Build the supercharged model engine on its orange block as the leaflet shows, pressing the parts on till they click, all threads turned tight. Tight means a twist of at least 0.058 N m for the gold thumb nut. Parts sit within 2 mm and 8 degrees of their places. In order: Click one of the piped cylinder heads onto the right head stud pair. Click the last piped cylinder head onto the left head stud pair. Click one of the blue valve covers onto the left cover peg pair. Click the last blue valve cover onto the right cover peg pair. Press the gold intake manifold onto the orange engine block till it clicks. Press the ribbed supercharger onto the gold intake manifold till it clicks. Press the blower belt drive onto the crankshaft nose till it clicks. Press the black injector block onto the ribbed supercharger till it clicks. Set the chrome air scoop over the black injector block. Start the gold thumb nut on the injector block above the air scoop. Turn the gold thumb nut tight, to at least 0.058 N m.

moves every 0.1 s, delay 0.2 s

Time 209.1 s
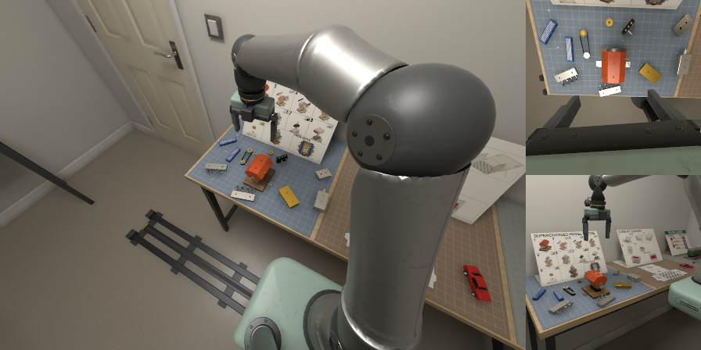C556 R494609359502600501593499463110e533530279

hold
R500497500
R500490500e500491500
R500482500e500482500
R500478500e500478500
R500479500e500479500
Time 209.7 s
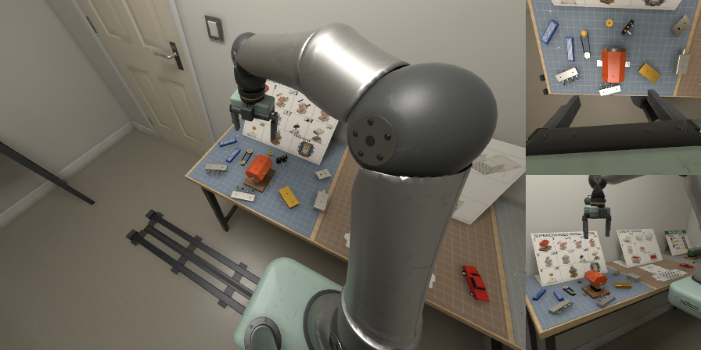C556 R494608359502600501593499463110e533531279

R500482500e500480500
R500489500e500486501
hold
hold
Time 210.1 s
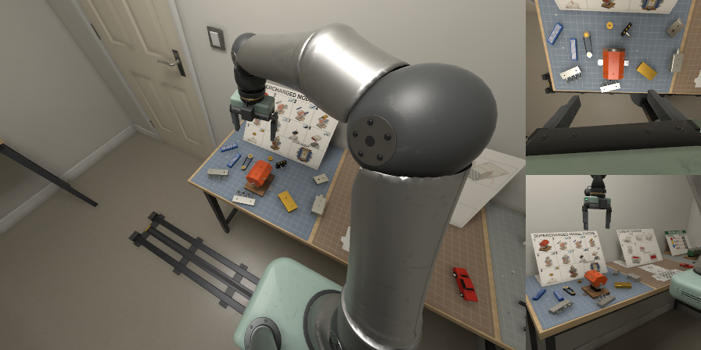C556 R494608359502600502593499463110e533531279

hold
hold
hold
hold
R498501500500501501500
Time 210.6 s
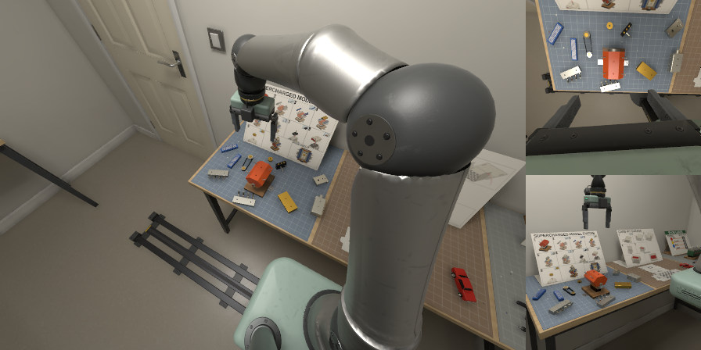C556 R494609359502600501593499463110e533530279

R496503501500503502500
R493506502500506503500
R489508502500508504500
R486509502500510505500
R484511504500513506500
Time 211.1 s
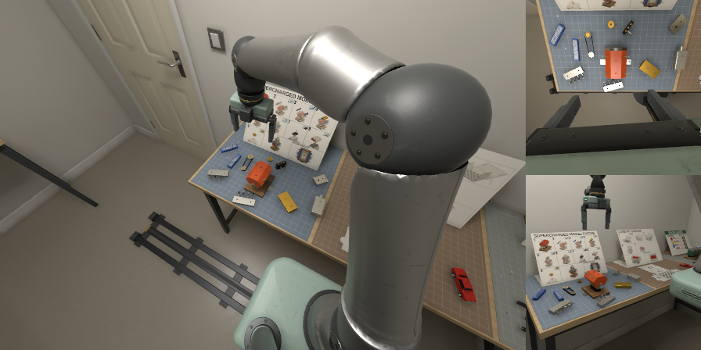C556 R493610359499600502591502459110e533531280

R481513504499515508500e501505509
R478514505498517509500e502506511
R476515505497520510500e501506511
R473516505497522511500e500507511
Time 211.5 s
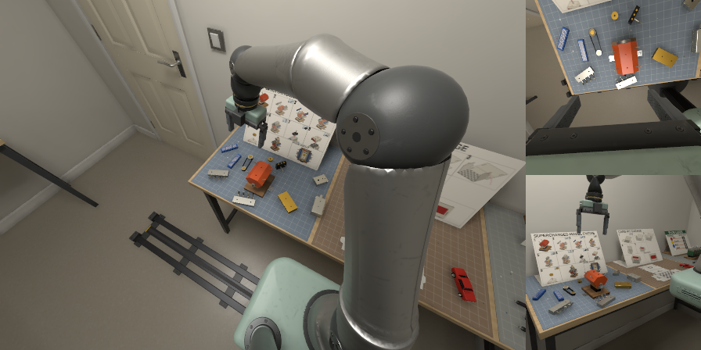C556 R485615361490599502581509442110e532532283

R472517506496525512500e500508511
R471517506494527513500e500509512
R470517506492529514500e500510513
R470516508490532514500e500510514
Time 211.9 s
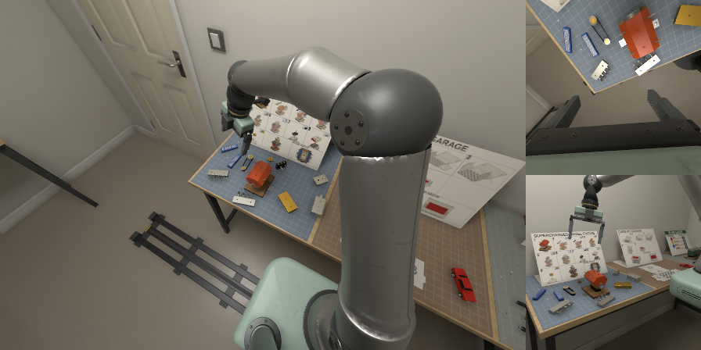C556 R474622363474597503554517418110e532536288

R470516508488533515500e501511515
R470516509486535516500e502512515
R471516510484537516500e502513516
R473515512482539516500e502514516
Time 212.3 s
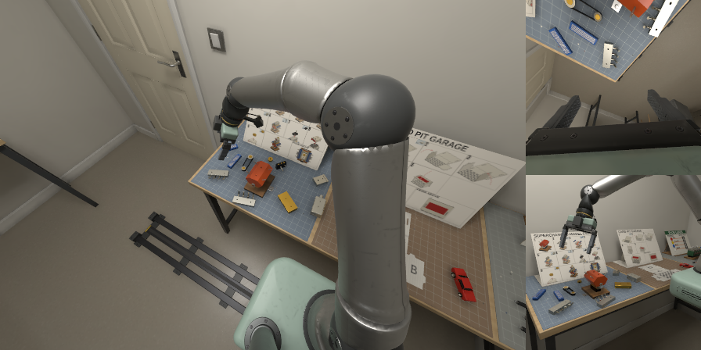C556 R460630366456590505507509401110e532541294

R476515513480540517500e503515516
R478516513478540518500e503516516
R481516513476541518500e504516516
R484517514474543518500e505517516
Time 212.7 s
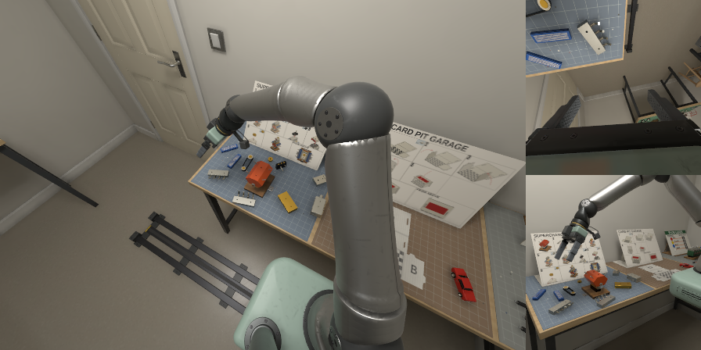C556 R448637371440579513451477416110e532547301

R488517515473543518500e505518516
R492519515472542518500e505519515
R496520515471543519500e505519515
R499522514471543519500e506519515
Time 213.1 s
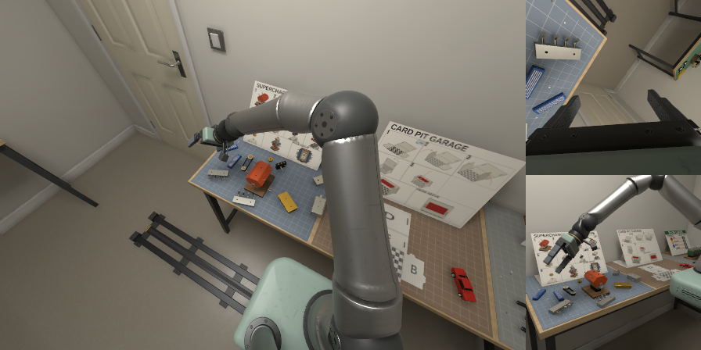C556 R441644377433569525426437476110e534554308

R502523512471543518500e506520514
R505525511471543518500e507521514
R506524511471543519500e506522514
R507524510472544519500e505522513
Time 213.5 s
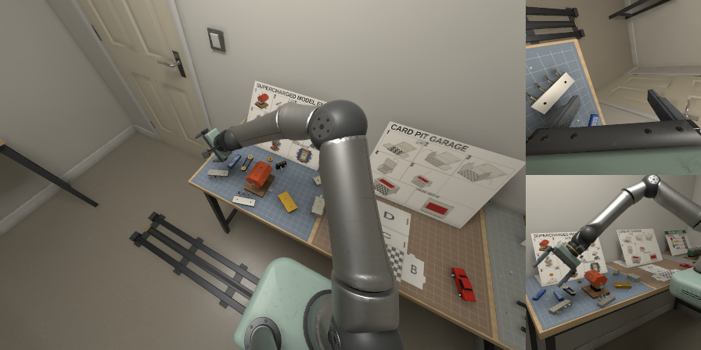C556 R441655384437565541463427558110e536565316

R507523509473546518500e504523512
R507521508475547518500e502525512
R506517507477546516500e499525511
R503512505480543512500e495526510
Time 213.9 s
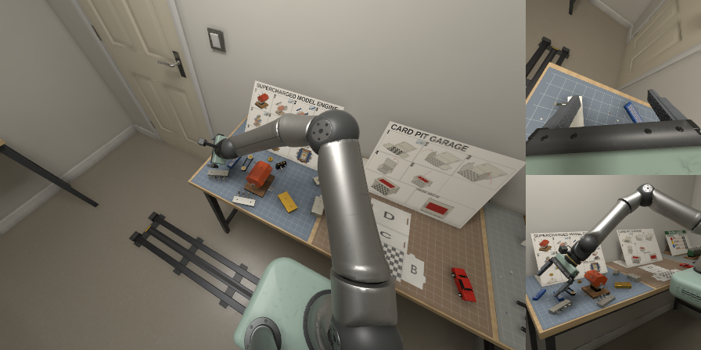C556 R444666388450569552534460585110e537575321

R502508501483538508500e494524508
R502506497485532505500e492521506
R503503494486528503500e492519505
R502502491486525501500e492519504
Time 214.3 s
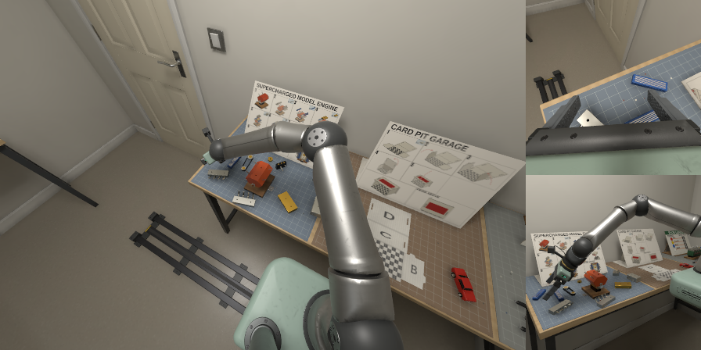C556 R445671390470578555580490558110e536583324

R502502489486521500500e491516503
R503502486486518500500e492515503
R503501485487516499500e493511501
R502501484488514498500e493510500
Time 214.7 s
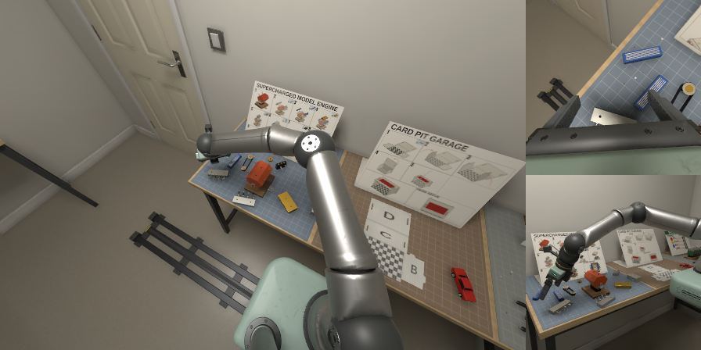C556 R446672385489589543598502521110e532593326

R502500485489511498500e494511501
R503501486489509499500e495511502
R502500488491507499500e497508501
R501500490493506499500e497505500
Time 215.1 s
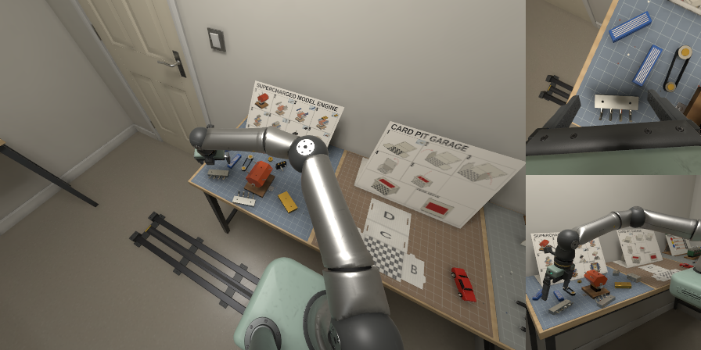C556 R447672379497596529600502502110e530596327

R501500492495504499500e498504500
R501499496497502499500
R500500498
hold
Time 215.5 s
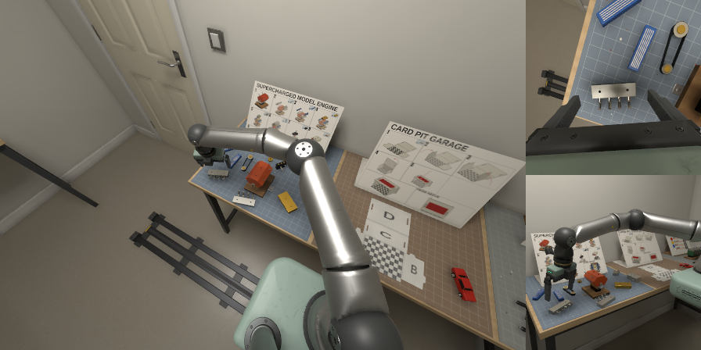C556 R448672375501598519600500493110e529599327

hold
hold
R500504500
R500508501
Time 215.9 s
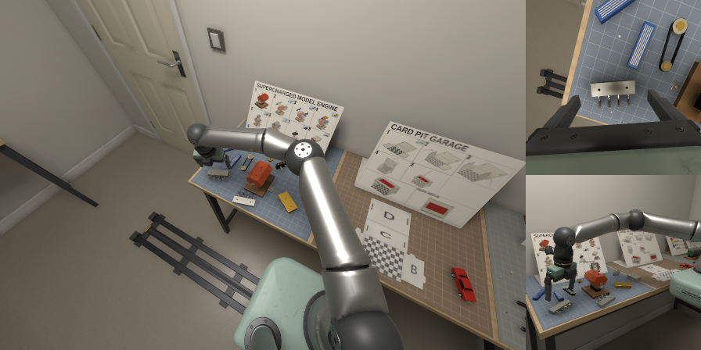C556 R448672374501598517600500492110e528599327

R499512501
R499514501
R499516502
R500518502
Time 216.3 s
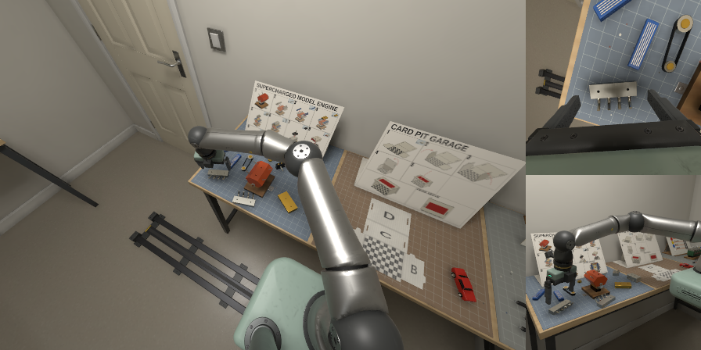C556 R448676374502598517600500492110e528601327

R500517501
R500515501
R500512501
R500510501
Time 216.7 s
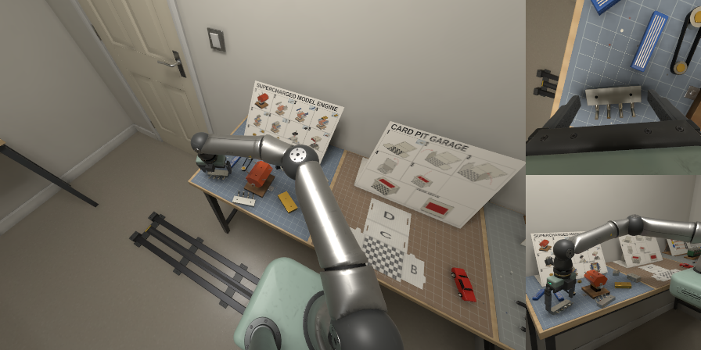C556 R448683375502598517600500492110e527605327

R500508501
R500505501
R500502500
hold
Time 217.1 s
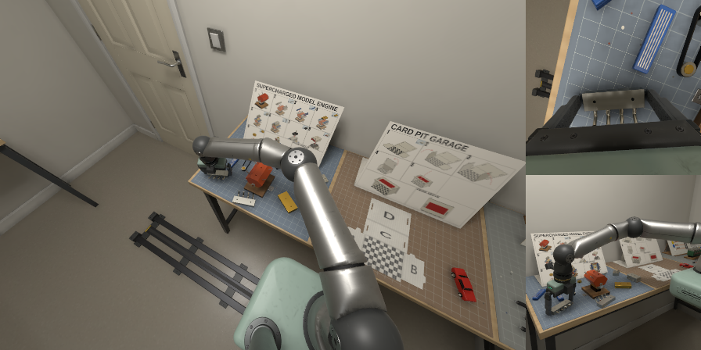C556 R448688376502598517600500492110e526608327

hold
R500500500500501500460
R500500500500501500460
R500500500500500500460
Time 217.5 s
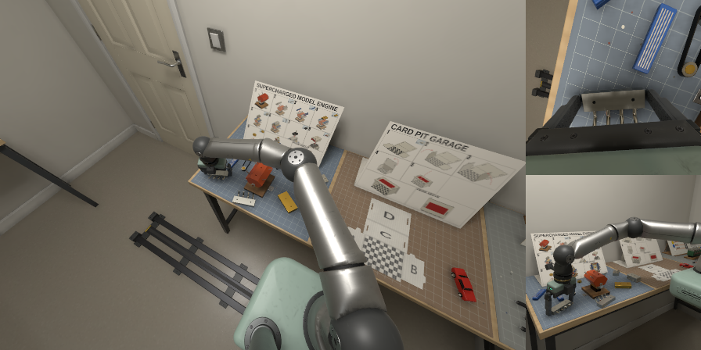C556 R448688375501598517600500492104e526608327

R500500500500500500490
R500500500500500500490
R500500500500500500490
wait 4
R500495500
R500490500
R503482500501499500500
R506475499501498501500
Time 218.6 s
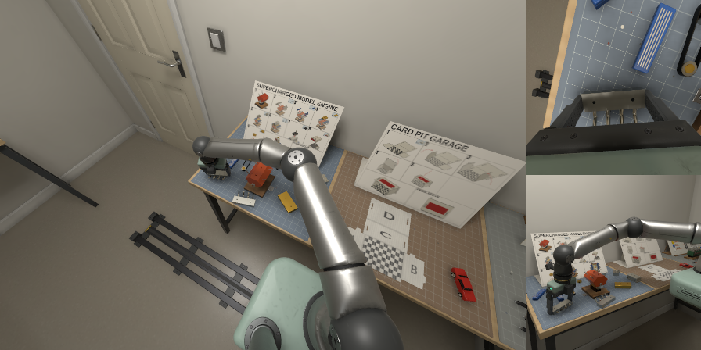C556 R448687375502598517600500491095e526607327

R512470496502495502500e525481502
R518467495505492502500e535479502
R523466495507490503500e542475500
R526467493507489504500e545473497
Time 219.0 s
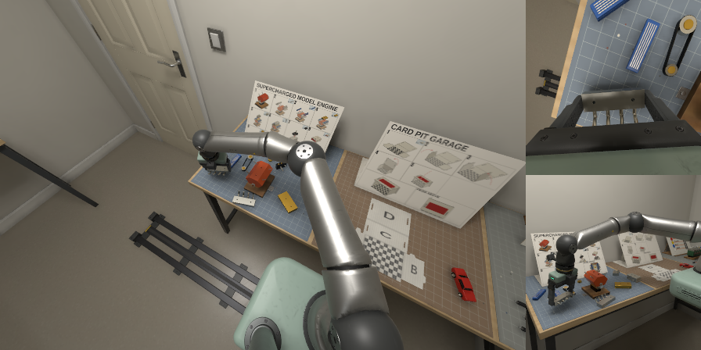C556 R451677375499598520600502496095e532601328

R528470492508487504500
R530472492509485505500
R532473491510484505500
R534476491510483505500
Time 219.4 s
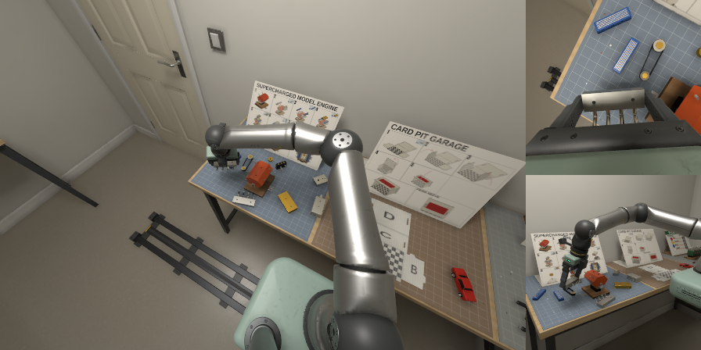C556 R462663372490595531599506513095e552589326

R534480490511482506500e559491480
R535483490511481506500e561497476
R536488489511481506500e560504473
R536492489512480506500e561510469
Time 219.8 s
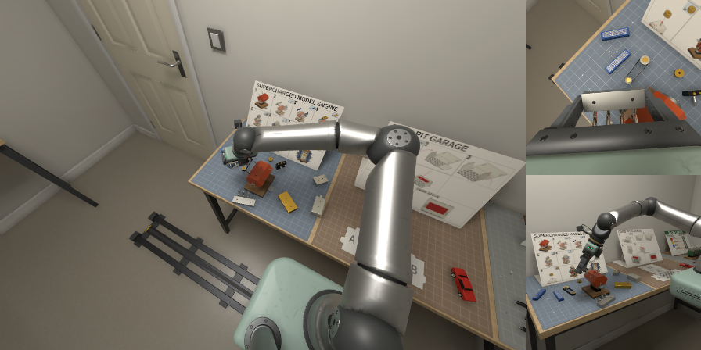C556 R477652368473587541591510540095e578582319

R536497488512480507500e559516466
R535503487512480508500
R533510488512481508500
R531515489511482508500e542525464
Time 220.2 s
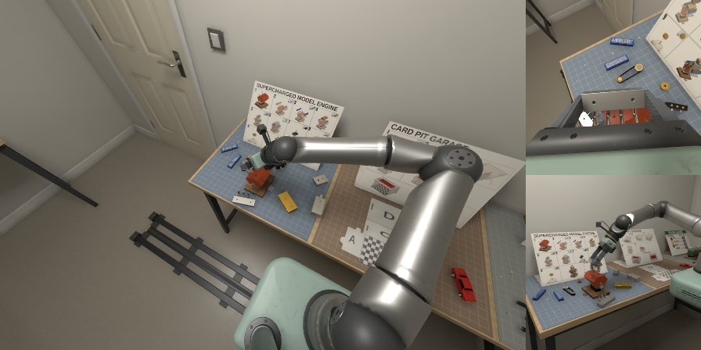C556 R493648363452576545574508567095e604585305

R525518490509485507500
R519518492507489505500
R512516496504494503500
R506512498502497502500
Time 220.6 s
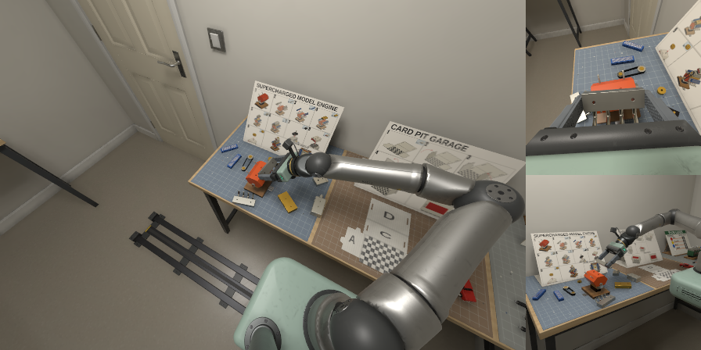C556 R506654358432561541553502585095e622595290

R502507499
hold
hold
hold
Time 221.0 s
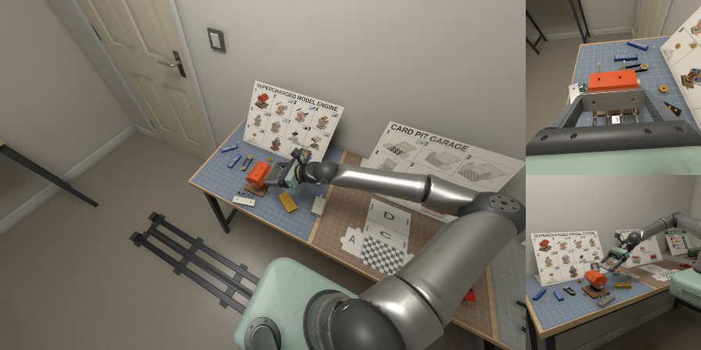C556 R509659356428557539547500588095e625599287

R498502500
R497503501
R497503501
R497503501
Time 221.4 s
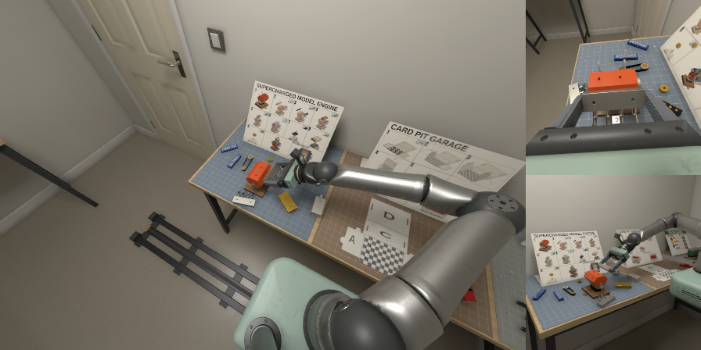C556 R509660356428557539547500588095e625599287

R497503501
R498503501
R498503502
R497503502
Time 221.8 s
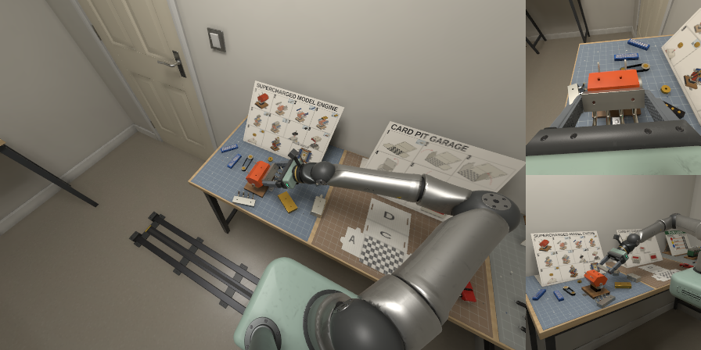C556 R507661357428557539547500588095e624601289

R498502501
hold
hold
R498503501
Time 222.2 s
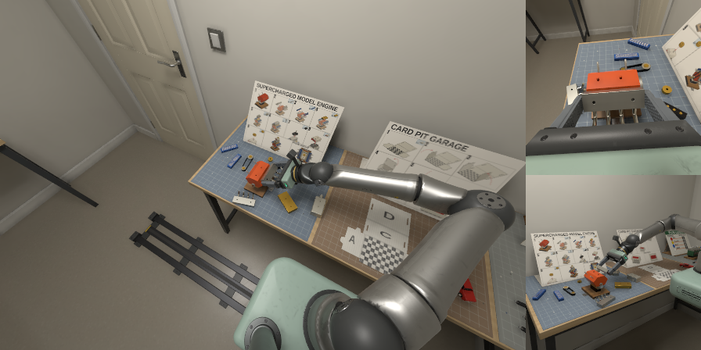C556 R507662357428557539547500588095e623602290

R496505502
R495506503
R495506503
R494507503
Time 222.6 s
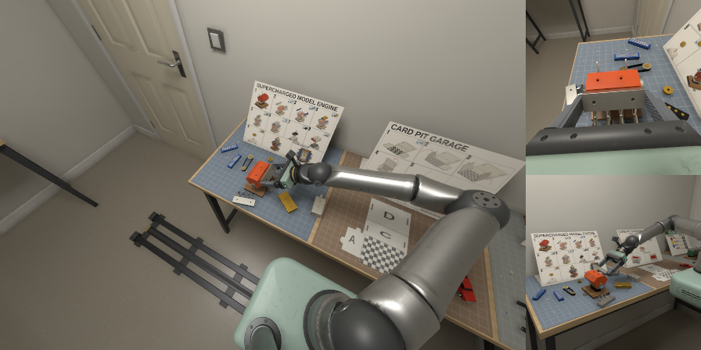C556 R505663358428557539547500588095e623604291

R493507503
R494507503
R493508504
R493509504500500500500
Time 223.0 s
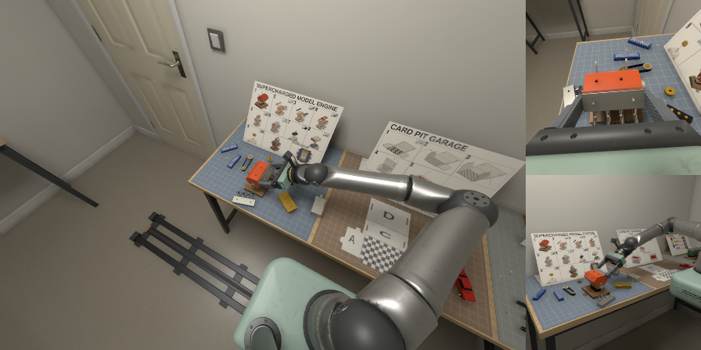C556 R503665359428557539548500588095e621607293

hold
hold
R496505502e500509501
R499502501
R500500500
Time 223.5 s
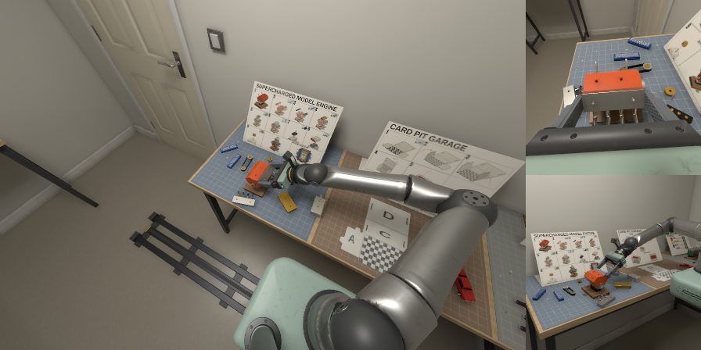C556 R503665359428557539548500588095e621607294

R501498499
hold
R501497499
hold
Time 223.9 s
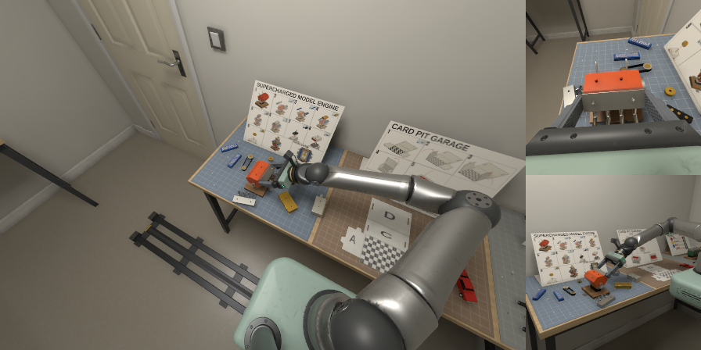C556 R504664359428557539548500588095e622606292

hold
R502498499500500500510
R502498499500500500509
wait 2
R500500500
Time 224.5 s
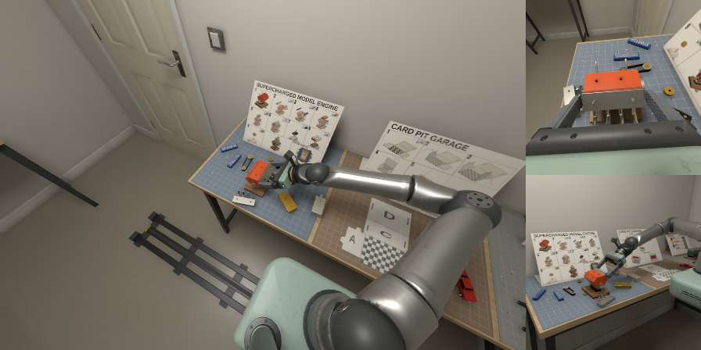C556 R504664359428557539548500588104e622606292

hold
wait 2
R503497498
R506494496
R509489492498502499500
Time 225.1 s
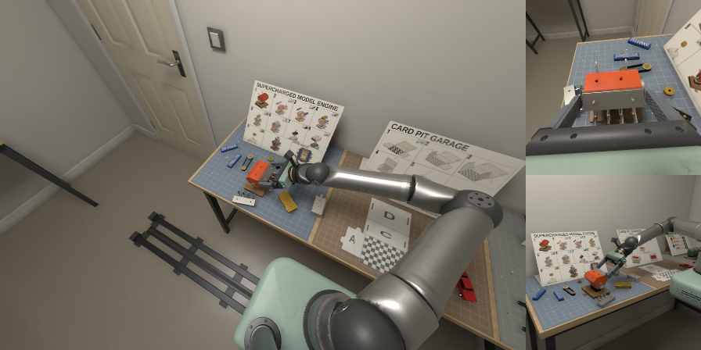C556 R504664359428557539548500588104e622606292

R510486487495505497500
R503488482492511495500e503496495
R496492481489516493500e498502505
R490495482488521493500e487501518
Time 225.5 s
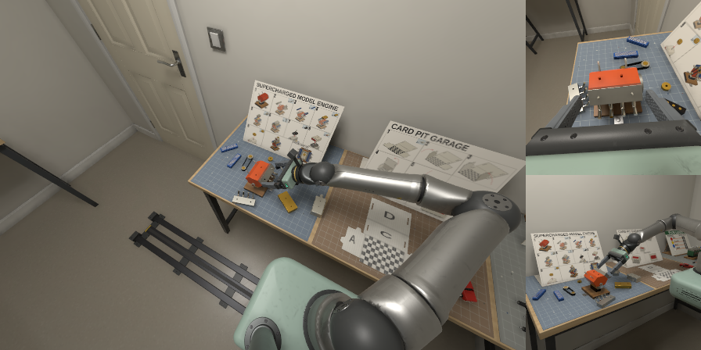C556 R508659355430560540551502586104e624600288

R486498482489524493506e478497528
R483501483490526493500e468493537
R481503484491526493500e458490542
R479506485493527493500e448490545
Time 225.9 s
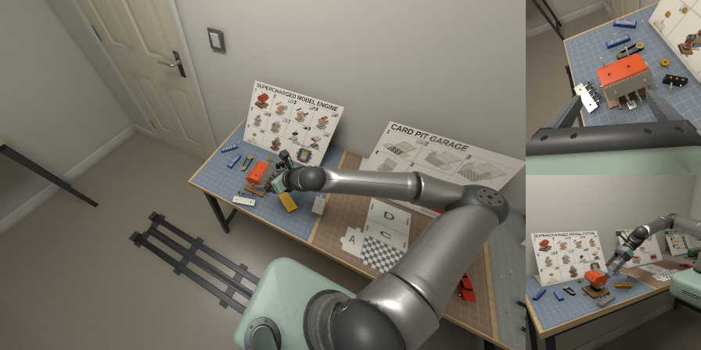C556 R504658347450573546575509566110e620601295

R478509487495528494500e438495545
R476513488496528495500
R474517490498527496500
R474522492500526496500
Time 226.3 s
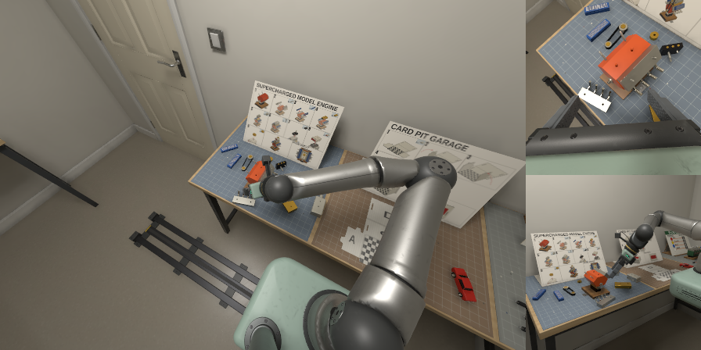C556 R496660340478582553595506529110e598598313

R475526494502524497500e433518523
R480527498502518498500e450521515
R486525500501511498500e466518508
R492520501501506499500e480513504
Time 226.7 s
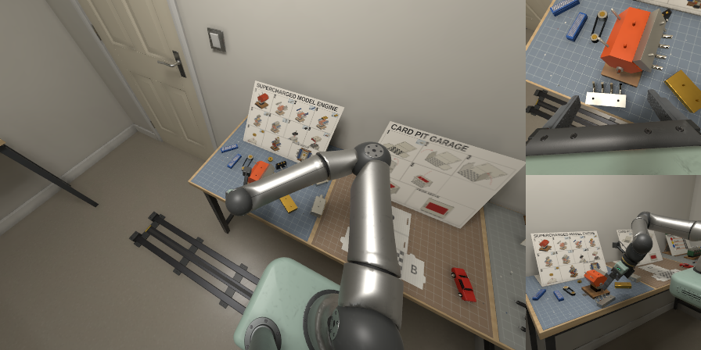C556 R485669336504583556600501490110e568602327

R495514501e492509502
R498506501
R500502500
hold
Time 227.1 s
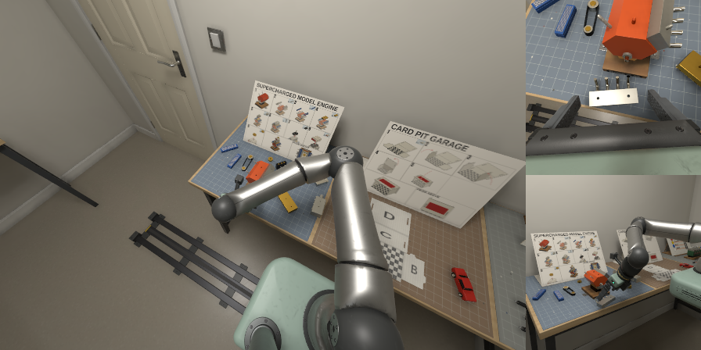C556 R480678337512582556598500479110e558608329

hold
R500504501
R500508502
R500511503
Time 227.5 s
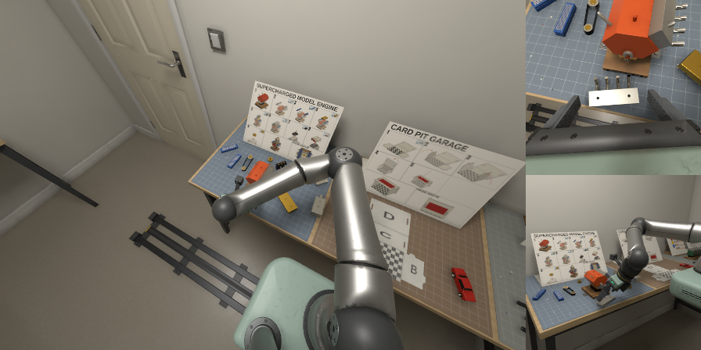C556 R480679337512582556598500479110e558609329

R501512504
R501512504500501500500
R501511503
R500508502
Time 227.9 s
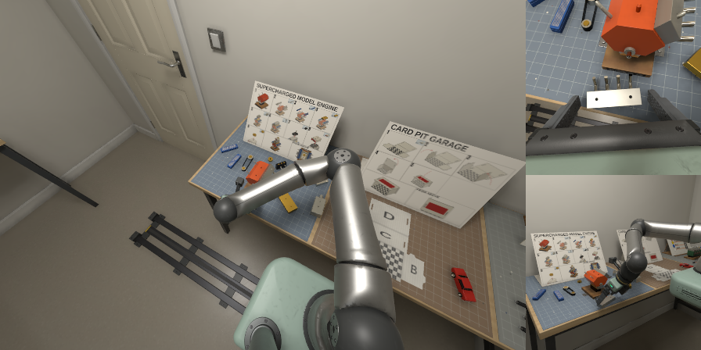C556 R481683338512582556598500479110e557611329

R500505502
R500503501
hold
hold
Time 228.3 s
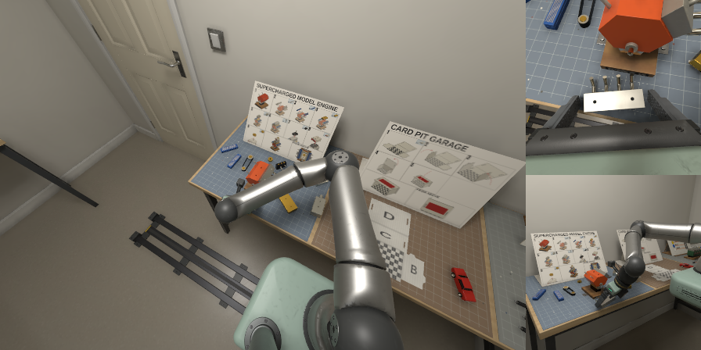C556 R481687339512582556598500479110e557613329

R500500500500500500460
R500500500500500500460
R500500500500500500460
R500500500500500500490
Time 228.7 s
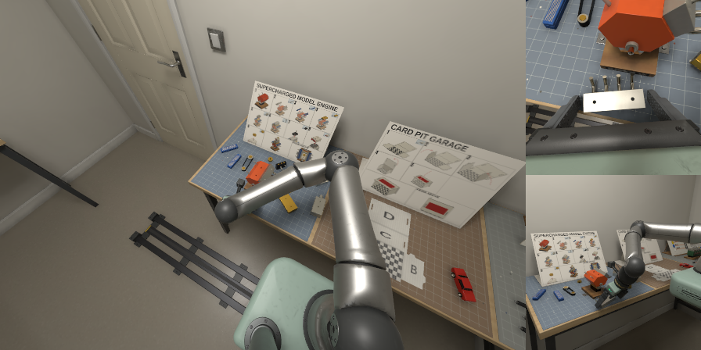C556 R481687339512582556598500479095e557613329

R500500500500500500490
R500500500500500500490
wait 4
R500495500
R500489499
R497482495
R492476491e492492500
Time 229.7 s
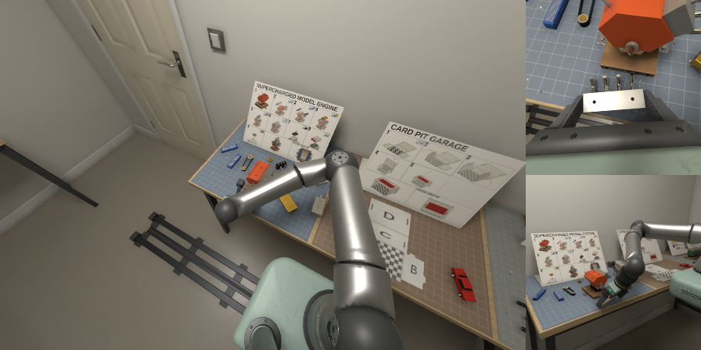C556 R481686339512582556598500479095e557612329

R488470489500498499500e489482500
R486466491499496499500e488465498
R485463497497491498500e495462496
R486462506494485497500e507472495
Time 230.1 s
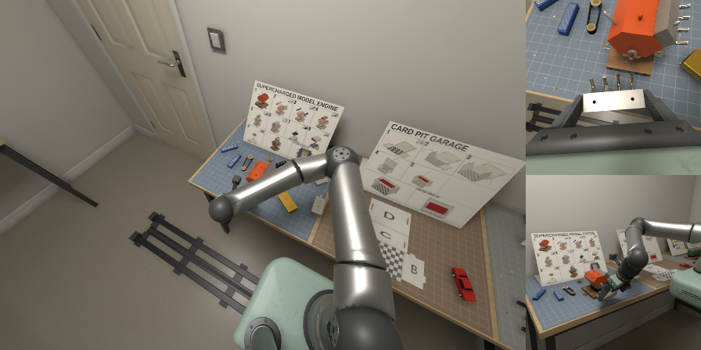C556 R478676336512582556598500480095e555606329

R489468516492480496500
R492475524490476494500
R496482528489474493500
R499488530488474492500e514500498
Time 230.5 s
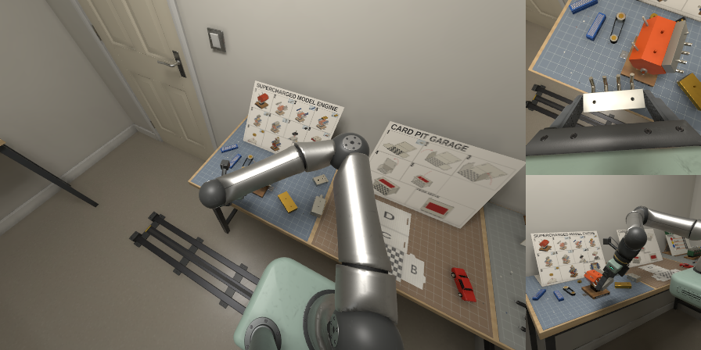C556 R472660338504586551600494501095e556593327

R502493530487474491500e507505500
R503496529485474490500e499508502
R506498528484475490500
R508501527484476490500
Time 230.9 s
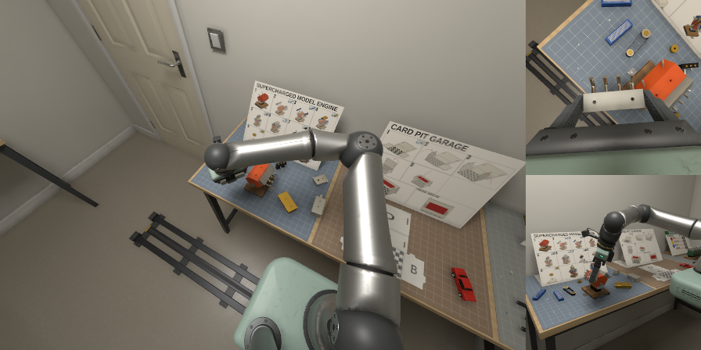C556 R471654351499594534590486542095e562592326

R510504525483477490500
R513506523482478490500
R517508519484482492500
R518510514488487494500e488512503
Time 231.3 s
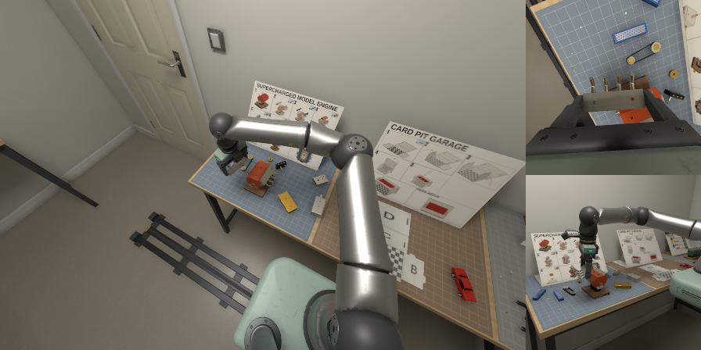C556 R474655363505599509566489574095e557595327

R516509509493492496500e496511502
R511507505497496498500
R507504501
R502502500
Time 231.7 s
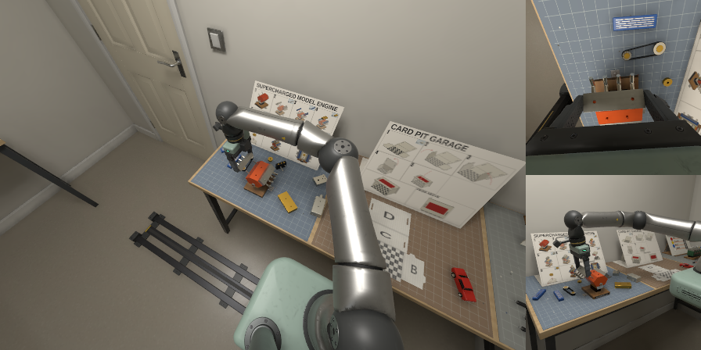C556 R482659370515599492548500588095e552601329

hold
hold
R501501499
R503503498
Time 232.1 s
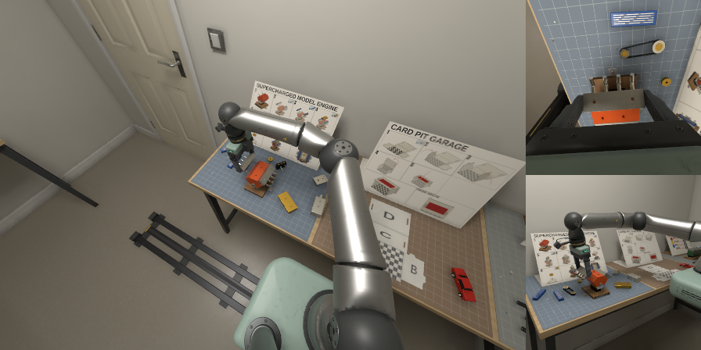C556 R483660370515599492548500588095e552601329

R503504498
R503503499
R503503499
R503503499
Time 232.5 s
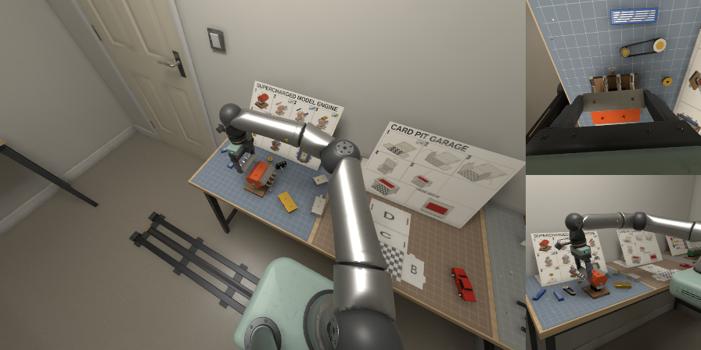C556 R484661369515599492548500588095e553601329

R502503498
R502503498
R502502499
hold
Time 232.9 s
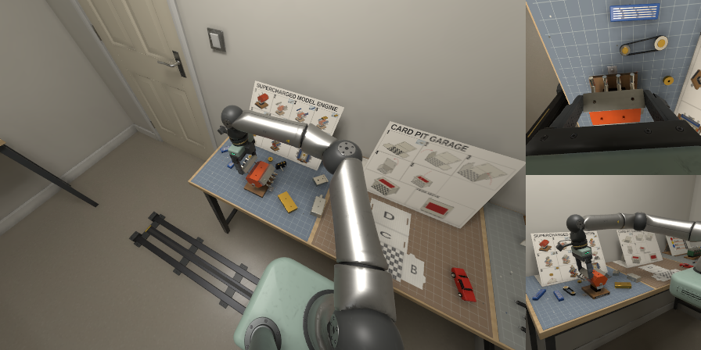C556 R485662369515599492548500588095e555602329

hold
R502502499
R504504498
R505506497
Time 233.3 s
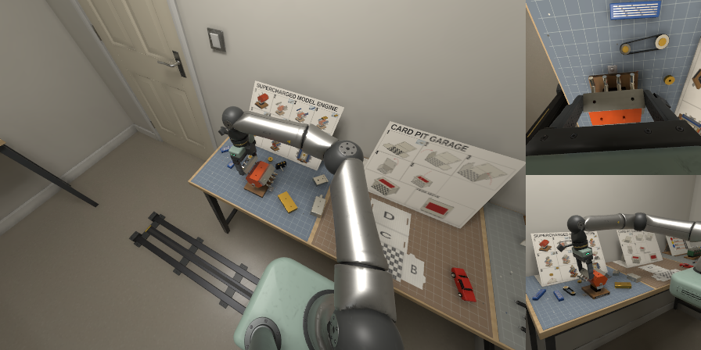C556 R486663369515599492548500588095e555602329

R506506497
R506507497
R506507497
R506507497
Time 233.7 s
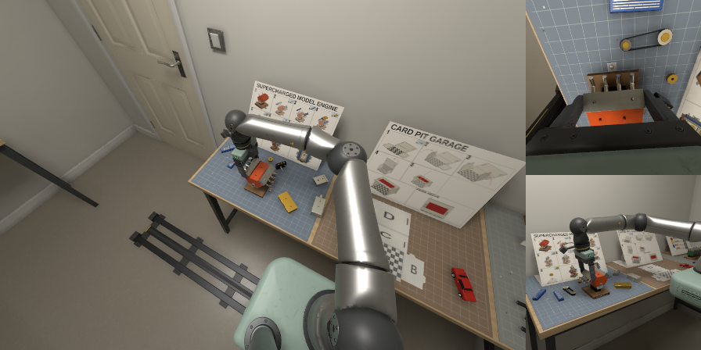C556 R488665367515599492548500588095e558603328

R507509496
R507509496
R507509496
hold
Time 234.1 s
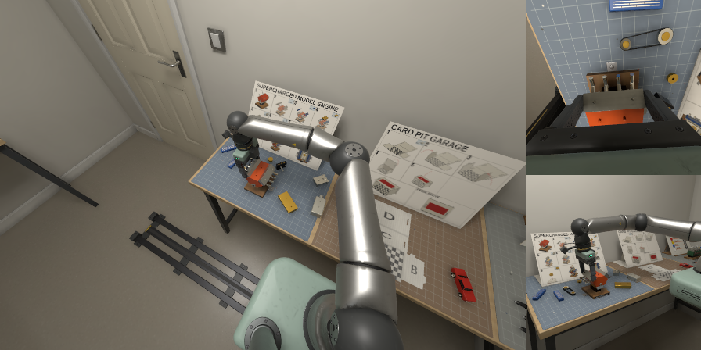C556 R489666367514599493548500588095e560603328

hold
R504505497
R501502499
R500500500
R498498501
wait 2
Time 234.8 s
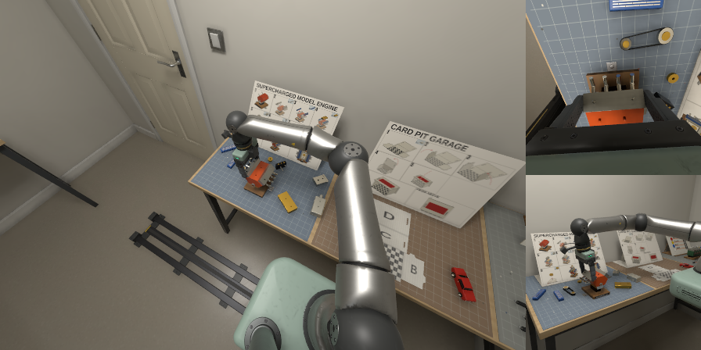C556 R488666367515599492548500588095e559603328

R499498501500500499510
R498498501500500499509
hold
R500500500
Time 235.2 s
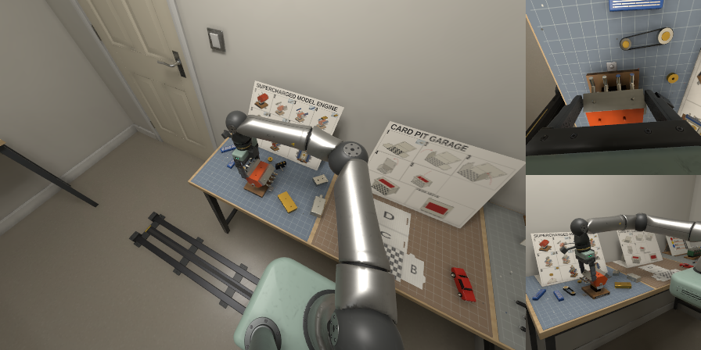C556 R488665367515599492548500588105e558603328

hold
hold
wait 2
R498496501
R496492503501500501500
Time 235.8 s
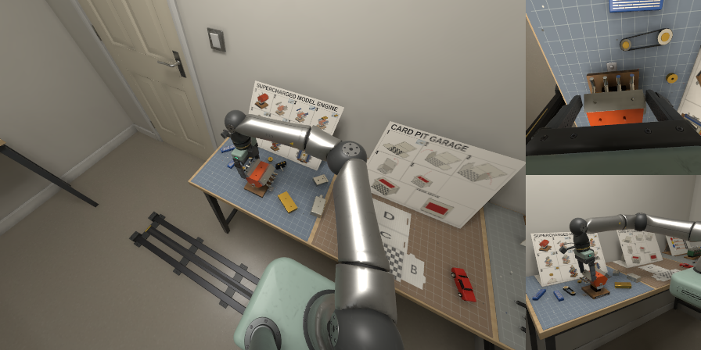C556 R488665367516598492548500588104e558602328

R491488507503502502500
R487487514506504503500e493497500
R482492522511507507500
R479499528515510510506
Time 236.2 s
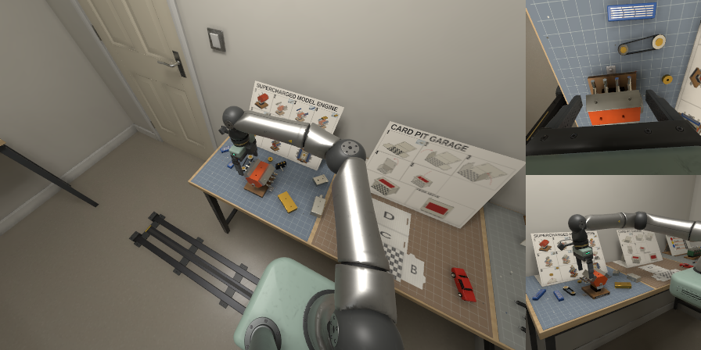C556 R485661370514599495549498587104e556601328

R479504532517512511500
R478508534517513512500
R478512535515514513500e497514502
R478514535514514513500
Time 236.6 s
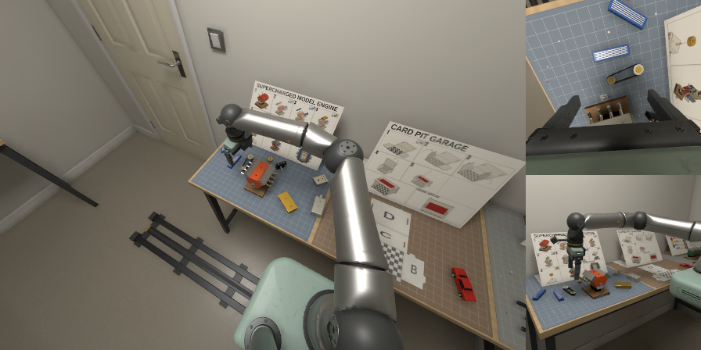C556 R476661383500599516564488576110e555601329

R479517535512514513500
R479519534510514513500
R479521534508514512500
R481522532506513510500
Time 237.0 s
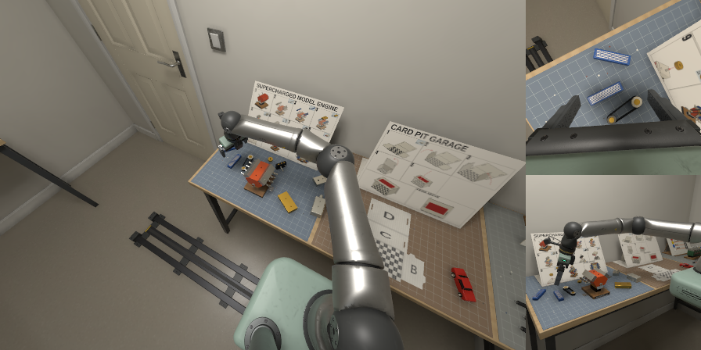C556 R466667398487593535580489558110e552607329

R484521527504510508500
R488518523503508507500
R493513516502506504500
R496510509501503502500
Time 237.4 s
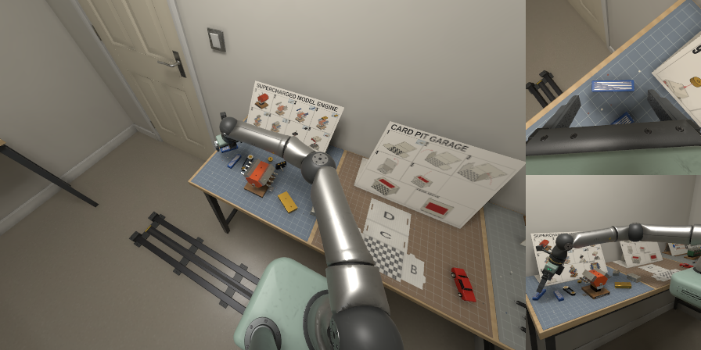C556 R459676411482588544590497543110e542615329

R498505505
hold
hold
hold
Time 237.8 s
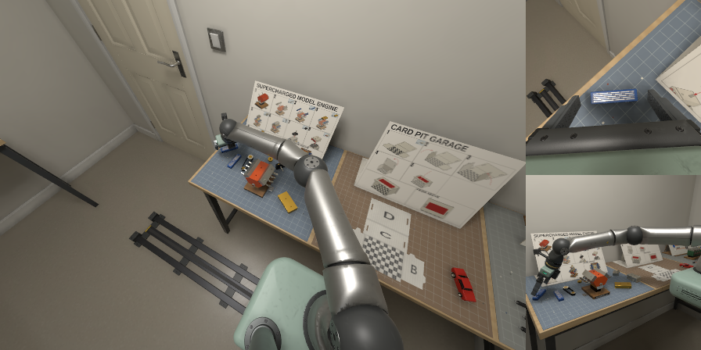C556 R457680415481587546592500539110e537618329

R500503501500501500500
R499507502
R499511503500501500500
R499512503
R499511503
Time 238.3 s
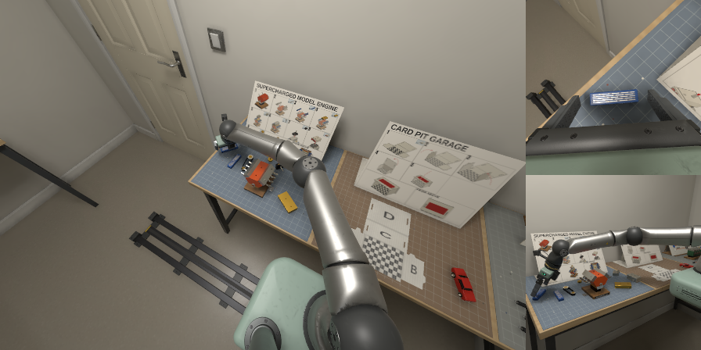C556 R457682415481587546593500538110e536619329

R499510502
R500508502
R500506501
hold
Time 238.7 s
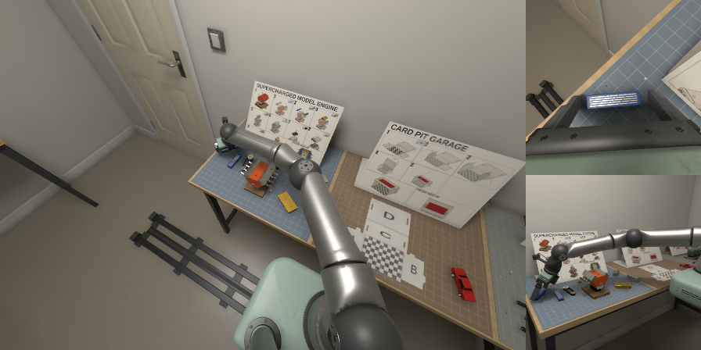C556 R456687416482587547593500537110e533622328

hold
R500500501500500500460
R500500501500500500460
R499500500500500500460
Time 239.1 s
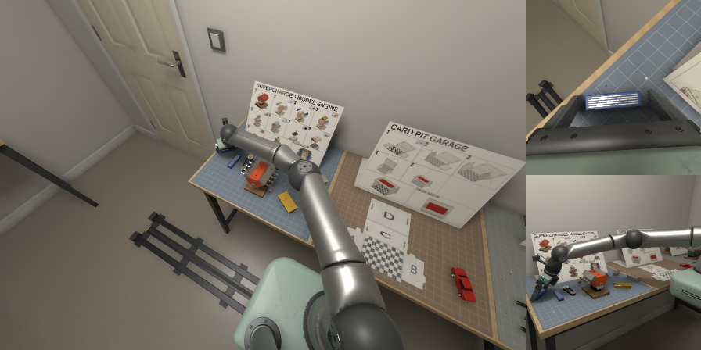C556 R456688416482587547593500538110e533623328

R500500500500501500490
R500500500500501500490e501504499
R500499500500500500490
hold
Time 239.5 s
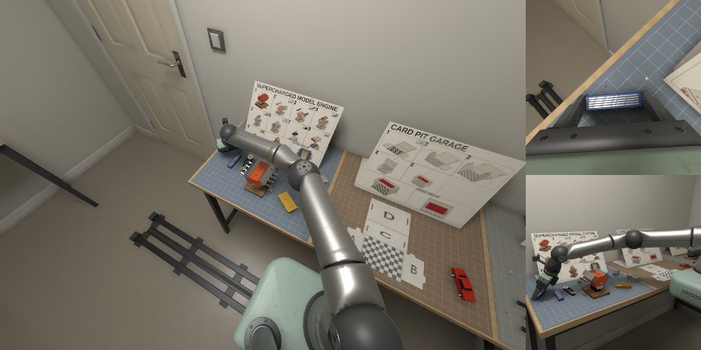C556 R456688417482587547593500537089e532623328

hold
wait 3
R500496500
R500491499
R503483495500498499500
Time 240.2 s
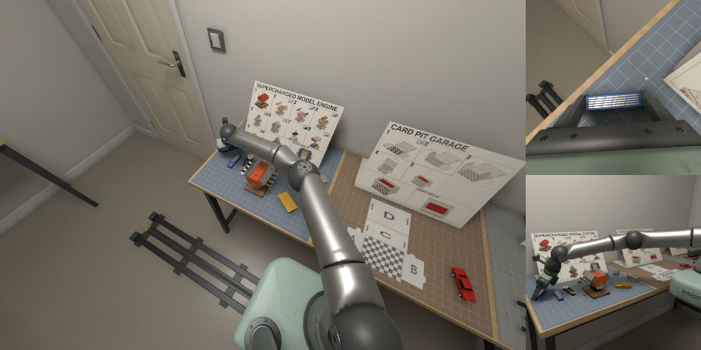C556 R456687417482587547593500537089e533624328

R506478490500495497500
R510476481498491493500
R514477473496487490500
R517478468494485488500
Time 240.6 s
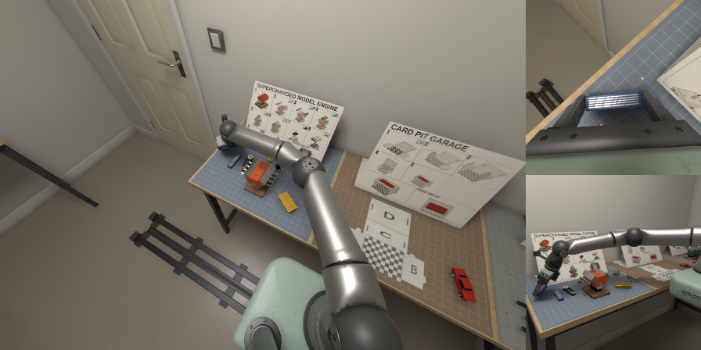C556 R458681414482587546592497540089e537619329

R519480466491485487500
R519482466488485486500
R519483466486486485500
R518484465484486485500e495488500
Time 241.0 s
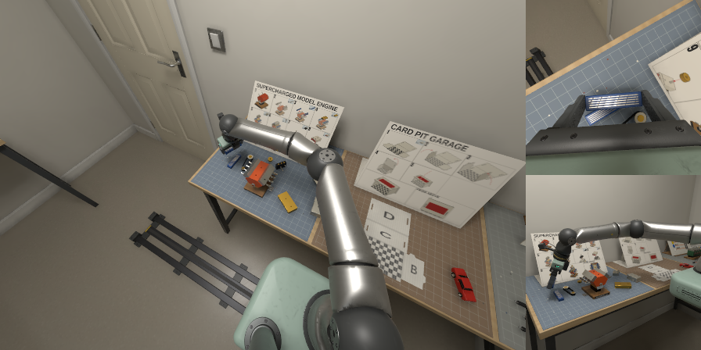C556 R465671401489593536580487559089e546610330

R519485466482487485500
R520487466481488486500
R519488466481489487500
R517491469483491489500
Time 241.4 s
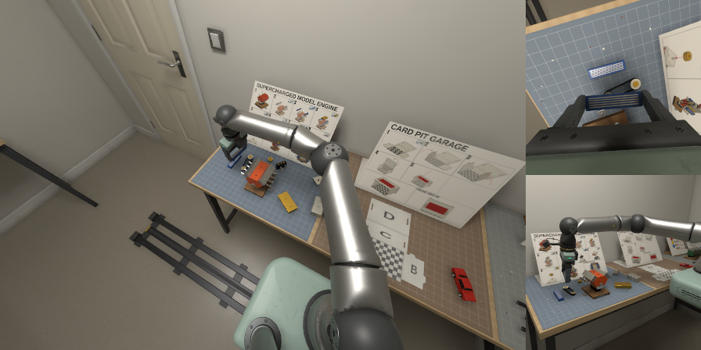C556 R473664386505599514562486577089e547604329

R515494475486493492500
R511497481491496495500e501493499
R508499488495499497500e504492498
R504500494e503496499
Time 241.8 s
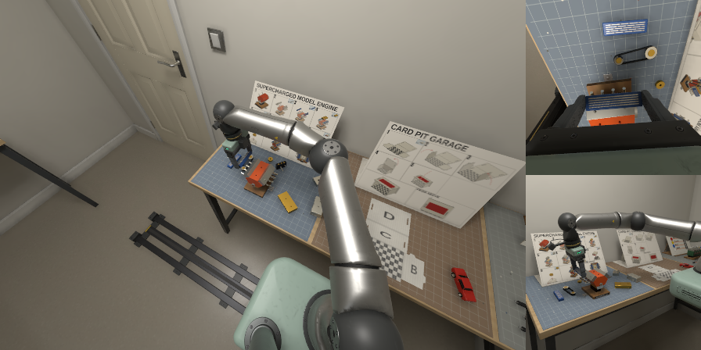C556 R481660373520598491549498587089e545601329

Re500499500
hold
hold
R501502499501500500500
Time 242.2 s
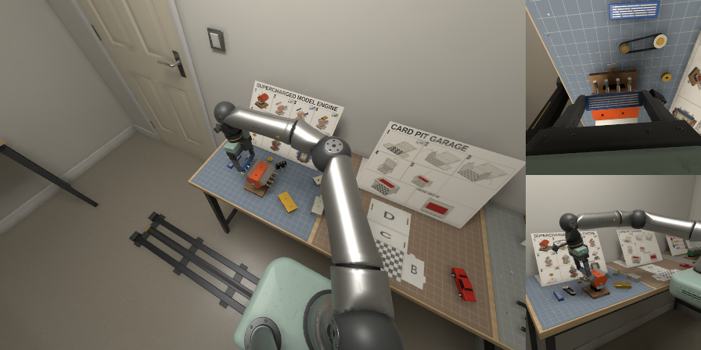C556 R483660370523596487548500588089e546598328

R501504498
R502504498
R503504499
R503503499
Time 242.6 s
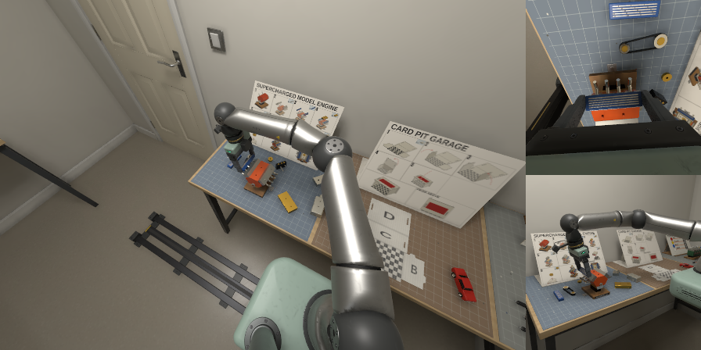C556 R484660370523597488548499588089e547598329

R503502499
R503503499
R503504498
R504505497
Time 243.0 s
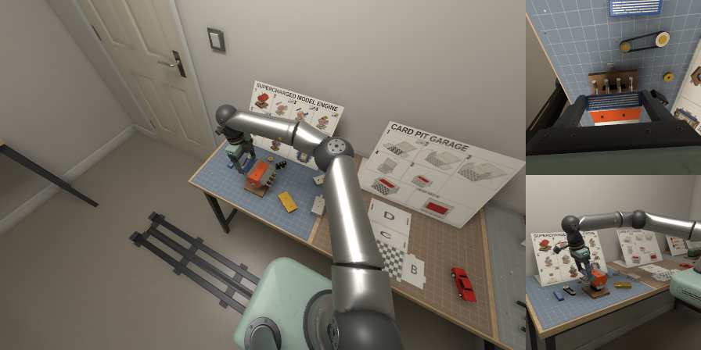C556 R485662369523597488548499588089e548599329

R506507497
R505506497
R506508497
R507508496
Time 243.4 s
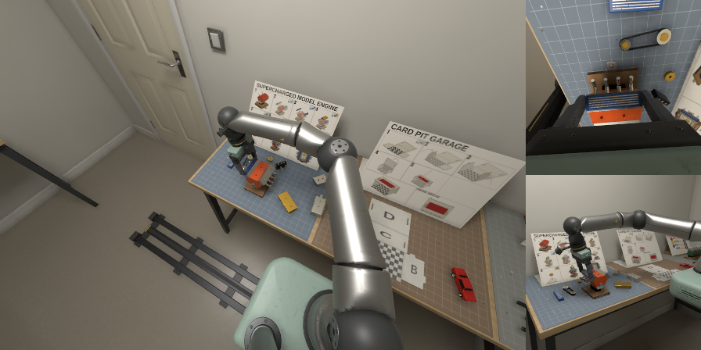C556 R486663368522597489548499588089e551599329

R506508496
hold
hold
R503505498
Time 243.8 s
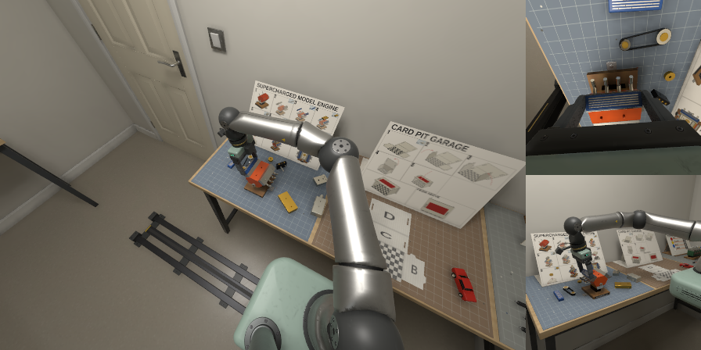C556 R487663368522597489548499588089e551599328

R501502499
R499500500
R498498501
hold
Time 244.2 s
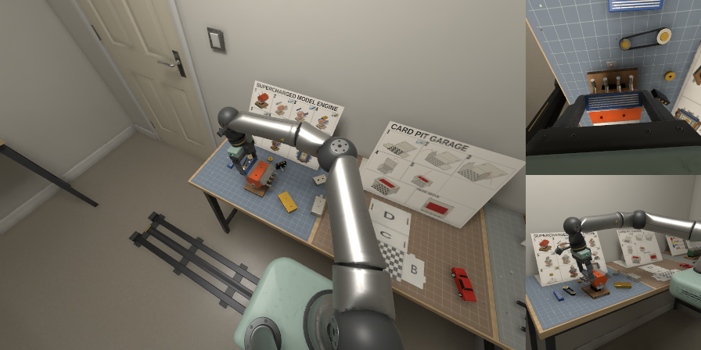C556 R486663368523597488548499588089e550599328

R498498501
hold
hold
R498498501500500500510
R498498501500500500509
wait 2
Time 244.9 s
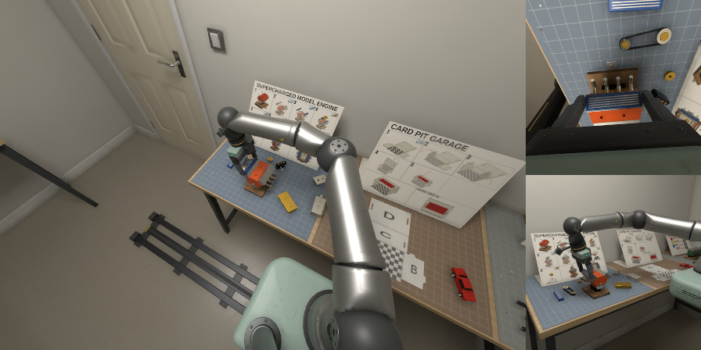C556 R486663368523597489548499588099e550599329

hold
hold
R498496501
R495492503501501501500
R490489506505505501500
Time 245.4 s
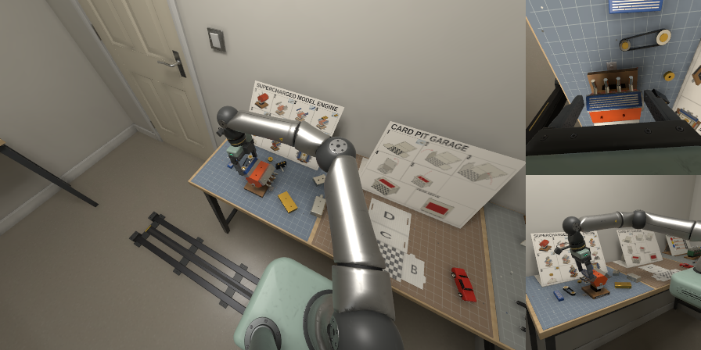C556 R486663369523597488548499588098e549599328

R486490509509511501500
R484494512514517502500
R485500513517521503483
R487504513518524504500e500499500
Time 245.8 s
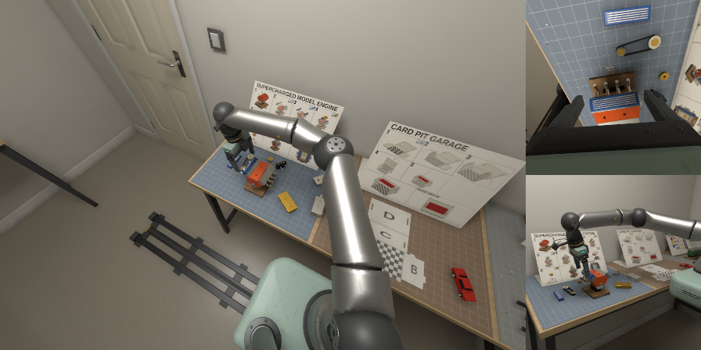C556 R482659371521598493555494583098e546596328

R487506514518525505483
R487508514518526506500
R488509513518526506484
R489511513517526506500
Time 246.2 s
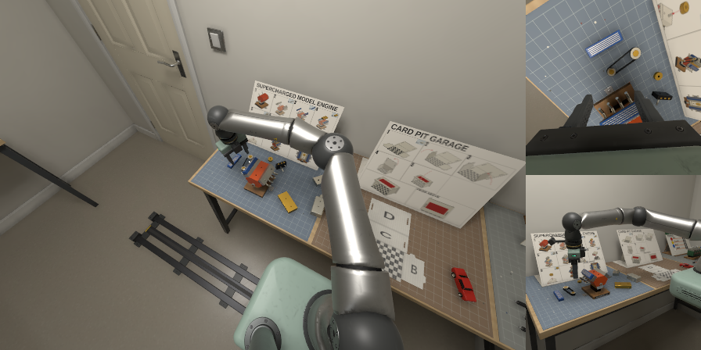C556 R475660377517598513581479555064e545595328

R489512514517527507500
R489514514517527507500
R490516514516527507500e484512501
R491518514515527507500
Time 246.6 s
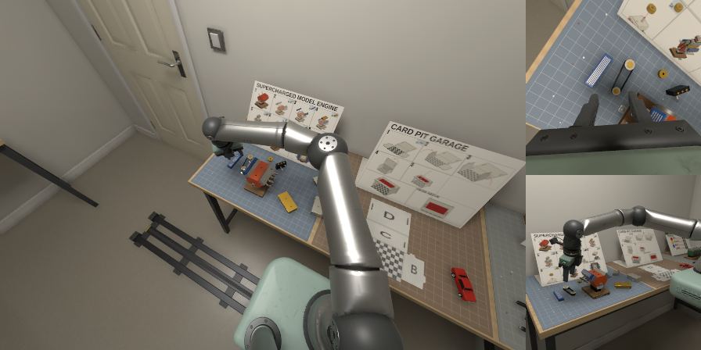C556 R470665383517593532597479511048e542595328

R493520513515526506500
R494519512513522505500
R495518511510518504500
R497514509507512503500
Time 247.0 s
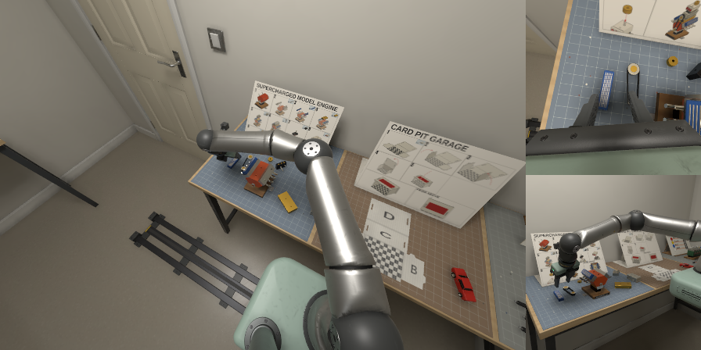C556 R466672389524586545594491468048e533601328

R498510505505506501500
R500505503502503500500
R500502501
hold
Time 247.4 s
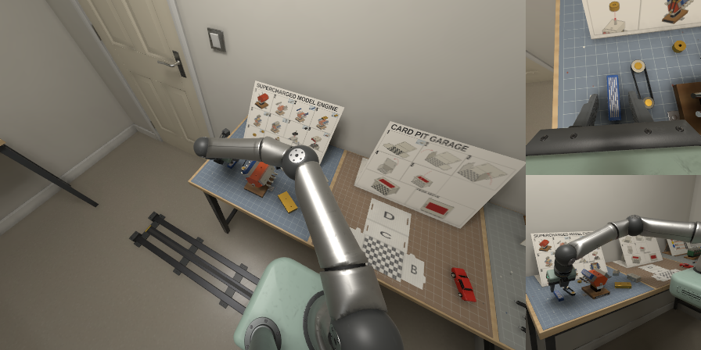C556 R465679393529582549586500449048e526606327

hold
R500503501
R501507501
R502510502
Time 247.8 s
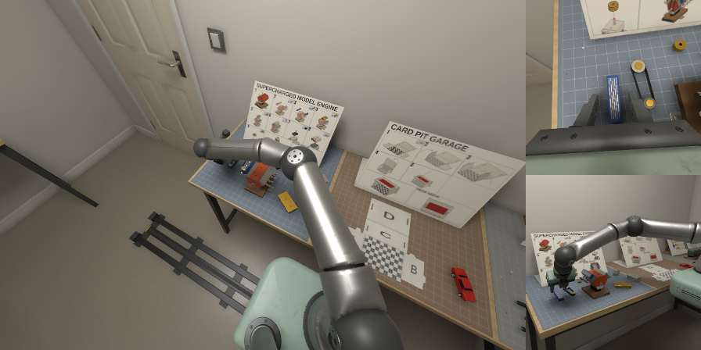C556 R465680394530582549586500449048e526607327

R502511503501500500500
R501512503
R501511503
R502508502
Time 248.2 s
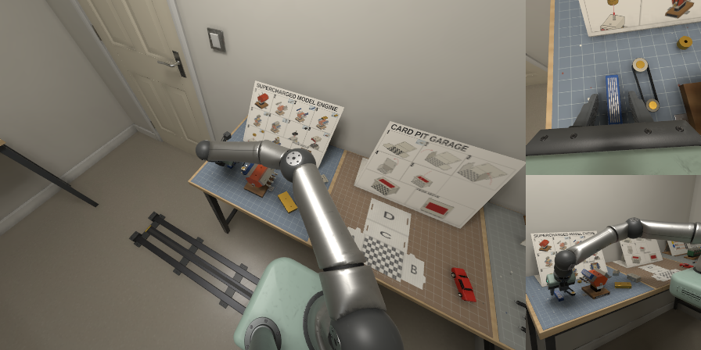C556 R465684394530582550586500449048e526609327

R501505501
hold
hold
R500500500500500500460
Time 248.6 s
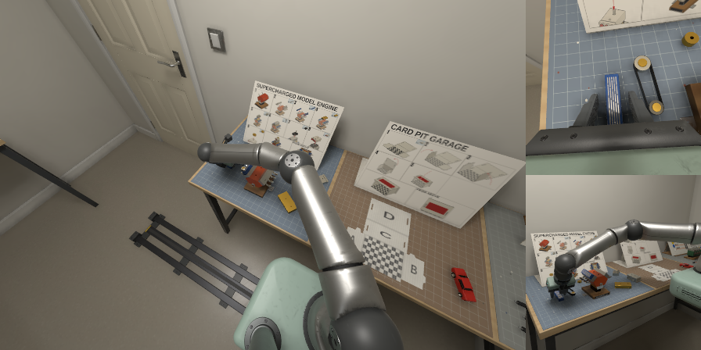C556 R466687395530582550586500449048e525611327

R500500500500500500460
R500500500500500500473
hold
hold
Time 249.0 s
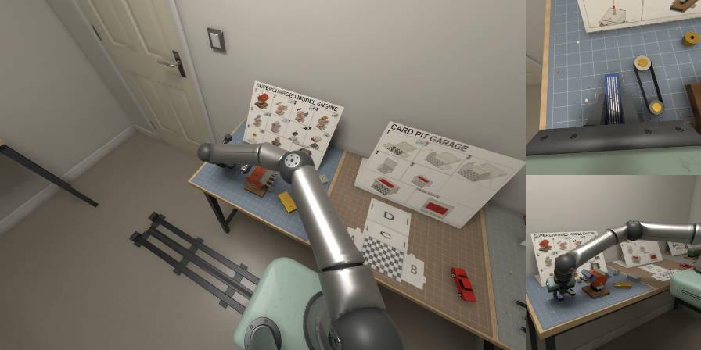C556 R466687395530582550586500449023e525611327

hold
R500496501
R501490500
R502482498500500501500
R504475496500500502500
R507469493501500503500e523481502
R510467490501500505500
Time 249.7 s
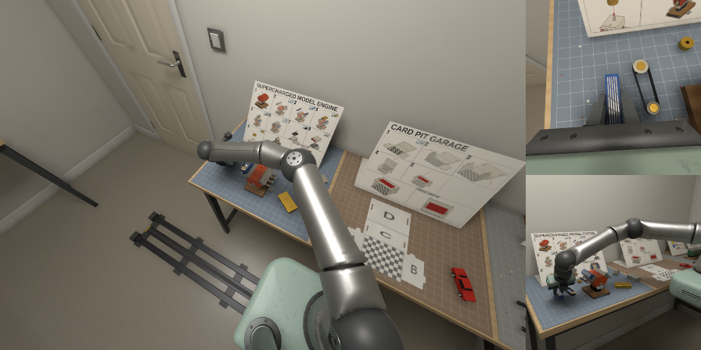C556 R466683395529582550586501449023e527608327

R513466487502499509500
R516465484503499511500
R519467481504499513500
R521469479504499514500
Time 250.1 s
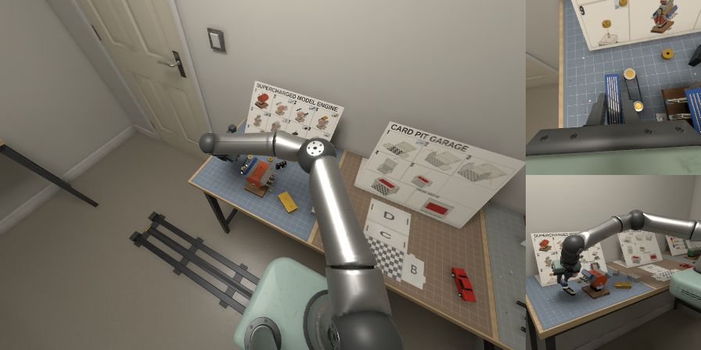C556 R470669391521583552586509450023e540598328

R525472477505499515500e559483488
R527476476506499516500e561490485
R529482475507499516500e561494481
R531486474508499515500e560498478
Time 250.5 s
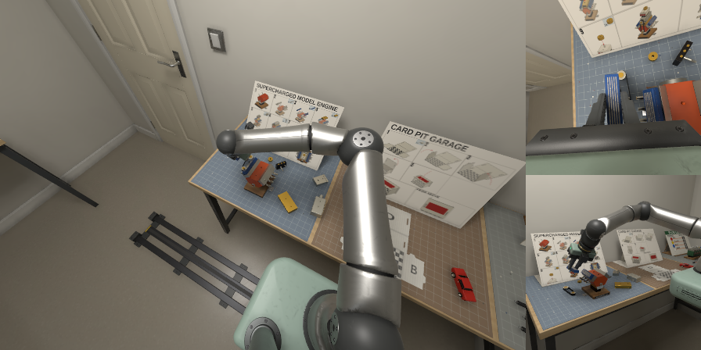C556 R480654381503581559582531453023e564587325

R534493473508500514500e558505476
R535500474509501513500e555513475
R534509476509501511500e550521475
R532514477508501509500e543526476
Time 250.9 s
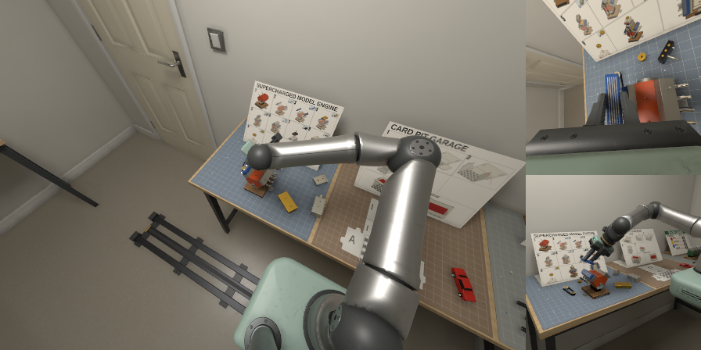C556 R494648370485572568573554458023e590587315

R526518480507501506500
R518519485505501504500
R510517491502501502500
R506512494
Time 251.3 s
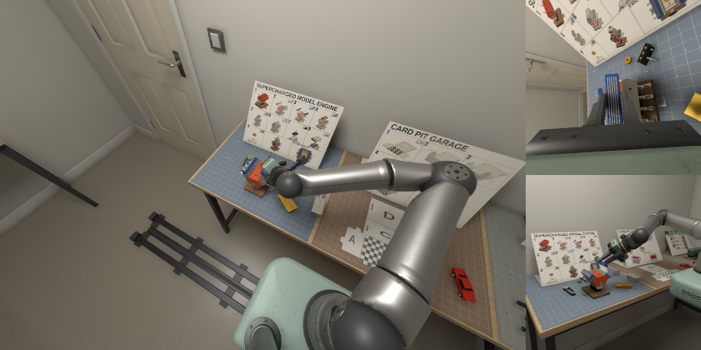C556 R507653360477560576564569465023e609597305

R502506497500500500500
hold
hold
R500500500
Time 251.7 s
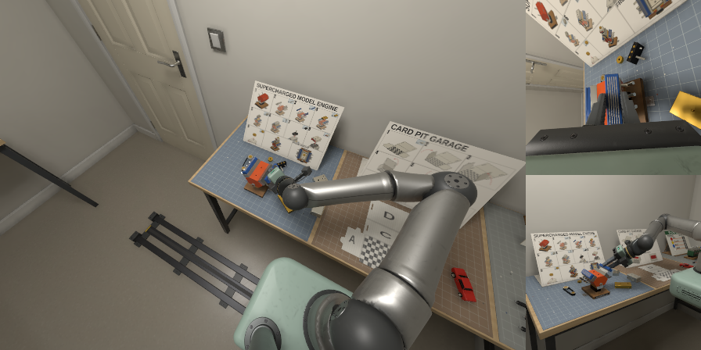C556 R511659357476558578562571466023e612602303

R500501500
R499503501
R497504501
R496504501
R497503502
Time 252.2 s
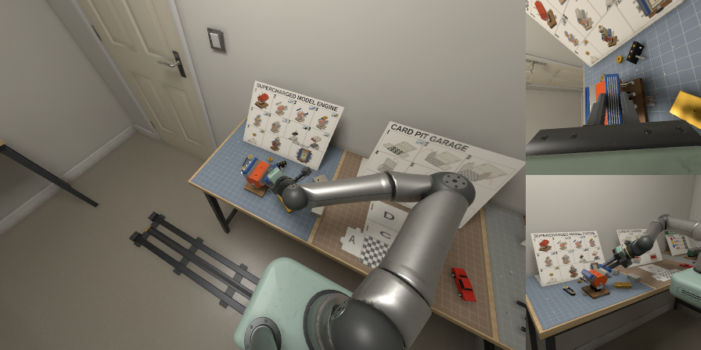C556 R510660357476558578562571466023e612603303

R498503502
R498503501
R497503501
R497504502
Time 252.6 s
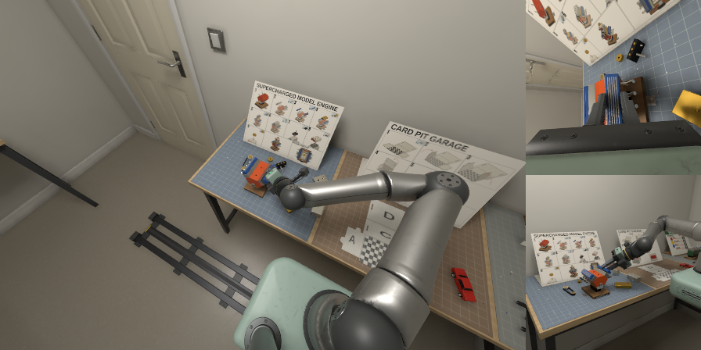C556 R509661357476558578562571466023e611604305

R496506503
R495506503
R493508504
R492510504
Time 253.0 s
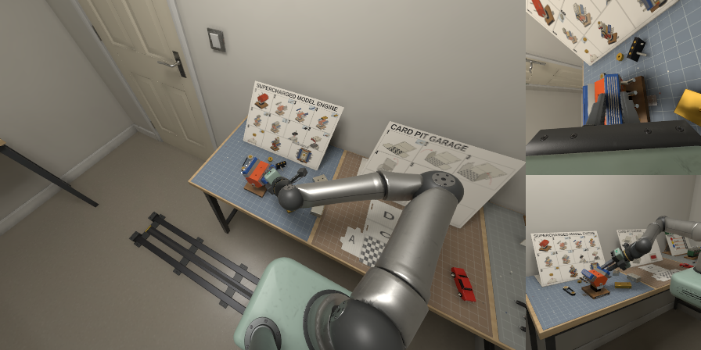C556 R508662358476558578562571466023e609606306

R493510505
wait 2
R496506503
R499503501499499500500
R501500500
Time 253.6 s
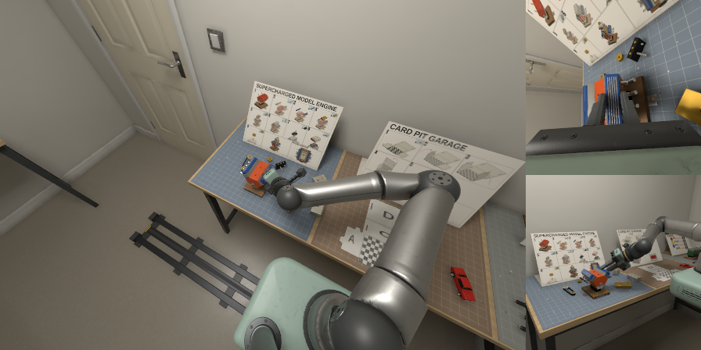C556 R507662359477557579562571466023e608606307

R502499499
R502498499
hold
hold
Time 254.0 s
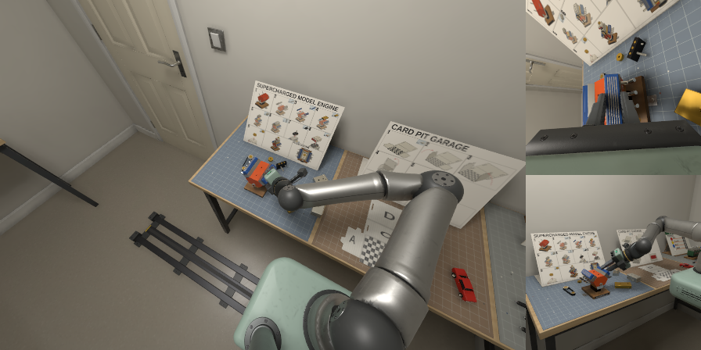C556 R508662358477558578562571466023e609605306

R502498499500499500510
R502498499500499500509
hold
hold
hold
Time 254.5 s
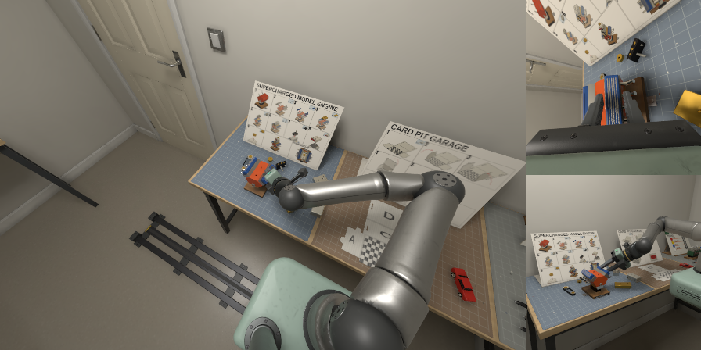C556 R508662358477558578562571467032e609605306

hold
R502498498
R504495495
R509492490499498497500
R513491486498495493504
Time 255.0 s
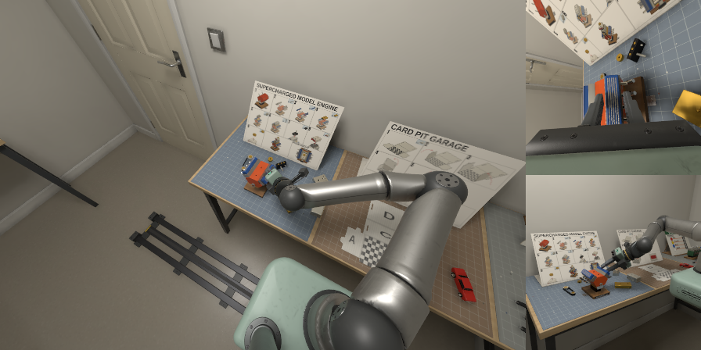C556 R509661357476558578563571467032e610605305

R514495484498490487500
R514502486497486482514
R513507487496483480500
R512509487496482481515
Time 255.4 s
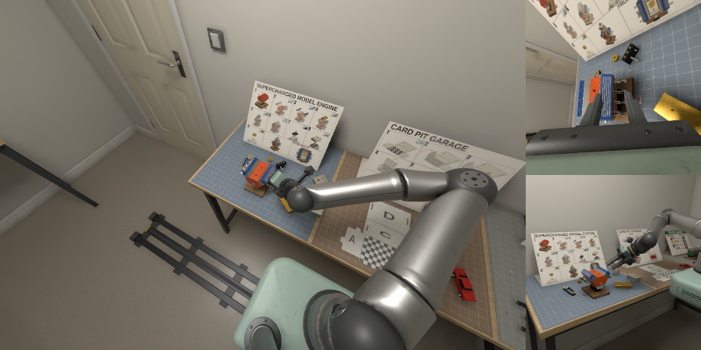C556 R514658351476563574576560473049e613595300

R512511487496481481500
R511512488495479482505
R510513489495478483500
R511515489496478483500
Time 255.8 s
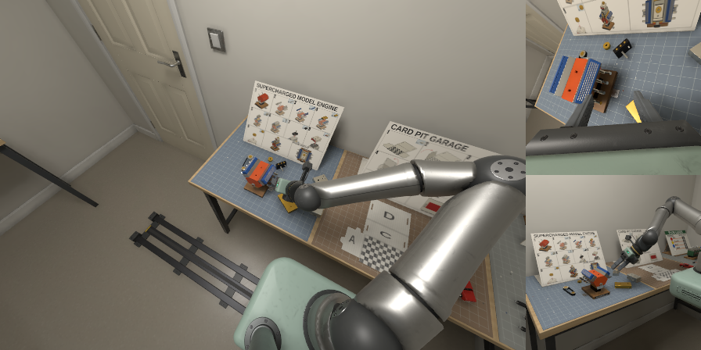C556 R520663345477574563594533495070e611577294

R510517489497478484500
R509518489497478486500
R507519491497481489500
R506519494498485492500
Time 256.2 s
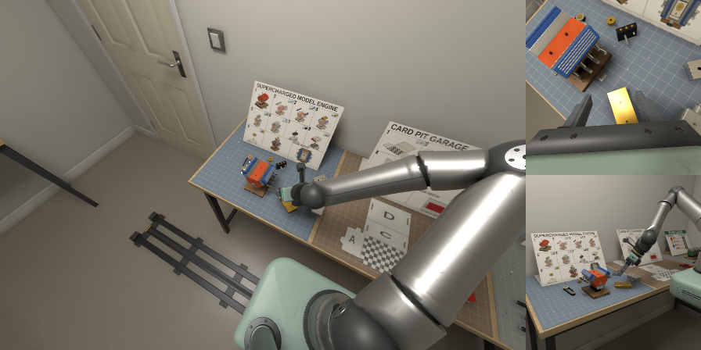C556 R524670340477583551596509527070e605564291

R504516496499490495500
R502512498499495497500
hold
hold
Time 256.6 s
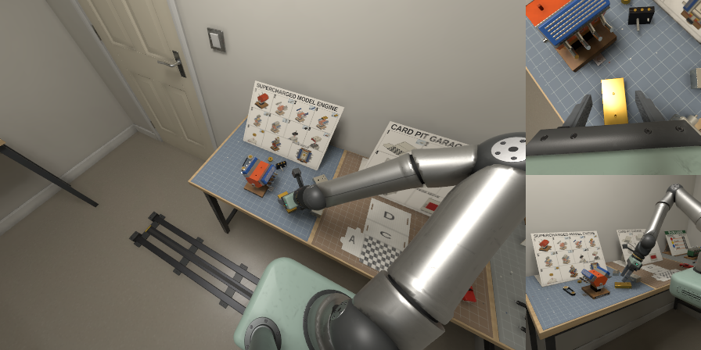C556 R526677338477586545589500546070e601562293

R500500500
hold
R500501500
R500503501
R499506502
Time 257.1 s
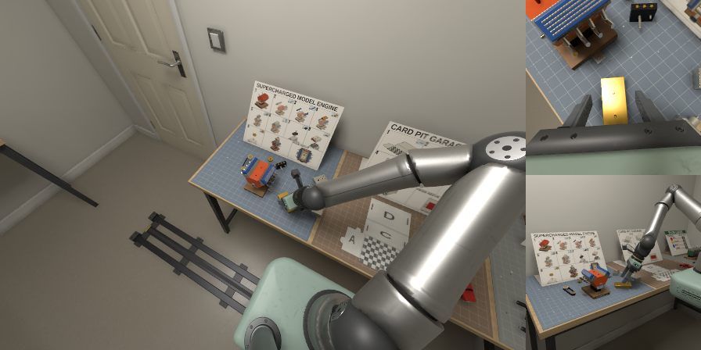C556 R526678338477587544589500546070e601562294

R499508502
R499510502
R499510502
R499509502
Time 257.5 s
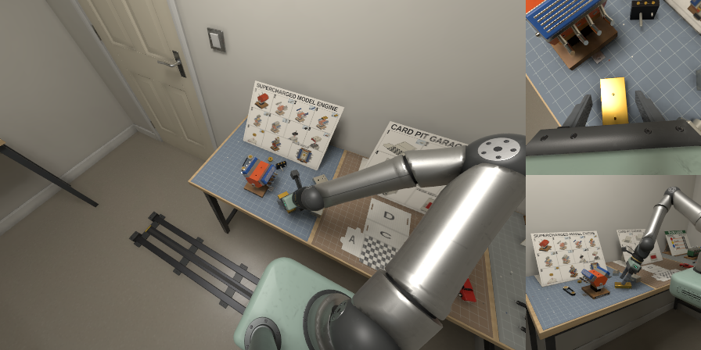C556 R526681339477587544589500546070e601565296

R499506502
R499504501
R500502500
R500501500
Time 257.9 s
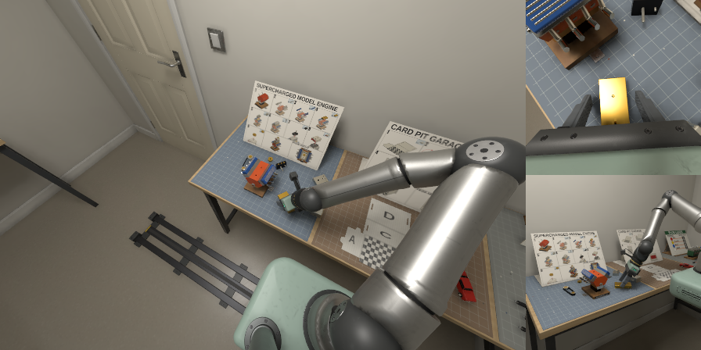C556 R526684340477587544589500546070e602570299

hold
R500500500500500500460
R500500500500500500460
R500500500500500500460
R500500500500500500490
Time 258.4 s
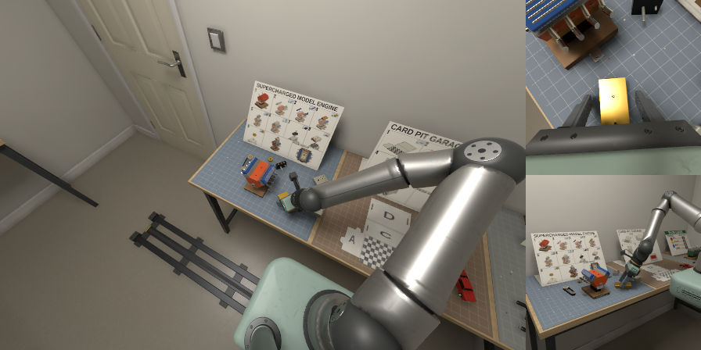C556 R526685340477587544589500546047e602570299

R500500500500500500490
R500500500500500500490
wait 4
R500496500
R500490500
R500481500
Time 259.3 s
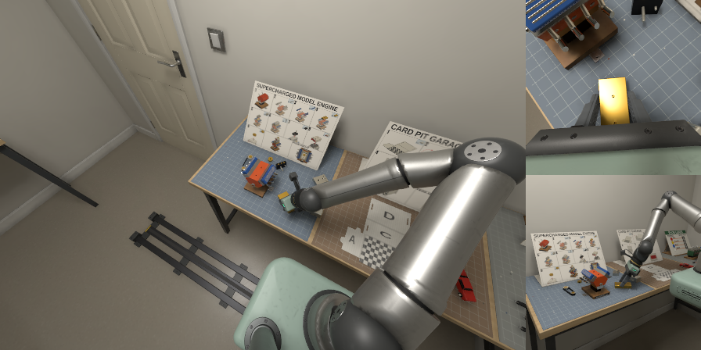C556 R526685340477587544589500546045e602570299

R500474500
R499468501
R496464503e481460476
R492461505e473457474
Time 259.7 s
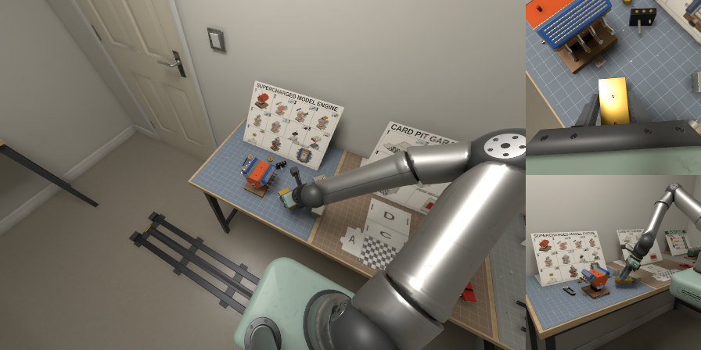C556 R525673340477587544589500546045e597556292

R489461507500499500500e462455473
R486465508500496498500e454458475
R484471509500493496500
R484476509501489495500
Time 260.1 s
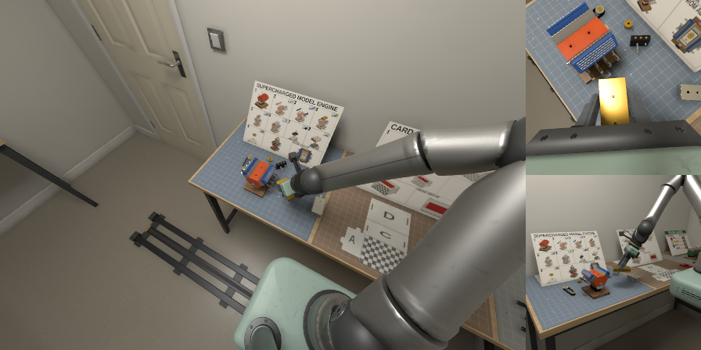C556 R522658342477587544588499547045e587542283

R485481509501486494500
R485485509500481492500
R483487510499477490500
R483490509498474489500
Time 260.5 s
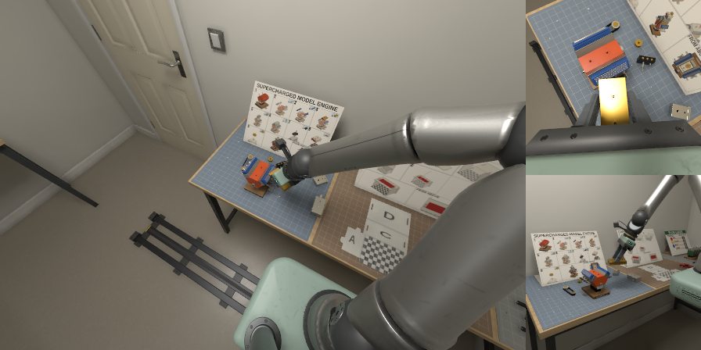C556 R515648346477588541578491563045e573532277

R484493509498471490500
R486496509497470491500
R487497508496470492500
R487499507496469493500
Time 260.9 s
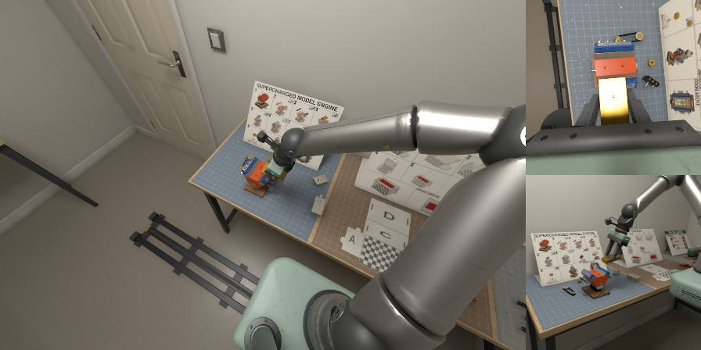C556 R508644350477593529544484588045e584543286

R489501507496470495500
R489502506495470496500
R490503506494469498500
R491504506493469500500
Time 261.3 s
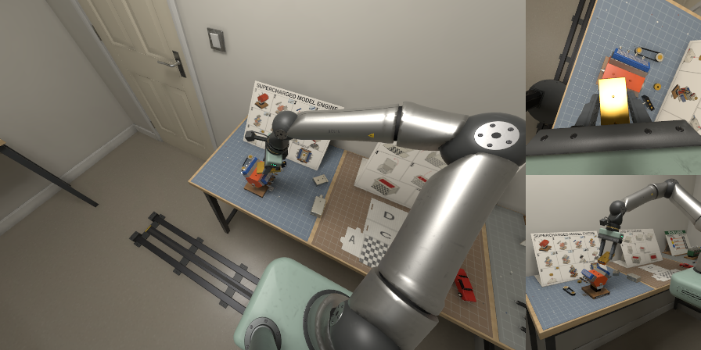C556 R502644353477597511498488599045e589557299

R493505506492470501500
R493506505492470502500
R493507505491471505500
R494508505491471507500
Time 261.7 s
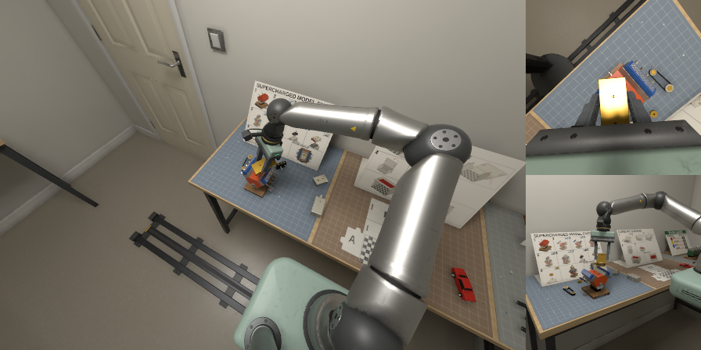C556 R499646356476597489453498588045e587573311

R495510505491473508500
R496512505492477508500
R498513505493482507500
R499512505495488504500
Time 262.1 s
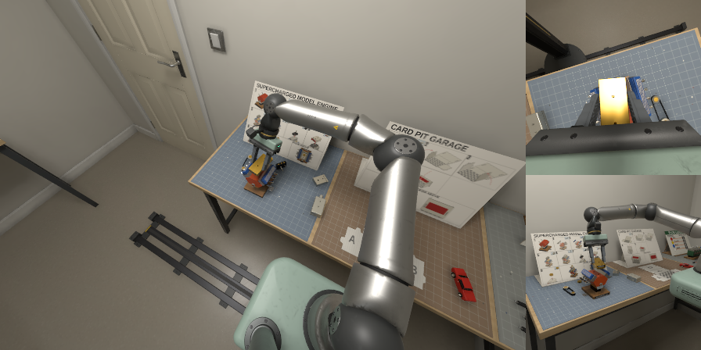C556 R496650358475591466421502561045e581588320

R499510504498494502500
R500506502499498501500
R500501500
hold
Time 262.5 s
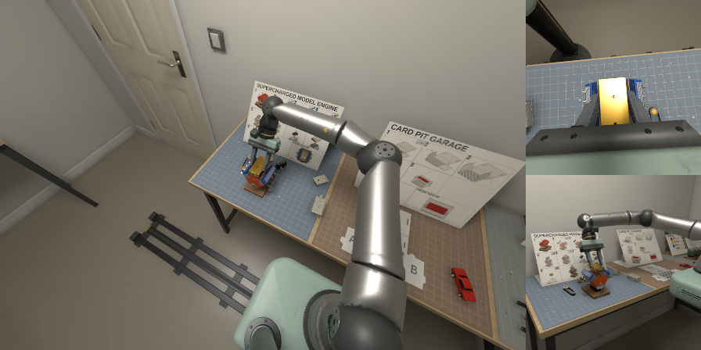C556 R496655360476587456412500548045e576597324

hold
R500502500
R500505500
R500505500500500501500
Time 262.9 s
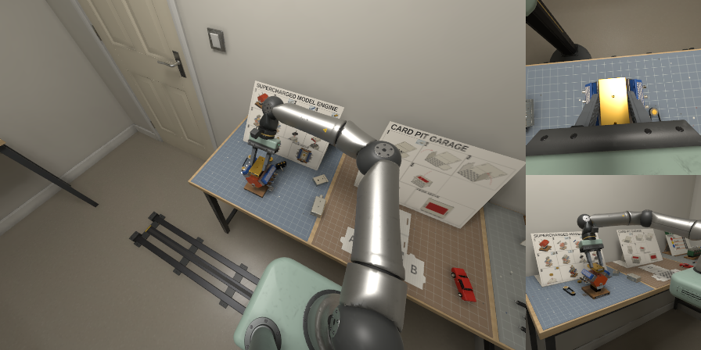C556 R496655360476587456412500548045e575598324

R500504500
R500504500
R500504500
R500504500
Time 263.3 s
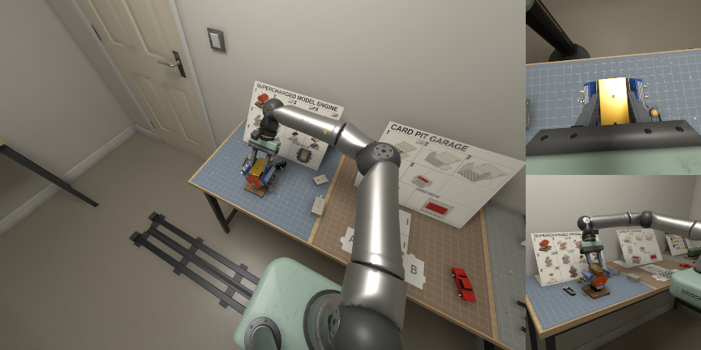C556 R495657360475586456412499548045e576599324

R500505500
R500507500
R500508500
R500511500
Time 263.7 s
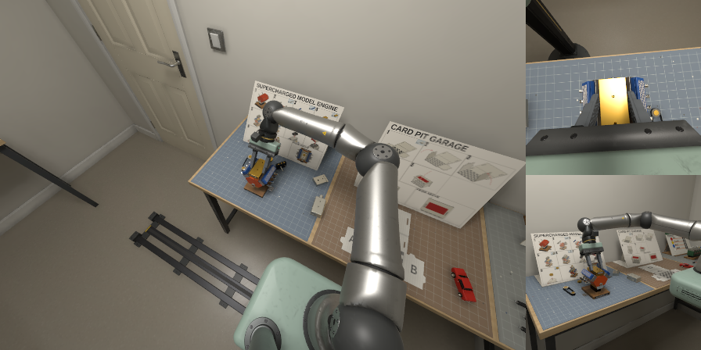C556 R495659360475586456412499548045e576600324

R500513500
hold
R500513500
hold
hold
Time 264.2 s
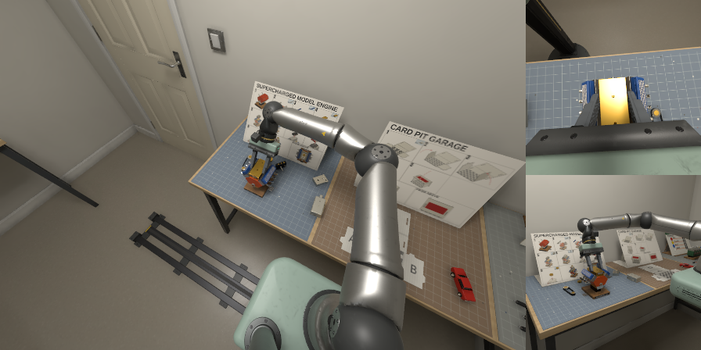C556 R495659360475586456412499548045e575601325

R500508500
R500503500
R500500500
R500497500
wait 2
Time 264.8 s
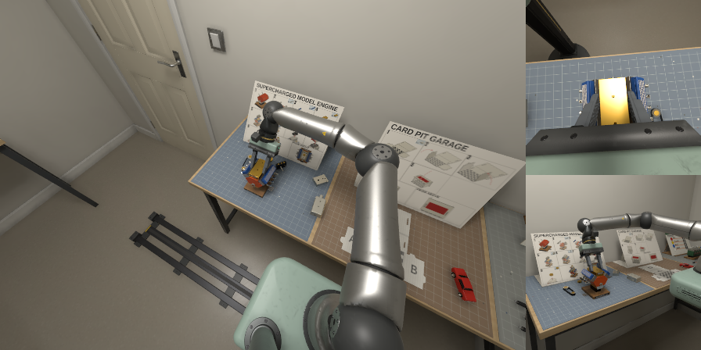C556 R496659360475586456412499548045e576600324

R500497500500500500510
hold
hold
hold
hold
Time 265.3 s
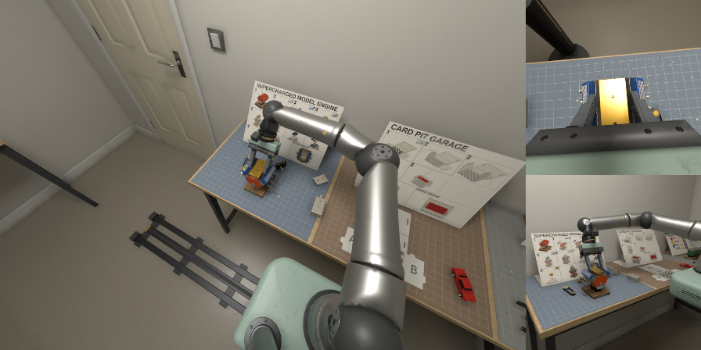C556 R495658360475586456412499548055e576600324

hold
R500496501
R502490502501501499500
R505485502503505497500
R510483501505510495500
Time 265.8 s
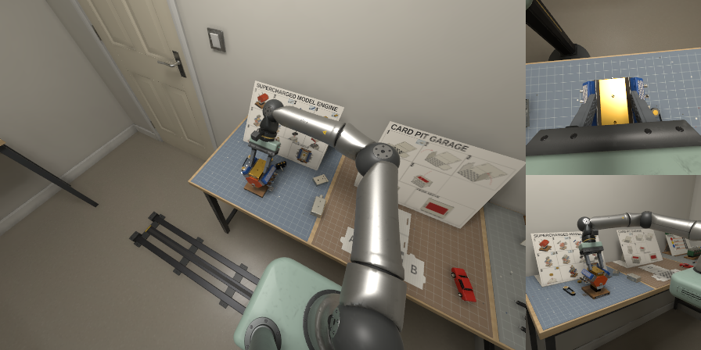C556 R496657360475586456412499548055e576600324

R514487498507516492500
R516492495509521490500
R517496494511525491500
R518498493511527492500e524468476
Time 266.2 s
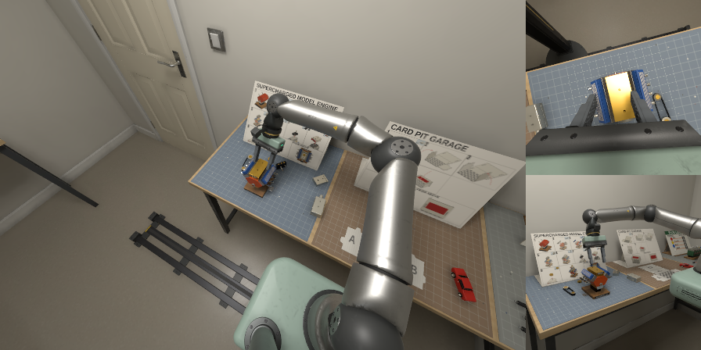C556 R501651360478593471426503567055e583587318

R519500492510528493500e521469475
R519501493509528495503
R520502492509529496500
R520503491509530497503
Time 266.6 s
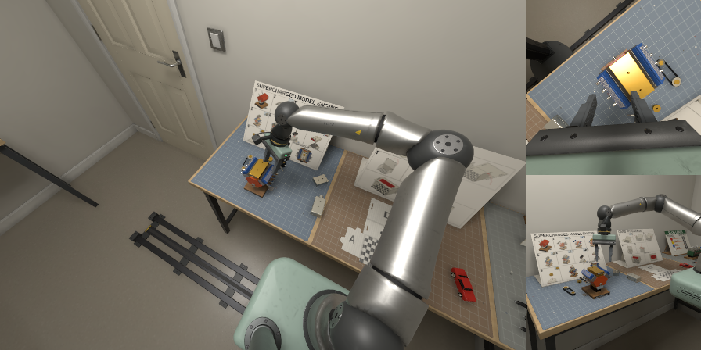C556 R508650357481598493456497590055e591576310

R520503490508530499500
R520504490508531501500
R520506490507531502500
R520506489506531503506
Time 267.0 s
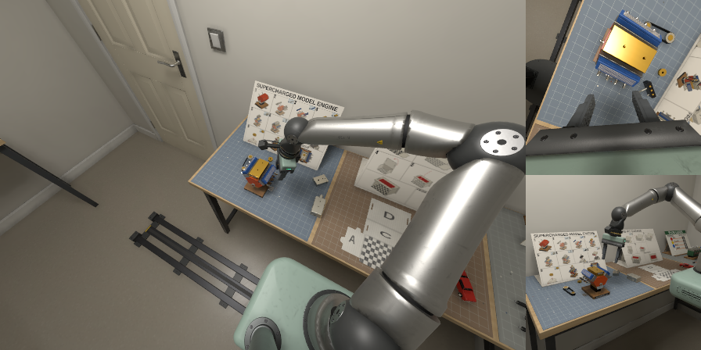C556 R517652353485598514500486599061e594561298

R521507489505531504500
R522507489505531504500e487476480
R521508489504531505500
R521509488504531507500
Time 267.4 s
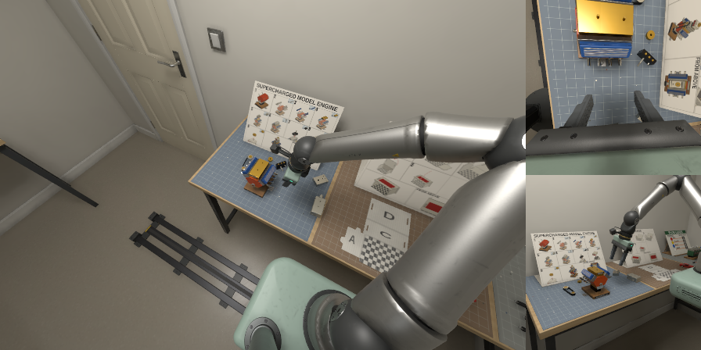C556 R528655348492595530551478583067e589544285

R522511487503531507500
R522512486502531507500e495493493
R522512487501531507500e503499496
R522513487501531508500e507502498
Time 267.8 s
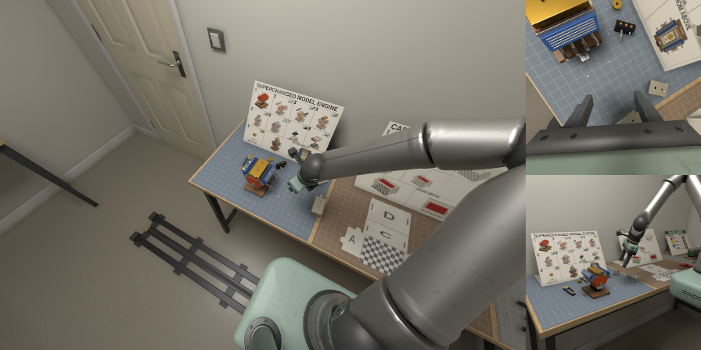C556 R536659343497593537582481555067e585539280

R522515486500531508500e510506501
R522516486499531507500e514509502
R523516486499531506500e515511504
R522517486498530506500e516512505
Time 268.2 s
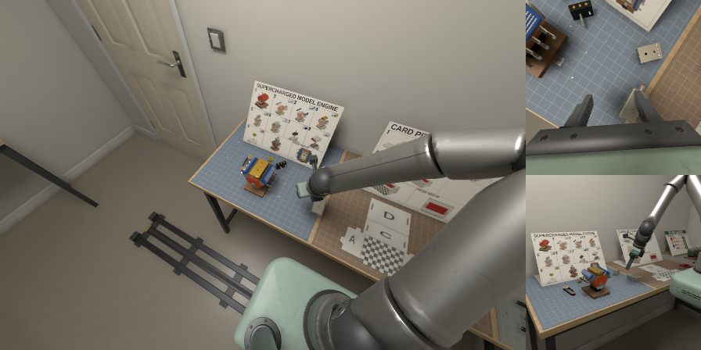C556 R546665336504593537599492511067e587540279

R519517487498526505500e515513505
R516516490498520503500
R512513493498514502500
R508509496499508501500
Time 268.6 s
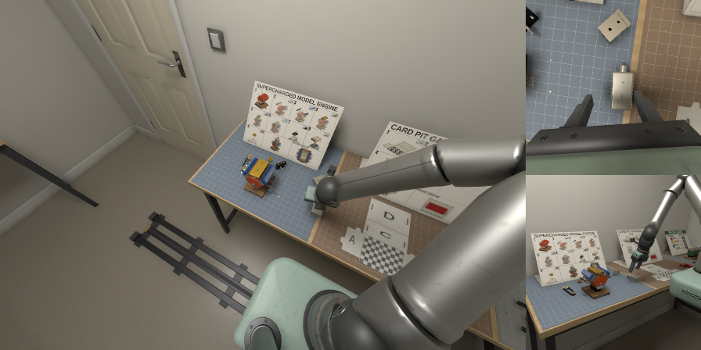C556 R555673331511594531595499469067e594545281

R504505498499504500500
hold
hold
hold
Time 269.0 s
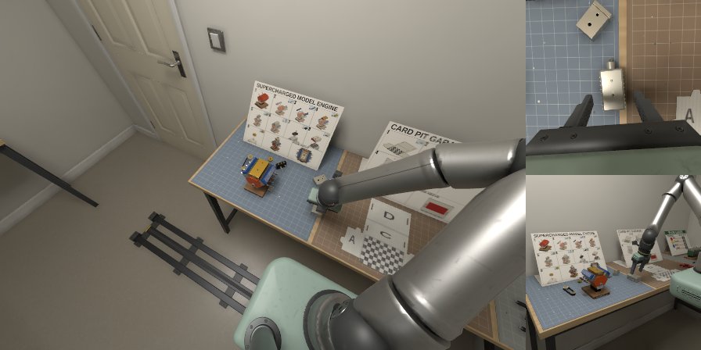C556 R558676329513595528591500459067e597548283

R500504501
R500509502
R500513502500499500500
R500515502
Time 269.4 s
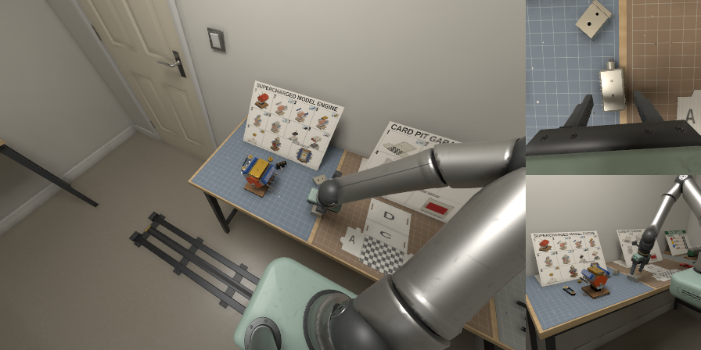C556 R558677329513595528591500459067e597549284

R501515502
R501513502
R501510501
R500507501
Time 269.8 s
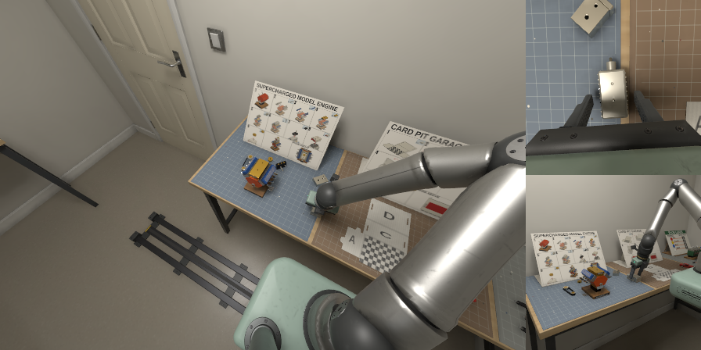C556 R558684330513595528591500460067e600555288

R500503501
hold
R500500500500500500460
R500500500500500500460
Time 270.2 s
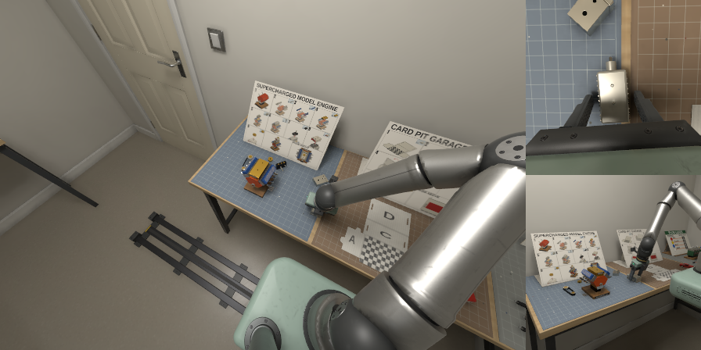C556 R558686331513595528591500460067e601559291

R500500500500500500460
R500500500500500500460
R500500500500500500490
R500500500500500500490
R500500500500500500490
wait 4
R500496500
R500491500
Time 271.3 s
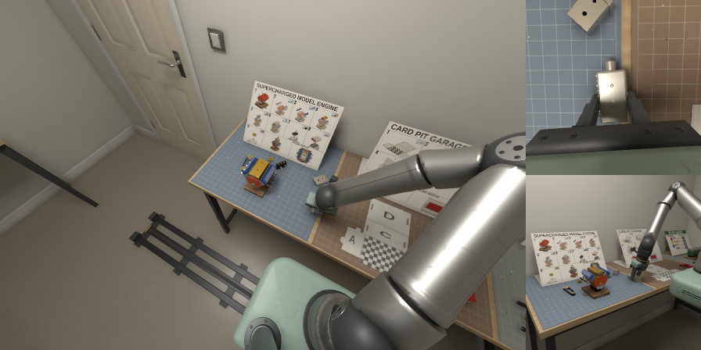C556 R558686331513595528591500459043e601559291

R500484500501500500500e497486488
R500479500
R500476499
R500476500
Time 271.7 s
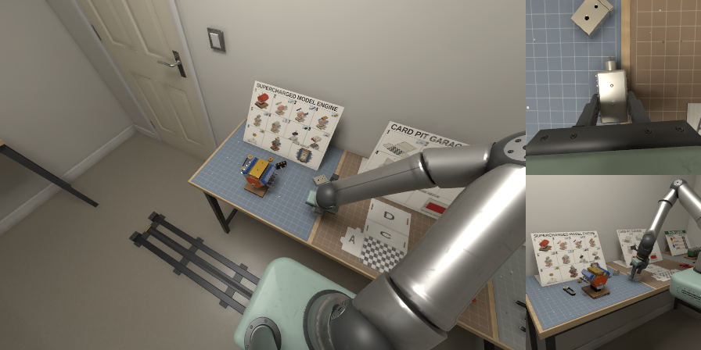C556 R558682331513595529591500460043e600555288

R500481500
R500489500
R500495500
hold
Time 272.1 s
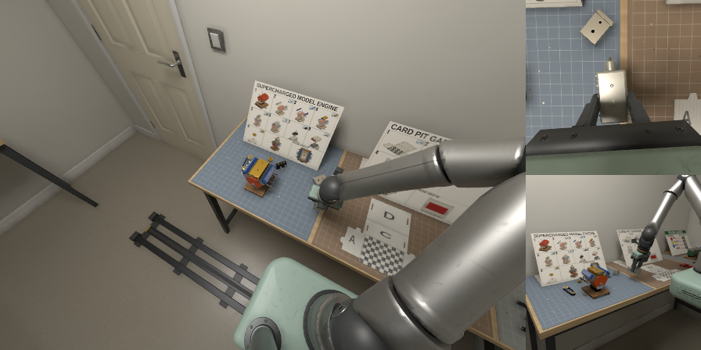C556 R558672331513595529591500460043e595545280

hold
hold
B500504500
B500516500
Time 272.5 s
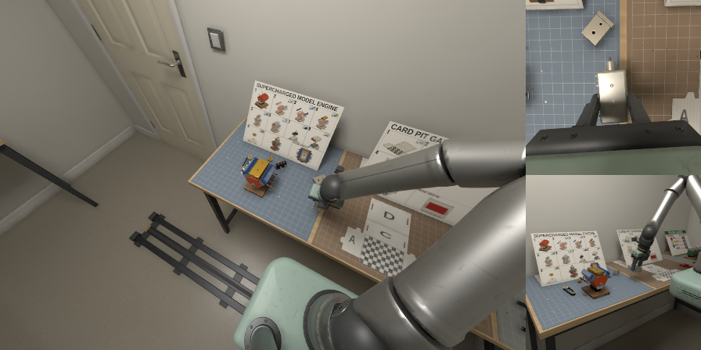C556 R558671331513595529591500460043e594544279

R499500501499500500500 B500532500
B500544500
B500548500
B500543500
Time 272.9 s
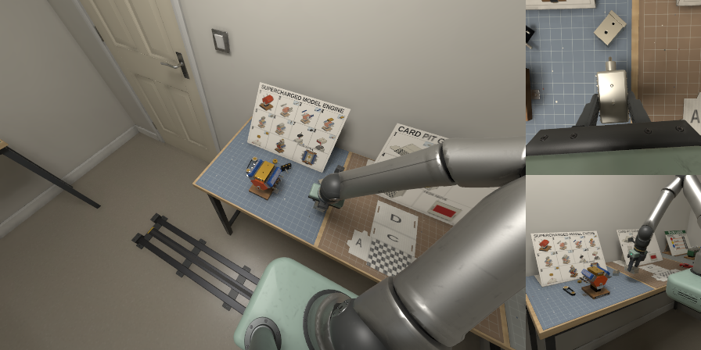C556 R558671331512595528591500460043e596544278

B500530500
B500513500
hold
hold
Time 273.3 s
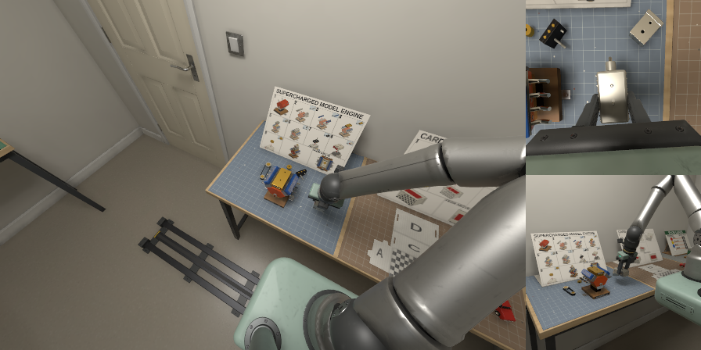C556 R559671331513595528591500459043e595544279

hold
hold
hold
R498494503500496499500
R495487506500491498500
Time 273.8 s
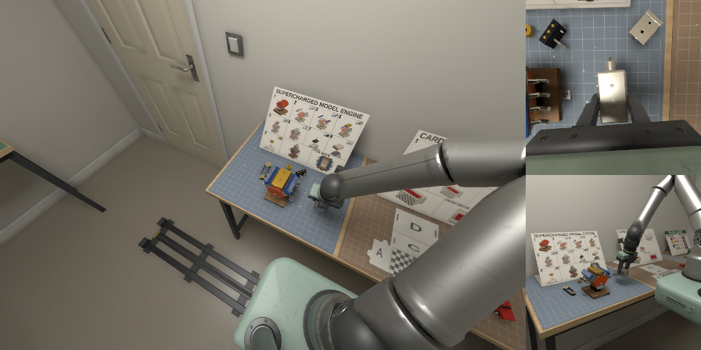C556 R558671331512595528591500460043e594544279

R492481509499484497500
R490478510499477496500
R488477510499472495500e495490487
R487479509498471494500e500495490
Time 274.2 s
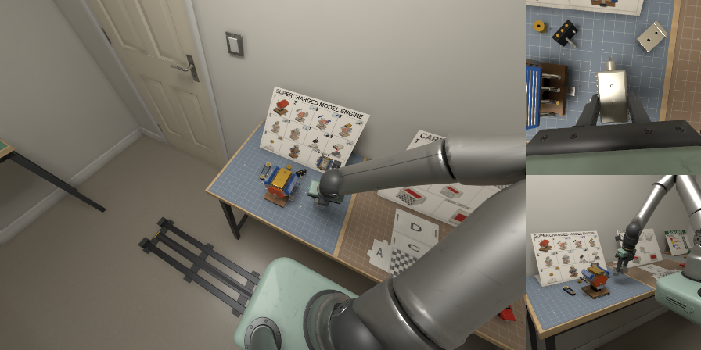C556 R556666333511595529596497473043e591540276

R488481510497470494500e503499493
R487483510497470494500e507502496
R487485508498470494500e511506499
R487486508497469494500
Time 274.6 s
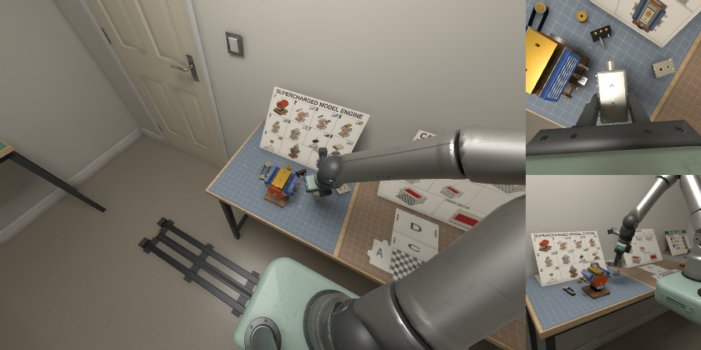C556 R551657337506595530598488516043e590537272

R487488507497469494500
R487490507496470494500
R487491507496470495500
R487492507496470496500
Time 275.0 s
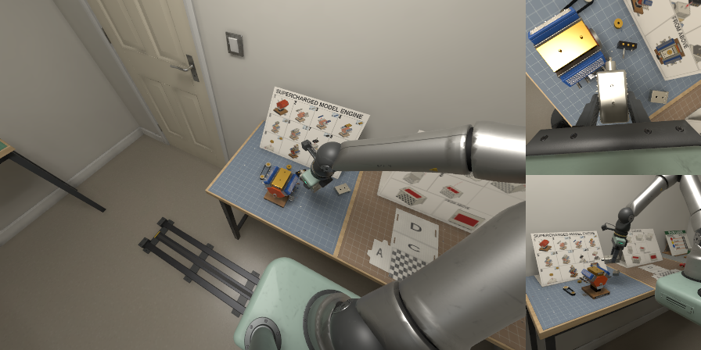C556 R545651341502596528579482559043e595540272

R487494507495469496500e514521516
R487495507495469496500e513523519
R487496506495470497500e510522518
R487497505495470498500
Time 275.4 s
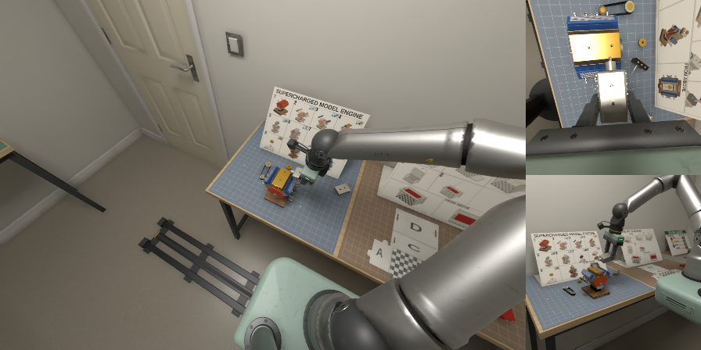C556 R539647344497598521542482589043e601548278

R486498506494469499500
R487500506494469499500
R486501505493470501500
R486502505493470502500
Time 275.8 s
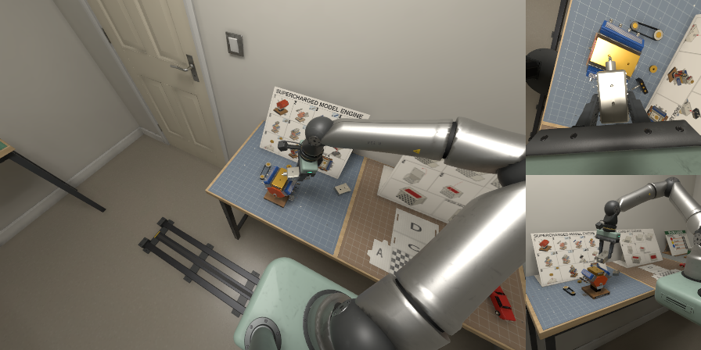C556 R533645346493599510496489599043e604558286

R487503505493470503500
R487504505493470504500
R487506504493471505500
R487507504493472505500
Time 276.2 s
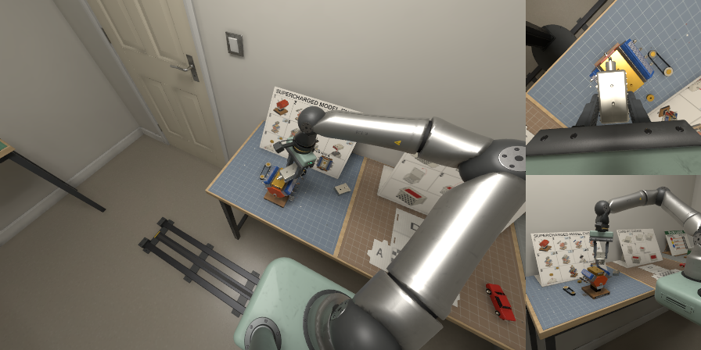C556 R527646349489599496452498588043e604569297

R488507504493476505500
R490507503494481505500e492525517
R494506502496486504500
R496504502498491503500
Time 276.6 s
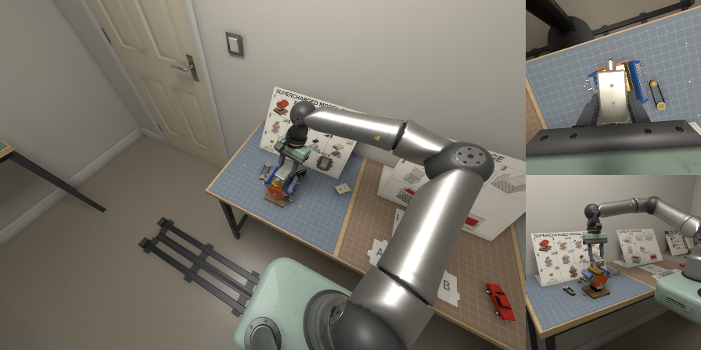C556 R522649351486597479420502560043e600581306

R498502501499496502500
hold
R500499500
hold
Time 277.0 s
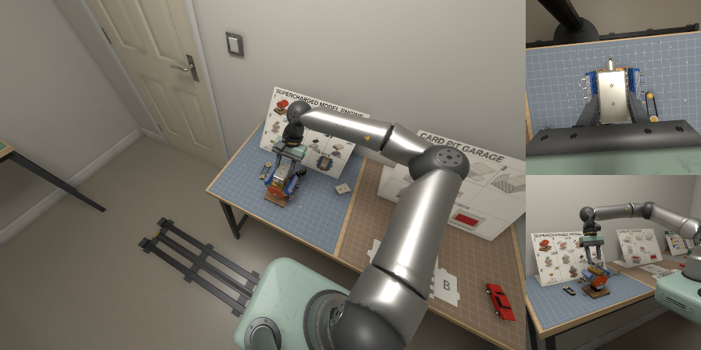C556 R520651351485595473412500548043e599587310

hold
hold
R500503500499500500500
R500506500499499500500
R500506500
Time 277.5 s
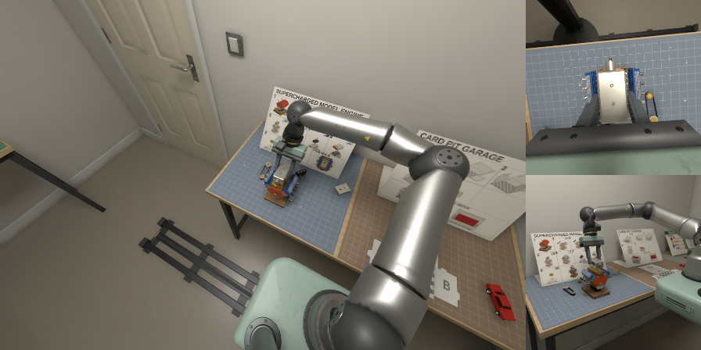C556 R520651351485595473412500548043e598587310

R500504499
R500503500
R500504500
R500505500
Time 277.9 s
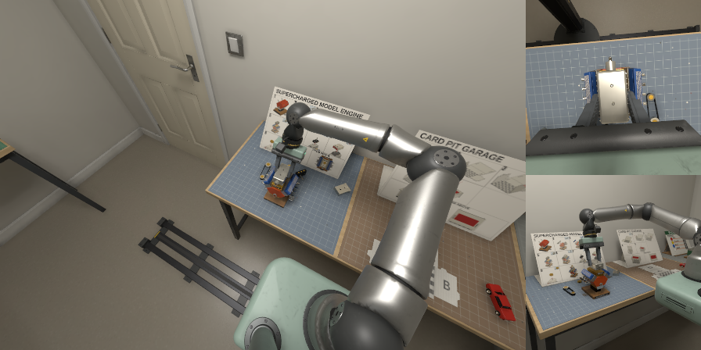C556 R520653351485595472412500547043e598588311

R500506500
R500508500
R500510500
R500511500
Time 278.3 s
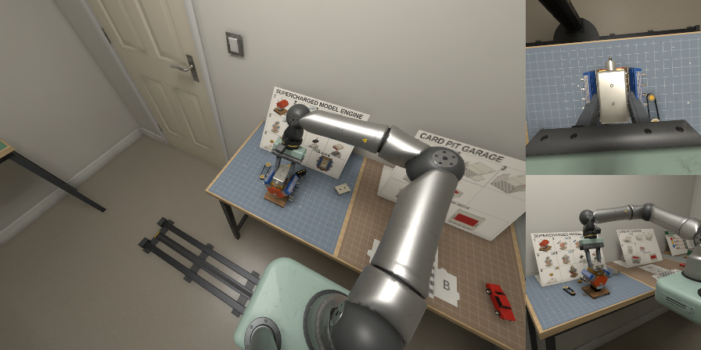C556 R520654351485595472412500547043e598589311

R500512500
hold
R500511500
hold
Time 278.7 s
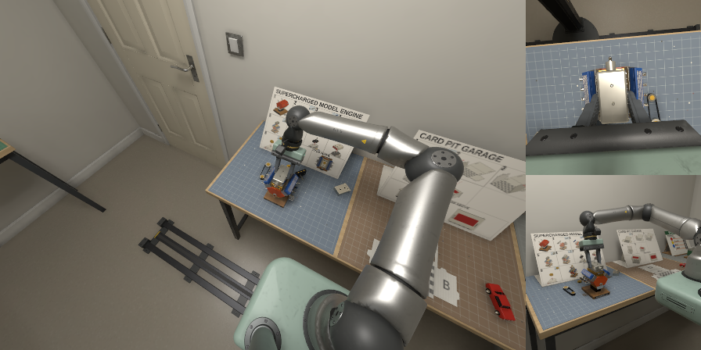C556 R520656352485595473412500547043e598590311

hold
R500506500
R500503500
R500500500
R500499500
hold
R500498500
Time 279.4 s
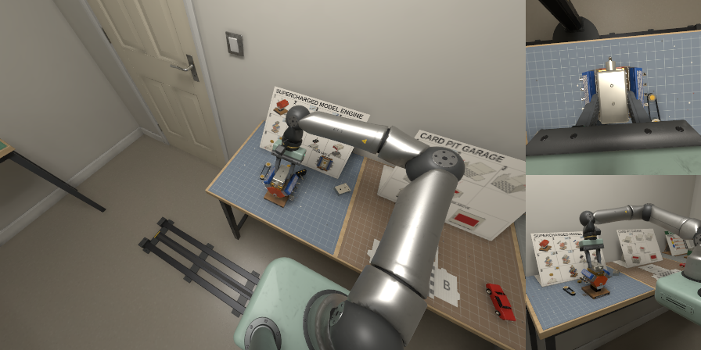C556 R520655351485595473412500547043e598589311

hold
hold
R500499500499500500510
R500499500499500500508
R500499500
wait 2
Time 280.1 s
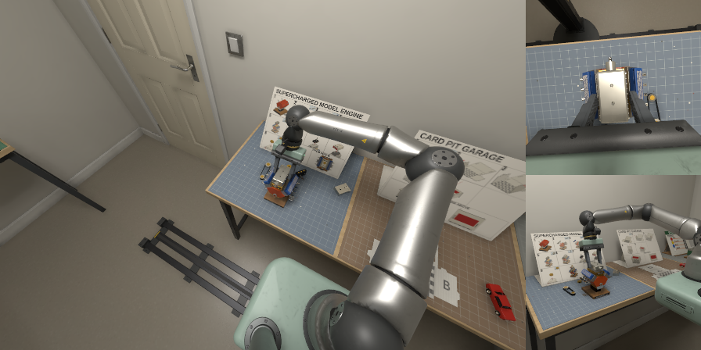C556 R520655351485595472412500547051e598589311

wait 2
R500496500500500500497
R501491501
R501484504501500500500
R501478508
R499473514503500501500
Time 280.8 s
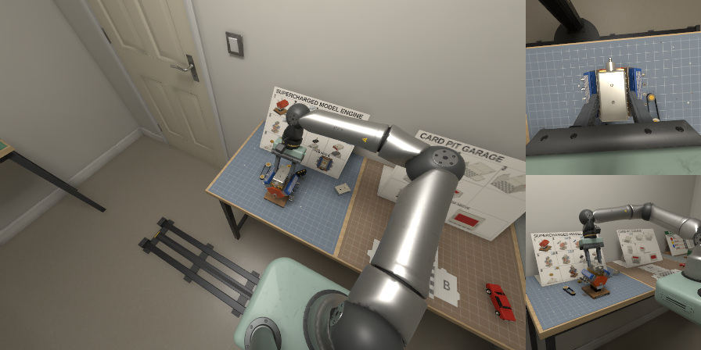C556 R520653351485595472412500547048e598588311

R497474522506499501500
R494486531507499502500
R490500538506498502500
R486515537502498503500
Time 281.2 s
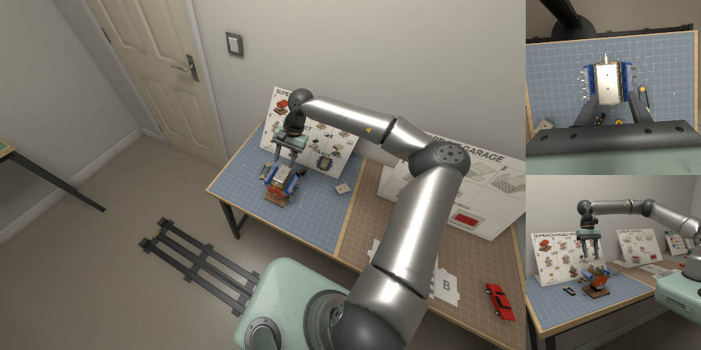C556 R519642358484596477412497546048e595583311

R484524532497498503500
R483530526492497503500
R482533520489496503500
R482536512486497502500
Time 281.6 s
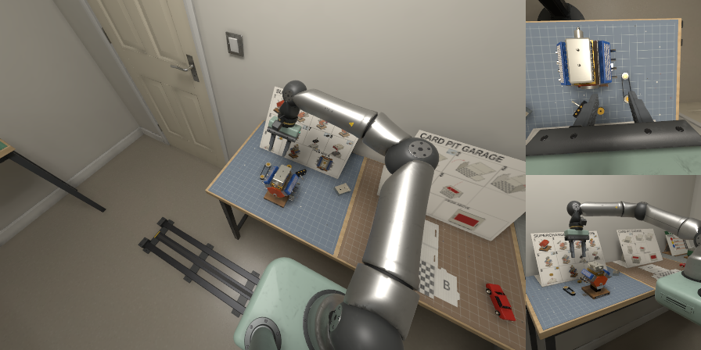C556 R514647373481596478410492544048e585590318

R483538505485497502500
R484539497487498502500
R486538491489498502500
R489532487493499501500
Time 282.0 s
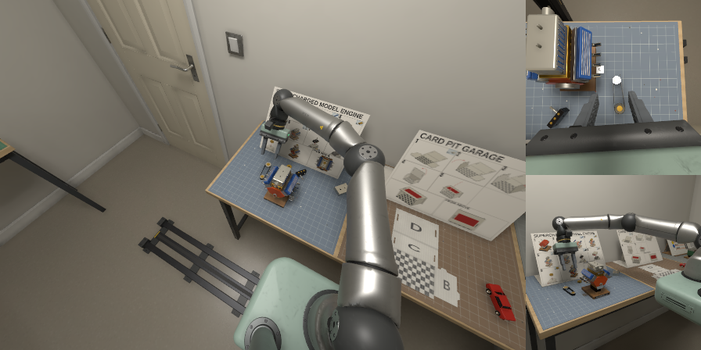C556 R506662379479588458408497540048e567605327

R492526486496499500500
R496518488
R498511492
R499505495
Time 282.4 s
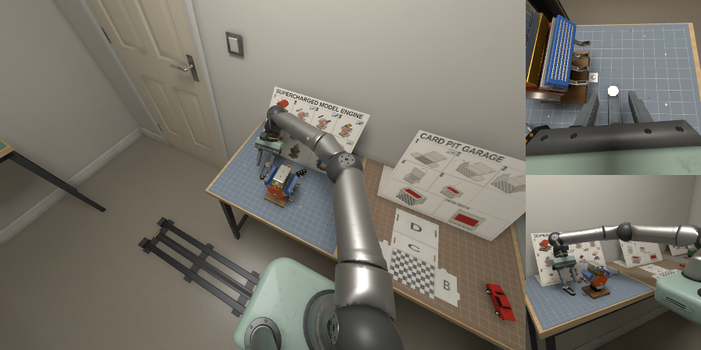C556 R501677374478582447408500538048e561616329

hold
hold
hold
hold
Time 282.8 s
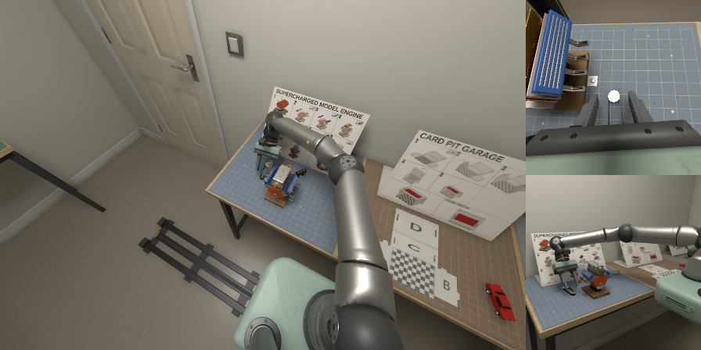C556 R500680372479582447408500538048e563617328

hold
R500503500
R500507499500501501500
R499510497
R499511497
R498511497
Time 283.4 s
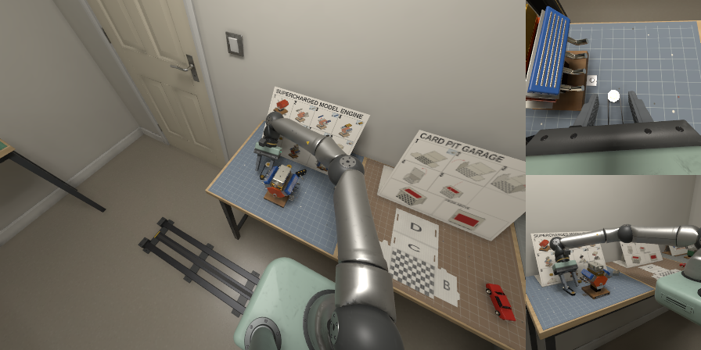C556 R500681372478582447408500539048e563618328

R498510497
R499507498
R500505499
hold
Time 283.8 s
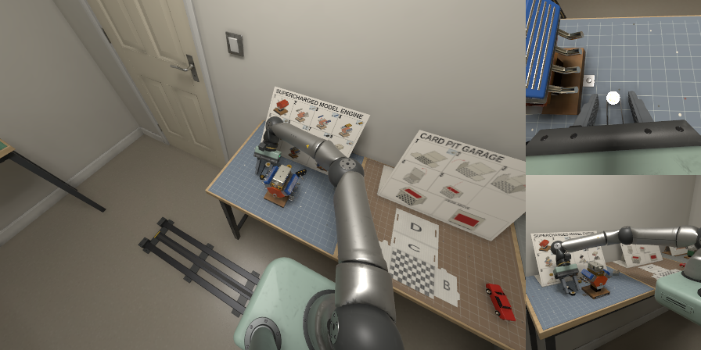C556 R500686370477582447408500539048e563620328

hold
R500500500500500500460
R500500500500500500460
R500500500500500500467
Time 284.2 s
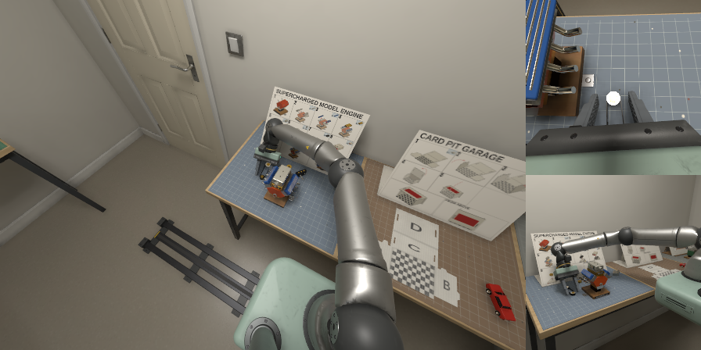C556 R500687370477582447408500539048e564621328

hold
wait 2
R500495500
R499490500
R494483502
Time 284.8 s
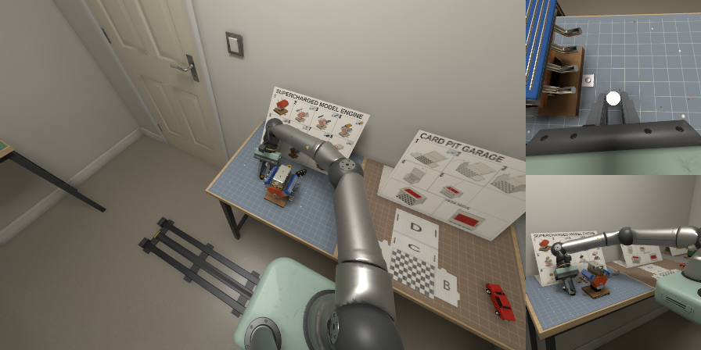C556 R500687370477582447408500539023e564621328

R487478504
R480474504501500500500
R477473504502500500500
R474471503504501499500
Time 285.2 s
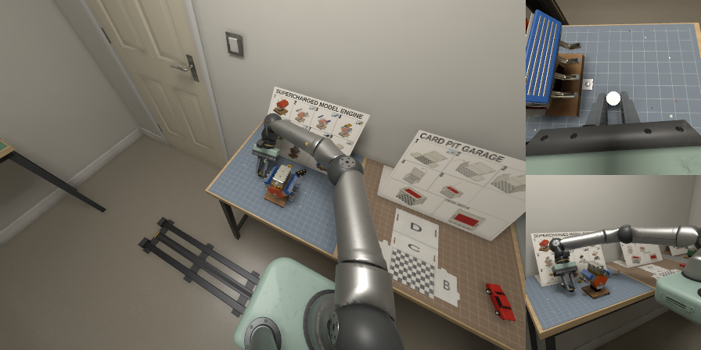C556 R497680371477582447408500539023e561617328

R472469501507501499500
R472469498512501499500
R472471496516502498500
R475474492520503496500e511466494
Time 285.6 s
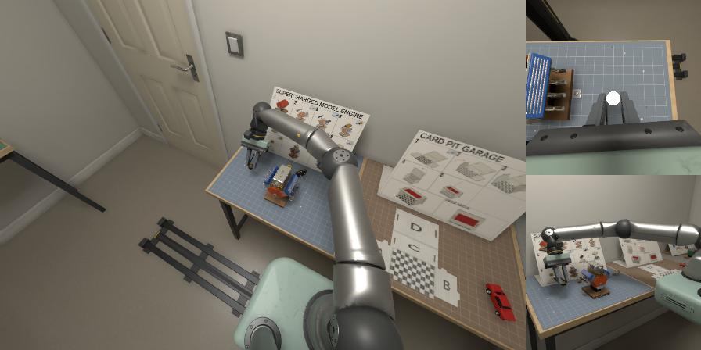C556 R486667372478585453408498540023e555609329

R479478488524503496500e515463492
R487484484526503495500e516459489
R493490481527504494500e512455486
R499495478527504492500e506454484
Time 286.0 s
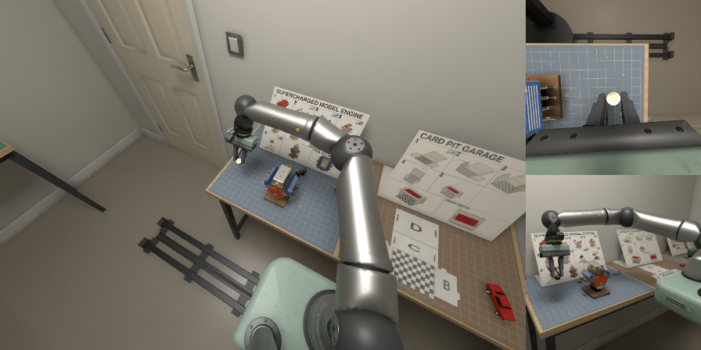C556 R475656368481597482409490541023e559594327

R505500475527504490500e497454482
R511506473526504489500e488458482
R517510471525504488500e480465484
R523514471523504486500e474475489
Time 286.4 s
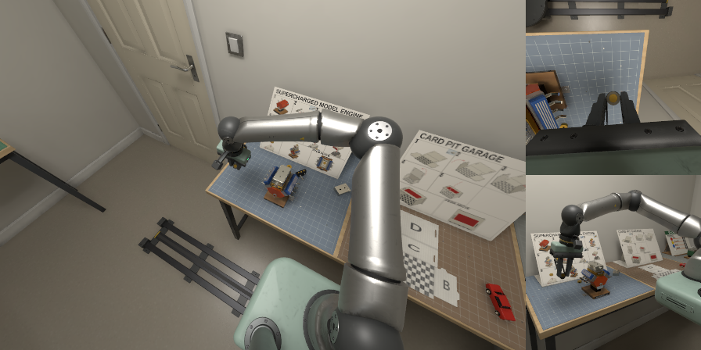C556 R474653359494597524410484541023e562574320

R527517472521505486500e470485494
R531519473518505486500e469496499
R534520474515505486500e469505503
R536522476513505486500e471513507
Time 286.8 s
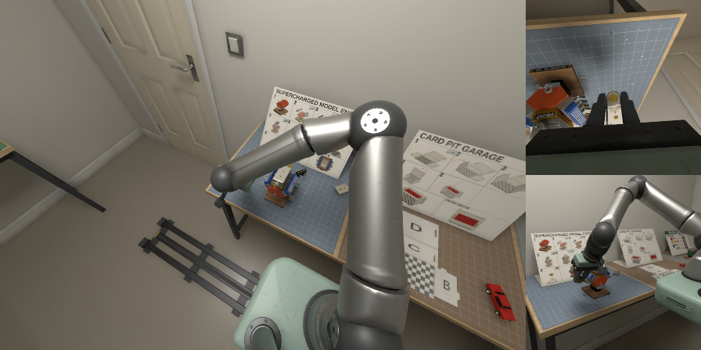C556 R483659346514582556410487541023e551562315

R537522479511505488500e475518509
R535520484508504490500e483518509
R530516489505503493500e491516508
R521511494502502496500e498511505
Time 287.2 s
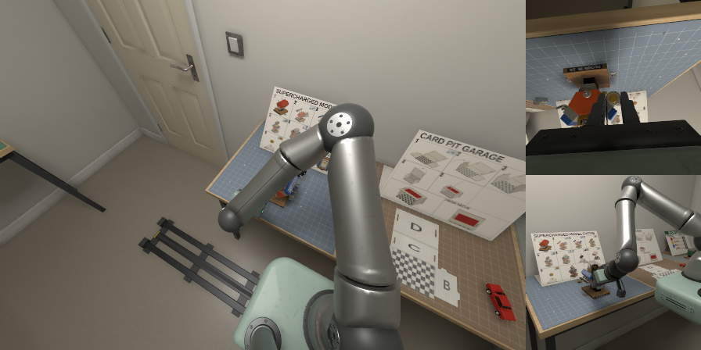C556 R499669336532564570411495545023e540566317

R514506497501501498500
R507503499
R502501500
hold
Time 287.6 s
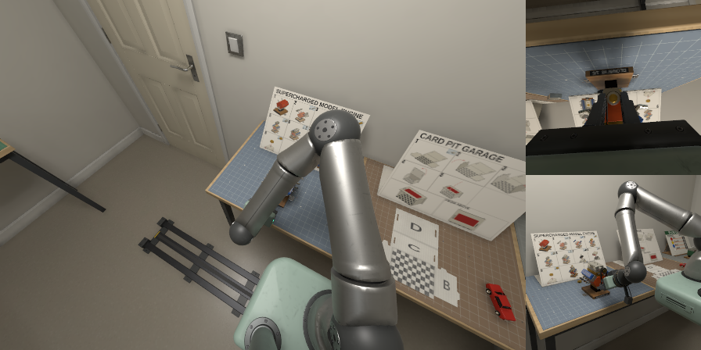C556 R509674333538558572412499548023e538571319

hold
R502500502499500499500
R503500504
R503500504
R502500504
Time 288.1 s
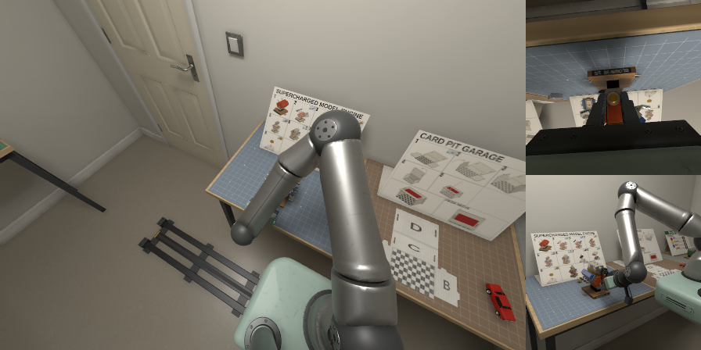C556 R510674333539558572412500548023e538571319

R502500504
R502500504
R502500504
R502500505
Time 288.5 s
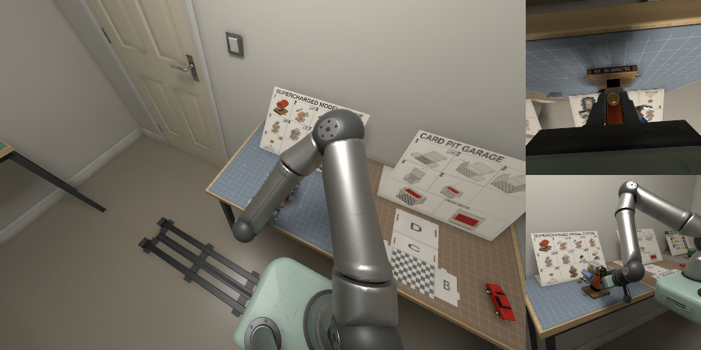C556 R511674335539558572412500548023e540571319

R504500508
R505500508
R506500510
R506500511
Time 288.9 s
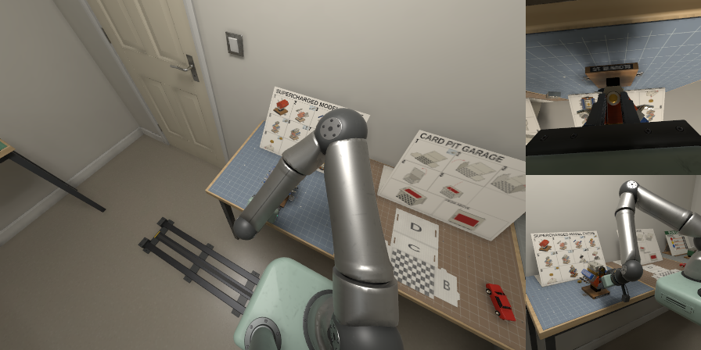C556 R512674337539558572412501548023e541570319

R506500511
R506500512
hold
hold
R504500507
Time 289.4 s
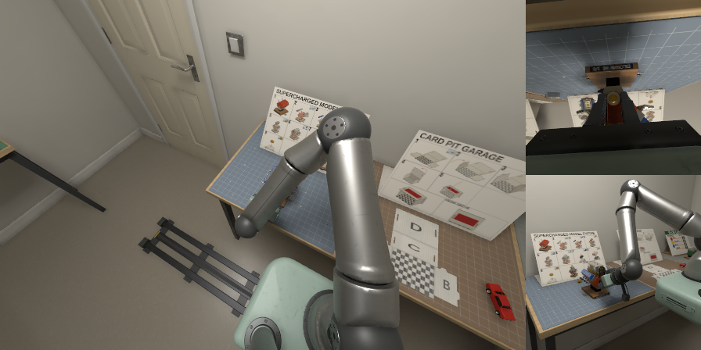C556 R512674337539559571412501547023e542569319

R502500503e500504502
R500500500
R500500499
R500500498
hold
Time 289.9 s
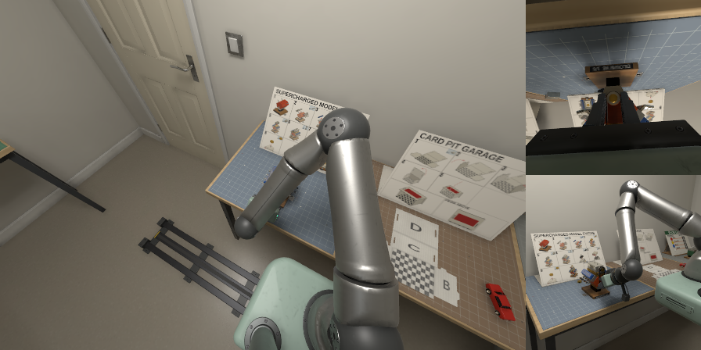C556 R512674337539558571412501547023e542570319

hold
R499500498501500500510
R499500498501500500509
hold
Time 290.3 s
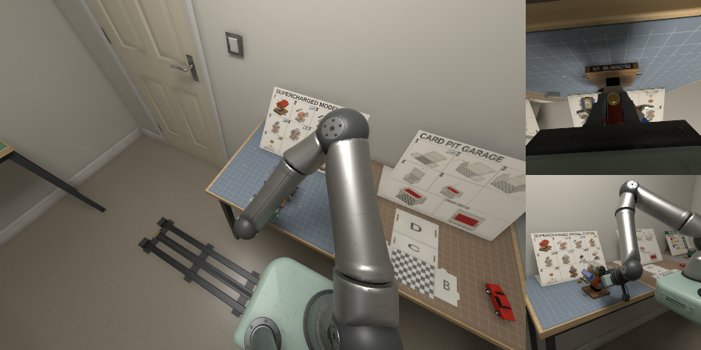C556 R512674337539558572412500547023e541570319

hold
hold
hold
R498499496
R496497491
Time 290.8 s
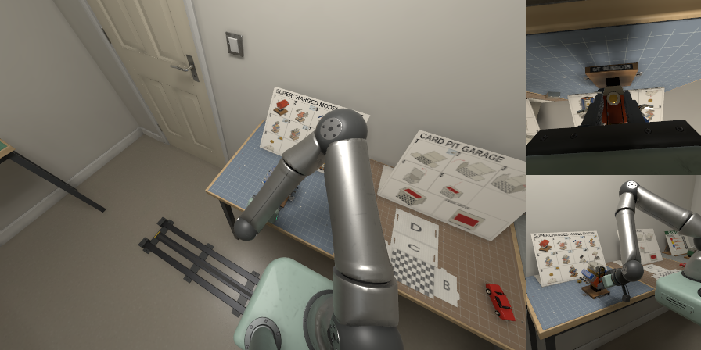C556 R512674336539557572412500547032e541570319

R492491485
R490484481
R492475480499500500500e498481489
R497468483499499500500e508473485
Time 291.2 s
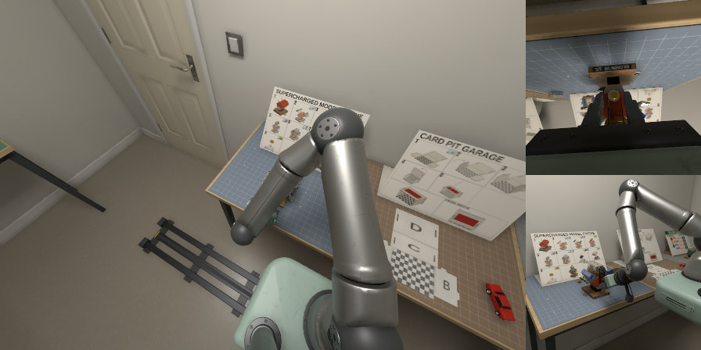C556 R509671331539557572412500547032e538569318

R506463492497496501500e525462476
R513461501494493501512e542453466
R519465508492492500500e551454459
R522471513491491499517e552461454
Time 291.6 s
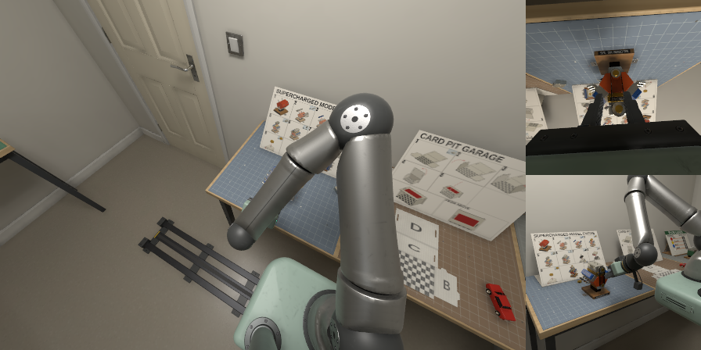C556 R510656326535560572410501543032e543557311

R522478516490490500500e550469454
R522482517491489501510e545477456
R521485518494488502500e542485459
R522488520496487504511e542492461
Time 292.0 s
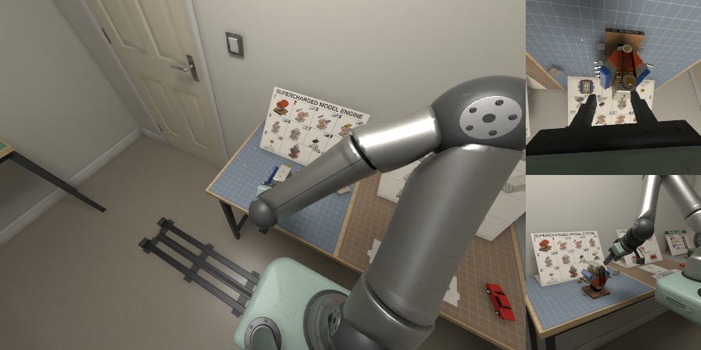C556 R520644333523571566404506527065e569537287

R525491524499485505500e544499464
R528493528501483504500e547507469
R531498531501482503500e546514476
R532505533500482502500e541518484
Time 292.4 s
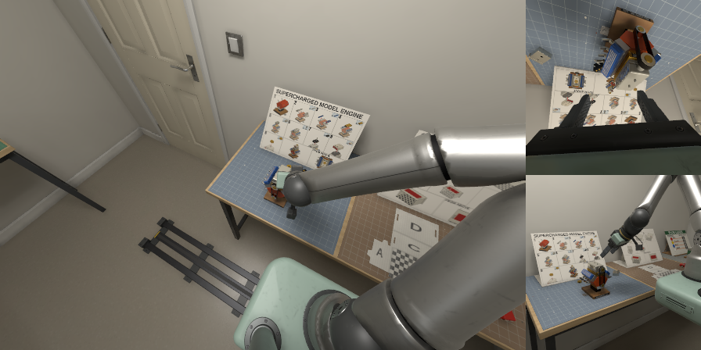C556 R529639341506574567400502507076e584535275

R530514532500482501500e536524495
R527521531501483501500e534529505
R522530529502486501500
R517537525503488501500
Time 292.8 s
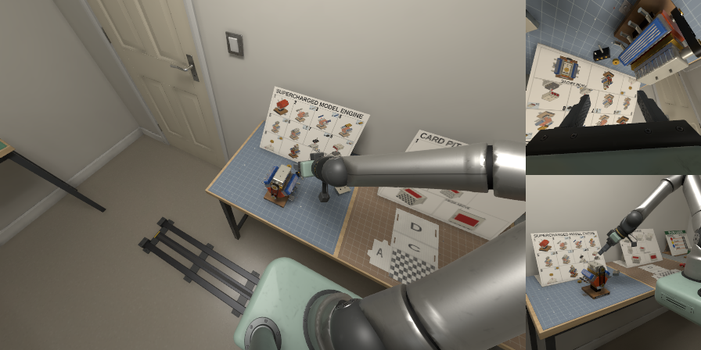C556 R542643356486574566402499480076e601543268

R510543520503491500500
R504545515502494500500e526554524
R498542510501496500500e520550521
R497534506e512540516
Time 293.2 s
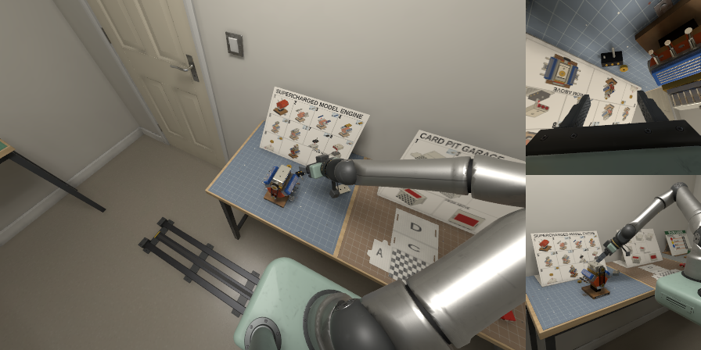C556 R549660366474571565407500463076e615561276

R497524503e507529511
R497515501
R498507500
hold
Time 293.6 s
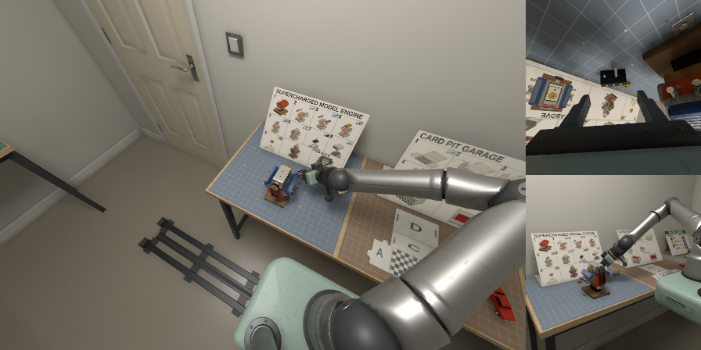C556 R548673368472571565408500461076e621579283

R500500500
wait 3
Re503506498
Re508514496
Re511520494
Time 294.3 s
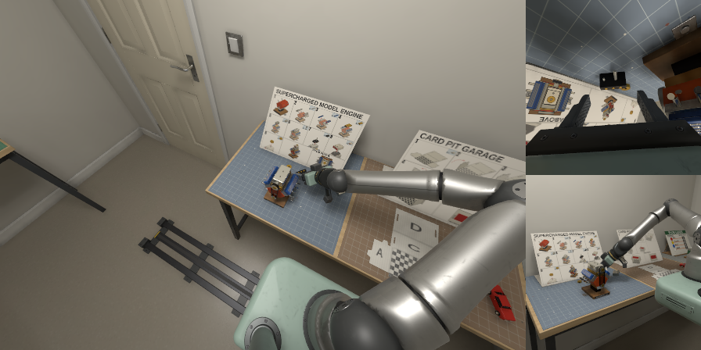C556 R547674368473571565408500461076e622581284

R500500501e513522493
Re506515497
hold
hold
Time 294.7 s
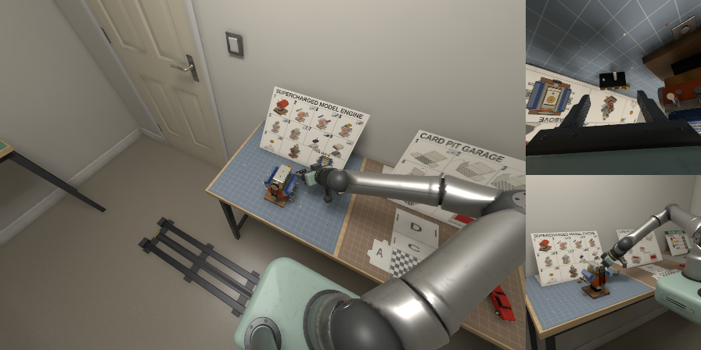C556 R547674368473571565408500461076e626589281

hold
R499505502
R498511504501499500500
R498516506
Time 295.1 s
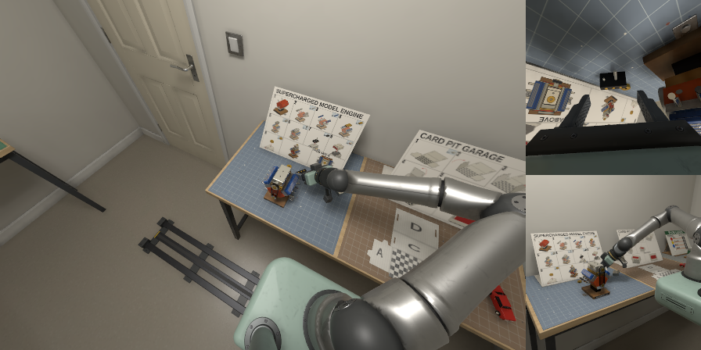C556 R547674369473571565408500461076e626590281

R497519506e500520508
R497518507e498520509
R497517506e499518507
R498513504e499513505
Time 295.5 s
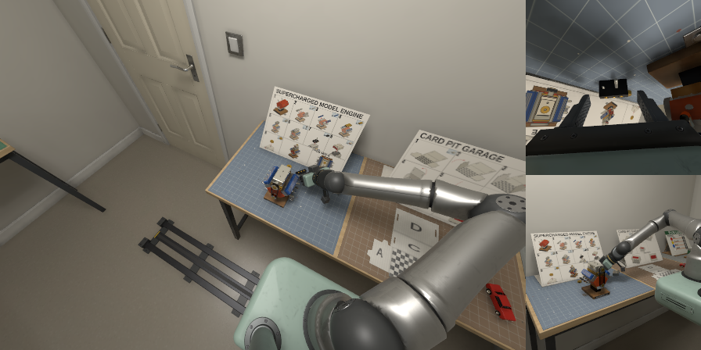C556 R546681371472570565408500460076e626597284

R499508503e498508504
Re499504502
R500501501
hold
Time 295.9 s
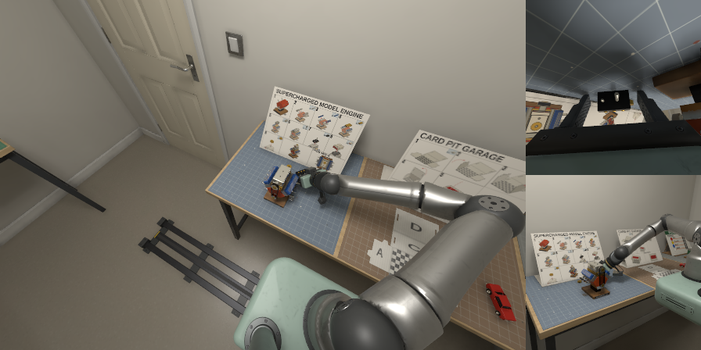C556 R545686373472570565408500461076e626602287

R500500500500500500460
R500500500500500500460
R500500500500500500460
R500500500500500500490
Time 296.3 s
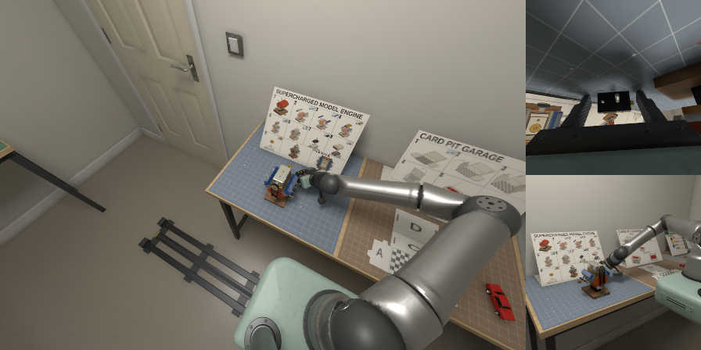C556 R545687373472570565408500461051e626603287

R500500500500500500490
R500500500500500500490
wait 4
R500495500
R501490500
R505483503e500482496
R510477506499501501500e497473495
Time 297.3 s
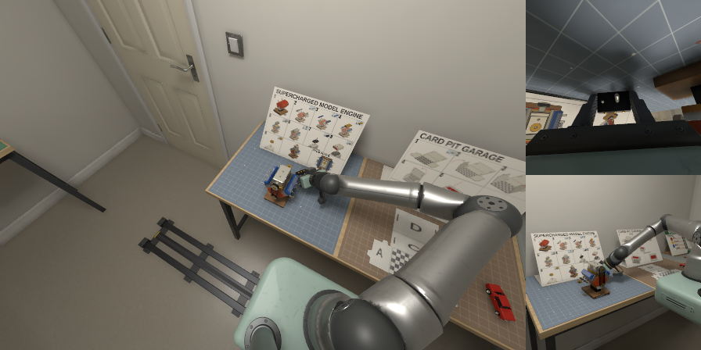C556 R545686373472570565408500461051e626602287

R514472508498503502500e496465493
R515467509497505504500e493461492
R513463508496508506500e491458491
R509460506495510508500e488456490
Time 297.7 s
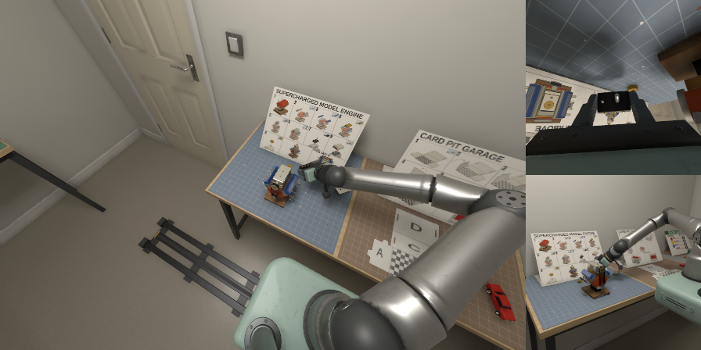C556 R549676375472571565407498463051e625591285

R505459503493513511500e485456489
R502459501492516514500e484459487
R499461498491518515500e485465487
R496464496490519516500e489473487
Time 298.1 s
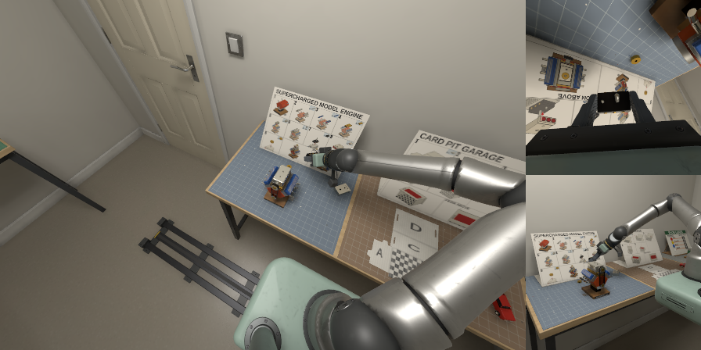C556 R553659378473573563404484478051e620572280

R492468494489520518500e494482488
R490472493489520518500e497488489
R488475491489520519500
R486479490488521519500
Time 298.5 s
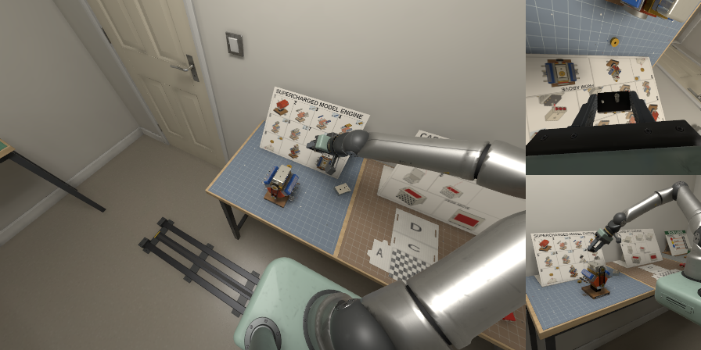C556 R552643376473575560409459511051e615559274

R485483489487521519500
R484487489487520520500
R484490488487520520500
R482493488486520520500
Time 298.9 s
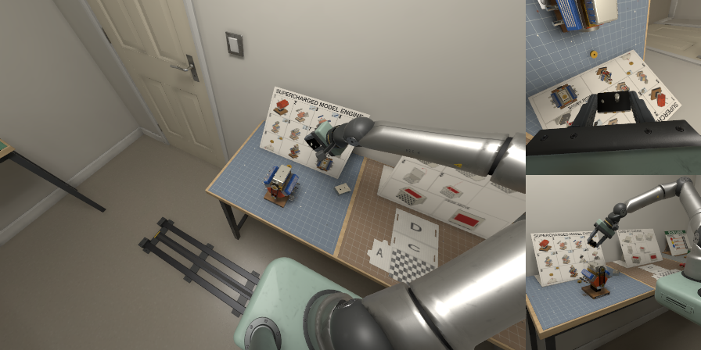C556 R546633372469578555433441546051e613555271

R481496487486520520500
R481499487485519519500
R481502486484519519500
R480506486484519520500
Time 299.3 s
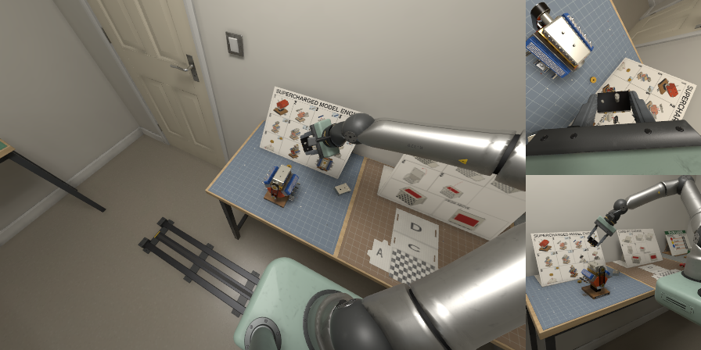C556 R538630367462578549472439574051e611553269

R479509485484518520500
R479511484483517519500e498501505
R480515484482516518500
R480518485483516517500
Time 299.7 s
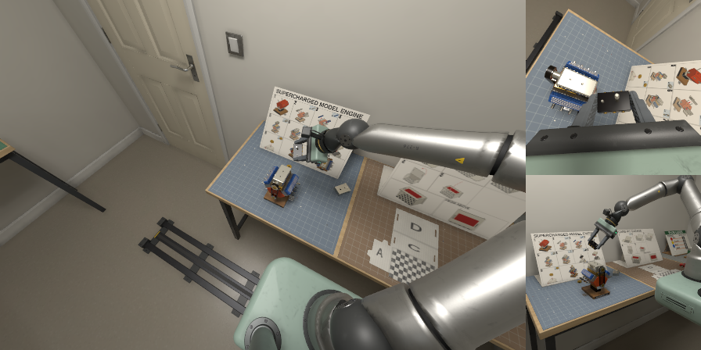C556 R528633359450576542517461591051e610552271

R483519487485513515500
R486518488488510512500
R491515491492506508500
R495511495496503504500
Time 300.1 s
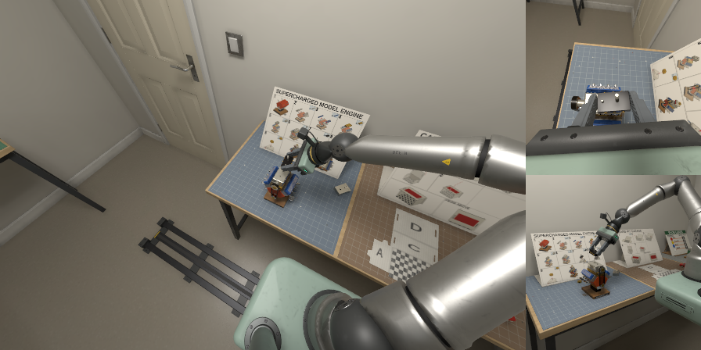C556 R521639354442573536541488590051e611555274

R498505497498501502500
hold
R500500500
hold
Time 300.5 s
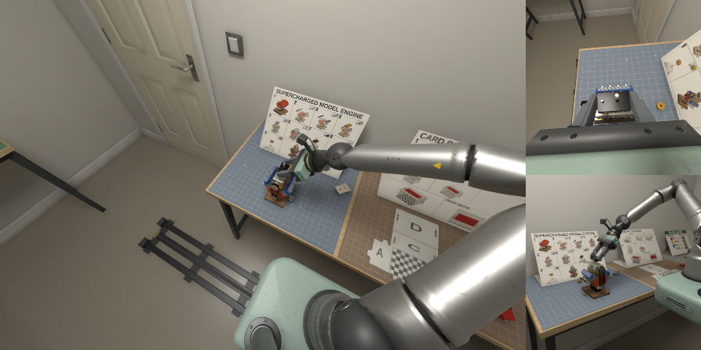C556 R518644351438571534547500588051e612558277

R500501500
R500503501500501500500
R500505502
R499505501
R500504500
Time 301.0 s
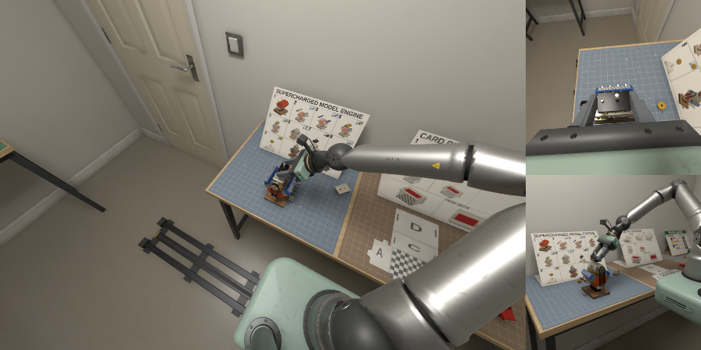C556 R518645351438571534548500588051e611558277

R500504500
R500504500
R500504500
R500505500
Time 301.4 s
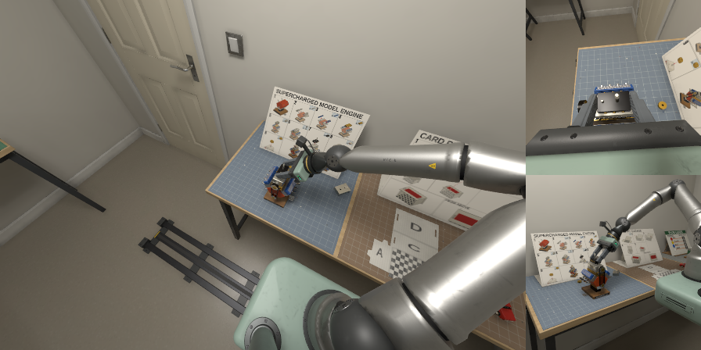C556 R518647351438571534548500588051e611558279

R500506500
R500508500
R500510500
R500512500499501499500
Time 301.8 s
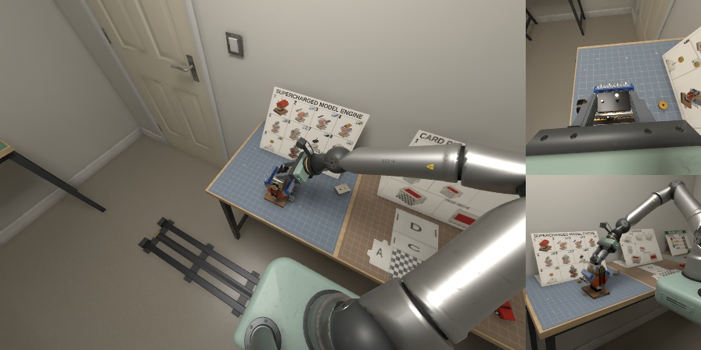C556 R518648352438570534548499588051e611559280

hold
hold
hold
R500508500
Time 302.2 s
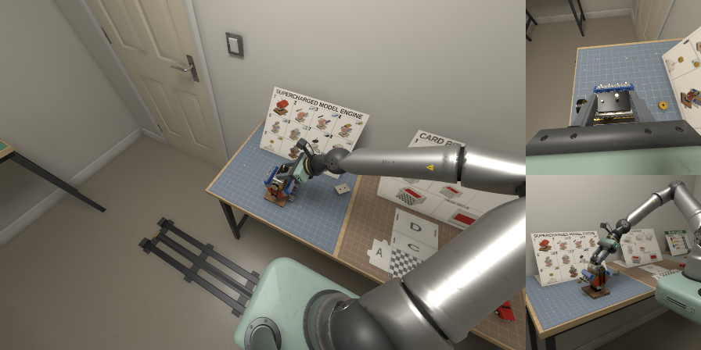C556 R518649352437570535548499588051e611560280

R500504500
R500501500
R500499500
hold
R500499500
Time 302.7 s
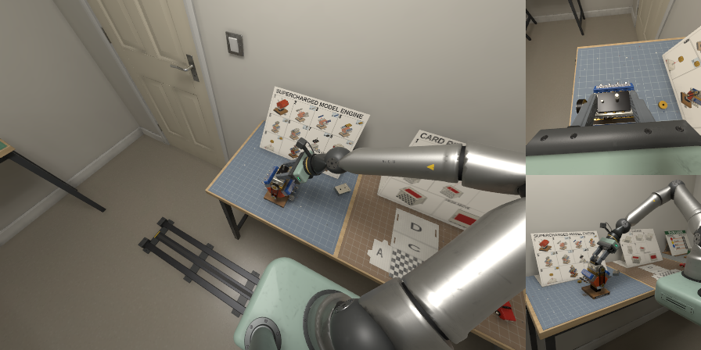C556 R518648351438570534548499588051e611559279

hold
hold
R500499500500500500510
R500499500500500500509
hold
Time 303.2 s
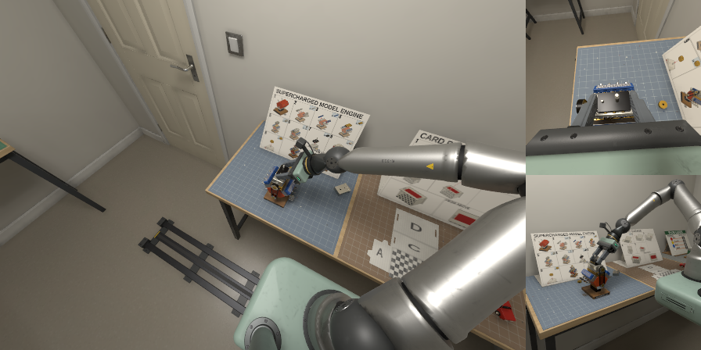C556 R518648351438571534548499588054e610558279

hold
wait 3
Re505506500
Re511513500
Re513517500
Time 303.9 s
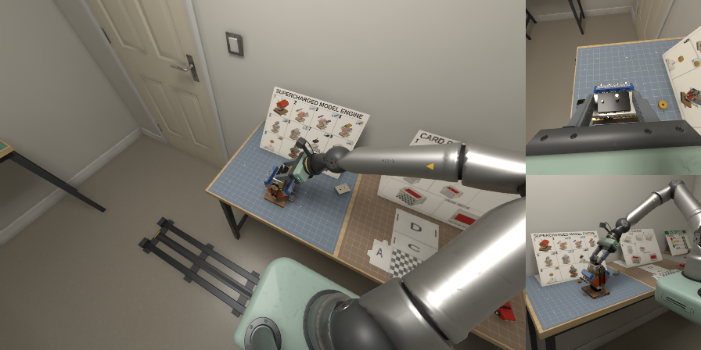C556 R518648351438571534548499588060e610558279

Re513519501
Re516523501
Re517528501
Re518534501
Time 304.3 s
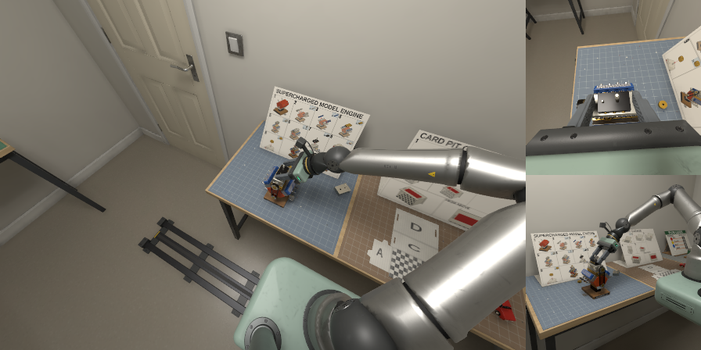C556 R518648351438571534548499588060e616565279

Re518538501
Re512527501
hold
hold
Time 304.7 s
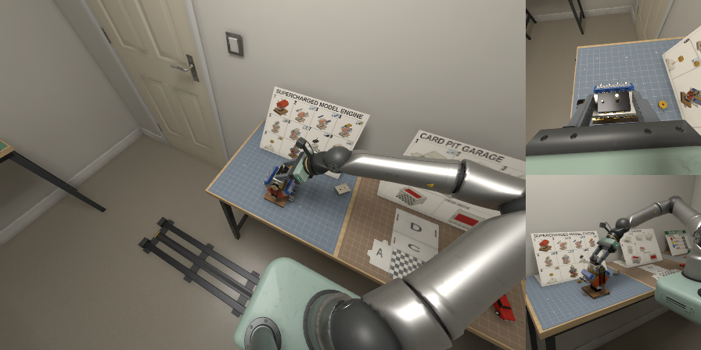C556 R518648351438571534548499588060e623580280

hold
R502496499
R504491498499501500500
R511487497498505499500
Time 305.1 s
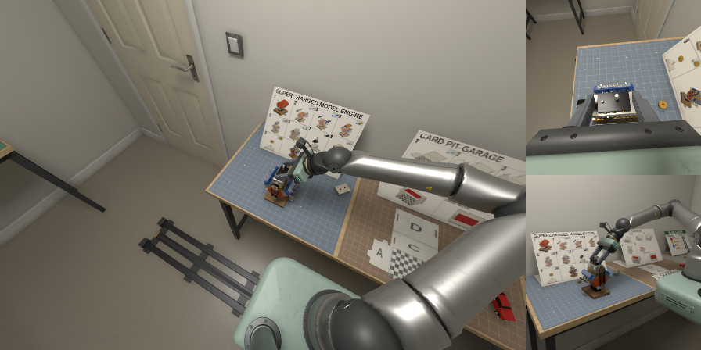C556 R518648351438571534548499588060e625582280

R518486497496510497500
R525490498494517496500
R529497499492523495504
R531502500491526495500e476451483
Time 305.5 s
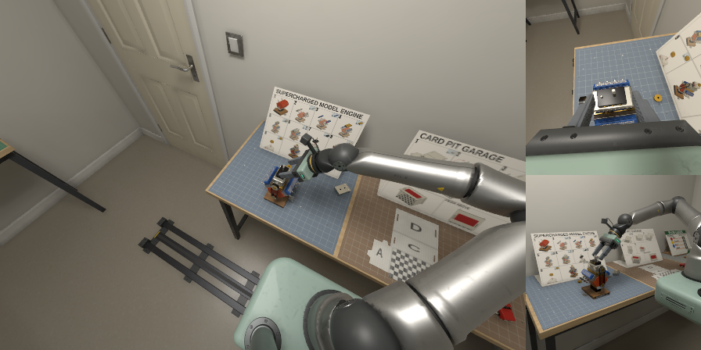C556 R523643350443573537555501584060e625576275

R531506500491528495500e472455487
R532508501492529496500
R531509501494529497500
R531511501494530498500
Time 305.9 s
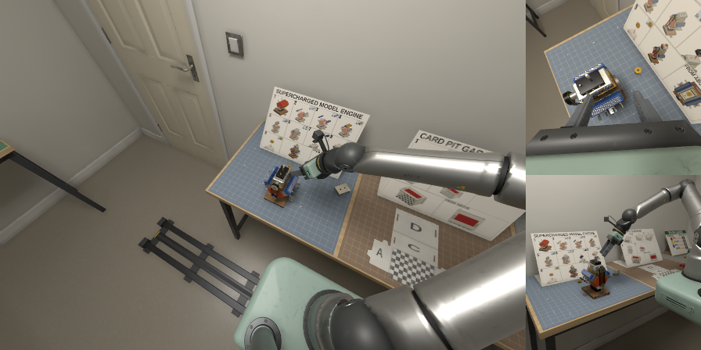C556 R536644350464582544582506556064e615555267

R530513501495531498500e476482505
R530514501496531498500
R530515501496531499500
R530516501497531499500
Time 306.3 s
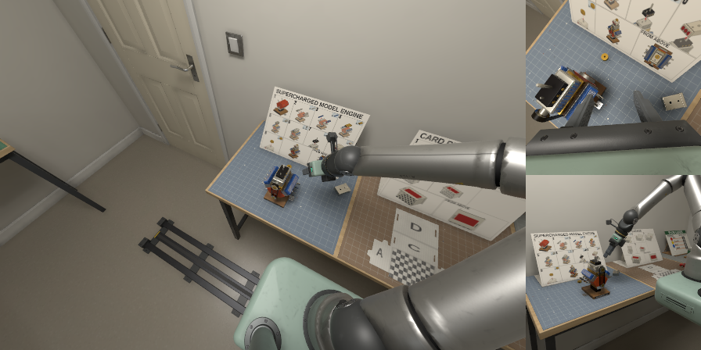C556 R550648351488587548599506514064e602543266

R529518501498530499500e498507518
R529519501498530499500e501512520
R529520502499531499500e501514522
R528521501499531498500e501516523
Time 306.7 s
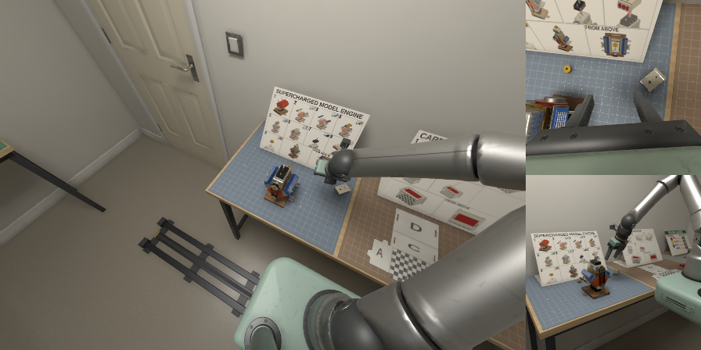C556 R563656351511589544594504467064e599543273

R528522501500530497500e501519524
R528524501500529497500e502521525
R526525501500528497500e502523525
R522524501501524497500e501522523
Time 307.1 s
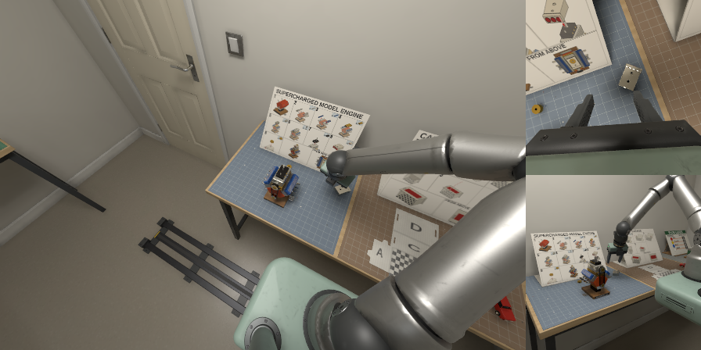C556 R577666352534589531565501424064e600553285

R518521501501519497500e501520519
R513515501500512497500e502515513
R509511500500506498500
R505506500
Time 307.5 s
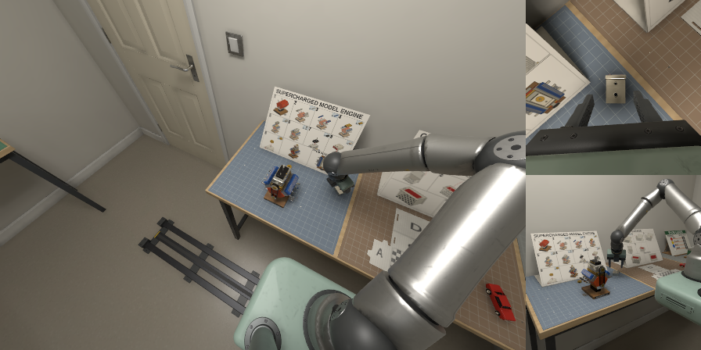C556 R586676352545587519539500408064e601560292

hold
hold
hold
R500503501
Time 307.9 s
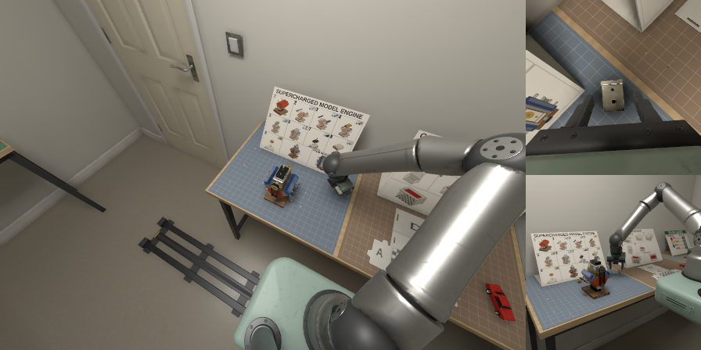C556 R588679352547587517534500406064e601563294

R502507502500499500500
R503511502
R503513501
R503513502
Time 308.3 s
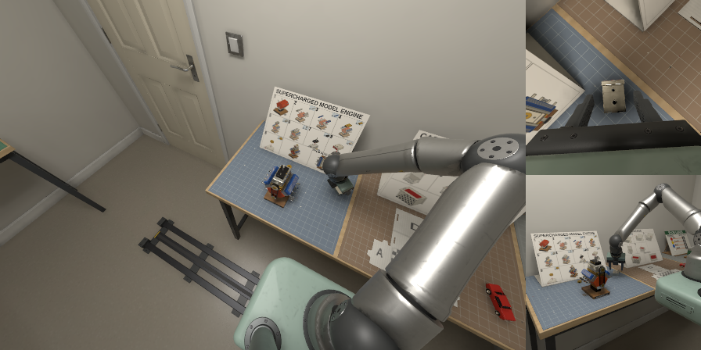C556 R589681353547587517534500406064e602564295

R503511502
R502508500
R501505500
R501503500
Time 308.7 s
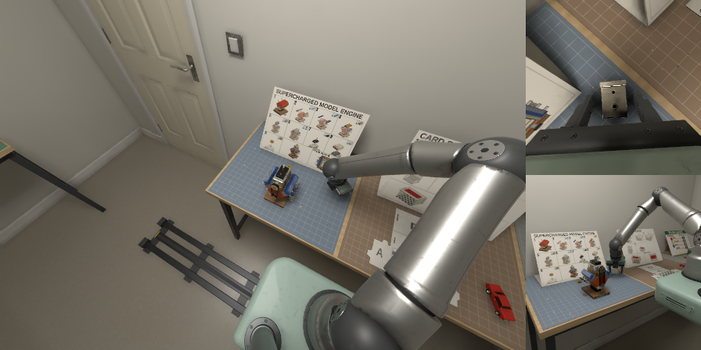C556 R590686353547587517534500406064e602568297

hold
R500500500
R499500500500499500460
R500500500500499500460
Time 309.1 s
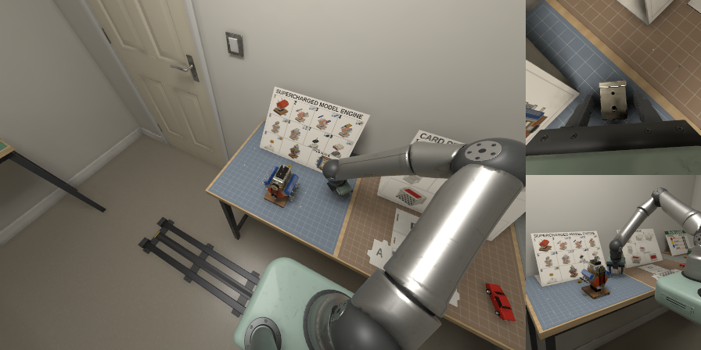C556 R590687354547587517534500406064e603569298

R500500500500500500460
R500500500500500500490
R500500500500500500490
R500500500500500500490
hold
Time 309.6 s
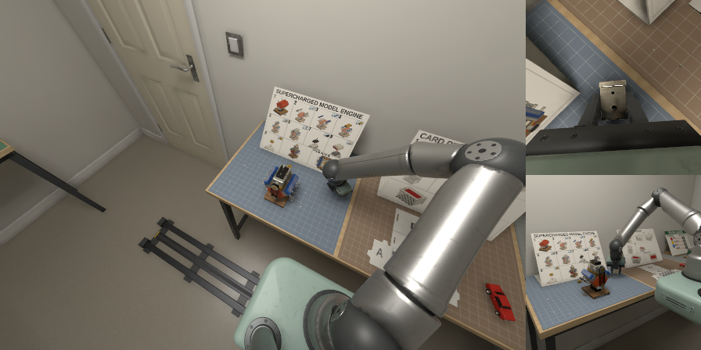C556 R590687354547587517535500406039e603569298

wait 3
R500495500
R500489500
R498480500500496500500
R496473500499490501500
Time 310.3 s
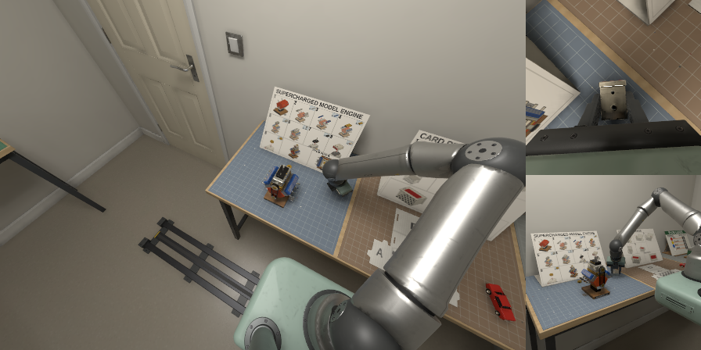C556 R590686354547587517535500406039e602568297

R492469500497483501500e499475478
R489468500496478500500e498474476
R486469499496474499500e495474476
R484470499495472498500e494474476
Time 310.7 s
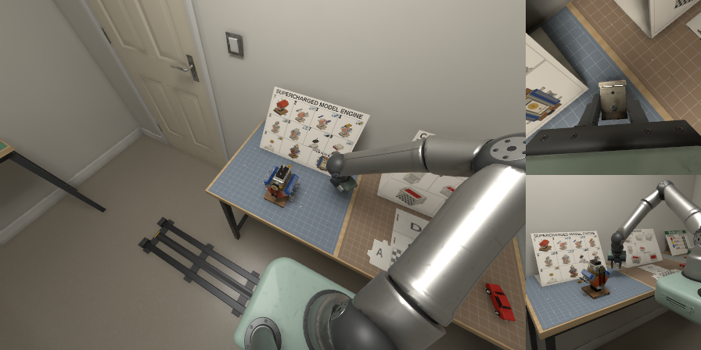C556 R588675354543587522549498413039e602559290

R484473500495471498500
R483475500494470497500
R482475499494470496500
R482476499494470496500e495485480
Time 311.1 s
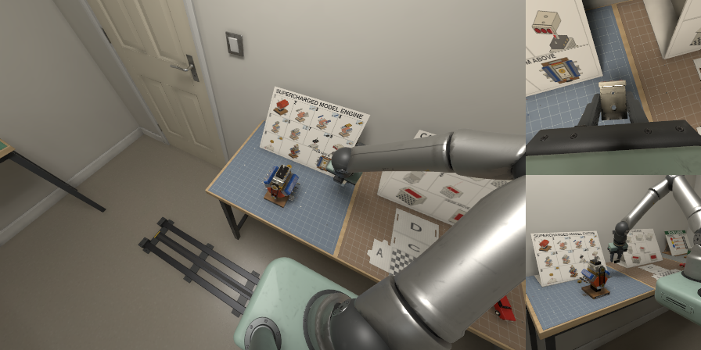C556 R582662353534588532580491441039e599548280

R482478500494469496500e499489482
R482480499494469495500e499491484
R481481499494469494500e501494487
R480482499493469494500e505498489
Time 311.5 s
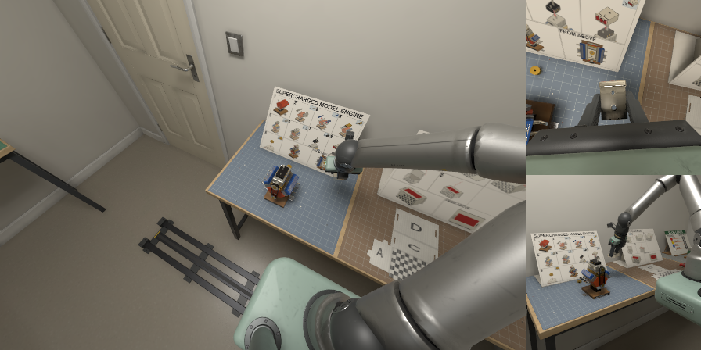C556 R573651353523590538597482484039e596541271

R480483499493469495500e509503492
R480485499493468495500e512507496
R481486499493468495500e514510500
R480487499492468495500e515513504
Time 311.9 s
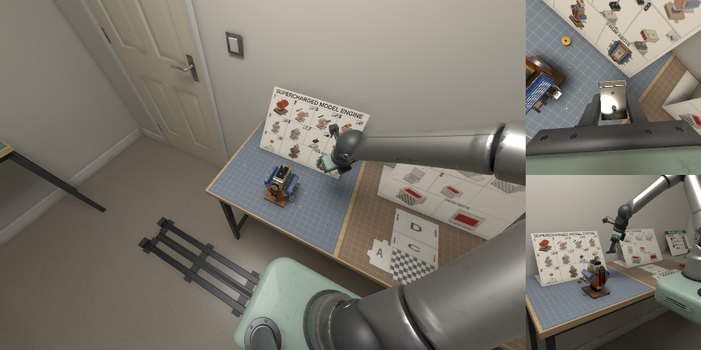C556 R565643352513592537591474532039e598540266

R480489499492468495500e515516508
R479490499492468496500e514518512
R479491499492469497500e513520515
R479492498491469498500
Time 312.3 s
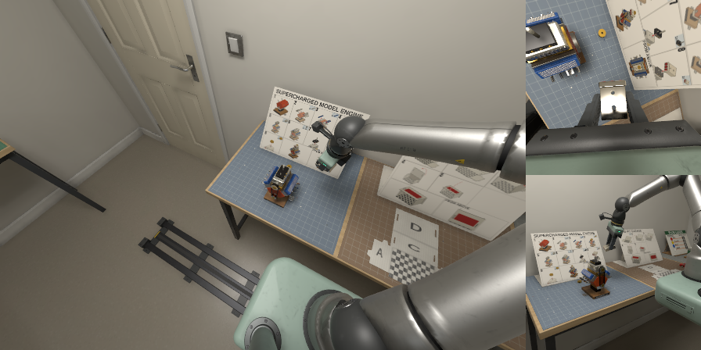C556 R556637352503595531562474574039e604545268

R479493498491468499500
R479494499491468501500
R479495498491468502500
R479496498491468502500
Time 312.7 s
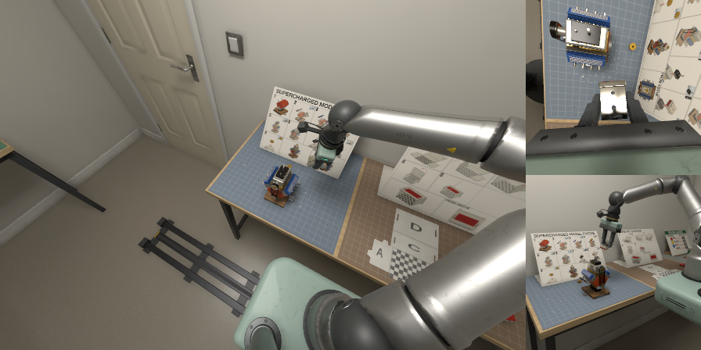C556 R546633351495598517519484597039e609554276

R478497498490469504500
R477498498490469506500
R478500498490470507500
R478501498490470508500
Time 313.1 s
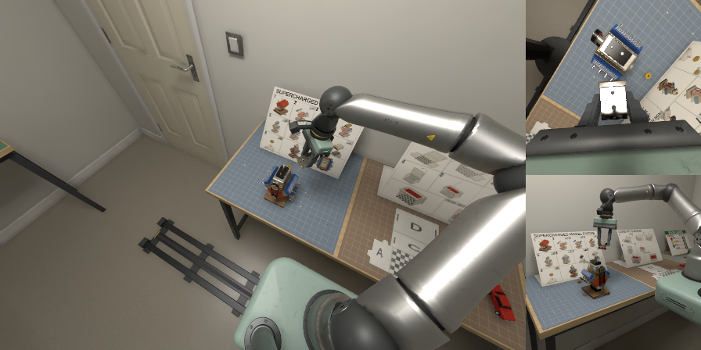C556 R536631350485599495466499594039e608567291

R478503498489471510500
R478504498489473511500
R479505498491477511500
R482506499493482510500
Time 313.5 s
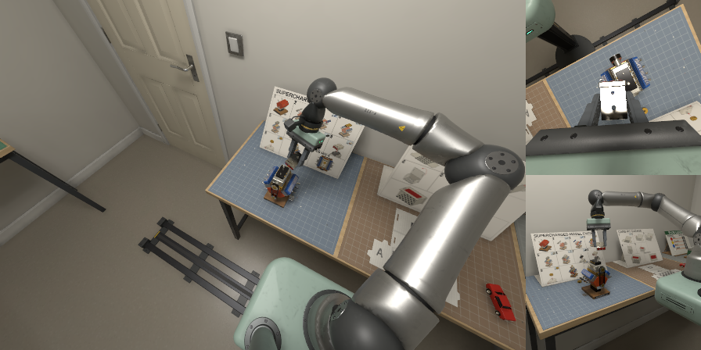C556 R527632349480595475431505573039e604577301

R487506498495488507500
R491506499497493504500
R495504499
R498502500
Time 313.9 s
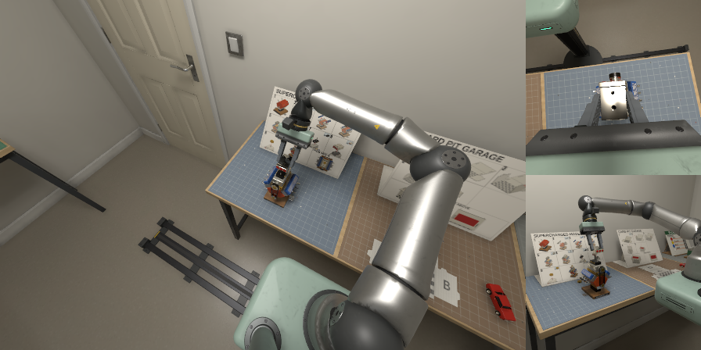C556 R519634348476587458413500550039e598587310

R500500500500500500500
hold
hold
R500502501
R500504501500499500500
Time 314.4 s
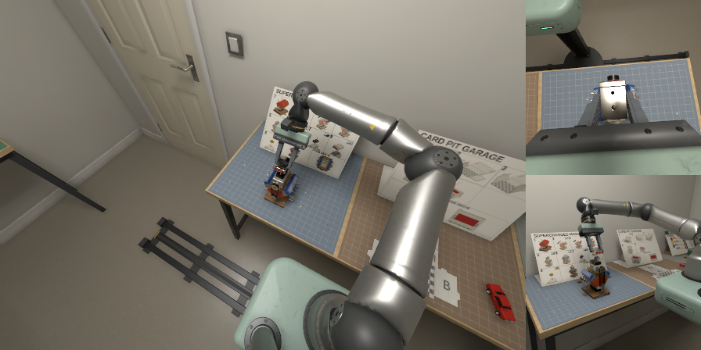C556 R518635348476587456412500547039e597589311

R500505501
R500505501
R500504500
R500504500
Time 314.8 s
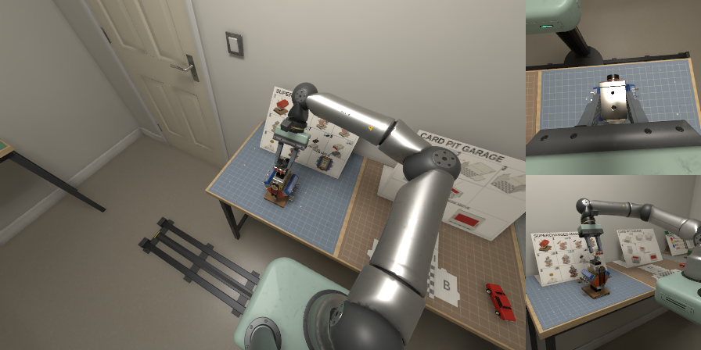C556 R518637349476587456412500547039e597590312

R500504500
R500505500
Re501506501
hold
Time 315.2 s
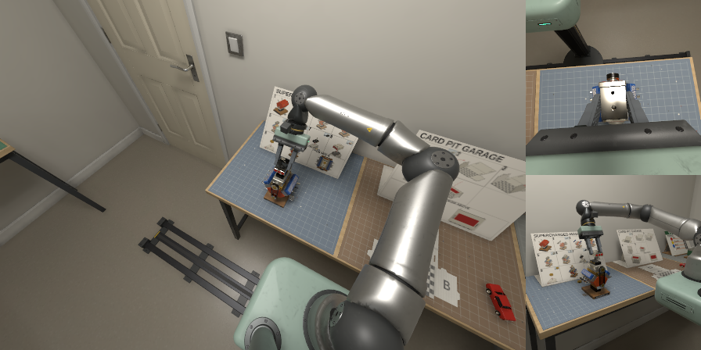C556 R518638349476587456412500547039e597590312

hold
R500504500
R500509500
R500511500
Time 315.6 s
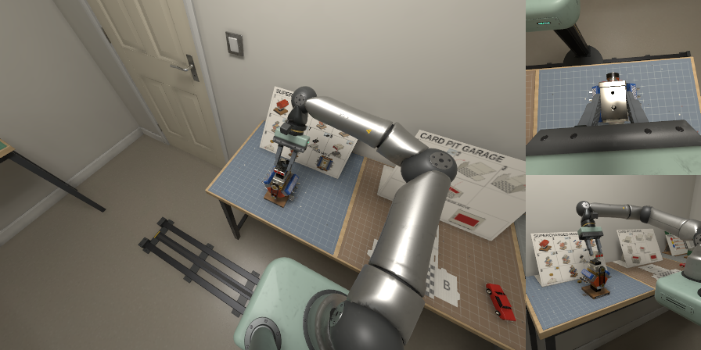C556 R518639349476587456412500547039e598592312

R500511500
R500509500
R500507500
R500504500
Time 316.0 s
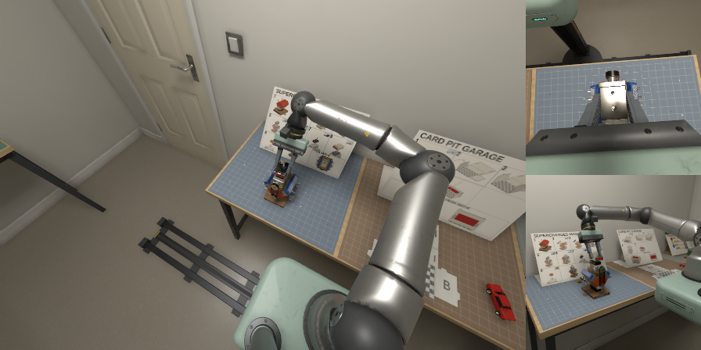C556 R518644349476587456412500547039e598594312

R500502500
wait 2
R500502500500500500510
R500502500500500500509
hold
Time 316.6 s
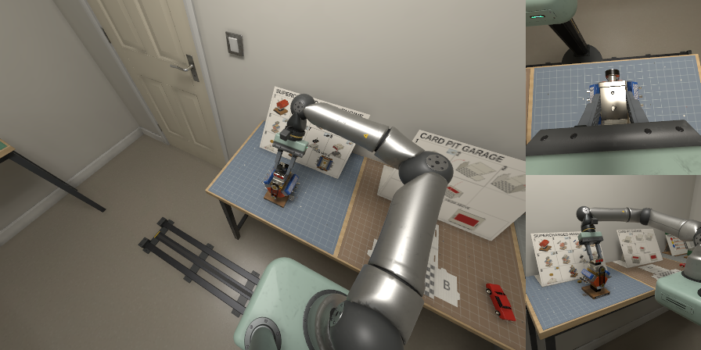C556 R518645349476586456412500547039e598595313

hold
hold
hold
R500496501
R501491503
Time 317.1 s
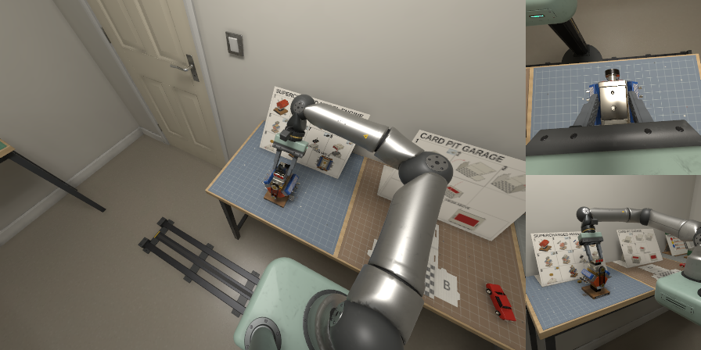C556 R518646349476586456412500547048e598595313

R504485507502502498500
R508482511504505496500
R512487517509510494500
R514496523513515491500
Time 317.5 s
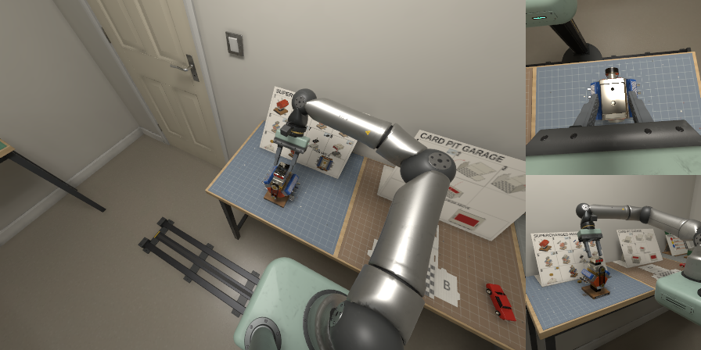C556 R519641351477588458413500549048e598593312

R515505525515518490500
R514512526514520490500
R513518526512521491500
R512524526511521492500
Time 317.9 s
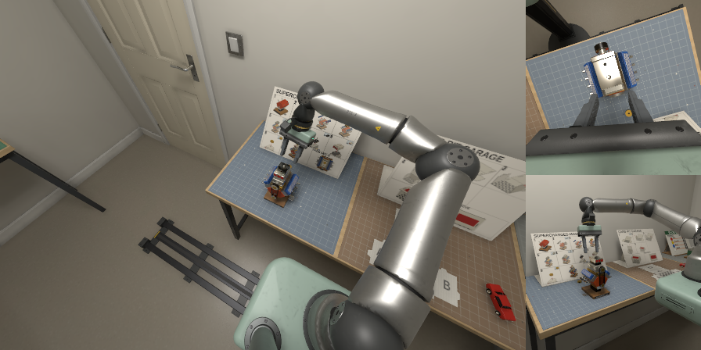C556 R526641362483597484430500571048e599582307

R510529525509521494500e498502503
R508533524506521495500
R507536523504520495500
R505538520502519495500
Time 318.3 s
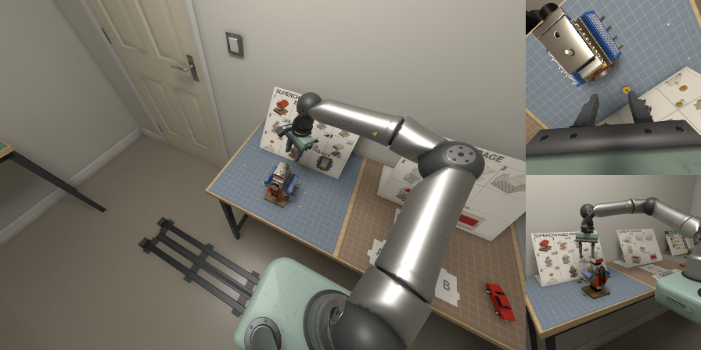C556 R530652372490599499452496588048e599581307

R503539518500517496500
R502539517499515497500
R501534513498512497500
R501528509498509498500
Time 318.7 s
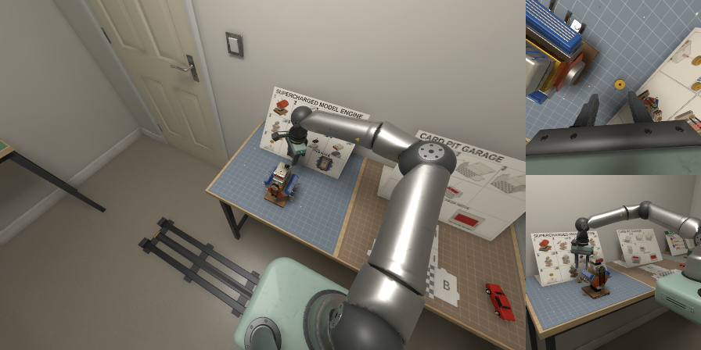C556 R532669381497600502478497597048e593587313

R500521506499506499500
R500514503
R500506501500501500500
hold
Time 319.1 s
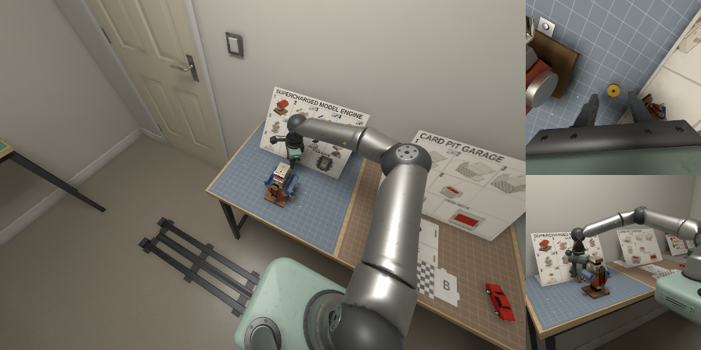C556 R532680385500600500490500600048e588594318

hold
hold
R500503500
R500506499e501506501
R500509499e501507501
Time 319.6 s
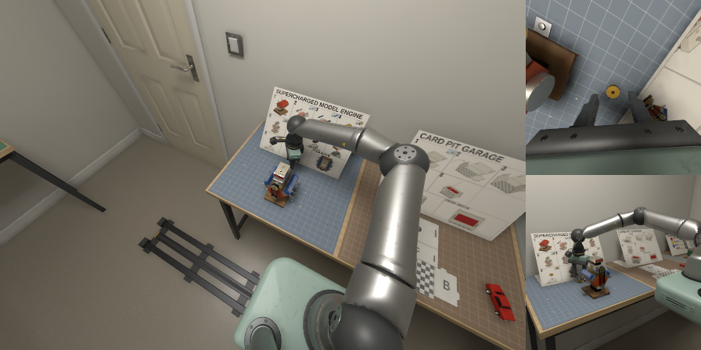C556 R533681385500600500491500600048e588595318

R500511500e500506501
R500511500e499507502
R500510500
R500507500
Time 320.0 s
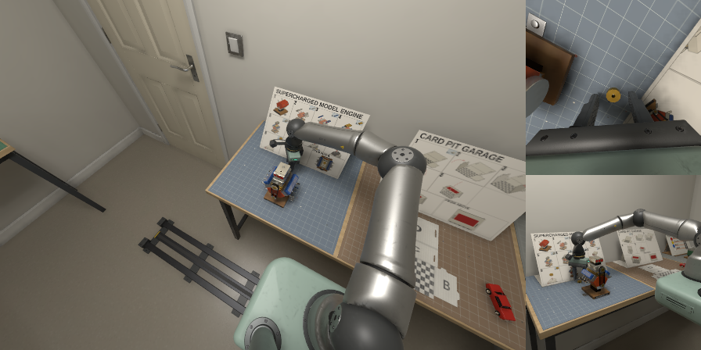C556 R533686385500600500491500600048e588597319

R500505500
hold
hold
R500500500500500500460
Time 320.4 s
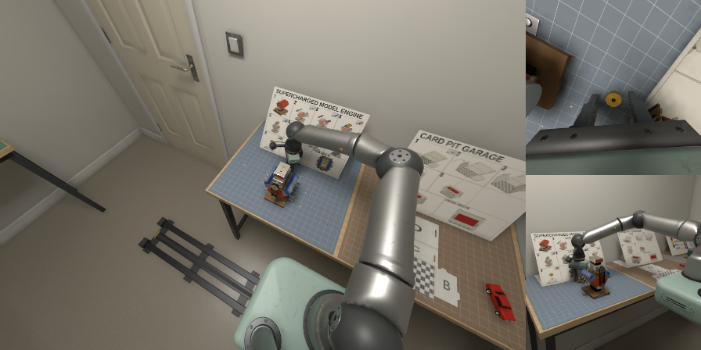C556 R533688384500600500491500600048e588599319

R500500500500500500460
R500500500500500500460
R500500500500500500490
R500500500500500500490
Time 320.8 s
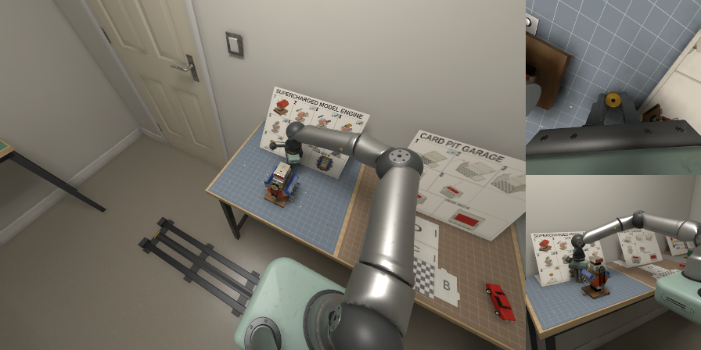C556 R533688384500600500491500600024e588599319

R500500500500500500490
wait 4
R500495500
R500489500
R500481499502498500500
R500473498503495500500
R499465496506490500500
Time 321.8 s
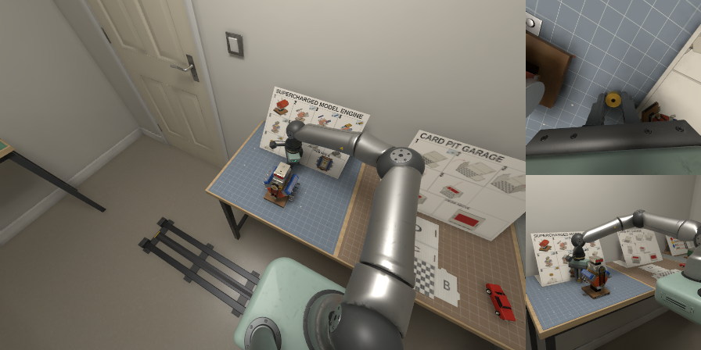C556 R533686385500600500491500600024e588598319

R498462494508485500500
R497461492510482500500
R496461490510479499500e517477481
R495462488509477498500
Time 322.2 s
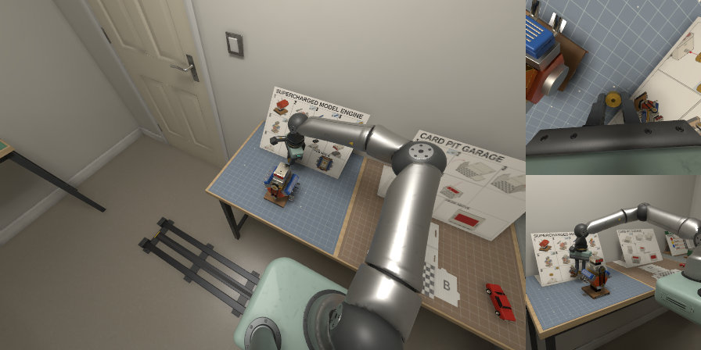C556 R532672383499600509476491597024e592588314

R495464487508476497500
R494466486507474495500
R493468484505473494500
R492471482502473493500
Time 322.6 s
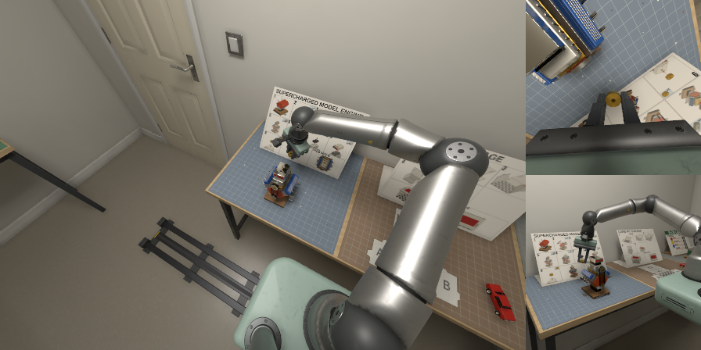C556 R530655378496597523444479580024e598577306

R492475480499473492500
R491479479496472492500e501495496
R491482477494471493500e499499500
R490487476491472493500e496501504
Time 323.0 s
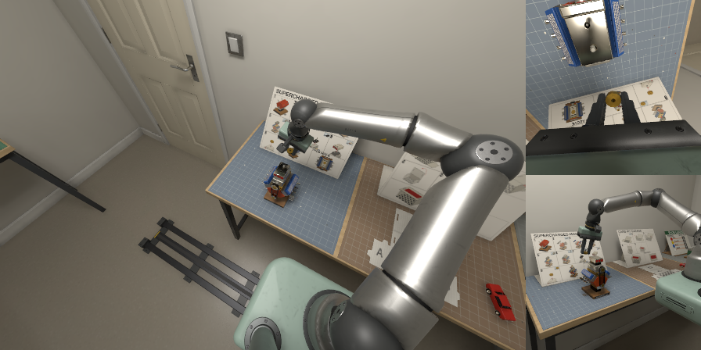C556 R527642370496597526415484549024e600569300

R490492476489474494500
R491497478488478496500
R493500480489482497500
R494502485493488498500
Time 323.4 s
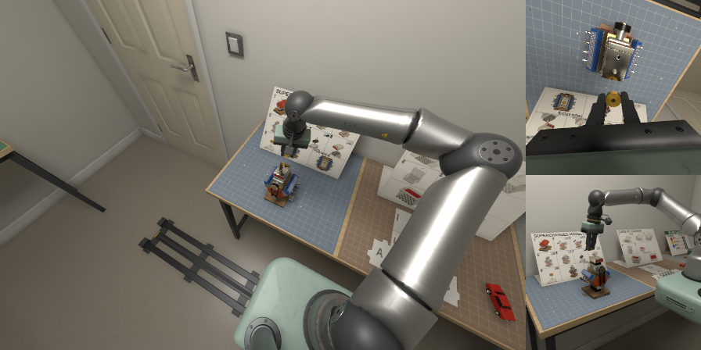C556 R523636359498599512401497510024e599570301

R496504489496494499500
R499503494
hold
hold
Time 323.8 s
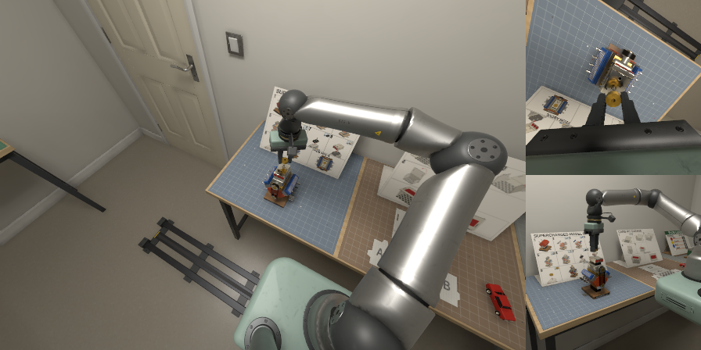C556 R520636352500600501400500491024e597571304

R499500499495500499500
R499500498490500499500
R499501499
R501502499498500500500
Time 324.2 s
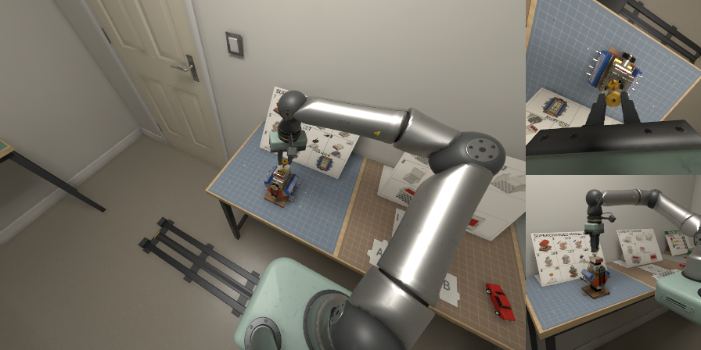C556 R520637352500600497400500491024e596572305

R500503499
R500505501
R500504500
R500503500
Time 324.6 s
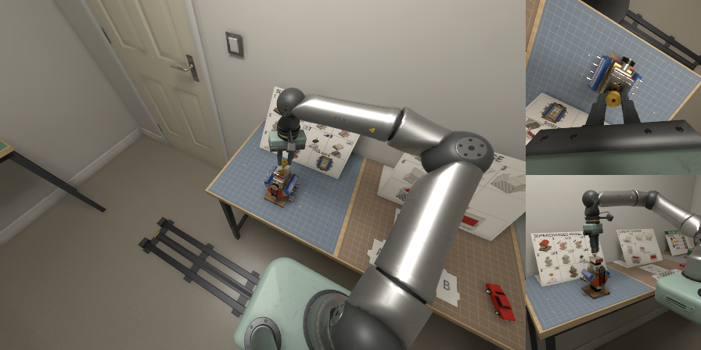C556 R520637351501600491400500491024e595573306

R500504500
R500505500
R500503500
R500502500
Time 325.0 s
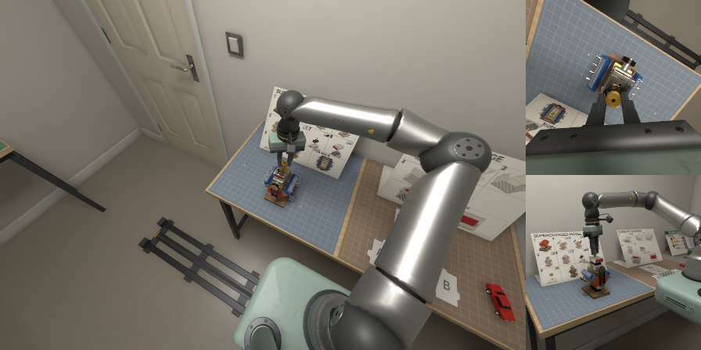C556 R520639351501600491400500491024e595574307

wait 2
R500504500
R500505500500502499500
R500506500500513498500
R500506500500527498500
R500506500500540497500e497490496
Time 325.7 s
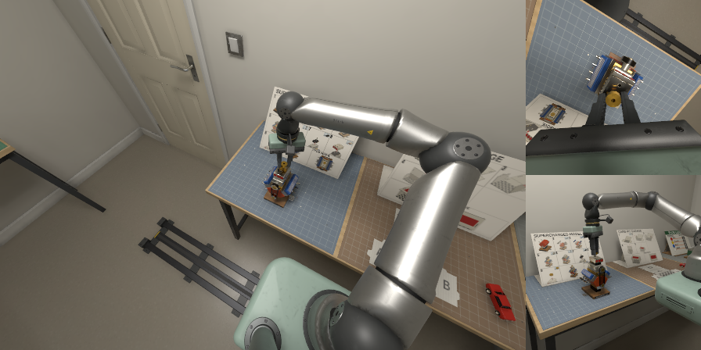C556 R520640351501600491400500492024e595574307

R501506500500548496500
R501506500500550495500
R501506499500550495500
R501506499500551495500
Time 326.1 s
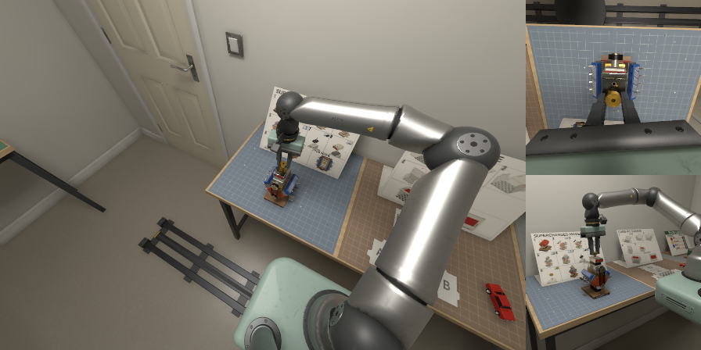C556 R520640352500600491411504545024e593568305

R502506499500551495500
R502505499500551496500
R502505499500551496500
R502505498500551495500
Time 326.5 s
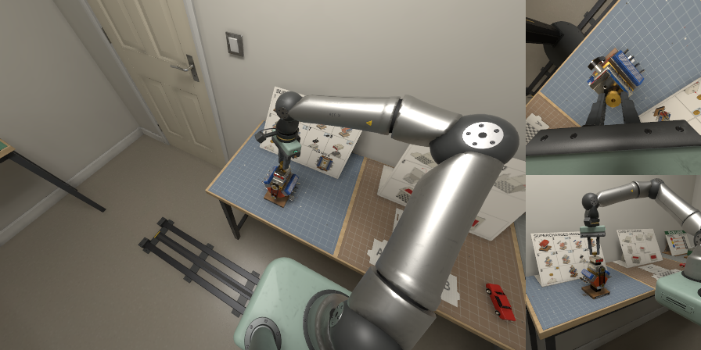C556 R519640352501600492467508594024e587559302

R501505498499550495500
R501505498499550495500
R502505498500551495500
R502505498500551495500
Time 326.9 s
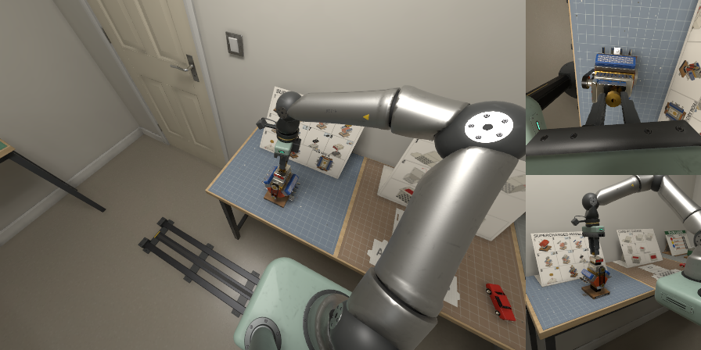C556 R519640352501600492542507591024e581551298

R502505498500551495500
R501505498499551495500
R501505497499551495500
R501505497500551495500
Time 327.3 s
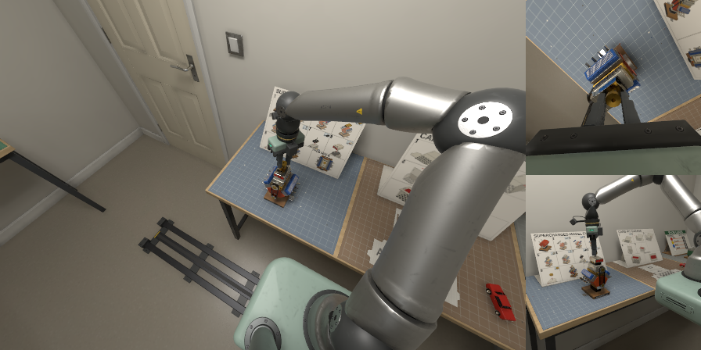C556 R520640352501600492593502536024e573544294

R501505497500551495500e491495498
R501505497499551495500e496499500
R501505498499551496500e499501501
R500505498500550496500e501502502
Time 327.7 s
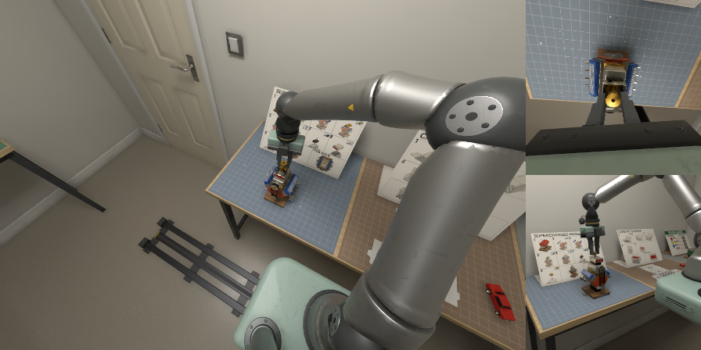C556 R520640352501600492592496461024e567540292

R500503499500550495500e500501501
R500500499500550495500e499500500
R500500499500550495500e501500501
R500500499500550496500
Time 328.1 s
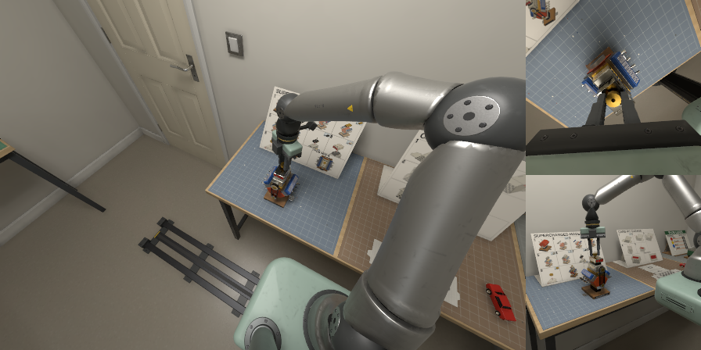C556 R520641351501600491539491408024e566540292

R499500499500549496500e489494496
R499499499500542496500
R500499499500533497500
R499499499500519498500
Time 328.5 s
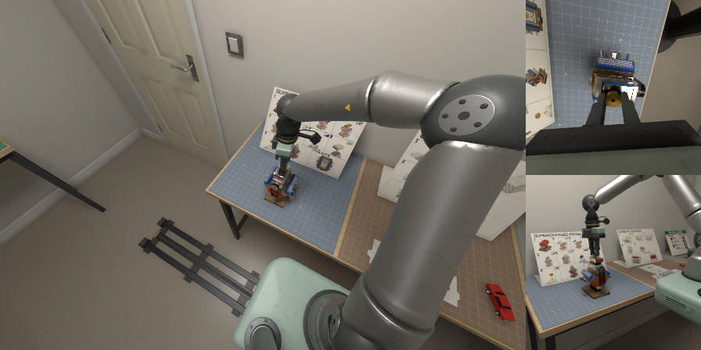C556 R520641352501600491464492407024e564539291

R499500499
R500500499
hold
R500500499500500500510
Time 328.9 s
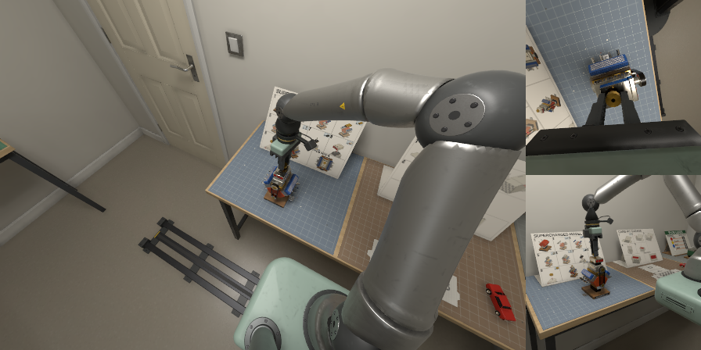C556 R520641351501600491436494423024e560537290

hold
hold
hold
R500500500499497501500
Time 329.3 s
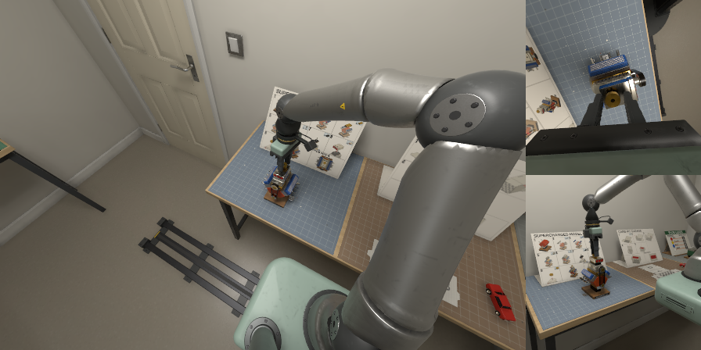C556 R520641351501600491436494423034e560537290

R500500500499485502500
R500500501500472502500
R500500500500460503500
R500500500500452505500
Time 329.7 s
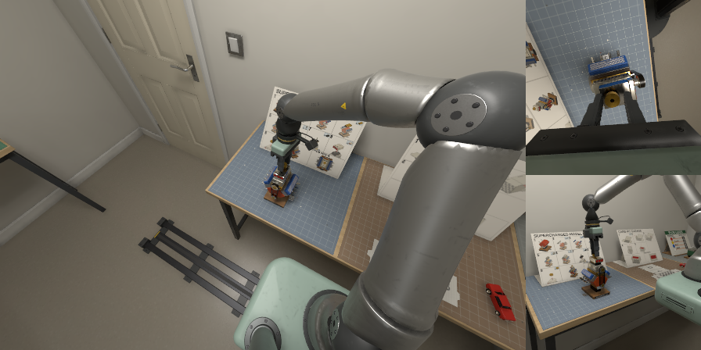C556 R520641351501600490444492417034e562538290

R501500500499449505500e521511507
R500500500499448505500
R499500500500449505500
R500500500500449505500
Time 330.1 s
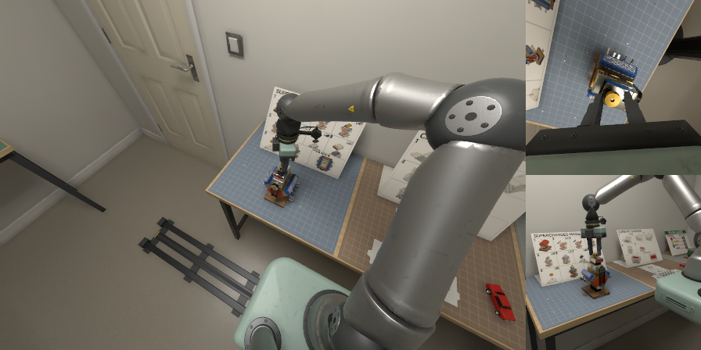C556 R520641351501600491520491402034e570543294

R500500500499449504500
R500501501499449505500e519518509
R500500500500448505500
R501500500500449505500
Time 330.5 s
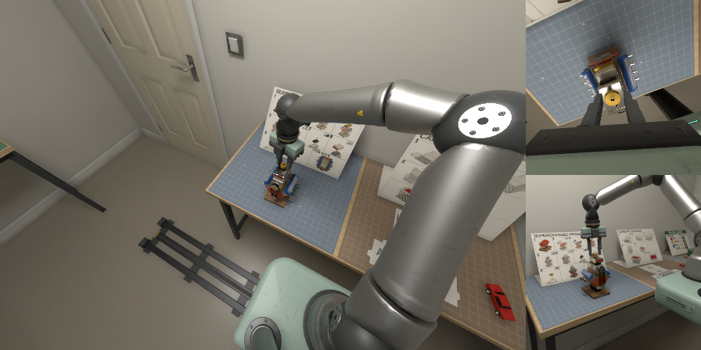C556 R520641351501600491578493437034e576547296

R499500500499449505500e517520510
R500501500499449505500
R500500500500449505500
R500500499500448505500
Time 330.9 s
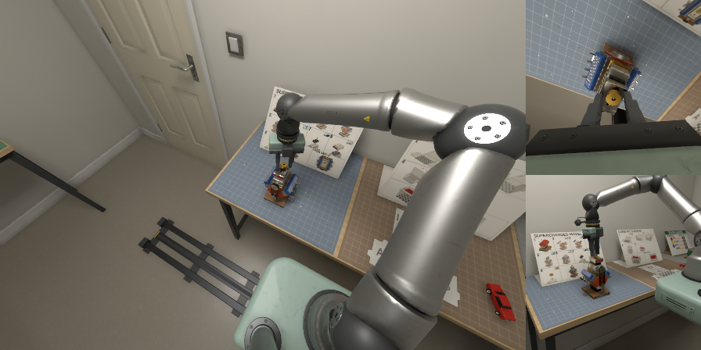C556 R520641351501600491599500512034e584555300

R500500500499448504500e513522509
R500500500499449504500
R500500500499449505500
R500500500500449505500
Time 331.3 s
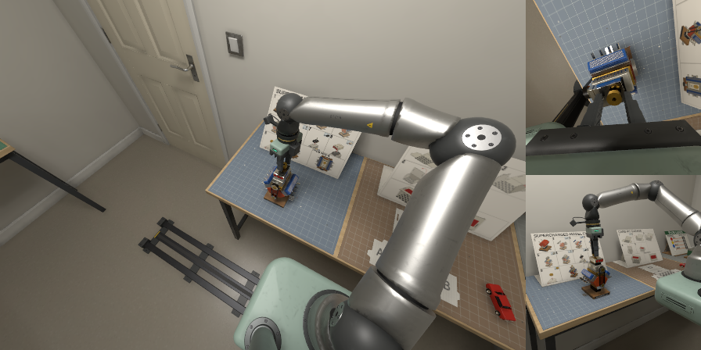C556 R520641351501600491561507579034e590564303

R500501501500449505500e509522507
R500501500499448505500
R500500500499448504500
R500500500500449504500e504520507
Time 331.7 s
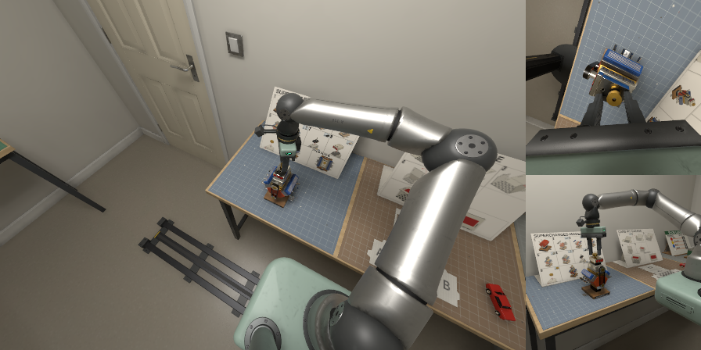C556 R520641351501600491487509599034e594573306

R499500500499449505500
R500500500499450505500
R500500500500456504500e502516505
R500500499500466503485
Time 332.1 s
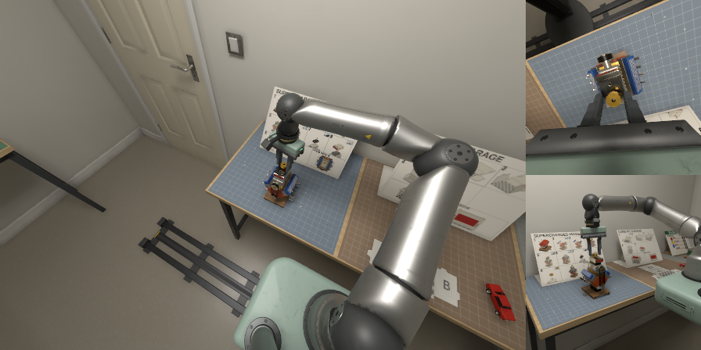C556 R520641351501600491420506560034e597582309

R500500500499481501500
R500500500500493500500
R499500500500499500500
R500500500500502500492
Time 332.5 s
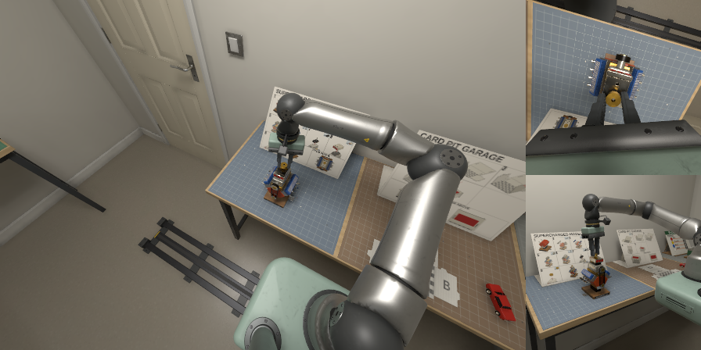C556 R520641351501600491401502513024e597587311

R500500500500514499500
R500500500500527498500
R500500500500538496500e498489497
R501500499500546495500
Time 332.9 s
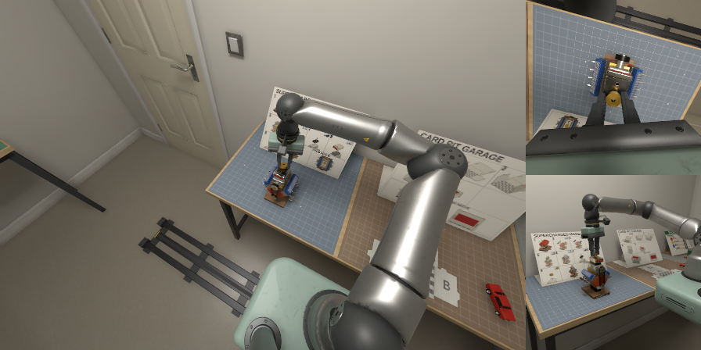C556 R520641351501600491402503521024e597586310

R501500499500549494500
R501500499500549494500e495482495
R501500499500550495500
R502500498499550495500
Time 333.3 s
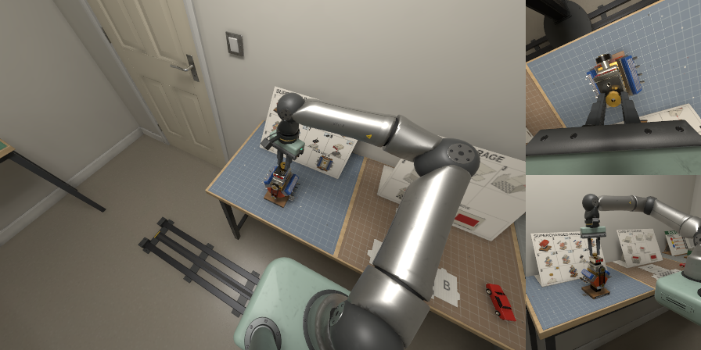C556 R520641351500600492435506576024e596579308

R501500498499550495500
R501501498499549495500e491483496
R501501498499549495500
R500501499499550496500
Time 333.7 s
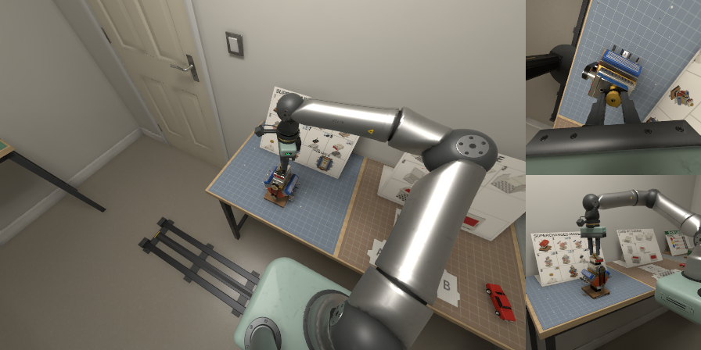C556 R520641352501600492506508600024e594570305

R499501499500550496500
R500501498500550495500
R500500498500549495500e488482493
R499500498500549495500
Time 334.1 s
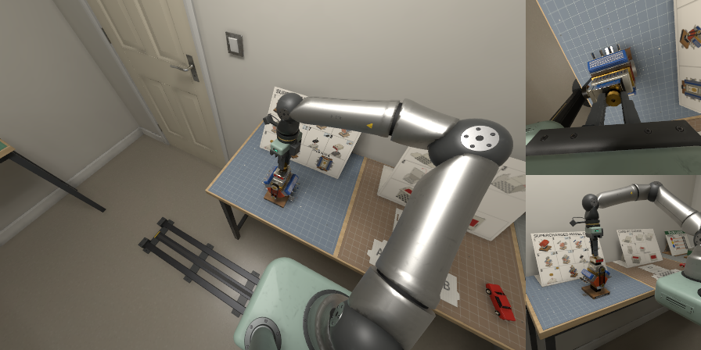C556 R520641352501600491573506568024e589562303

R499500498500550495500
R500500498500550495504
R500500498500549495500
R500500498500549494500e483485493
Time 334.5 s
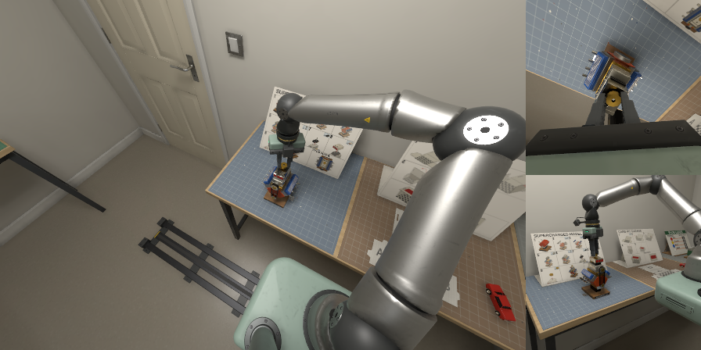C556 R520641352500600491600500499024e583554299

R500500498499549494500
R500500498499549495500
R500500498499550495500
R500500498499548495500
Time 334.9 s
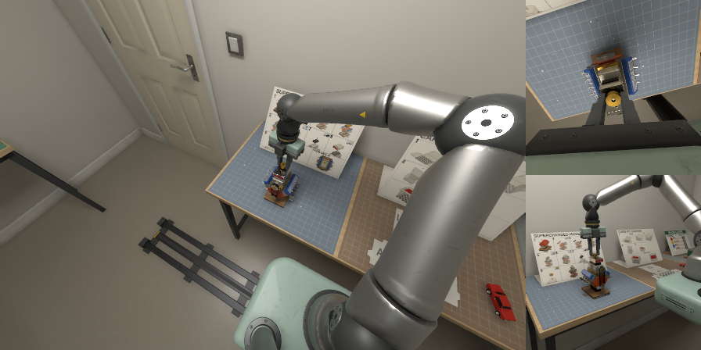C556 R520641352500600492572494431024e576547296

R500500498499542495500
R500500498499534496500
R500500498498519498500
R500500498498506500500
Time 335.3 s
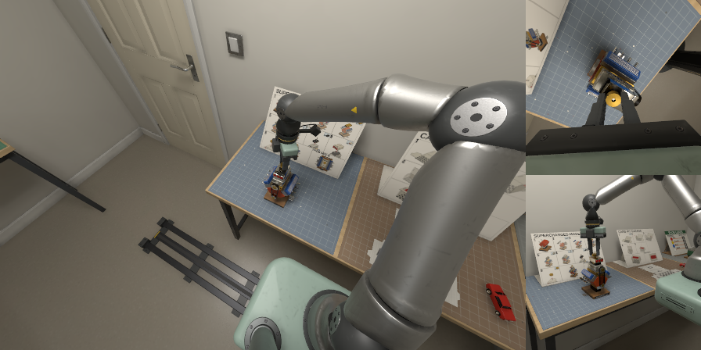C556 R520641352501600492510492401024e568541292

hold
R500500498499500500500
hold
R500500498499500500510
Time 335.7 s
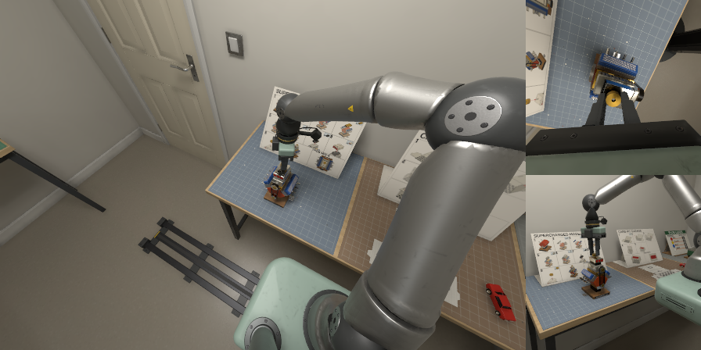C556 R520641352501600492492492401024e566540292

R500500498499500500509
R500500499499498500500
R500500500499486501500
R500500500499473503500e513508506
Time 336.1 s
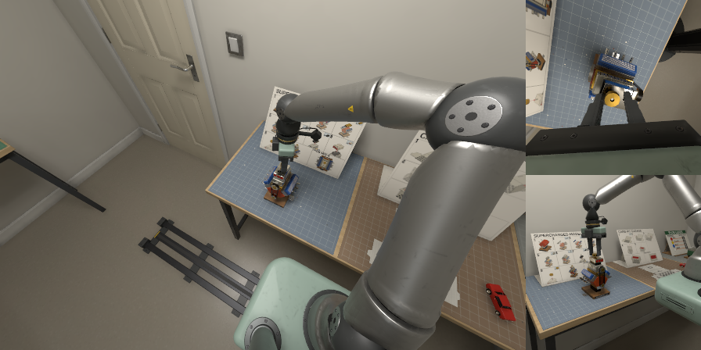C556 R520641351501600492493492401033e566540292

R500500500499462504500
R500500500499454504500
R499500500500451504500
R500500500500451505500
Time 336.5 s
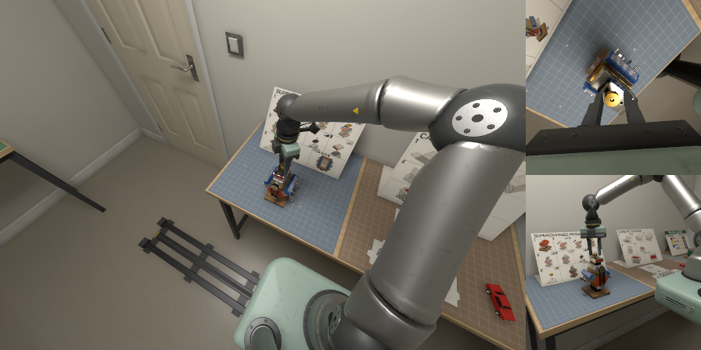C556 R520641351501600491538491408033e571543294

R500500500499451505500
R500500500499451504500e519519509
R500500500500451505500
R500500500500451505500
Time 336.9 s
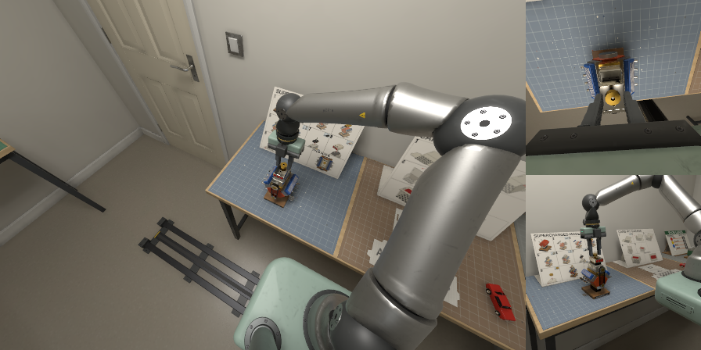C556 R520641351501600491591495459033e578548297

R500500500499451504500
R500501500499451504500
R500501501499451505500
R500500500500451505500e514521508
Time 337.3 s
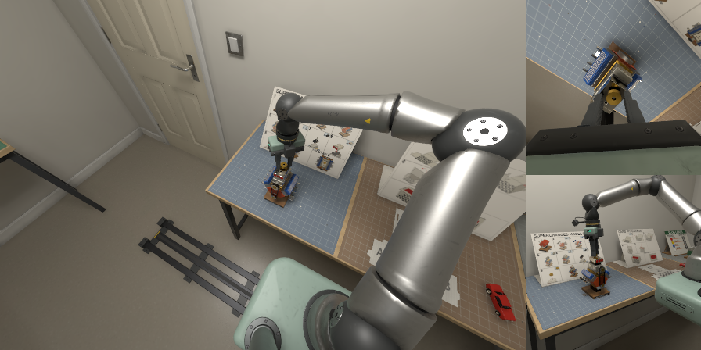C556 R520641351501600491594502533033e585556300

R500500500500451505500
R500500500499451504500
R500500500499451504500
R499500500499451505500e509521507
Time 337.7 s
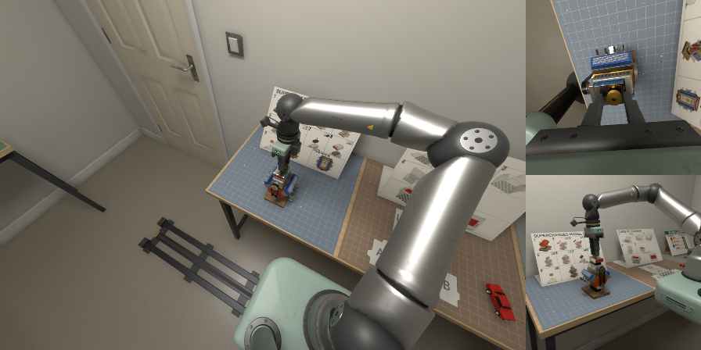C556 R520641351501600491546508589033e591565304

R500500500499451505500
R500500500500451504500e507521507
R500500500500451504500
R500500500499451505500
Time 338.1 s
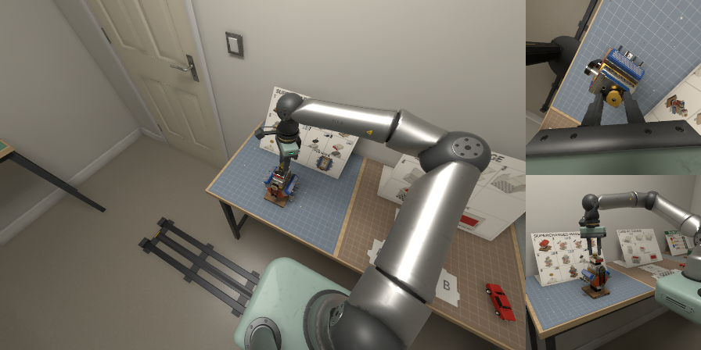C556 R520641351501600491472509596033e594574307

R500500500499451505500
R500500500500452504500e503518505
R500500500500458503500
R500500500499467503486
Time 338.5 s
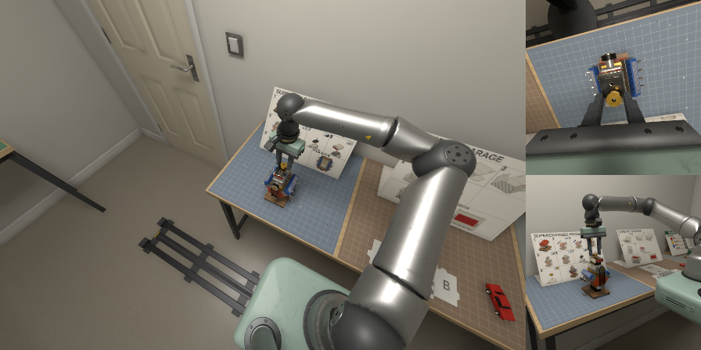C556 R520641351501600491414505551033e597582309

R499500500499481502500
hold
hold
R500500500500503500493
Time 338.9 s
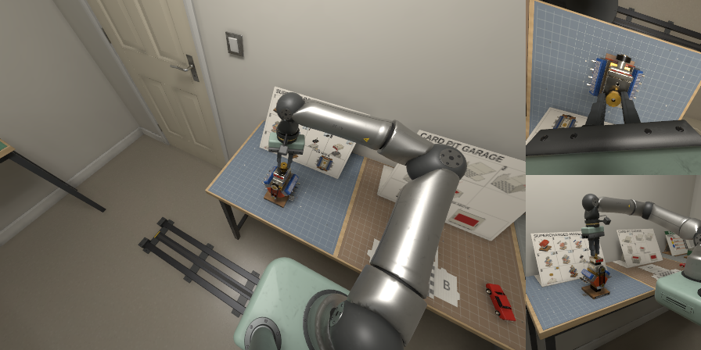C556 R520641351501600491401502512024e597587311

R500500500501514499500
R500501500501527498500e500494498
R500501500500538496500
R501501500500546495500
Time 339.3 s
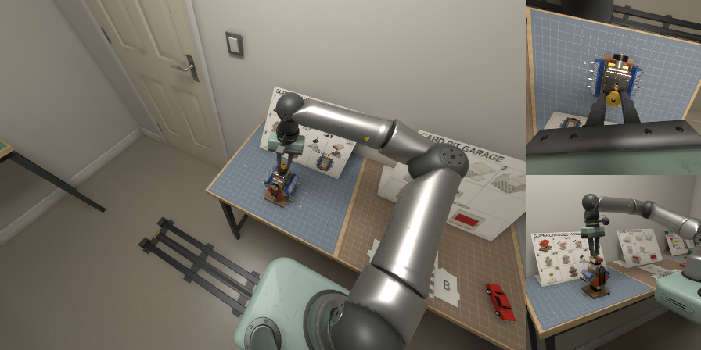C556 R520641351500600491406503533024e597585310

R501501499500549495500e496483495
R501500499500549495500
R501500499499550495500
R501500499499550495500e494482495
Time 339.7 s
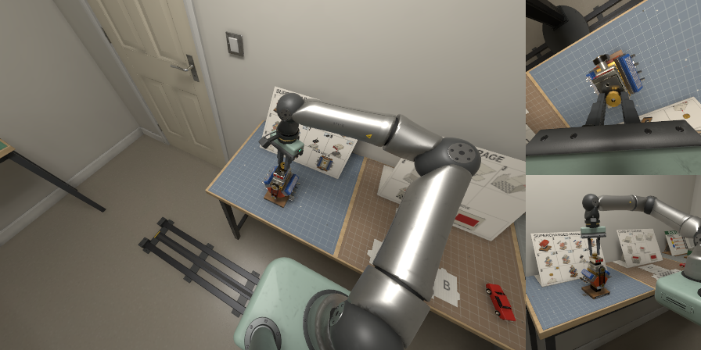C556 R519641351500600492443507582024e596580308

R501500498499549495500
R501501498499549495500
R500501499499550495500e491482494
R500501499500549495500
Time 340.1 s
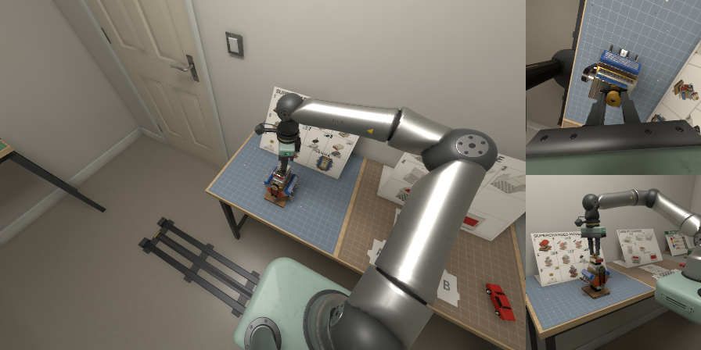C556 R520641351501600492516508598024e594571306

R500501499500549495500
R500500498500550496500e490481493
R499500498501549496504
R499500498501549495500
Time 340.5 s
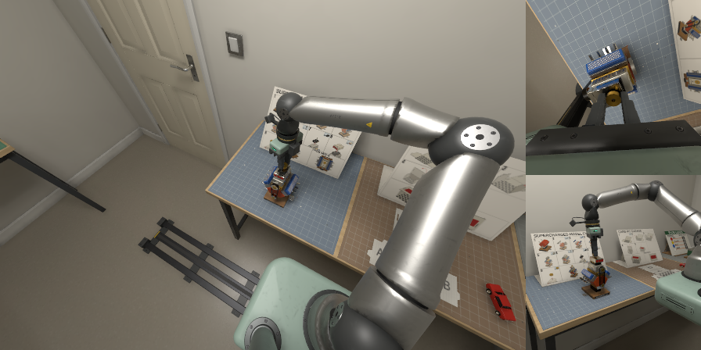C556 R520641352501600491579505561024e589562303

R499500498500549495500
R500500498499549495500e485484493
R500500498500550495500
R500500498500550495500
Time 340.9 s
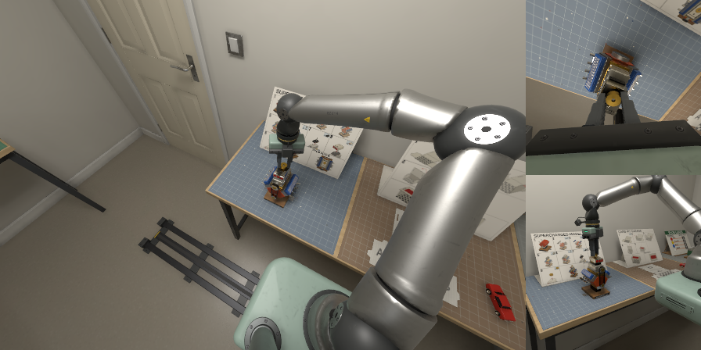C556 R520641352500600491600499490024e584554299

R500500498499549495500
R500500498499549494500
R500500498499549494500e482487495
R500500498499548495500
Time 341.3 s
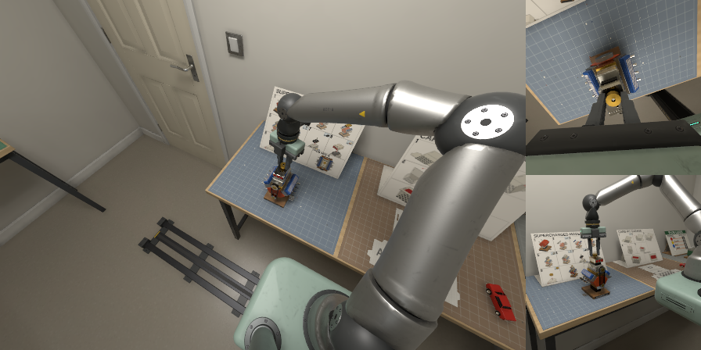C556 R520641352500600492558493419024e574545295

R500500498499542496500
R500500498499534496500
R500500498499519498500
R500500498498506499500
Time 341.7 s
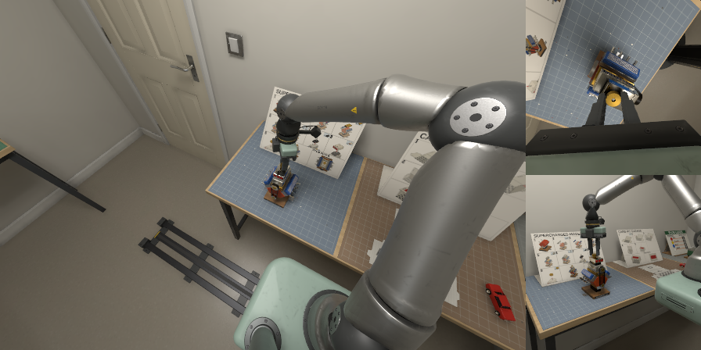C556 R520641352500600492503492400024e569542293

hold
hold
R500500498499500500510
hold
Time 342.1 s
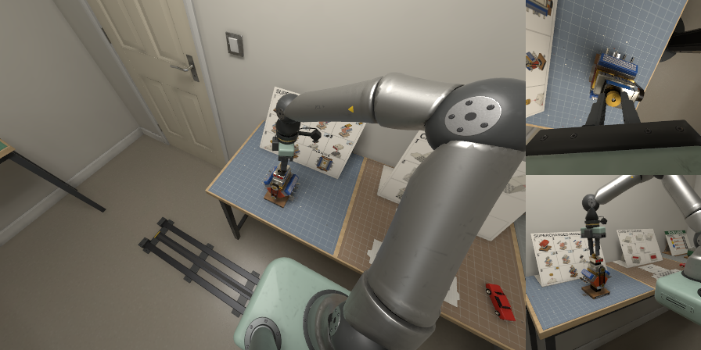C556 R520641352501600492492492401024e567540292

hold
hold
hold
hold
hold
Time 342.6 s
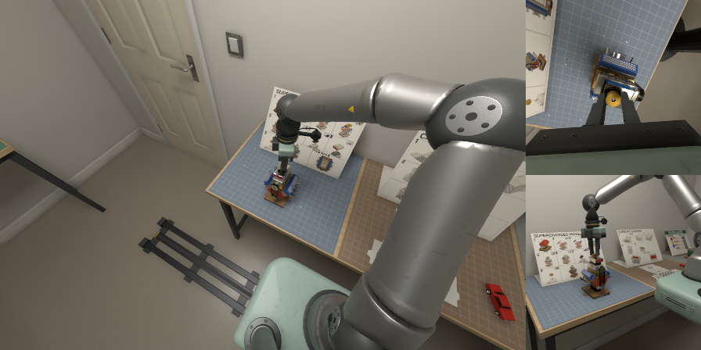C556 R520641352501600492491492401024e567540292

hold
R500500500499497500500
R500500500499486501500
R500500500500473503500
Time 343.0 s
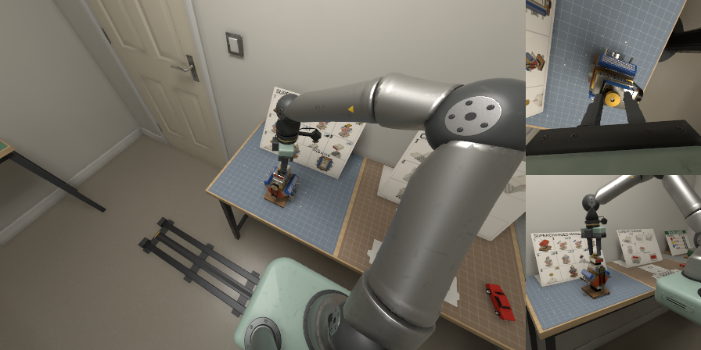C556 R520641351501600491492491401034e567540292

R500500500500462504500
R500500500499454504500e519513507
R500500500499451505500
R501500500500451505500
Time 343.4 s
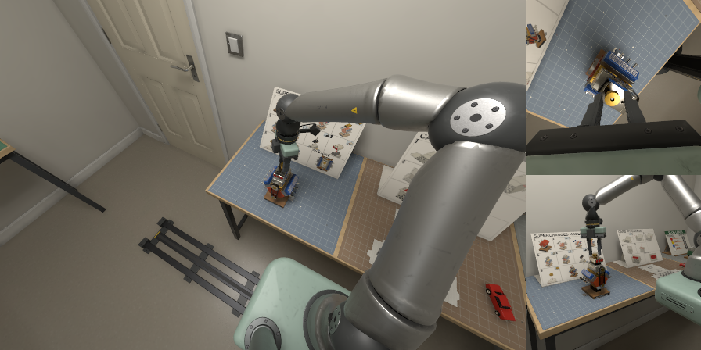C556 R520641351501600491538491408034e573545295

R500500500500451504500
R499500500500451504500
R500500500499451505500e518519509
R501500500499451505500
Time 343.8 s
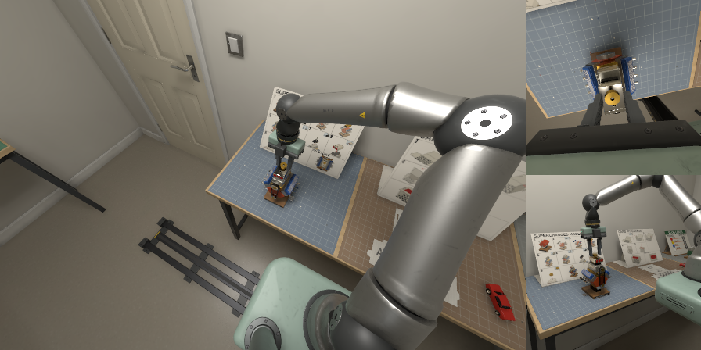C556 R520641351501600491587495451034e579549297

R500501501500451505500
R499500500500451504500
R500500500499451504500e513521508
R500500500499451505500
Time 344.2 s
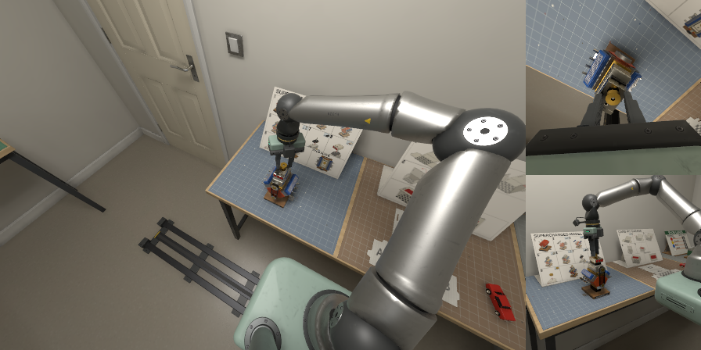C556 R520641351501600491597502524034e586557301

R500500500499451505500
R500500500500451504500
R500500500500451504500e509521508
R500500500499451505500
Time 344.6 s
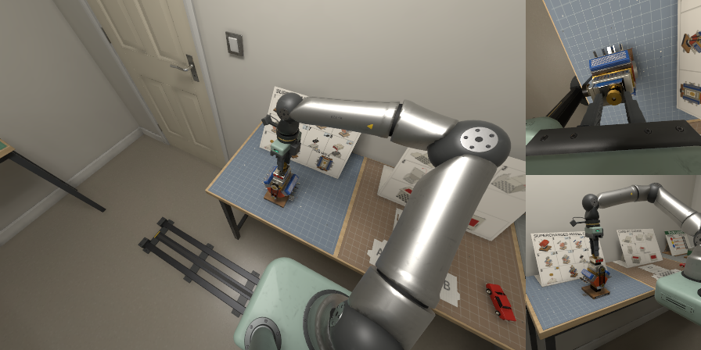C556 R520641351501600491554507584034e591566304

R500500500499451505500
R500500500499451504500
R500500500500451504500e505520507
R499500500500451505500
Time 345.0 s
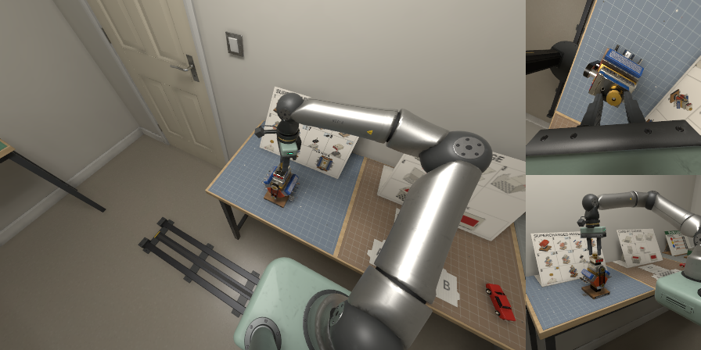C556 R520641351501600491481509598034e595574307

R500501500499451504500
R500501500499452504500e502517505
R500500500499458504500
R501500500500467503485
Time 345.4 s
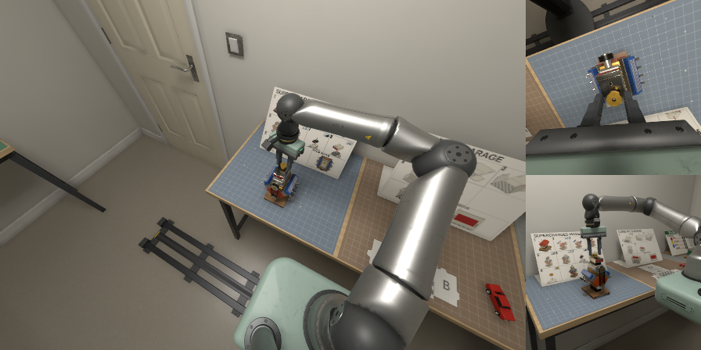C556 R520641351501600491419506558034e597583310

R500500499500481501500
hold
R499500500
R499500500500503500500
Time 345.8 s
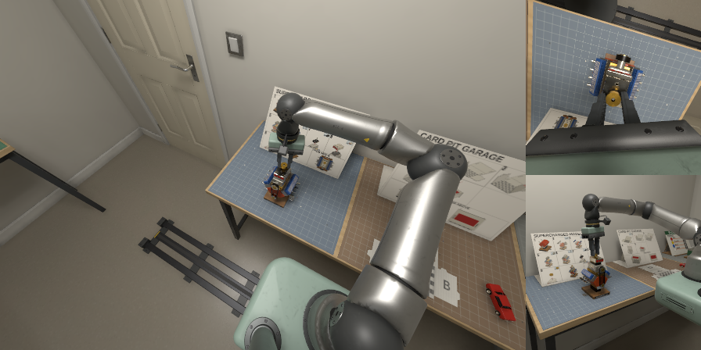C556 R520641351501600491401502513024e597587311

R500500500500514499493e500500500
R500500500500527498504
R500500500500538497500
R500500499501546495500
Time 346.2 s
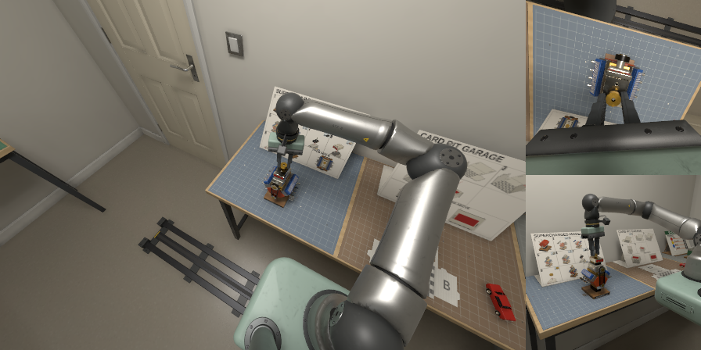C556 R520641351501600491402503521024e597587311

R501500499500549495500e497483495
R501500499500549495500
R501500499499549495500
R501500499499549495500e494483495
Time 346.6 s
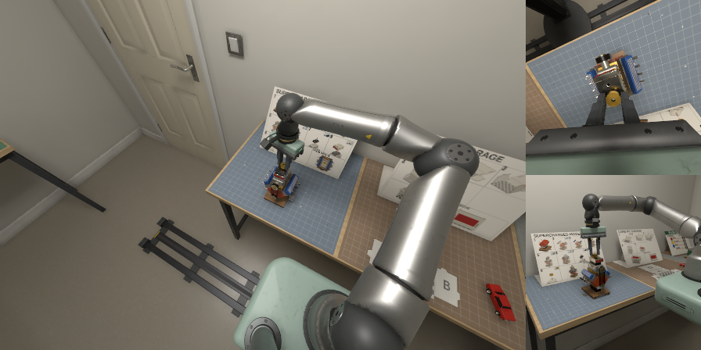C556 R520641351500600492436506576024e597580308

R501500499499549495500
R501501498499550495500
R500500498500550495500e492481494
R500500499500549495500
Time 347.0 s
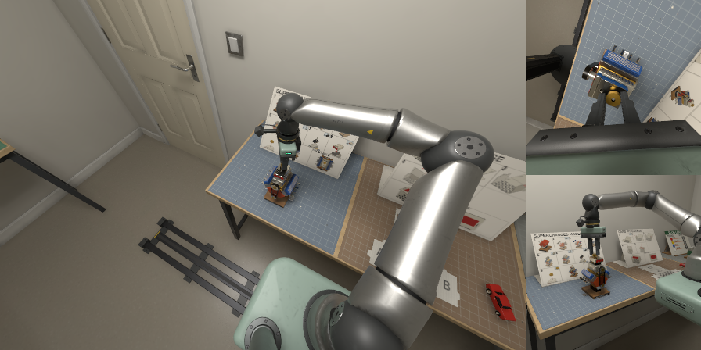C556 R520641352500600492506508599024e594572306

R499500499500549496500
R499500499500549496500
R500500498500549495500
R500500498500549495500e487482493
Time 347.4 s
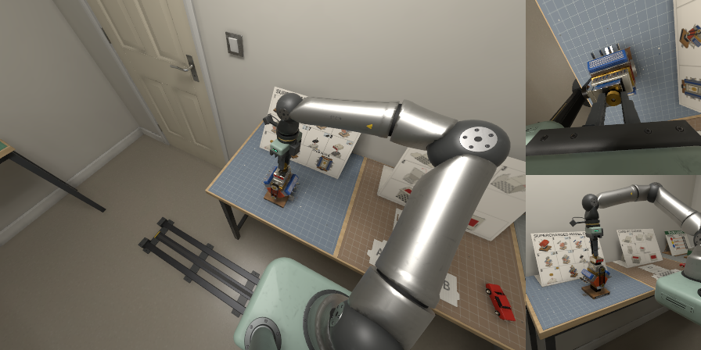C556 R520641352501600491573506568024e590563303

R500500498500549495500
R500500498500549495500
R499500498500549494500
R500500498500549494500
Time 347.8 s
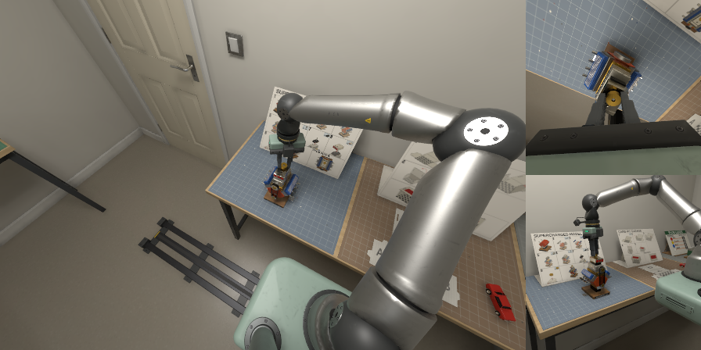C556 R520641352500600491600500499024e584555300

R500500498500549495500e484486493
R500500498500549495500
R500500498499549495500
R500500498499548495500
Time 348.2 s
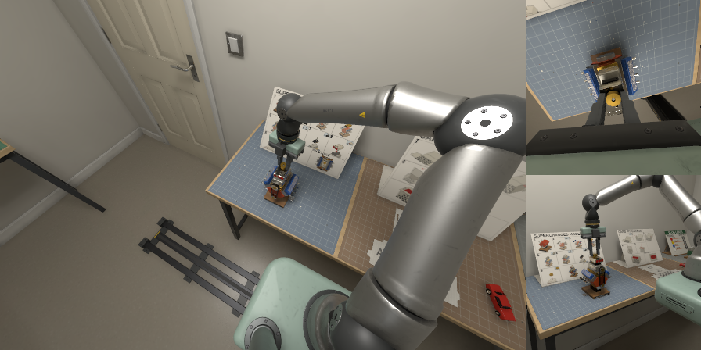C556 R520641352500600492572494431024e577547296

R500501498499542496500
R500501498499533496500
R500500498499519498500
hold
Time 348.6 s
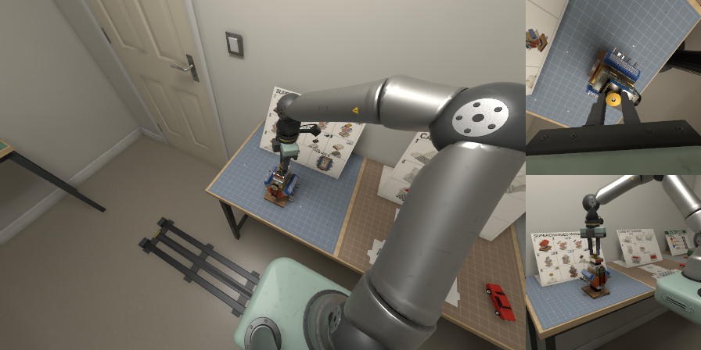C556 R520641352500600492509492401024e570542293

hold
hold
R499500498498515498500
R499500498499528497500
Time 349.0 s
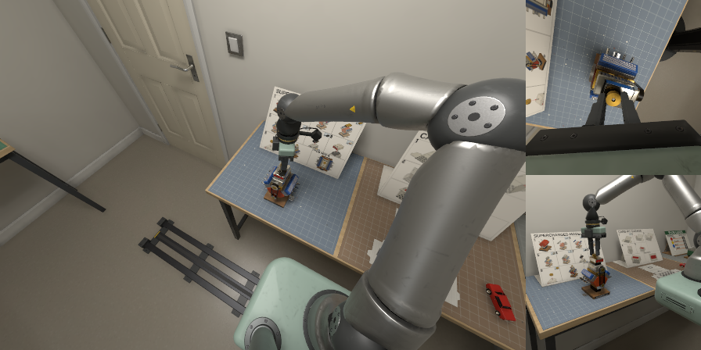C556 R520641352500600492492492401024e568540292

R499500498499520498500
hold
hold
R500500498499515499500
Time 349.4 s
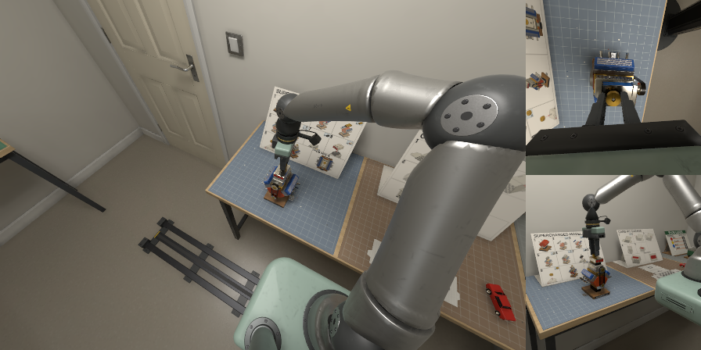C556 R520641352501600492465493406024e564539291

R500500498499528498500
R499500499499520498500
hold
hold
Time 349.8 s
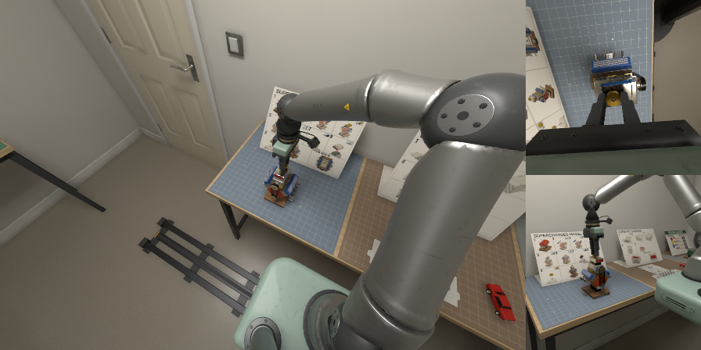C556 R520641351501600492445493417024e562538290

hold
R499500499500500500510
hold
hold
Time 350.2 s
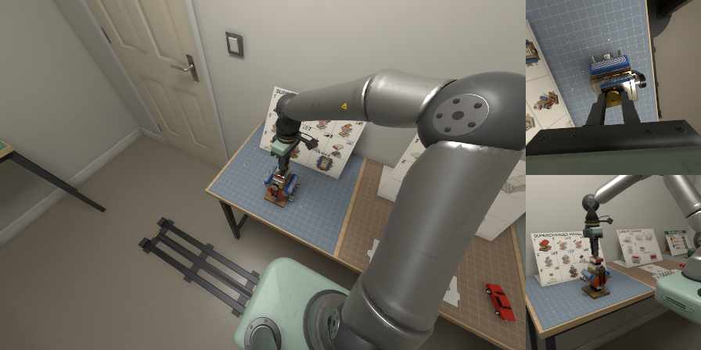C556 R520641351501600491441494420024e562538290

hold
R501500500499493501500e507503503
R500500500499480502500
R500501500500467503500
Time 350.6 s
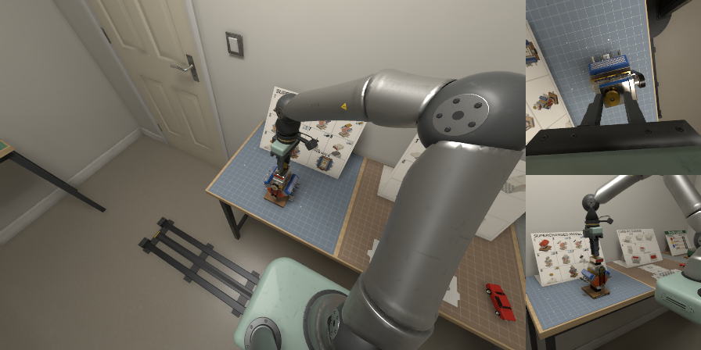C556 R520641351501600491441494420034e561537290

R500500500500458504500
R501500500499453504500
R500500501499451505500
R499500500500451505500e519513507
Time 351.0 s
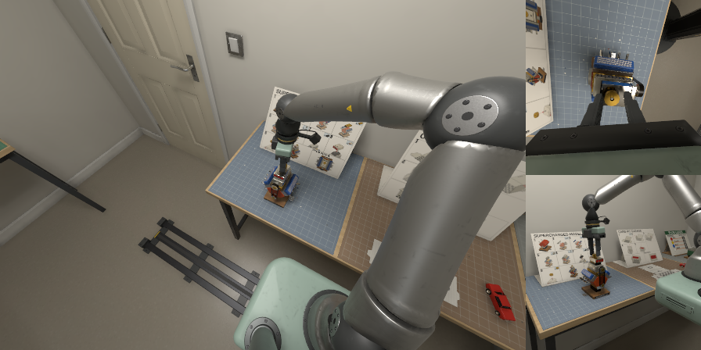C556 R520641351501600491483491402034e567540292

R500500500500451505500
R501500500500451504500
R500500500500452504500
R500500499499452504500
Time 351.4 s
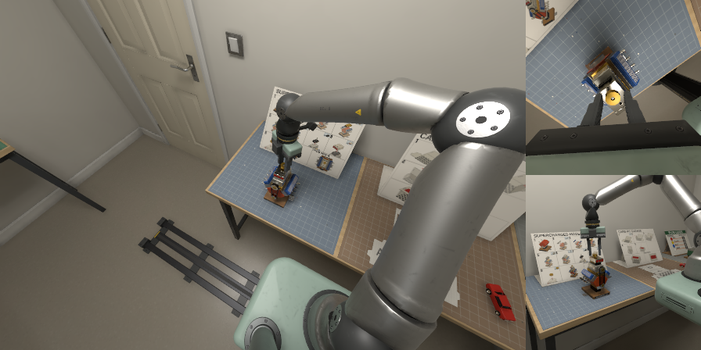C556 R520641351501600491555492417034e575546295

R500500500499452505500e519519509
R499500500499451505500
R500500500500451505500
R500500500500452505500
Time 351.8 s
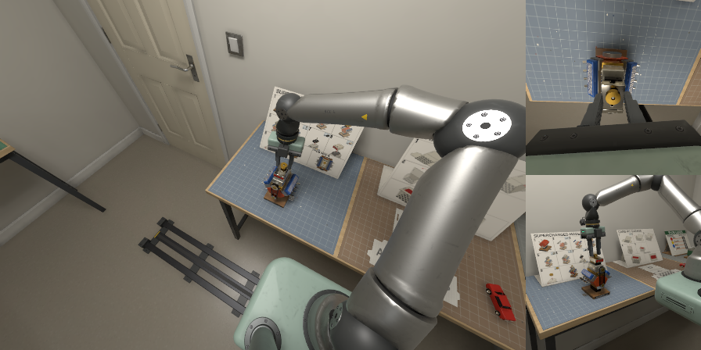C556 R520641351501600491597497476034e582552299

R501500500499452504500
R500500500499451504500e512522509
R499500500500451505500
R500500500500456504500
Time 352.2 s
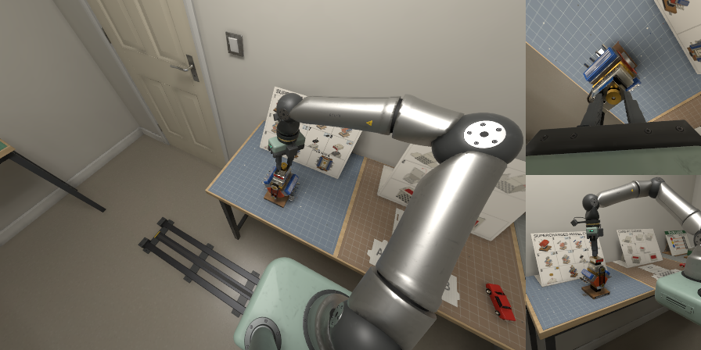C556 R520641351501600491587504548034e588560302

R500500500499463503500
R499500500499474502485
R500500500500489501500
hold
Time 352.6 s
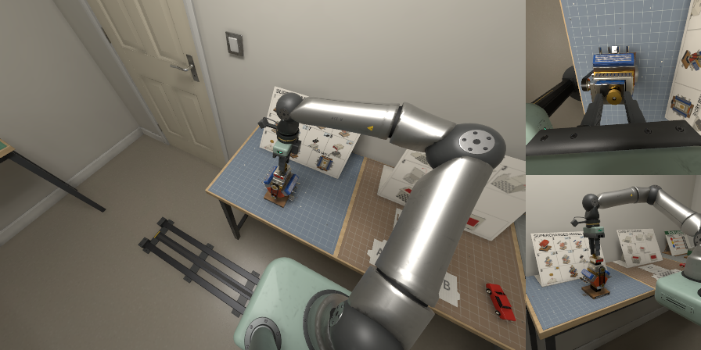C556 R520640351501600491538508592034e592568305

R500500499500500500500
R500500499500507500492
R500500499500518499500e498496499
R499501499500530497500
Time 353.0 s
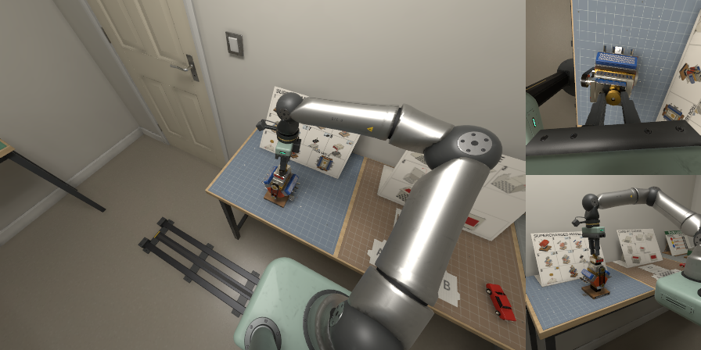C556 R520640351501600491528508596024e593569305

R499501499500539496500
R500501499500540496500
R500501499500535497500e493488496
R500501499500525498500
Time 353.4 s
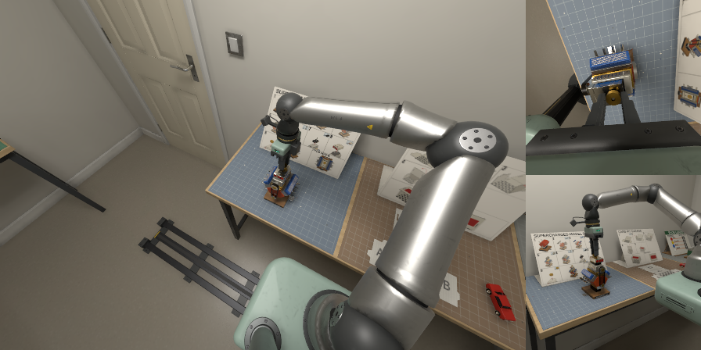C556 R520641351501600491564506576024e590564303

hold
R500501499500503499500
hold
hold
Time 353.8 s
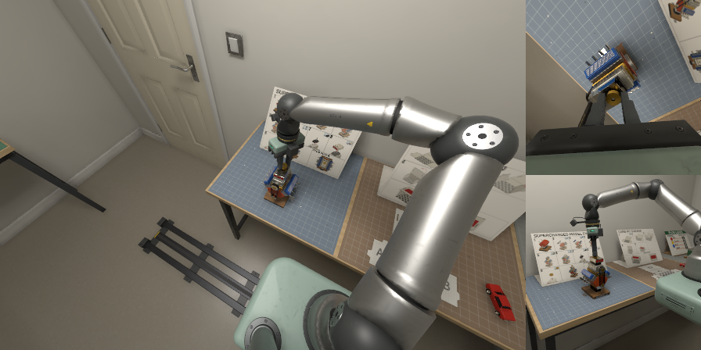C556 R520641351500600491587504548024e589561302

R500501499500513498500
R500501499500526497500
R500501499500535496500
R500501499500540495500e488486494
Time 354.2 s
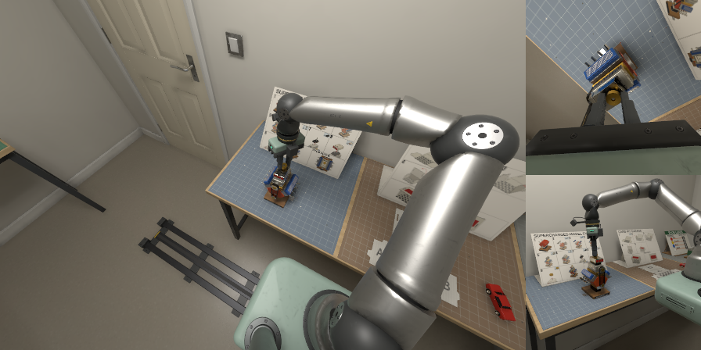C556 R520641351500600491593503536024e587558301

R500501499500538496500
R500501499500530497500
R500501499500517497500
R500500499500506498500
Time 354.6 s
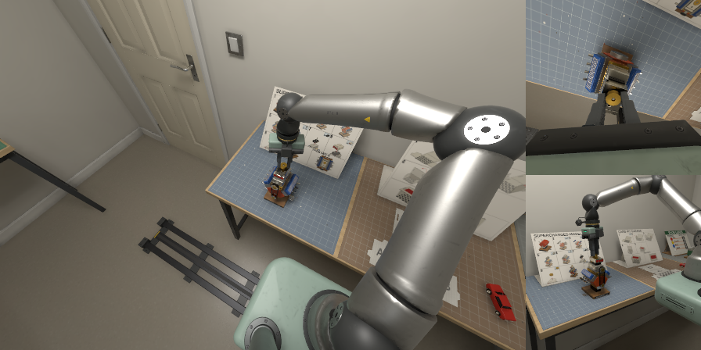C556 R520641351500600491598499482024e583553298

hold
hold
R500500499499512498504
R500500499499526497500
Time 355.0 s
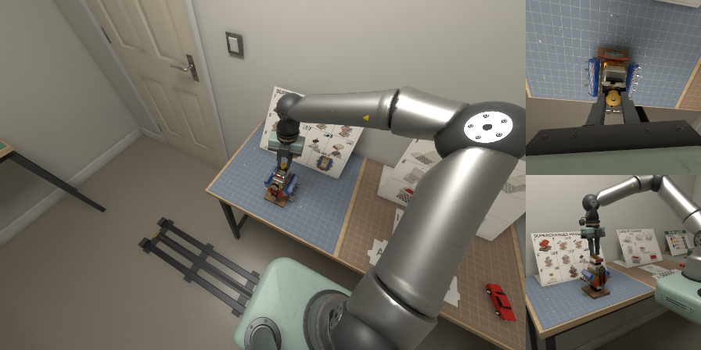C556 R520641351500600492596497472024e582552298

R501500499500535496500
R501500499500540495500
R500500499500537496500e487490496
R501500499499530497500
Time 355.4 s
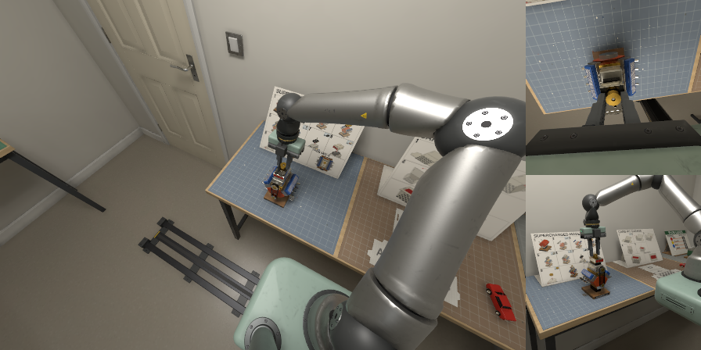C556 R520641351500600491581495442024e578548296

R501500499499517498500
hold
R500500499499501499500
hold
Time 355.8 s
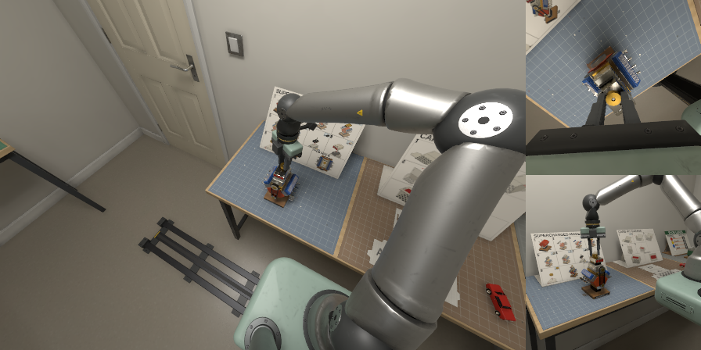C556 R520641352500600492548493413024e574545295

hold
R501500499499512499500
R501500499499525497500
R500500499499535496500
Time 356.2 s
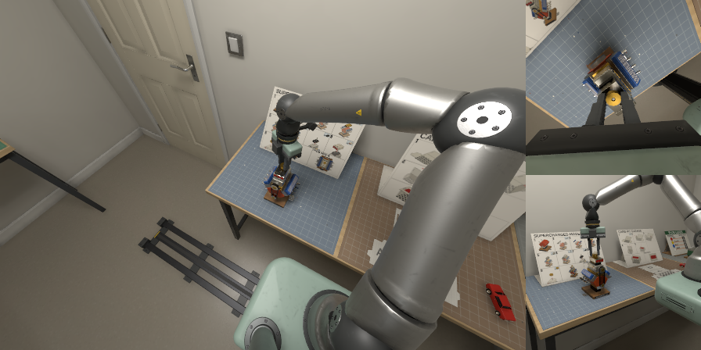C556 R520641352501600492547493412024e574545295

R500500499499540496500
R500500498499537497500
R500500499499530497500
R500500499499517498500
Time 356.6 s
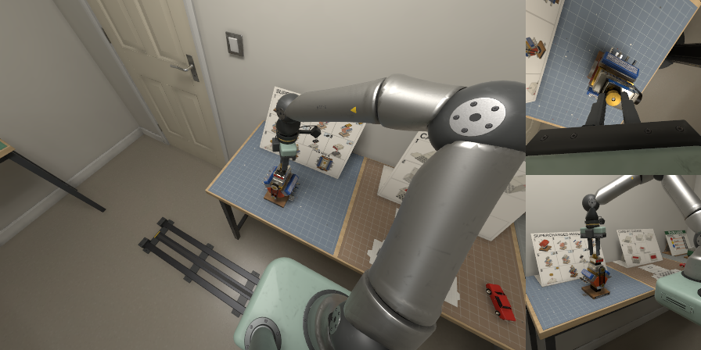C556 R520641352501600492500492400024e568541292

hold
hold
R500500499500499501510
R499500499500499501509
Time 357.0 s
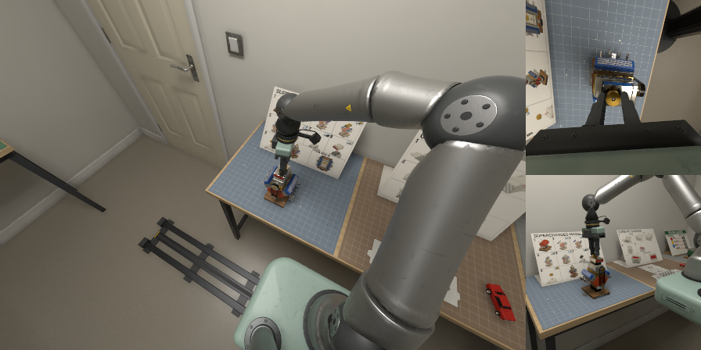C556 R520641351501600491471492405024e565539291

hold
hold
R500500500499498500500
R501500500499487501500
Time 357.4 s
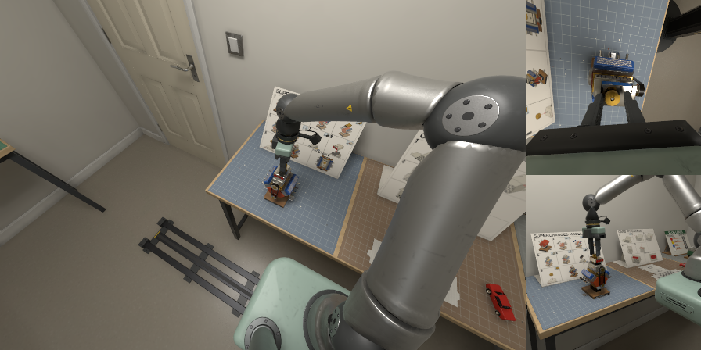C556 R520641351501600491472492404033e565539291

R500500501500473502500e512507505
R500500500500462504500
R500500500500455504500
R500500500500452504500
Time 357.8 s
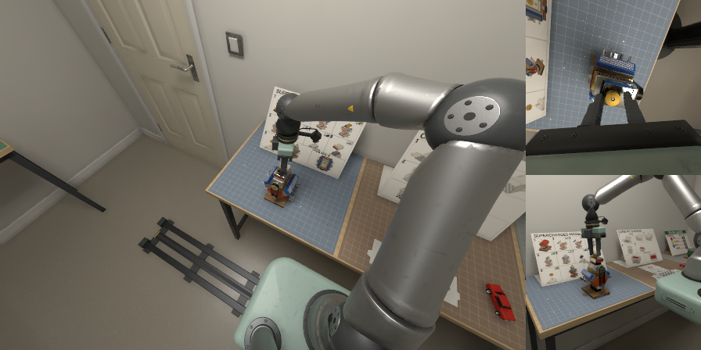C556 R520641351501600491492491401033e568541293

R500500500499451505500
R501500500499451505500
R500500501500452504500e519516508
R499500500500452504500
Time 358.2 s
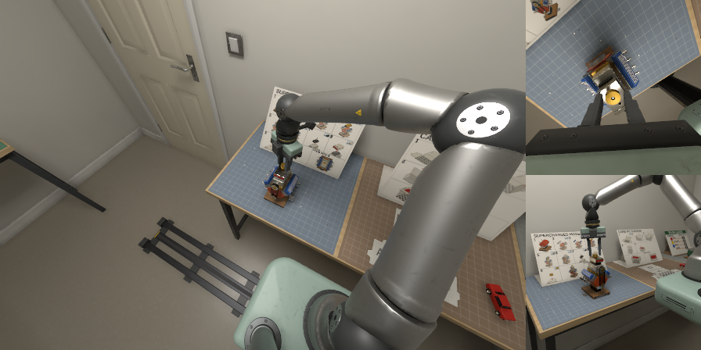C556 R520641351501600490567492427033e577548296

R500500500499451505500
R500500500499451505500
R500500500500452505500
R500500500500452504500e514520508
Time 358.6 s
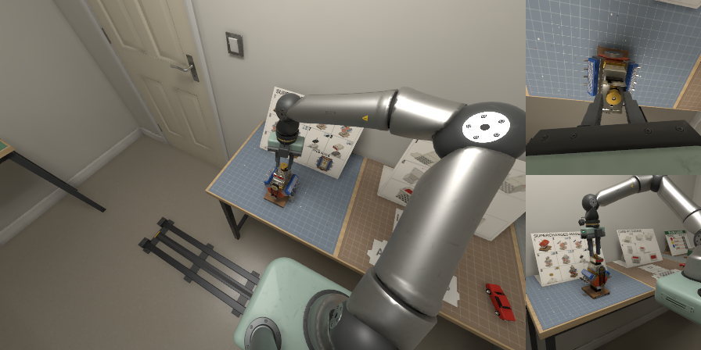C556 R520641351501600491598497483033e583553299

R501500500499451504500
R500500500499451505500
R500500500499452505500
R500500500500452504500
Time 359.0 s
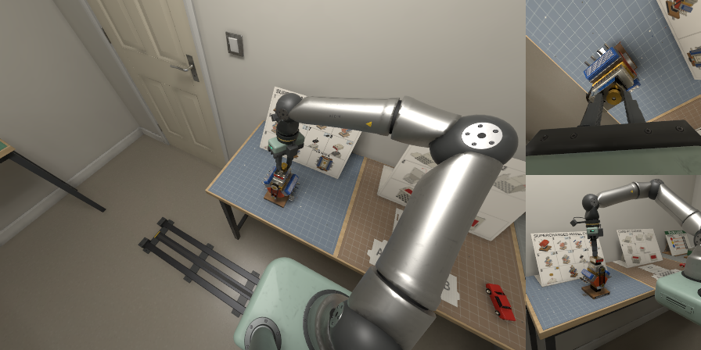C556 R520641351501600491584504554033e589562303

R500500500500452504500e509520507
R500500499499459504500
R500501500499468503486
R500500500500481502500
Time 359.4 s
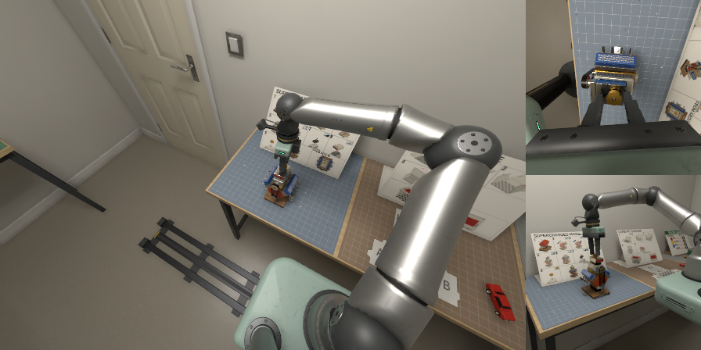C556 R520641351501600491525508597033e593570305

hold
hold
R499500500500503499500
R499500500500513499492
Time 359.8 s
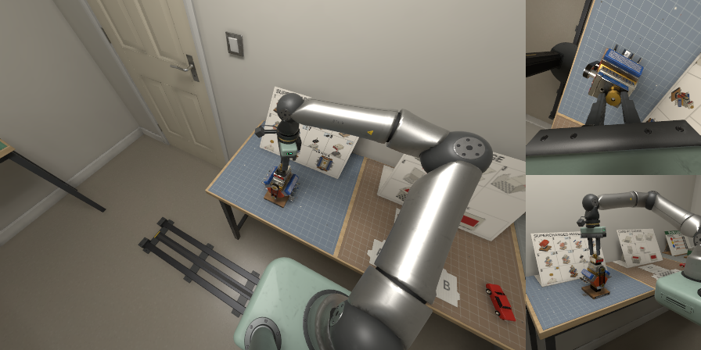C556 R520641351501600491493509599024e595574306

R499500500500524498500
R500500499500534497500e496489496
R500501499500540496500
R500501499500537497500
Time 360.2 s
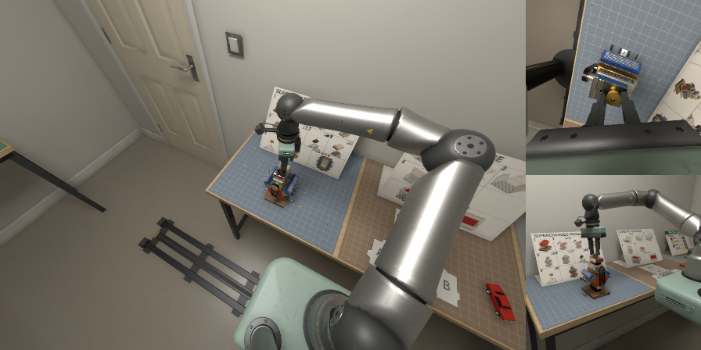C556 R520641351501600491513509599024e593571306

R500501499500530497500
R500501499500517498500
hold
R500501499500501500500
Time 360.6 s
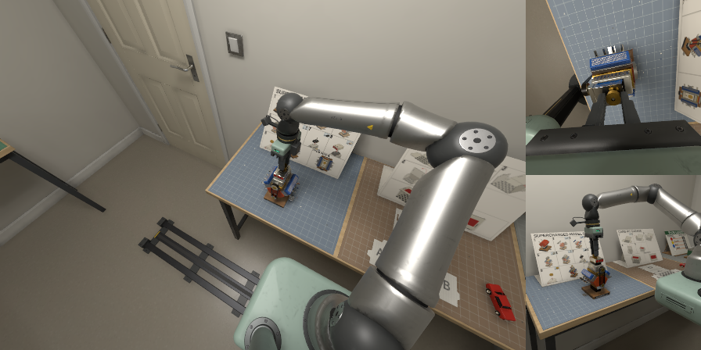C556 R520641351501600491562507578024e591565304

hold
R500501499500502500500
R500501499500512499500
R500501499500523497500e496493498
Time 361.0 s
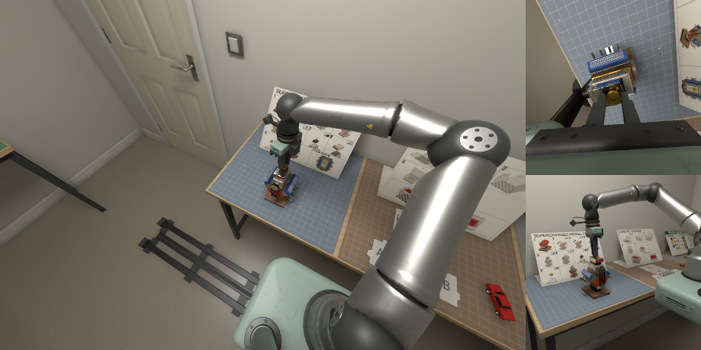C556 R520641351501600491567506574024e590564303

R500501499500534496500
R500501499500540496500
R500501499501537496500
R500501499501530497500
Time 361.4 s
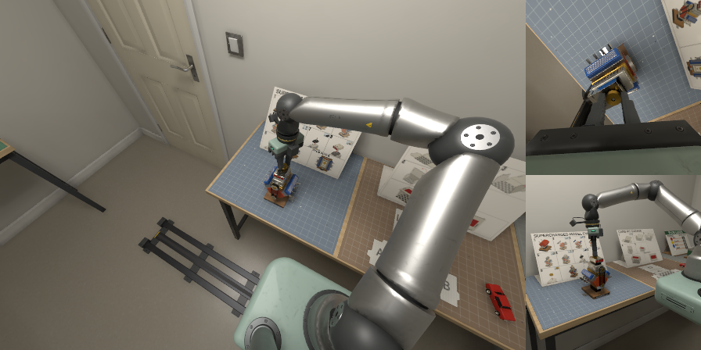C556 R520641351501600491587504549024e589561302

R500501499500517499504
R500501499499506499500
hold
R500501499500500500500
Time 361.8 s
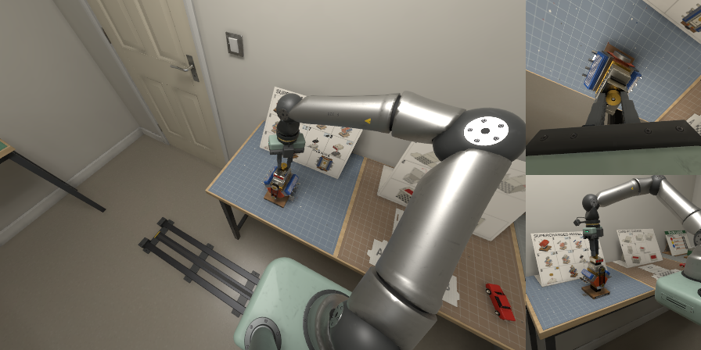C556 R520641351501600491600500508023e585556300

hold
hold
hold
R500501499500512499500
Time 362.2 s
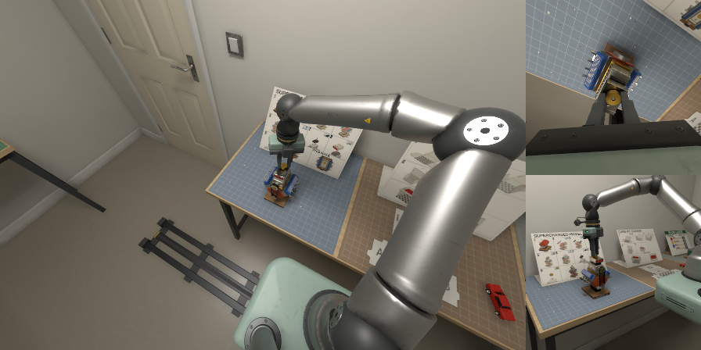C556 R520641351501600491600500506023e585556300

R500501499500525498500e493493497
R500501499500535496500
R500501500500541496500
R500501500500538496500
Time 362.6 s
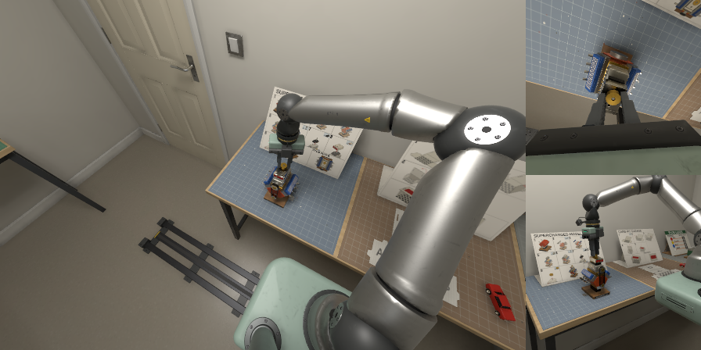C556 R520641351500600491598498481024e582552298

R500501499500530497500
R500500500500518498500
R501500500
hold
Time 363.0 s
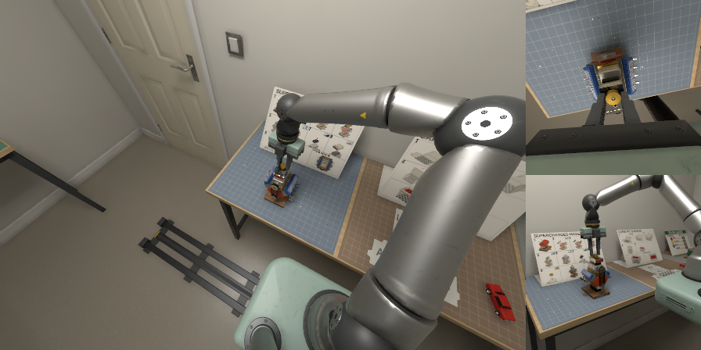C556 R520641351500600491579494439024e578548296

hold
R501500500500513498500e497499500
R501500500500526497500
R500500500500536496500
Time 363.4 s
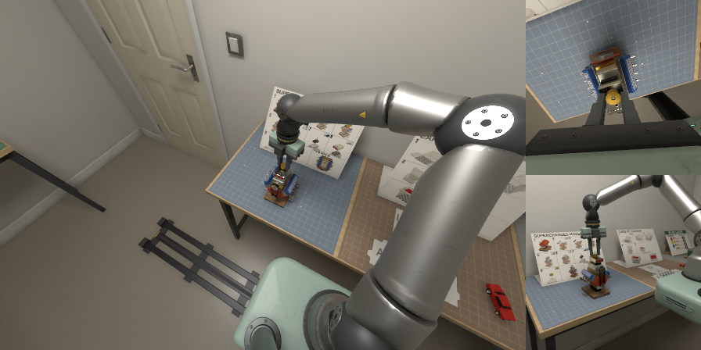C556 R520641351500600491575494435024e578548296

R500500499499540496500
R501500499499538496500
R501500500500531496500
R500500499500517498500
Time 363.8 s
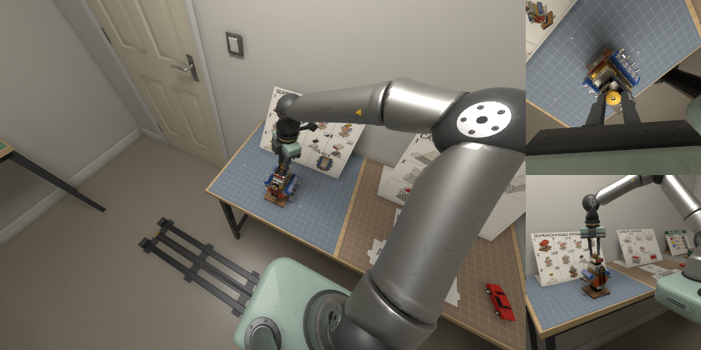C556 R520641351500600491528492404025e571543294

R500500499499506499500
hold
hold
R500500499499500500516
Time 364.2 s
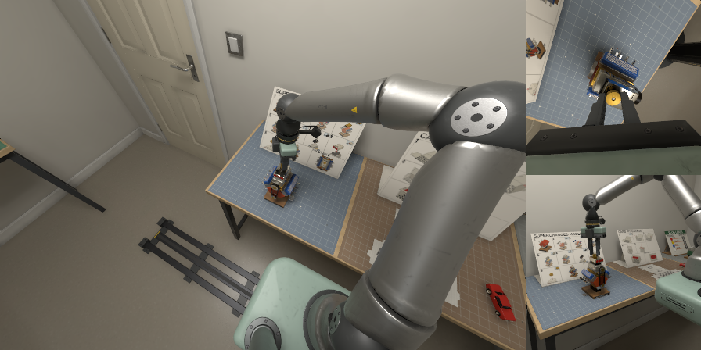C556 R520641351501600492506492401024e569542293

hold
hold
hold
hold
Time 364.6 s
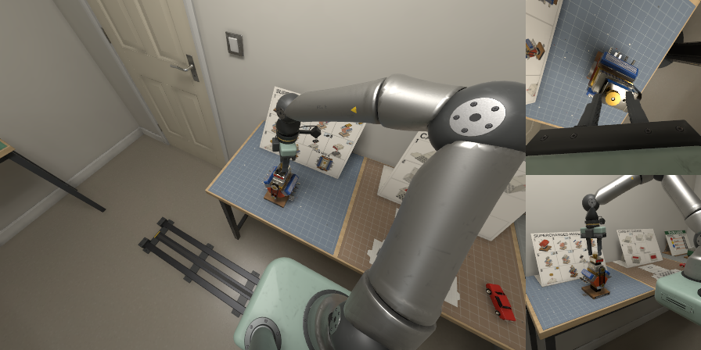C556 R520641351501600491506491401040e569542293

R500495500
R500488500500500500520
R500478498
R501471496500500500521
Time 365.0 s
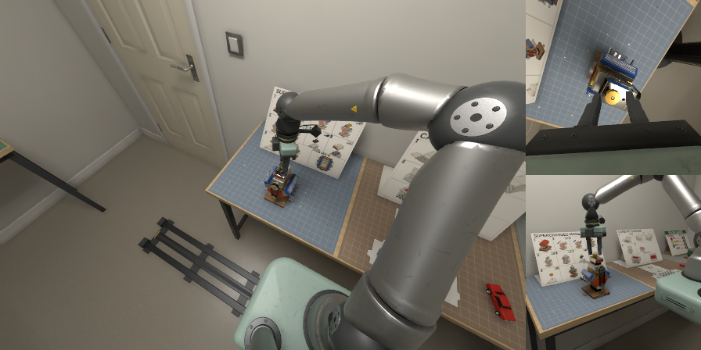C556 R520639351501600491506491401045e569542293

R501465491e502487481
R502463486e510488479
R504466481e512489478
R504472479e513492479
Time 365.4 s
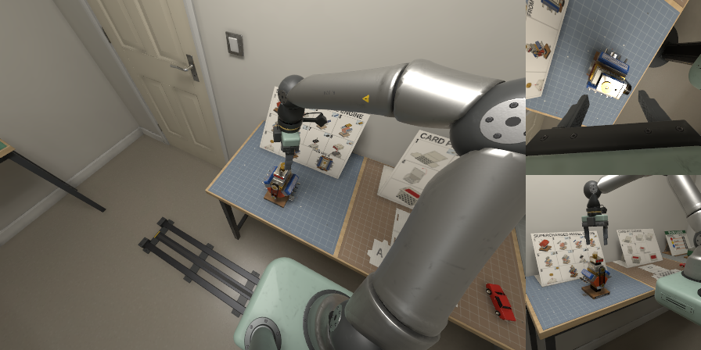C556 R520626348501600491506491401080e569537286

R503480481e514496485
R503487487e513500491
R502494493e508501496
hold
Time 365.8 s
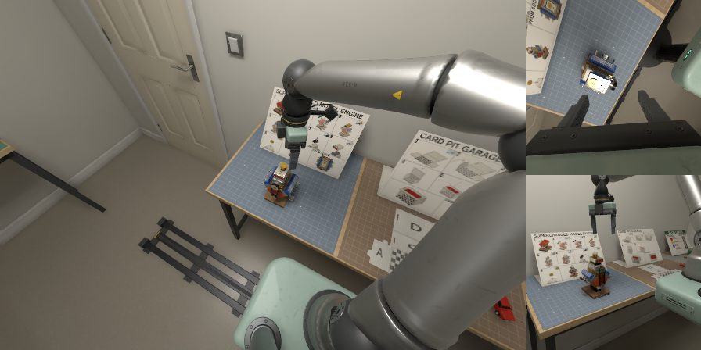C556 R522615340501600491506491401080e575533277

R499500500
hold
R500500500
hold
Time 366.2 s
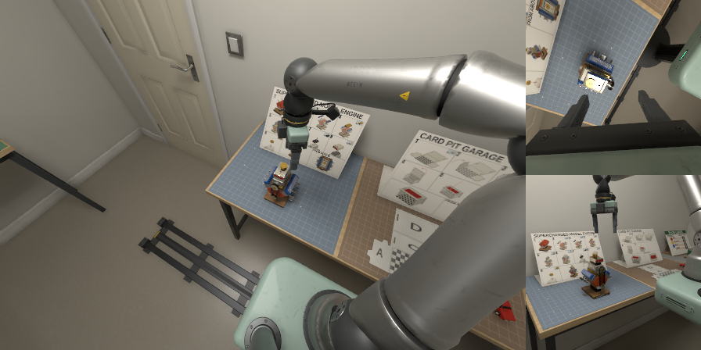C556 R522614339501600491506491401080e577533276

hold
hold
hold
hold
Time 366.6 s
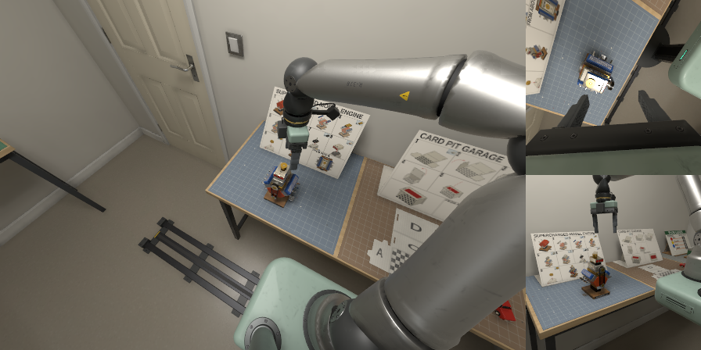C556 R522614339501600491506491401080e577533276

hold
hold
hold
hold
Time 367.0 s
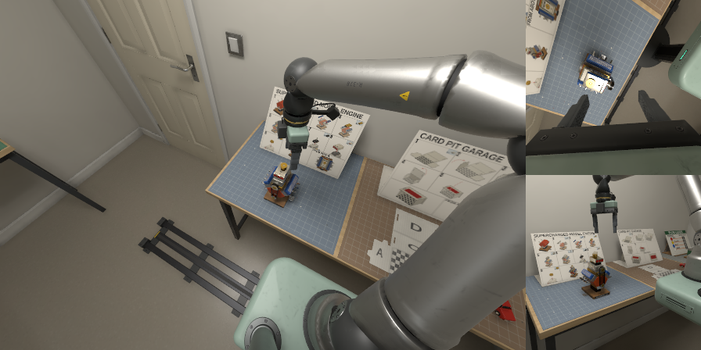C556 R522614339501600491506491401080e577533276

done
